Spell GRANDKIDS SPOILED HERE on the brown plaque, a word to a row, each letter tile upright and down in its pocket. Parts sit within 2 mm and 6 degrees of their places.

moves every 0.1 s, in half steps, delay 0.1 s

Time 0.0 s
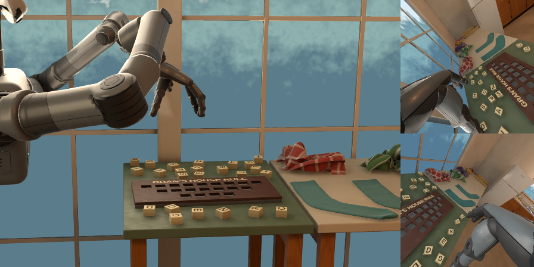C514 R486585671500600500598499522096t517487622i529606624m506607625r482607621e461561579 L462587765499600499402499478096t517513622i529394623m506393625r482393621e369593783

hold
R500494500 L500494500
R500480500e500482500 L500480500e500480500
R500464500e500464500 L500464500e500464500
R499456498e500456500 L499456498e500458500
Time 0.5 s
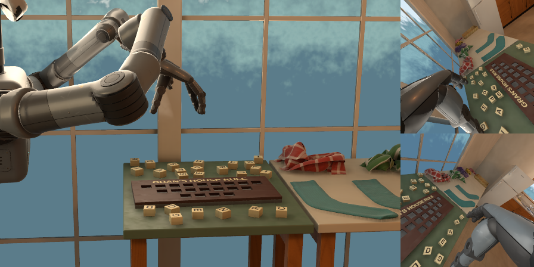C514 R487582671500600500598500522096t517487622i529606624m506607625r482607621e461559579 L462584766499600499402499478096t517513622i529394623m506393625r482393621e370591783

R497462500e500460500 L499464498e499462498
R500476500e500472500 L500476500e497474500
hold
hold
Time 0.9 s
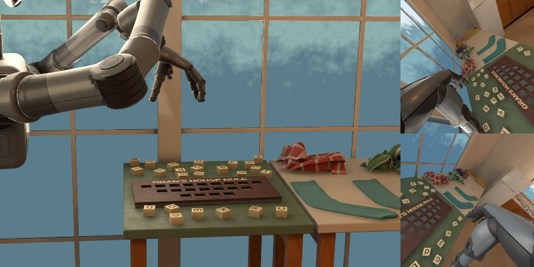C514 R486575671500600500598500522096t517487622i529606624m506607625r482607621e461551579 L462578765499600499402499478096t517513622i529394623m506393625r482393621e369583783

hold
hold
hold
B500500499
B500500493
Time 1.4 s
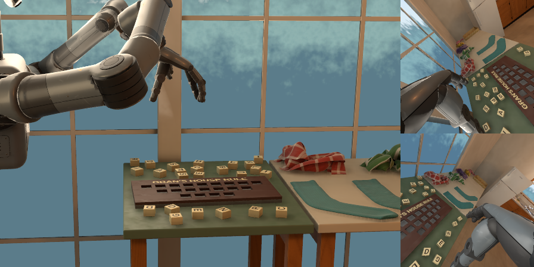C514 R486575671500600500598500522096t517487622i529606623m506607625r482607621e461551579 L462578765499600499402499478096t517513622i529394623m506393625r482393621e369583783

B500500485
B500500475
B500500467
R499500496 L502500496 B500500460
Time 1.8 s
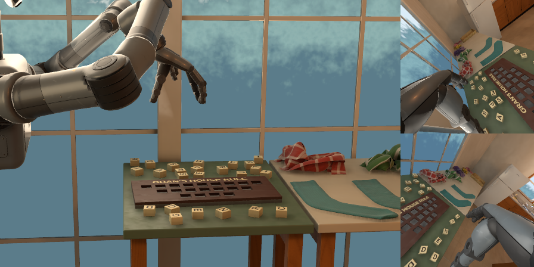C514 R487575665500600500599500517096t517487622i529606624m506607625r482607621e459551576 L468578760499600499401499483096t517513622i529394623m506393625r482393621e374583783

B500500453
B500500447
B500500441
R500500497 L500498497 B500500436
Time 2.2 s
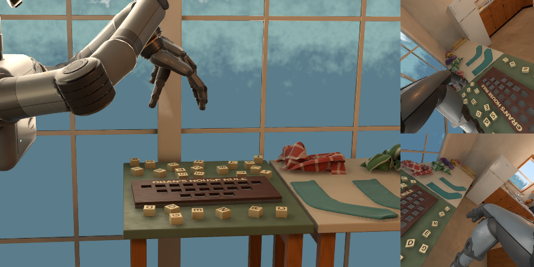C514 R487575646500600500600500502096t517487622i529606624m506607625r482607621e447551563 L482578744499600500400499498096t517513622i529394623m506393625r482393621e392583780

B500500430
B500500425
B500500421
B500500418
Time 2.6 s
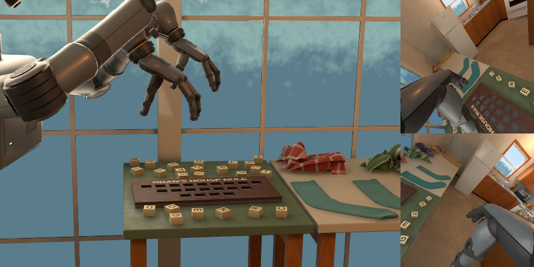C514 R482575616500600500598500478096t517487622i529606624m506607625r482607621e421551543 L501578712499600500402499522096t517513622i529394623m506393625r482393621e424583767

B500500416
B500500415
L499500498 B500500414
B500500415
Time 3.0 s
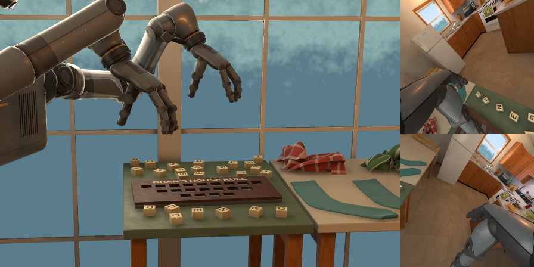C514 R471575590500600500591500458096t517487622i529606624m506607625r482607621e399551534 L510578680499600500409499542096t517513622i529394623m506393625r482393621e444583753

B500500417
B500500419
B500500422
B500500425
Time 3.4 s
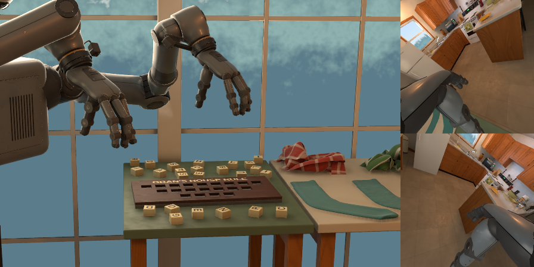C514 R450575563500600500576500435096t517487622i529606624m506607625r482607621e361551528 L512578638499600500424499565096t517513622i529394623m506393625r482393621e471583724

B500500431
B500500435
B500500441
B500500448
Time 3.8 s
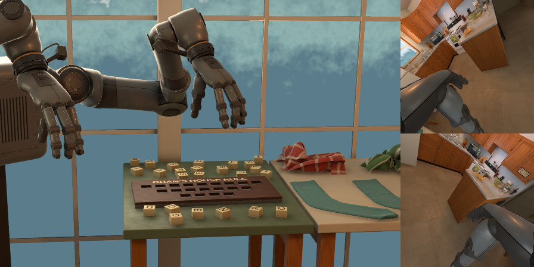C514 R431575547500600500561500421096t517487622i529606624m506607625r482607621e337551531 L506578609499600501439499579096t517513622i529394623m506393625r482393621e482583701

L501500502 B500500455
R501498502 L503500503 B500500462
B500500470
L500500503 B500500478
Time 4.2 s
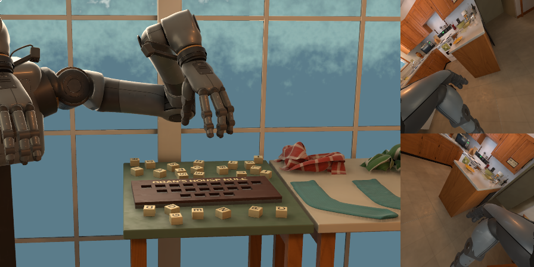C514 R418575539500600500552500414096t517487622i529606624m506607625r482607621e323551534 L500578592499600501448499586096t517513622i529394623m506393625r482393621e487583686

R501500502 B500500486
R503500503 L501500504
hold
L501500502
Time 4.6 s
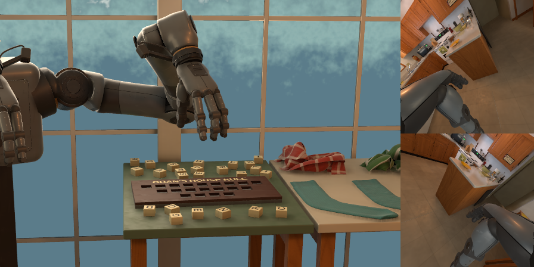C514 R415575538500600500549500413096t517487622i529606624m506607625r482607621e320551535 L498578589499600501451499587096t517513622i529394623m506393625r482393621e488583683

hold
hold
hold
B503500504
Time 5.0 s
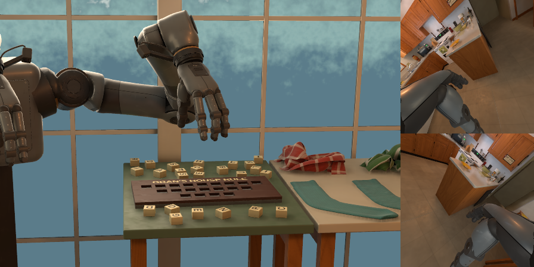C514 R415575538500600500549500413096t517487622i529606624m506607625r482607621e320551535 L498578589499600501451499587096t517513622i529394623m506393625r482393621e488583683

B514500517
B527501534
R508504494 L507504497 B534501545
B532501541
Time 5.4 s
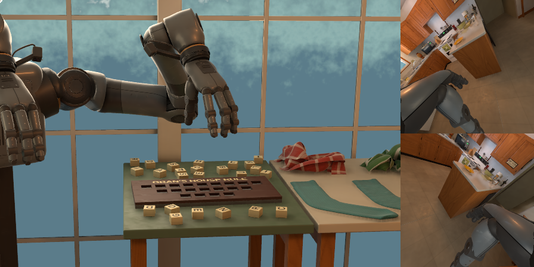C514 R426574536501600499555499417096t517487622i529606624m506607625r482607621e328551529 L505577593500600500445500583096t517513622i529394623m506393625r482393621e489583684

B520501525
L492496506
R485492510 L485492507
hold
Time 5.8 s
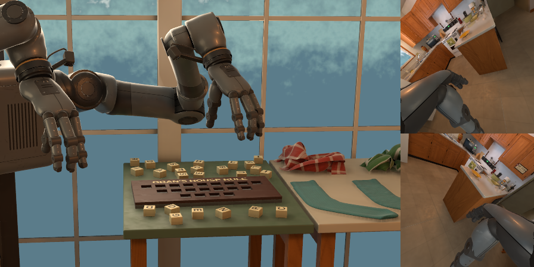C514 R439576534500600500560500420096t517487622i529606623m506607625r482607621e345551518 L515579595499600501440499580096t517513622i529394623m506393625r482393621e491583688

hold
L508506494
hold
hold
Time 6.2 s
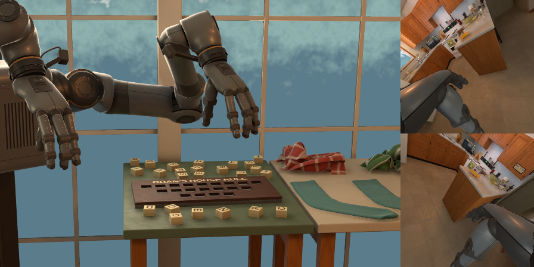C514 R438575534500600500560500420096t517487622i529606623m506607625r482607621e343551519 L514578595499600501440499580096t517513622i529394623m506393625r482393621e491583687

hold
hold
hold
B500500503
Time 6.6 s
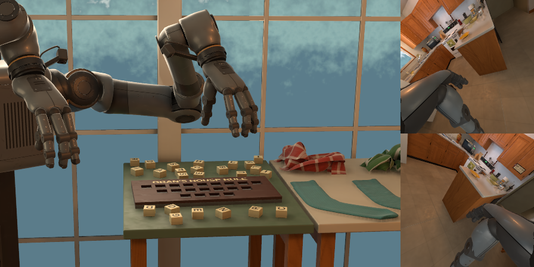C514 R437575534500600500560499420096t517487622i529606623m506607625r482607621e343551519 L513578595499600500440499580096t517513622i529394623m506393625r482393621e491583687

B500500513
B501500527
L501498504 B501500543
R505500503 B501500554
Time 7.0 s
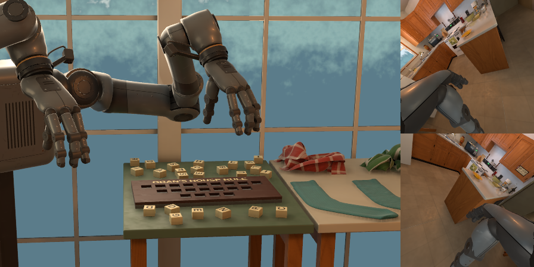C514 R444575539501600500565499424096t517487622i529606623m506607625r482607621e352551517 L516577605499600501435499576096t517513622i529394623m506393625r482393621e488583695

L504502505 B501500563
B502500570
R498498501 B502500574
B501500575
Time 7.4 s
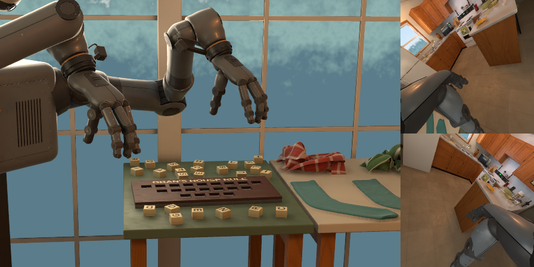C514 R464575556500600500579500439096t517487622i529606623m506607625r482607621e378551516 L521578635499600500421499561096t517513622i529394623m506393625r482393621e475583717

B501500574
R498500501 B501500571
B501500563
B501500553
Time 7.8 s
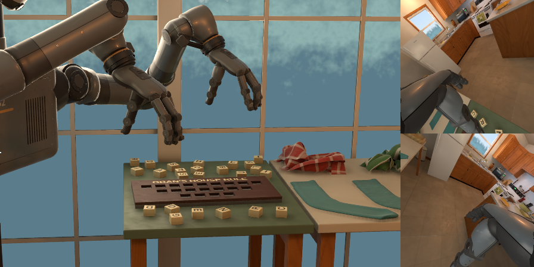C514 R479575575500600500589500455096t517487622i529606623m506607625r482607621e398551519 L520578663499600500411499545096t517513622i529394623m506393625r482393621e461583733

B501500541
R499500496 B501500528
L499500496 B500500514
R499500496 L501500494
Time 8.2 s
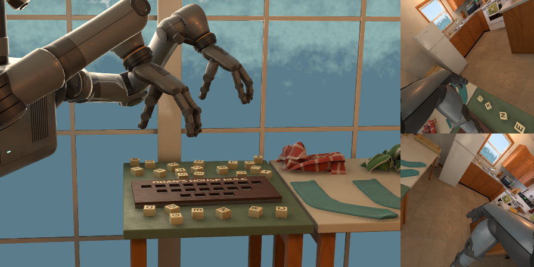C514 R486575588500600500594500466096t517487622i529606623m506607625r482607621e415551524 L516578680499600500406499534096t517513622i529394623m506393625r482393621e447583745

L499498496
hold
hold
hold
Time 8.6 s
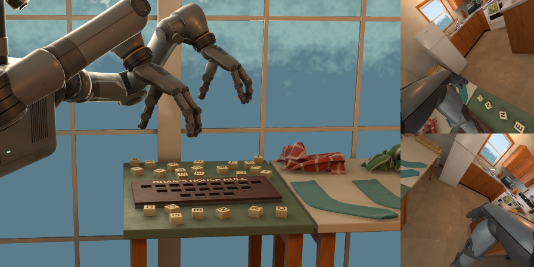C514 R486575587501600500594500465096t517487622i529606623m506607625r482607621e415551523 L516578679499600500406499535096t517513622i529394623m506393625r482393621e448583745

hold
Lr500502501
Lr502525501
Lr505554485
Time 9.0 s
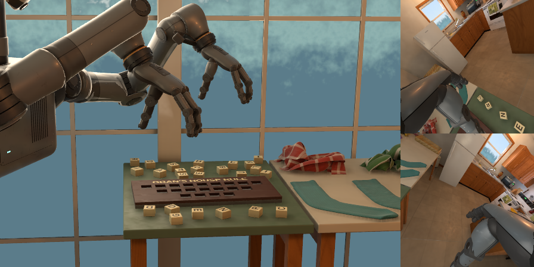C514 R486575587501600500594500465096t517487622i529606623m506607625r482607621e415551523 L516578679499600500406499535096t517513622i529394623m506393625r482395622e448583745

Lr504558459
Lr502537448
hold
hold
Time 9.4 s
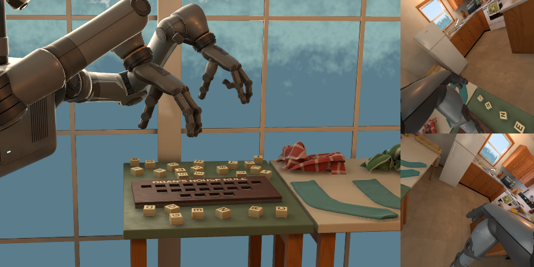C514 R486575587501600500594500465096t517487622i529606623m506607625r482607621e415551523 L516578680499600500406499535096t517513622i529394623m506393625r487459576e448583745

Lr500500495
L500500503t500497501i500503501m500503500
L503504510500498500500t500492502i499508501m500509500
L507514528500496500500t500488502i499511501m500512500
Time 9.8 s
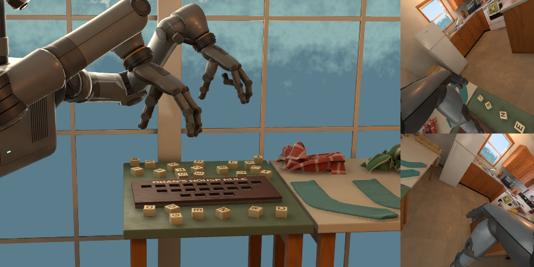C514 R486575587501600500594500465096t517487622i529606623m506607625r482607621e415551523 L517578680499600500406499534096t517510623i529398625m506397625r487460567e447584745

L516530559500492500500t500490501i499512500m500512500
L525546588500488500500t500489500i499511500m500512500
L529558610500486500500t500491500i499511500m500512500
L531566619500484500500t500490500i499512500m500512500
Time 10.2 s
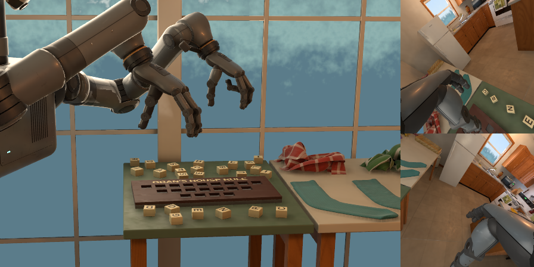C514 R486575587501600500594500465096t517487622i529606623m506607625r482607621e415551523 L520585694499600499404499528069t517497624i527412625m506411625r487460567e442589746

L534570622502484499500t500490500i499511500m500512500
L534570622502484499500t500491500i500505500m500505500
L534568622503484500500t500491500i500504500m500505500
L534568622503482500500t500493499i500506499m500505499r500500499
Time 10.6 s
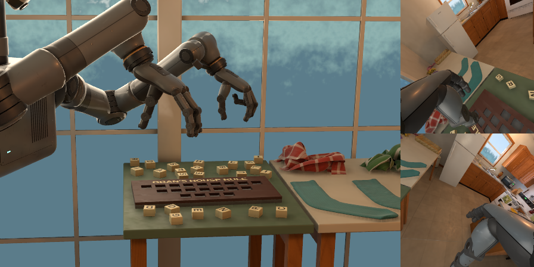C514 R486575587501600500594500465096t517487622i529606623m506607625r482607621e415551523 L528602724499600499401499515045t517484624i526423625m506423625r487460567e431600748

L534570622502482499500t500501500i500502500m500502500r500501500
L534570622502484499500t500498500i500501500m500501500r500501500
L535568620502484499500t499500500i500499500m500499500
L535568620502484499500
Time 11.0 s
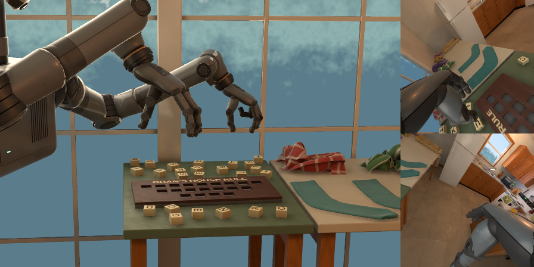C514 R486575587501600500594499465096t517487622i529606623m506607625r482607621e415551523 L534615747499600500400499504039t517482624i526426625m506426624r487460567e429602747

L535570620500484497500r500499500
L535574616500484497500
L533578607502484499500
L528578593502486499500
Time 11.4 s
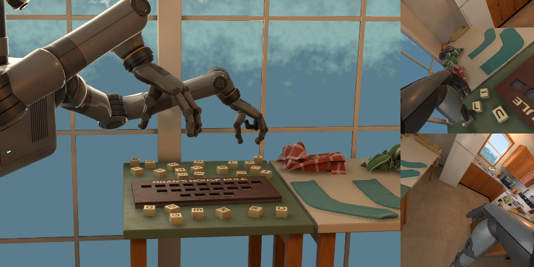C514 R486575587501600500594499465096t517487622i529606623m506607625r482607621e415551523 L541631772499600499400499492039t516481624i526426624m506425624r487460567e434601746

L522568572502490499500
L516554551502492499500
L511534530
L507516512
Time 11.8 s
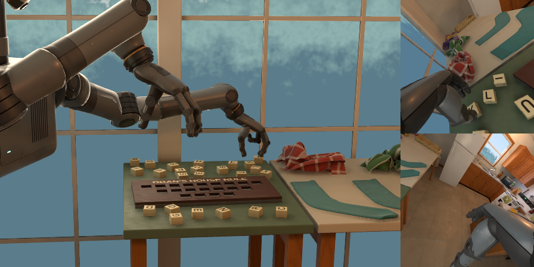C514 R486575587501600500594499465096t517487622i529606623m506607625r482607621e415551523 L545645787499600499401499485039t516481624i526426624m506425624r487459567e444599742

L504504502
hold
hold
hold
L498500501
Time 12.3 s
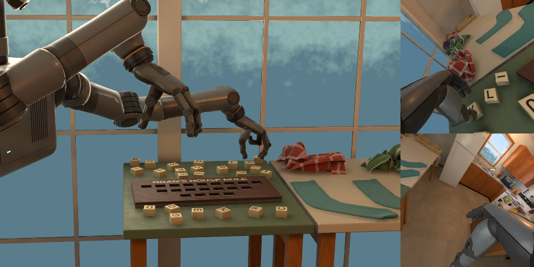C514 R486575587501600500594500465096t517487622i529606623m506607625r482607621e415551523 L546646787500600500401500485039t516481624i526426624m506425624r487459567e446598740

L495504504
L492508506
L491514508
L489520506502498499500
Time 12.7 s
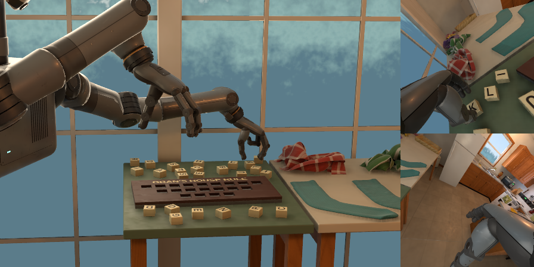C514 R486575587501600500594500465096t517487622i529606623m506607625r482607621e415551523 L545648788500600500401500485039t516481624i526426624m506425624r487459567e445599741

L493524503
L497524503t501497500i500502500m500502500
L500518500t501495500i500504500m500504500
L502510499t500495500m500504500
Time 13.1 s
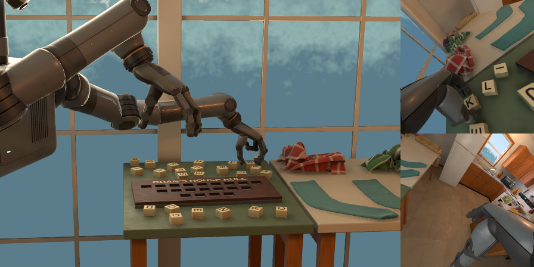C514 R486575587501600500594500465096t517487622i529606623m506607625r482607621e415551523 L544652789500600500401500484037t517480624i526427624m506426624r487459567e444601740

L500504500t500495500i500504500m500504500
Lt500496500i500504500m500504500
Lt500496500i500504500m500504500
Lt500499500i500499500m500499500
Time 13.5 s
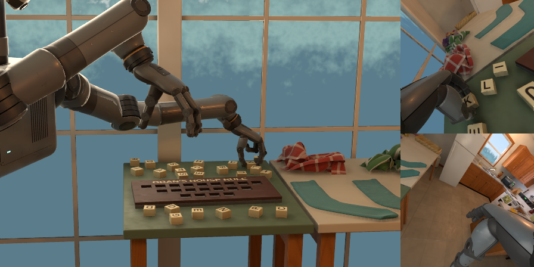C514 R486575587501600500594500465096t517487622i529606623m506607625r482607621e415551523 L544653789500600500401500484028t517475624i526431625m506431624r487459567e444601740

L500498500t501493498i500502499m500502499r500500499
R500490500e500490500 L500490500t501486496i500505498m500505498r500500497e500486503
R500476500e500476500 L500476500t501483495i499508498m500508497e500472503
R500460500e500462500 L500460500t501485496r500500497e498460501
R497450500e501454502 L497448500i499509498r500500497e498456501
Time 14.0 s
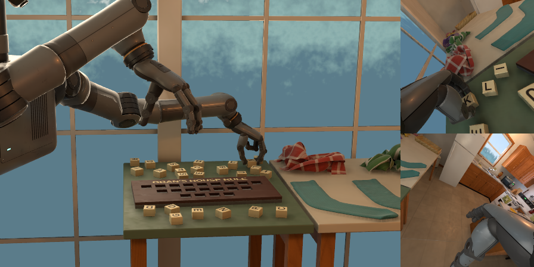C514 R486572587500600500594500465096t517487622i529606623m506607625r482607621e415549523 L544651789500600501401500484025t517473623i526431624m506431624r487459564e444598740

R497444500e501450502 L499442498r500500497e498452501
R500448500e500452500 L499448498r500500497e500452503
R500454500e500454500 L500454500e501452502
R500458500e500456500 L500456500r500499497e502454499
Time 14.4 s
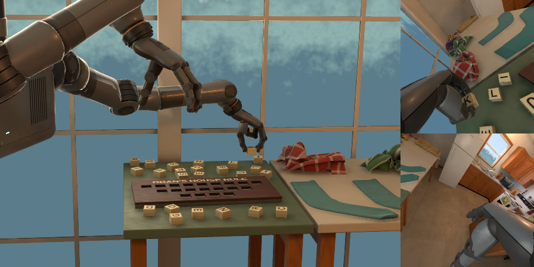C514 R486560587501600500594499465096t517487622i529606623m506607625r482607621e415536524 L544638789500600501401500484025t517473623i525431624m506431624r487459560e444586741

R500466500e499458498 L500464500e503456497
R500480500e499472498 L500480500e505470496
Lr500499498e503490497
hold
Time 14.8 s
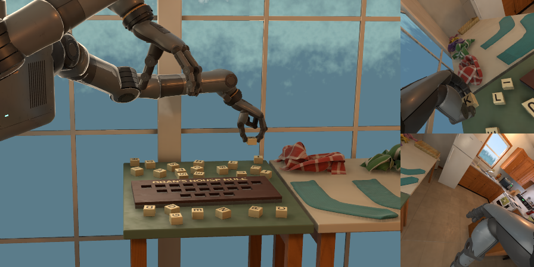C514 R486554587501600500594499465096t517487622i529606623m506607625r482607621e415530524 L544632789500600501401500484025t517473623i525431624m506431624r487458558e444579740

hold
hold
L497498497
L494498489500492500500
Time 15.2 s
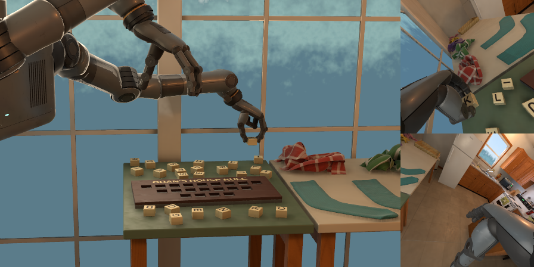C514 R486554587500600500594500465096t517487622i529606623m506607625r482607621e415530524 L544633789500600500401500484025t517473623i525431624m506431624r486458556e444580740

R499500498 L487502477498482501500
L473506450498462501500e438564496
L458508423500440500500e425584481
L444508402500422500500e428586465
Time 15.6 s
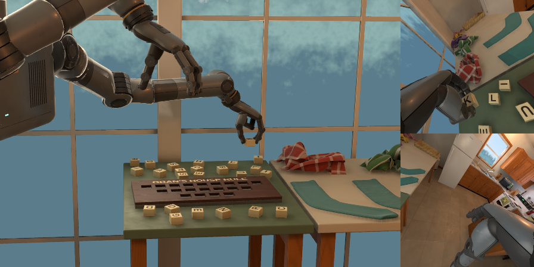C514 R486554587500600500594500465096t517487622i529606623m506607625r482607621e415530523 L541633784499600500404499470025t517473623i525431624m506431624r486458556e436587741

L438508385500410500500
L434510376500402500500
L435512375500402500500
L439518380498408501500
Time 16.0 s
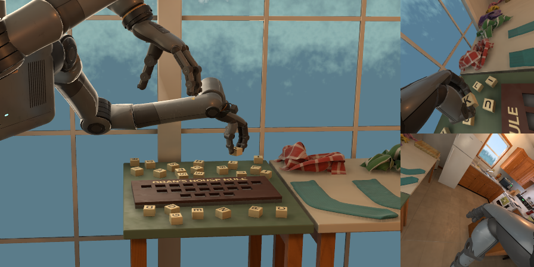C514 R486554587500600500594500465096t517487622i529606623m506607625r482607621e415530523 L526635757501600500449500414025t517473623i525431624m506431624r486458556e425607726

L443524392500416503500
L454530411500432503500
L466536432500448503500
L478534456498468504500e511510466
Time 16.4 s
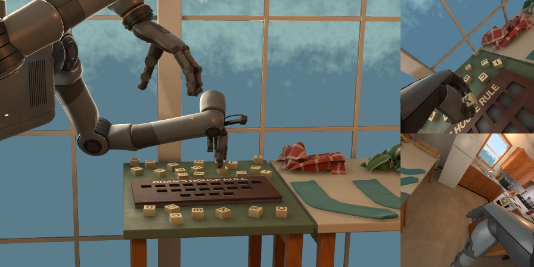C514 R486554587500600500594500465096t517487622i529606623m506607625r482607621e415530523 L515640736502600500502500400025t517473623i525431624m506431624r486458556e427615710

L490528478498484504500
L497518493500494503500
hold
hold
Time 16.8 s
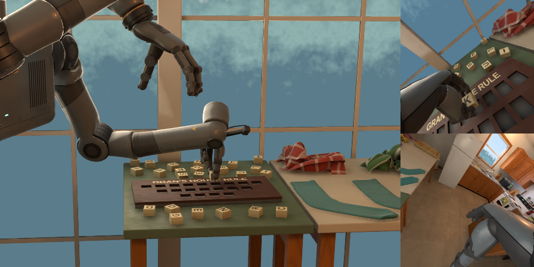C514 R486554587501600500594500465096t517487622i529606623m506607625r482607621e415530523 L513646732500600500514500401025t517473623i525431624m506431624r486458556e428615708

hold
L500500500
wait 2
L502500493
L506500488500498500500
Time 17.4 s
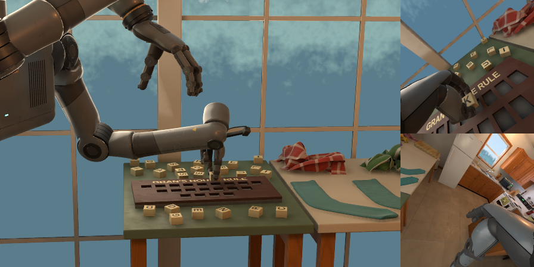C514 R486554587501600500594500465096t517487622i529606623m506607625r482607621e415530523 L513646732500600500514500401025t517473623i525431624m506431624r486458556e428615708

hold
hold
L500500500
hold
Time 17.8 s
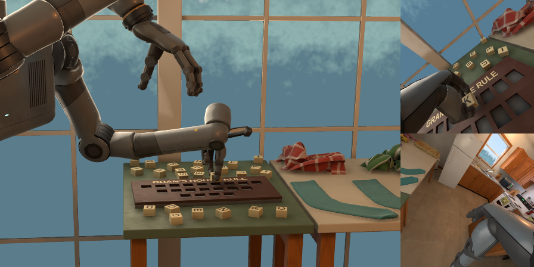C514 R486554587501600500594500465096t517487622i529606623m506607625r482607621e415530523 L514646730500600500515500401025t517473623i525431624m506431624r486458556e429615707

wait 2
L500502500
L500506500
L498510501
L498512501
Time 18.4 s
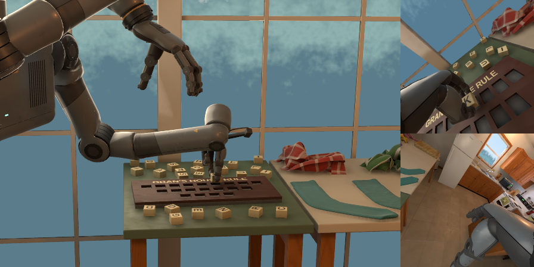C514 R486554587501600500594500465096t517487622i529606623m506607625r482607621e415530523 L514647730500600500515500401025t517473623i525431624m506431624r486458556e429615707

L500512500
L500510500
L500508500
L499506498
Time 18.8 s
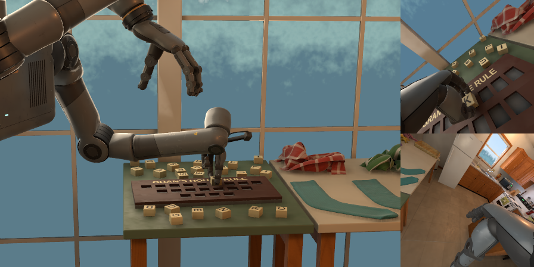C514 R486554587501600500594500465096t517487622i529606623m506607625r482607621e415530523 L514649731500600500515500401025t517473623i525432624m506431624r486458556e429616706

hold
L500500500
Lt503485496m500508498
Lt502488497i499507499m500506498
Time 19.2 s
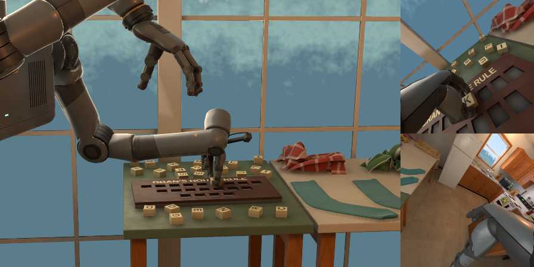C514 R486554587501600500594500465096t517487622i529606623m506607625r482607621e415530523 L514650730500600500515500401025t517473623i525432624m506431624r486458556e428616706

Lt501495499i500502499m500502499
Lt499500500i500499500m500499500
Lt499501500m500499500
Lt499502500i500499500m500498500
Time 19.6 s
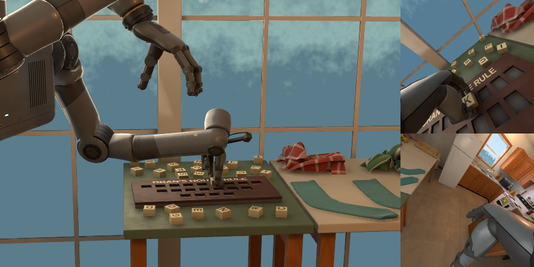C514 R486554587501600500594500465096t517487622i529606623m506607625r482607621e415530523 L514650730500600500515500401028t517475623i526430624m506430624r486458556e428616706

Lt500502500i500498500m500498500
Lt500502500i500498500m500498500
Lt500502500m500499500r500500501
Lt500503500r500501505
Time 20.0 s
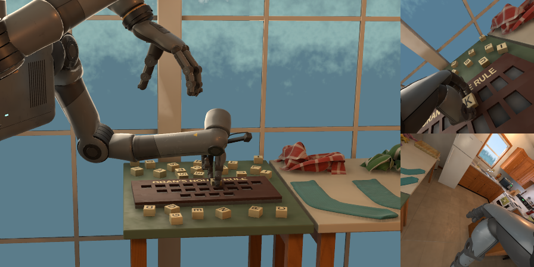C514 R486554587501600500594500465096t517487622i529606623m506607625r482607621e415530523 L514650730500600500515500401032t516476623i526428624m506428624r486458556e428616706

L500492500
L498480501t500503500i500498500m500498500r500501505
L498460510500502500500r500501505
L495448522499504498500r500501505
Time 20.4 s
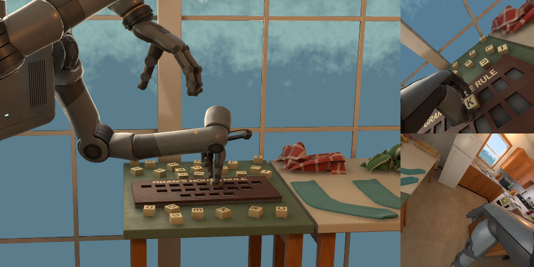C514 R486554587500600500594500465096t517487622i529606623m506607625r482607621e415530523 L513647731500600500515500401036t516479623i526427624m506427624r487459562e429616706

L488456556500510500500
L482474589500518500500r500500502e468488556
L475490615500522500500e454484568
L472496628500526500500
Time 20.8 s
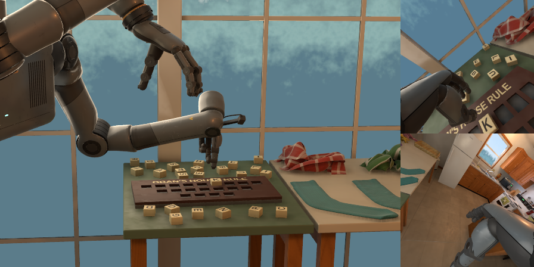C514 R486554587500600500594500465096t517487622i529606623m506607625r482607621e415530523 L510639748500600500503500400038t516480623i526426624m506426624r487460567e423613717

L472500631500526500500
L474504627502526499500
L476516620502524499500
L479526607502522499500
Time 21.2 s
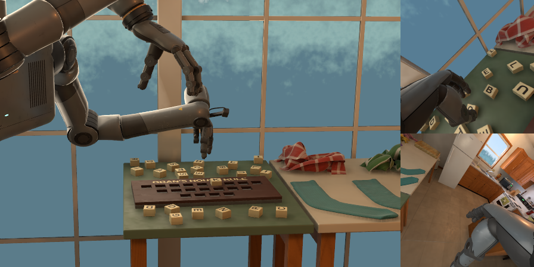C514 R486554587501600500594500465096t517487622i529606623m506607625r482607621e415530523 L505640773500600500486500401038t516480623i526426624m506426624r487460567e416609726

L481530585502516499500e475480530
L486530563502512499500
L493522536
L497514515499502498500
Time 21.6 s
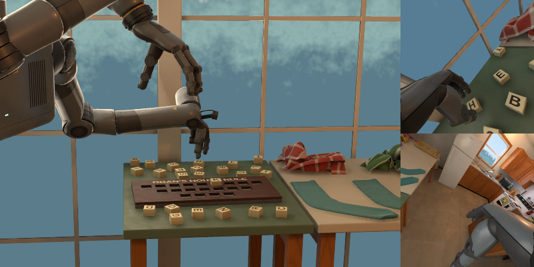C514 R486554587501600500594499465096t517487622i529606623m506607625r482607621e415530523 L502646789500600500474500403038t516480623i526426624m506426624r487460567e411605733

L498506504
hold
hold
hold
L496510498
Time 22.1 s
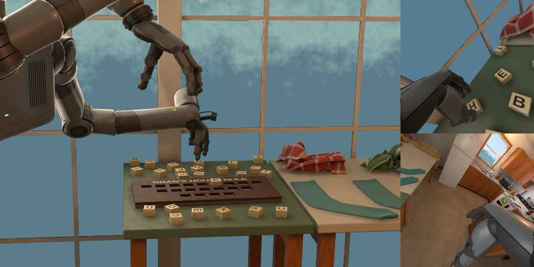C514 R486554587501600500594500465096t517487622i529606623m506607625r482607621e415530523 L501647790500600500474500403038t516480623i526426624m506426624r487460567e411605733

L495520497501502502500
L495526497
L499526498t501497500i500502500m500502500
L500520500t501495500i500504500m500504500
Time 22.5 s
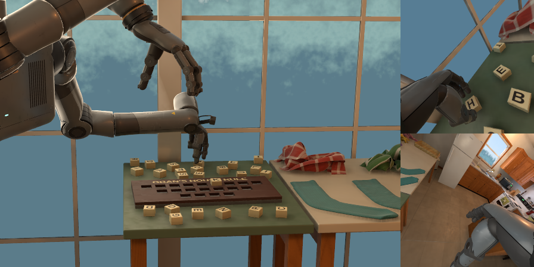C514 R486554587501600500594500465096t517487622i529606623m506607625r482607621e415530523 L500651790500600500473500404038t516480623i526426624m506426624r487460567e410606732

L500512500
Lt500496500i500504500m500504500
Lt500497500i500504500m500504500
Lt500497500i500504500m500504500
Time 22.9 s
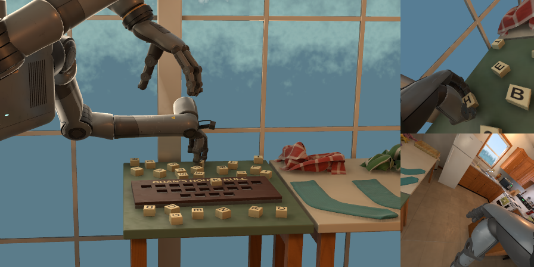C514 R486554587501600500594500465096t517487622i529606623m506607625r482607621e415530523 L500653790500600500473500404029t517476623i526430624m506430624r487460567e410606732

Lt500498500i500501500m500501500
L500498500t501491498i500502499m500502499r500500498
L500490500t501485496i500505499m500505498r500500497
L499476498t501484495i499507498m500507497r500500497
L498452488500498500500t501484496i499509498m500508497r500500497
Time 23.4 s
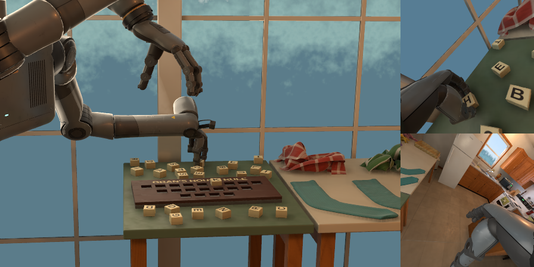C514 R486554587500600500594500465096t517487622i529606623m506607625r482607621e415530523 L500652790500600500473500404025t517473623i526431624m506432624r487460564e410606732

L497434474500496500500r500500497
L494440441500492500500r500500497
L490460408500488500500r500500497e486516480
L488482386500484500500
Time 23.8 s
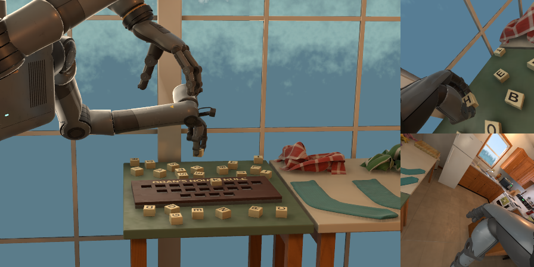C514 R486554587500600500594500465096t517487622i529606623m506607625r482607621e415530523 L500641784500600500476500403025t517473623i525432624m506432624r487460561e409607731

L486496375498482501500r500499497
L487502369498482501500
L489502368498482501500e504528451
L486502368498482501500r500499499e507524451
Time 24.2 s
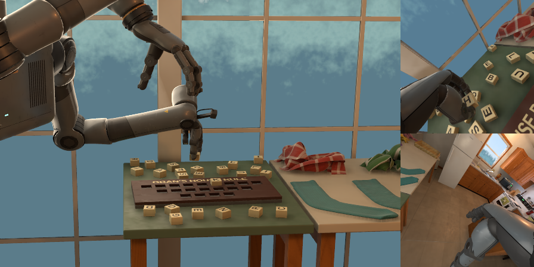C514 R486554587500600500594500465096t517487622i529606623m506607625r482607621e415530523 L497639758501600500489500401025t517473623i525432624m506432624r487459558e407613722

L487502369498482501500e513524446
L488502374498482501500
L487502379498484501500e519532400
L490508385498486501500e514530365
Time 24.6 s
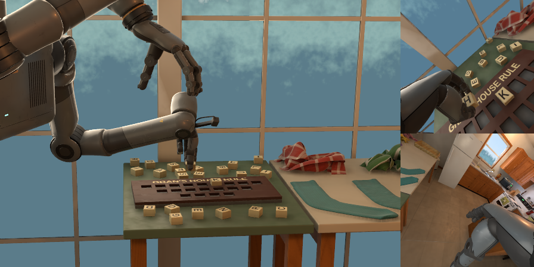C514 R486554587500600500594500465096t517487622i529606623m506607625r482607621e415530523 L494639728501600500503500400025t517473623i525432624m506432624r487458557e409620705

L489516391500486503500e509518364
L491522409501488502500e500506405
L494528435500492500500
L495526463498496501500
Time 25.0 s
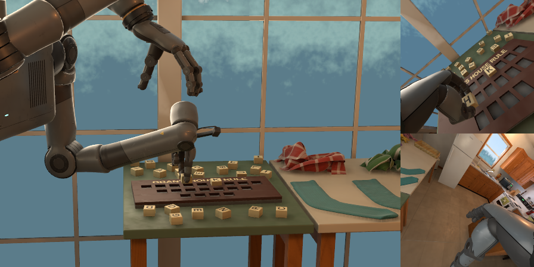C514 R486554587500600500594500465096t517487622i529606623m506607625r482607621e415530523 L492641708500600500512500401025t517473623i525432624m506432624r487458557e410622686

L499520483498498501500e497500497
L499512493e498500507
L499506498
hold
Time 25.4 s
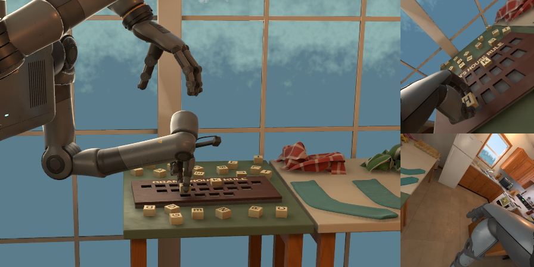C514 R486554587501600500594500465096t517487622i529606623m506607625r482607621e415530523 L491646703500600500514500401025t517473623i525432624m506432624r487458557e409622683

L500500500
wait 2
L500502500
L502506499
L503508497
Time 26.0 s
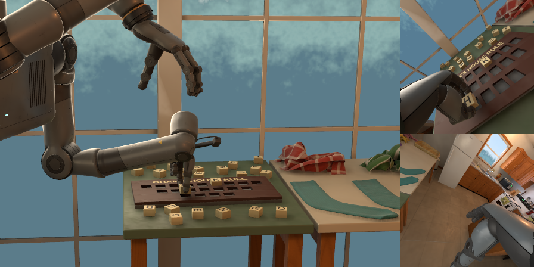C514 R486554587501600500594500465096t517487622i529606623m506607625r482607621e415530523 L491646703500600500514500401025t517473623i525432624m506432624r487458557e409622683

L504510499e502500509
L503510500e500500513
L498512501e498500510
L498510501
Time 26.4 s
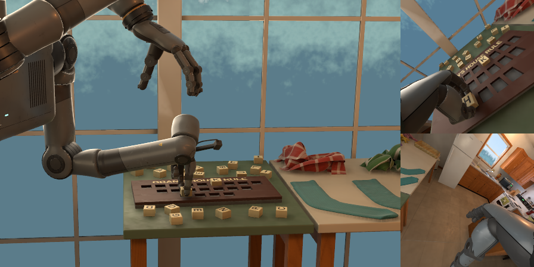C514 R486554587501600500594500465096t517487622i529606623m506607625r482607621e415530523 L492648703500600500514500401025t517473623i525432624m506432624r487458557e409622685

hold
Lt503485496
hold
hold
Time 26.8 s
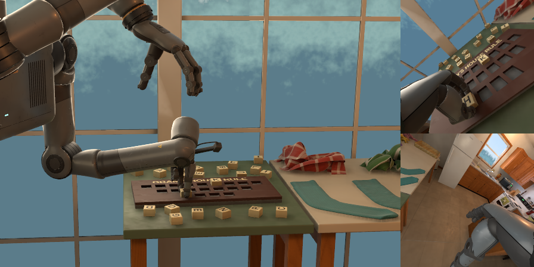C514 R486554587501600500594500465096t517487622i529606623m506607625r482607621e415530523 L492650703500600500514500401025t517473623i525432624m506432624r487458557e409622685

Lt501490498i500506499m500505499
Lt500498500i500501500m500501500
Lt500501500i500499500m500499500
Lt500501500i500499500m500498500
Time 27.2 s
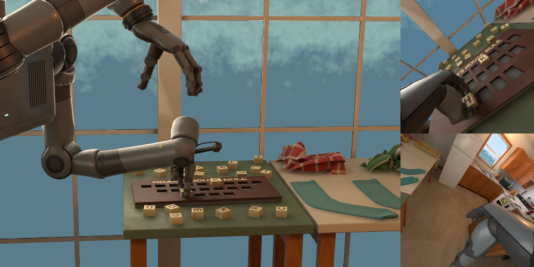C514 R486554587501600500594500465096t517487622i529606623m506607625r482607621e415530523 L492650703500600500514500401027t517475624i525431625m506432624r487458557e409622685

Lt500501500i500498500m500498500
Lt500502500i500497500m500497500
hold
Lt500503500i500499500m500499500r500501502
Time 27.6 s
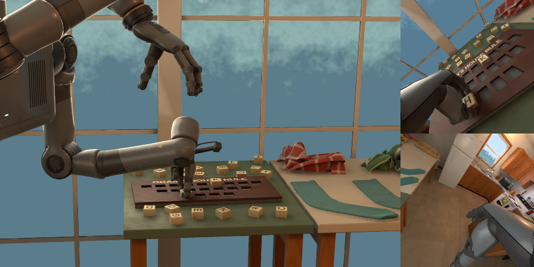C514 R486554587501600500594500465096t517487622i529606623m506607625r482607621e415530523 L492650703500600500514500401032t517476624i526428625m506428624r487458557e409622685

Lr500501505
Lm500499500r500502506
L500496500t500501500i500499500r500501506
L500488500r500501505
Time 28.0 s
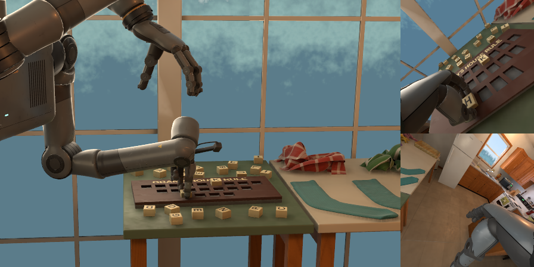C514 R486554587501600500594500465096t517487622i529606623m506607625r482607621e415530523 L492649703500600500514500401034t517479624i526428625m506428624r487459561e409622685

L500474503r500500503
L497458513500508500500r500500502e502500493
L496450534500522500500e491500505
L492462570500546500500
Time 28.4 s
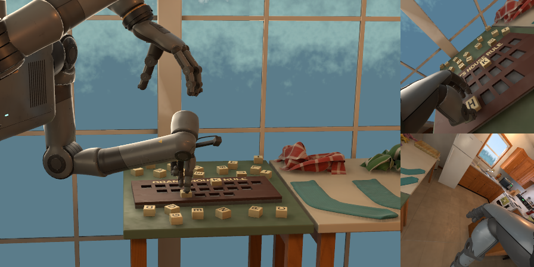C514 R486554587500600500594500465096t517487622i529606623m506607625r482607621e415530523 L492644704500600500512500401036t517479624i526427625m506427624r487460566e409622685

L489480604500566500500e433492598
L488492628502582499500e407472637
L488498635500590500500e398458626
L487500634500592500500e404446601
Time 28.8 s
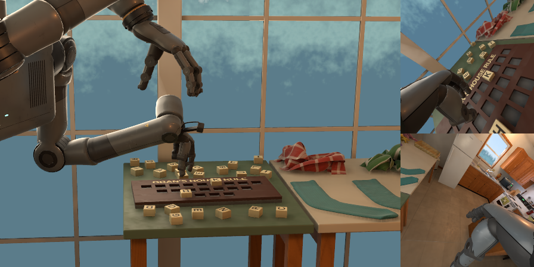C514 R486554587500600500594500465096t517487622i529606623m506607625r482607621e415530523 L489639728499600500460500408036t517479624i526427625m506427624r487460567e392617709

L487506631500588497500
L488516622500582497500
L490524608500570497500
L492528586500554497500
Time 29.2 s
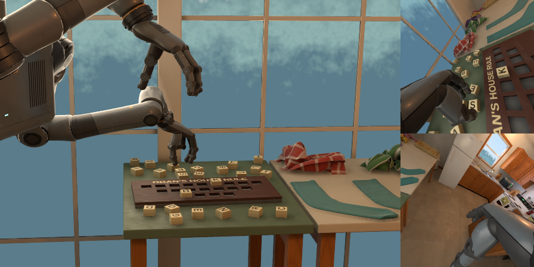C514 R486554587501600500594500465096t517487622i529606623m506607625r482607621e415530523 L487641754499600500414499450036t517479624i526427625m506427624r487460567e378604727

L495526561499538498500
L496518534499520498500
L497510515502508499500
hold
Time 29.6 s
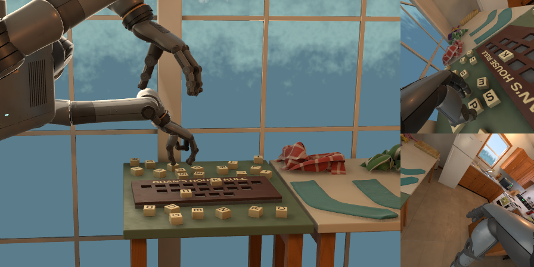C514 R486554587501600500594499465096t517487622i529606623m506607625r482607621e415530523 L486646765500600500404500472036t517479624i526427625m506427624r487460567e377598734

L498502501500500500500
hold
hold
hold
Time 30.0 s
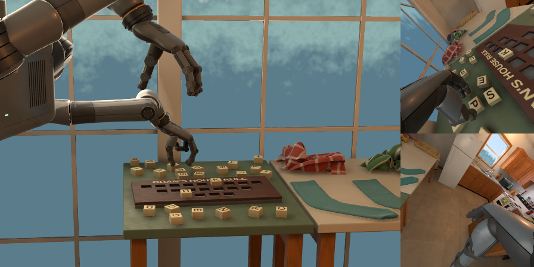C514 R486554587501600500594500465096t517487622i529606623m506607625r482607621e415530523 L486647765500600500404500472036t517479624i526427625m506427624r487460567e377598734

L500508497
L501518494
L500526497
L500528497t500497500i500503500m500502500
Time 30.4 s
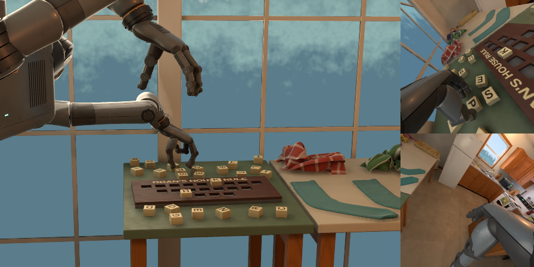C514 R486554587501600500594500465096t517487622i529606623m506607625r482607621e415530523 L486649765500600500404500472036t517479624i526427625m506427624r487460567e377598733

L500520500t500495500i500505500m500505500
L500512500i500505500
Lt500496500i500505500m500504500
Lt500499500i500501500m500499500
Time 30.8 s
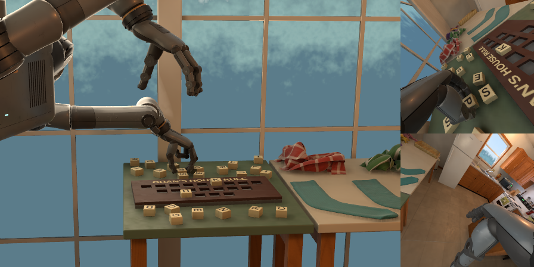C514 R485554587501600500594499465096t517487622i529606623m506607625r482607621e415530523 L486652765500600500404501472028t517476624i526431625m506431624r487460567e378600732

Lt501493498i500503499m500502499r500500499
Lt501488497i500505498m500504498r500500497
Lm500505499
L500496500i500506499m500505499r500500497
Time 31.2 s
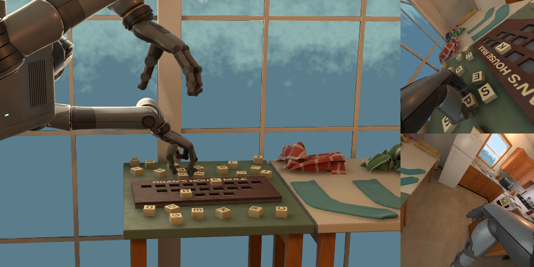C514 R486554587500600500594500465096t517487622i529606623m506607625r482607621e415530523 L486653765500600500404500472026t517474623i525432624m506431624r487460565e378600732

L500486500r500500497
L499470498500504500500r500500497
L501448494500512500500r500500497
L500436487500526500500
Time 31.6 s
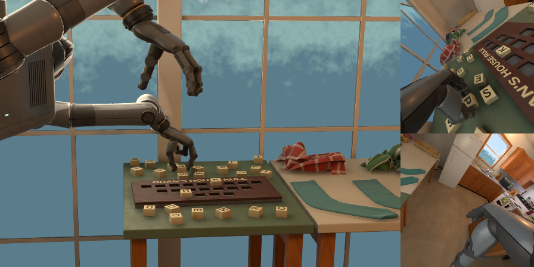C514 R486554587500600500594500465096t517487622i529606623m506607625r482607621e415530523 L486649764500600500403500474026t517474623i525432625m506432624r487460561e377599733

L499446470500552500500r500499497
L499464457500578500500t501488497i500506498m500506498
L500482449500596500500t501486497i499507498r500499498e520444551
L499494444498604501500t502484496i499508498m500507498r500499499e541464541
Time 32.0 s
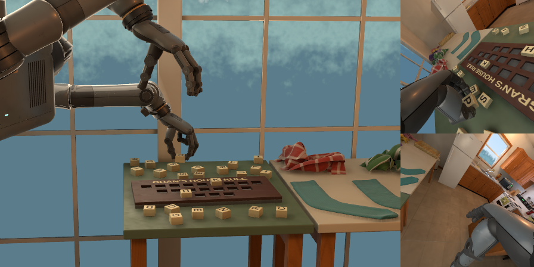C514 R485554587501600500594499465096t517487622i529606623m506607625r482607621e415530523 L486639756500600501404500527025t517474623i525432624m506432624r487459558e377585744

L500500443498608501500r500499499
L499500442500608500500r500499499
L499498442500608500500r500499499
L499498442498608501500
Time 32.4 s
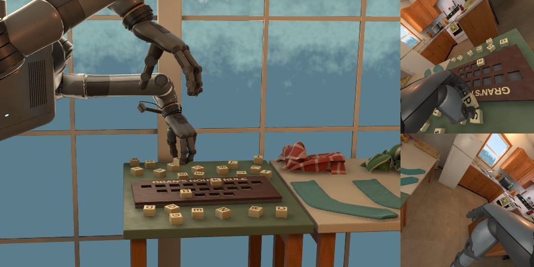C514 R486554587501600500594499465096t517487622i529606623m506607625r482607621e415530523 L485639744500600501452499588025t517474623i525432624m506432624r486457556e390581751

L500500443498608501500
L500500443498608501500
L499500442501608502500
L499500442501606502500
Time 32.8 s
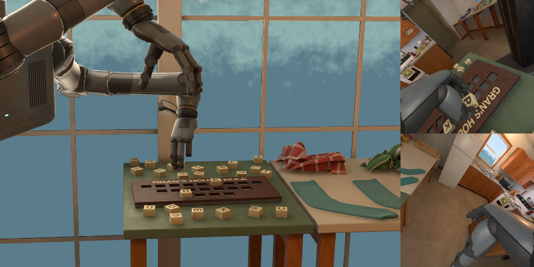C514 R486554587501600500594499465096t517487622i529606623m506607625r482607621e415530523 L485639733500600500520500598025t517474623i525432624m506432624r486457556e405579753

L499498442501606502500e589458502
L500500443500604500500e591434504
L499506452500594500500e580438497
L499512457500580500500e568458489
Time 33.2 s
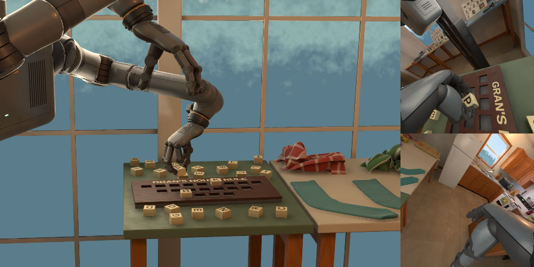C514 R486554587501600500594499465096t517487622i529606623m506607625r482607621e415530523 L485639720500600500587500549025t517474623i525432624m506432624r486457556e428568753

L498520468500562500500e548482487
L497524477500542500500e530506486
L499520486500524500500
L499514493500510500500t501488497i500506499m500506498
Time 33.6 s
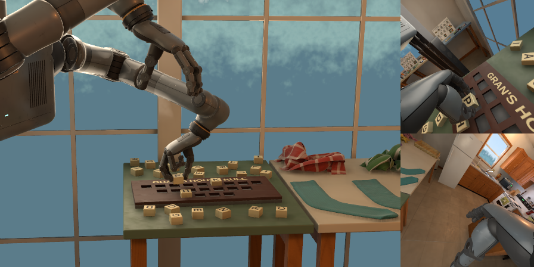C514 R486554587501600500594500465096t517487622i529606623m506607625r482607621e415530523 L485643715500600500598500517025t517474623i525432624m506432624r486457556e435566751

L499508498t501490498m500505498
L500504500500500500500
hold
hold
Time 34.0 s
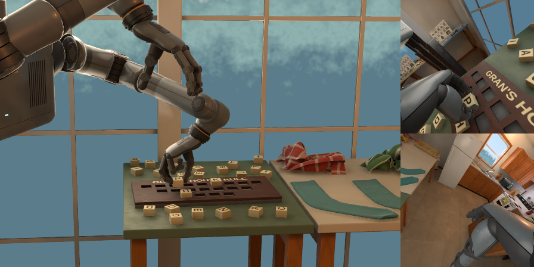C514 R486554587501600500594500465096t517487622i529606623m506607625r482607621e415530523 L485645714500600500599500515025t517474623i525432625m506432624r486457556e436568750

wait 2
L497504500
L494510499500498500500
L494512499
L497512500
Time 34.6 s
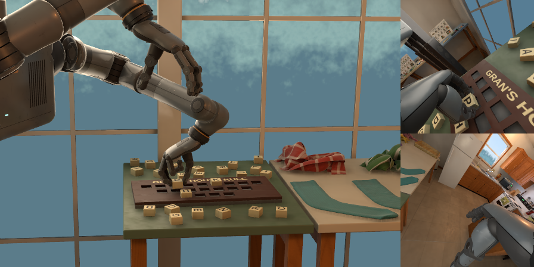C514 R486554587501600500594500465096t517487622i529606623m506607625r482607621e415530523 L484646714500600500599500516026t517474623i525432625m506432624r486457556e435569750

L497510500
L500510500
L500512500
L500510500
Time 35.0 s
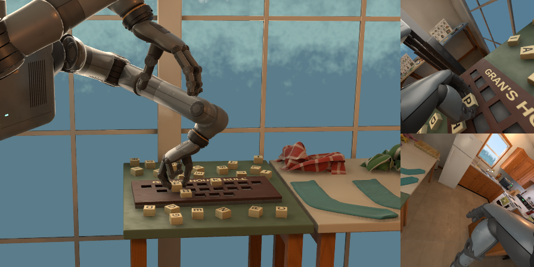C514 R486554587501600500594500465096t517487622i529606623m506607625r482607621e415530523 L484649714500600500599500516026t517474623i525432625m506432624r486457556e435570749

hold
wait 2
Lt501494499i500503499m500503499
Lt500499500i500501500m500501500
Lt500501500i500499500m500499500
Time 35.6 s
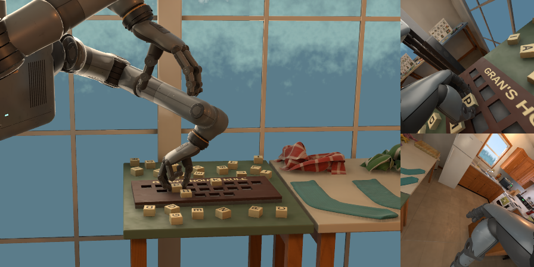C514 R486554587501600500594500465096t517487622i529606623m506607625r482607621e415530523 L484650714500600500599500516026t517474623i525432625m506432624r486457556e435571749

Lt500501500i500498500m500498500
Lt500502500i500498500m500498500
Lt500502500i500497500m500497500
Lt500503500i500497500r500500501
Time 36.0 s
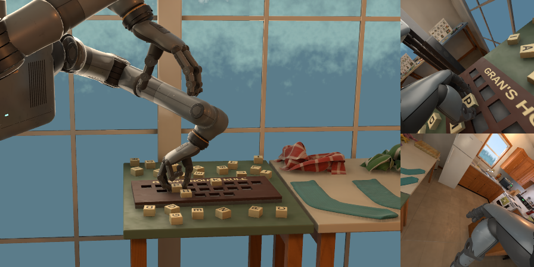C514 R486554587501600500594500465096t517487622i529606623m506607625r482607621e415530523 L484650714500600500599500516031t517477624i526430625m506430624r486457556e435571749

Lr500502504
Lm500499500r500501505
Lr500501505
L500496500r500501506
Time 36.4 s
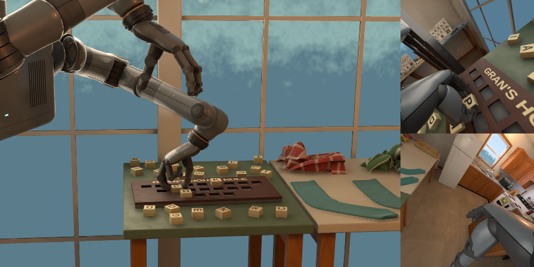C514 R486554587501600500594500465096t517487622i529606623m506607625r482607621e415530523 L484649714500600500599500516035t516479624i526427625m506428624r487459560e435571749

L500486500
L498470494t500502500i500498500m500498500r500501504
L494454487e505460509
L485452469500504500500r500500501e509452508
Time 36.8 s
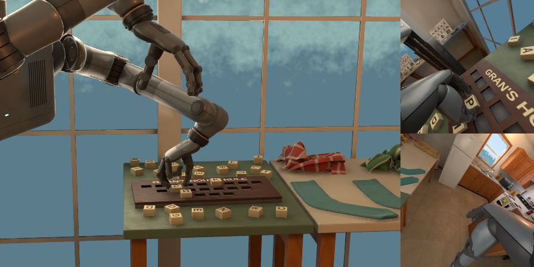C514 R486554587500600500594500465096t517487622i529606623m506607625r482607621e415530523 L484646714500600500599500516036t516480624i526427625m506427624r487460566e435569750

L472466440500510500500e511472501
L461484416500512500500e512506493
L457496401500514500500e514532486
L455508400498514501500
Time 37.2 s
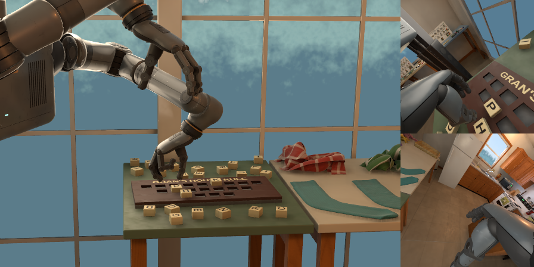C514 R486554587501600500594500465096t517487622i529606623m506607625r482607621e415530523 L478639702500600500600499510039t516481624i526425625m506425624r487460567e437563750

L459522407498514501500
L464530421500512500500
L474530439500508500500
L482524458498506501500
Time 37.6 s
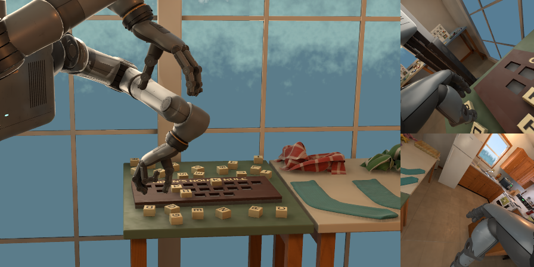C514 R486554587500600500594500465096t517487622i529606623m506607625r482607621e415530523 L469644681500600501600500499039t516481624i526425625m506425624r487460567e442577743

L491516479
L495508491
L499504498499500498500
hold
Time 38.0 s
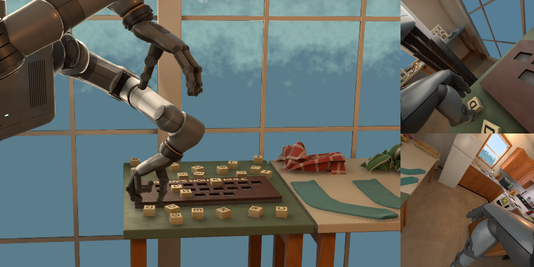C514 R486554587501600500594500465096t517487622i529606623m506607625r482607621e415530523 L467647676499600500600501497039t516481624i526425625m506425624r487460567e443580741

hold
hold
L500508500
L498518501
L498526501
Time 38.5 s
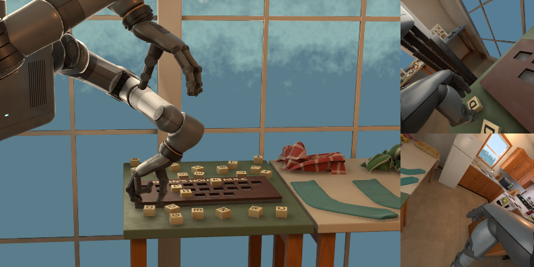C514 R486554587501600500594500465096t517487622i529606623m506607625r482607621e415530523 L467647677500600500600500497039t516481624i526425625m506425624r487460567e442580741

L498526501t500496500i500503500m500502500
L500520500t500494500i500505500m500505500
L500512500i500505500
Lt500495500i500505500m500505500
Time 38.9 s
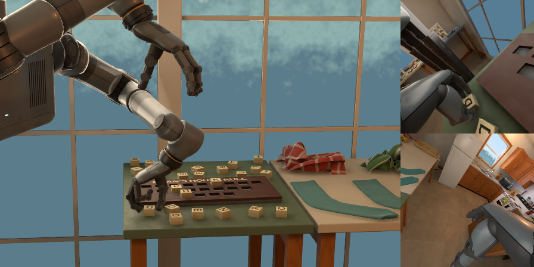C514 R486554587501600500594500465096t517487622i529606623m506607625r482607621e415530523 L466652677500600500600500497034t516478624i526428625m506427624r487460567e442582741

Lt500496500i500505500m500505500
Lt500501500i500501500m500505500
Lt501494498i500503499m500501499r500500499
L500498500t502487496i500505498m500503498r500500497
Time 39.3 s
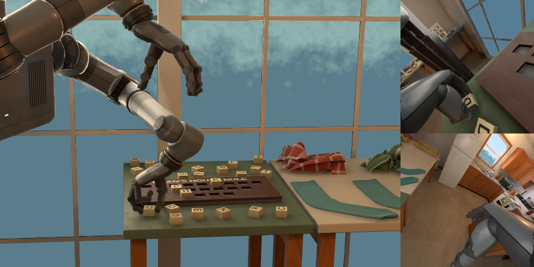C514 R486554587501600500594499465096t517487622i529606623m506607625r482607621e415530523 L466653677500600500600500497028t516477624i525432625m506433625r487460567e442582740

L498490501t502481495i499508498m500505497
L500476503t501484496m500507498r500500497
L505452506500492500500i499509498r500500497
L513436510500480500500m500507498r500500497
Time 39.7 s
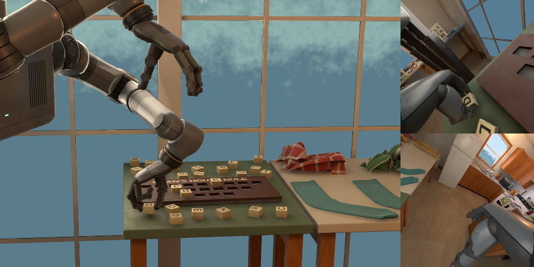C514 R486554587500600500594500465096t517487622i529606623m506607625r482607621e415530523 L467651677500600500600500497025t517473623i525432625m506432624r487460564e442581741

L530444525500456500500r500500497
L547462539500434500500
L560480552498416501500r500499497
L565494558498408501500
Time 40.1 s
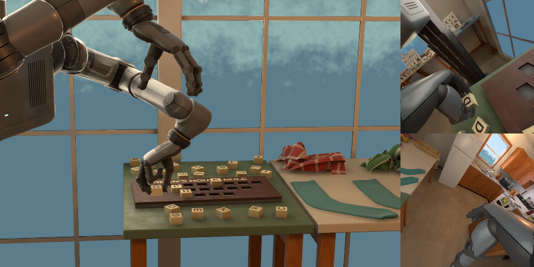C514 R486554587501600500594500465096t517487622i529606623m506607625r482607621e415530523 L473639682501600500596499527025t516473623i525432625m506432624r487460560e439572747

L568500558498404501500
L568500558499404498500t502485496r500499499
L566498557499404498500
L566498557500404500500
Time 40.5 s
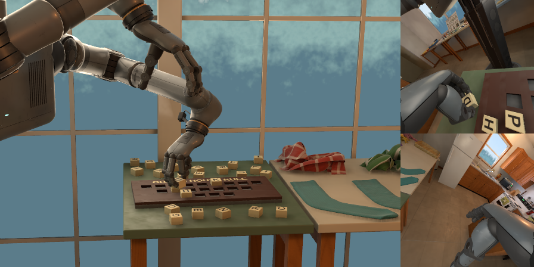C514 R486554587500600500594500465096t517487622i529606623m506607625r482607621e415530523 L489639696500600500548500588025t516473623i525432625m506432624r487458557e428565754

L568500558500404500500
L568502558500406497500
L566500557500406497500e473476511
L567500554500404500500
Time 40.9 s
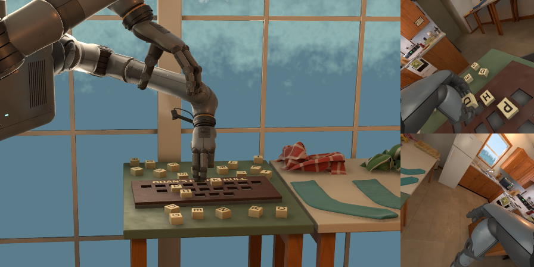C514 R486554587500600500594500465096t517487622i529606623m506607625r482607621e415530523 L502639707500600500487500599025t516473623i525432625m506432624r487458557e422564756

L565500553500408500500
L561500551500412497500
L560500549500414497500e498494501
L558500546500416497500e488556494
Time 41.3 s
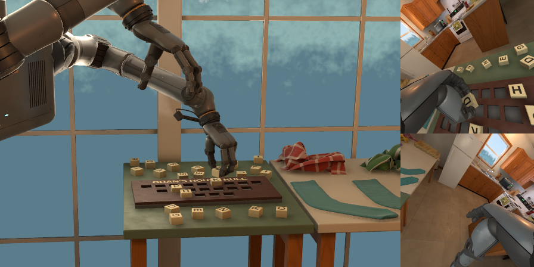C514 R486554587501600500594500465096t517487622i529606623m506607625r482607621e415530523 L516639719499600500427500568025t516473623i525432625m506432624r487458557e421556757

L556506547502418499500e490582488
L555512546502422499500e505584478
L549520538502432499500
L537526527502446499500
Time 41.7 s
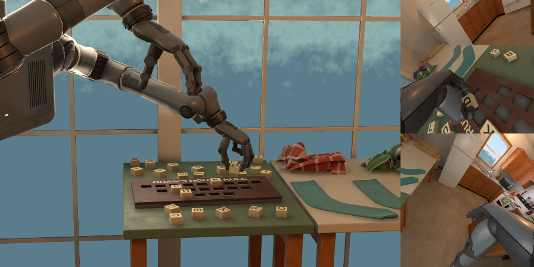C514 R485554587501600500594499465096t517487622i529606623m506607625r482607621e415530523 L528639730499600499401499514025t516473623i525432625m506432624r487458557e420569755

L524528517502464499500
L511522507502482499500
L504514502
L502506499502498499500
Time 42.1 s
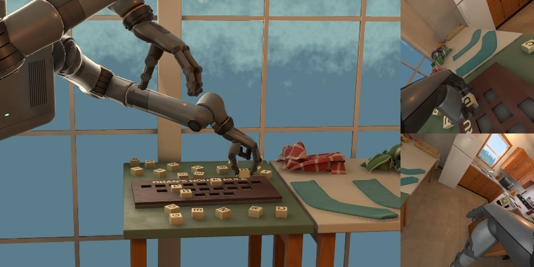C514 R486554587500600500594500465096t517487622i529606623m506607625r482607621e415530523 L534645734500600499401500485025t516473623i525432625m506432624r487458557e423580750

hold
hold
hold
hold
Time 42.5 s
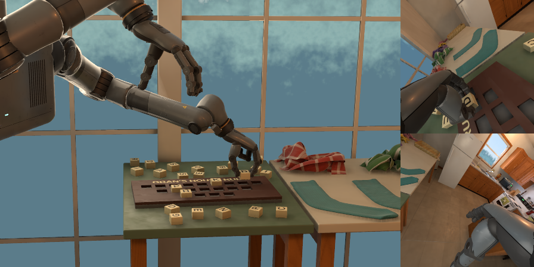C514 R486554587501600500594500465096t517487622i529606623m506607625r482607621e415530523 L534646734500600500401500484025t516473623i525432625m506432624r487458557e423581749

L499502498
L499506498500502500500
L497510497
L497512497
L499512498
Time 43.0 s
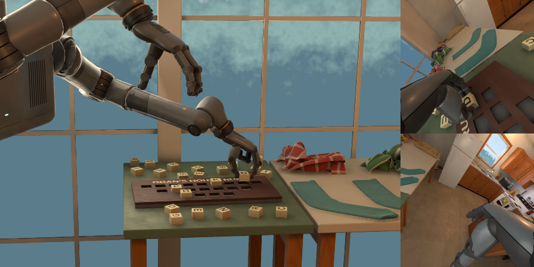C514 R486554587501600500594500465096t517487622i529606623m506607625r482607621e415530523 L534647734500600500401500485025t516473623i525432625m506432624r487458557e423581749

L500510500
L500510500
L500510500
L500508500
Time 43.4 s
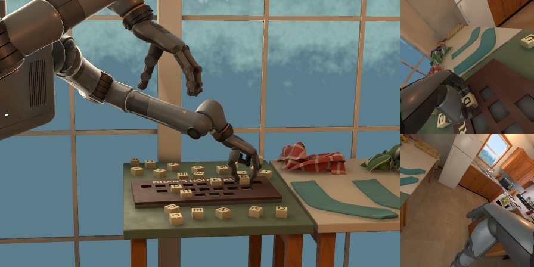C514 R486554587501600500594500465096t517487622i529606623m506607625r482607621e415530523 L534650734500600500401500485025t516473623i525432625m506432624r487458557e423583748

hold
hold
hold
hold
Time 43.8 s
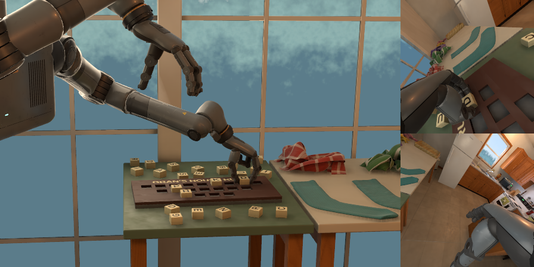C514 R486554587500600500594500465096t517487622i529606623m506607625r482607621e415530523 L534650734500600500401500485025t516473623i525432625m506432624r487458557e423583748

Lt502492499i500505499m500504499
Lt500499500i500501500m500501500
Lt500501500i500499500m500499500
Lt500501500i500498500m500498500
Lt500501500i500498500m500498500
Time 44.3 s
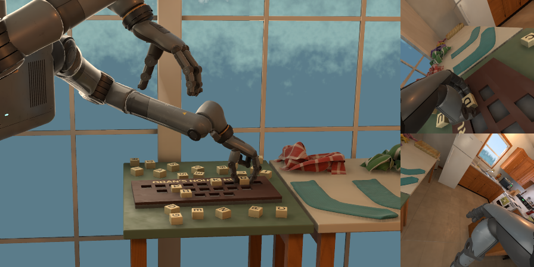C514 R486554587501600500594500465096t517487622i529606623m506607625r482607621e415530523 L534650734500600500401500485029t516476623i526430625m506430624r487458557e423583748

Lt500502500i500497500m500497500
Lt500503500
Lr500500501
Lr500501505
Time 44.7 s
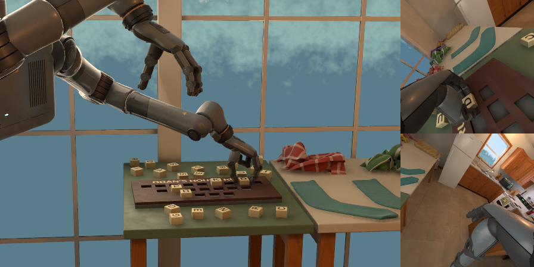C514 R486554587501600500594500465096t517487622i529606623m506607625r482607621e415530523 L534650733500600500401500485033t516478623i526428625m506428625r487458557e423583748

Lr500502506
L498496501t501501500r500501506
L500486500r500500504
L503470503500498500500r500500503
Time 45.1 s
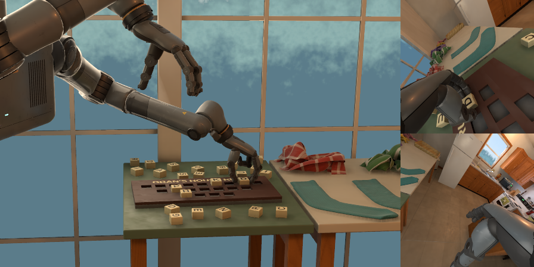C514 R486554587500600500594500465096t517487622i529606623m506607625r482607621e415530523 L534650734500600500401500485035t517479623i526428625m506427625r487460564e423583748

L506450508500492500500
L516446523500476500500
L532462546500454500500
L544482564500438500500
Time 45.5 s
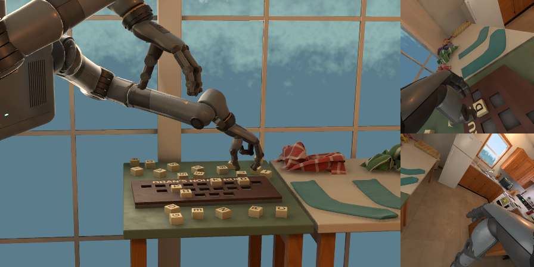C514 R485554587501600500594499465096t517487622i529606623m506607625r482607621e415530523 L536640737500600500404500473035t517479623i526428625m506427625r487460566e424580749

L553496575500426500500e570520462
L556510578500424500500
L553522573500428500500
L542530559500440500500
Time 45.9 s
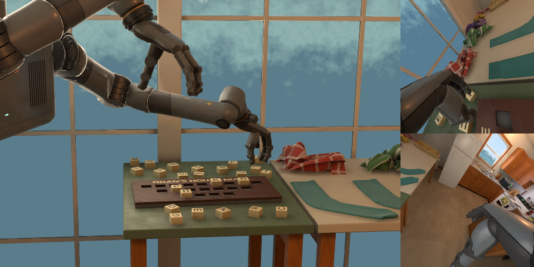C514 R486554587501600500594499465096t517487622i529606623m506607625r482607621e415530523 L548641754500600499431499428035t517479623i526427625m506427625r487460566e437585741

L532530543503454500500
L522524531503470500500
L511516517502484499500
L503510507502492499500
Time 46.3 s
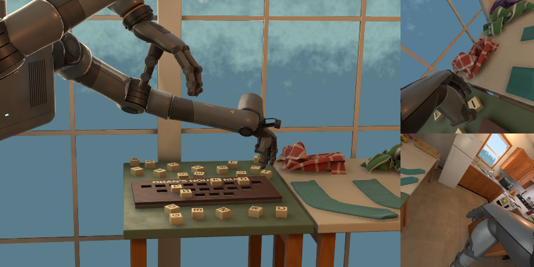C514 R486554587501600500594499465096t517487622i529606623m506607625r482607621e415530523 L554646762500600499455499410035t517479623i526427625m506427625r487460566e453586729

hold
hold
hold
L500510500
L500520503
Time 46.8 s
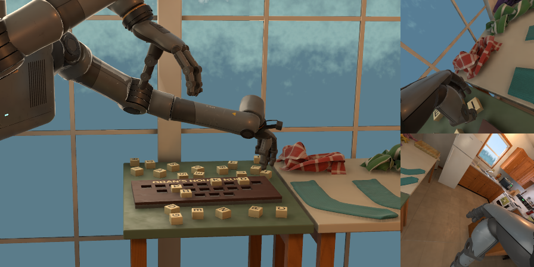C514 R486554587501600500594499465096t517487622i529606623m506607625r482607621e415530523 L554647763500600500457500409035t517479623i526427625m506427625r487460566e454586727

L500526503500498500500
L500526500t500498500i500503500m500503500
L499520498t500495500i499505500m500505500
L500512500i499505500m500505500
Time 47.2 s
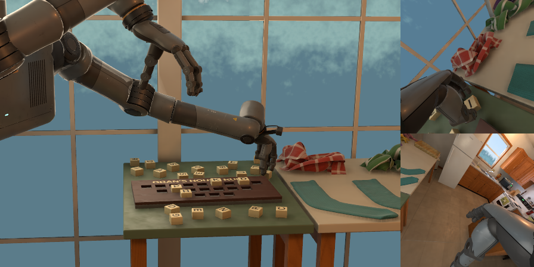C514 R486554587501600500594500465096t517487622i529606623m506607625r482607621e415530523 L554652763500600500458500409034t517479623i526428625m506428625r487460566e456587725

Lt500496500i499506500m500505500
L500502500t500501500i500501500m500501500
Lt500494499i500503499m500502499
Lt501487497i500506498m500505498r500500497
L500498500t502482495i499508497m500507497
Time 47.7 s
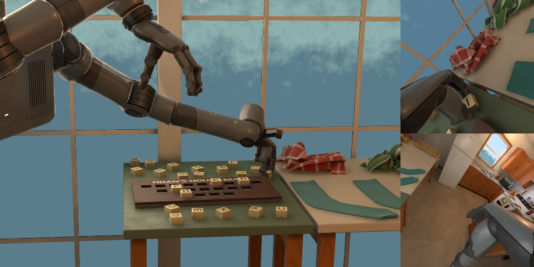C514 R486554587501600500594499465096t517487622i529606623m506607625r482607621e415530523 L554653763500600500458500409027t517477624i525433625m506433625r487460566e456587724

L500488500t502483496i499508498r500500497
L500474500500502500500i499509498m500508497r500500497
L495452497500510500500
L490436490500522500500r500500497
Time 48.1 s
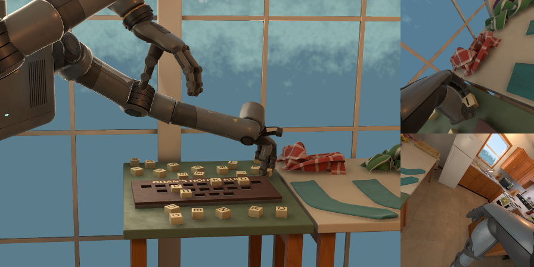C514 R486554587500600500594500465096t517487622i529606623m506607625r482607621e415530523 L555651763500600500458500409025t517474623i525433625m506433624r487460562e455587725

L478442482500548500500r500500497e435484573
L468460470500576500500
L459480461500596500500r500499498
L456492456500606500500
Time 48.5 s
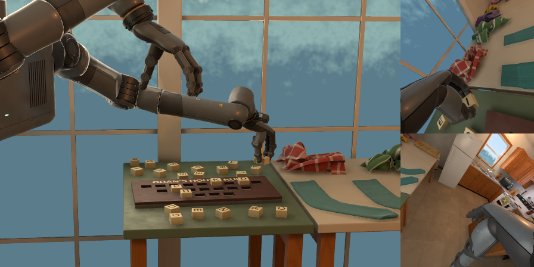C514 R486554587500600500594500465096t517487622i529606623m506607625r482607621e415530523 L550640759500600500430500429025t517475623i525433625m506433624r487460559e442584739

L456498456498606501500
L458500457498604501500r500499499
L460500460500598500500
L461500462500594500500
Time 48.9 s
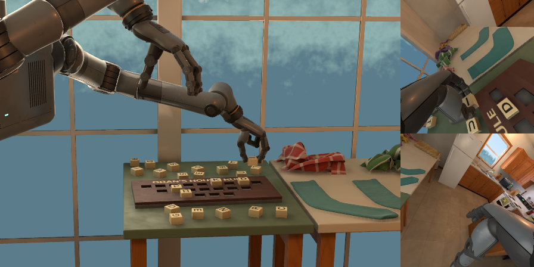C514 R486554587500600500594500465096t517487622i529606623m506607625r482607621e415530523 L541639750499600500400499498025t517475623i525433625m506433624r487458557e428574751

L461500462498594501500
L460500460498600501500
L459502459497602500500
L460508460497596500500
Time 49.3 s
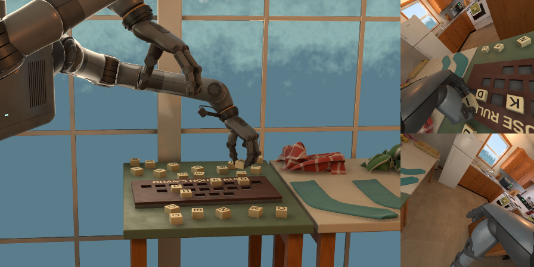C514 R486554587501600500594499465096t517487622i529606623m506607625r482607621e415530523 L531639740500600501429499571025t517475623i525433625m506433624r487458557e431573750

L467516465498582501500
L475524472500564503500
L483526483500544503500
L490522490498526501500
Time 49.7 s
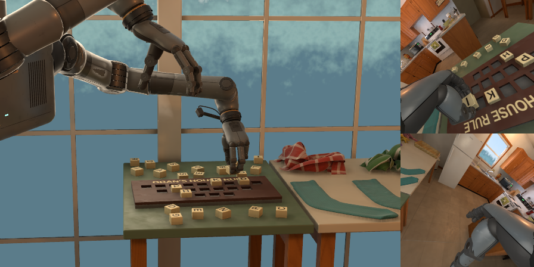C514 R486554587501600500594499465096t517487622i529606623m506607625r482607621e415530523 L525642734501600500473500596025t517475623i525433625m506433624r487458557e436576747

L495514497
L497508497500502500500
hold
L500500500
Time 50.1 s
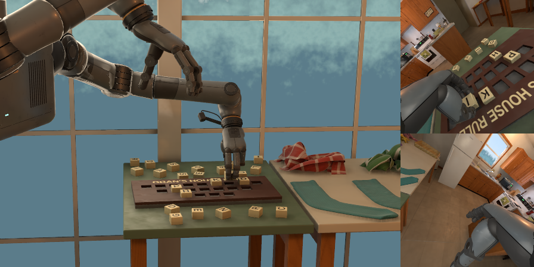C514 R486554587501600500594499465096t517487622i529606623m506607625r482607621e415530523 L523646732500600500485500599025t517475623i525433625m506433624r487458557e439578744

hold
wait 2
L500504500
L499508498500502503500
L500510497
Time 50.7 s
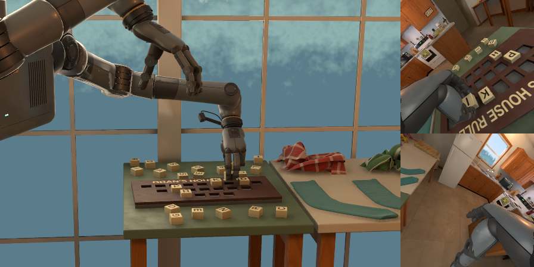C514 R486554587501600500594499465096t517487622i529606623m506607625r482607621e415530523 L523646733500600500484500599025t517475623i525433625m506433624r487458557e440578744

L502508499
L500510500
L498510501
L500510500
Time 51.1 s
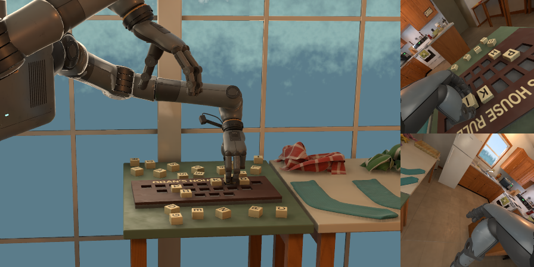C514 R486554587500600500594500465096t517487622i529606623m506607625r482607621e415530523 L524648732499600500485500599025t517475623i525433625m506433624r487458557e440579743

L500510500
hold
L500502500
hold
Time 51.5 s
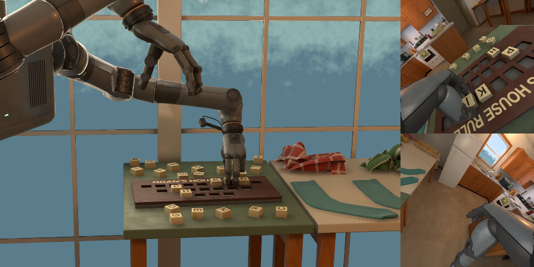C514 R486554587501600500594500465096t517487622i529606623m506607625r482607621e415530523 L523650732499600500485500599025t517475623i525433625m506433624r487458557e441580742

hold
Lt501490498i500505499m500504499
Lt500498500i500501500m500501500
Lt500501500i500499500m500499500
Lt500501500i500499500m500499500
Lt500502500i500498500m500498500
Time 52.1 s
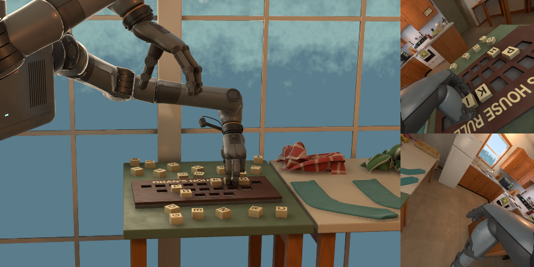C514 R486554587500600500594500465096t517487622i529606623m506607625r482607621e415530523 L524650732499600500485500599028t517476624i525432625m506432625r487458557e441580742

Lt500502500i500497500m500497500
Lt500503500i500497500m500497500
Lt500502500i500497500m500497500r500501503
Lr500501505
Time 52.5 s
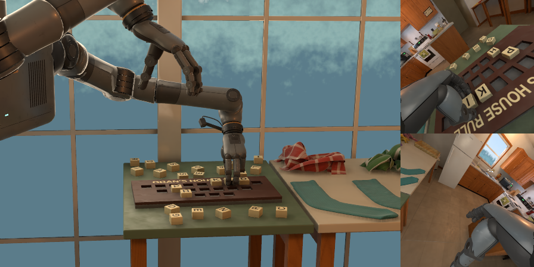C514 R486554587501600500594500465096t517487622i529606623m506607625r482607621e415530523 L523650732499600500485500599033t517478624i526429625m506429625r487458557e441580742

Lr500501505
L500496500r500501506
L500486500r500501505
L498472501500498500500t500502500i500498500m500498500
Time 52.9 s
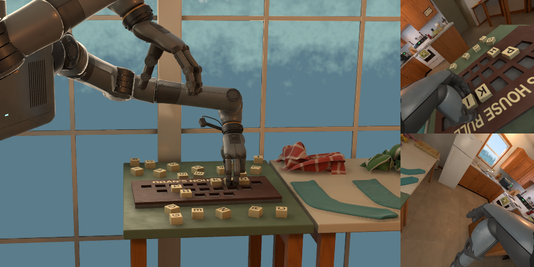C514 R486554587500600500594500465096t517487622i529606623m506607625r482607621e415530523 L524650732499600500485500599036t516479624i526427625m506427625r487460564e440579743

L492454506500490500500
L481448518500474500500
L464462535500448500500e415458553
L449480549500426500500e384470550
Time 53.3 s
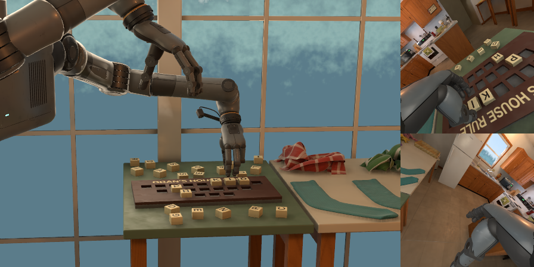C514 R486554587500600500594500465096t517487622i529606623m506607625r482607621e415530523 L522642734499600500476500597039t516481624i526426625m506425625r487460566e435576747

L440494559499412498500e365488537
L437506566500408497500e368488524
L442522562502414499500
L451530550500426500500
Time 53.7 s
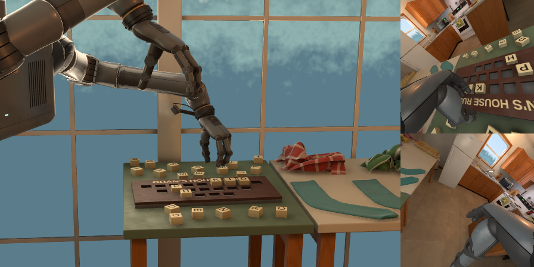C514 R485554587500600500594500465096t517487622i529606623m506607625r482607621e415530523 L510640746500600500425500566039t516481624i526425625m506425625r487460566e408571756

L463532537499442498500
L474528526499460498500
L486520514500478500500
L492512506501490502500
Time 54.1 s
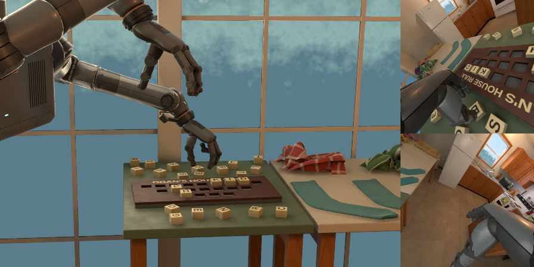C514 R486554587500600500594500465096t517487622i529606623m506607625r482607621e415530523 L502645755500600500404501527039t516481624i526425625m506425625r487460566e395570756

hold
hold
L500500500500500500500
hold
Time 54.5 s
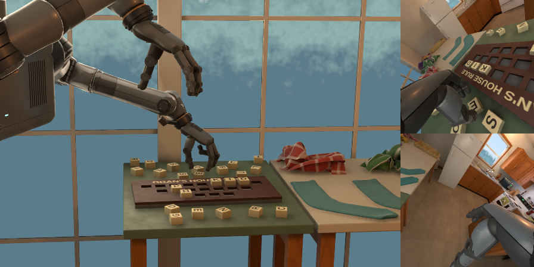C514 R486554587501600500594500465096t517487622i529606623m506607625r482607621e415530523 L501647756500600500403500523039t516481624i526425625m506425625r487460566e394570756

hold
L498510501
L497520500
L497526500
L500526500t500497500i500504500m500503500
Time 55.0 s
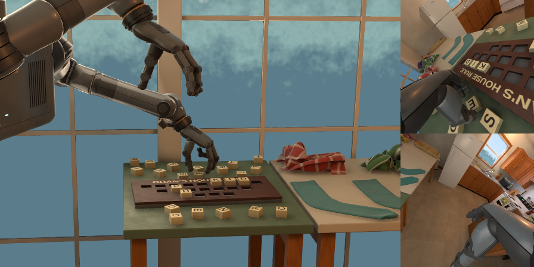C514 R486554587501600500594500465096t517487622i529606623m506607625r482607621e415530523 L500650756500600500403500523039t516481624i526425625m506425625r487460566e394572755

L500520500t500494500i499506500m500505500
L500512500i499506500m500505500
Lt500495500i499506500m500505500
Lt500496500i499506500m500505500
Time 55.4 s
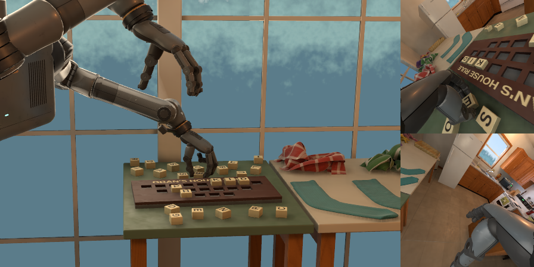C514 R486554587501600500594500465096t517487622i529606623m506607625r482607621e415530523 L501653756500600500403500523029t516476624i525431625m506430625r487460566e395573755

L498500501t500501500i500501500m500505500
Lt501496499i500504499m500501499
Lt502488497i500506498m500503498r500500498
L500490500t502482495i499509497m500505497r500500497
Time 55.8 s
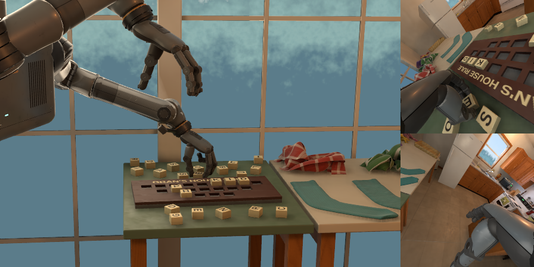C514 R486554587501600500594500465096t517487622i529606623m506607625r482607621e415530523 L500653756500600500403500523026t517476623i525434625m506433624r487460566e395573755

L500476497t502482495i499509497m500507497r500500497
L500452487500506500500i499510497m500507498r500500497
L499434470500520500500r500500497
L500440433500544500500r500500497
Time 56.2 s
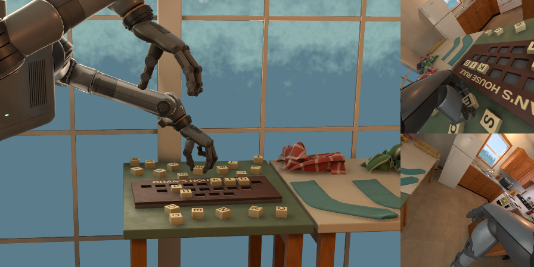C514 R486554587500600500594500465096t517487622i529606623m506607625r482607621e415530523 L500646754500600500403500526025t517475623i525433625m506433624r487460562e394571755

L501460396500568500500r500500497
L504480371500586500500
L505494363500594500500r500499498
L504506368498590501500
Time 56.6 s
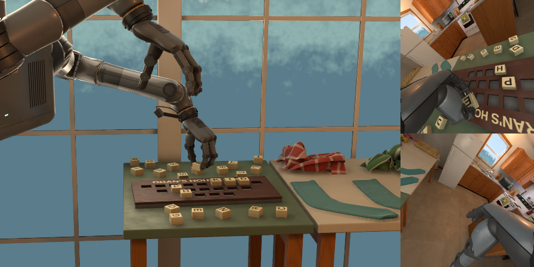C514 R485554587501600500594499465096t517487622i529606623m506607625r482607621e415530523 L501639731501600500430500571025t517475623i525433625m506433624r487460559e399567757

L503514382500580503500e583512492
L502520406500564500500t501483496r500499499e575512488
L500524433500546500500
L500524462498526501500
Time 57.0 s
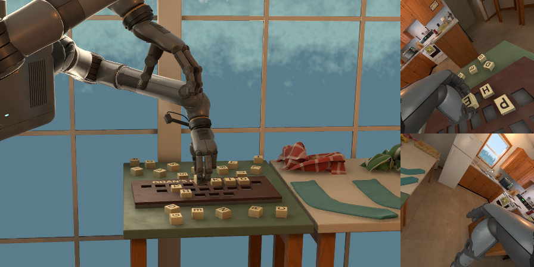C514 R486554587501600500594499465096t517487622i529606623m506607625r482607621e415530523 L501642709500600501476500597025t516475623i525433625m506433624r487458557e415569756

L501518482500512500500r500499499
L499510493
hold
L500500500497500500500
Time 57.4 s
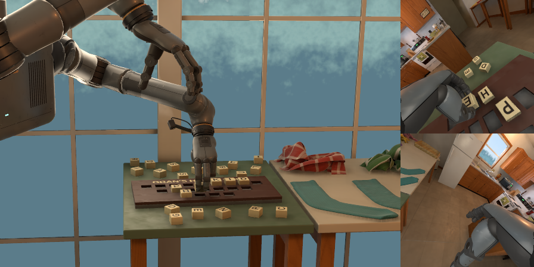C514 R486554587501600500594499465096t517487622i529606623m506607625r482607621e415530523 L501645705500600501485499599025t516475623i525434625m506433624r486457556e420572754

L500500500
L500500500500500500500
hold
hold
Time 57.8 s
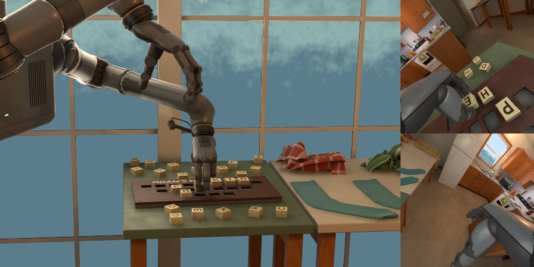C514 R486554587500600500594500465096t517487622i529606623m506607625r482607621e415530523 L501646705500600500485500599025t516475623i525434625m506433624r486457556e420572754

L500502500
L500506497500496500500
L500510497
L499510498
L500510500500498500500
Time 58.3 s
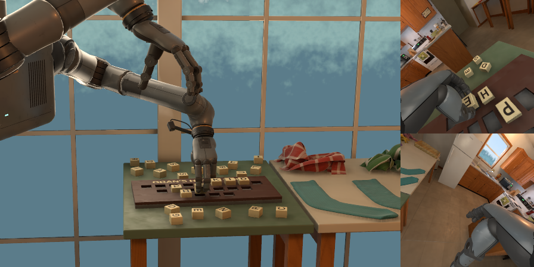C514 R486554587501600500594500465096t517487622i529606623m506607625r482607621e415530523 L501647704500600500483500599025t516475623i525434625m506433624r486457556e420573753

L502510499
L502510499t503483496m500508497
L500510500
L498508501
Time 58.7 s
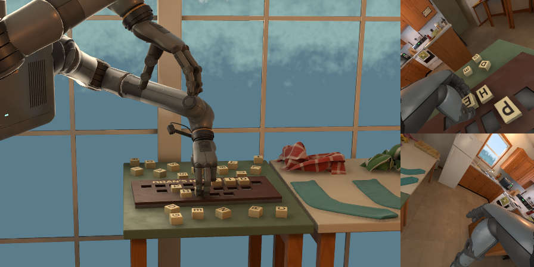C514 R486554587501600500594500465096t517487622i529606623m506607625r482607621e415530523 L501649704500600500482500598025t516475623i525433625m506433624r486457556e420574753

hold
hold
Lt502487497i499508498m500505498
Lt501496499i500503499m500502499
Lt500501500i500499500m500499500
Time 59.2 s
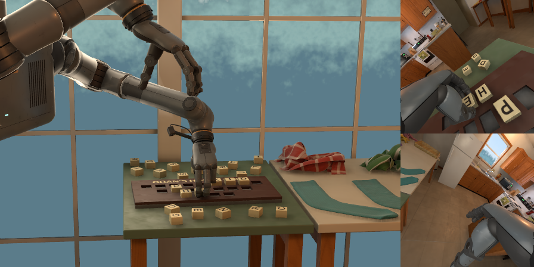C514 R486554587501600500594500465096t517487622i529606623m506607625r482607621e415530523 L501650704500600500482500598025t516475623i525433625m506433624r486457556e420575753

Lt500501500i500499500m500499500
Lt500501500i500498500m500498500
Lt500502500i500497500m500498500
Lt500504500i500496500m500496500
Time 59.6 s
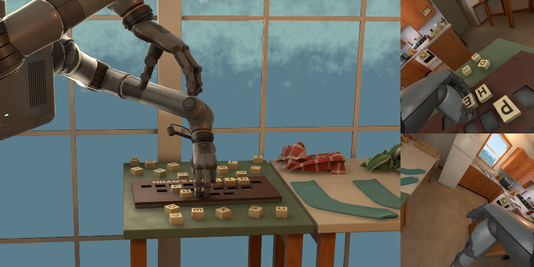C514 R486554587501600500594500465096t517487622i529606623m506607625r482607621e415530523 L501650704500600500482500598030t516477623i526431625m506431624r486457556e420575753

Lt500503500i500496500m500497500
Li500496500
hold
L500498500i500499500
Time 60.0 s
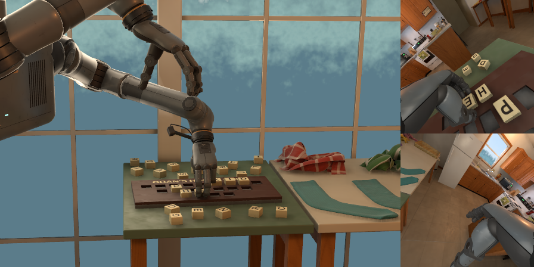C514 R486554587501600500594500465096t517487622i529606623m506607625r482607621e415530523 L501650705500600500482500598036t516480623i526427625m506428624r486457556e420575753

L500490500i500501500
L500478500t500501500i500499500m500498500r500501503
L498460507500492500500r500501505
L494446521500480500500r500501505
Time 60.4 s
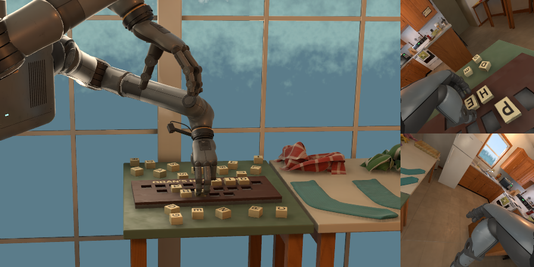C514 R486554587500600500594500465096t517487622i529606623m506607625r482607621e415530523 L501645705500600500480500598038t516481623i526426625m506426624r487458559e419572754

L484456547500456500500r500501506
L477474573500430500500t501500500r500501505
L473490594500412500500r500501504
L473498604499404498500
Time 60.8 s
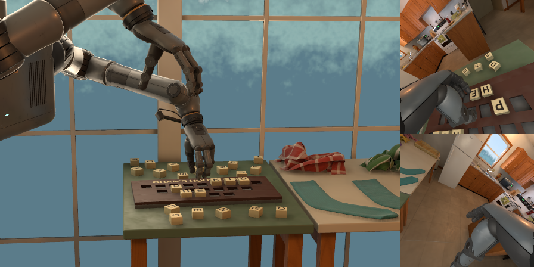C514 R486554587500600500594500465096t517487622i529606623m506607625r482607621e415530523 L498639717500600500445500584039t517481623i526425625m506426624r487459565e407567757

L472502605499400498500e390522481
L470508604500400500500e397552465
L473518597500406500500e418566456
L477528586502418499500e444572453
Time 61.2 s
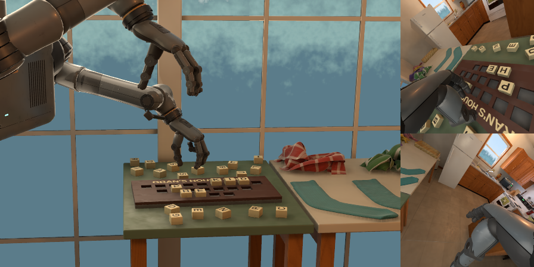C514 R486554587500600500594500465096t517487622i529606623m506607625r482607621e415530523 L491640741500600499402500518039t517481623i526425625m506426624r487460566e381573752

L483534568502436499500e466568455
L488532548500454500500
L493524526501472502500
L496516511501486502500
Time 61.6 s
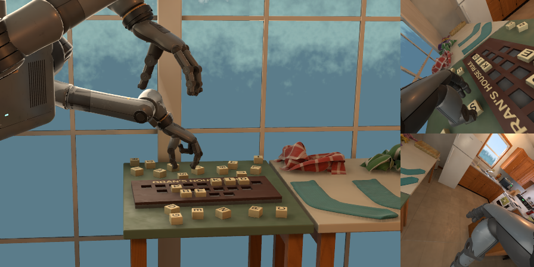C514 R486554587501600500594500465096t517487622i529606623m506607625r482607621e415530523 L488645752500600499401500483039t517481623i526425625m506426624r487460566e376582745

L500506503
hold
hold
L499512498
L499522498
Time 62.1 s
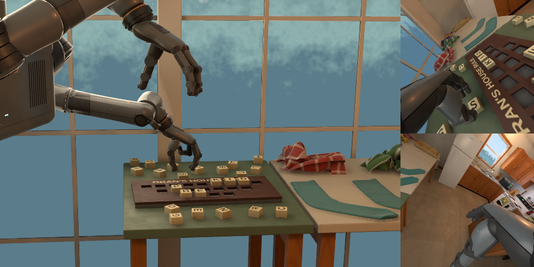C514 R486554587501600500594500465096t517487622i529606623m506607625r482607621e415530523 L488647753500600500402500480039t517481623i526425625m506426624r487460566e376585744

L500528500
L501526502t500498500i500503500m500502500
L500520500t500495500i500505500m500505500
L500512500i500505500
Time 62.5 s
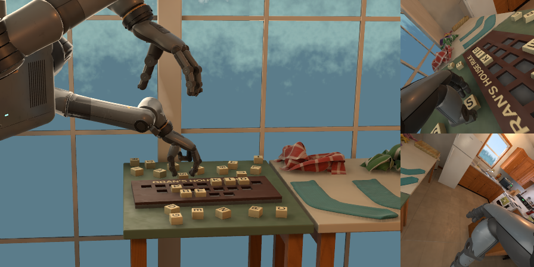C514 R486554587501600500594500465096t517487622i529606623m506607625r482607621e415530523 L488652753500600500402500480036t517480623i526427625m506427624r487460566e377588742

L500506500t500496500i500505500m500505500
Lt500497500i500505500m500504500
L499500498500498500500t500499500i500505500m500505500
Lt500497500i500502500m500501500
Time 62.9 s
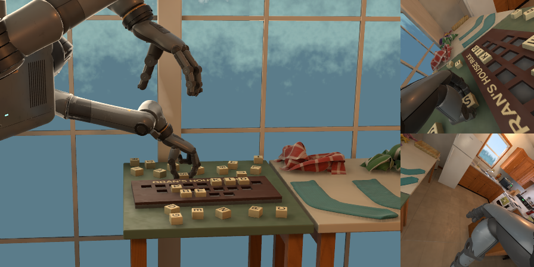C514 R486554587501600500594500465096t517487622i529606623m506607625r482607621e415530523 L488653753500600500402500480028t517476624i525432625m506432625r487460566e377588742

L500500500t501490498i500503499m500503499r500500498
L500498500t501483496i500506498m500505498r500500497
L500488500t501483495i499507497m500506497r500500497
L500474500t501483496i499510498m500509497r500500497
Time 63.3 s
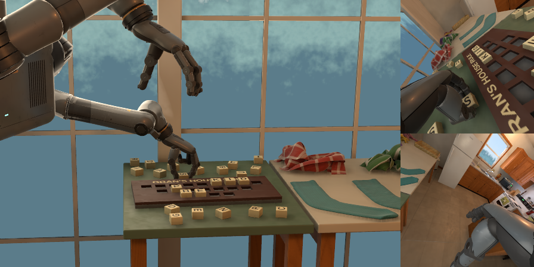C514 R486554587501600500594500465096t517487622i529606623m506607625r482607621e415530523 L488653753500600500402500479025t517474623i525433625m506433625r487460564e376588742

L509452498500494500500i499510498r500500497
L523436494500482500500r500500497
L557444482500458500500m500508497r500500497
L587462474500432500500
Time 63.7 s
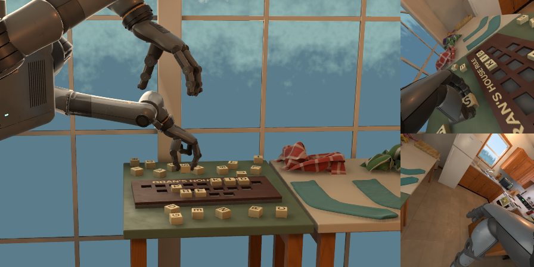C514 R485554587501600500594499465096t517487622i529606623m506607625r482607621e415530523 L490644752500600500404500473025t516475623i525433625m506433624r487460561e377588743

L610482468500416500500t502482495r500499498
L623494465500408500500e678568454
L628498461500404500500e696546437
L625498461500404500500r500499499e698520417
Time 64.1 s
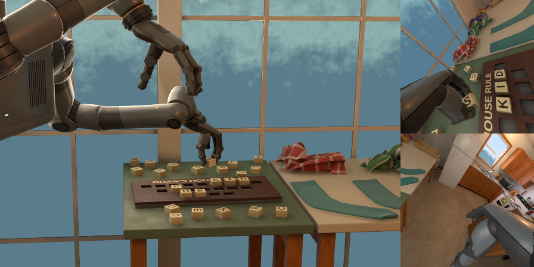C514 R486554587501600500594499465096t517487622i529606623m506607625r482607621e415530523 L512640746500600499434499425025t516475623i525433625m506433624r487459558e406603735

L614504462500412500500
L602512467503422500500
L580522472503440500500
L556526480502456499500
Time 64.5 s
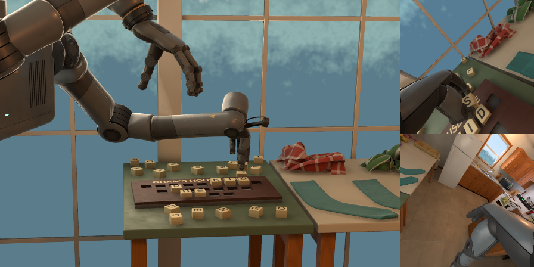C514 R486554587501600500594499465096t517487622i529606623m506607625r482607621e415530523 L536641739500600499492499400025t516475623i525433625m506433624r487458557e444603717

L531526488500474500500
L515516496500488500500
L504510499
L502504499
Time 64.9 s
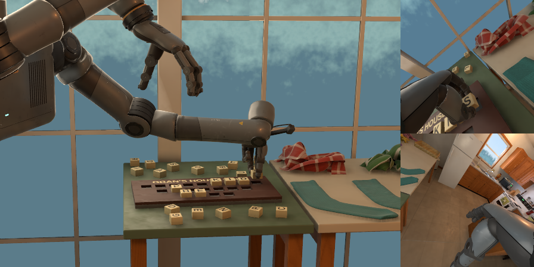C514 R486554587501600500594499465096t517487622i529606623m506607625r482607621e415530523 L545645736500600500515500401025t516475623i525433625m506433624r487458557e458597707

hold
hold
hold
L500502500t503483495r500499499
L500506500
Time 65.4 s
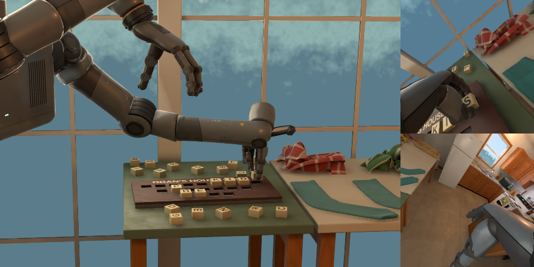C514 R486554587500600500594500465096t517487622i529606623m506607625r482607621e415530523 L545646736500600500515500401025t517474623i525433625m506433624r487458557e458597706

L500510500
L500512500
L500510500
L500510500
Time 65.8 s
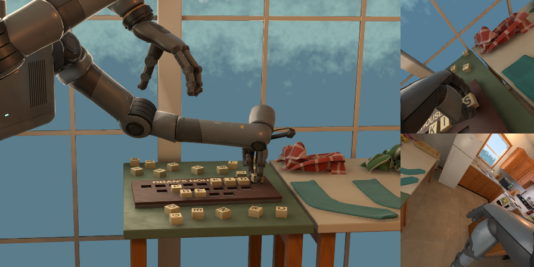C514 R486554587500600500594500465096t517487622i529606623m506607625r482607621e415530523 L545648736500600500515500401025t517475623i525433625m506433624r486457556e458597706

L500510500
hold
L500506500
hold
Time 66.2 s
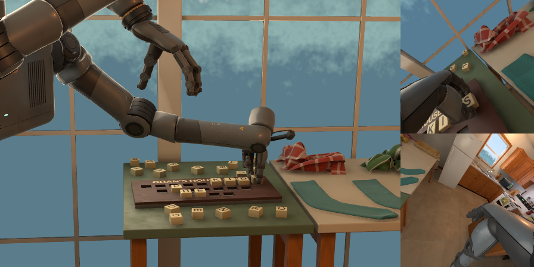C514 R485554587501600500594499465096t517487622i529606623m506607625r482607621e415530523 L545650736500600500515500401025t517475623i525433625m506433624r486457556e458597705

hold
Lt502486497i499507498m500506498
Lt501495499i500503499m500502499
Lt500501500i500499500m500499500
Lt500501500i500499500m500499500
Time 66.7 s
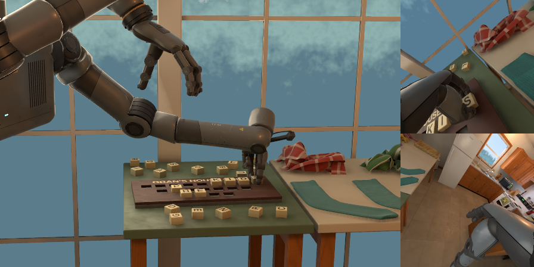C514 R486554587501600500594500465096t517487622i529606623m506607625r482607621e415530523 L545650736500600500515500401025t517475623i525433625m506433624r486457556e458597705

Lt500501500i500498500m500498500
Lt500502500i500497500m500498500
Lt500504500i500496500m500496500
Lt500503500i500495500
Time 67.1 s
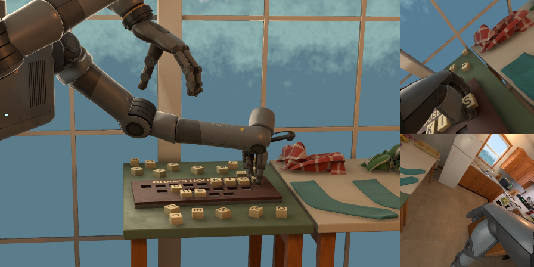C514 R486554587501600500594500465096t517487622i529606623m506607625r482607621e415530523 L545650736500600500515500401031t517478623i526431625m506430624r486457556e458597705

Lt500501500
Li500497500
hold
L498490501
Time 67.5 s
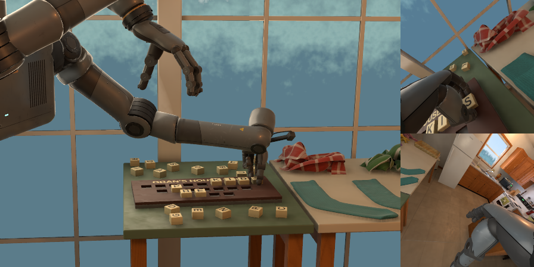C514 R486554587501600500594500465096t517487622i529606623m506607625r482607621e415530523 L545650736500600500515500401036t517480623i526426625m506427625r486457556e458597705

L498478501t500501500i500497500m500498500r500501502
L492460506500504500500i500498500r500502506
L480448514500510500500i500499500r500503507
L450454533500524500500t500501500i500501500r500501506
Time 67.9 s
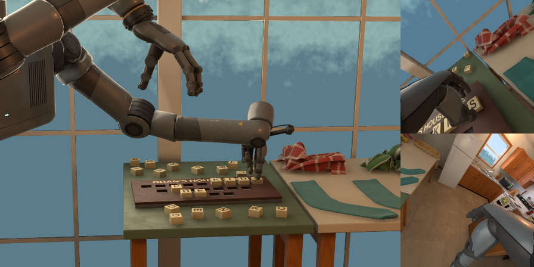C514 R486554587500600500594500465096t517487622i529606623m506607625r482607621e415530523 L543642737500600500511500401039t517480623i526424625m506426625r487459562e455599709

L420472554500540500500r500500504e391538585
L397488573500552500500i500501500r500500503e359532599
L388496578500556500500e342516591
L385500577500558500500
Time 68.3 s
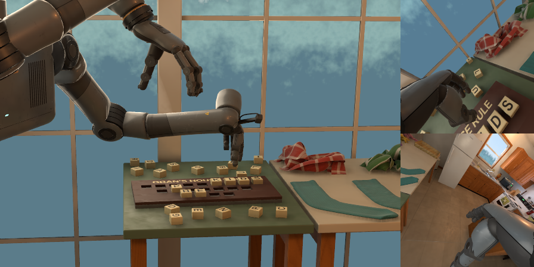C514 R486554587500600500594500465096t517487622i529606623m506607625r482607621e415530523 L523639751500600500477500403039t517481623i526425625m506426625r487460566e427605728

L385500577500560500500
L385502577501560502500
L385506577501558502500e347452536
L391516572500554500500e365446524
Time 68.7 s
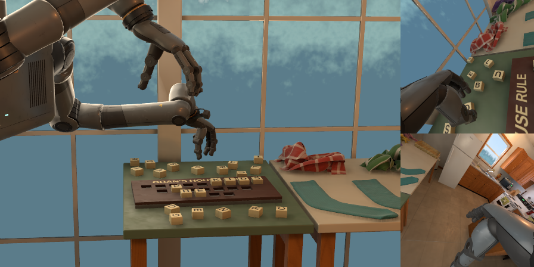C514 R486554587500600500594500465096t517487622i529606623m506607625r482607621e415530523 L498639768500600500437500422039t517481623i526425625m506426625r487460566e393599739

L403526565500548500500e391446511
L423530552500538500500
L446528538500526500500
L469522522500516500500
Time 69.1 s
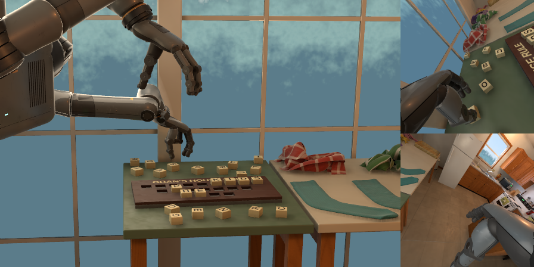C514 R485554587501600500594499465096t517487622i529606623m506607625r482607621e415530523 L483644778500600500418500442039t517481623i526425625m506426625r487460566e377591740

L485514510501508502500
L493508503
L498502501500500500500
hold
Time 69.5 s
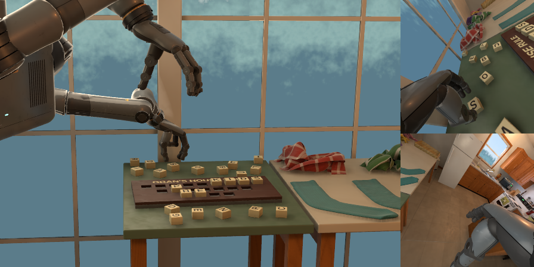C514 R486554587500600500594500465096t517487622i529606623m506607625r482607621e415530523 L479647780500600500415500447039t517481623i526425625m506426625r487460566e374588740

hold
hold
L500510500
L499520498
L499526498
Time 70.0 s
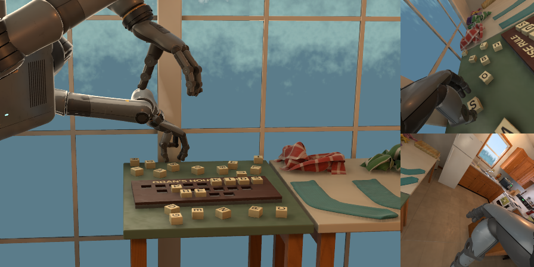C514 R486554587501600500594500465096t517487622i529606623m506607625r482607621e415530523 L479648780500600500415500447039t517481623i526425625m506426625r487460566e374588740

L502526499t500498500i500503500m500503500
L502520499t500495500i500505500m500505500
L500512500i500505500m500505500
Lt500496500i500505500m500505500
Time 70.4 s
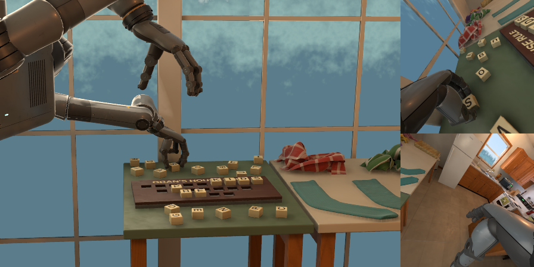C514 R486554587501600500594500465096t517487622i529606623m506607625r482607621e415530523 L480653780500600500415500447032t517478623i526429625m506429625r487460566e375591739

Lt500497500i500505500m500505500
Lt500501500i500505500m500505500
Lt500497499i500501499m500501499
Lt501490498i500503499m500503498r500500498
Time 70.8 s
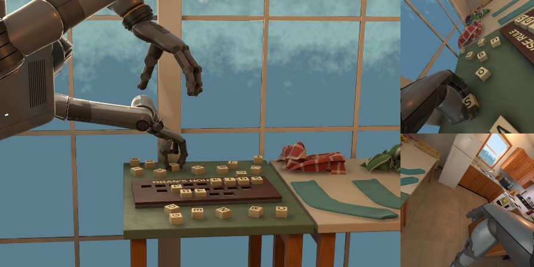C514 R486554587501600500594500465096t517487622i529606623m506607625r482607621e415530523 L480653780500600500415500447028t516478624i525433625m506434625r487460566e375591739

L500490500t502482496i500505498m500505497r500500497
L499476498500502500500t502483496i499507498m500507498r500500497
L500452490500508500500i499509498m500508498r500500497
L498436476500520500500r500500497
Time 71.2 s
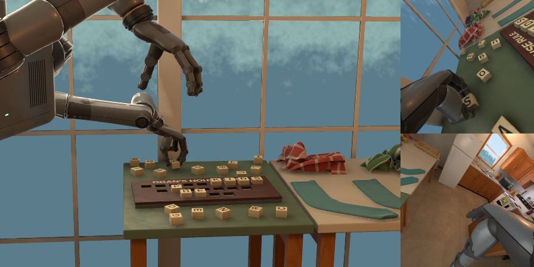C514 R486554587500600500594500465096t517487622i529606623m506607625r482607621e415530523 L479648779500600500414500448025t517474623i525433624m506433624r487460563e373588740

L494442445500546500500r500500497e471456515
L491462415498570501500t501484496r500500497e471484495
L490480395498588501500e482518478
L491494384500598500500r500499498e494512487
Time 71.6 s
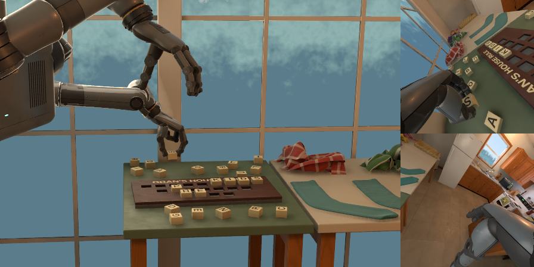C514 R485554587501600500594499465096t517487622i529606623m506607625r482607621e415530523 L478639763500600500400500493025t516475623i525433625m506433625r487460559e368585740

L490500379500602500500e504486512
L489502378500602500500
L490500379498602501500r500499499
L491500381498600501500
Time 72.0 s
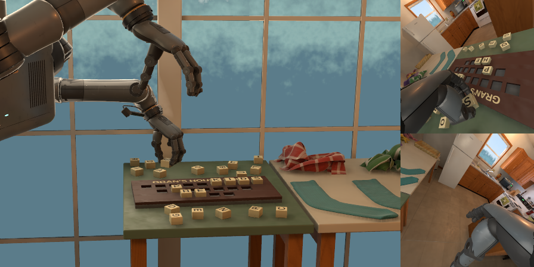C514 R486554587500600500594500465096t517487622i529606623m506607625r482607621e415530523 L476639741500600501416500555025t516475623i525433625m506433625r487459558e369582742

L492506388498594501500
L492514401498584501500
L495522424498564501500
L496526447498546501500
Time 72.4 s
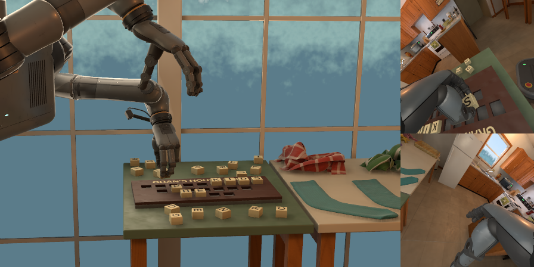C514 R486554587501600500594499465096t517487622i529606623m506607625r482607621e415530523 L474641718500600500467500594025t516475623i525433625m506433625r487458557e380580749

L498522468500528500500
L497516484500514500500
L498510494
hold
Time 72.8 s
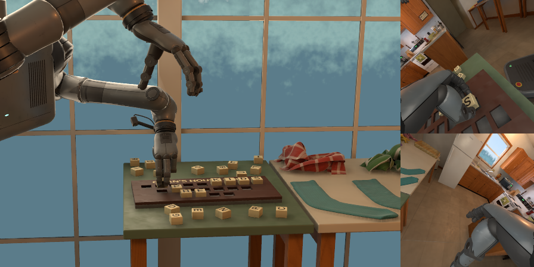C514 R486554587501600500594499465096t517487622i529606623m506607625r482607621e415530523 L473645712500600500485500599025t516475623i525433625m506433625r487458557e387581750

hold
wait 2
L502502499
L502506499500502500500
L500510497
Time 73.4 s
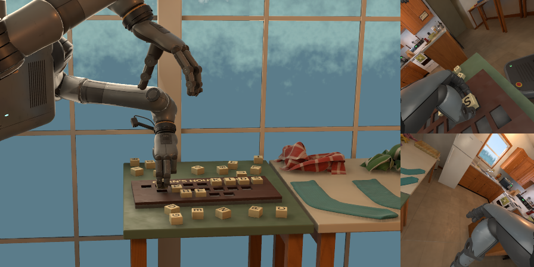C514 R486554587501600500594500465096t517487622i529606623m506607625r482607621e415530523 L473646712500600500484500599025t516475623i525433625m506433625r487458557e388581750

L500512497
L500512500
L500510500
L499510498
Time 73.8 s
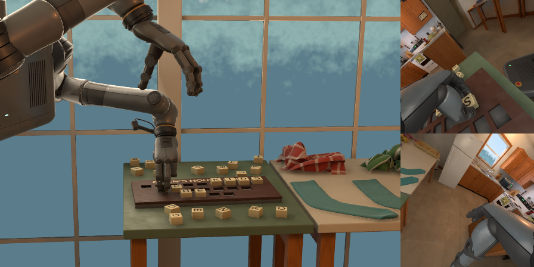C514 R486554587501600500594500465096t517487622i529606623m506607625r482607621e415530523 L473648712500600500485500599025t516475623i525433625m506433625r487458557e388582750

hold
hold
Lt502485496i499507498r500499499
L500502500t501493499i500504499m500504499
L500504500t500501500i500499500m500499500r500501500
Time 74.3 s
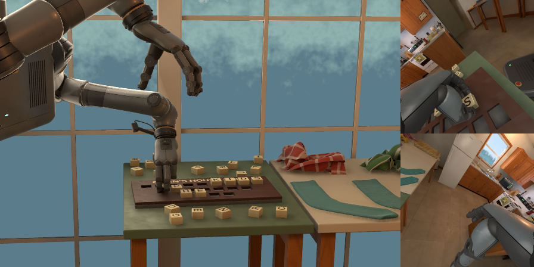C514 R486554587501600500594500465096t517487622i529606623m506607625r482607621e415530523 L473649712500600500485500599025t516475623i525433625m506433625r486457557e388583749

Lr500501501
Lt500501500i500498500m500498500
Lt500501500i500498500m500498500
L500494500t500503500i500497500m500497500
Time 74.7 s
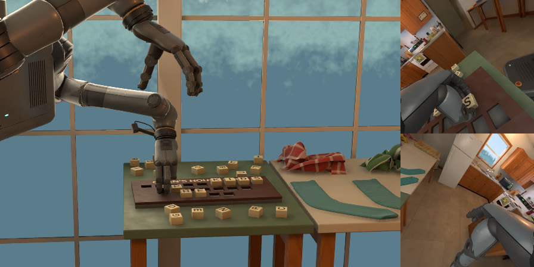C514 R486554587501600500594500465096t517487622i529606623m506607625r482607621e415530523 L473650712500600500485500599029t516477623i526431625m506431625r487458557e388583749

L500480500i500497500m500497500
L502464499m500497500r500500502
L503452487500496500500t500502500i500497500m500496500r500501505
L506450472500488500500t501502500r500502506
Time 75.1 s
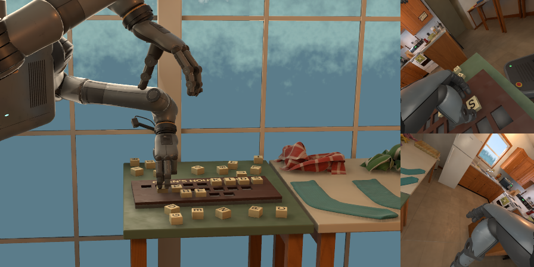C514 R486554587500600500594500465096t517487622i529606623m506607625r482607621e415530523 L474644712500600500485500599035t516479623i526428625m506428625r487458559e388582750

L515470439500472500500r500501505
L523496407500458500500i500499500r500500504
L529516392500452500500r500500503
L527526393499452498500
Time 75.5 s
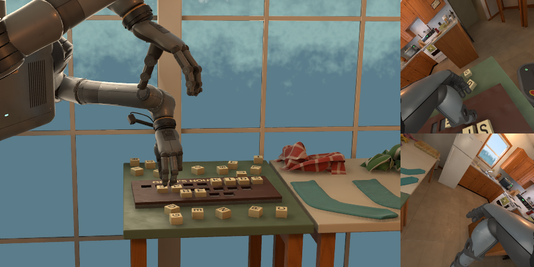C514 R486554587501600500594499465096t517487622i529606623m506607625r482607621e415530523 L477640697500600501463499593039t517481623i526426625m506425625r487460565e388582749

L522530410499460498500
L517526432499470498500
L510520458499482498500
L504512479499492498500
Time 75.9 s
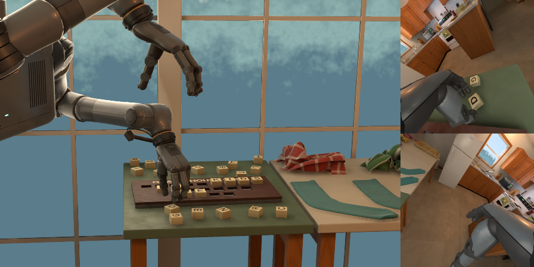C514 R486554587500600500594500465096t517487622i529606623m506607625r482607621e415530523 L482645680499600500440499580039t517481623i526426625m506425625r487460566e392592744

L501506492
hold
hold
L500512500
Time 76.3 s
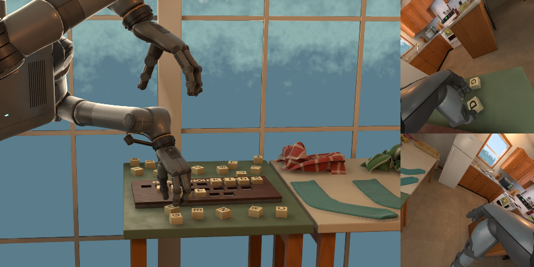C514 R486554587501600500594500465096t517487622i529606623m506607625r482607621e415530523 L482647678500600500438500579039t517481623i526426625m506425625r487460566e392595742

L500522497
L502526496
L502524499t500498500i500503500m500503500
L500520500t500495500i500505500m500506500
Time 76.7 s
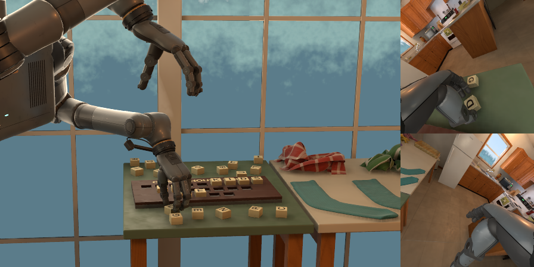C514 R486554587501600500594500465096t517487622i529606623m506607625r482607621e415530523 L482651677500600500438500579039t517481623i526426625m506425625r487460566e392596741

L500512500i500505500
Lt500496500i500505500m500506500
Lt500497500i500505500m500506500
L500500500t499500500i500505500m500506500
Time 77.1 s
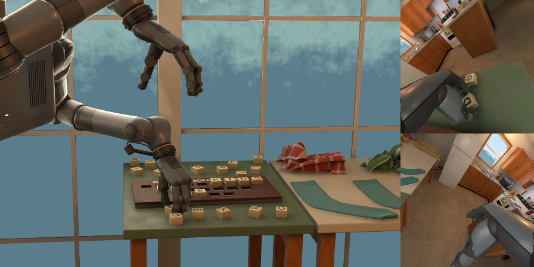C514 R486554587501600500594500465096t517487622i529606623m506607625r482607621e415530523 L482653677500600500438500579028t517477624i525432625m506433625r487460566e392596741

Lt500497500i500501500m500502499
L500498500t501489498i500503499m500503498r500500498
L500490500t502482496i500506498m500505497r500500497e495502497
L501476502i499507498m500507497r500500497
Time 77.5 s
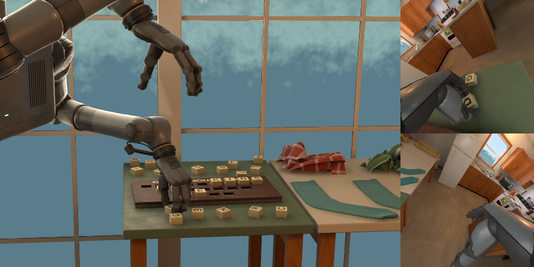C514 R486554587501600500594500465096t517487622i529606623m506607625r482607621e415530523 L482653677500600500438500579026t517476624i525433625m506433625r487460565e392596741

L506454508500496500500t501483496i499510498m500510497r500500497
L517436515500488500500r500500497
L542442536500476500500m500509497r500500497
L567462554500462500500r500500497
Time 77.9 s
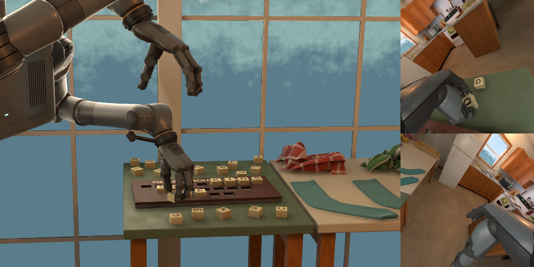C514 R486554587501600500594500465096t517487622i529606623m506607625r482607621e415530523 L485642680500600500433500575025t517475624i525434625m506434625r487460561e392595741

L584482569500452500500
L592494575500448500500t502482495r500499498
L594498578500446500500
L595498580502446499500
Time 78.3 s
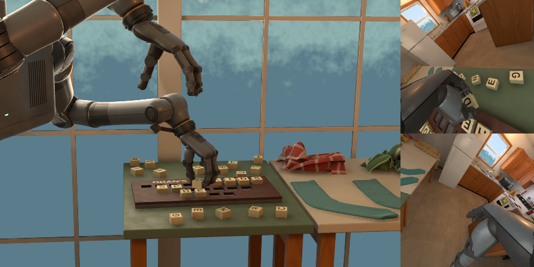C514 R486554587501600500594499465096t517487622i529606623m506607625r482607621e415530523 L506639697499600500409499542025t517475623i525434625m506434625r487459558e402601738

L594500578500446497500r500499498
L593502577500448497500
L586508572502452499500
L577514564502456499500
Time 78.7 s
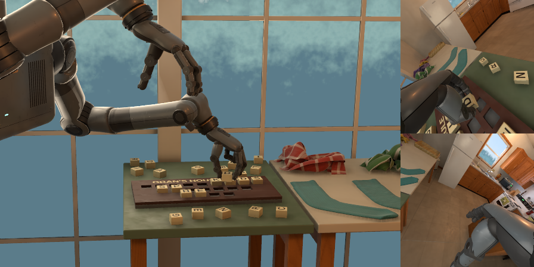C514 R486554587501600500594499465096t517487622i529606623m506607625r482607621e415530523 L526640713500600499400500506025t517475623i525434625m506434625r487458556e415605733

L560522549502464499500
L542528536502476499500
L524526520502486499500
L512518508502492499500
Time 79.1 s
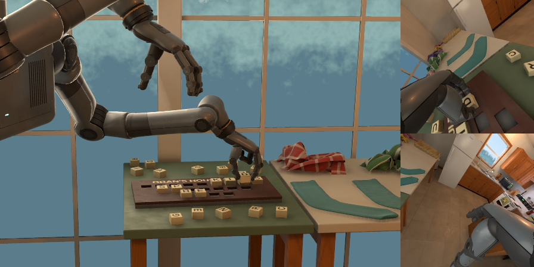C514 R486554587501600500594499465096t517487622i529606623m506607625r482607621e415530523 L535644721500600499401500487025t517475623i525434625m506434625r487458556e422606729

L504510505
L500504500
hold
hold
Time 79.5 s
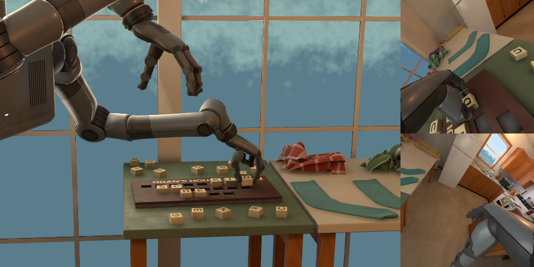C514 R486554587501600500594500465096t517487622i529606623m506607625r482607621e415530523 L536646722500600500401500485025t517475623i525434625m506434625r487458556e423606728

L500500500
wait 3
L500502500500502500500
L502506499
L502510499500504500500
L502510499
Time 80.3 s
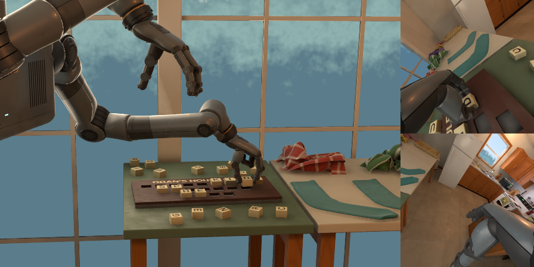C514 R486554587501600500594500465096t517487622i529606623m506607625r482607621e415530523 L536647722500600500401500486025t517475623i525434625m506434625r487458556e423606728

L500512500
L500512500
L500508500
hold
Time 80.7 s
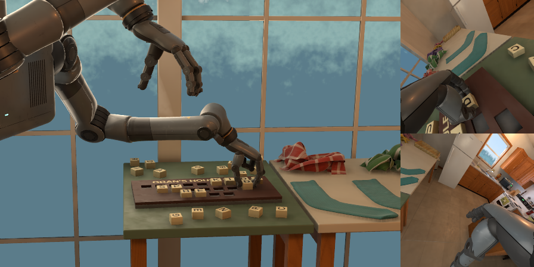C514 R486554587501600500594500465096t517487622i529606623m506607625r482607621e415530523 L536650722500600500401500487025t517475623i525434625m506434625r487458556e423607727

hold
L500500500t502486497i499507498m500507498r500499500
Lt501495499i500503499m500503499
Lt500501500i500499500m500499500r500501500
Li500499500m500499500r500501500
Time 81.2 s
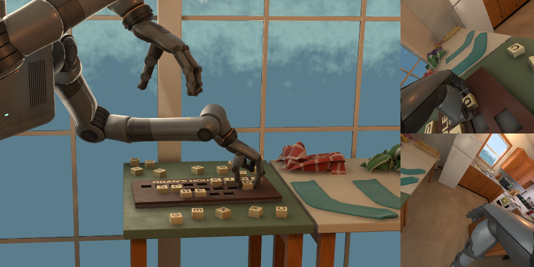C514 R486554587501600500594500465096t517487622i529606623m506607625r482607621e415530523 L536650722500600500401500487025t517476624i525433625m506434625r486457556e423607727

Lt500501500i500498500m500498500
Lt500502500i500498500m500498500
Lt500505500i501494500m500494500r500500501
Lt500504500i501493500r500501505
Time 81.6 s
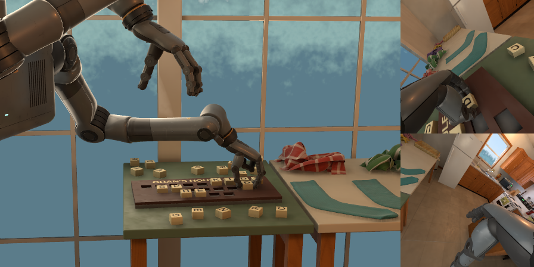C514 R486554587501600500594500465096t517487622i529606623m506607625r482607621e415530523 L536650722500600500401500487030t517478624i525431625m506431625r487458556e423607727

Lt500501500i500496500r500500506
Li500500499m500499500r500501506
Lr500501505
L500490500t500499500i500501500m500500499r500501504
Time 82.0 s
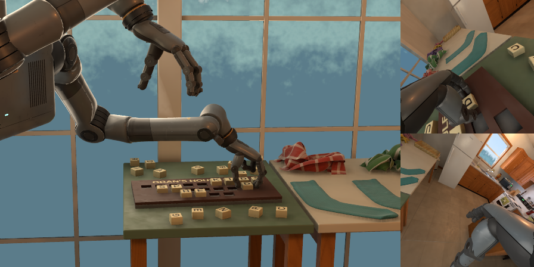C514 R486554587501600500594500465096t517487622i529606623m506607625r482607621e415530523 L536650722500600500401500487038t517480624i526426625m506427625r487459562e423607727

L500480500t500501500i500499500m500499499
L502462509498496501500
L504448520498488501500i500499500m500499500
L509454547500472500500
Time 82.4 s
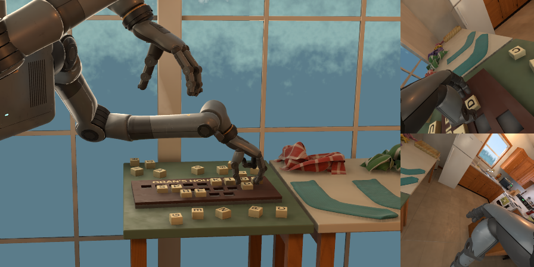C514 R486554587500600500594500465096t517487622i529606623m506607625r482607621e415530523 L537644723500600499401500485038t517481624i526426624m506426624r487460566e424606728

L514472578500454500500
L520488602500440500500
L524496612500434500500
L523502615500432500500
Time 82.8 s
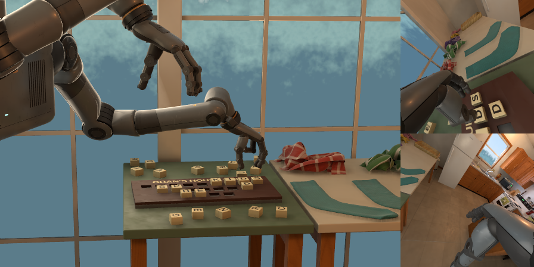C514 R486554587501600500594499465096t517487622i529606623m506607625r482607621e415530523 L540639738500600499410500456039t517481624i526426625m506426624r487460566e429605727

L522506613502432499500
L521516606503438500500
L518526596503444500500
L515530576502456499500
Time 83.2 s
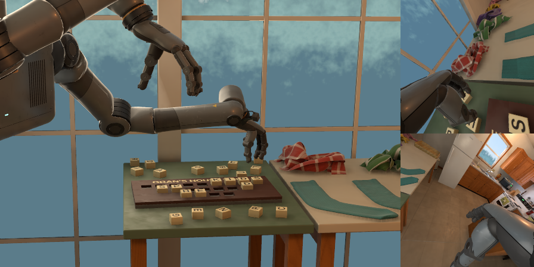C514 R486554587501600500594499465096t517487622i529606623m506607625r482607621e415530523 L545641764500600499445499416039t517481624i526426625m506426624r487460566e446598723

L511530552502468499500
L505522532503480500500
L503512516503490500500
hold
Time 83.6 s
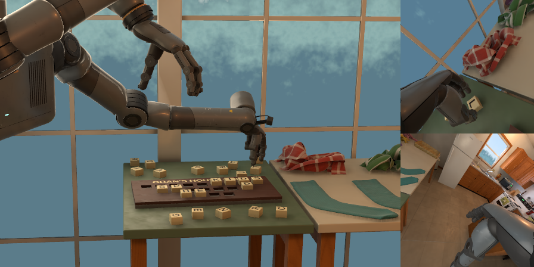C514 R486554587501600500594499465096t517487622i529606623m506607625r482607621e415530523 L547646774500600500463500407039t517481624i526426625m506426624r487460566e453594721

L501502502
hold
L500500500
hold
hold
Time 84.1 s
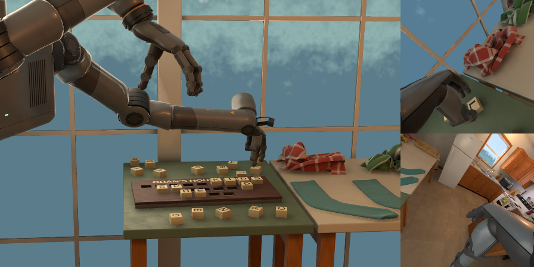C514 R486554587500600500594500465096t517487622i529606623m506607625r482607621e415530523 L547647775500600500465500406039t517481624i526426625m506426624r487460566e454593720

L500510500
L500520500
L500526500
L500524500t500497500i500502500m500502500
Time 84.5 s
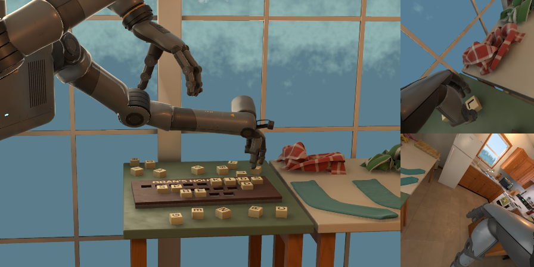C514 R486554587501600500594500465096t517487622i529606623m506607625r482607621e415530523 L547650775500600500465500406039t517481624i526426625m506426624r487460566e454593720

L499518498t500495500i500505500m500505500
L500512500t500495500
Lt500495500i500505500m500505500
Lt500496500i500505500m500505500
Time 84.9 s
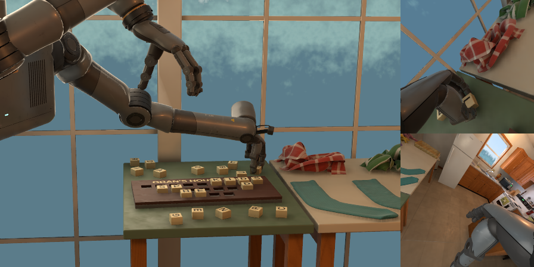C514 R486554587501600500594500465096t517487622i529606623m506607625r482607621e415530523 L547654775500600500465500406030t517476624i526430625m506430624r487460566e455593719

Lt500501500i500505500m500505500
Lt500496499i500501500m500501500
L497498500t501488497i500503499m500502498r500500498
L499488498t502481495i500505498m500505497r500500497
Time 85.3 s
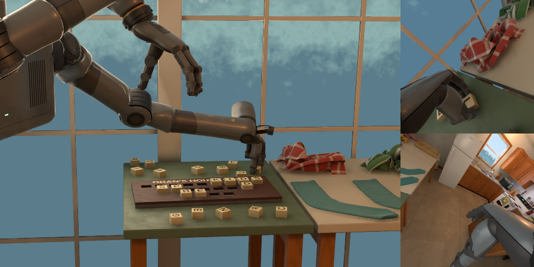C514 R486554587501600500594500465096t517487622i529606623m506607625r482607621e415530523 L547653775500600500465500406027t517476624i525432625m506433625r487460566e455593719

L499476498i499507498r500500497
L497452497500508500500i499509498m500508498r500500497
L494436492500520500500r500500497
L488442482500546500500r500500497e441520542
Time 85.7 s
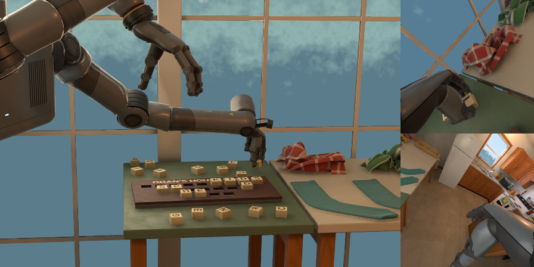C514 R486554587500600500594500465096t517487622i529606623m506607625r482607621e415530523 L547646774500600500461500408025t517473623i525432625m506432624r487460562e453594720

L481460469500570500500m500508497r500500497
L475480459500588500500
L475492456500598500500t501484496r500499498
L474500455498602501500
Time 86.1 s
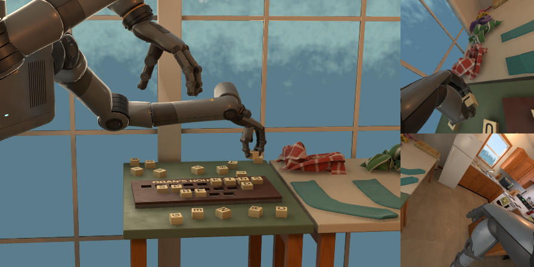C514 R486554587500600500594500465096t517487622i529606623m506607625r482607621e415530523 L543639767500600501419500441025t517474623i525432625m506432624r487460559e438598729

L475500453498602501500
L475500453499600498500r500499499
L474500455499600498500
L472500453498602501500
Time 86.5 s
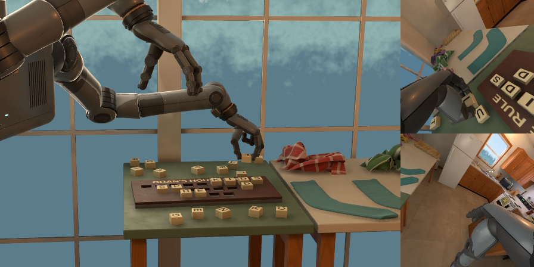C514 R486554587500600500594500465096t517487622i529606623m506607625r482607621e415530523 L537639757500600501401500511025t517474623i525432625m506432624r487458557e428595738

L474500452498602501500
L475500453498602501500
L475500453498602501500
L475498453498602501500
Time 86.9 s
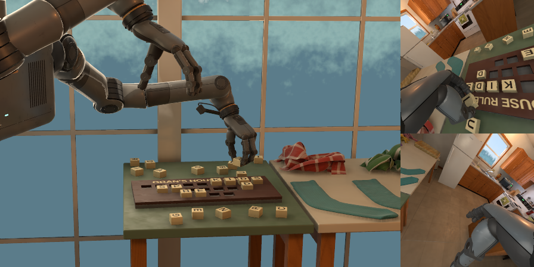C514 R486554587501600500594499465096t517487622i529606623m506607625r482607621e415530523 L531639748500600501435499576025t517474623i525432625m506432624r487458557e433588741

L472500453498600501500
L472500453498600501500
L472500453498600501500
L474498455500602503500e554476472
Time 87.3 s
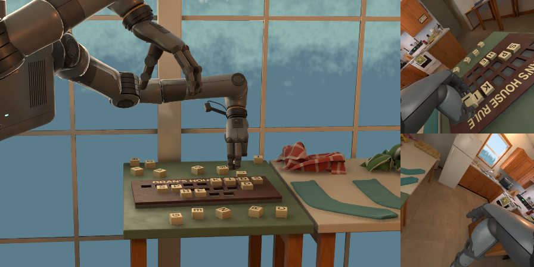C514 R486554587501600500594499465096t517487622i529606623m506607625r482607621e415530523 L525639737501600500504500600025t517474623i525432625m506432624r487458557e445583738

L475498453501602502500e541464485
L475496453501600502500e533452496
L474500455501598502500e530446502
L476506460501590502500e526452500
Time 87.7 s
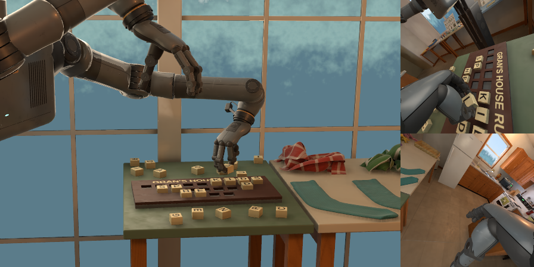C514 R486554587500600500594500465096t517487622i529606623m506607625r482607621e415530523 L520639727501600500571499570025t517474623i525432625m506432624r487458557e454576734

L477514465501580502500e519466498
L481522474498562501500e511490494
L486528480498544501500e504508492
L493524488500526500500
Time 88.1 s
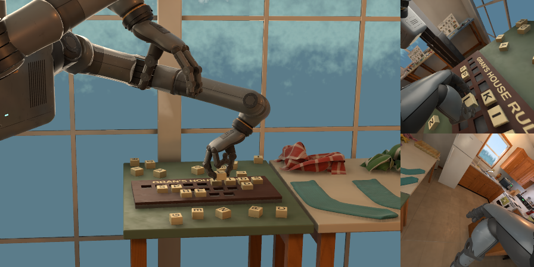C514 R486554587500600500594500465096t517487622i529606623m506607625r482607621e415530523 L515644720500600500598500520025t517474623i525432625m506432624r487458557e458570734

L498518494500512500500
L499510498
hold
L500500500
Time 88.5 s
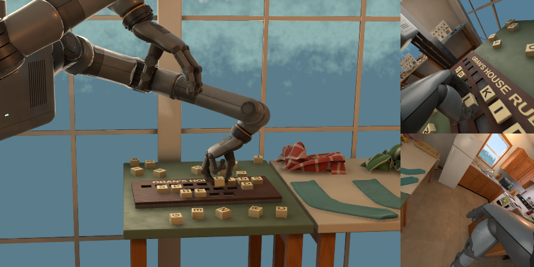C514 R486554587500600500594500465096t517487622i529606623m506607625r482607621e415530523 L515646719500600500599500515025t517474623i525432625m506432624r487458557e458571733

hold
hold
Lt503484496r500499499
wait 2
L500502500501500502500
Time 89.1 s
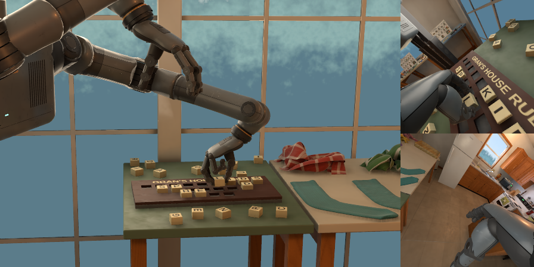C514 R486554587501600500594500465096t517487622i529606623m506607625r482607621e415530523 L515646719500600500599500515025t517474623i525432625m506433624r486457556e458571733

L500508500503502503500
L502510499
L502512499
L500510500503500500500
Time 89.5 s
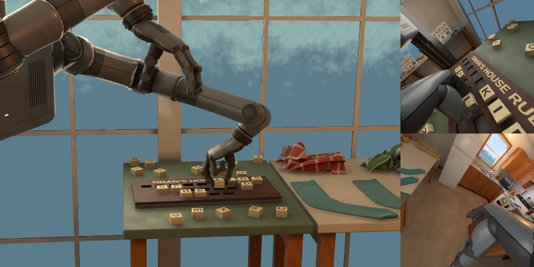C514 R486554587501600500594500465096t517487622i529606623m506607625r482607621e415530523 L515648719498600501599501514025t518474623i525432625m506433624r486457556e459572731

L500510500
L500510500500500500500
hold
hold
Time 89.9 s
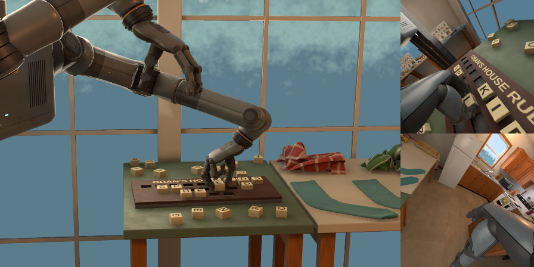C514 R486554587501600500594499465096t517487622i529606623m506607625r482607621e415530523 L515650719498600502599501514025t518474623i525432625m506433624r486457556e460574730

hold
Lt501490498i500506499m500505499
Lt500498500i500501500m500501500
Lt500501500i500499500m500499500
Lt500501500i500499500m500499500
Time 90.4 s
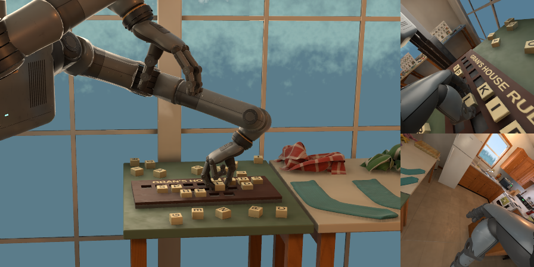C514 R486554587501600500594500465096t517487622i529606623m506607625r482607621e415530523 L515650719498600501599501514027t517475624i525432625m506432625r486457556e460574730

Lt500501500i500498500m500498500
Lt500502500i500497500m500497500
Lt500503500i500497500m500497500
Lr500500501
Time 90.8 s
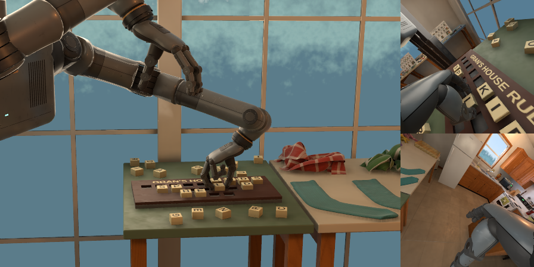C514 R486554587501600500594500465096t517487622i529606623m506607625r482607621e415530523 L515650719498600501599501514032t517477624i526429625m506429625r486457556e460574730

Lr500501505
Lm500499500r500503507
L500496500r500502507
L500488500r500501505
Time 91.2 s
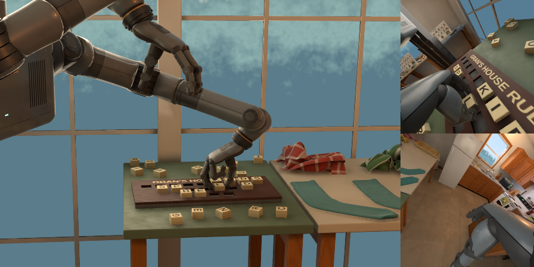C514 R486554587501600500594500465096t517487622i529606623m506607625r482607621e415530523 L515650719498600501599501514035t517479624i526427625m506428625r487459562e460574730

L497474497t500502500i500498500m500498500r500500503e497480513
L494456487500502500500r500500502e499462518
L489446468e499454521
L477460434500504500500e497468515
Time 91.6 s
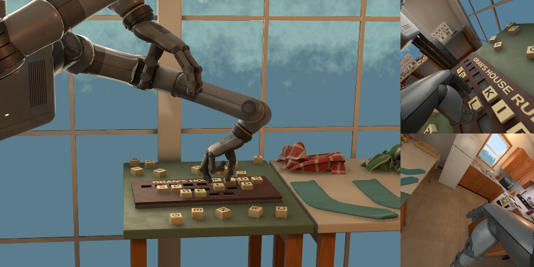C514 R486554587500600500594500465096t517487622i529606623m506607625r482607621e415530523 L514642716499600502599501513038t517481624i526426625m506426625r487460566e459567734

L466478401499506498500
L459494379497508500500
L457506373497508500500
L460520381497508500500
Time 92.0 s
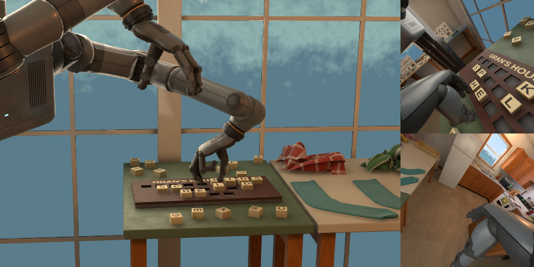C514 R486554587500600500594500465096t517487622i529606623m506607625r482607621e415530523 L507639695499600501600500509039t517481624i526425625m506425625r487460566e459566734

L466528397497506500500
L473530419500506500500
L480526444500504500500
L489518468
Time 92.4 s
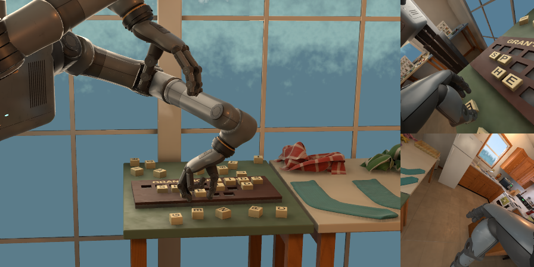C514 R486554587500600500594500465096t517487622i529606623m506607625r482607621e415530523 L500645674500600501600500504039t517481624i526425625m506425625r487460566e462574727

L496510485
hold
hold
hold
hold
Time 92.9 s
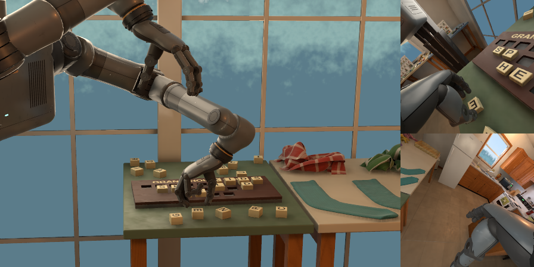C514 R486554587501600500594500465096t517487622i529606623m506607625r482607621e415530523 L499647672500600500600500504039t517481624i526425625m506425625r487460566e462575726

L500510503
L500520503
L500526500
L501526502t500497500i500504500m500503500
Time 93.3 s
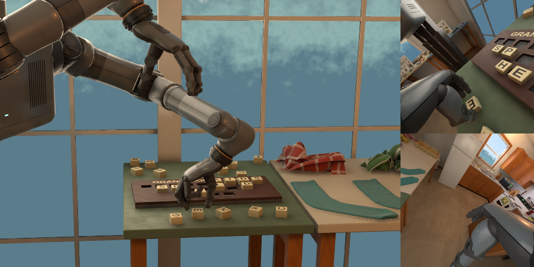C514 R486554587501600500594500465096t517487622i529606623m506607625r482607621e415530523 L499650672500600500600500504039t517481624i526425625m506425625r487460566e462577725

L501520502t500495500i499506500m500505500
L500512500t500495500i499506500m500505500
Lt500496500i499507500m500505500
Lt500496500i499507500m500505500
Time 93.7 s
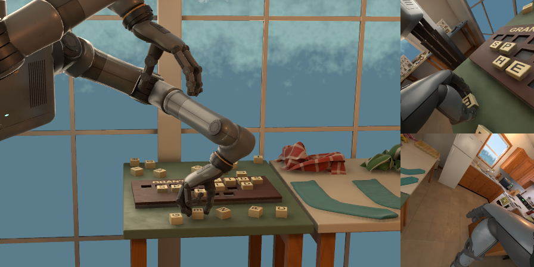C514 R486554587501600500594500465096t517487622i529606623m506607625r482607621e415530523 L499653673500600500600500504029t517476624i525431625m506430625r487460566e462578724

Lt500501500i500502499m500505500
Lt500497499i500504498m500501499
Lt501489498i499506498m500503498r500500498
L500490500t501482496i499509498m500505498r500500497
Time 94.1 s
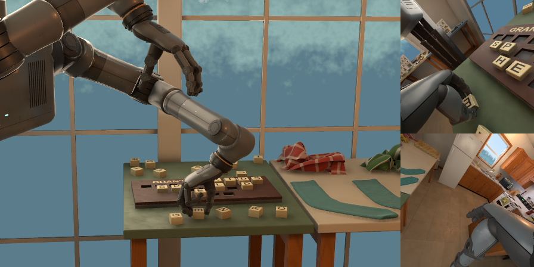C514 R486554587501600500594500465096t517487622i529606623m506607625r482607621e415530523 L499653673500600500600500504027t517477624i525434624m506433624r487460566e462578724

L498476501500498500500t502481495i499510498m500507498
L503452507500492500500r500500497
L509436521500480500500i499511497m500508497r500500497e495462529
L526444548500452500500t502483496r500500497e485454543
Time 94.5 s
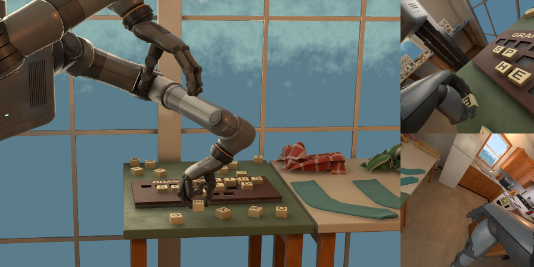C514 R486554587500600500594500465096t517487622i529606623m506607625r482607621e415530523 L500646674500600500600500508025t516475623i525434625m506433625r487460563e462576726

L539462574498426501500r500500497
L550482594497408500500
L554494603497398500500r500499497
L557498606500394500500
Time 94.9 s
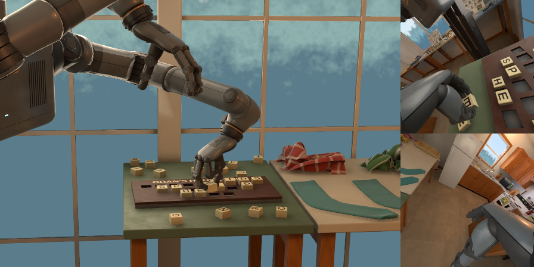C514 R486554587500600500594500465096t517487622i529606623m506607625r482607621e415530523 L510639693500600500573500569025t516475623i525434625m506433624r487459559e454565739

L556500601500396500500
L551506595499406498500r500499499e465474530
L545514584499416498500e476478522
L536522566499434498500
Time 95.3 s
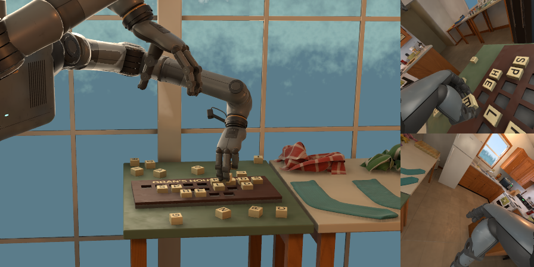C514 R486554587501600500594500465096t517487622i529606623m506607625r482607621e415530523 L520640711500600500517500598025t516475623i525434625m506433624r487458557e448561745

L525528547500452500500
L516524526500472500500
L507518512502486499500
L501510502
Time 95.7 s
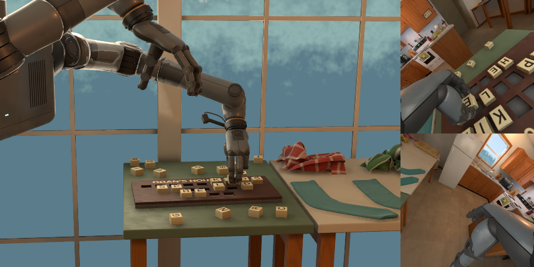C514 R486554587500600500594500465096t517487622i529606623m506607625r482607621e415530523 L525645720500600499486501599025t516475623i525434625m506433624r487458557e445561746

L497504500
L499502498
hold
hold
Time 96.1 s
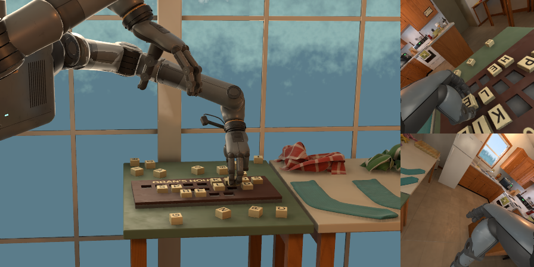C514 R486554587501600500594500465096t517487622i529606623m506607625r482607621e415530523 L525646720500600500485500599025t516475623i525434625m506433624r487458557e445562746

Lt503483495r500499500
hold
hold
L500502500
L499506498498496501500
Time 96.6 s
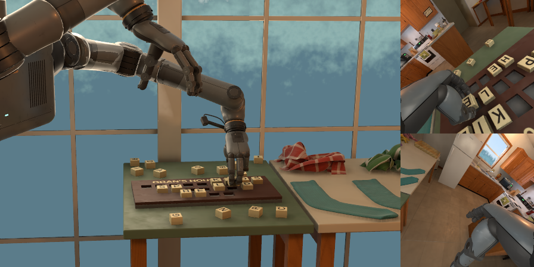C514 R486554587501600500594500465096t517487622i529606623m506607625r482607621e415530523 L525646720500600500485500599025t517475623i525434625m506434624r486457557e445562746

L497510500500496503500
L497510500500496503500
L500510500
L500510500
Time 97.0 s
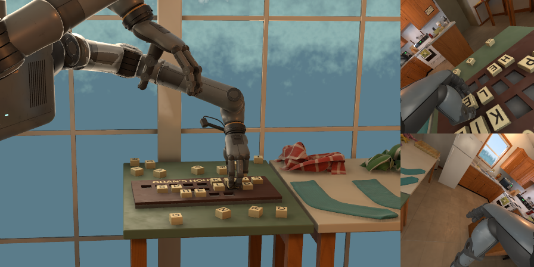C514 R486554587501600500594500465096t517487622i529606623m506607625r482607621e415530523 L525648720498600500482500598025t517475623i525434625m506434624r486457557e445563746

L500508500
hold
hold
hold
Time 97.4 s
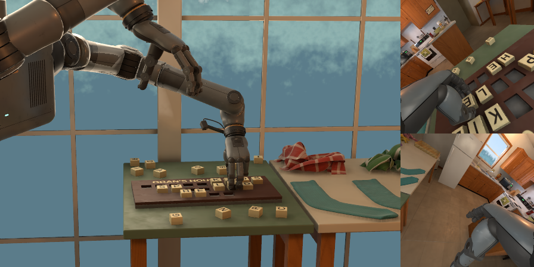C514 R486554587501600500594500465096t517487622i529606623m506607625r482607621e415530523 L525650720498600500482500598025t517475623i525434625m506434624r486457557e445564746

L500502500t501491499i500506499m500504499
L500504500t499500500i500501500m500501500
Lt500501500i500499500m500499500
Lt500501500i500498500m500498500
Lt501501500i500497500m500497500
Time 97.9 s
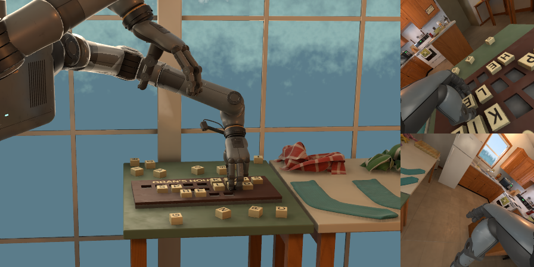C514 R486554587500600500594500465096t517487622i529606623m506607625r482607621e415530523 L525650720498600500482500598028t516477624i525433625m506433625r486457557e446564745

L499496498t500502500i500497500m500497500
L500490497
L500482497i500497500m500498500r500501501
L499468498t500499500r500501505
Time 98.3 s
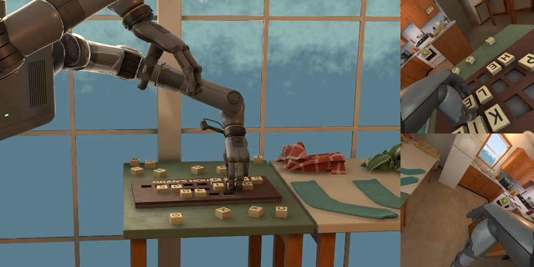C514 R486554587500600500594500465096t517487622i529606623m506607625r482607621e415530523 L525649720499600500482500598033t517479624i526430625m506429625r486457557e445563746

L498458501t500499500i500498499r500503507
L498458501r500502507
L500464500r500501505
L500478500
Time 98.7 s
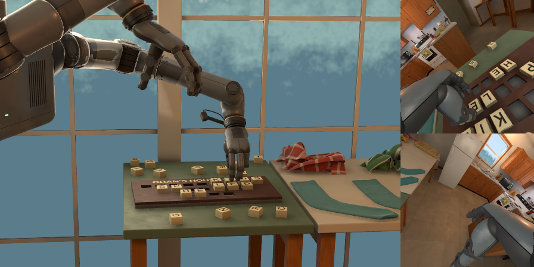C514 R486554587501600500594500465096t517487622i529606623m506607625r482607621e415530523 L525642720499600500482500598034t517478624i526428625m506428625r487460564e444559748

hold
Lr500500501
hold
hold
Le496514501
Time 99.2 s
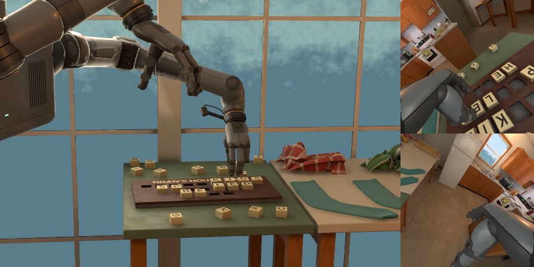C514 R486554587500600500594500465096t517487622i529606623m506607625r482607621e415530523 L525639720498600500482500598034t517478624i526427624m506428625r487460567e444557748

Le488534502
Le484548500
Le482554497
Le484556493
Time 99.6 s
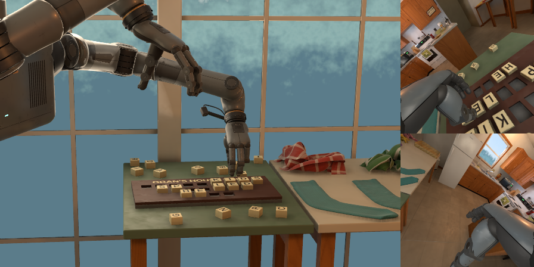C514 R486554587501600500594500465096t517487622i529606623m506607625r482607621e415530523 L525639720499600499482500598034t517478624i526427624m506428625r487460567e441566748

Le487558487
Le489560483
Le491562476
L500502500e494548479
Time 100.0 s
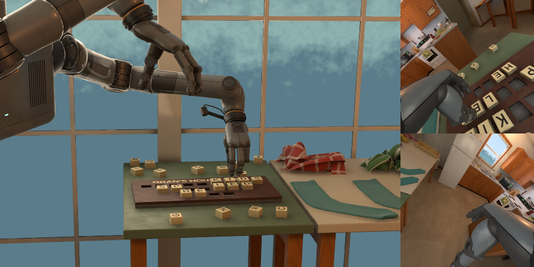C514 R486554587500600500594500465096t517487622i529606623m506607625r482607621e415530523 L525639720499600499482500598034t517478624i526427624m506428625r487460567e438579744

Le498524488
hold
L500498500
hold
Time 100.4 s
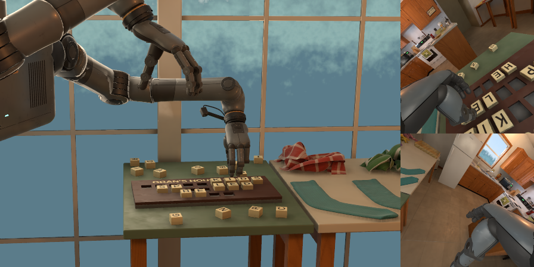C514 R486554587500600500594500465096t517487622i529606623m506607625r482607621e415530523 L525639720499600499482500598034t517478624i526427624m506428625r487460567e438582743

Lt500501500i500499500m500498500
L497498505500494500500t500503500i500498500m500497500
L493498513500484500500
L482500535500460500500
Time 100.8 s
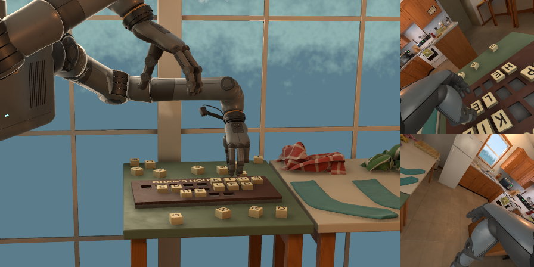C514 R486554587500600500594500465096t517487622i529606623m506607625r482607621e415530523 L525639721499600500479500598037t517480624i526426624m506426625r487460567e437582743

L470500558500432500500
L459500577500410500500
L455500588500398500500
L455500590500394500500
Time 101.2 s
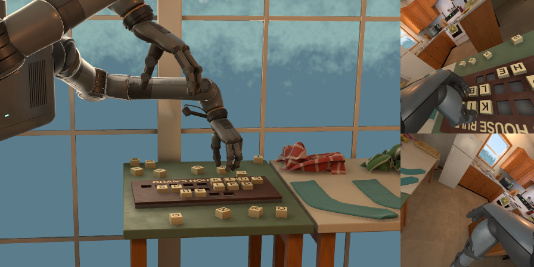C514 R486554587500600500594500465096t517487622i529606623m506607625r482607621e415530523 L518639734498600499432499573039t517481624i526425624m506425625r487460567e420582750

L455500590500392500500e395508500
L455502590502390499500e411528482
L453506592502390499500e430546467
L455516585502398499500
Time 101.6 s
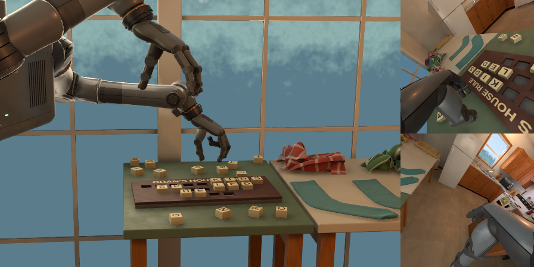C514 R486554587500600500594500465096t517487622i529606623m506607625r482607621e415530523 L507639756500600499400500492039t517481624i526425624m506425625r487460567e394586749

L460528578501408502500
L471534562501424502500
L478534543501442502500
L486528527501464502500
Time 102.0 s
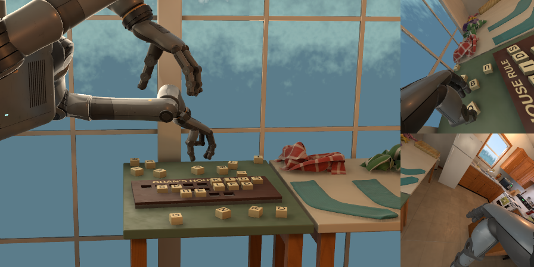C514 R486554587500600500594500465096t517487622i529606623m506607625r482607621e415530523 L500644770500600499420500439039t517481624i526425624m506425625r487460567e391596741

L492518512501482502500
L495510504
L500504500500498500500
L500502500
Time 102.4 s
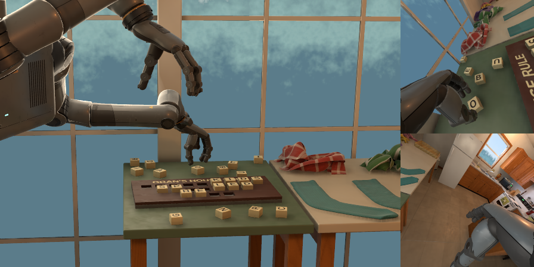C514 R486554587501600500594499465096t517487622i529606623m506607625r482607621e415530523 L499646772500600500426500433039t517481624i526425624m506425625r487460567e392598739

hold
hold
L503510500501502502500
L504520502501504502500
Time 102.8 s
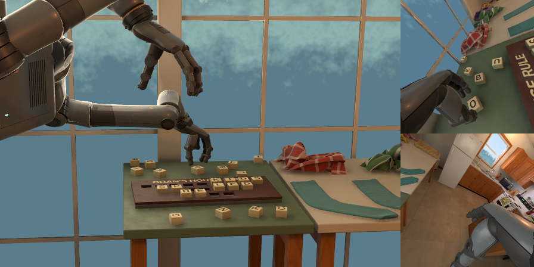C514 R486554587501600500594499465096t517487622i529606623m506607625r482607621e415530523 L499647772500600500426500433039t517481624i526425624m506425625r487460567e392598739

L501526502500504500500
L501526502t500496500i500502500m500503500
L500520500t500494500i500504500m500505500
L500512500m500505500
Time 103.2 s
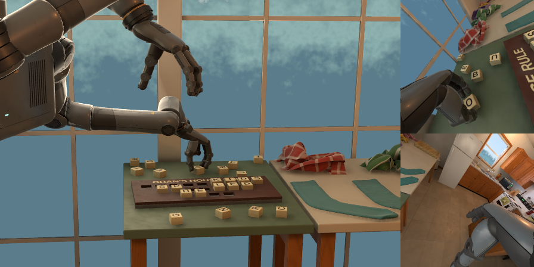C514 R486554587501600500594500465096t517487622i529606623m506607625r482607621e415530523 L500652772500600500424500435036t517479624i526427624m506427625r487460567e393599738

Lt500496500i500504500m500505500
Lt500496500i500504500m500505500
Lt500501500i500504500m500501500
Lt500499499i500499500m500501499
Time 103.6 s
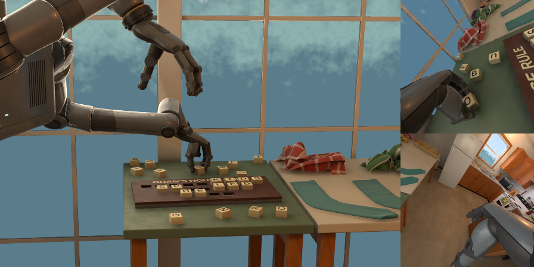C514 R486554587501600500594500465096t517487622i529606623m506607625r482607621e415530523 L500653772500600500424500435028t517476624i525431625m506432625r487460567e393600738

L500498500t501492498i500502499m500504498r500500499
L500488500t501485497i500504499m500507498r500500497
L500474497t501483496i499508498m500508497
L498452488500496500500r500500497
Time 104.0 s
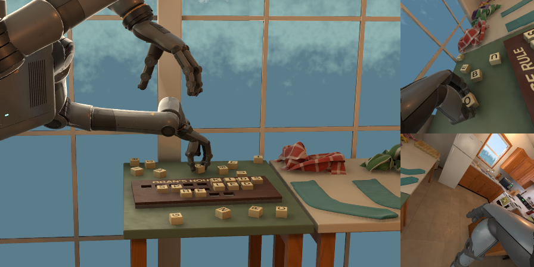C514 R486554587500600500594500465096t517487622i529606623m506607625r482607621e415530523 L500652772500600500424500435025t517474623i526431624m506432625r487460565e393600738

L497434474500488500500i499508498m500509497r500500497e496492508
L494442445500472500500r500500497e502508493
L492460414500456500500r500500497
L492480391500444500500
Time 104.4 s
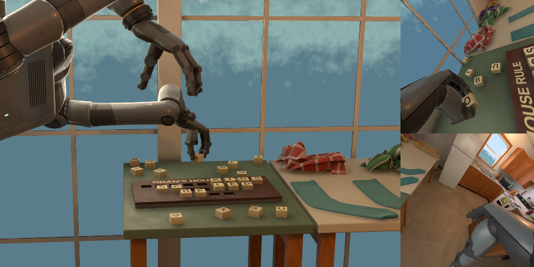C514 R485554587501600500594499465096t517487622i529606623m506607625r482607621e415530523 L499640764500600500435500424025t517474623i525432624m506433624r487460561e392599738

L492494378498438501500r500499497
L492500375498436501500
L492502378500438500500e565546434
L494506397501450502500r500499499
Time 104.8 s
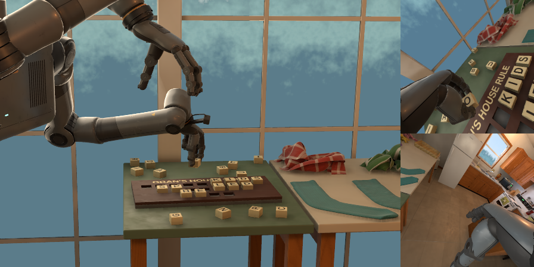C514 R486554587500600500594500465096t517487622i529606623m506607625r482607621e415530523 L497638739501600500474500403025t517474623i525432624m506433624r487459558e401610726

L496510421500462503500
L496514434498466501500e535538403
L495520443498470501500e525540375
L494526445498474501500e516526387
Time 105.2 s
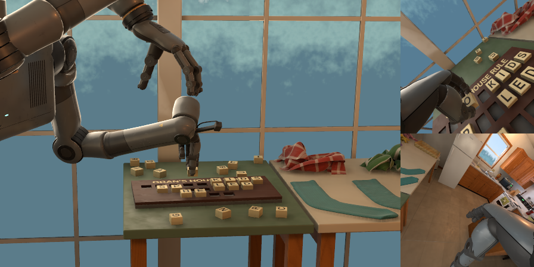C514 R486554587501600500594499465096t517487622i529606623m506607625r482607621e415530523 L496640723501600500504500400025t517474623i525432624m506433624r487458557e410618711

L497524461501484502500e508512434
L498520481501492502500
L499512496
R500498503
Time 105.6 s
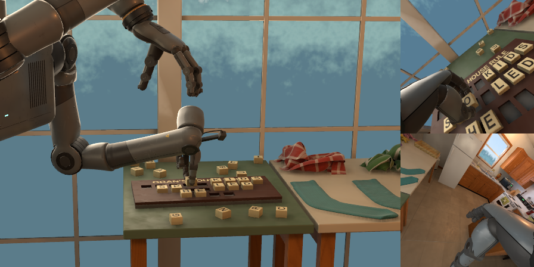C514 R486554587500600500594500465096t517487622i529606623m506607625r482607621e415530523 L495645716500600501514501401025t517474623i525432624m506433624r487458557e413621695

hold
L500500500
hold
hold
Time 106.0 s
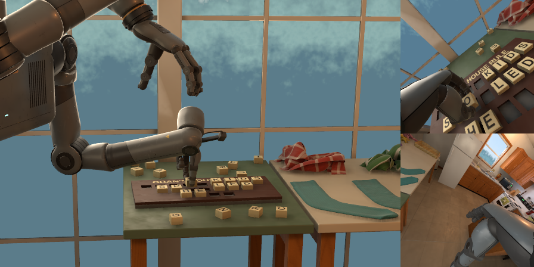C514 R486554587501600500594500465096t517487622i529606623m506607625r482607621e415530523 L495645716500600500514500401025t517474623i525432624m506433624r487458557e413621695

hold
L500502500
L499506498500504500500
L497510497500506500500
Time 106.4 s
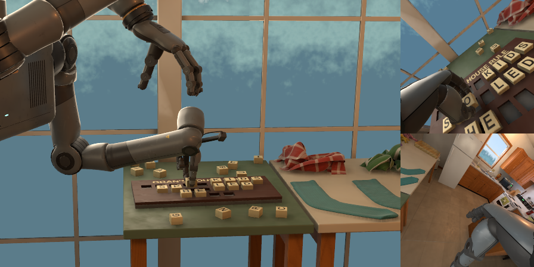C514 R486554587501600500594500465096t517487622i529606623m506607625r482607621e415530523 L495646716500600500513500401025t517474623i525432624m506433624r487458557e412622695

L499510498
L500510500499502498500
L500510500
L500510500
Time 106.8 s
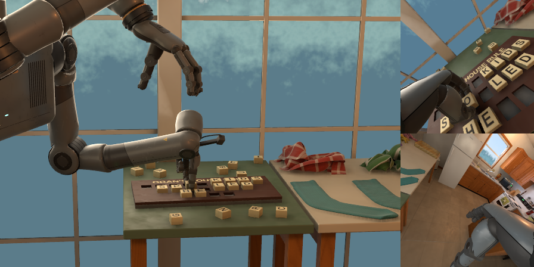C514 R486554587501600500594500465096t517487622i529606623m506607625r482607621e415530523 L495648716500600500511500401025t517474623i525432624m506433624r487458557e411622695

L500510500
L500508500
hold
hold
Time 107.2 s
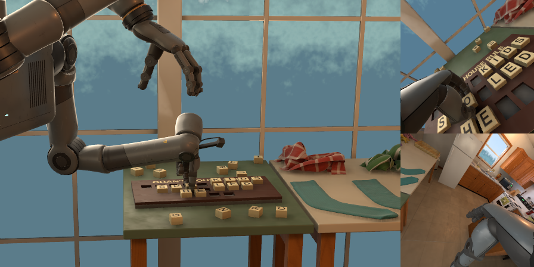C514 R486554587501600500594500465096t517487622i529606623m506607625r482607621e415530523 L495650715500600500511500401025t517474623i525432624m506433624r487458557e410622695

Lt502487497i500506499m500507498r500499499
Lt501495499i500502499m500503499
Lt500501500i500499500m500499500r500501500
Lt500501500i500499500m500499500r500501501
Lt500502500i500498500m500498500
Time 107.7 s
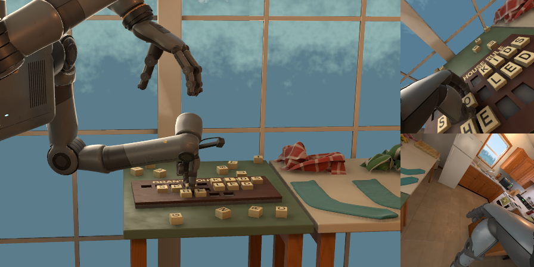C514 R486554587501600500594500465096t517487622i529606623m506607625r482607621e415530523 L495650716500600500511500401028t517475623i526430624m506431625r487458557e410622695

Lt500502500i500498500m500498500
hold
Li500501500
Lt500501500
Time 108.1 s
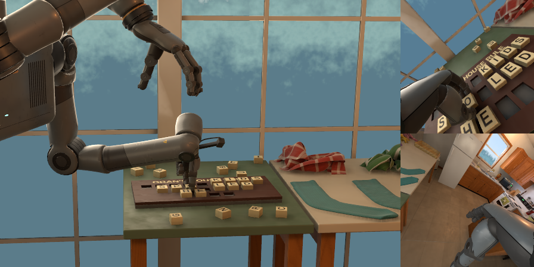C514 R486554587501600500594500465096t517487622i529606623m506607625r482607621e415530523 L495650716500600500511500401031t517476623i526428624m506429625r487458557e410622695

L498498501
L498494501t500501500
L498486501t500501500i500499500m500499500r500501503
L500478503t500503500i500497500m500497500r500501505
L495462509t500504500i500496500m500497500r500501506
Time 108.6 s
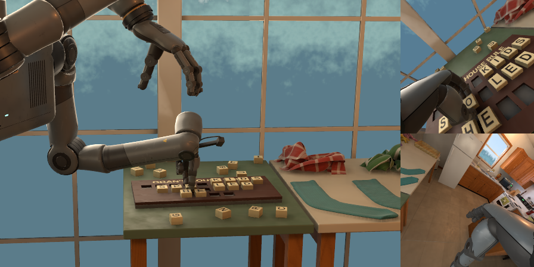C514 R486554587501600500594500465096t517487622i529606623m506607625r482607621e415530523 L495648716500600500511500401031t517477623i526430624m506429625r487458558e410622695

L488450520r500501505e504500499
L469458548m500499500r500500504e485500504
L450476579m500499500e462498523
L435490601501498502500e443494538
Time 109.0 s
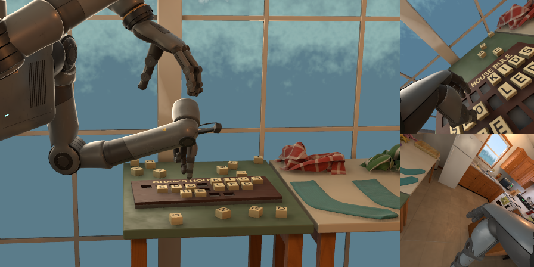C514 R486554587500600500594500465096t517487622i529606623m506607625r482607621e415530523 L492640721500600500511500401038t517481623i526426624m506426625r487460565e410622695

L428496615r500500501e435490540
L428500617500498500500e434486536
L426500616e437484533
L426498616e441482532
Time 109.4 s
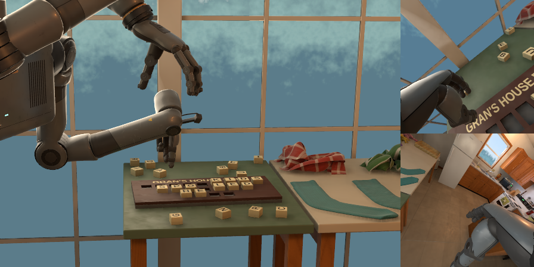C514 R486554587501600500594500465096t517487622i529606623m506607625r482607621e415530523 L475639748500600499512499401039t516481623i526426624m506425625r487459567e393619705

L426500616e440474543
L428502615e437464553
L428504615502498499500e446464544
L433514608e459472528
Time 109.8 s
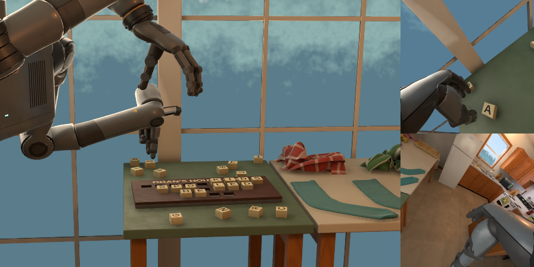C514 R486554587500600500594500465096t517487622i529606623m506607625r482607621e415530523 L462639769500600499512499401039t516481623i526426624m506425625r487459567e384614712

L440526595e470480517
L454530573e480486511
L466528553501498502500e488490507
L481522531
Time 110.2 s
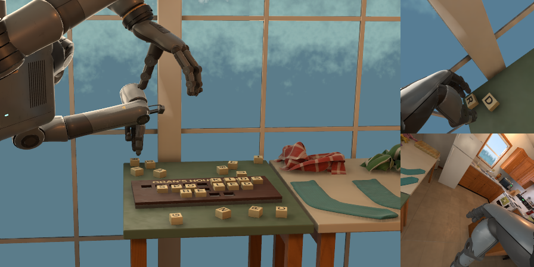C514 R486554587501600500594500465096t517487622i529606623m506607625r482607621e415530523 L449643790500600499513499401039t516481623i526426624m506425625r487459567e377609717

L491514515
L497506505
L498502501
hold
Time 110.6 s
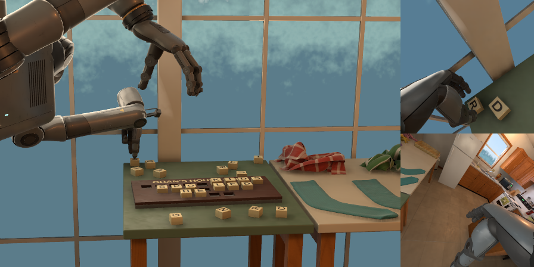C514 R486554587501600500594500465096t517487622i529606623m506607625r482607621e415530523 L446646795500600500514500401039t516481623i526426624m506425625r487459567e376609718

hold
L502510499
L502520499
L502526499
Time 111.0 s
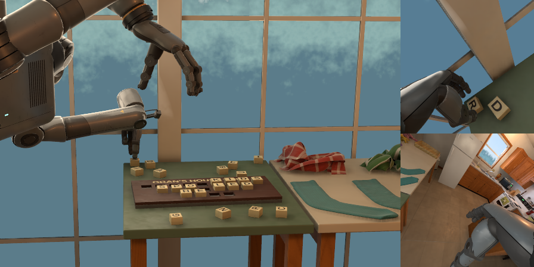C514 R486554587501600500594500465096t517487622i529606623m506607625r482607621e415530523 L446648794500600500514500401039t516481623i526426624m506425625r487459567e376609718

L500526500t500498501i500502501m500503500
L500520500t500495501i500504501m500505500
L499512498t500495500i500504500m500505500
Lt500494500i499506500m500505500
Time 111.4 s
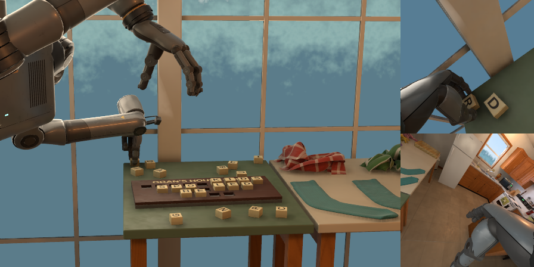C514 R486554587501600500594500465096t517487622i529606623m506607625r482607621e415530523 L446653794500600500514500401032t517477624i526429625m506430625r487459567e377610716

Lt500494500i499506500m500505500
L500500500t500498500i499506500m500505500
Lt501496499i500502499m500502499
L500500500t501489497i500504498m500504498r500500498
L502490499t502482495i500507498m500506497r500500497
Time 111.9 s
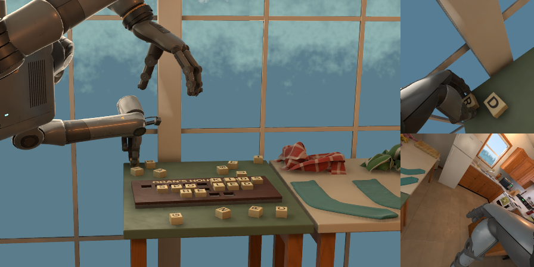C514 R486554587501600500594500465096t517487622i529606623m506607625r482607621e415530523 L446653794500600500514500401027t517476624i525433625m506433625r487459567e377610716

L502476499500502500500t502482495i499508498m500507497
L502452496500510500500i499510498m500509497r500500497
L502436490500520500500r500500497
L507442477500546500500r500500497e451470509
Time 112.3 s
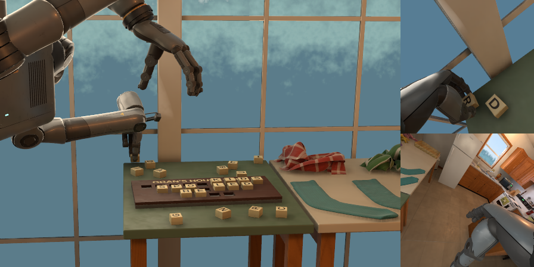C514 R486554587500600500594500465096t517487622i529606623m506607625r482607621e415530523 L447646794500600500509500400025t517474623i525432625m506433624r487459563e374608717

L511462463500572500500r500500497e428456504
L516482453500592500500e422446502
L518494449500600500500m500508497r500499497e427438508
L519500447499602498500e444448507
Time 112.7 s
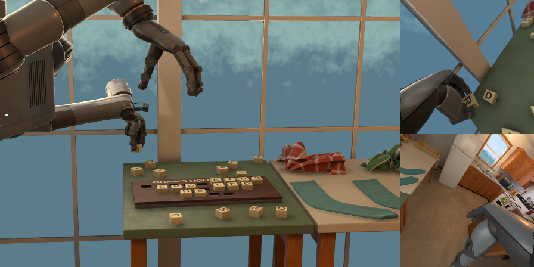C514 R486554587501600500594500465096t517487622i529606623m506607625r482607621e415530523 L449639785499600500455500411025t517474623i525433625m506433624r487459559e359597719

L519500447497604500500e470472501
L519500447499604498500r500499499e493488503
L521500447499604498500e513506507
L520500448499604498500e523504525
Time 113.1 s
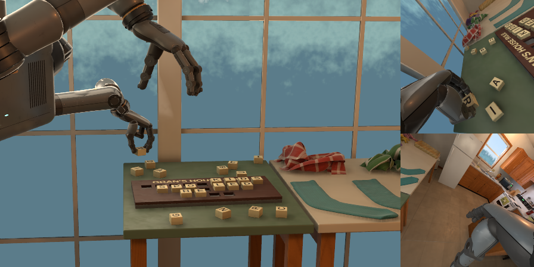C514 R486554587501600500594499465096t517487622i529606623m506607625r482607621e415530523 L453639775499600500410499457025t517474623i525433625m506433624r487458557e355593719

L521500447499606498500e525486550
L521500447500604500500e530474566
L521500447500604500500e542474569
L521500447497604500500e556478566
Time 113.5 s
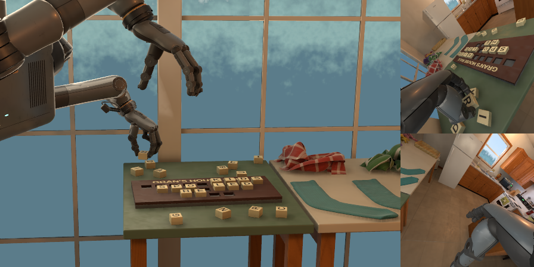C514 R486554587501600500594499465096t517487622i529606623m506607625r482607621e415530523 L457639764500600501405499532025t517474623i525433625m506433624r486458557e360591728

L521498447498604501500e566482563
L520500448498604501500
L521500447498604501500
L521498447500604500500e582470554
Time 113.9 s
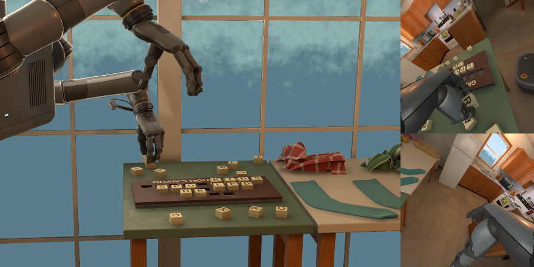C514 R486554587501600500594499465096t517487622i529606623m506607625r482607621e415530523 L462639751500600500463500593025t517474623i525433625m506433624r486458557e377586743

L521498447500604500500e583466549
L520498448501602502500e588458545
L521498447501602502500e593436546
L520498445500602500500e601416542
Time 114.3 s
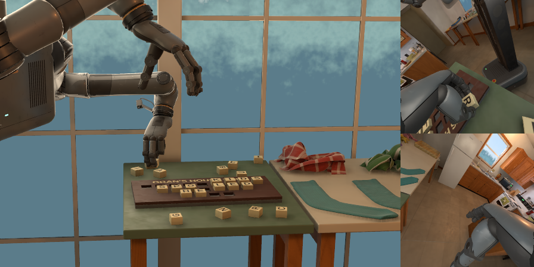C514 R486554587501600500594499465096t517487622i529606623m506607625r482607621e415530523 L465639741500600500530500595025t517474623i525433625m506433624r486458557e391580751

L519500447500600500500e604422527
L518506452500592500500e600428512
L516512459500582500500e584456499
L510520468500562500500
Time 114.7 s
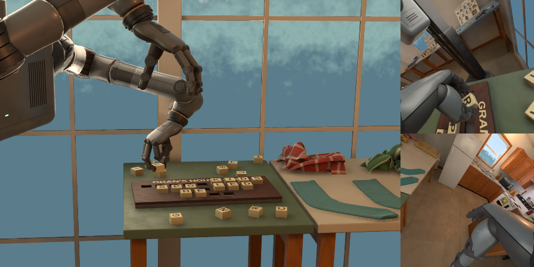C514 R486554587501600500594499465096t517487622i529606623m506607625r482607621e415530523 L470640729500600500590500544025t517474623i525433625m506433624r486458557e417562757

L508524475500544500500
L504522486500526500500
L502516493500514500500t501483495
L500508497
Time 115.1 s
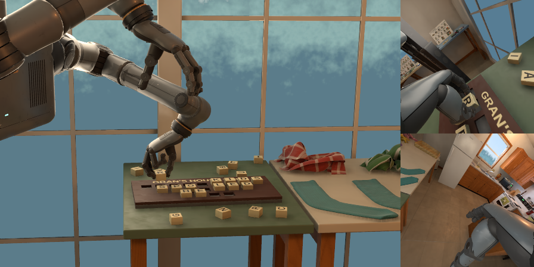C514 R486554587501600500594499465096t517487622i529606623m506607625r482607621e415530523 L471644725500600500599500517025t517474623i525433625m506433624r486458557e422563756

L500504500
hold
hold
hold
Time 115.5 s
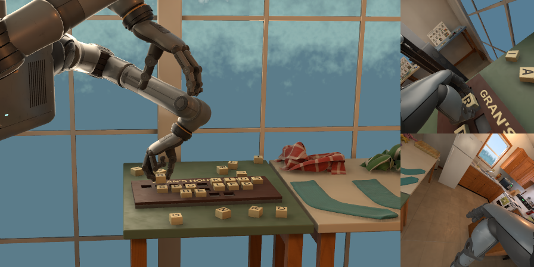C514 R486554587501600500594500465096t517487622i529606623m506607625r482607621e415530523 L471646725500600500599500515025t516474623i525433625m506433624r486458557e422564755

L500502497
L500506497
L500508500500498500500
L500510500
L499510498
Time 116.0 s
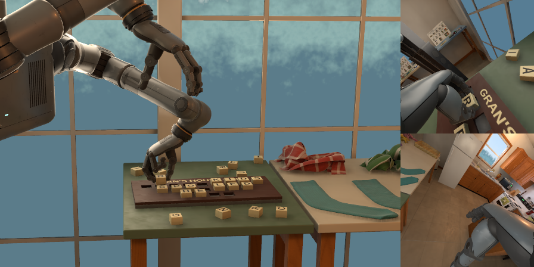C514 R486554587501600500594500465096t517487622i529606623m506607625r482607621e415530523 L471647724500600500599500515025t516474623i525433625m506433624r486458557e423565755

L499510498
L500510500
L500510500
L500508500
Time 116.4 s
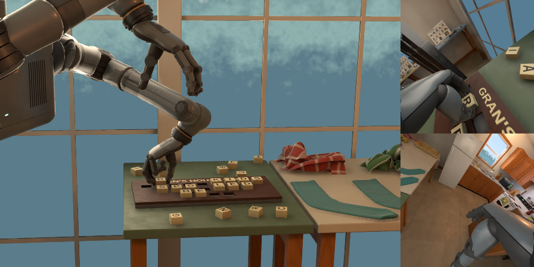C514 R486554587501600500594500465096t517487622i529606623m506607625r482607621e415530523 L471649724500600500599500516025t516474623i525433625m506433624r486458557e423567755

hold
hold
Lt501487497i500507498m500506498
Lt500496499i500502499m500502499
Lt500501500i500499500m500499500
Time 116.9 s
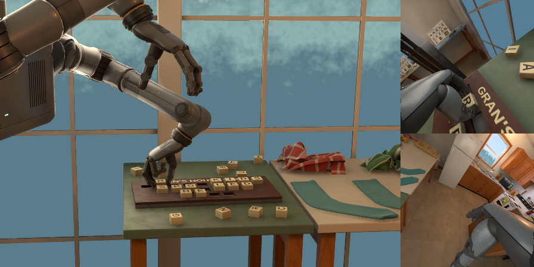C514 R486554587501600500594500465096t517487622i529606623m506607625r482607621e415530523 L471650724500600500599500516026t516475623i525433625m506433625r486458557e423567754

Lt500501500i500499500m500499500
Lt500501500i500498500m500498500
Lt500502500i500497500m500498500
Lt500504500i500495500m500496500
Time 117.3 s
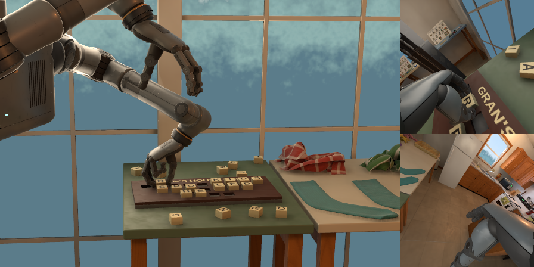C514 R486554587501600500594500465096t517487622i529606623m506607625r482607621e415530523 L471650724500600500599500516029t516477623i526431625m506431625r486458557e423567754

Lt500503500
Li500496500
hold
hold
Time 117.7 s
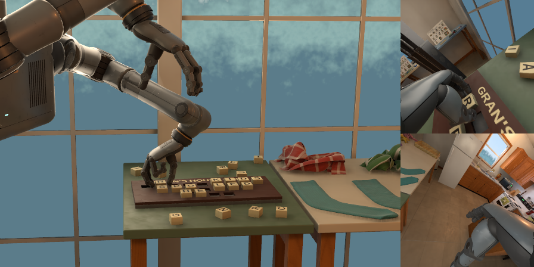C514 R486554587501600500594500465096t517487622i529606623m506607625r482607621e415530523 L471650724500600500599500516037t516480623i526426625m506427625r486458557e423567754

L500490500i500501500
L500478500t501501500i500499500m500498500r500501503
L505460493500492500500r500501505e502472506
L515448480500480500500t501501500i500499500r500501505e517454505
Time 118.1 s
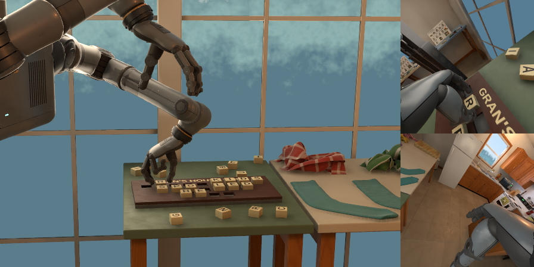C514 R486554587500600500594500465096t517487622i529606623m506607625r482607621e415530523 L472645724500600500598500518038t516480623i526425625m506426625r487459560e423564755

L536456458500454500500r500501505e522478498
L557472436500426500500i500501500r500501505e521516491
L571488419497408500500e516540487
L579498413497398500500e509552485
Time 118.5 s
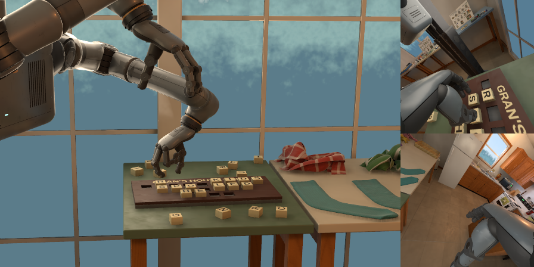C514 R486554587501600500594500465096t517487622i529606623m506607625r482607621e415530523 L483639711500600501579500562039t517481623i526425625m506425625r487460566e427565754

L581500409499394498500e503552485
L580500408499394498500e500542487
L581502409497394497500e501530489
L581506409497396497500
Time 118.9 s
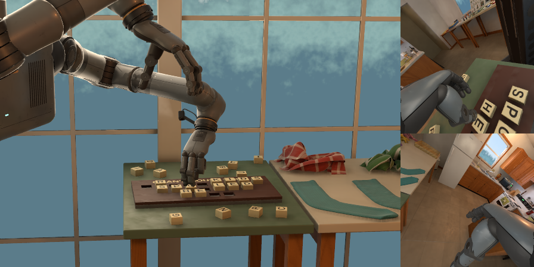C514 R486554587501600500594499465096t517487622i529606623m506607625r482607621e415530523 L500639692499600501513499599039t517481623i526426625m506425625r487460566e429573751

L574516417499404496500
L566526426499416496500
L552530440497432497500
L536526456497452497500
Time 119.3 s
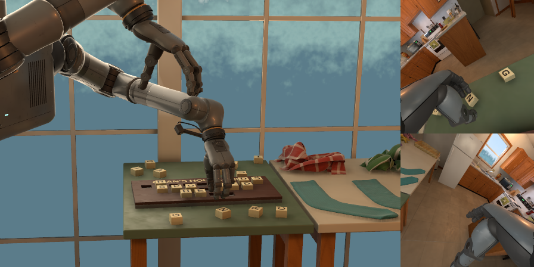C514 R486554587501600500594500465096t517487622i529606623m506607625r482607621e415530523 L514644677498600500452499588039t517481623i526426625m506425625r487460566e432580747

L520520474499472496500
L510514487500486497500
L503506495500494497500
hold
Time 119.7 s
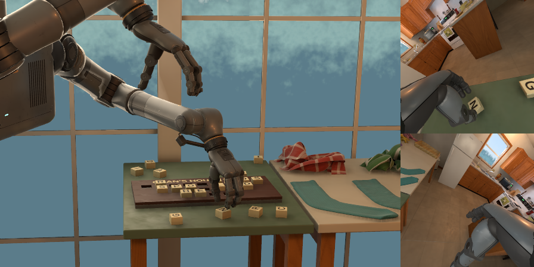C514 R486554587501600500594499465096t517487622i529606623m506607625r482607621e415530523 L517647673499600500441500580039t517481623i526426625m506425625r487460566e432584744

hold
hold
L500510500
L498520501
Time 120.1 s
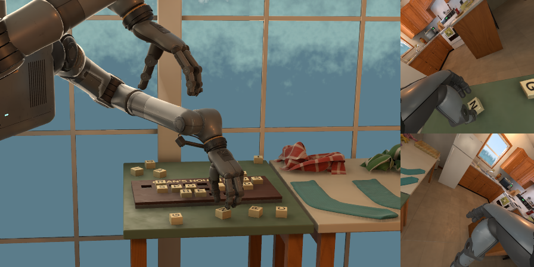C514 R486554587501600500594500465096t517487622i529606623m506607625r482607621e415530523 L517647673500600500441500580039t517481623i526426625m506425625r487460566e432585744

L498526501
L498526501t500498500i500503500m500503500
L500520500t500496500i500505500m500505500
L500512500t500496500i500505500m500505500
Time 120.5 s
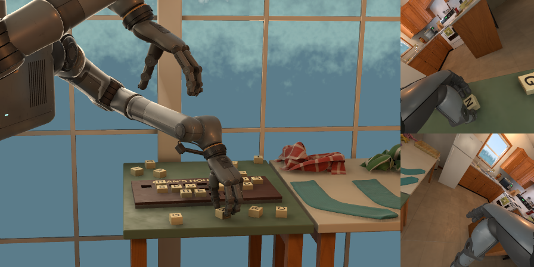C514 R486554587501600500594500465096t517487622i529606623m506607625r482607621e415530523 L517652673500600500441500580036t517480623i526427625m506427625r487460566e432587743

L500506500t500496500i500505500m500505500
L500502500t500497500i500505500m500505500
Lt500496500i499505500m500505500
Lt500497499i500502499m500501499
L500498500t501490498i500504499m500503498r500500498
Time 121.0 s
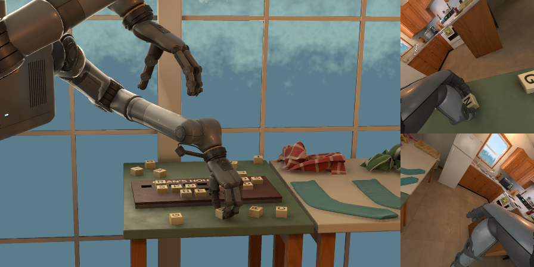C514 R486554587501600500594500465096t517487622i529606623m506607625r482607621e415530523 L517653673500600500441500580027t517477624i525433625m506433625r487460566e432588742

L500490500t501484496i500506498m500506497r500500497
L498474501t502483496i499508498
L495452507500508500500i499509498m500508498r500500497
L489436519500520500500r500500497
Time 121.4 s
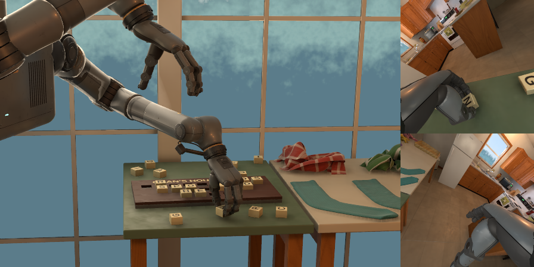C514 R486554587500600500594500465096t517487622i529606623m506607625r482607621e415530523 L517650673500600500441500581025t517475623i525433625m506433624r487460563e432585744

L480444545501548502500r500500497e504440530
L468462569501574502500m500508497r500500497e503450523
L463480584500592503500e506470511
L457492594500602503500r500499497
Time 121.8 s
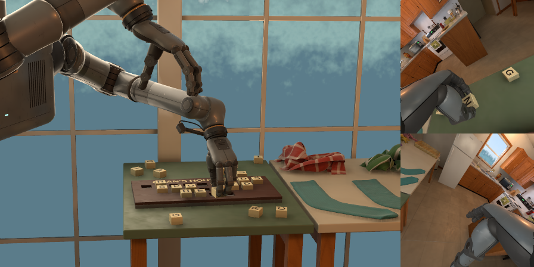C514 R486554587501600500594500465096t517487622i529606623m506607625r482607621e415530523 L512639684501600501478499597025t517475623i525433625m506433625r487460560e432575749

L457498596500608503500
L457498596500608503500
L455500598501606502500t501483496r500499499
L455502598501604502500
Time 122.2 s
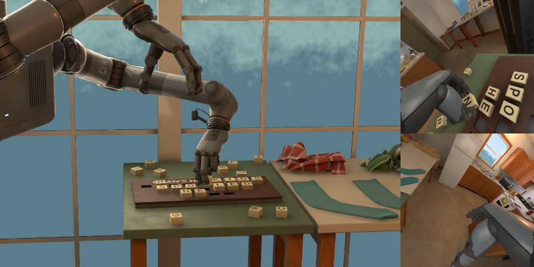C514 R486554587501600500594499465096t517487622i529606623m506607625r482607621e415530523 L504639702501600500544500590025t517475623i525433625m506434624r487459557e436573748

L459508589503598503500e514472502
L464514580503586503500e514462504
L473522563503568503500e505476503
L480526545503548500500e500492503
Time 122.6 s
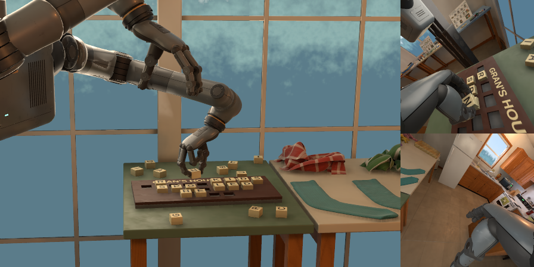C514 R486554587501600500594499465096t517487622i529606623m506607625r482607621e415530523 L494641723500600499594500534025t517475623i525433625m506433624r487458557e439566749

L487524526503530500500
L493518513501514502500
L497512505500504500500
hold
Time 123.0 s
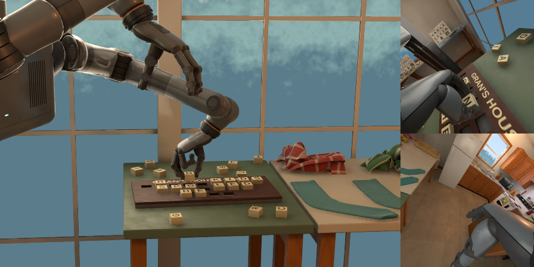C514 R486554587501600500594500465096t517487622i529606623m506607625r482607621e415530523 L492645728500600500599500516025t517475623i525433625m506433624r487458557e439567749

hold
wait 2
L500502500
L500506500501500502500
L499510498
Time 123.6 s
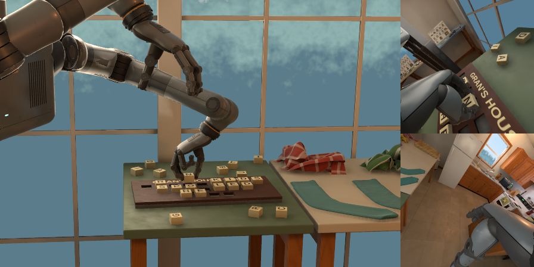C514 R486554587501600500594500465096t517487622i529606623m506607625r482607621e415530523 L492646728500600500599500516025t517475623i525433625m506433624r487458557e438567749

L499512498
L499512498
L500512500
L500512500
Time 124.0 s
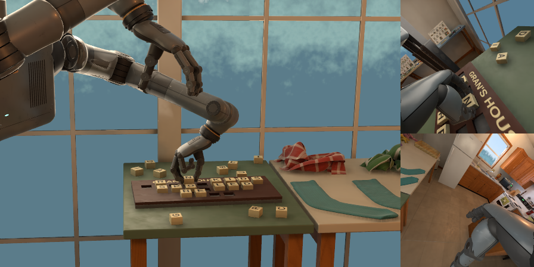C514 R486554587501600500594500465096t517487622i529606623m506607625r482607621e415530523 L492649728499600500599500515025t517475623i525433625m506433624r487458557e439569748

hold
hold
hold
Lt501490498i500505499m500505499
Lt500498500i500501500m500501500
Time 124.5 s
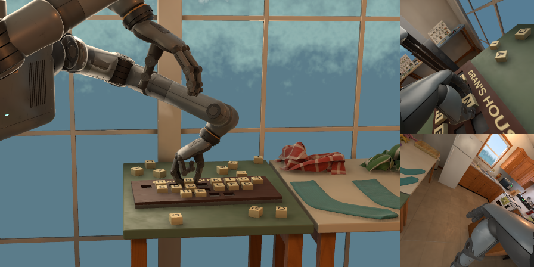C514 R486554587500600500594500465096t517487622i529606623m506607625r482607621e415530523 L492650728500600500599500515025t517475623i525433625m506433624r487458557e439570748

Lt500501500i500499500m500499500
Lt500501500i500498500m500499500
Lt500501500i500498500m500498500
Lt500502500i500497500m500497500
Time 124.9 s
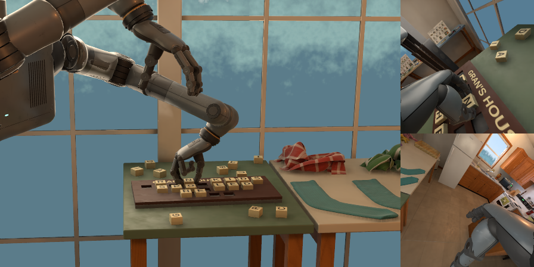C514 R486554587501600500594500465096t517487622i529606623m506607625r482607621e415530523 L492650728500600500599500515029t516477624i525432625m506432625r487458557e439570748

Lt500504500i500495500m500496500r500501503
Lt500503500i500496500r500501505
Lt500501500r500502506
Lr500501506
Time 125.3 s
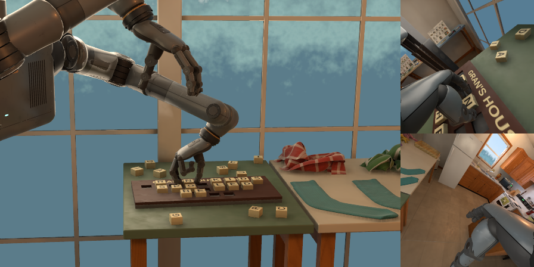C514 R486554587501600500594500465096t517487622i529606623m506607625r482607621e415530523 L492650728500600500599500515036t516480624i526427625m506428625r487459559e439570748

L500496500r500500505
L500488500r500500503
L499472496t501501500i500499500m500498500
L499454486r500500501e502462509
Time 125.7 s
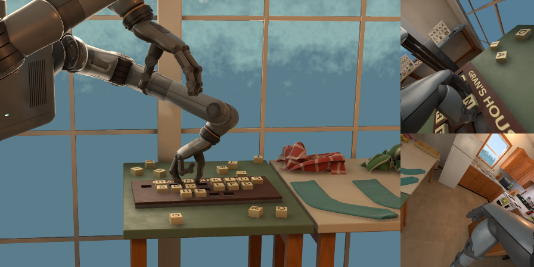C514 R486554587500600500594500465096t517487622i529606623m506607625r482607621e415530523 L492649728500600500599500515036t516480624i526426625m506427625r487460566e439569748

L495448463e506454508
L490460424e514474499
L488478389500498500500e517510489
L487492369500496500500
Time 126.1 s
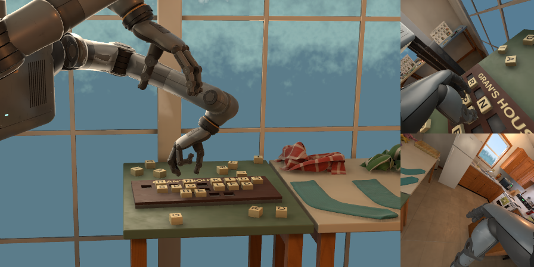C514 R486554587501600500594499465096t517487622i529606623m506607625r482607621e415530523 L490639716500600501599500516039t517481624i526426625m506426625r487460567e441563748

L485500360498496501500
L485502358497496500500
L486508362497496500500
L488520374499496498500
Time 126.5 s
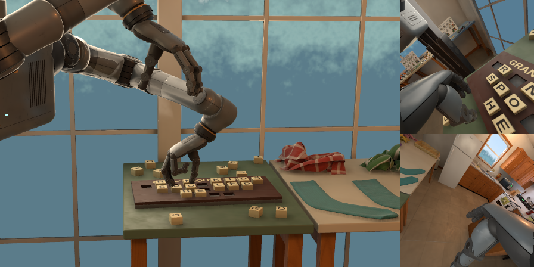C514 R486554587500600500594499465096t517487622i529606623m506607625r482607621e415530523 L487639686500600500598500518039t517481624i526426625m506426625r487460567e448575740

L489528391
L490530418
L493526447498498501500
L496518470
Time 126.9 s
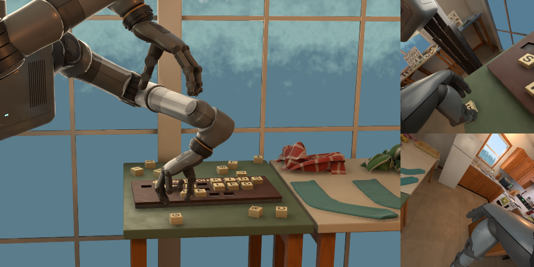C514 R486554587500600500594500465096t517487622i529606623m506607625r482607621e415530523 L485644666500600501598500519039t517481624i526426625m506425625r487460567e453583731

L499510486
hold
hold
hold
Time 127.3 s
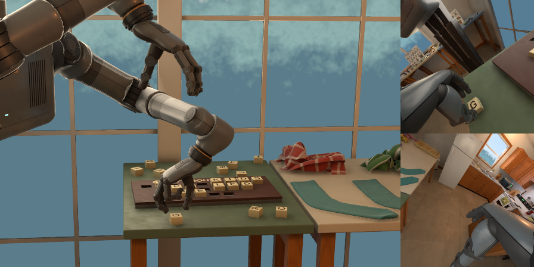C514 R486554587501600500594499465096t517487622i529606623m506607625r482607621e415530523 L485646662500600500598500520039t517481624i526426625m506425625r487460567e454585728

L500510500
L500520500
L500528500
L500528500t500497500i500505500m500504500
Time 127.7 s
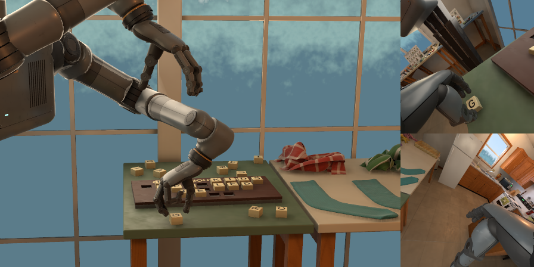C514 R486554587501600500594500465096t517487622i529606623m506607625r482607621e415530523 L485650662500600500598500520039t517481624i526426625m506425625r487460567e454586728

L499520498t500494500i499507500m500506500
L499512498i499507500m500506500
Lt500495500i499507500m500506500
Lt500501500i500502500m500506500
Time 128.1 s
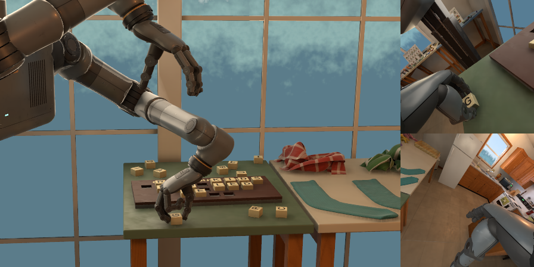C514 R486554587501600500594500465096t517487622i529606623m506607625r482607621e415530523 L485653662500600500598500520028t517476624i525433625m506432625r487460567e453588727

Lt500499499i500503499m500502499
Lt500491498i500506498m500503498r500500499
R500498500 Lt501483496i499508497m500505497r500500497
R500488500e500490500 L500490500t502480495i499509497m500507497e501486502
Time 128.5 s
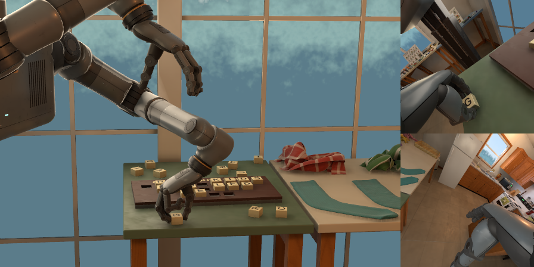C514 R486554587500600500594500465096t517487622i529606623m506607625r482607621e415530523 L485653662500600500598500520026t516476623i525435625m506434624r487460566e453588727

R500472500e500472500 L500472500i499509498r500500497e501468502
R498458501e500458500 L500456500t502482496r500500497e501456502
R498454501e500456500 L498452501t502483496r500500497e500454503
R499458498e500458500 L498456501r500500497e498458501
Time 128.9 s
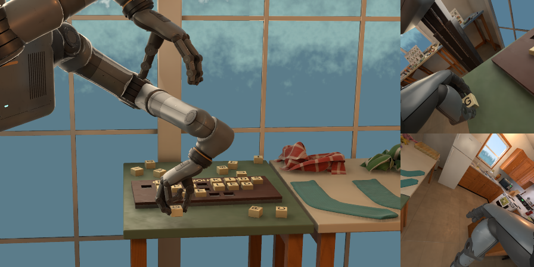C514 R486547587501600500594499465096t517487622i529606623m506607625r482607621e415525524 L485646662500600500598500520025t517475623i525434625m506434624r487460562e454582727

R500468500e499466498 L500468500e499466498
R500486500 Lr500499497
hold
hold
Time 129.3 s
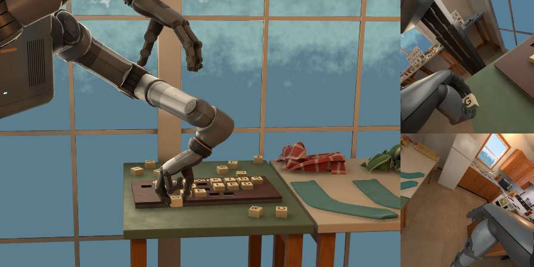C514 R486542587500600500594500465096t517487622i529606623m506607625r482607621e415518523 L485641662500600500598500520025t517475623i525434625m506434624r487459558e454575727

Lr500499498
hold
L500498500
L500494500
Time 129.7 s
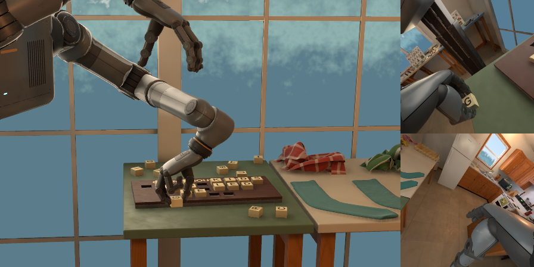C514 R486542587501600500594500465096t517487622i529606623m506607625r482607621e415518523 L485641662500600500598500520025t517475623i525434625m506434624r486458556e454575727

L500490500500498500500
L498486504500492500500
L495486509500480500500
L492490522500454500500
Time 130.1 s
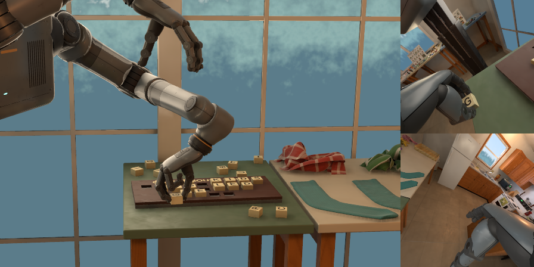C514 R486542587500600500594500465096t517487622i529606623m506607625r482607621e415518523 L485639662500600500597500525025t517475623i525434625m506434624r486458556e453574728

L486496534499428498500
L484498544499412498500
L481500546498402501500
L482500548498398501500
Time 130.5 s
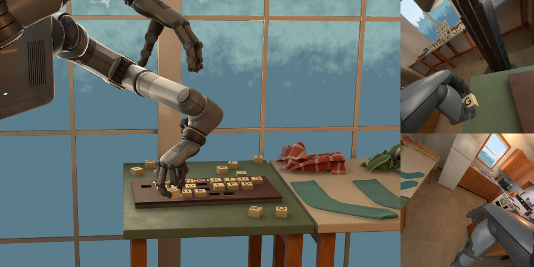C514 R486542587500600500594500465096t517487622i529606623m506607625r482607621e415518523 L482638670500600500570500572025t517475623i525434625m506434624r486458556e442570740

L482500545499398498500
L482500545499400498500
L481500546500400500500
L481502546500400500500e386468525
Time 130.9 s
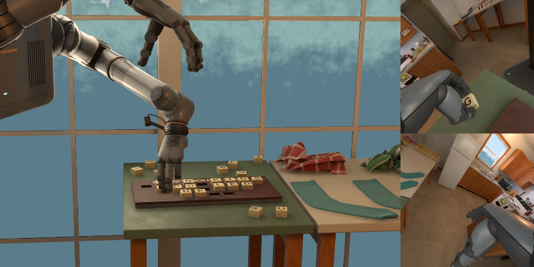C514 R486542587500600500594500465096t517487622i529606623m506607625r482607621e415518523 L478638680500600500501500600025t517475623i525434625m506434624r486458556e420559754

L480502545499398498500e362514501
L481502546499398498500e340560470
L482500548500398497500e329592432
L482502548502396499500t503483496i499510497r500499500e338606394
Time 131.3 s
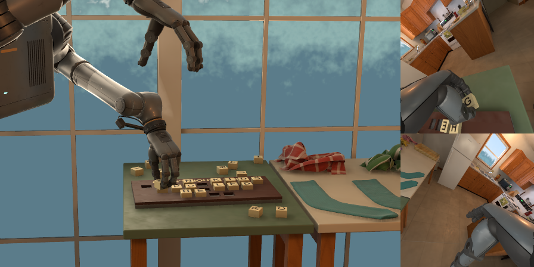C514 R486542587500600500594500465096t517487622i529606623m506607625r482607621e415518523 L474638691500600499426500567025t517475623i525434625m506434624r486458556e383565751

L479502548502396499500e361600366
L480504545501396502500e390592345
L480504545501396502500e422580337
L481504543501398502500e460556373
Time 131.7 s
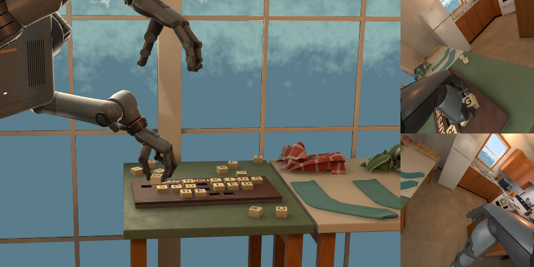C514 R486542587500600500594500465096t517487622i529606623m506607625r482607621e415518523 L471637700500600499400500506025t517475623i525434625m506434624r486457556e363580729

L480504542501398502500e493532437
L483504542500396500500e516526479
L484504544500396500500e534532491
L483504542501398502500e549540491
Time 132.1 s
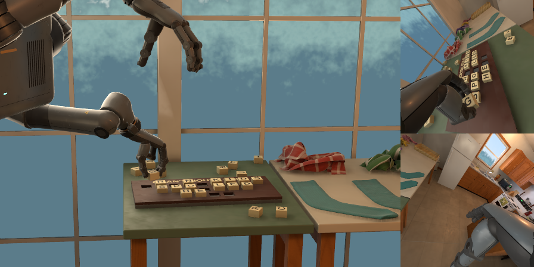C514 R486542587501600500594500465096t517487622i529606623m506607625r482607621e415518523 L467638710501600499423500436025t517475623i525434625m506434624r486457556e358588713

L483502539501400502500e559544494
L485508535501406502500e564542497
L487516531500416503500e558540486
L489524524500434503500e549528491
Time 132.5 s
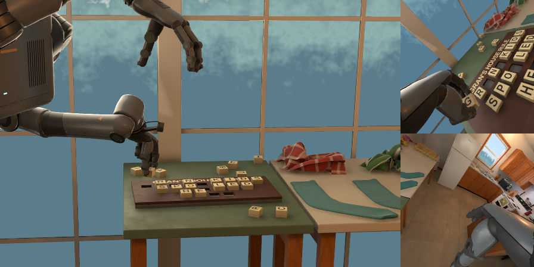C514 R486542587501600500594499465096t517487622i529606623m506607625r482607621e415518523 L463639719501600500483500401025t517475623i525434625m506434624r486457556e369596712

L493528516500454503500e535520492
L495524509501474502500e522514492
L497518503501486502500e511508491
L499510498
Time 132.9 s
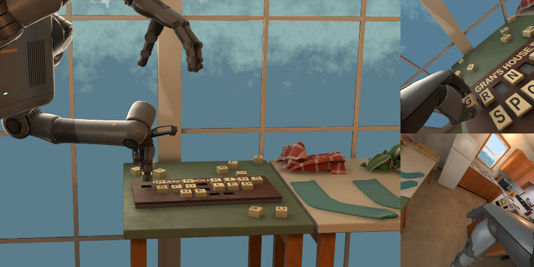C514 R486542587501600500594500465096t517487622i529606623m506607625r482607621e415518523 L462644723500600500514500401025t517475623i525434625m506434624r486457556e376600709

L500504497
hold
hold
L500500500
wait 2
L500502500499500498500
L497506500497500497500e495494509
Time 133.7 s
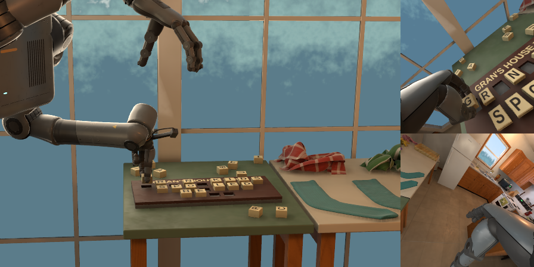C514 R486542587501600500594500465096t517487622i529606623m506607625r482607621e415518523 L462645723500600501514501401025t517475623i525434625m506434624r486457556e377600709

L497510500497500497500e493494513
L498510501e495496507
L498512501499500498500e497498500
L499512498e497500500
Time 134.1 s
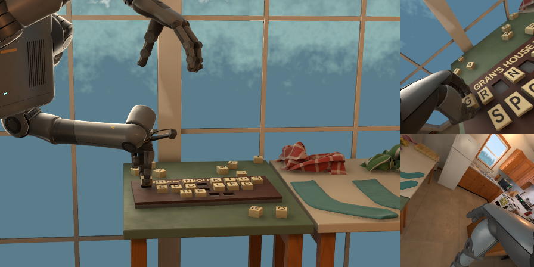C514 R486542587501600500594499465096t517487622i529606623m506607625r482607621e415518523 L462647723502600499514499401025t517475623i525434625m506434624r486457556e375599711

L499510498
L500510500
L500508500
hold
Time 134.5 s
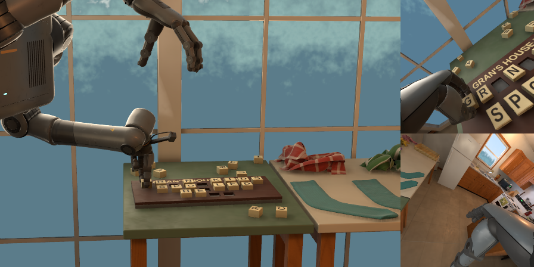C514 R486542587501600500594500465096t517487622i529606623m506607625r482607621e415518523 L461649723502600499515498401025t517475623i525434625m506434624r486457556e375599711

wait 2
Lt501491498i500505499m500503499
Lt500499500i500501500m500501500
Lt500501500i500499500m500499500
Lt500501500i500498500m500498500
Lt500501500i500498500m500498500
Lt500502500i500497500m500497500
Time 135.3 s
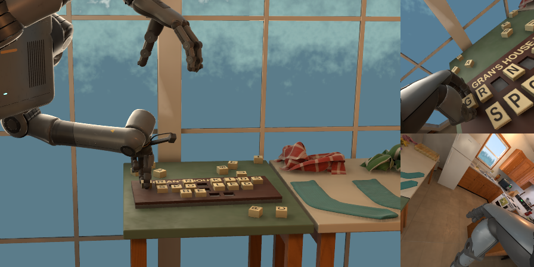C514 R486542587501600500594500465096t517487622i529606623m506607625r482607621e415518523 L461650723502600499515498401029t517478624i525432625m506432625r486457556e375600711

Lt500504500i501494500m500496500r500502504
Lt500502500i500495500r500503506
Lr500502507
Lt500499500i500500499m500499500r500501506
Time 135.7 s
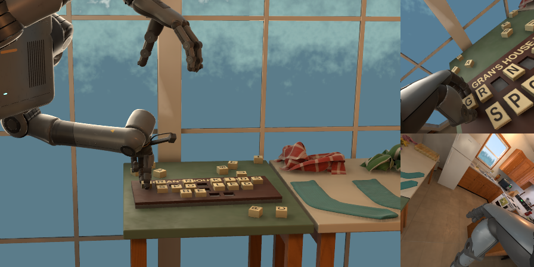C514 R486542587501600500594500465096t517487622i529606623m506607625r482607621e415518523 L461650723502600499515498401037t517480624i526426625m506428625r487460562e375600711

L500494500r500500504
L500486500
L499470506500504500500t500501500i500498500m500498500r500500501
L497452515500510500500r500500501
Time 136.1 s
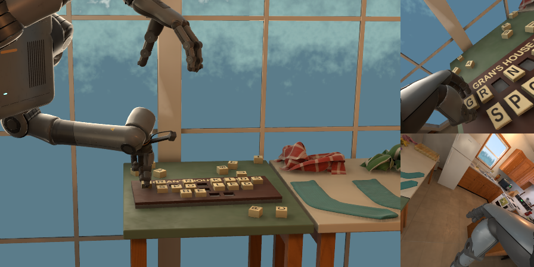C514 R486542587501600500594500465096t517487622i529606623m506607625r482607621e415518523 L461647723502600499514498401036t517480624i526427624m506427625r487460566e375600711

L490450542500526500500
L481466575501552502500e432424568
L473484604503572500500e410384583
L470496616503584500500e408364571
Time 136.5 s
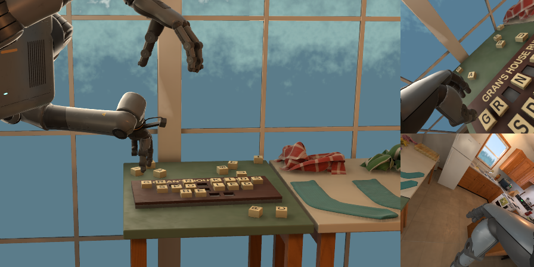C514 R486542587500600500594500465096t517487622i529606623m506607625r482607621e415518523 L459639734501600499486499401039t517481624i526425624m506425625r487460567e367591719

L470508616501584502500e422386534
L473520609501578502500e445424506
L477526593502566499500e468456498
L481528572503550497500e486478501
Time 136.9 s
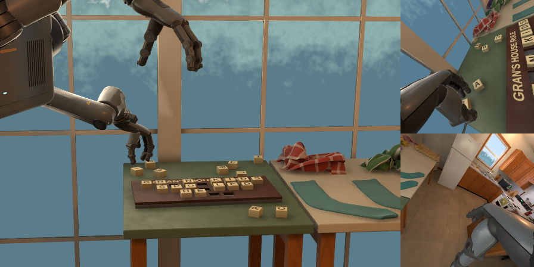C514 R486542587501600500594499465096t517487622i529606623m506607625r482607621e415518523 L453642758499600499434499425039t517481624i526425624m506425625r487460567e352569728

L486524550502532499500e496494501
L494516528502516499500e500504497
L499508511502508499500e501510492
Le498514488
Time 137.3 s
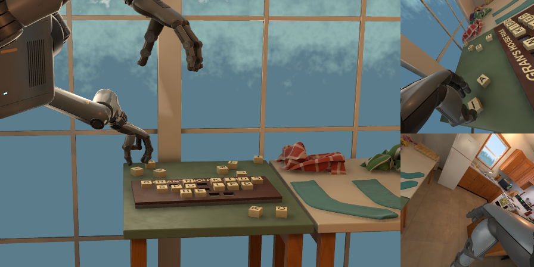C514 R486542587501600500594499465096t517487622i529606623m506607625r482607621e415518523 L451646767500600500419500441039t517481624i526425624m506425625r487460567e351566728

hold
hold
L498500501
hold
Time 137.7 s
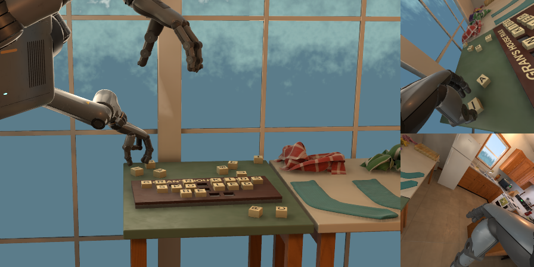C514 R486542587501600500594500465096t517487622i529606623m506607625r482607621e415518523 L451646767500600500419500441039t517481624i526425624m506425625r487460567e350568727

hold
L499510498e502514490
L499522498e505526483
L499528498e508530481
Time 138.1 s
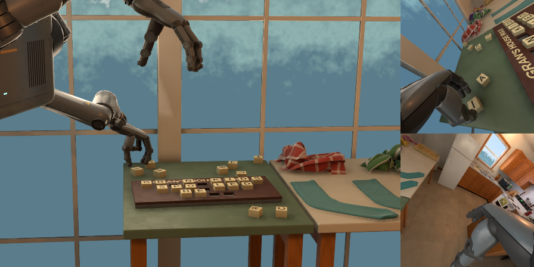C514 R486542587501600500594499465096t517487622i529606623m506607625r482607621e415518523 L450648767500600500419500441039t517481624i526425624m506425625r487460567e350568727

L500526500t500497500i500502500m500503500e508528481
L500520500t500495500i500504500m500505500
L500512500t500495500i500504500m500505500
L500506500t500495500i500504500m500505500
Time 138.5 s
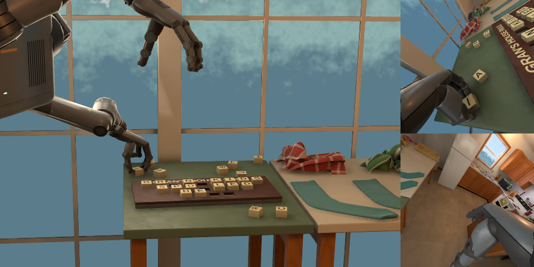C514 R486542587501600500594500465096t517487622i529606623m506607625r482607621e415518523 L450653767500600500419500441032t517477624i526428624m506429625r487460567e352574723

Lt500496500i500504500m500505500
Lt500501500i500504500m500501500
Lt500499499i500499500m500501499
L498498501t500492498i500502499m500504498r500500499
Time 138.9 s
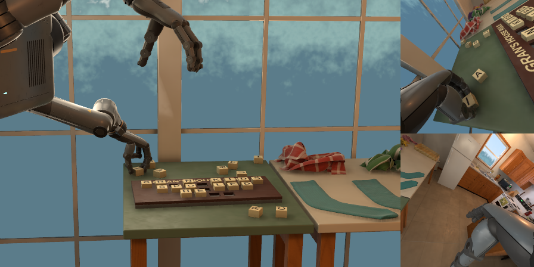C514 R486542587501600500594500465096t517487622i529606623m506607625r482607621e415518523 L451653767500600500419500441028t517476624i525431625m506432625r487460567e352574723

L500490500t501485497i500504499m500507498r500500497e497500497
L502474499500498500500t501482495i499508498m500508497e494500492
L507452492500494500500t501484496r500500497e494510479
L518436481498490501500m500509497r500500497e498520476
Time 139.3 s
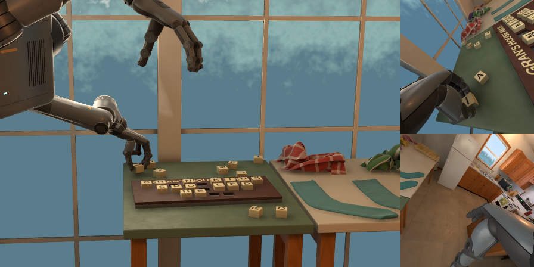C514 R486542587501600500594500465096t517487622i529606623m506607625r482607621e415518523 L451647766500600500420500440025t517473623i526431624m506432624r487460564e351575721

L544444459498476501500r500500497e523548471
L569462439500462500500r500500497e551574471
L587482423500452500500e578580486
L594494416500446500500r500499497e602586487
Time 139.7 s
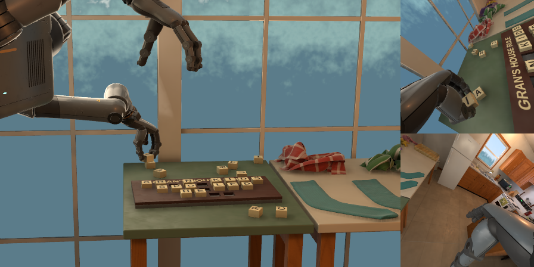C514 R485542587501600500594499465096t517487622i529606623m506607625r482607621e415518523 L461639757500600500434500425025t517473623i526431624m506432624r487460560e356584716

L600498414500444500500e626588475
L599500412500444500500e640576472
L598500411501444502500t502484496r500499499e648562463
L595502413501446502500e651548448
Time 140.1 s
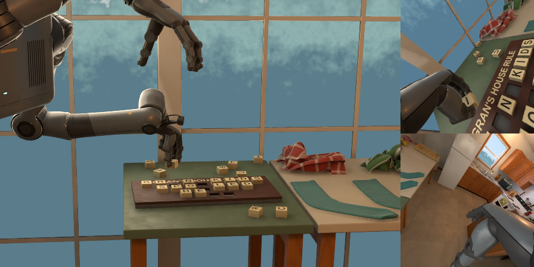C514 R486542587501600500594499465096t517487622i529606623m506607625r482607621e415518523 L482639738500600500470500405025t517473623i526431624m506432624r487459558e381601712

L588506418500450500500e639532439
L579512426500456500500e620514442
L562520443498466501500
L543524460498476501500
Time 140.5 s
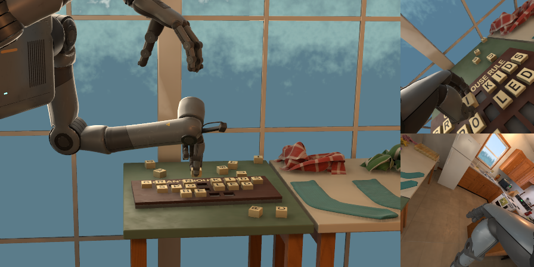C514 R486542587501600500594499465096t517487622i529606623m506607625r482607621e415518523 L502641720500600500507500400025t517473623i526431624m506432624r487458557e415608697

L524522478499486498500
L512516490499494498500
L503510497500498500500
L500504500
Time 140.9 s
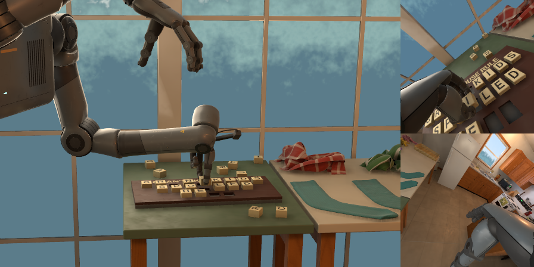C514 R486542587501600500594499465096t517487622i529606623m506607625r482607621e415518523 L505645718500600500515500401025t517473623i526431624m506432624r487458557e420608694

hold
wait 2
L499502498500502500500
L499506498500504500500
L499510498500506500500
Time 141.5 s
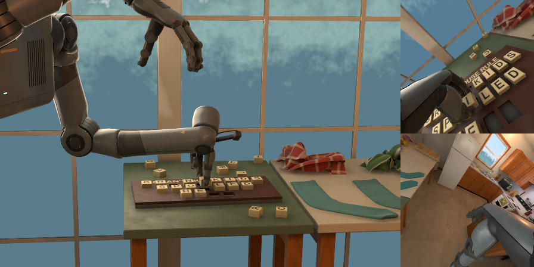C514 R486542587501600500594500465096t517487622i529606623m506607625r482607621e415518523 L505645717500600500514500401025t517473623i526431624m506432624r487458557e420608694

L499510498
L499510498
L500510500499502498500
L500510500
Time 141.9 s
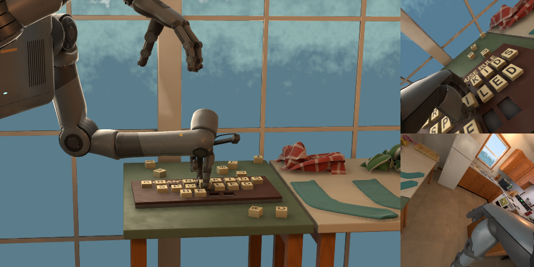C514 R486542587501600500594500465096t517487622i529606623m506607625r482607621e415518523 L505648717500600500511500401025t517473623i526431624m506432624r487458557e418608694

L500510500500500500500
L500508500
hold
hold
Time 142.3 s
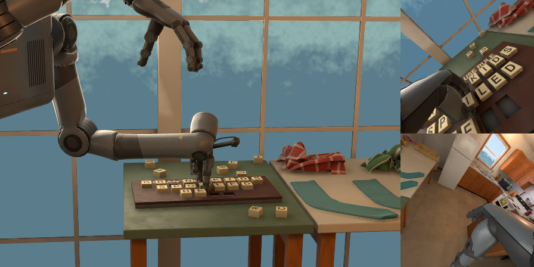C514 R486542587501600500594500465096t517487622i529606623m506607625r482607621e415518523 L505650717500600500511500401025t517473623i526431624m506432624r487458557e418608694

hold
Lt501492498i500504499m500504499
Lt500499500i500501500m500501500
Lt500501500i500499500m500499500
Lt500501500i500498500m500498500
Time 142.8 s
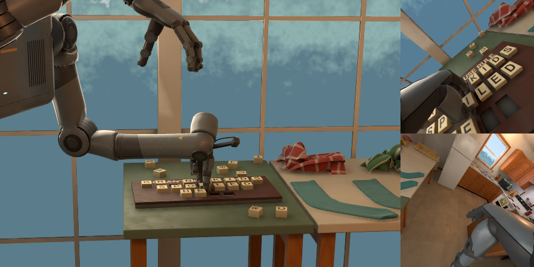C514 R486542587501600500594500465096t517487622i529606623m506607625r482607621e415518523 L505650717500600500511500401026t517474623i526431624m506432625r487458557e418608694

Lt500502500i500497500m500498500
Lm500498500
Li500499500
Lt500502500i500501500r500501503
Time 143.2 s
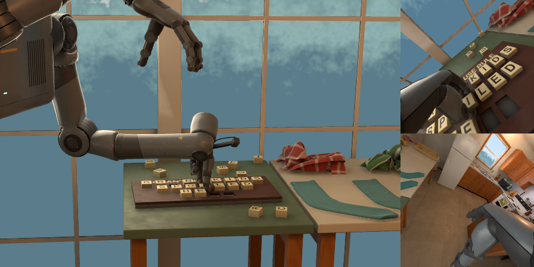C514 R486542587501600500594500465096t517487622i529606623m506607625r482607621e415518523 L505650717500600500511500401031t517476623i526428624m506429625r487458557e418608694

L500498500i500501500m500499500r500501505
L500496500r500501505
L500490503
L500482503
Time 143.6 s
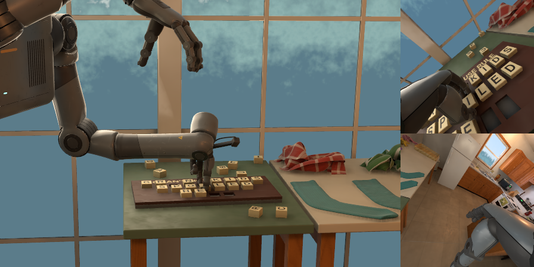C514 R486542587501600500594500465096t517487622i529606623m506607625r482607621e415518523 L505649717500600500511500401033t517478623i526429624m506428625r487459562e418608694

L497468505500502500500t500503500i500497500m500497500r500500502
L490454510500506500500r500501503
L474454531500518500500
L454470558500532500500r500500502e430498554
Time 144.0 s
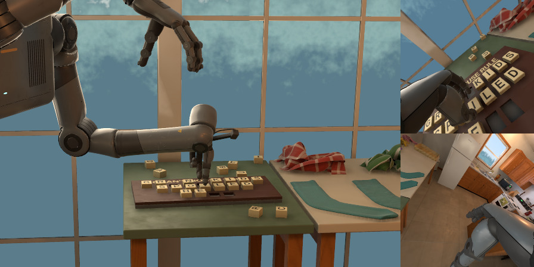C514 R486542587500600500594500465096t517487622i529606623m506607625r482607621e415518523 L504643718500600500509500400037t517480623i526427624m506426625r487460564e418608695

L436486580500542500500e399490569
L426494593500550500500e378478572
L423498598500554500500e370462569
L423502598500554500500e370448561
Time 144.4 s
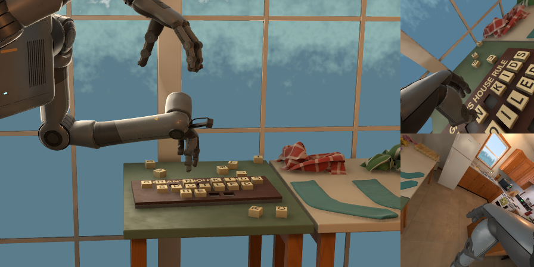C514 R486542587500600500594500465096t517487622i529606623m506607625r482607621e415518523 L492639734500600500479500402039t517481623i526426624m506425625r487460566e398606708

L426510593502550499500e382440551
L433522585502546499500
L444530571500538500500
L457530555500528500500
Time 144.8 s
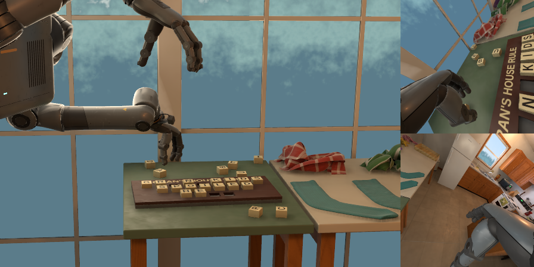C514 R486542587501600500594500465096t517487622i529606623m506607625r482607621e415518523 L475642756500600500441500419039t517481623i526426624m506425625r487460566e370591721

L472524535500518500500
L487516518500510500500
L493508508
hold
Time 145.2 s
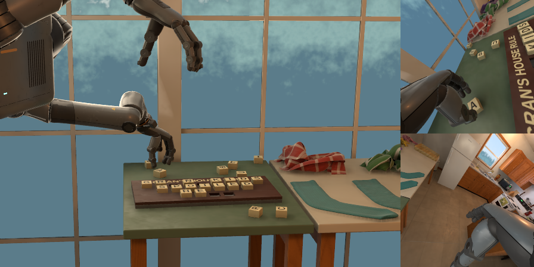C514 R486542587501600500594500465096t517487622i529606623m506607625r482607621e415518523 L470646762500600500432500427039t517481623i526426624m506425625r487460566e366588723

hold
hold
L502510499
L502522499
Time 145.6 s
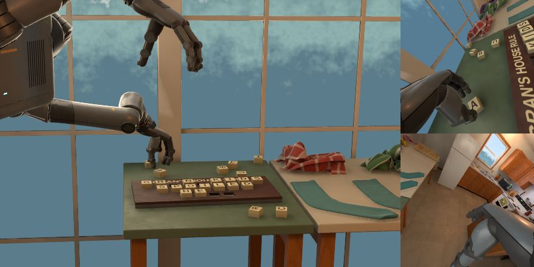C514 R486542587501600500594500465096t517487622i529606623m506607625r482607621e415518523 L469646763500600500432500427039t517481623i526426624m506425625r487460566e366588723

L500528500
L498526501t500497500i500502500m500503500
L499520498t500495500i500504500m500506500
L499512498t500495500
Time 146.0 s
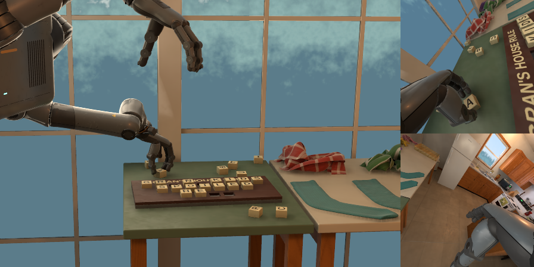C514 R486542587501600500594500465096t517487622i529606623m506607625r482607621e415518523 L469652763500600500432500427036t517479623i526427624m506427625r487460566e367589722

L500506500t500496500i500504500m500506499
Lt500496500i500504500m500506499
Lt500501500i500504500m500501500
Lt500499500i500499500
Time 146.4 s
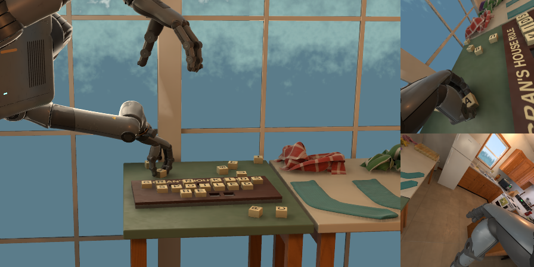C514 R486542587501600500594500465096t517487622i529606623m506607625r482607621e415518523 L469653762500600500432500427027t517476624i525431625m506433625r487460566e367590721

L500498500t501492499i500501500m500503499r500500499
L500488500t501485497i500504499m500506498r500500497
L500474500t501483495i499508498m500508497
L502452493500494500500t501485496m500509497r500500497e493490508
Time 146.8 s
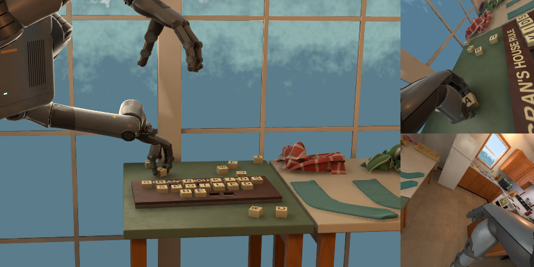C514 R486542587500600500594500465096t517487622i529606623m506607625r482607621e415518523 L469652763500600500432500427026t517474624i526431625m506432625r487460564e367590721

L506436479500484500500t501484496i499510498m500510497r500500497e500498500
L517444451500468500500e522528477
L527462425500450500500r500500497e549556455
L536482407500436500500i499508498e575568447
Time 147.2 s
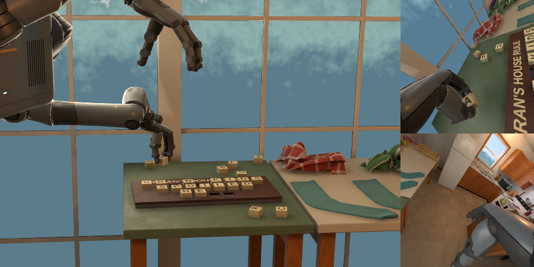C514 R485542587501600500594499465096t517487622i529606623m506607625r482607621e415518523 L472640755500600500446500416025t516474624i525432625m506433625r487460561e368591720

L539494399498430501500r500499497e593558459
L537506403498432501500e596548463
L532514415500440500500e588536472
L524522431500452500500r500499499e571526473
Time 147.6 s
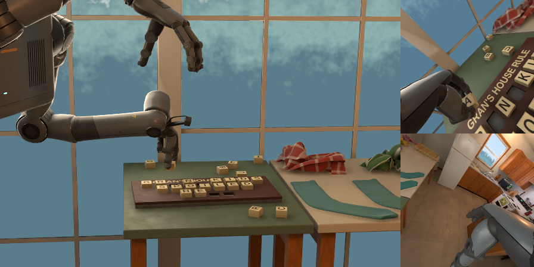C514 R486542587500600500594500465096t517487622i529606623m506607625r482607621e415518523 L479640735500600499492500400025t516474624i525432625m506433625r487459558e385603711

L518526452501466502500
L512524470500480503500
L506518485
L501510494
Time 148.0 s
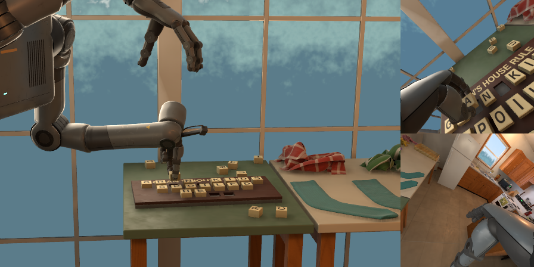C514 R486542587501600500594500465096t517487622i529606623m506607625r482607621e415518523 L483644726500600500514500401025t516474624i525432625m506433625r487458557e397607705

L499504498499500498500
hold
L500500500
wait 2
L500502500
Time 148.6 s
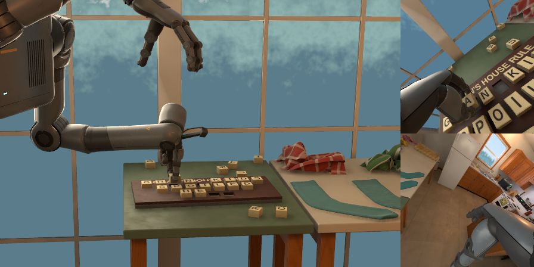C514 R486542587500600500594500465096t517487622i529606623m506607625r482607621e415518523 L483645726500600500514500401025t516474624i525432625m506433625r487458557e397607704

L500508500
L499510498500502500500
L499510498
L500512500500502500500
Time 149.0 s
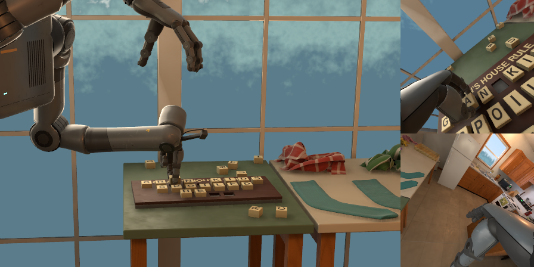C514 R486542587501600500594500465096t517487622i529606623m506607625r482607621e415518523 L483647726500600500513500401025t516474624i525432625m506433625r487458557e397607704

L500512500t503483496r500499499
L500512500
hold
L500502500
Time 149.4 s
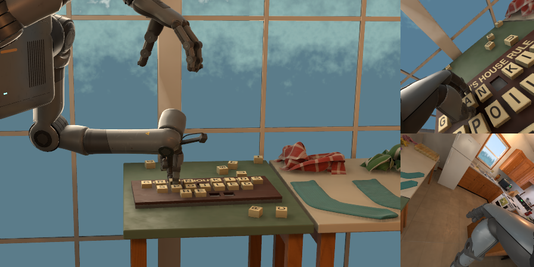C514 R486542587501600500594500465096t517487622i529606623m506607625r482607621e415518523 L483650726500600500513500401025t517474624i525432625m506433625r486457556e396607704

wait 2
Lt501490498i500505499m500505498
Lt500498500i500501500m500501500
Lt500501500i500499500m500499500
Lt500501500i500498500m500498500
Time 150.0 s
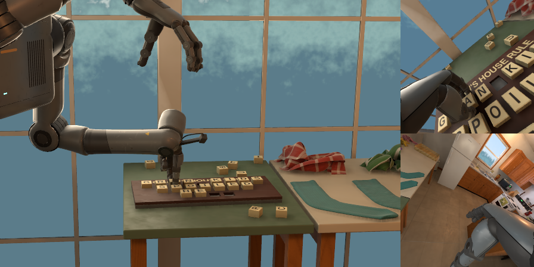C514 R486542587501600500594500465096t517487622i529606623m506607625r482607621e415518523 L483650726500600500513500401026t517475624i525432625m506433625r486457556e396607704

Lt500501500i500498500m500498500
Lt500502500i500497500m500498500
Lt500503500i500497500m500497500
Lt500504500i500499500
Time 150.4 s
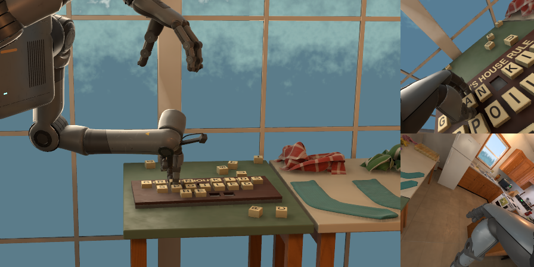C514 R486542587501600500594500465096t517487622i529606623m506607625r482607621e415518523 L483650726500600500513500401030t517477624i526429625m506430625r486457556e396607704

hold
Lt501504500
hold
L500498500t501504500
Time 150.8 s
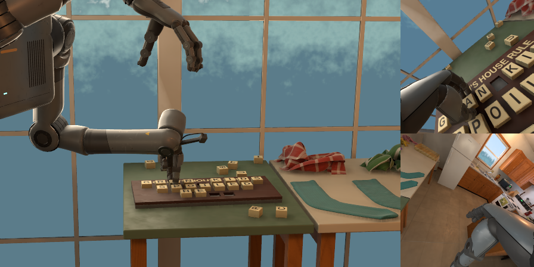C514 R486542587501600500594499465096t517487622i529606623m506607625r482607621e415518523 L483649726500600500513500401033t517478624i526428625m506428625r486457556e396607704

L500492500
L500484500t500504500
L498472504500502500500t500506500i500497500m500497500r500501503
L494458515501510502500t499502500r500502506
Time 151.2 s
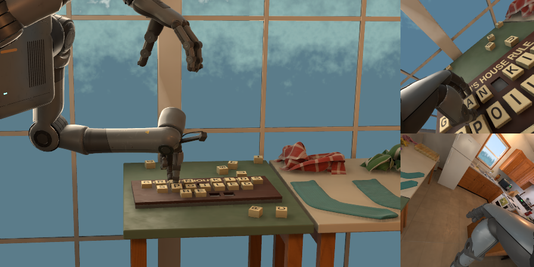C514 R486542587500600500594500465096t517487622i529606623m506607625r482607621e415518523 L483647726500600499512499401037t518482624i526428625m506428625r486457556e396607704

L486454537501524502500t499499500r500503506
L472466574500546500500r500502506e429462568
L460482607500568500500t500498500r500501505e391434588
L452494626500582500500e374408589
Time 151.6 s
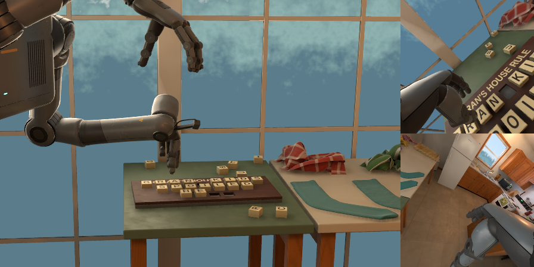C514 R486542587500600500594500465096t517487622i529606623m506607625r482607621e415518523 L479639737499600500487500401040t517482624i526425625m506425625r487460564e383600717

L450498633500590500500e379388582
L450502633499592498500e401374578
L451506627499588498500e431386561
L456516618500578497500e467420542
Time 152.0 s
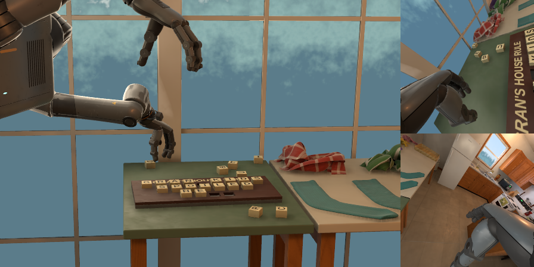C514 R485542587501600500594499465096t517487622i529606623m506607625r482607621e415518523 L469640761498600499435499424040t517481624i526425625m506425625r487460566e365581730

L463524604500568497500e495444538
L470526584500552497500e512464534
L478524559502536499500e517480525
L488518533502520499500e510496510
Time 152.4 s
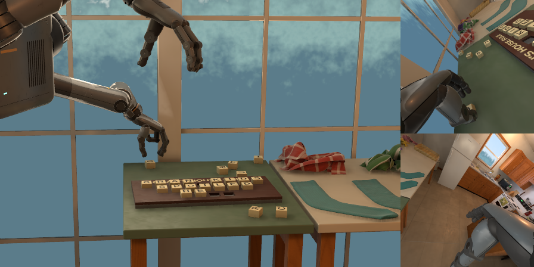C514 R486542587501600500594500465096t517487622i529606623m506607625r482607621e415518523 L461644783499600499406499465040t517481624i526425625m506425625r487460566e362567739

L494510515500510500500e506508501
L498504504500504500500e502514493
Le500514490
hold
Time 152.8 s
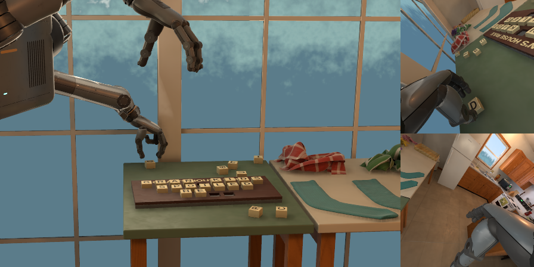C514 R486542587501600500594500465096t517487622i529606623m506607625r482607621e415518523 L460646788500600500403500474040t517481624i526425625m506425625r487460566e364568740

hold
hold
L499510498
L499520498
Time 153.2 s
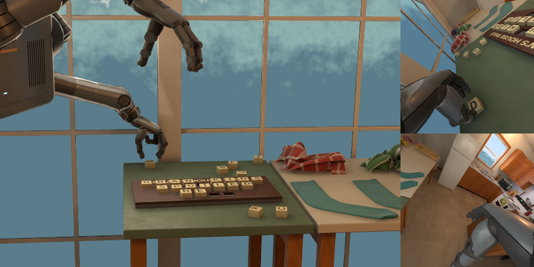C514 R486542587501600500594500465096t517487622i529606623m506607625r482607621e415518523 L460647788500600500403500474040t517481624i526425625m506425625r487460566e364569739

L499526498
L500526500t500497500i500504500m500504500
L500520500t500495500i499506500m500506500
L500512500t500495500i499506500m500506500
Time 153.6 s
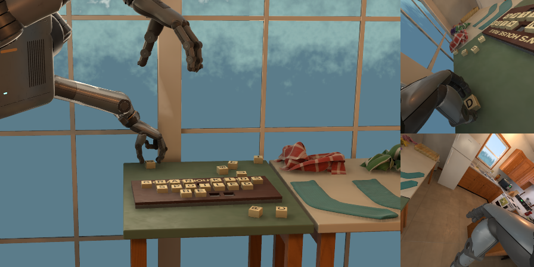C514 R486542587501600500594500465096t517487622i529606623m506607625r482607621e415518523 L459652788500600500403500474036t517480624i526427625m506427625r487460566e366572739

Lt500496500i499506500m500506500
L498500501500498500500t500496500i499506500m500506500
Lt500501500i500501500m500503500
Lt501493499i500503499m500503499
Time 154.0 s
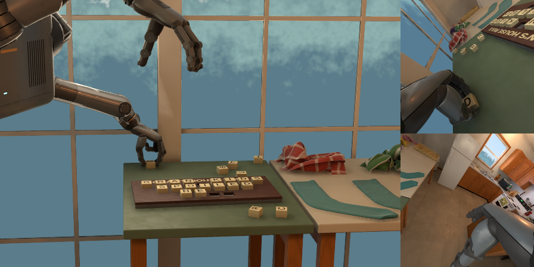C514 R486542587501600500594500465096t517487622i529606623m506607625r482607621e415518523 L459653788500600500403500474027t517477624i525433625m506433625r487460566e366572739

L500498500t501486497i500506498m500505497r500500497
L499490498t502481495i499508497m500507496
L500476497r500500497
L505452491500494500500t501482495i499510497m500509497r500500497e486508483
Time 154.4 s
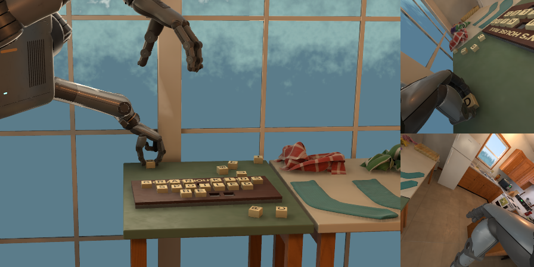C514 R486542587500600500594500465096t517487622i529606623m506607625r482607621e415518523 L459652788500600500404500473025t517475624i525434625m506434624r487460564e366572739

L515436480500486500500i499510498r500500497e485524471
L534444452500468500500r500500497e495550455
L553462426498448501500e518580439
L571482409500434500500t502483496r500499497
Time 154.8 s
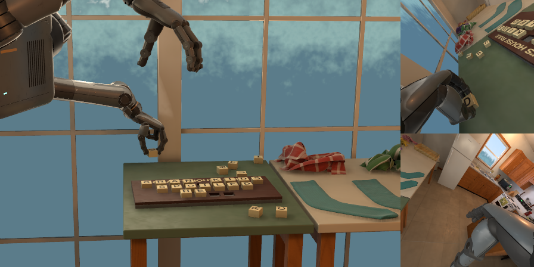C514 R485542587501600500594499465096t517487622i529606623m506607625r482607621e415518523 L464640780500600500409500458025t516475623i525434625m506434625r487460560e365582729

L577496402500428500500
L581500396500426500500
L581500393500426500500r500499499e611576436
L581500393501426502500e618554451
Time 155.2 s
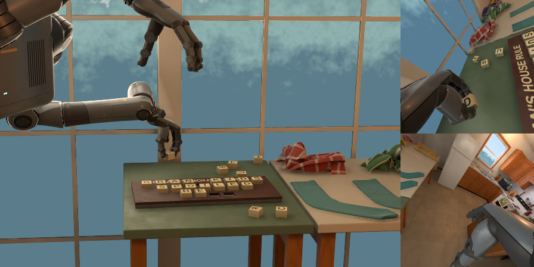C514 R486542587501600500594499465096t517487622i529606623m506607625r482607621e415518523 L481639760500600499443500418025t516475623i525434625m506434625r487459558e383602713

L578502396501426502500e628542451
L575508401500432500500e625526458
L568514412498442501500e612512466
L551520433500454503500e589504467
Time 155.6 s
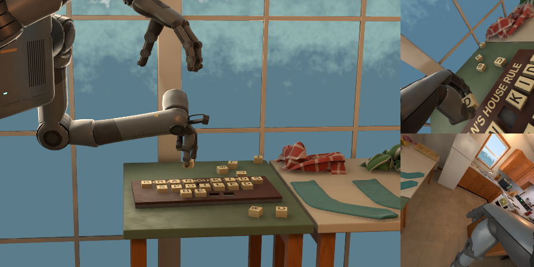C514 R486542587501600500594499465096t517487622i529606623m506607625r482607621e415518523 L496640738501600500492500400025t516475623i525434625m506434625r487458557e408608704

L536526453501466502500t503482495r500499499
L520524471500482500500
L509518485499492498500
L502510496
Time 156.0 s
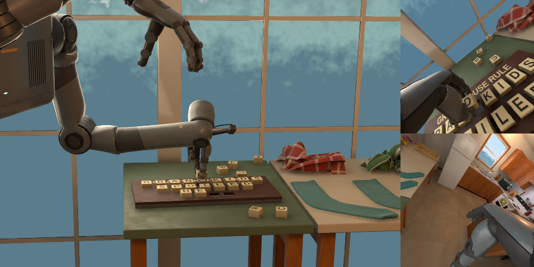C514 R486542587500600500594500465096t517487622i529606623m506607625r482607621e415518523 L503644730500600500513500401025t517475623i525434625m506434625r486457556e417608699

hold
hold
L500500500
hold
hold
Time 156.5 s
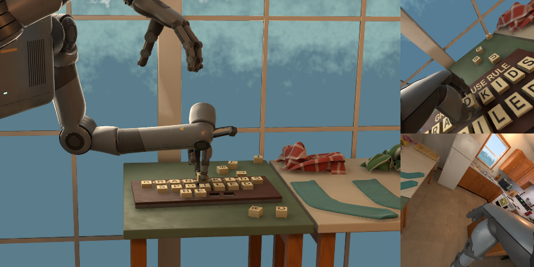C514 R486542587500600500594500465096t517487622i529606623m506607625r482607621e415518523 L503645729500600500514500401025t517475623i525434625m506434625r486457556e418608698

L500502500
L498508501
L500510500500502500500
L500512500
L500512500
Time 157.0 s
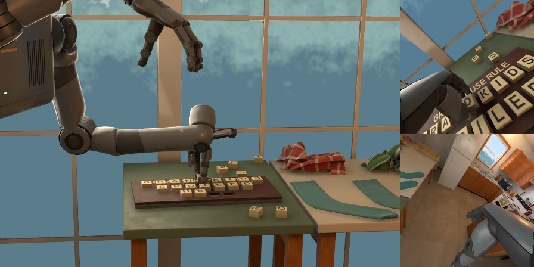C514 R486542587501600500594500465096t517487622i529606623m506607625r482607621e415518523 L504647729500600500513500401025t517475623i525434625m506434625r486457556e417608698

L498512501
L500510500
L500508500
hold
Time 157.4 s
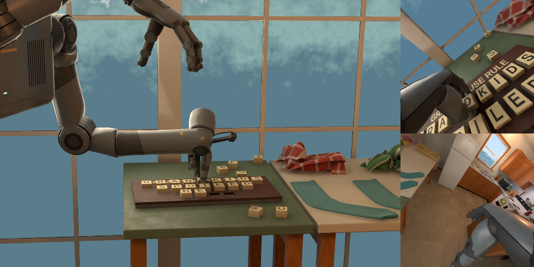C514 R486542587501600500594500465096t517487622i529606623m506607625r482607621e415518523 L503649729500600500513500401025t517475623i525434625m506434625r486457556e417608698

hold
Lt501483496m500508498
Lt500492498i500505499m500504499
Lt500501500i500499500m500500499
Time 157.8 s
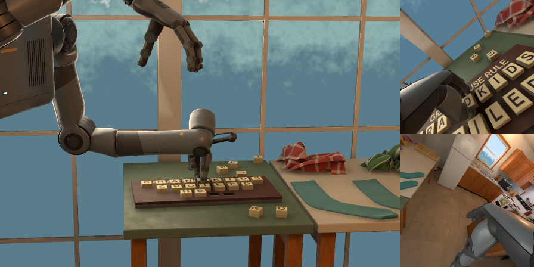C514 R486542587501600500594500465096t517487622i529606623m506607625r482607621e415518523 L503650729500600500513500401025t517476623i525434625m506434625r486457556e417608698

Lm500499500
Lt501501500i500498500m500498500
Lt500501500i500497500m500498500
Lt500503500i500496500m500497500
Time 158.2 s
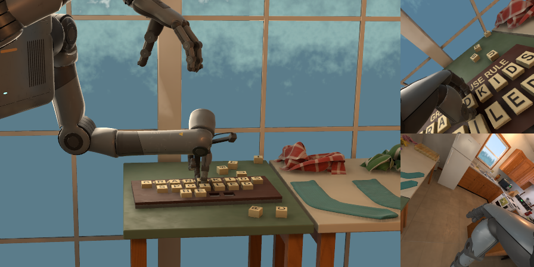C514 R486542587501600500594500465096t517487622i529606623m506607625r482607621e415518523 L503650729500600500513500401029t517478624i525432625m506432625r486457556e417608698

Lt500504500i500496500m500497500
Li500497500
Lt500504500i500499500
hold
L500498500t500504500
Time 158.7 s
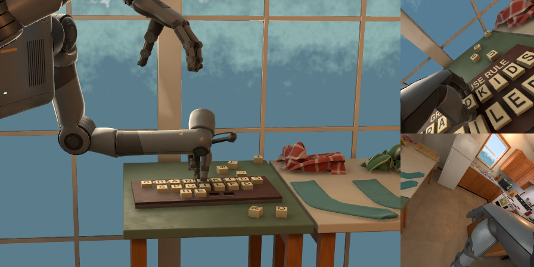C514 R486542587501600500594499465096t517487622i529606623m506607625r482607621e415518523 L503650730500600500513500401034t517479623i526428625m506429625r486457556e417608698

L500496500
L500488500
L500480500t500504500i500499500m500498500r500500501
L502462506500504500500i500497500m500497500r500501505
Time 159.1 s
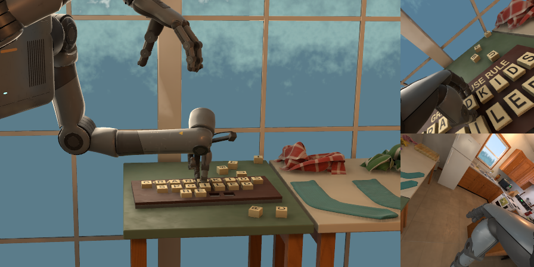C514 R486542587501600500594500465096t517487622i529606623m506607625r482607621e415518523 L503648730500600500513500401037t517482623i526428625m506429625r486457556e417608698

L506444513500512500500t500500501m500497500r500503506
L516444536500534500500t500497501r500502507
L527456565500558500500t500497500r500501505e478486572
L535470588500578500500r500500504e467476593
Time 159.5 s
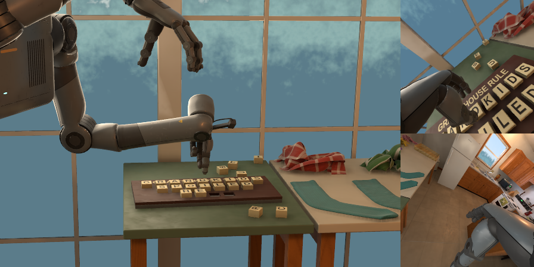C514 R486542587500600500594500465096t517487622i529606623m506607625r482607621e415518523 L505639733500600500501500400041t517483624i526425625m506426625r487460562e417607702

L542476600500592500500e464464599
L546480604502598499500e469452599
L546482604500598497500e482442599
L546482604499598498500
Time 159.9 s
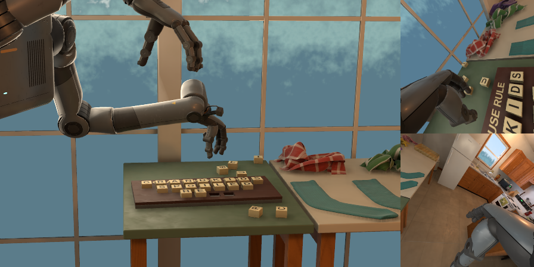C514 R486542587501600500594499465096t517487622i529606623m506607625r482607621e415518523 L514634753499600500441499419039t517481624i526425625m506425625r487460566e411600723

L546480604499598498500
L545480600500592497500
L541482593500584497500
L533484576500568497500
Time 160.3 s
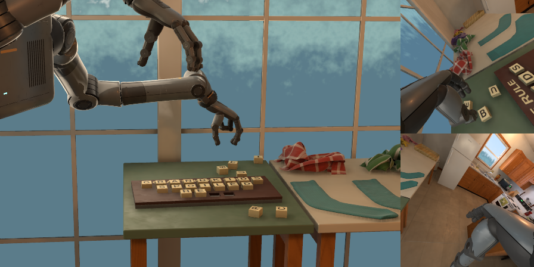C514 R486542587501600500594499465096t517487622i529606623m506607625r482607621e415518523 L524630777498600500401498485039t517481624i526425625m506425625r487460566e421579744

L524486555499550496500
L515490534500532497500
L507494518502518499500
L501498507
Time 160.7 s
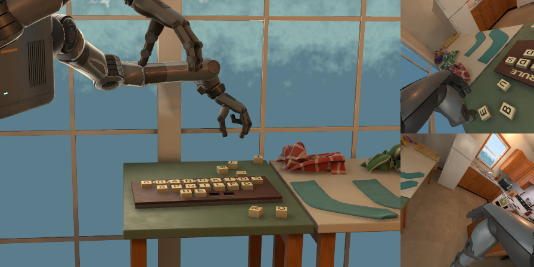C514 R486542587501600500594499465096t517487622i529606623m506607625r482607621e415518523 L529628788500600500402500518039t517481624i526425625m506425625r487460566e434570745

L500498503500502500500
hold
hold
hold
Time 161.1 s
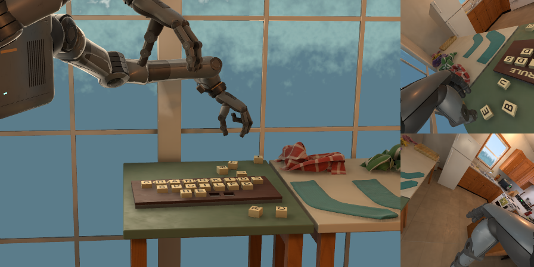C514 R486542587501600500594499465096t517487622i529606623m506607625r482607621e415518523 L529627789500600500402500520039t517481624i526425625m506425625r487460566e435569744

R500504500 L500506500
R500518500e500518500 L500518500e500520497
R500534500e500536500 L500534500e499538498
R500548500e499546498 L500548500e500548500
R500552500e499548498 L500554500e503548497
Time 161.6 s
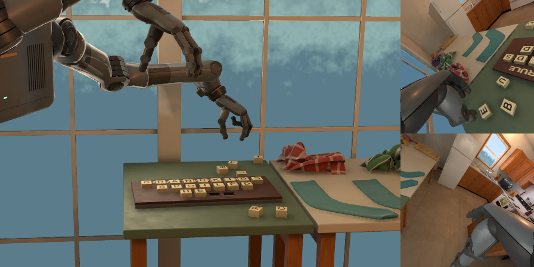C514 R486547587501600500594499465096t517487622i529606623m506607625r482607621e415524523 L529633789500600500402500520039t517481624i526425625m506425625r487460566e436576744

R499552498e499546498 L500552500e503546497
R499544498e500544500 L500542500e500544500
R499540498e501544502 L500538500e498544501
R500532500e503540503 L500532500e495542504
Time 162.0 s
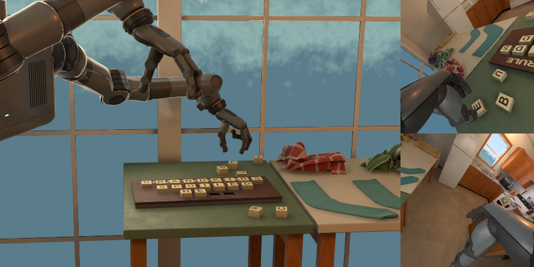C514 R486558587501600500594500465096t517487622i529606623m506607625r482607621e415534523 L529644789500600500402500520039t517481624i526425625m506425625r487460566e436586744

R500518500e501524502 L500518500e495526504
Le498508501
hold
hold
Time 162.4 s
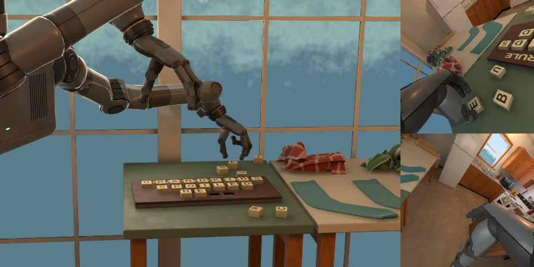C514 R486561587501600500594499465096t517487622i529606623m506607625r482607621e415537523 L529647789500600500402500520039t517481624i526425625m506425625r487460566e435589744

hold
L499510498
L499520498
L499526498
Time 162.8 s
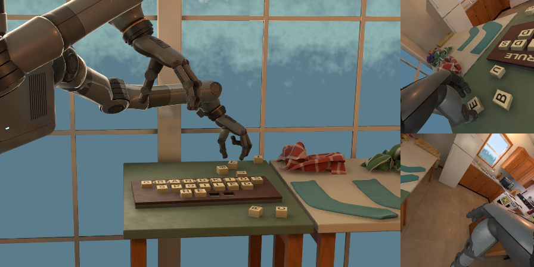C514 R486561587501600500594500465096t517487622i529606623m506607625r482607621e415537523 L529647788500600500402500520039t517481624i526425625m506425625r487460566e435589744

L499526498t500498500i500504500m500503500
R500500500 L500520500t500495500i499506500m500506500
L500512500i499506500
L500506500t500496500i499506500m500506500
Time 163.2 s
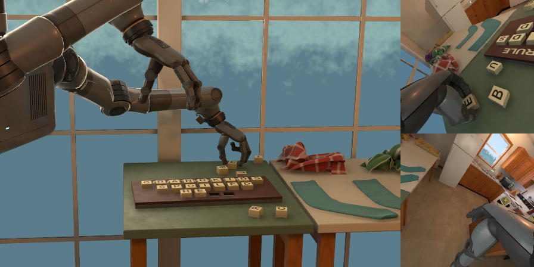C514 R486561587501600500594500465096t517487622i529606623m506607625r482607621e415537523 L529653788500600500402500520034t517479624i526429625m506428625r487460566e437590743

Lt500496500i499506500m500506500
Lt500501500i500502500m500506500
Lt500494499i500503499m500502499
R500498500 L500500500t501487497i500506498m500504497r500500497
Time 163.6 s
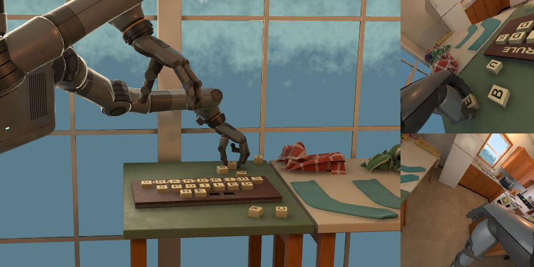C514 R486561587501600500594499465096t517487622i529606623m506607625r482607621e415537523 L529653788500600500402500520027t517478624i525434625m506434626r487460566e437591742

R500490500e500490500 L500490500t501481495i499508497m500506496e500488500
R500474500e500474500 L500474500r500500497e500474500
R498464501e500464500 L500462500t502482496i499509498m500508498r500500497e500462500
R497466500e500464500 L499464498t502483496r500500497e502464499
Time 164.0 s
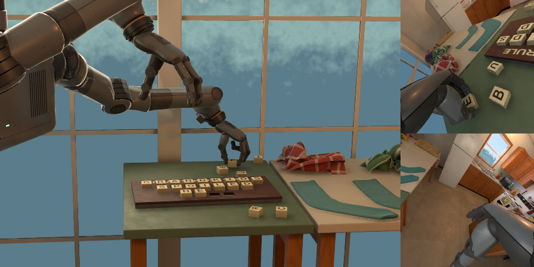C514 R486557587501600500594500465096t517487622i529606623m506607625r482607621e415533524 L529650788500600500402500520025t516475623i525434624m506434624r487460563e437586743

R499476498e500476500 L499476498r500500497e502474499
Le500490500
L500500500i499510497m500509497r500499497
hold
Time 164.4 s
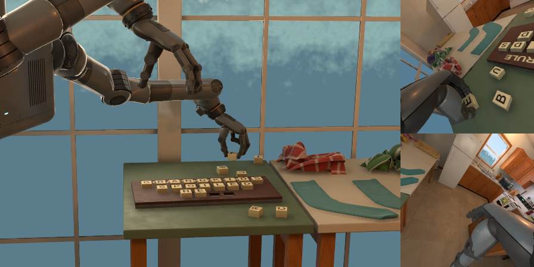C514 R486553587501600500594500465096t517487622i529606623m506607625r482607621e415529523 L529646788500600500402500520025t517475623i525434625m506434625r487460560e437582742

hold
Lm500508497r500499499
L500494500
R500500500 L500488500
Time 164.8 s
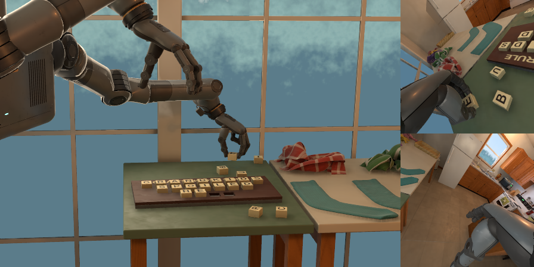C514 R486553587500600500594500465096t517487622i529606623m506607625r482607621e415530523 L529646788500600500402500520025t517475623i525434625m506434625r487458558e437583743

L499480496
L497470484500498500500
L496470460500494500500
L493480421500490500500
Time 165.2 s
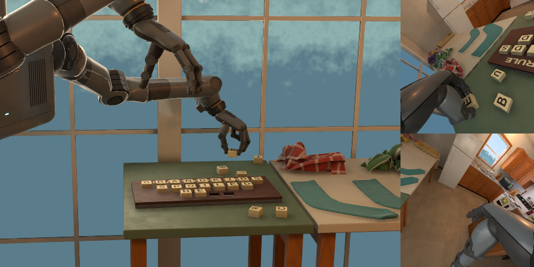C514 R486553587500600500594500465096t517487622i529606623m506607625r482607621e415530523 L529642787500600500402500519025t517475623i525434625m506434625r487458557e434583744

L489492388500486500500
L489498368500484500500
L491498358499484498500
L491498355499482498500
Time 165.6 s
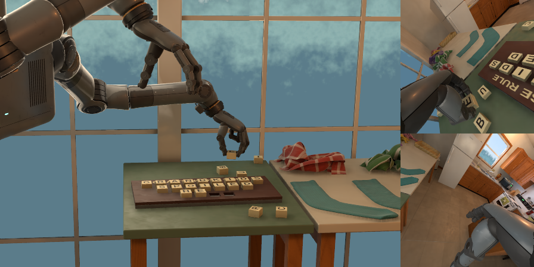C514 R486553587500600500594500465096t517487622i529606623m506607625r482607621e415530523 L527639766500600501400500510025t517475623i525434625m506434625r487458557e418591744

L490500357498482501500e475548463
L490500357498482501500
L491502361499484498500
L492510375500484500500
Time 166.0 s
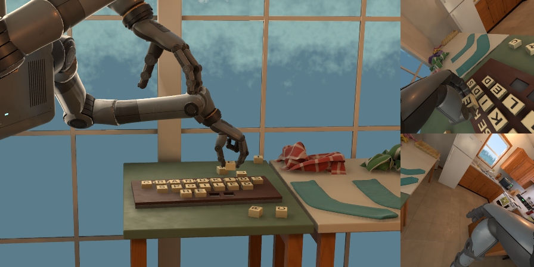C514 R486553587500600500594500465096t517487622i529606623m506607625r482607621e415530523 L524639731500600500400500495025t517475623i525434625m506434625r487458557e411603735

L493518395498486501500
L496524421498490501500
L496526447
L497520471500498500500
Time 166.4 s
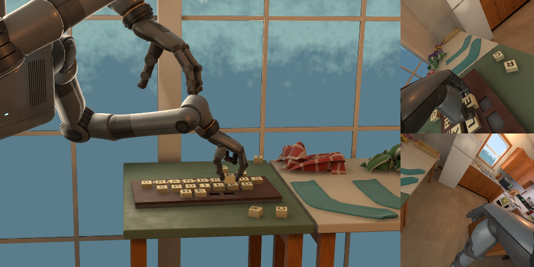C514 R486553587500600500594500465096t517487622i529606623m506607625r482607621e415530523 L523642711500600500401500486025t517475623i525434625m506434625r487458557e412608728

L498514488
L499508498
L500504500
Lt503483496r500499499
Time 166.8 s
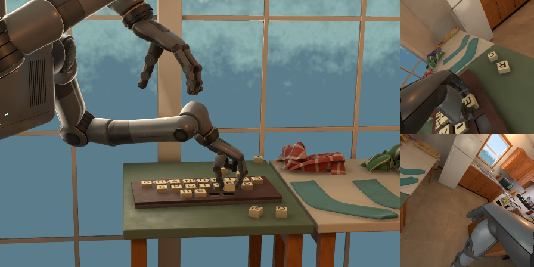C514 R486553587501600500594499465096t517487622i529606623m506607625r482607621e415530523 L522646708500600500401500486025t517475623i525434625m506434625r487458557e412610726

hold
hold
L500500500
L500506500500498500500
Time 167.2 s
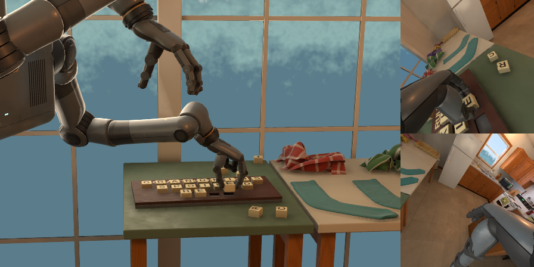C514 R486553587500600500594500465096t517487622i529606623m506607625r482607621e415530523 L523646707500600500401500486025t517475623i525434625m506434625r486457556e412610726

L502510499
L502512499500498500500
L502510499
L502510499
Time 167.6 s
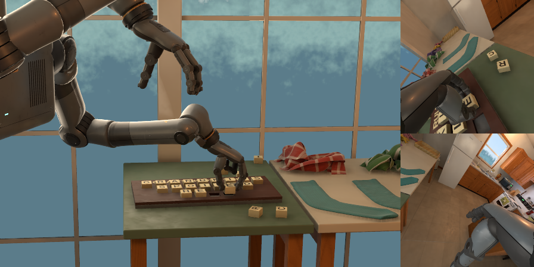C514 R486553587501600500594500465096t517487622i529606623m506607625r482607621e415530523 L523648707500600500401500484025t517475623i525434625m506434625r486457556e412610725

L500510500
L500508500
hold
L500502500
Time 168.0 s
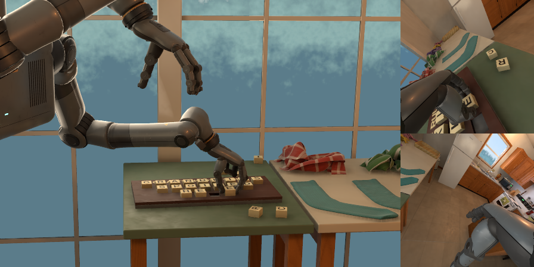C514 R486553587501600500594499465096t517487622i529606623m506607625r482607621e415530523 L523650707500600500401500484025t517476623i525434625m506434625r486457556e412610725

hold
hold
Lt501490498i500505499m500504498
Lt500499500i500501500m500501500
Lt500501500i500499500m500499500
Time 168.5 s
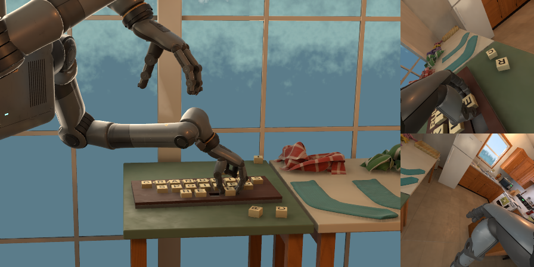C514 R486553587501600500594500465096t517487622i529606623m506607625r482607621e415530523 L523650707500600500401500484025t517476624i525434625m506434625r486457556e412610725

Lt500501500i500498500m500498500
Lt500502500i500498500m500498500
Lt500502500i500497500m500497500
Lt500504500i501493500m500495500r500501503
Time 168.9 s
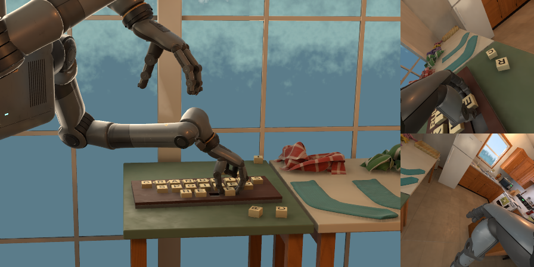C514 R486553587501600500594500465096t517487622i529606623m506607625r482607621e415530523 L523650707500600500401500484030t517478624i525432625m506432625r486457556e412610725

Lt500502500i501493500r500501505
Lt500500499i501494500r500501505
Lt500499500r500501505
L500492500r500501505
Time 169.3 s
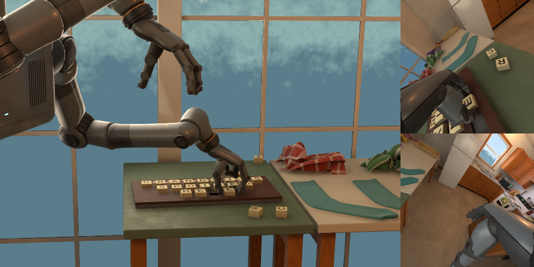C514 R486553587501600500594500465096t517487622i529606623m506607625r482607621e415530523 L523650707500600500401500484038t517480623i526425625m506427625r487458562e412610725

L500474500r500501504
L503456495500502500500t500501500m500498500r500501503
L509446485500508500500i500501500
L520454464500520500500
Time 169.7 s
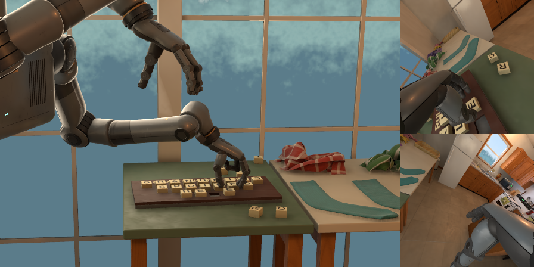C514 R486553587501600500594500465096t517487622i529606623m506607625r482607621e415530523 L524642706500600500401500487039t517481624i526424625m506426625r487460567e414609726

L534478431500538500500
L548504407500550500500
L553520400500554500500
L547528408500550500500
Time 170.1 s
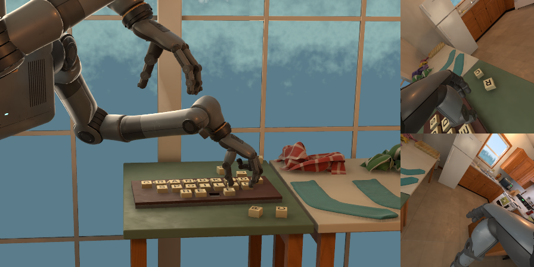C514 R486553587501600500594499465096t517487622i529606623m506607625r482607621e415530523 L531641691500600500401500515039t517481624i526425625m506425625r487460567e423608726

L538530426499540498500
L527524450499528498500
L514516473499516498500
L506510488
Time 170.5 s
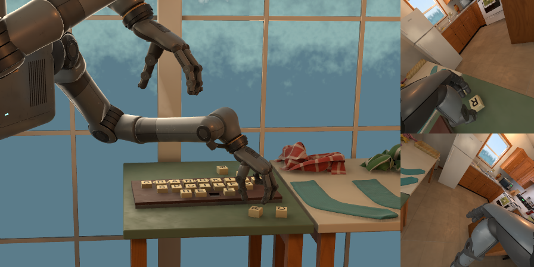C514 R486553587501600500594499465096t517487622i529606623m506607625r482607621e415530523 L539646677500600500408500540039t517481624i526425625m506425625r487460567e434606722

L499506496500502500500
hold
hold
L500510500
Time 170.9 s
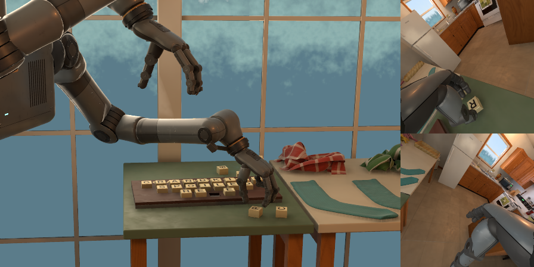C514 R486553587501600500594499465096t517487622i529606623m506607625r482607621e415530523 L539647676500600500409500542039t517481624i526425625m506425625r487460567e435606721

L500520500500502500500
L500526500
L500524500t500497500i500503500m500503500
L500520500t500495500i500505500m500506500
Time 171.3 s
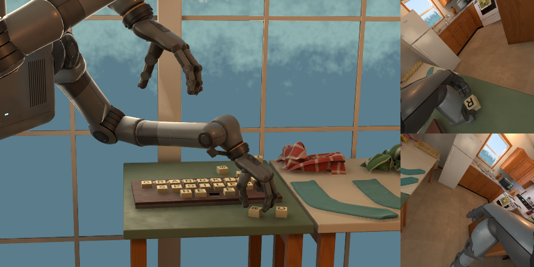C514 R486553587500600500594500465096t517487622i529606623m506607625r482607621e415530523 L539652676500600500410500543038t517480624i526426625m506426625r487460567e435606720

L500512500t500495500i500505500
Lt500496500i499505500m500506500
Lt500496500i499505500m500506500
L500500500t500501500i499506500m500501500
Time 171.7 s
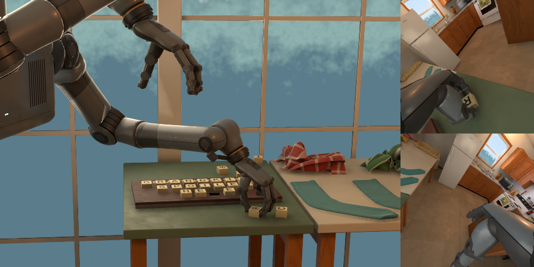C514 R486553587501600500594500465096t517487622i529606623m506607625r482607621e415530523 L539653676500600500410500543027t517476624i525432625m506433625r487460567e435607720

Lt500496499i500502499m500502499
L500500500t501489498i500503499m500504498r500500498
L500490500t502482496i500506498m500507497r500500497
L498474501500502500500t502483496i499507498m500508497r500500497
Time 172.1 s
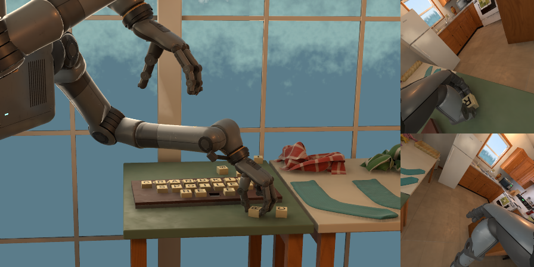C514 R486553587500600500594500465096t517487622i529606623m506607625r482607621e415530523 L539653676500600500410500543025t517475624i525433625m506433625r487460565e435606720

L493450508500506500500t501483496i499509498m500509497r500500497
L484436518500516500500r500500497
L465442539500536500500r500500497
L445462560498556501500t502483495r500500497
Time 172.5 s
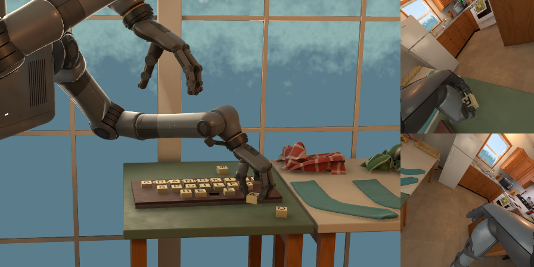C514 R486553587500600500594500465096t517487622i529606623m506607625r482607621e415530523 L537643679500600500414500551025t517475624i525433625m506433625r487460562e435604724

L431482576500570503500
L424494582501578502500r500499497
L429504575498574501500
L439512567498566501500
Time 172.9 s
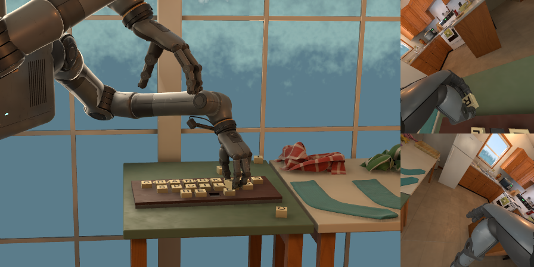C514 R486553587501600500594500465096t517487622i529606623m506607625r482607621e415530523 L522639695501600501450500586025t517474623i525433625m506433625r487459558e428593739

L450522553498554501500r500499499
L465528539498538501500
L479526525501522502500
L490518513501510502500
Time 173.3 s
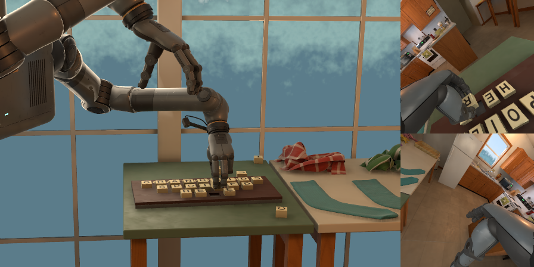C514 R486553587501600500594500465096t517487622i529606623m506607625r482607621e415530523 L513644705501600499482501598025t517474623i525433625m506433625r487458557e425589744

L495510504501504502500
hold
hold
hold
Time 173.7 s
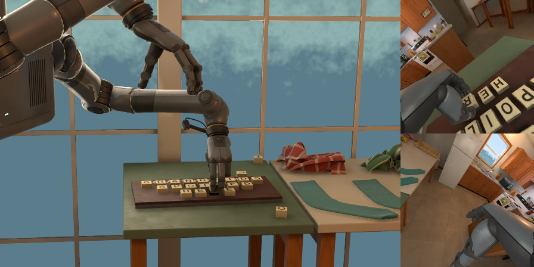C514 R486553587501600500594500465096t517487622i529606623m506607625r482607621e415530523 L512646706500600500485500599025t517474623i525433625m506433625r487458557e425589743

hold
L500504500
L500508500500502500500
L499510498
L500510497500502500500
L500510497
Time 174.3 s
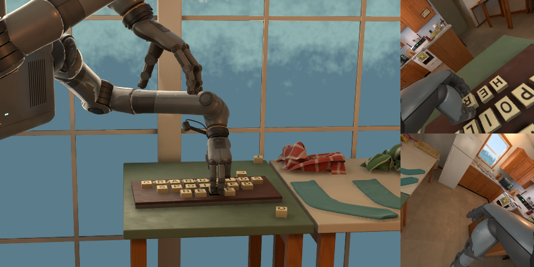C514 R486553587501600500594500465096t517487622i529606623m506607625r482607621e415530523 L512647706500600500486500599025t517474623i525433625m506433625r487458557e425590743

L500510500
L500512500
L500510500
hold
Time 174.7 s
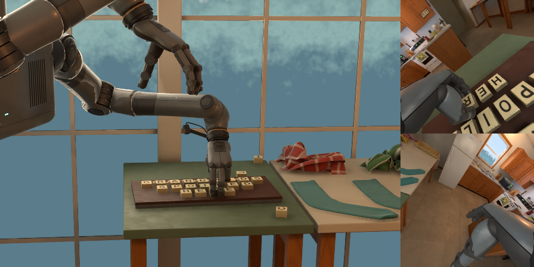C514 R486553587501600500594500465096t517487622i529606623m506607625r482607621e415530523 L512650706500600500486500599025t517474623i525433625m506433625r487458557e426591742

hold
Lt502485497m500508498r500499500
Lt501493499i500504499m500504499
Lt500501500i500499500m500500499r500501500
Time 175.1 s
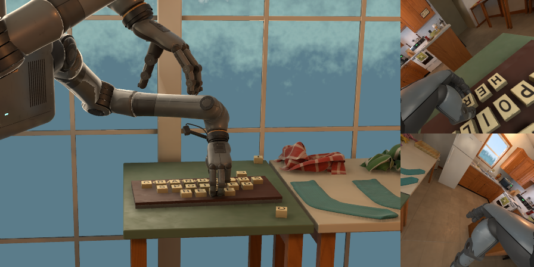C514 R486553587501600500594500465096t517487622i529606623m506607625r482607621e415530523 L512650706500600500486500599025t517475624i525433625m506434625r486457557e426591742

Lm500499500r500501500
Lt500501500i500498500m500498500
Lt500501500i500497500m500497500
Lt500503500i500496500m500496500
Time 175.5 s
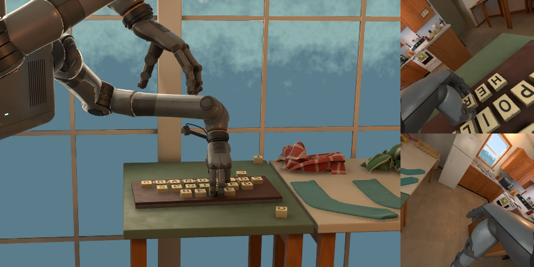C514 R486553587501600500594500465096t517487622i529606623m506607625r482607621e415530523 L512650706500600500486500599029t517477624i525431625m506431625r487458557e426591742

Li500496500
Li500496500m500499500
hold
hold
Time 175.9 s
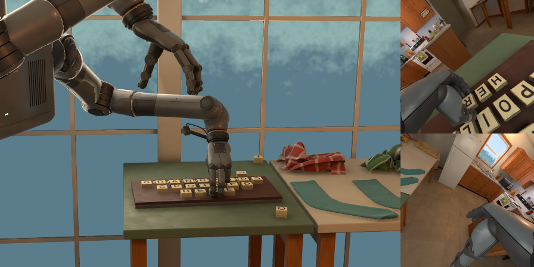C514 R486553587501600500594500465096t517487622i529606623m506607625r482607621e415530523 L512650706500600500486500599035t517479624i526427625m506429625r487458557e426591742

L500498500
L500496497
L500490497i500501501
L500486500t500499500i500501500m500499500r500501504
L500482500r500501505
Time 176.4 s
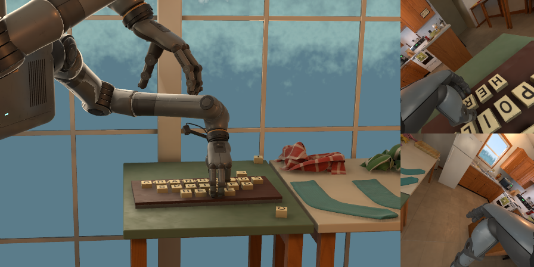C514 R486553587500600500594500465096t517487622i529606623m506607625r482607621e415530523 L512649705500600500486500599036t517480624i526427625m506429625r487458557e426590743

L500476500r500501505
L496466498r500500506
L491456495r500500505
L492464493e495472519
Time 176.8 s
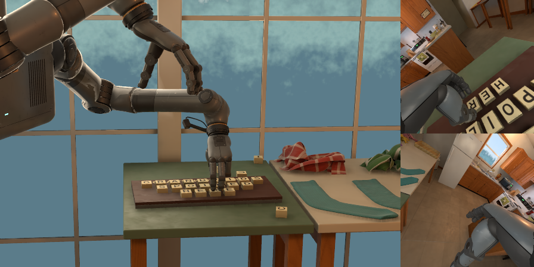C514 R486553587500600500594500465096t517487622i529606623m506607625r482607621e415530523 L512644705500600500486500599035t517479624i526428625m506428625r487460563e425589744

Le507446531
Le515428534
L500502500e518422529
Le520422522
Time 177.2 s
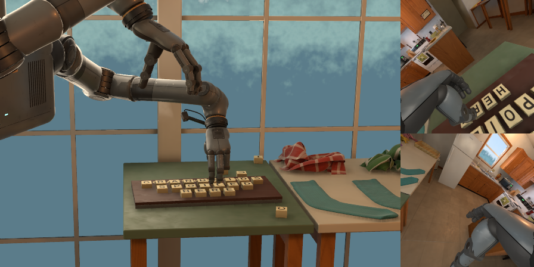C514 R486553587501600500594500465096t517487622i529606623m506607625r482607621e415530523 L511639705500600501486499599035t517479624i526428625m506428625r487459566e427574751

L499498498499502498500e523426515
Le523430510
Le528430503
R500500500 Le527432499
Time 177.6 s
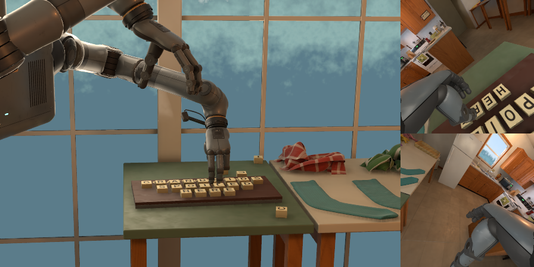C514 R486553587501600500594499465096t517487622i529606623m506607625r482607621e415530523 L510639704500600500487500599035t517479624i526428625m506428625r487459566e432559753

Le526440494
L502500499e523454494
Le524462491
Le520460489
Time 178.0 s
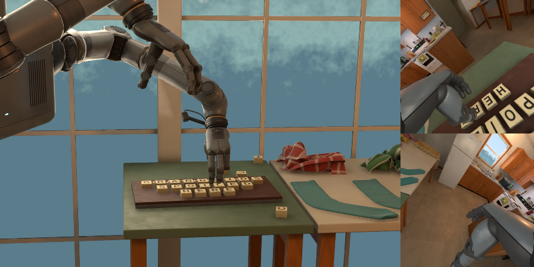C514 R486553587501600500594499465096t517487622i529606623m506607625r482607621e415530523 L510640704500600500487500599035t517479624i526428625m506428625r487459566e436550752

Le520466489
Le515472490
L493492495t500504500i500496500m500496500
L471472480t500509500i501491500m500491500
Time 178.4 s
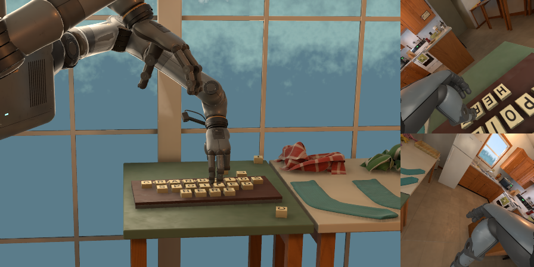C514 R486554587501600500594500465096t517487622i529606623m506607625r482607621e415530523 L511640704500600500487500599035t517479624i526428625m506428625r487459566e440542750

L444456463t500512500i501488500m500488500
L425448448
L414448438
L412448435i500499500
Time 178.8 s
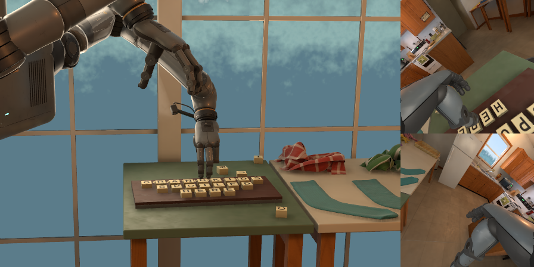C514 R486553587500600500594500465096t517487622i529606623m506607625r482607621e415530523 L498630696501600500487500599058t517490624i527415625m506416625r487459566e435523748

L411454438e466424476
L415460440
L423466446
L436474456e479454474
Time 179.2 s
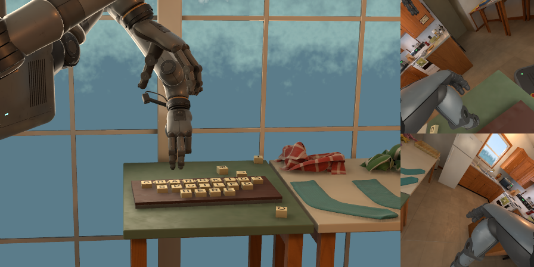C514 R486554587500600500594500465096t517487622i529606623m506607625r482607621e415530523 L480620683501600500486500599060t517491624i527415625m506415625r487459566e427508742

L455482467e495456465
L474492480e506468469
L488498489e507484484
Le505496493
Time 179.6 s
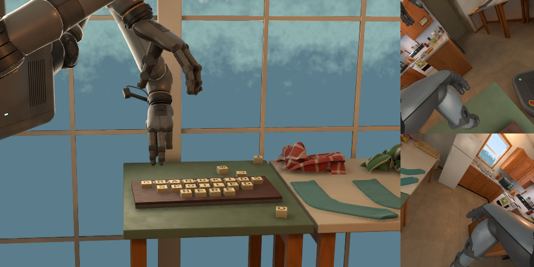C514 R486553587501600500594500465096t517487622i529606623m506607625r482607621e415530523 L471617677501600501486500599060t517491624i527415625m506415625r487459566e427501737

hold
hold
hold
hold
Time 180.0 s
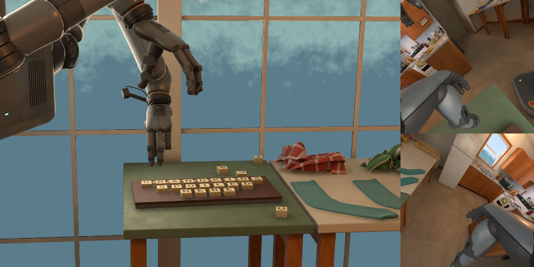C514 R486553587500600500594500465096t517487622i529606623m506607625r482607621e415530523 L471617676500600500487500599060t517491624i527415625m506415625r487459566e427501736

hold
hold
hold
hold
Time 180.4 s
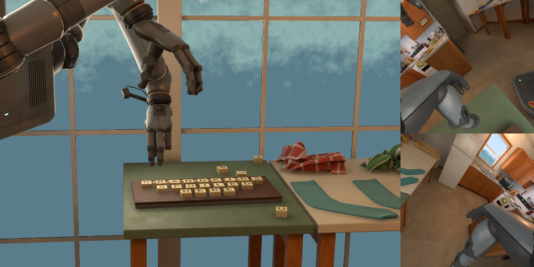C514 R486553587501600500594500465096t517487622i529606623m506607625r482607621e415530523 L471617676500600500487500599060t517491624i527415625m506415625r487459566e427501736

hold
hold
hold
hold
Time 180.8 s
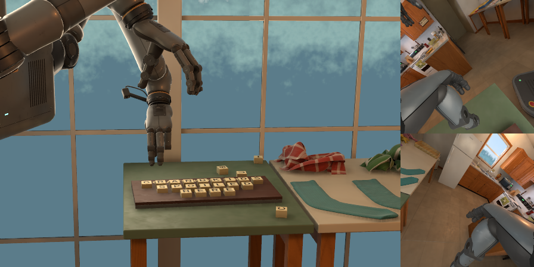C514 R486553587501600500594500465096t517487622i529606623m506607625r482607621e415530523 L471617676500600500487500599060t517491624i527415625m506415625r487459566e427501736

done
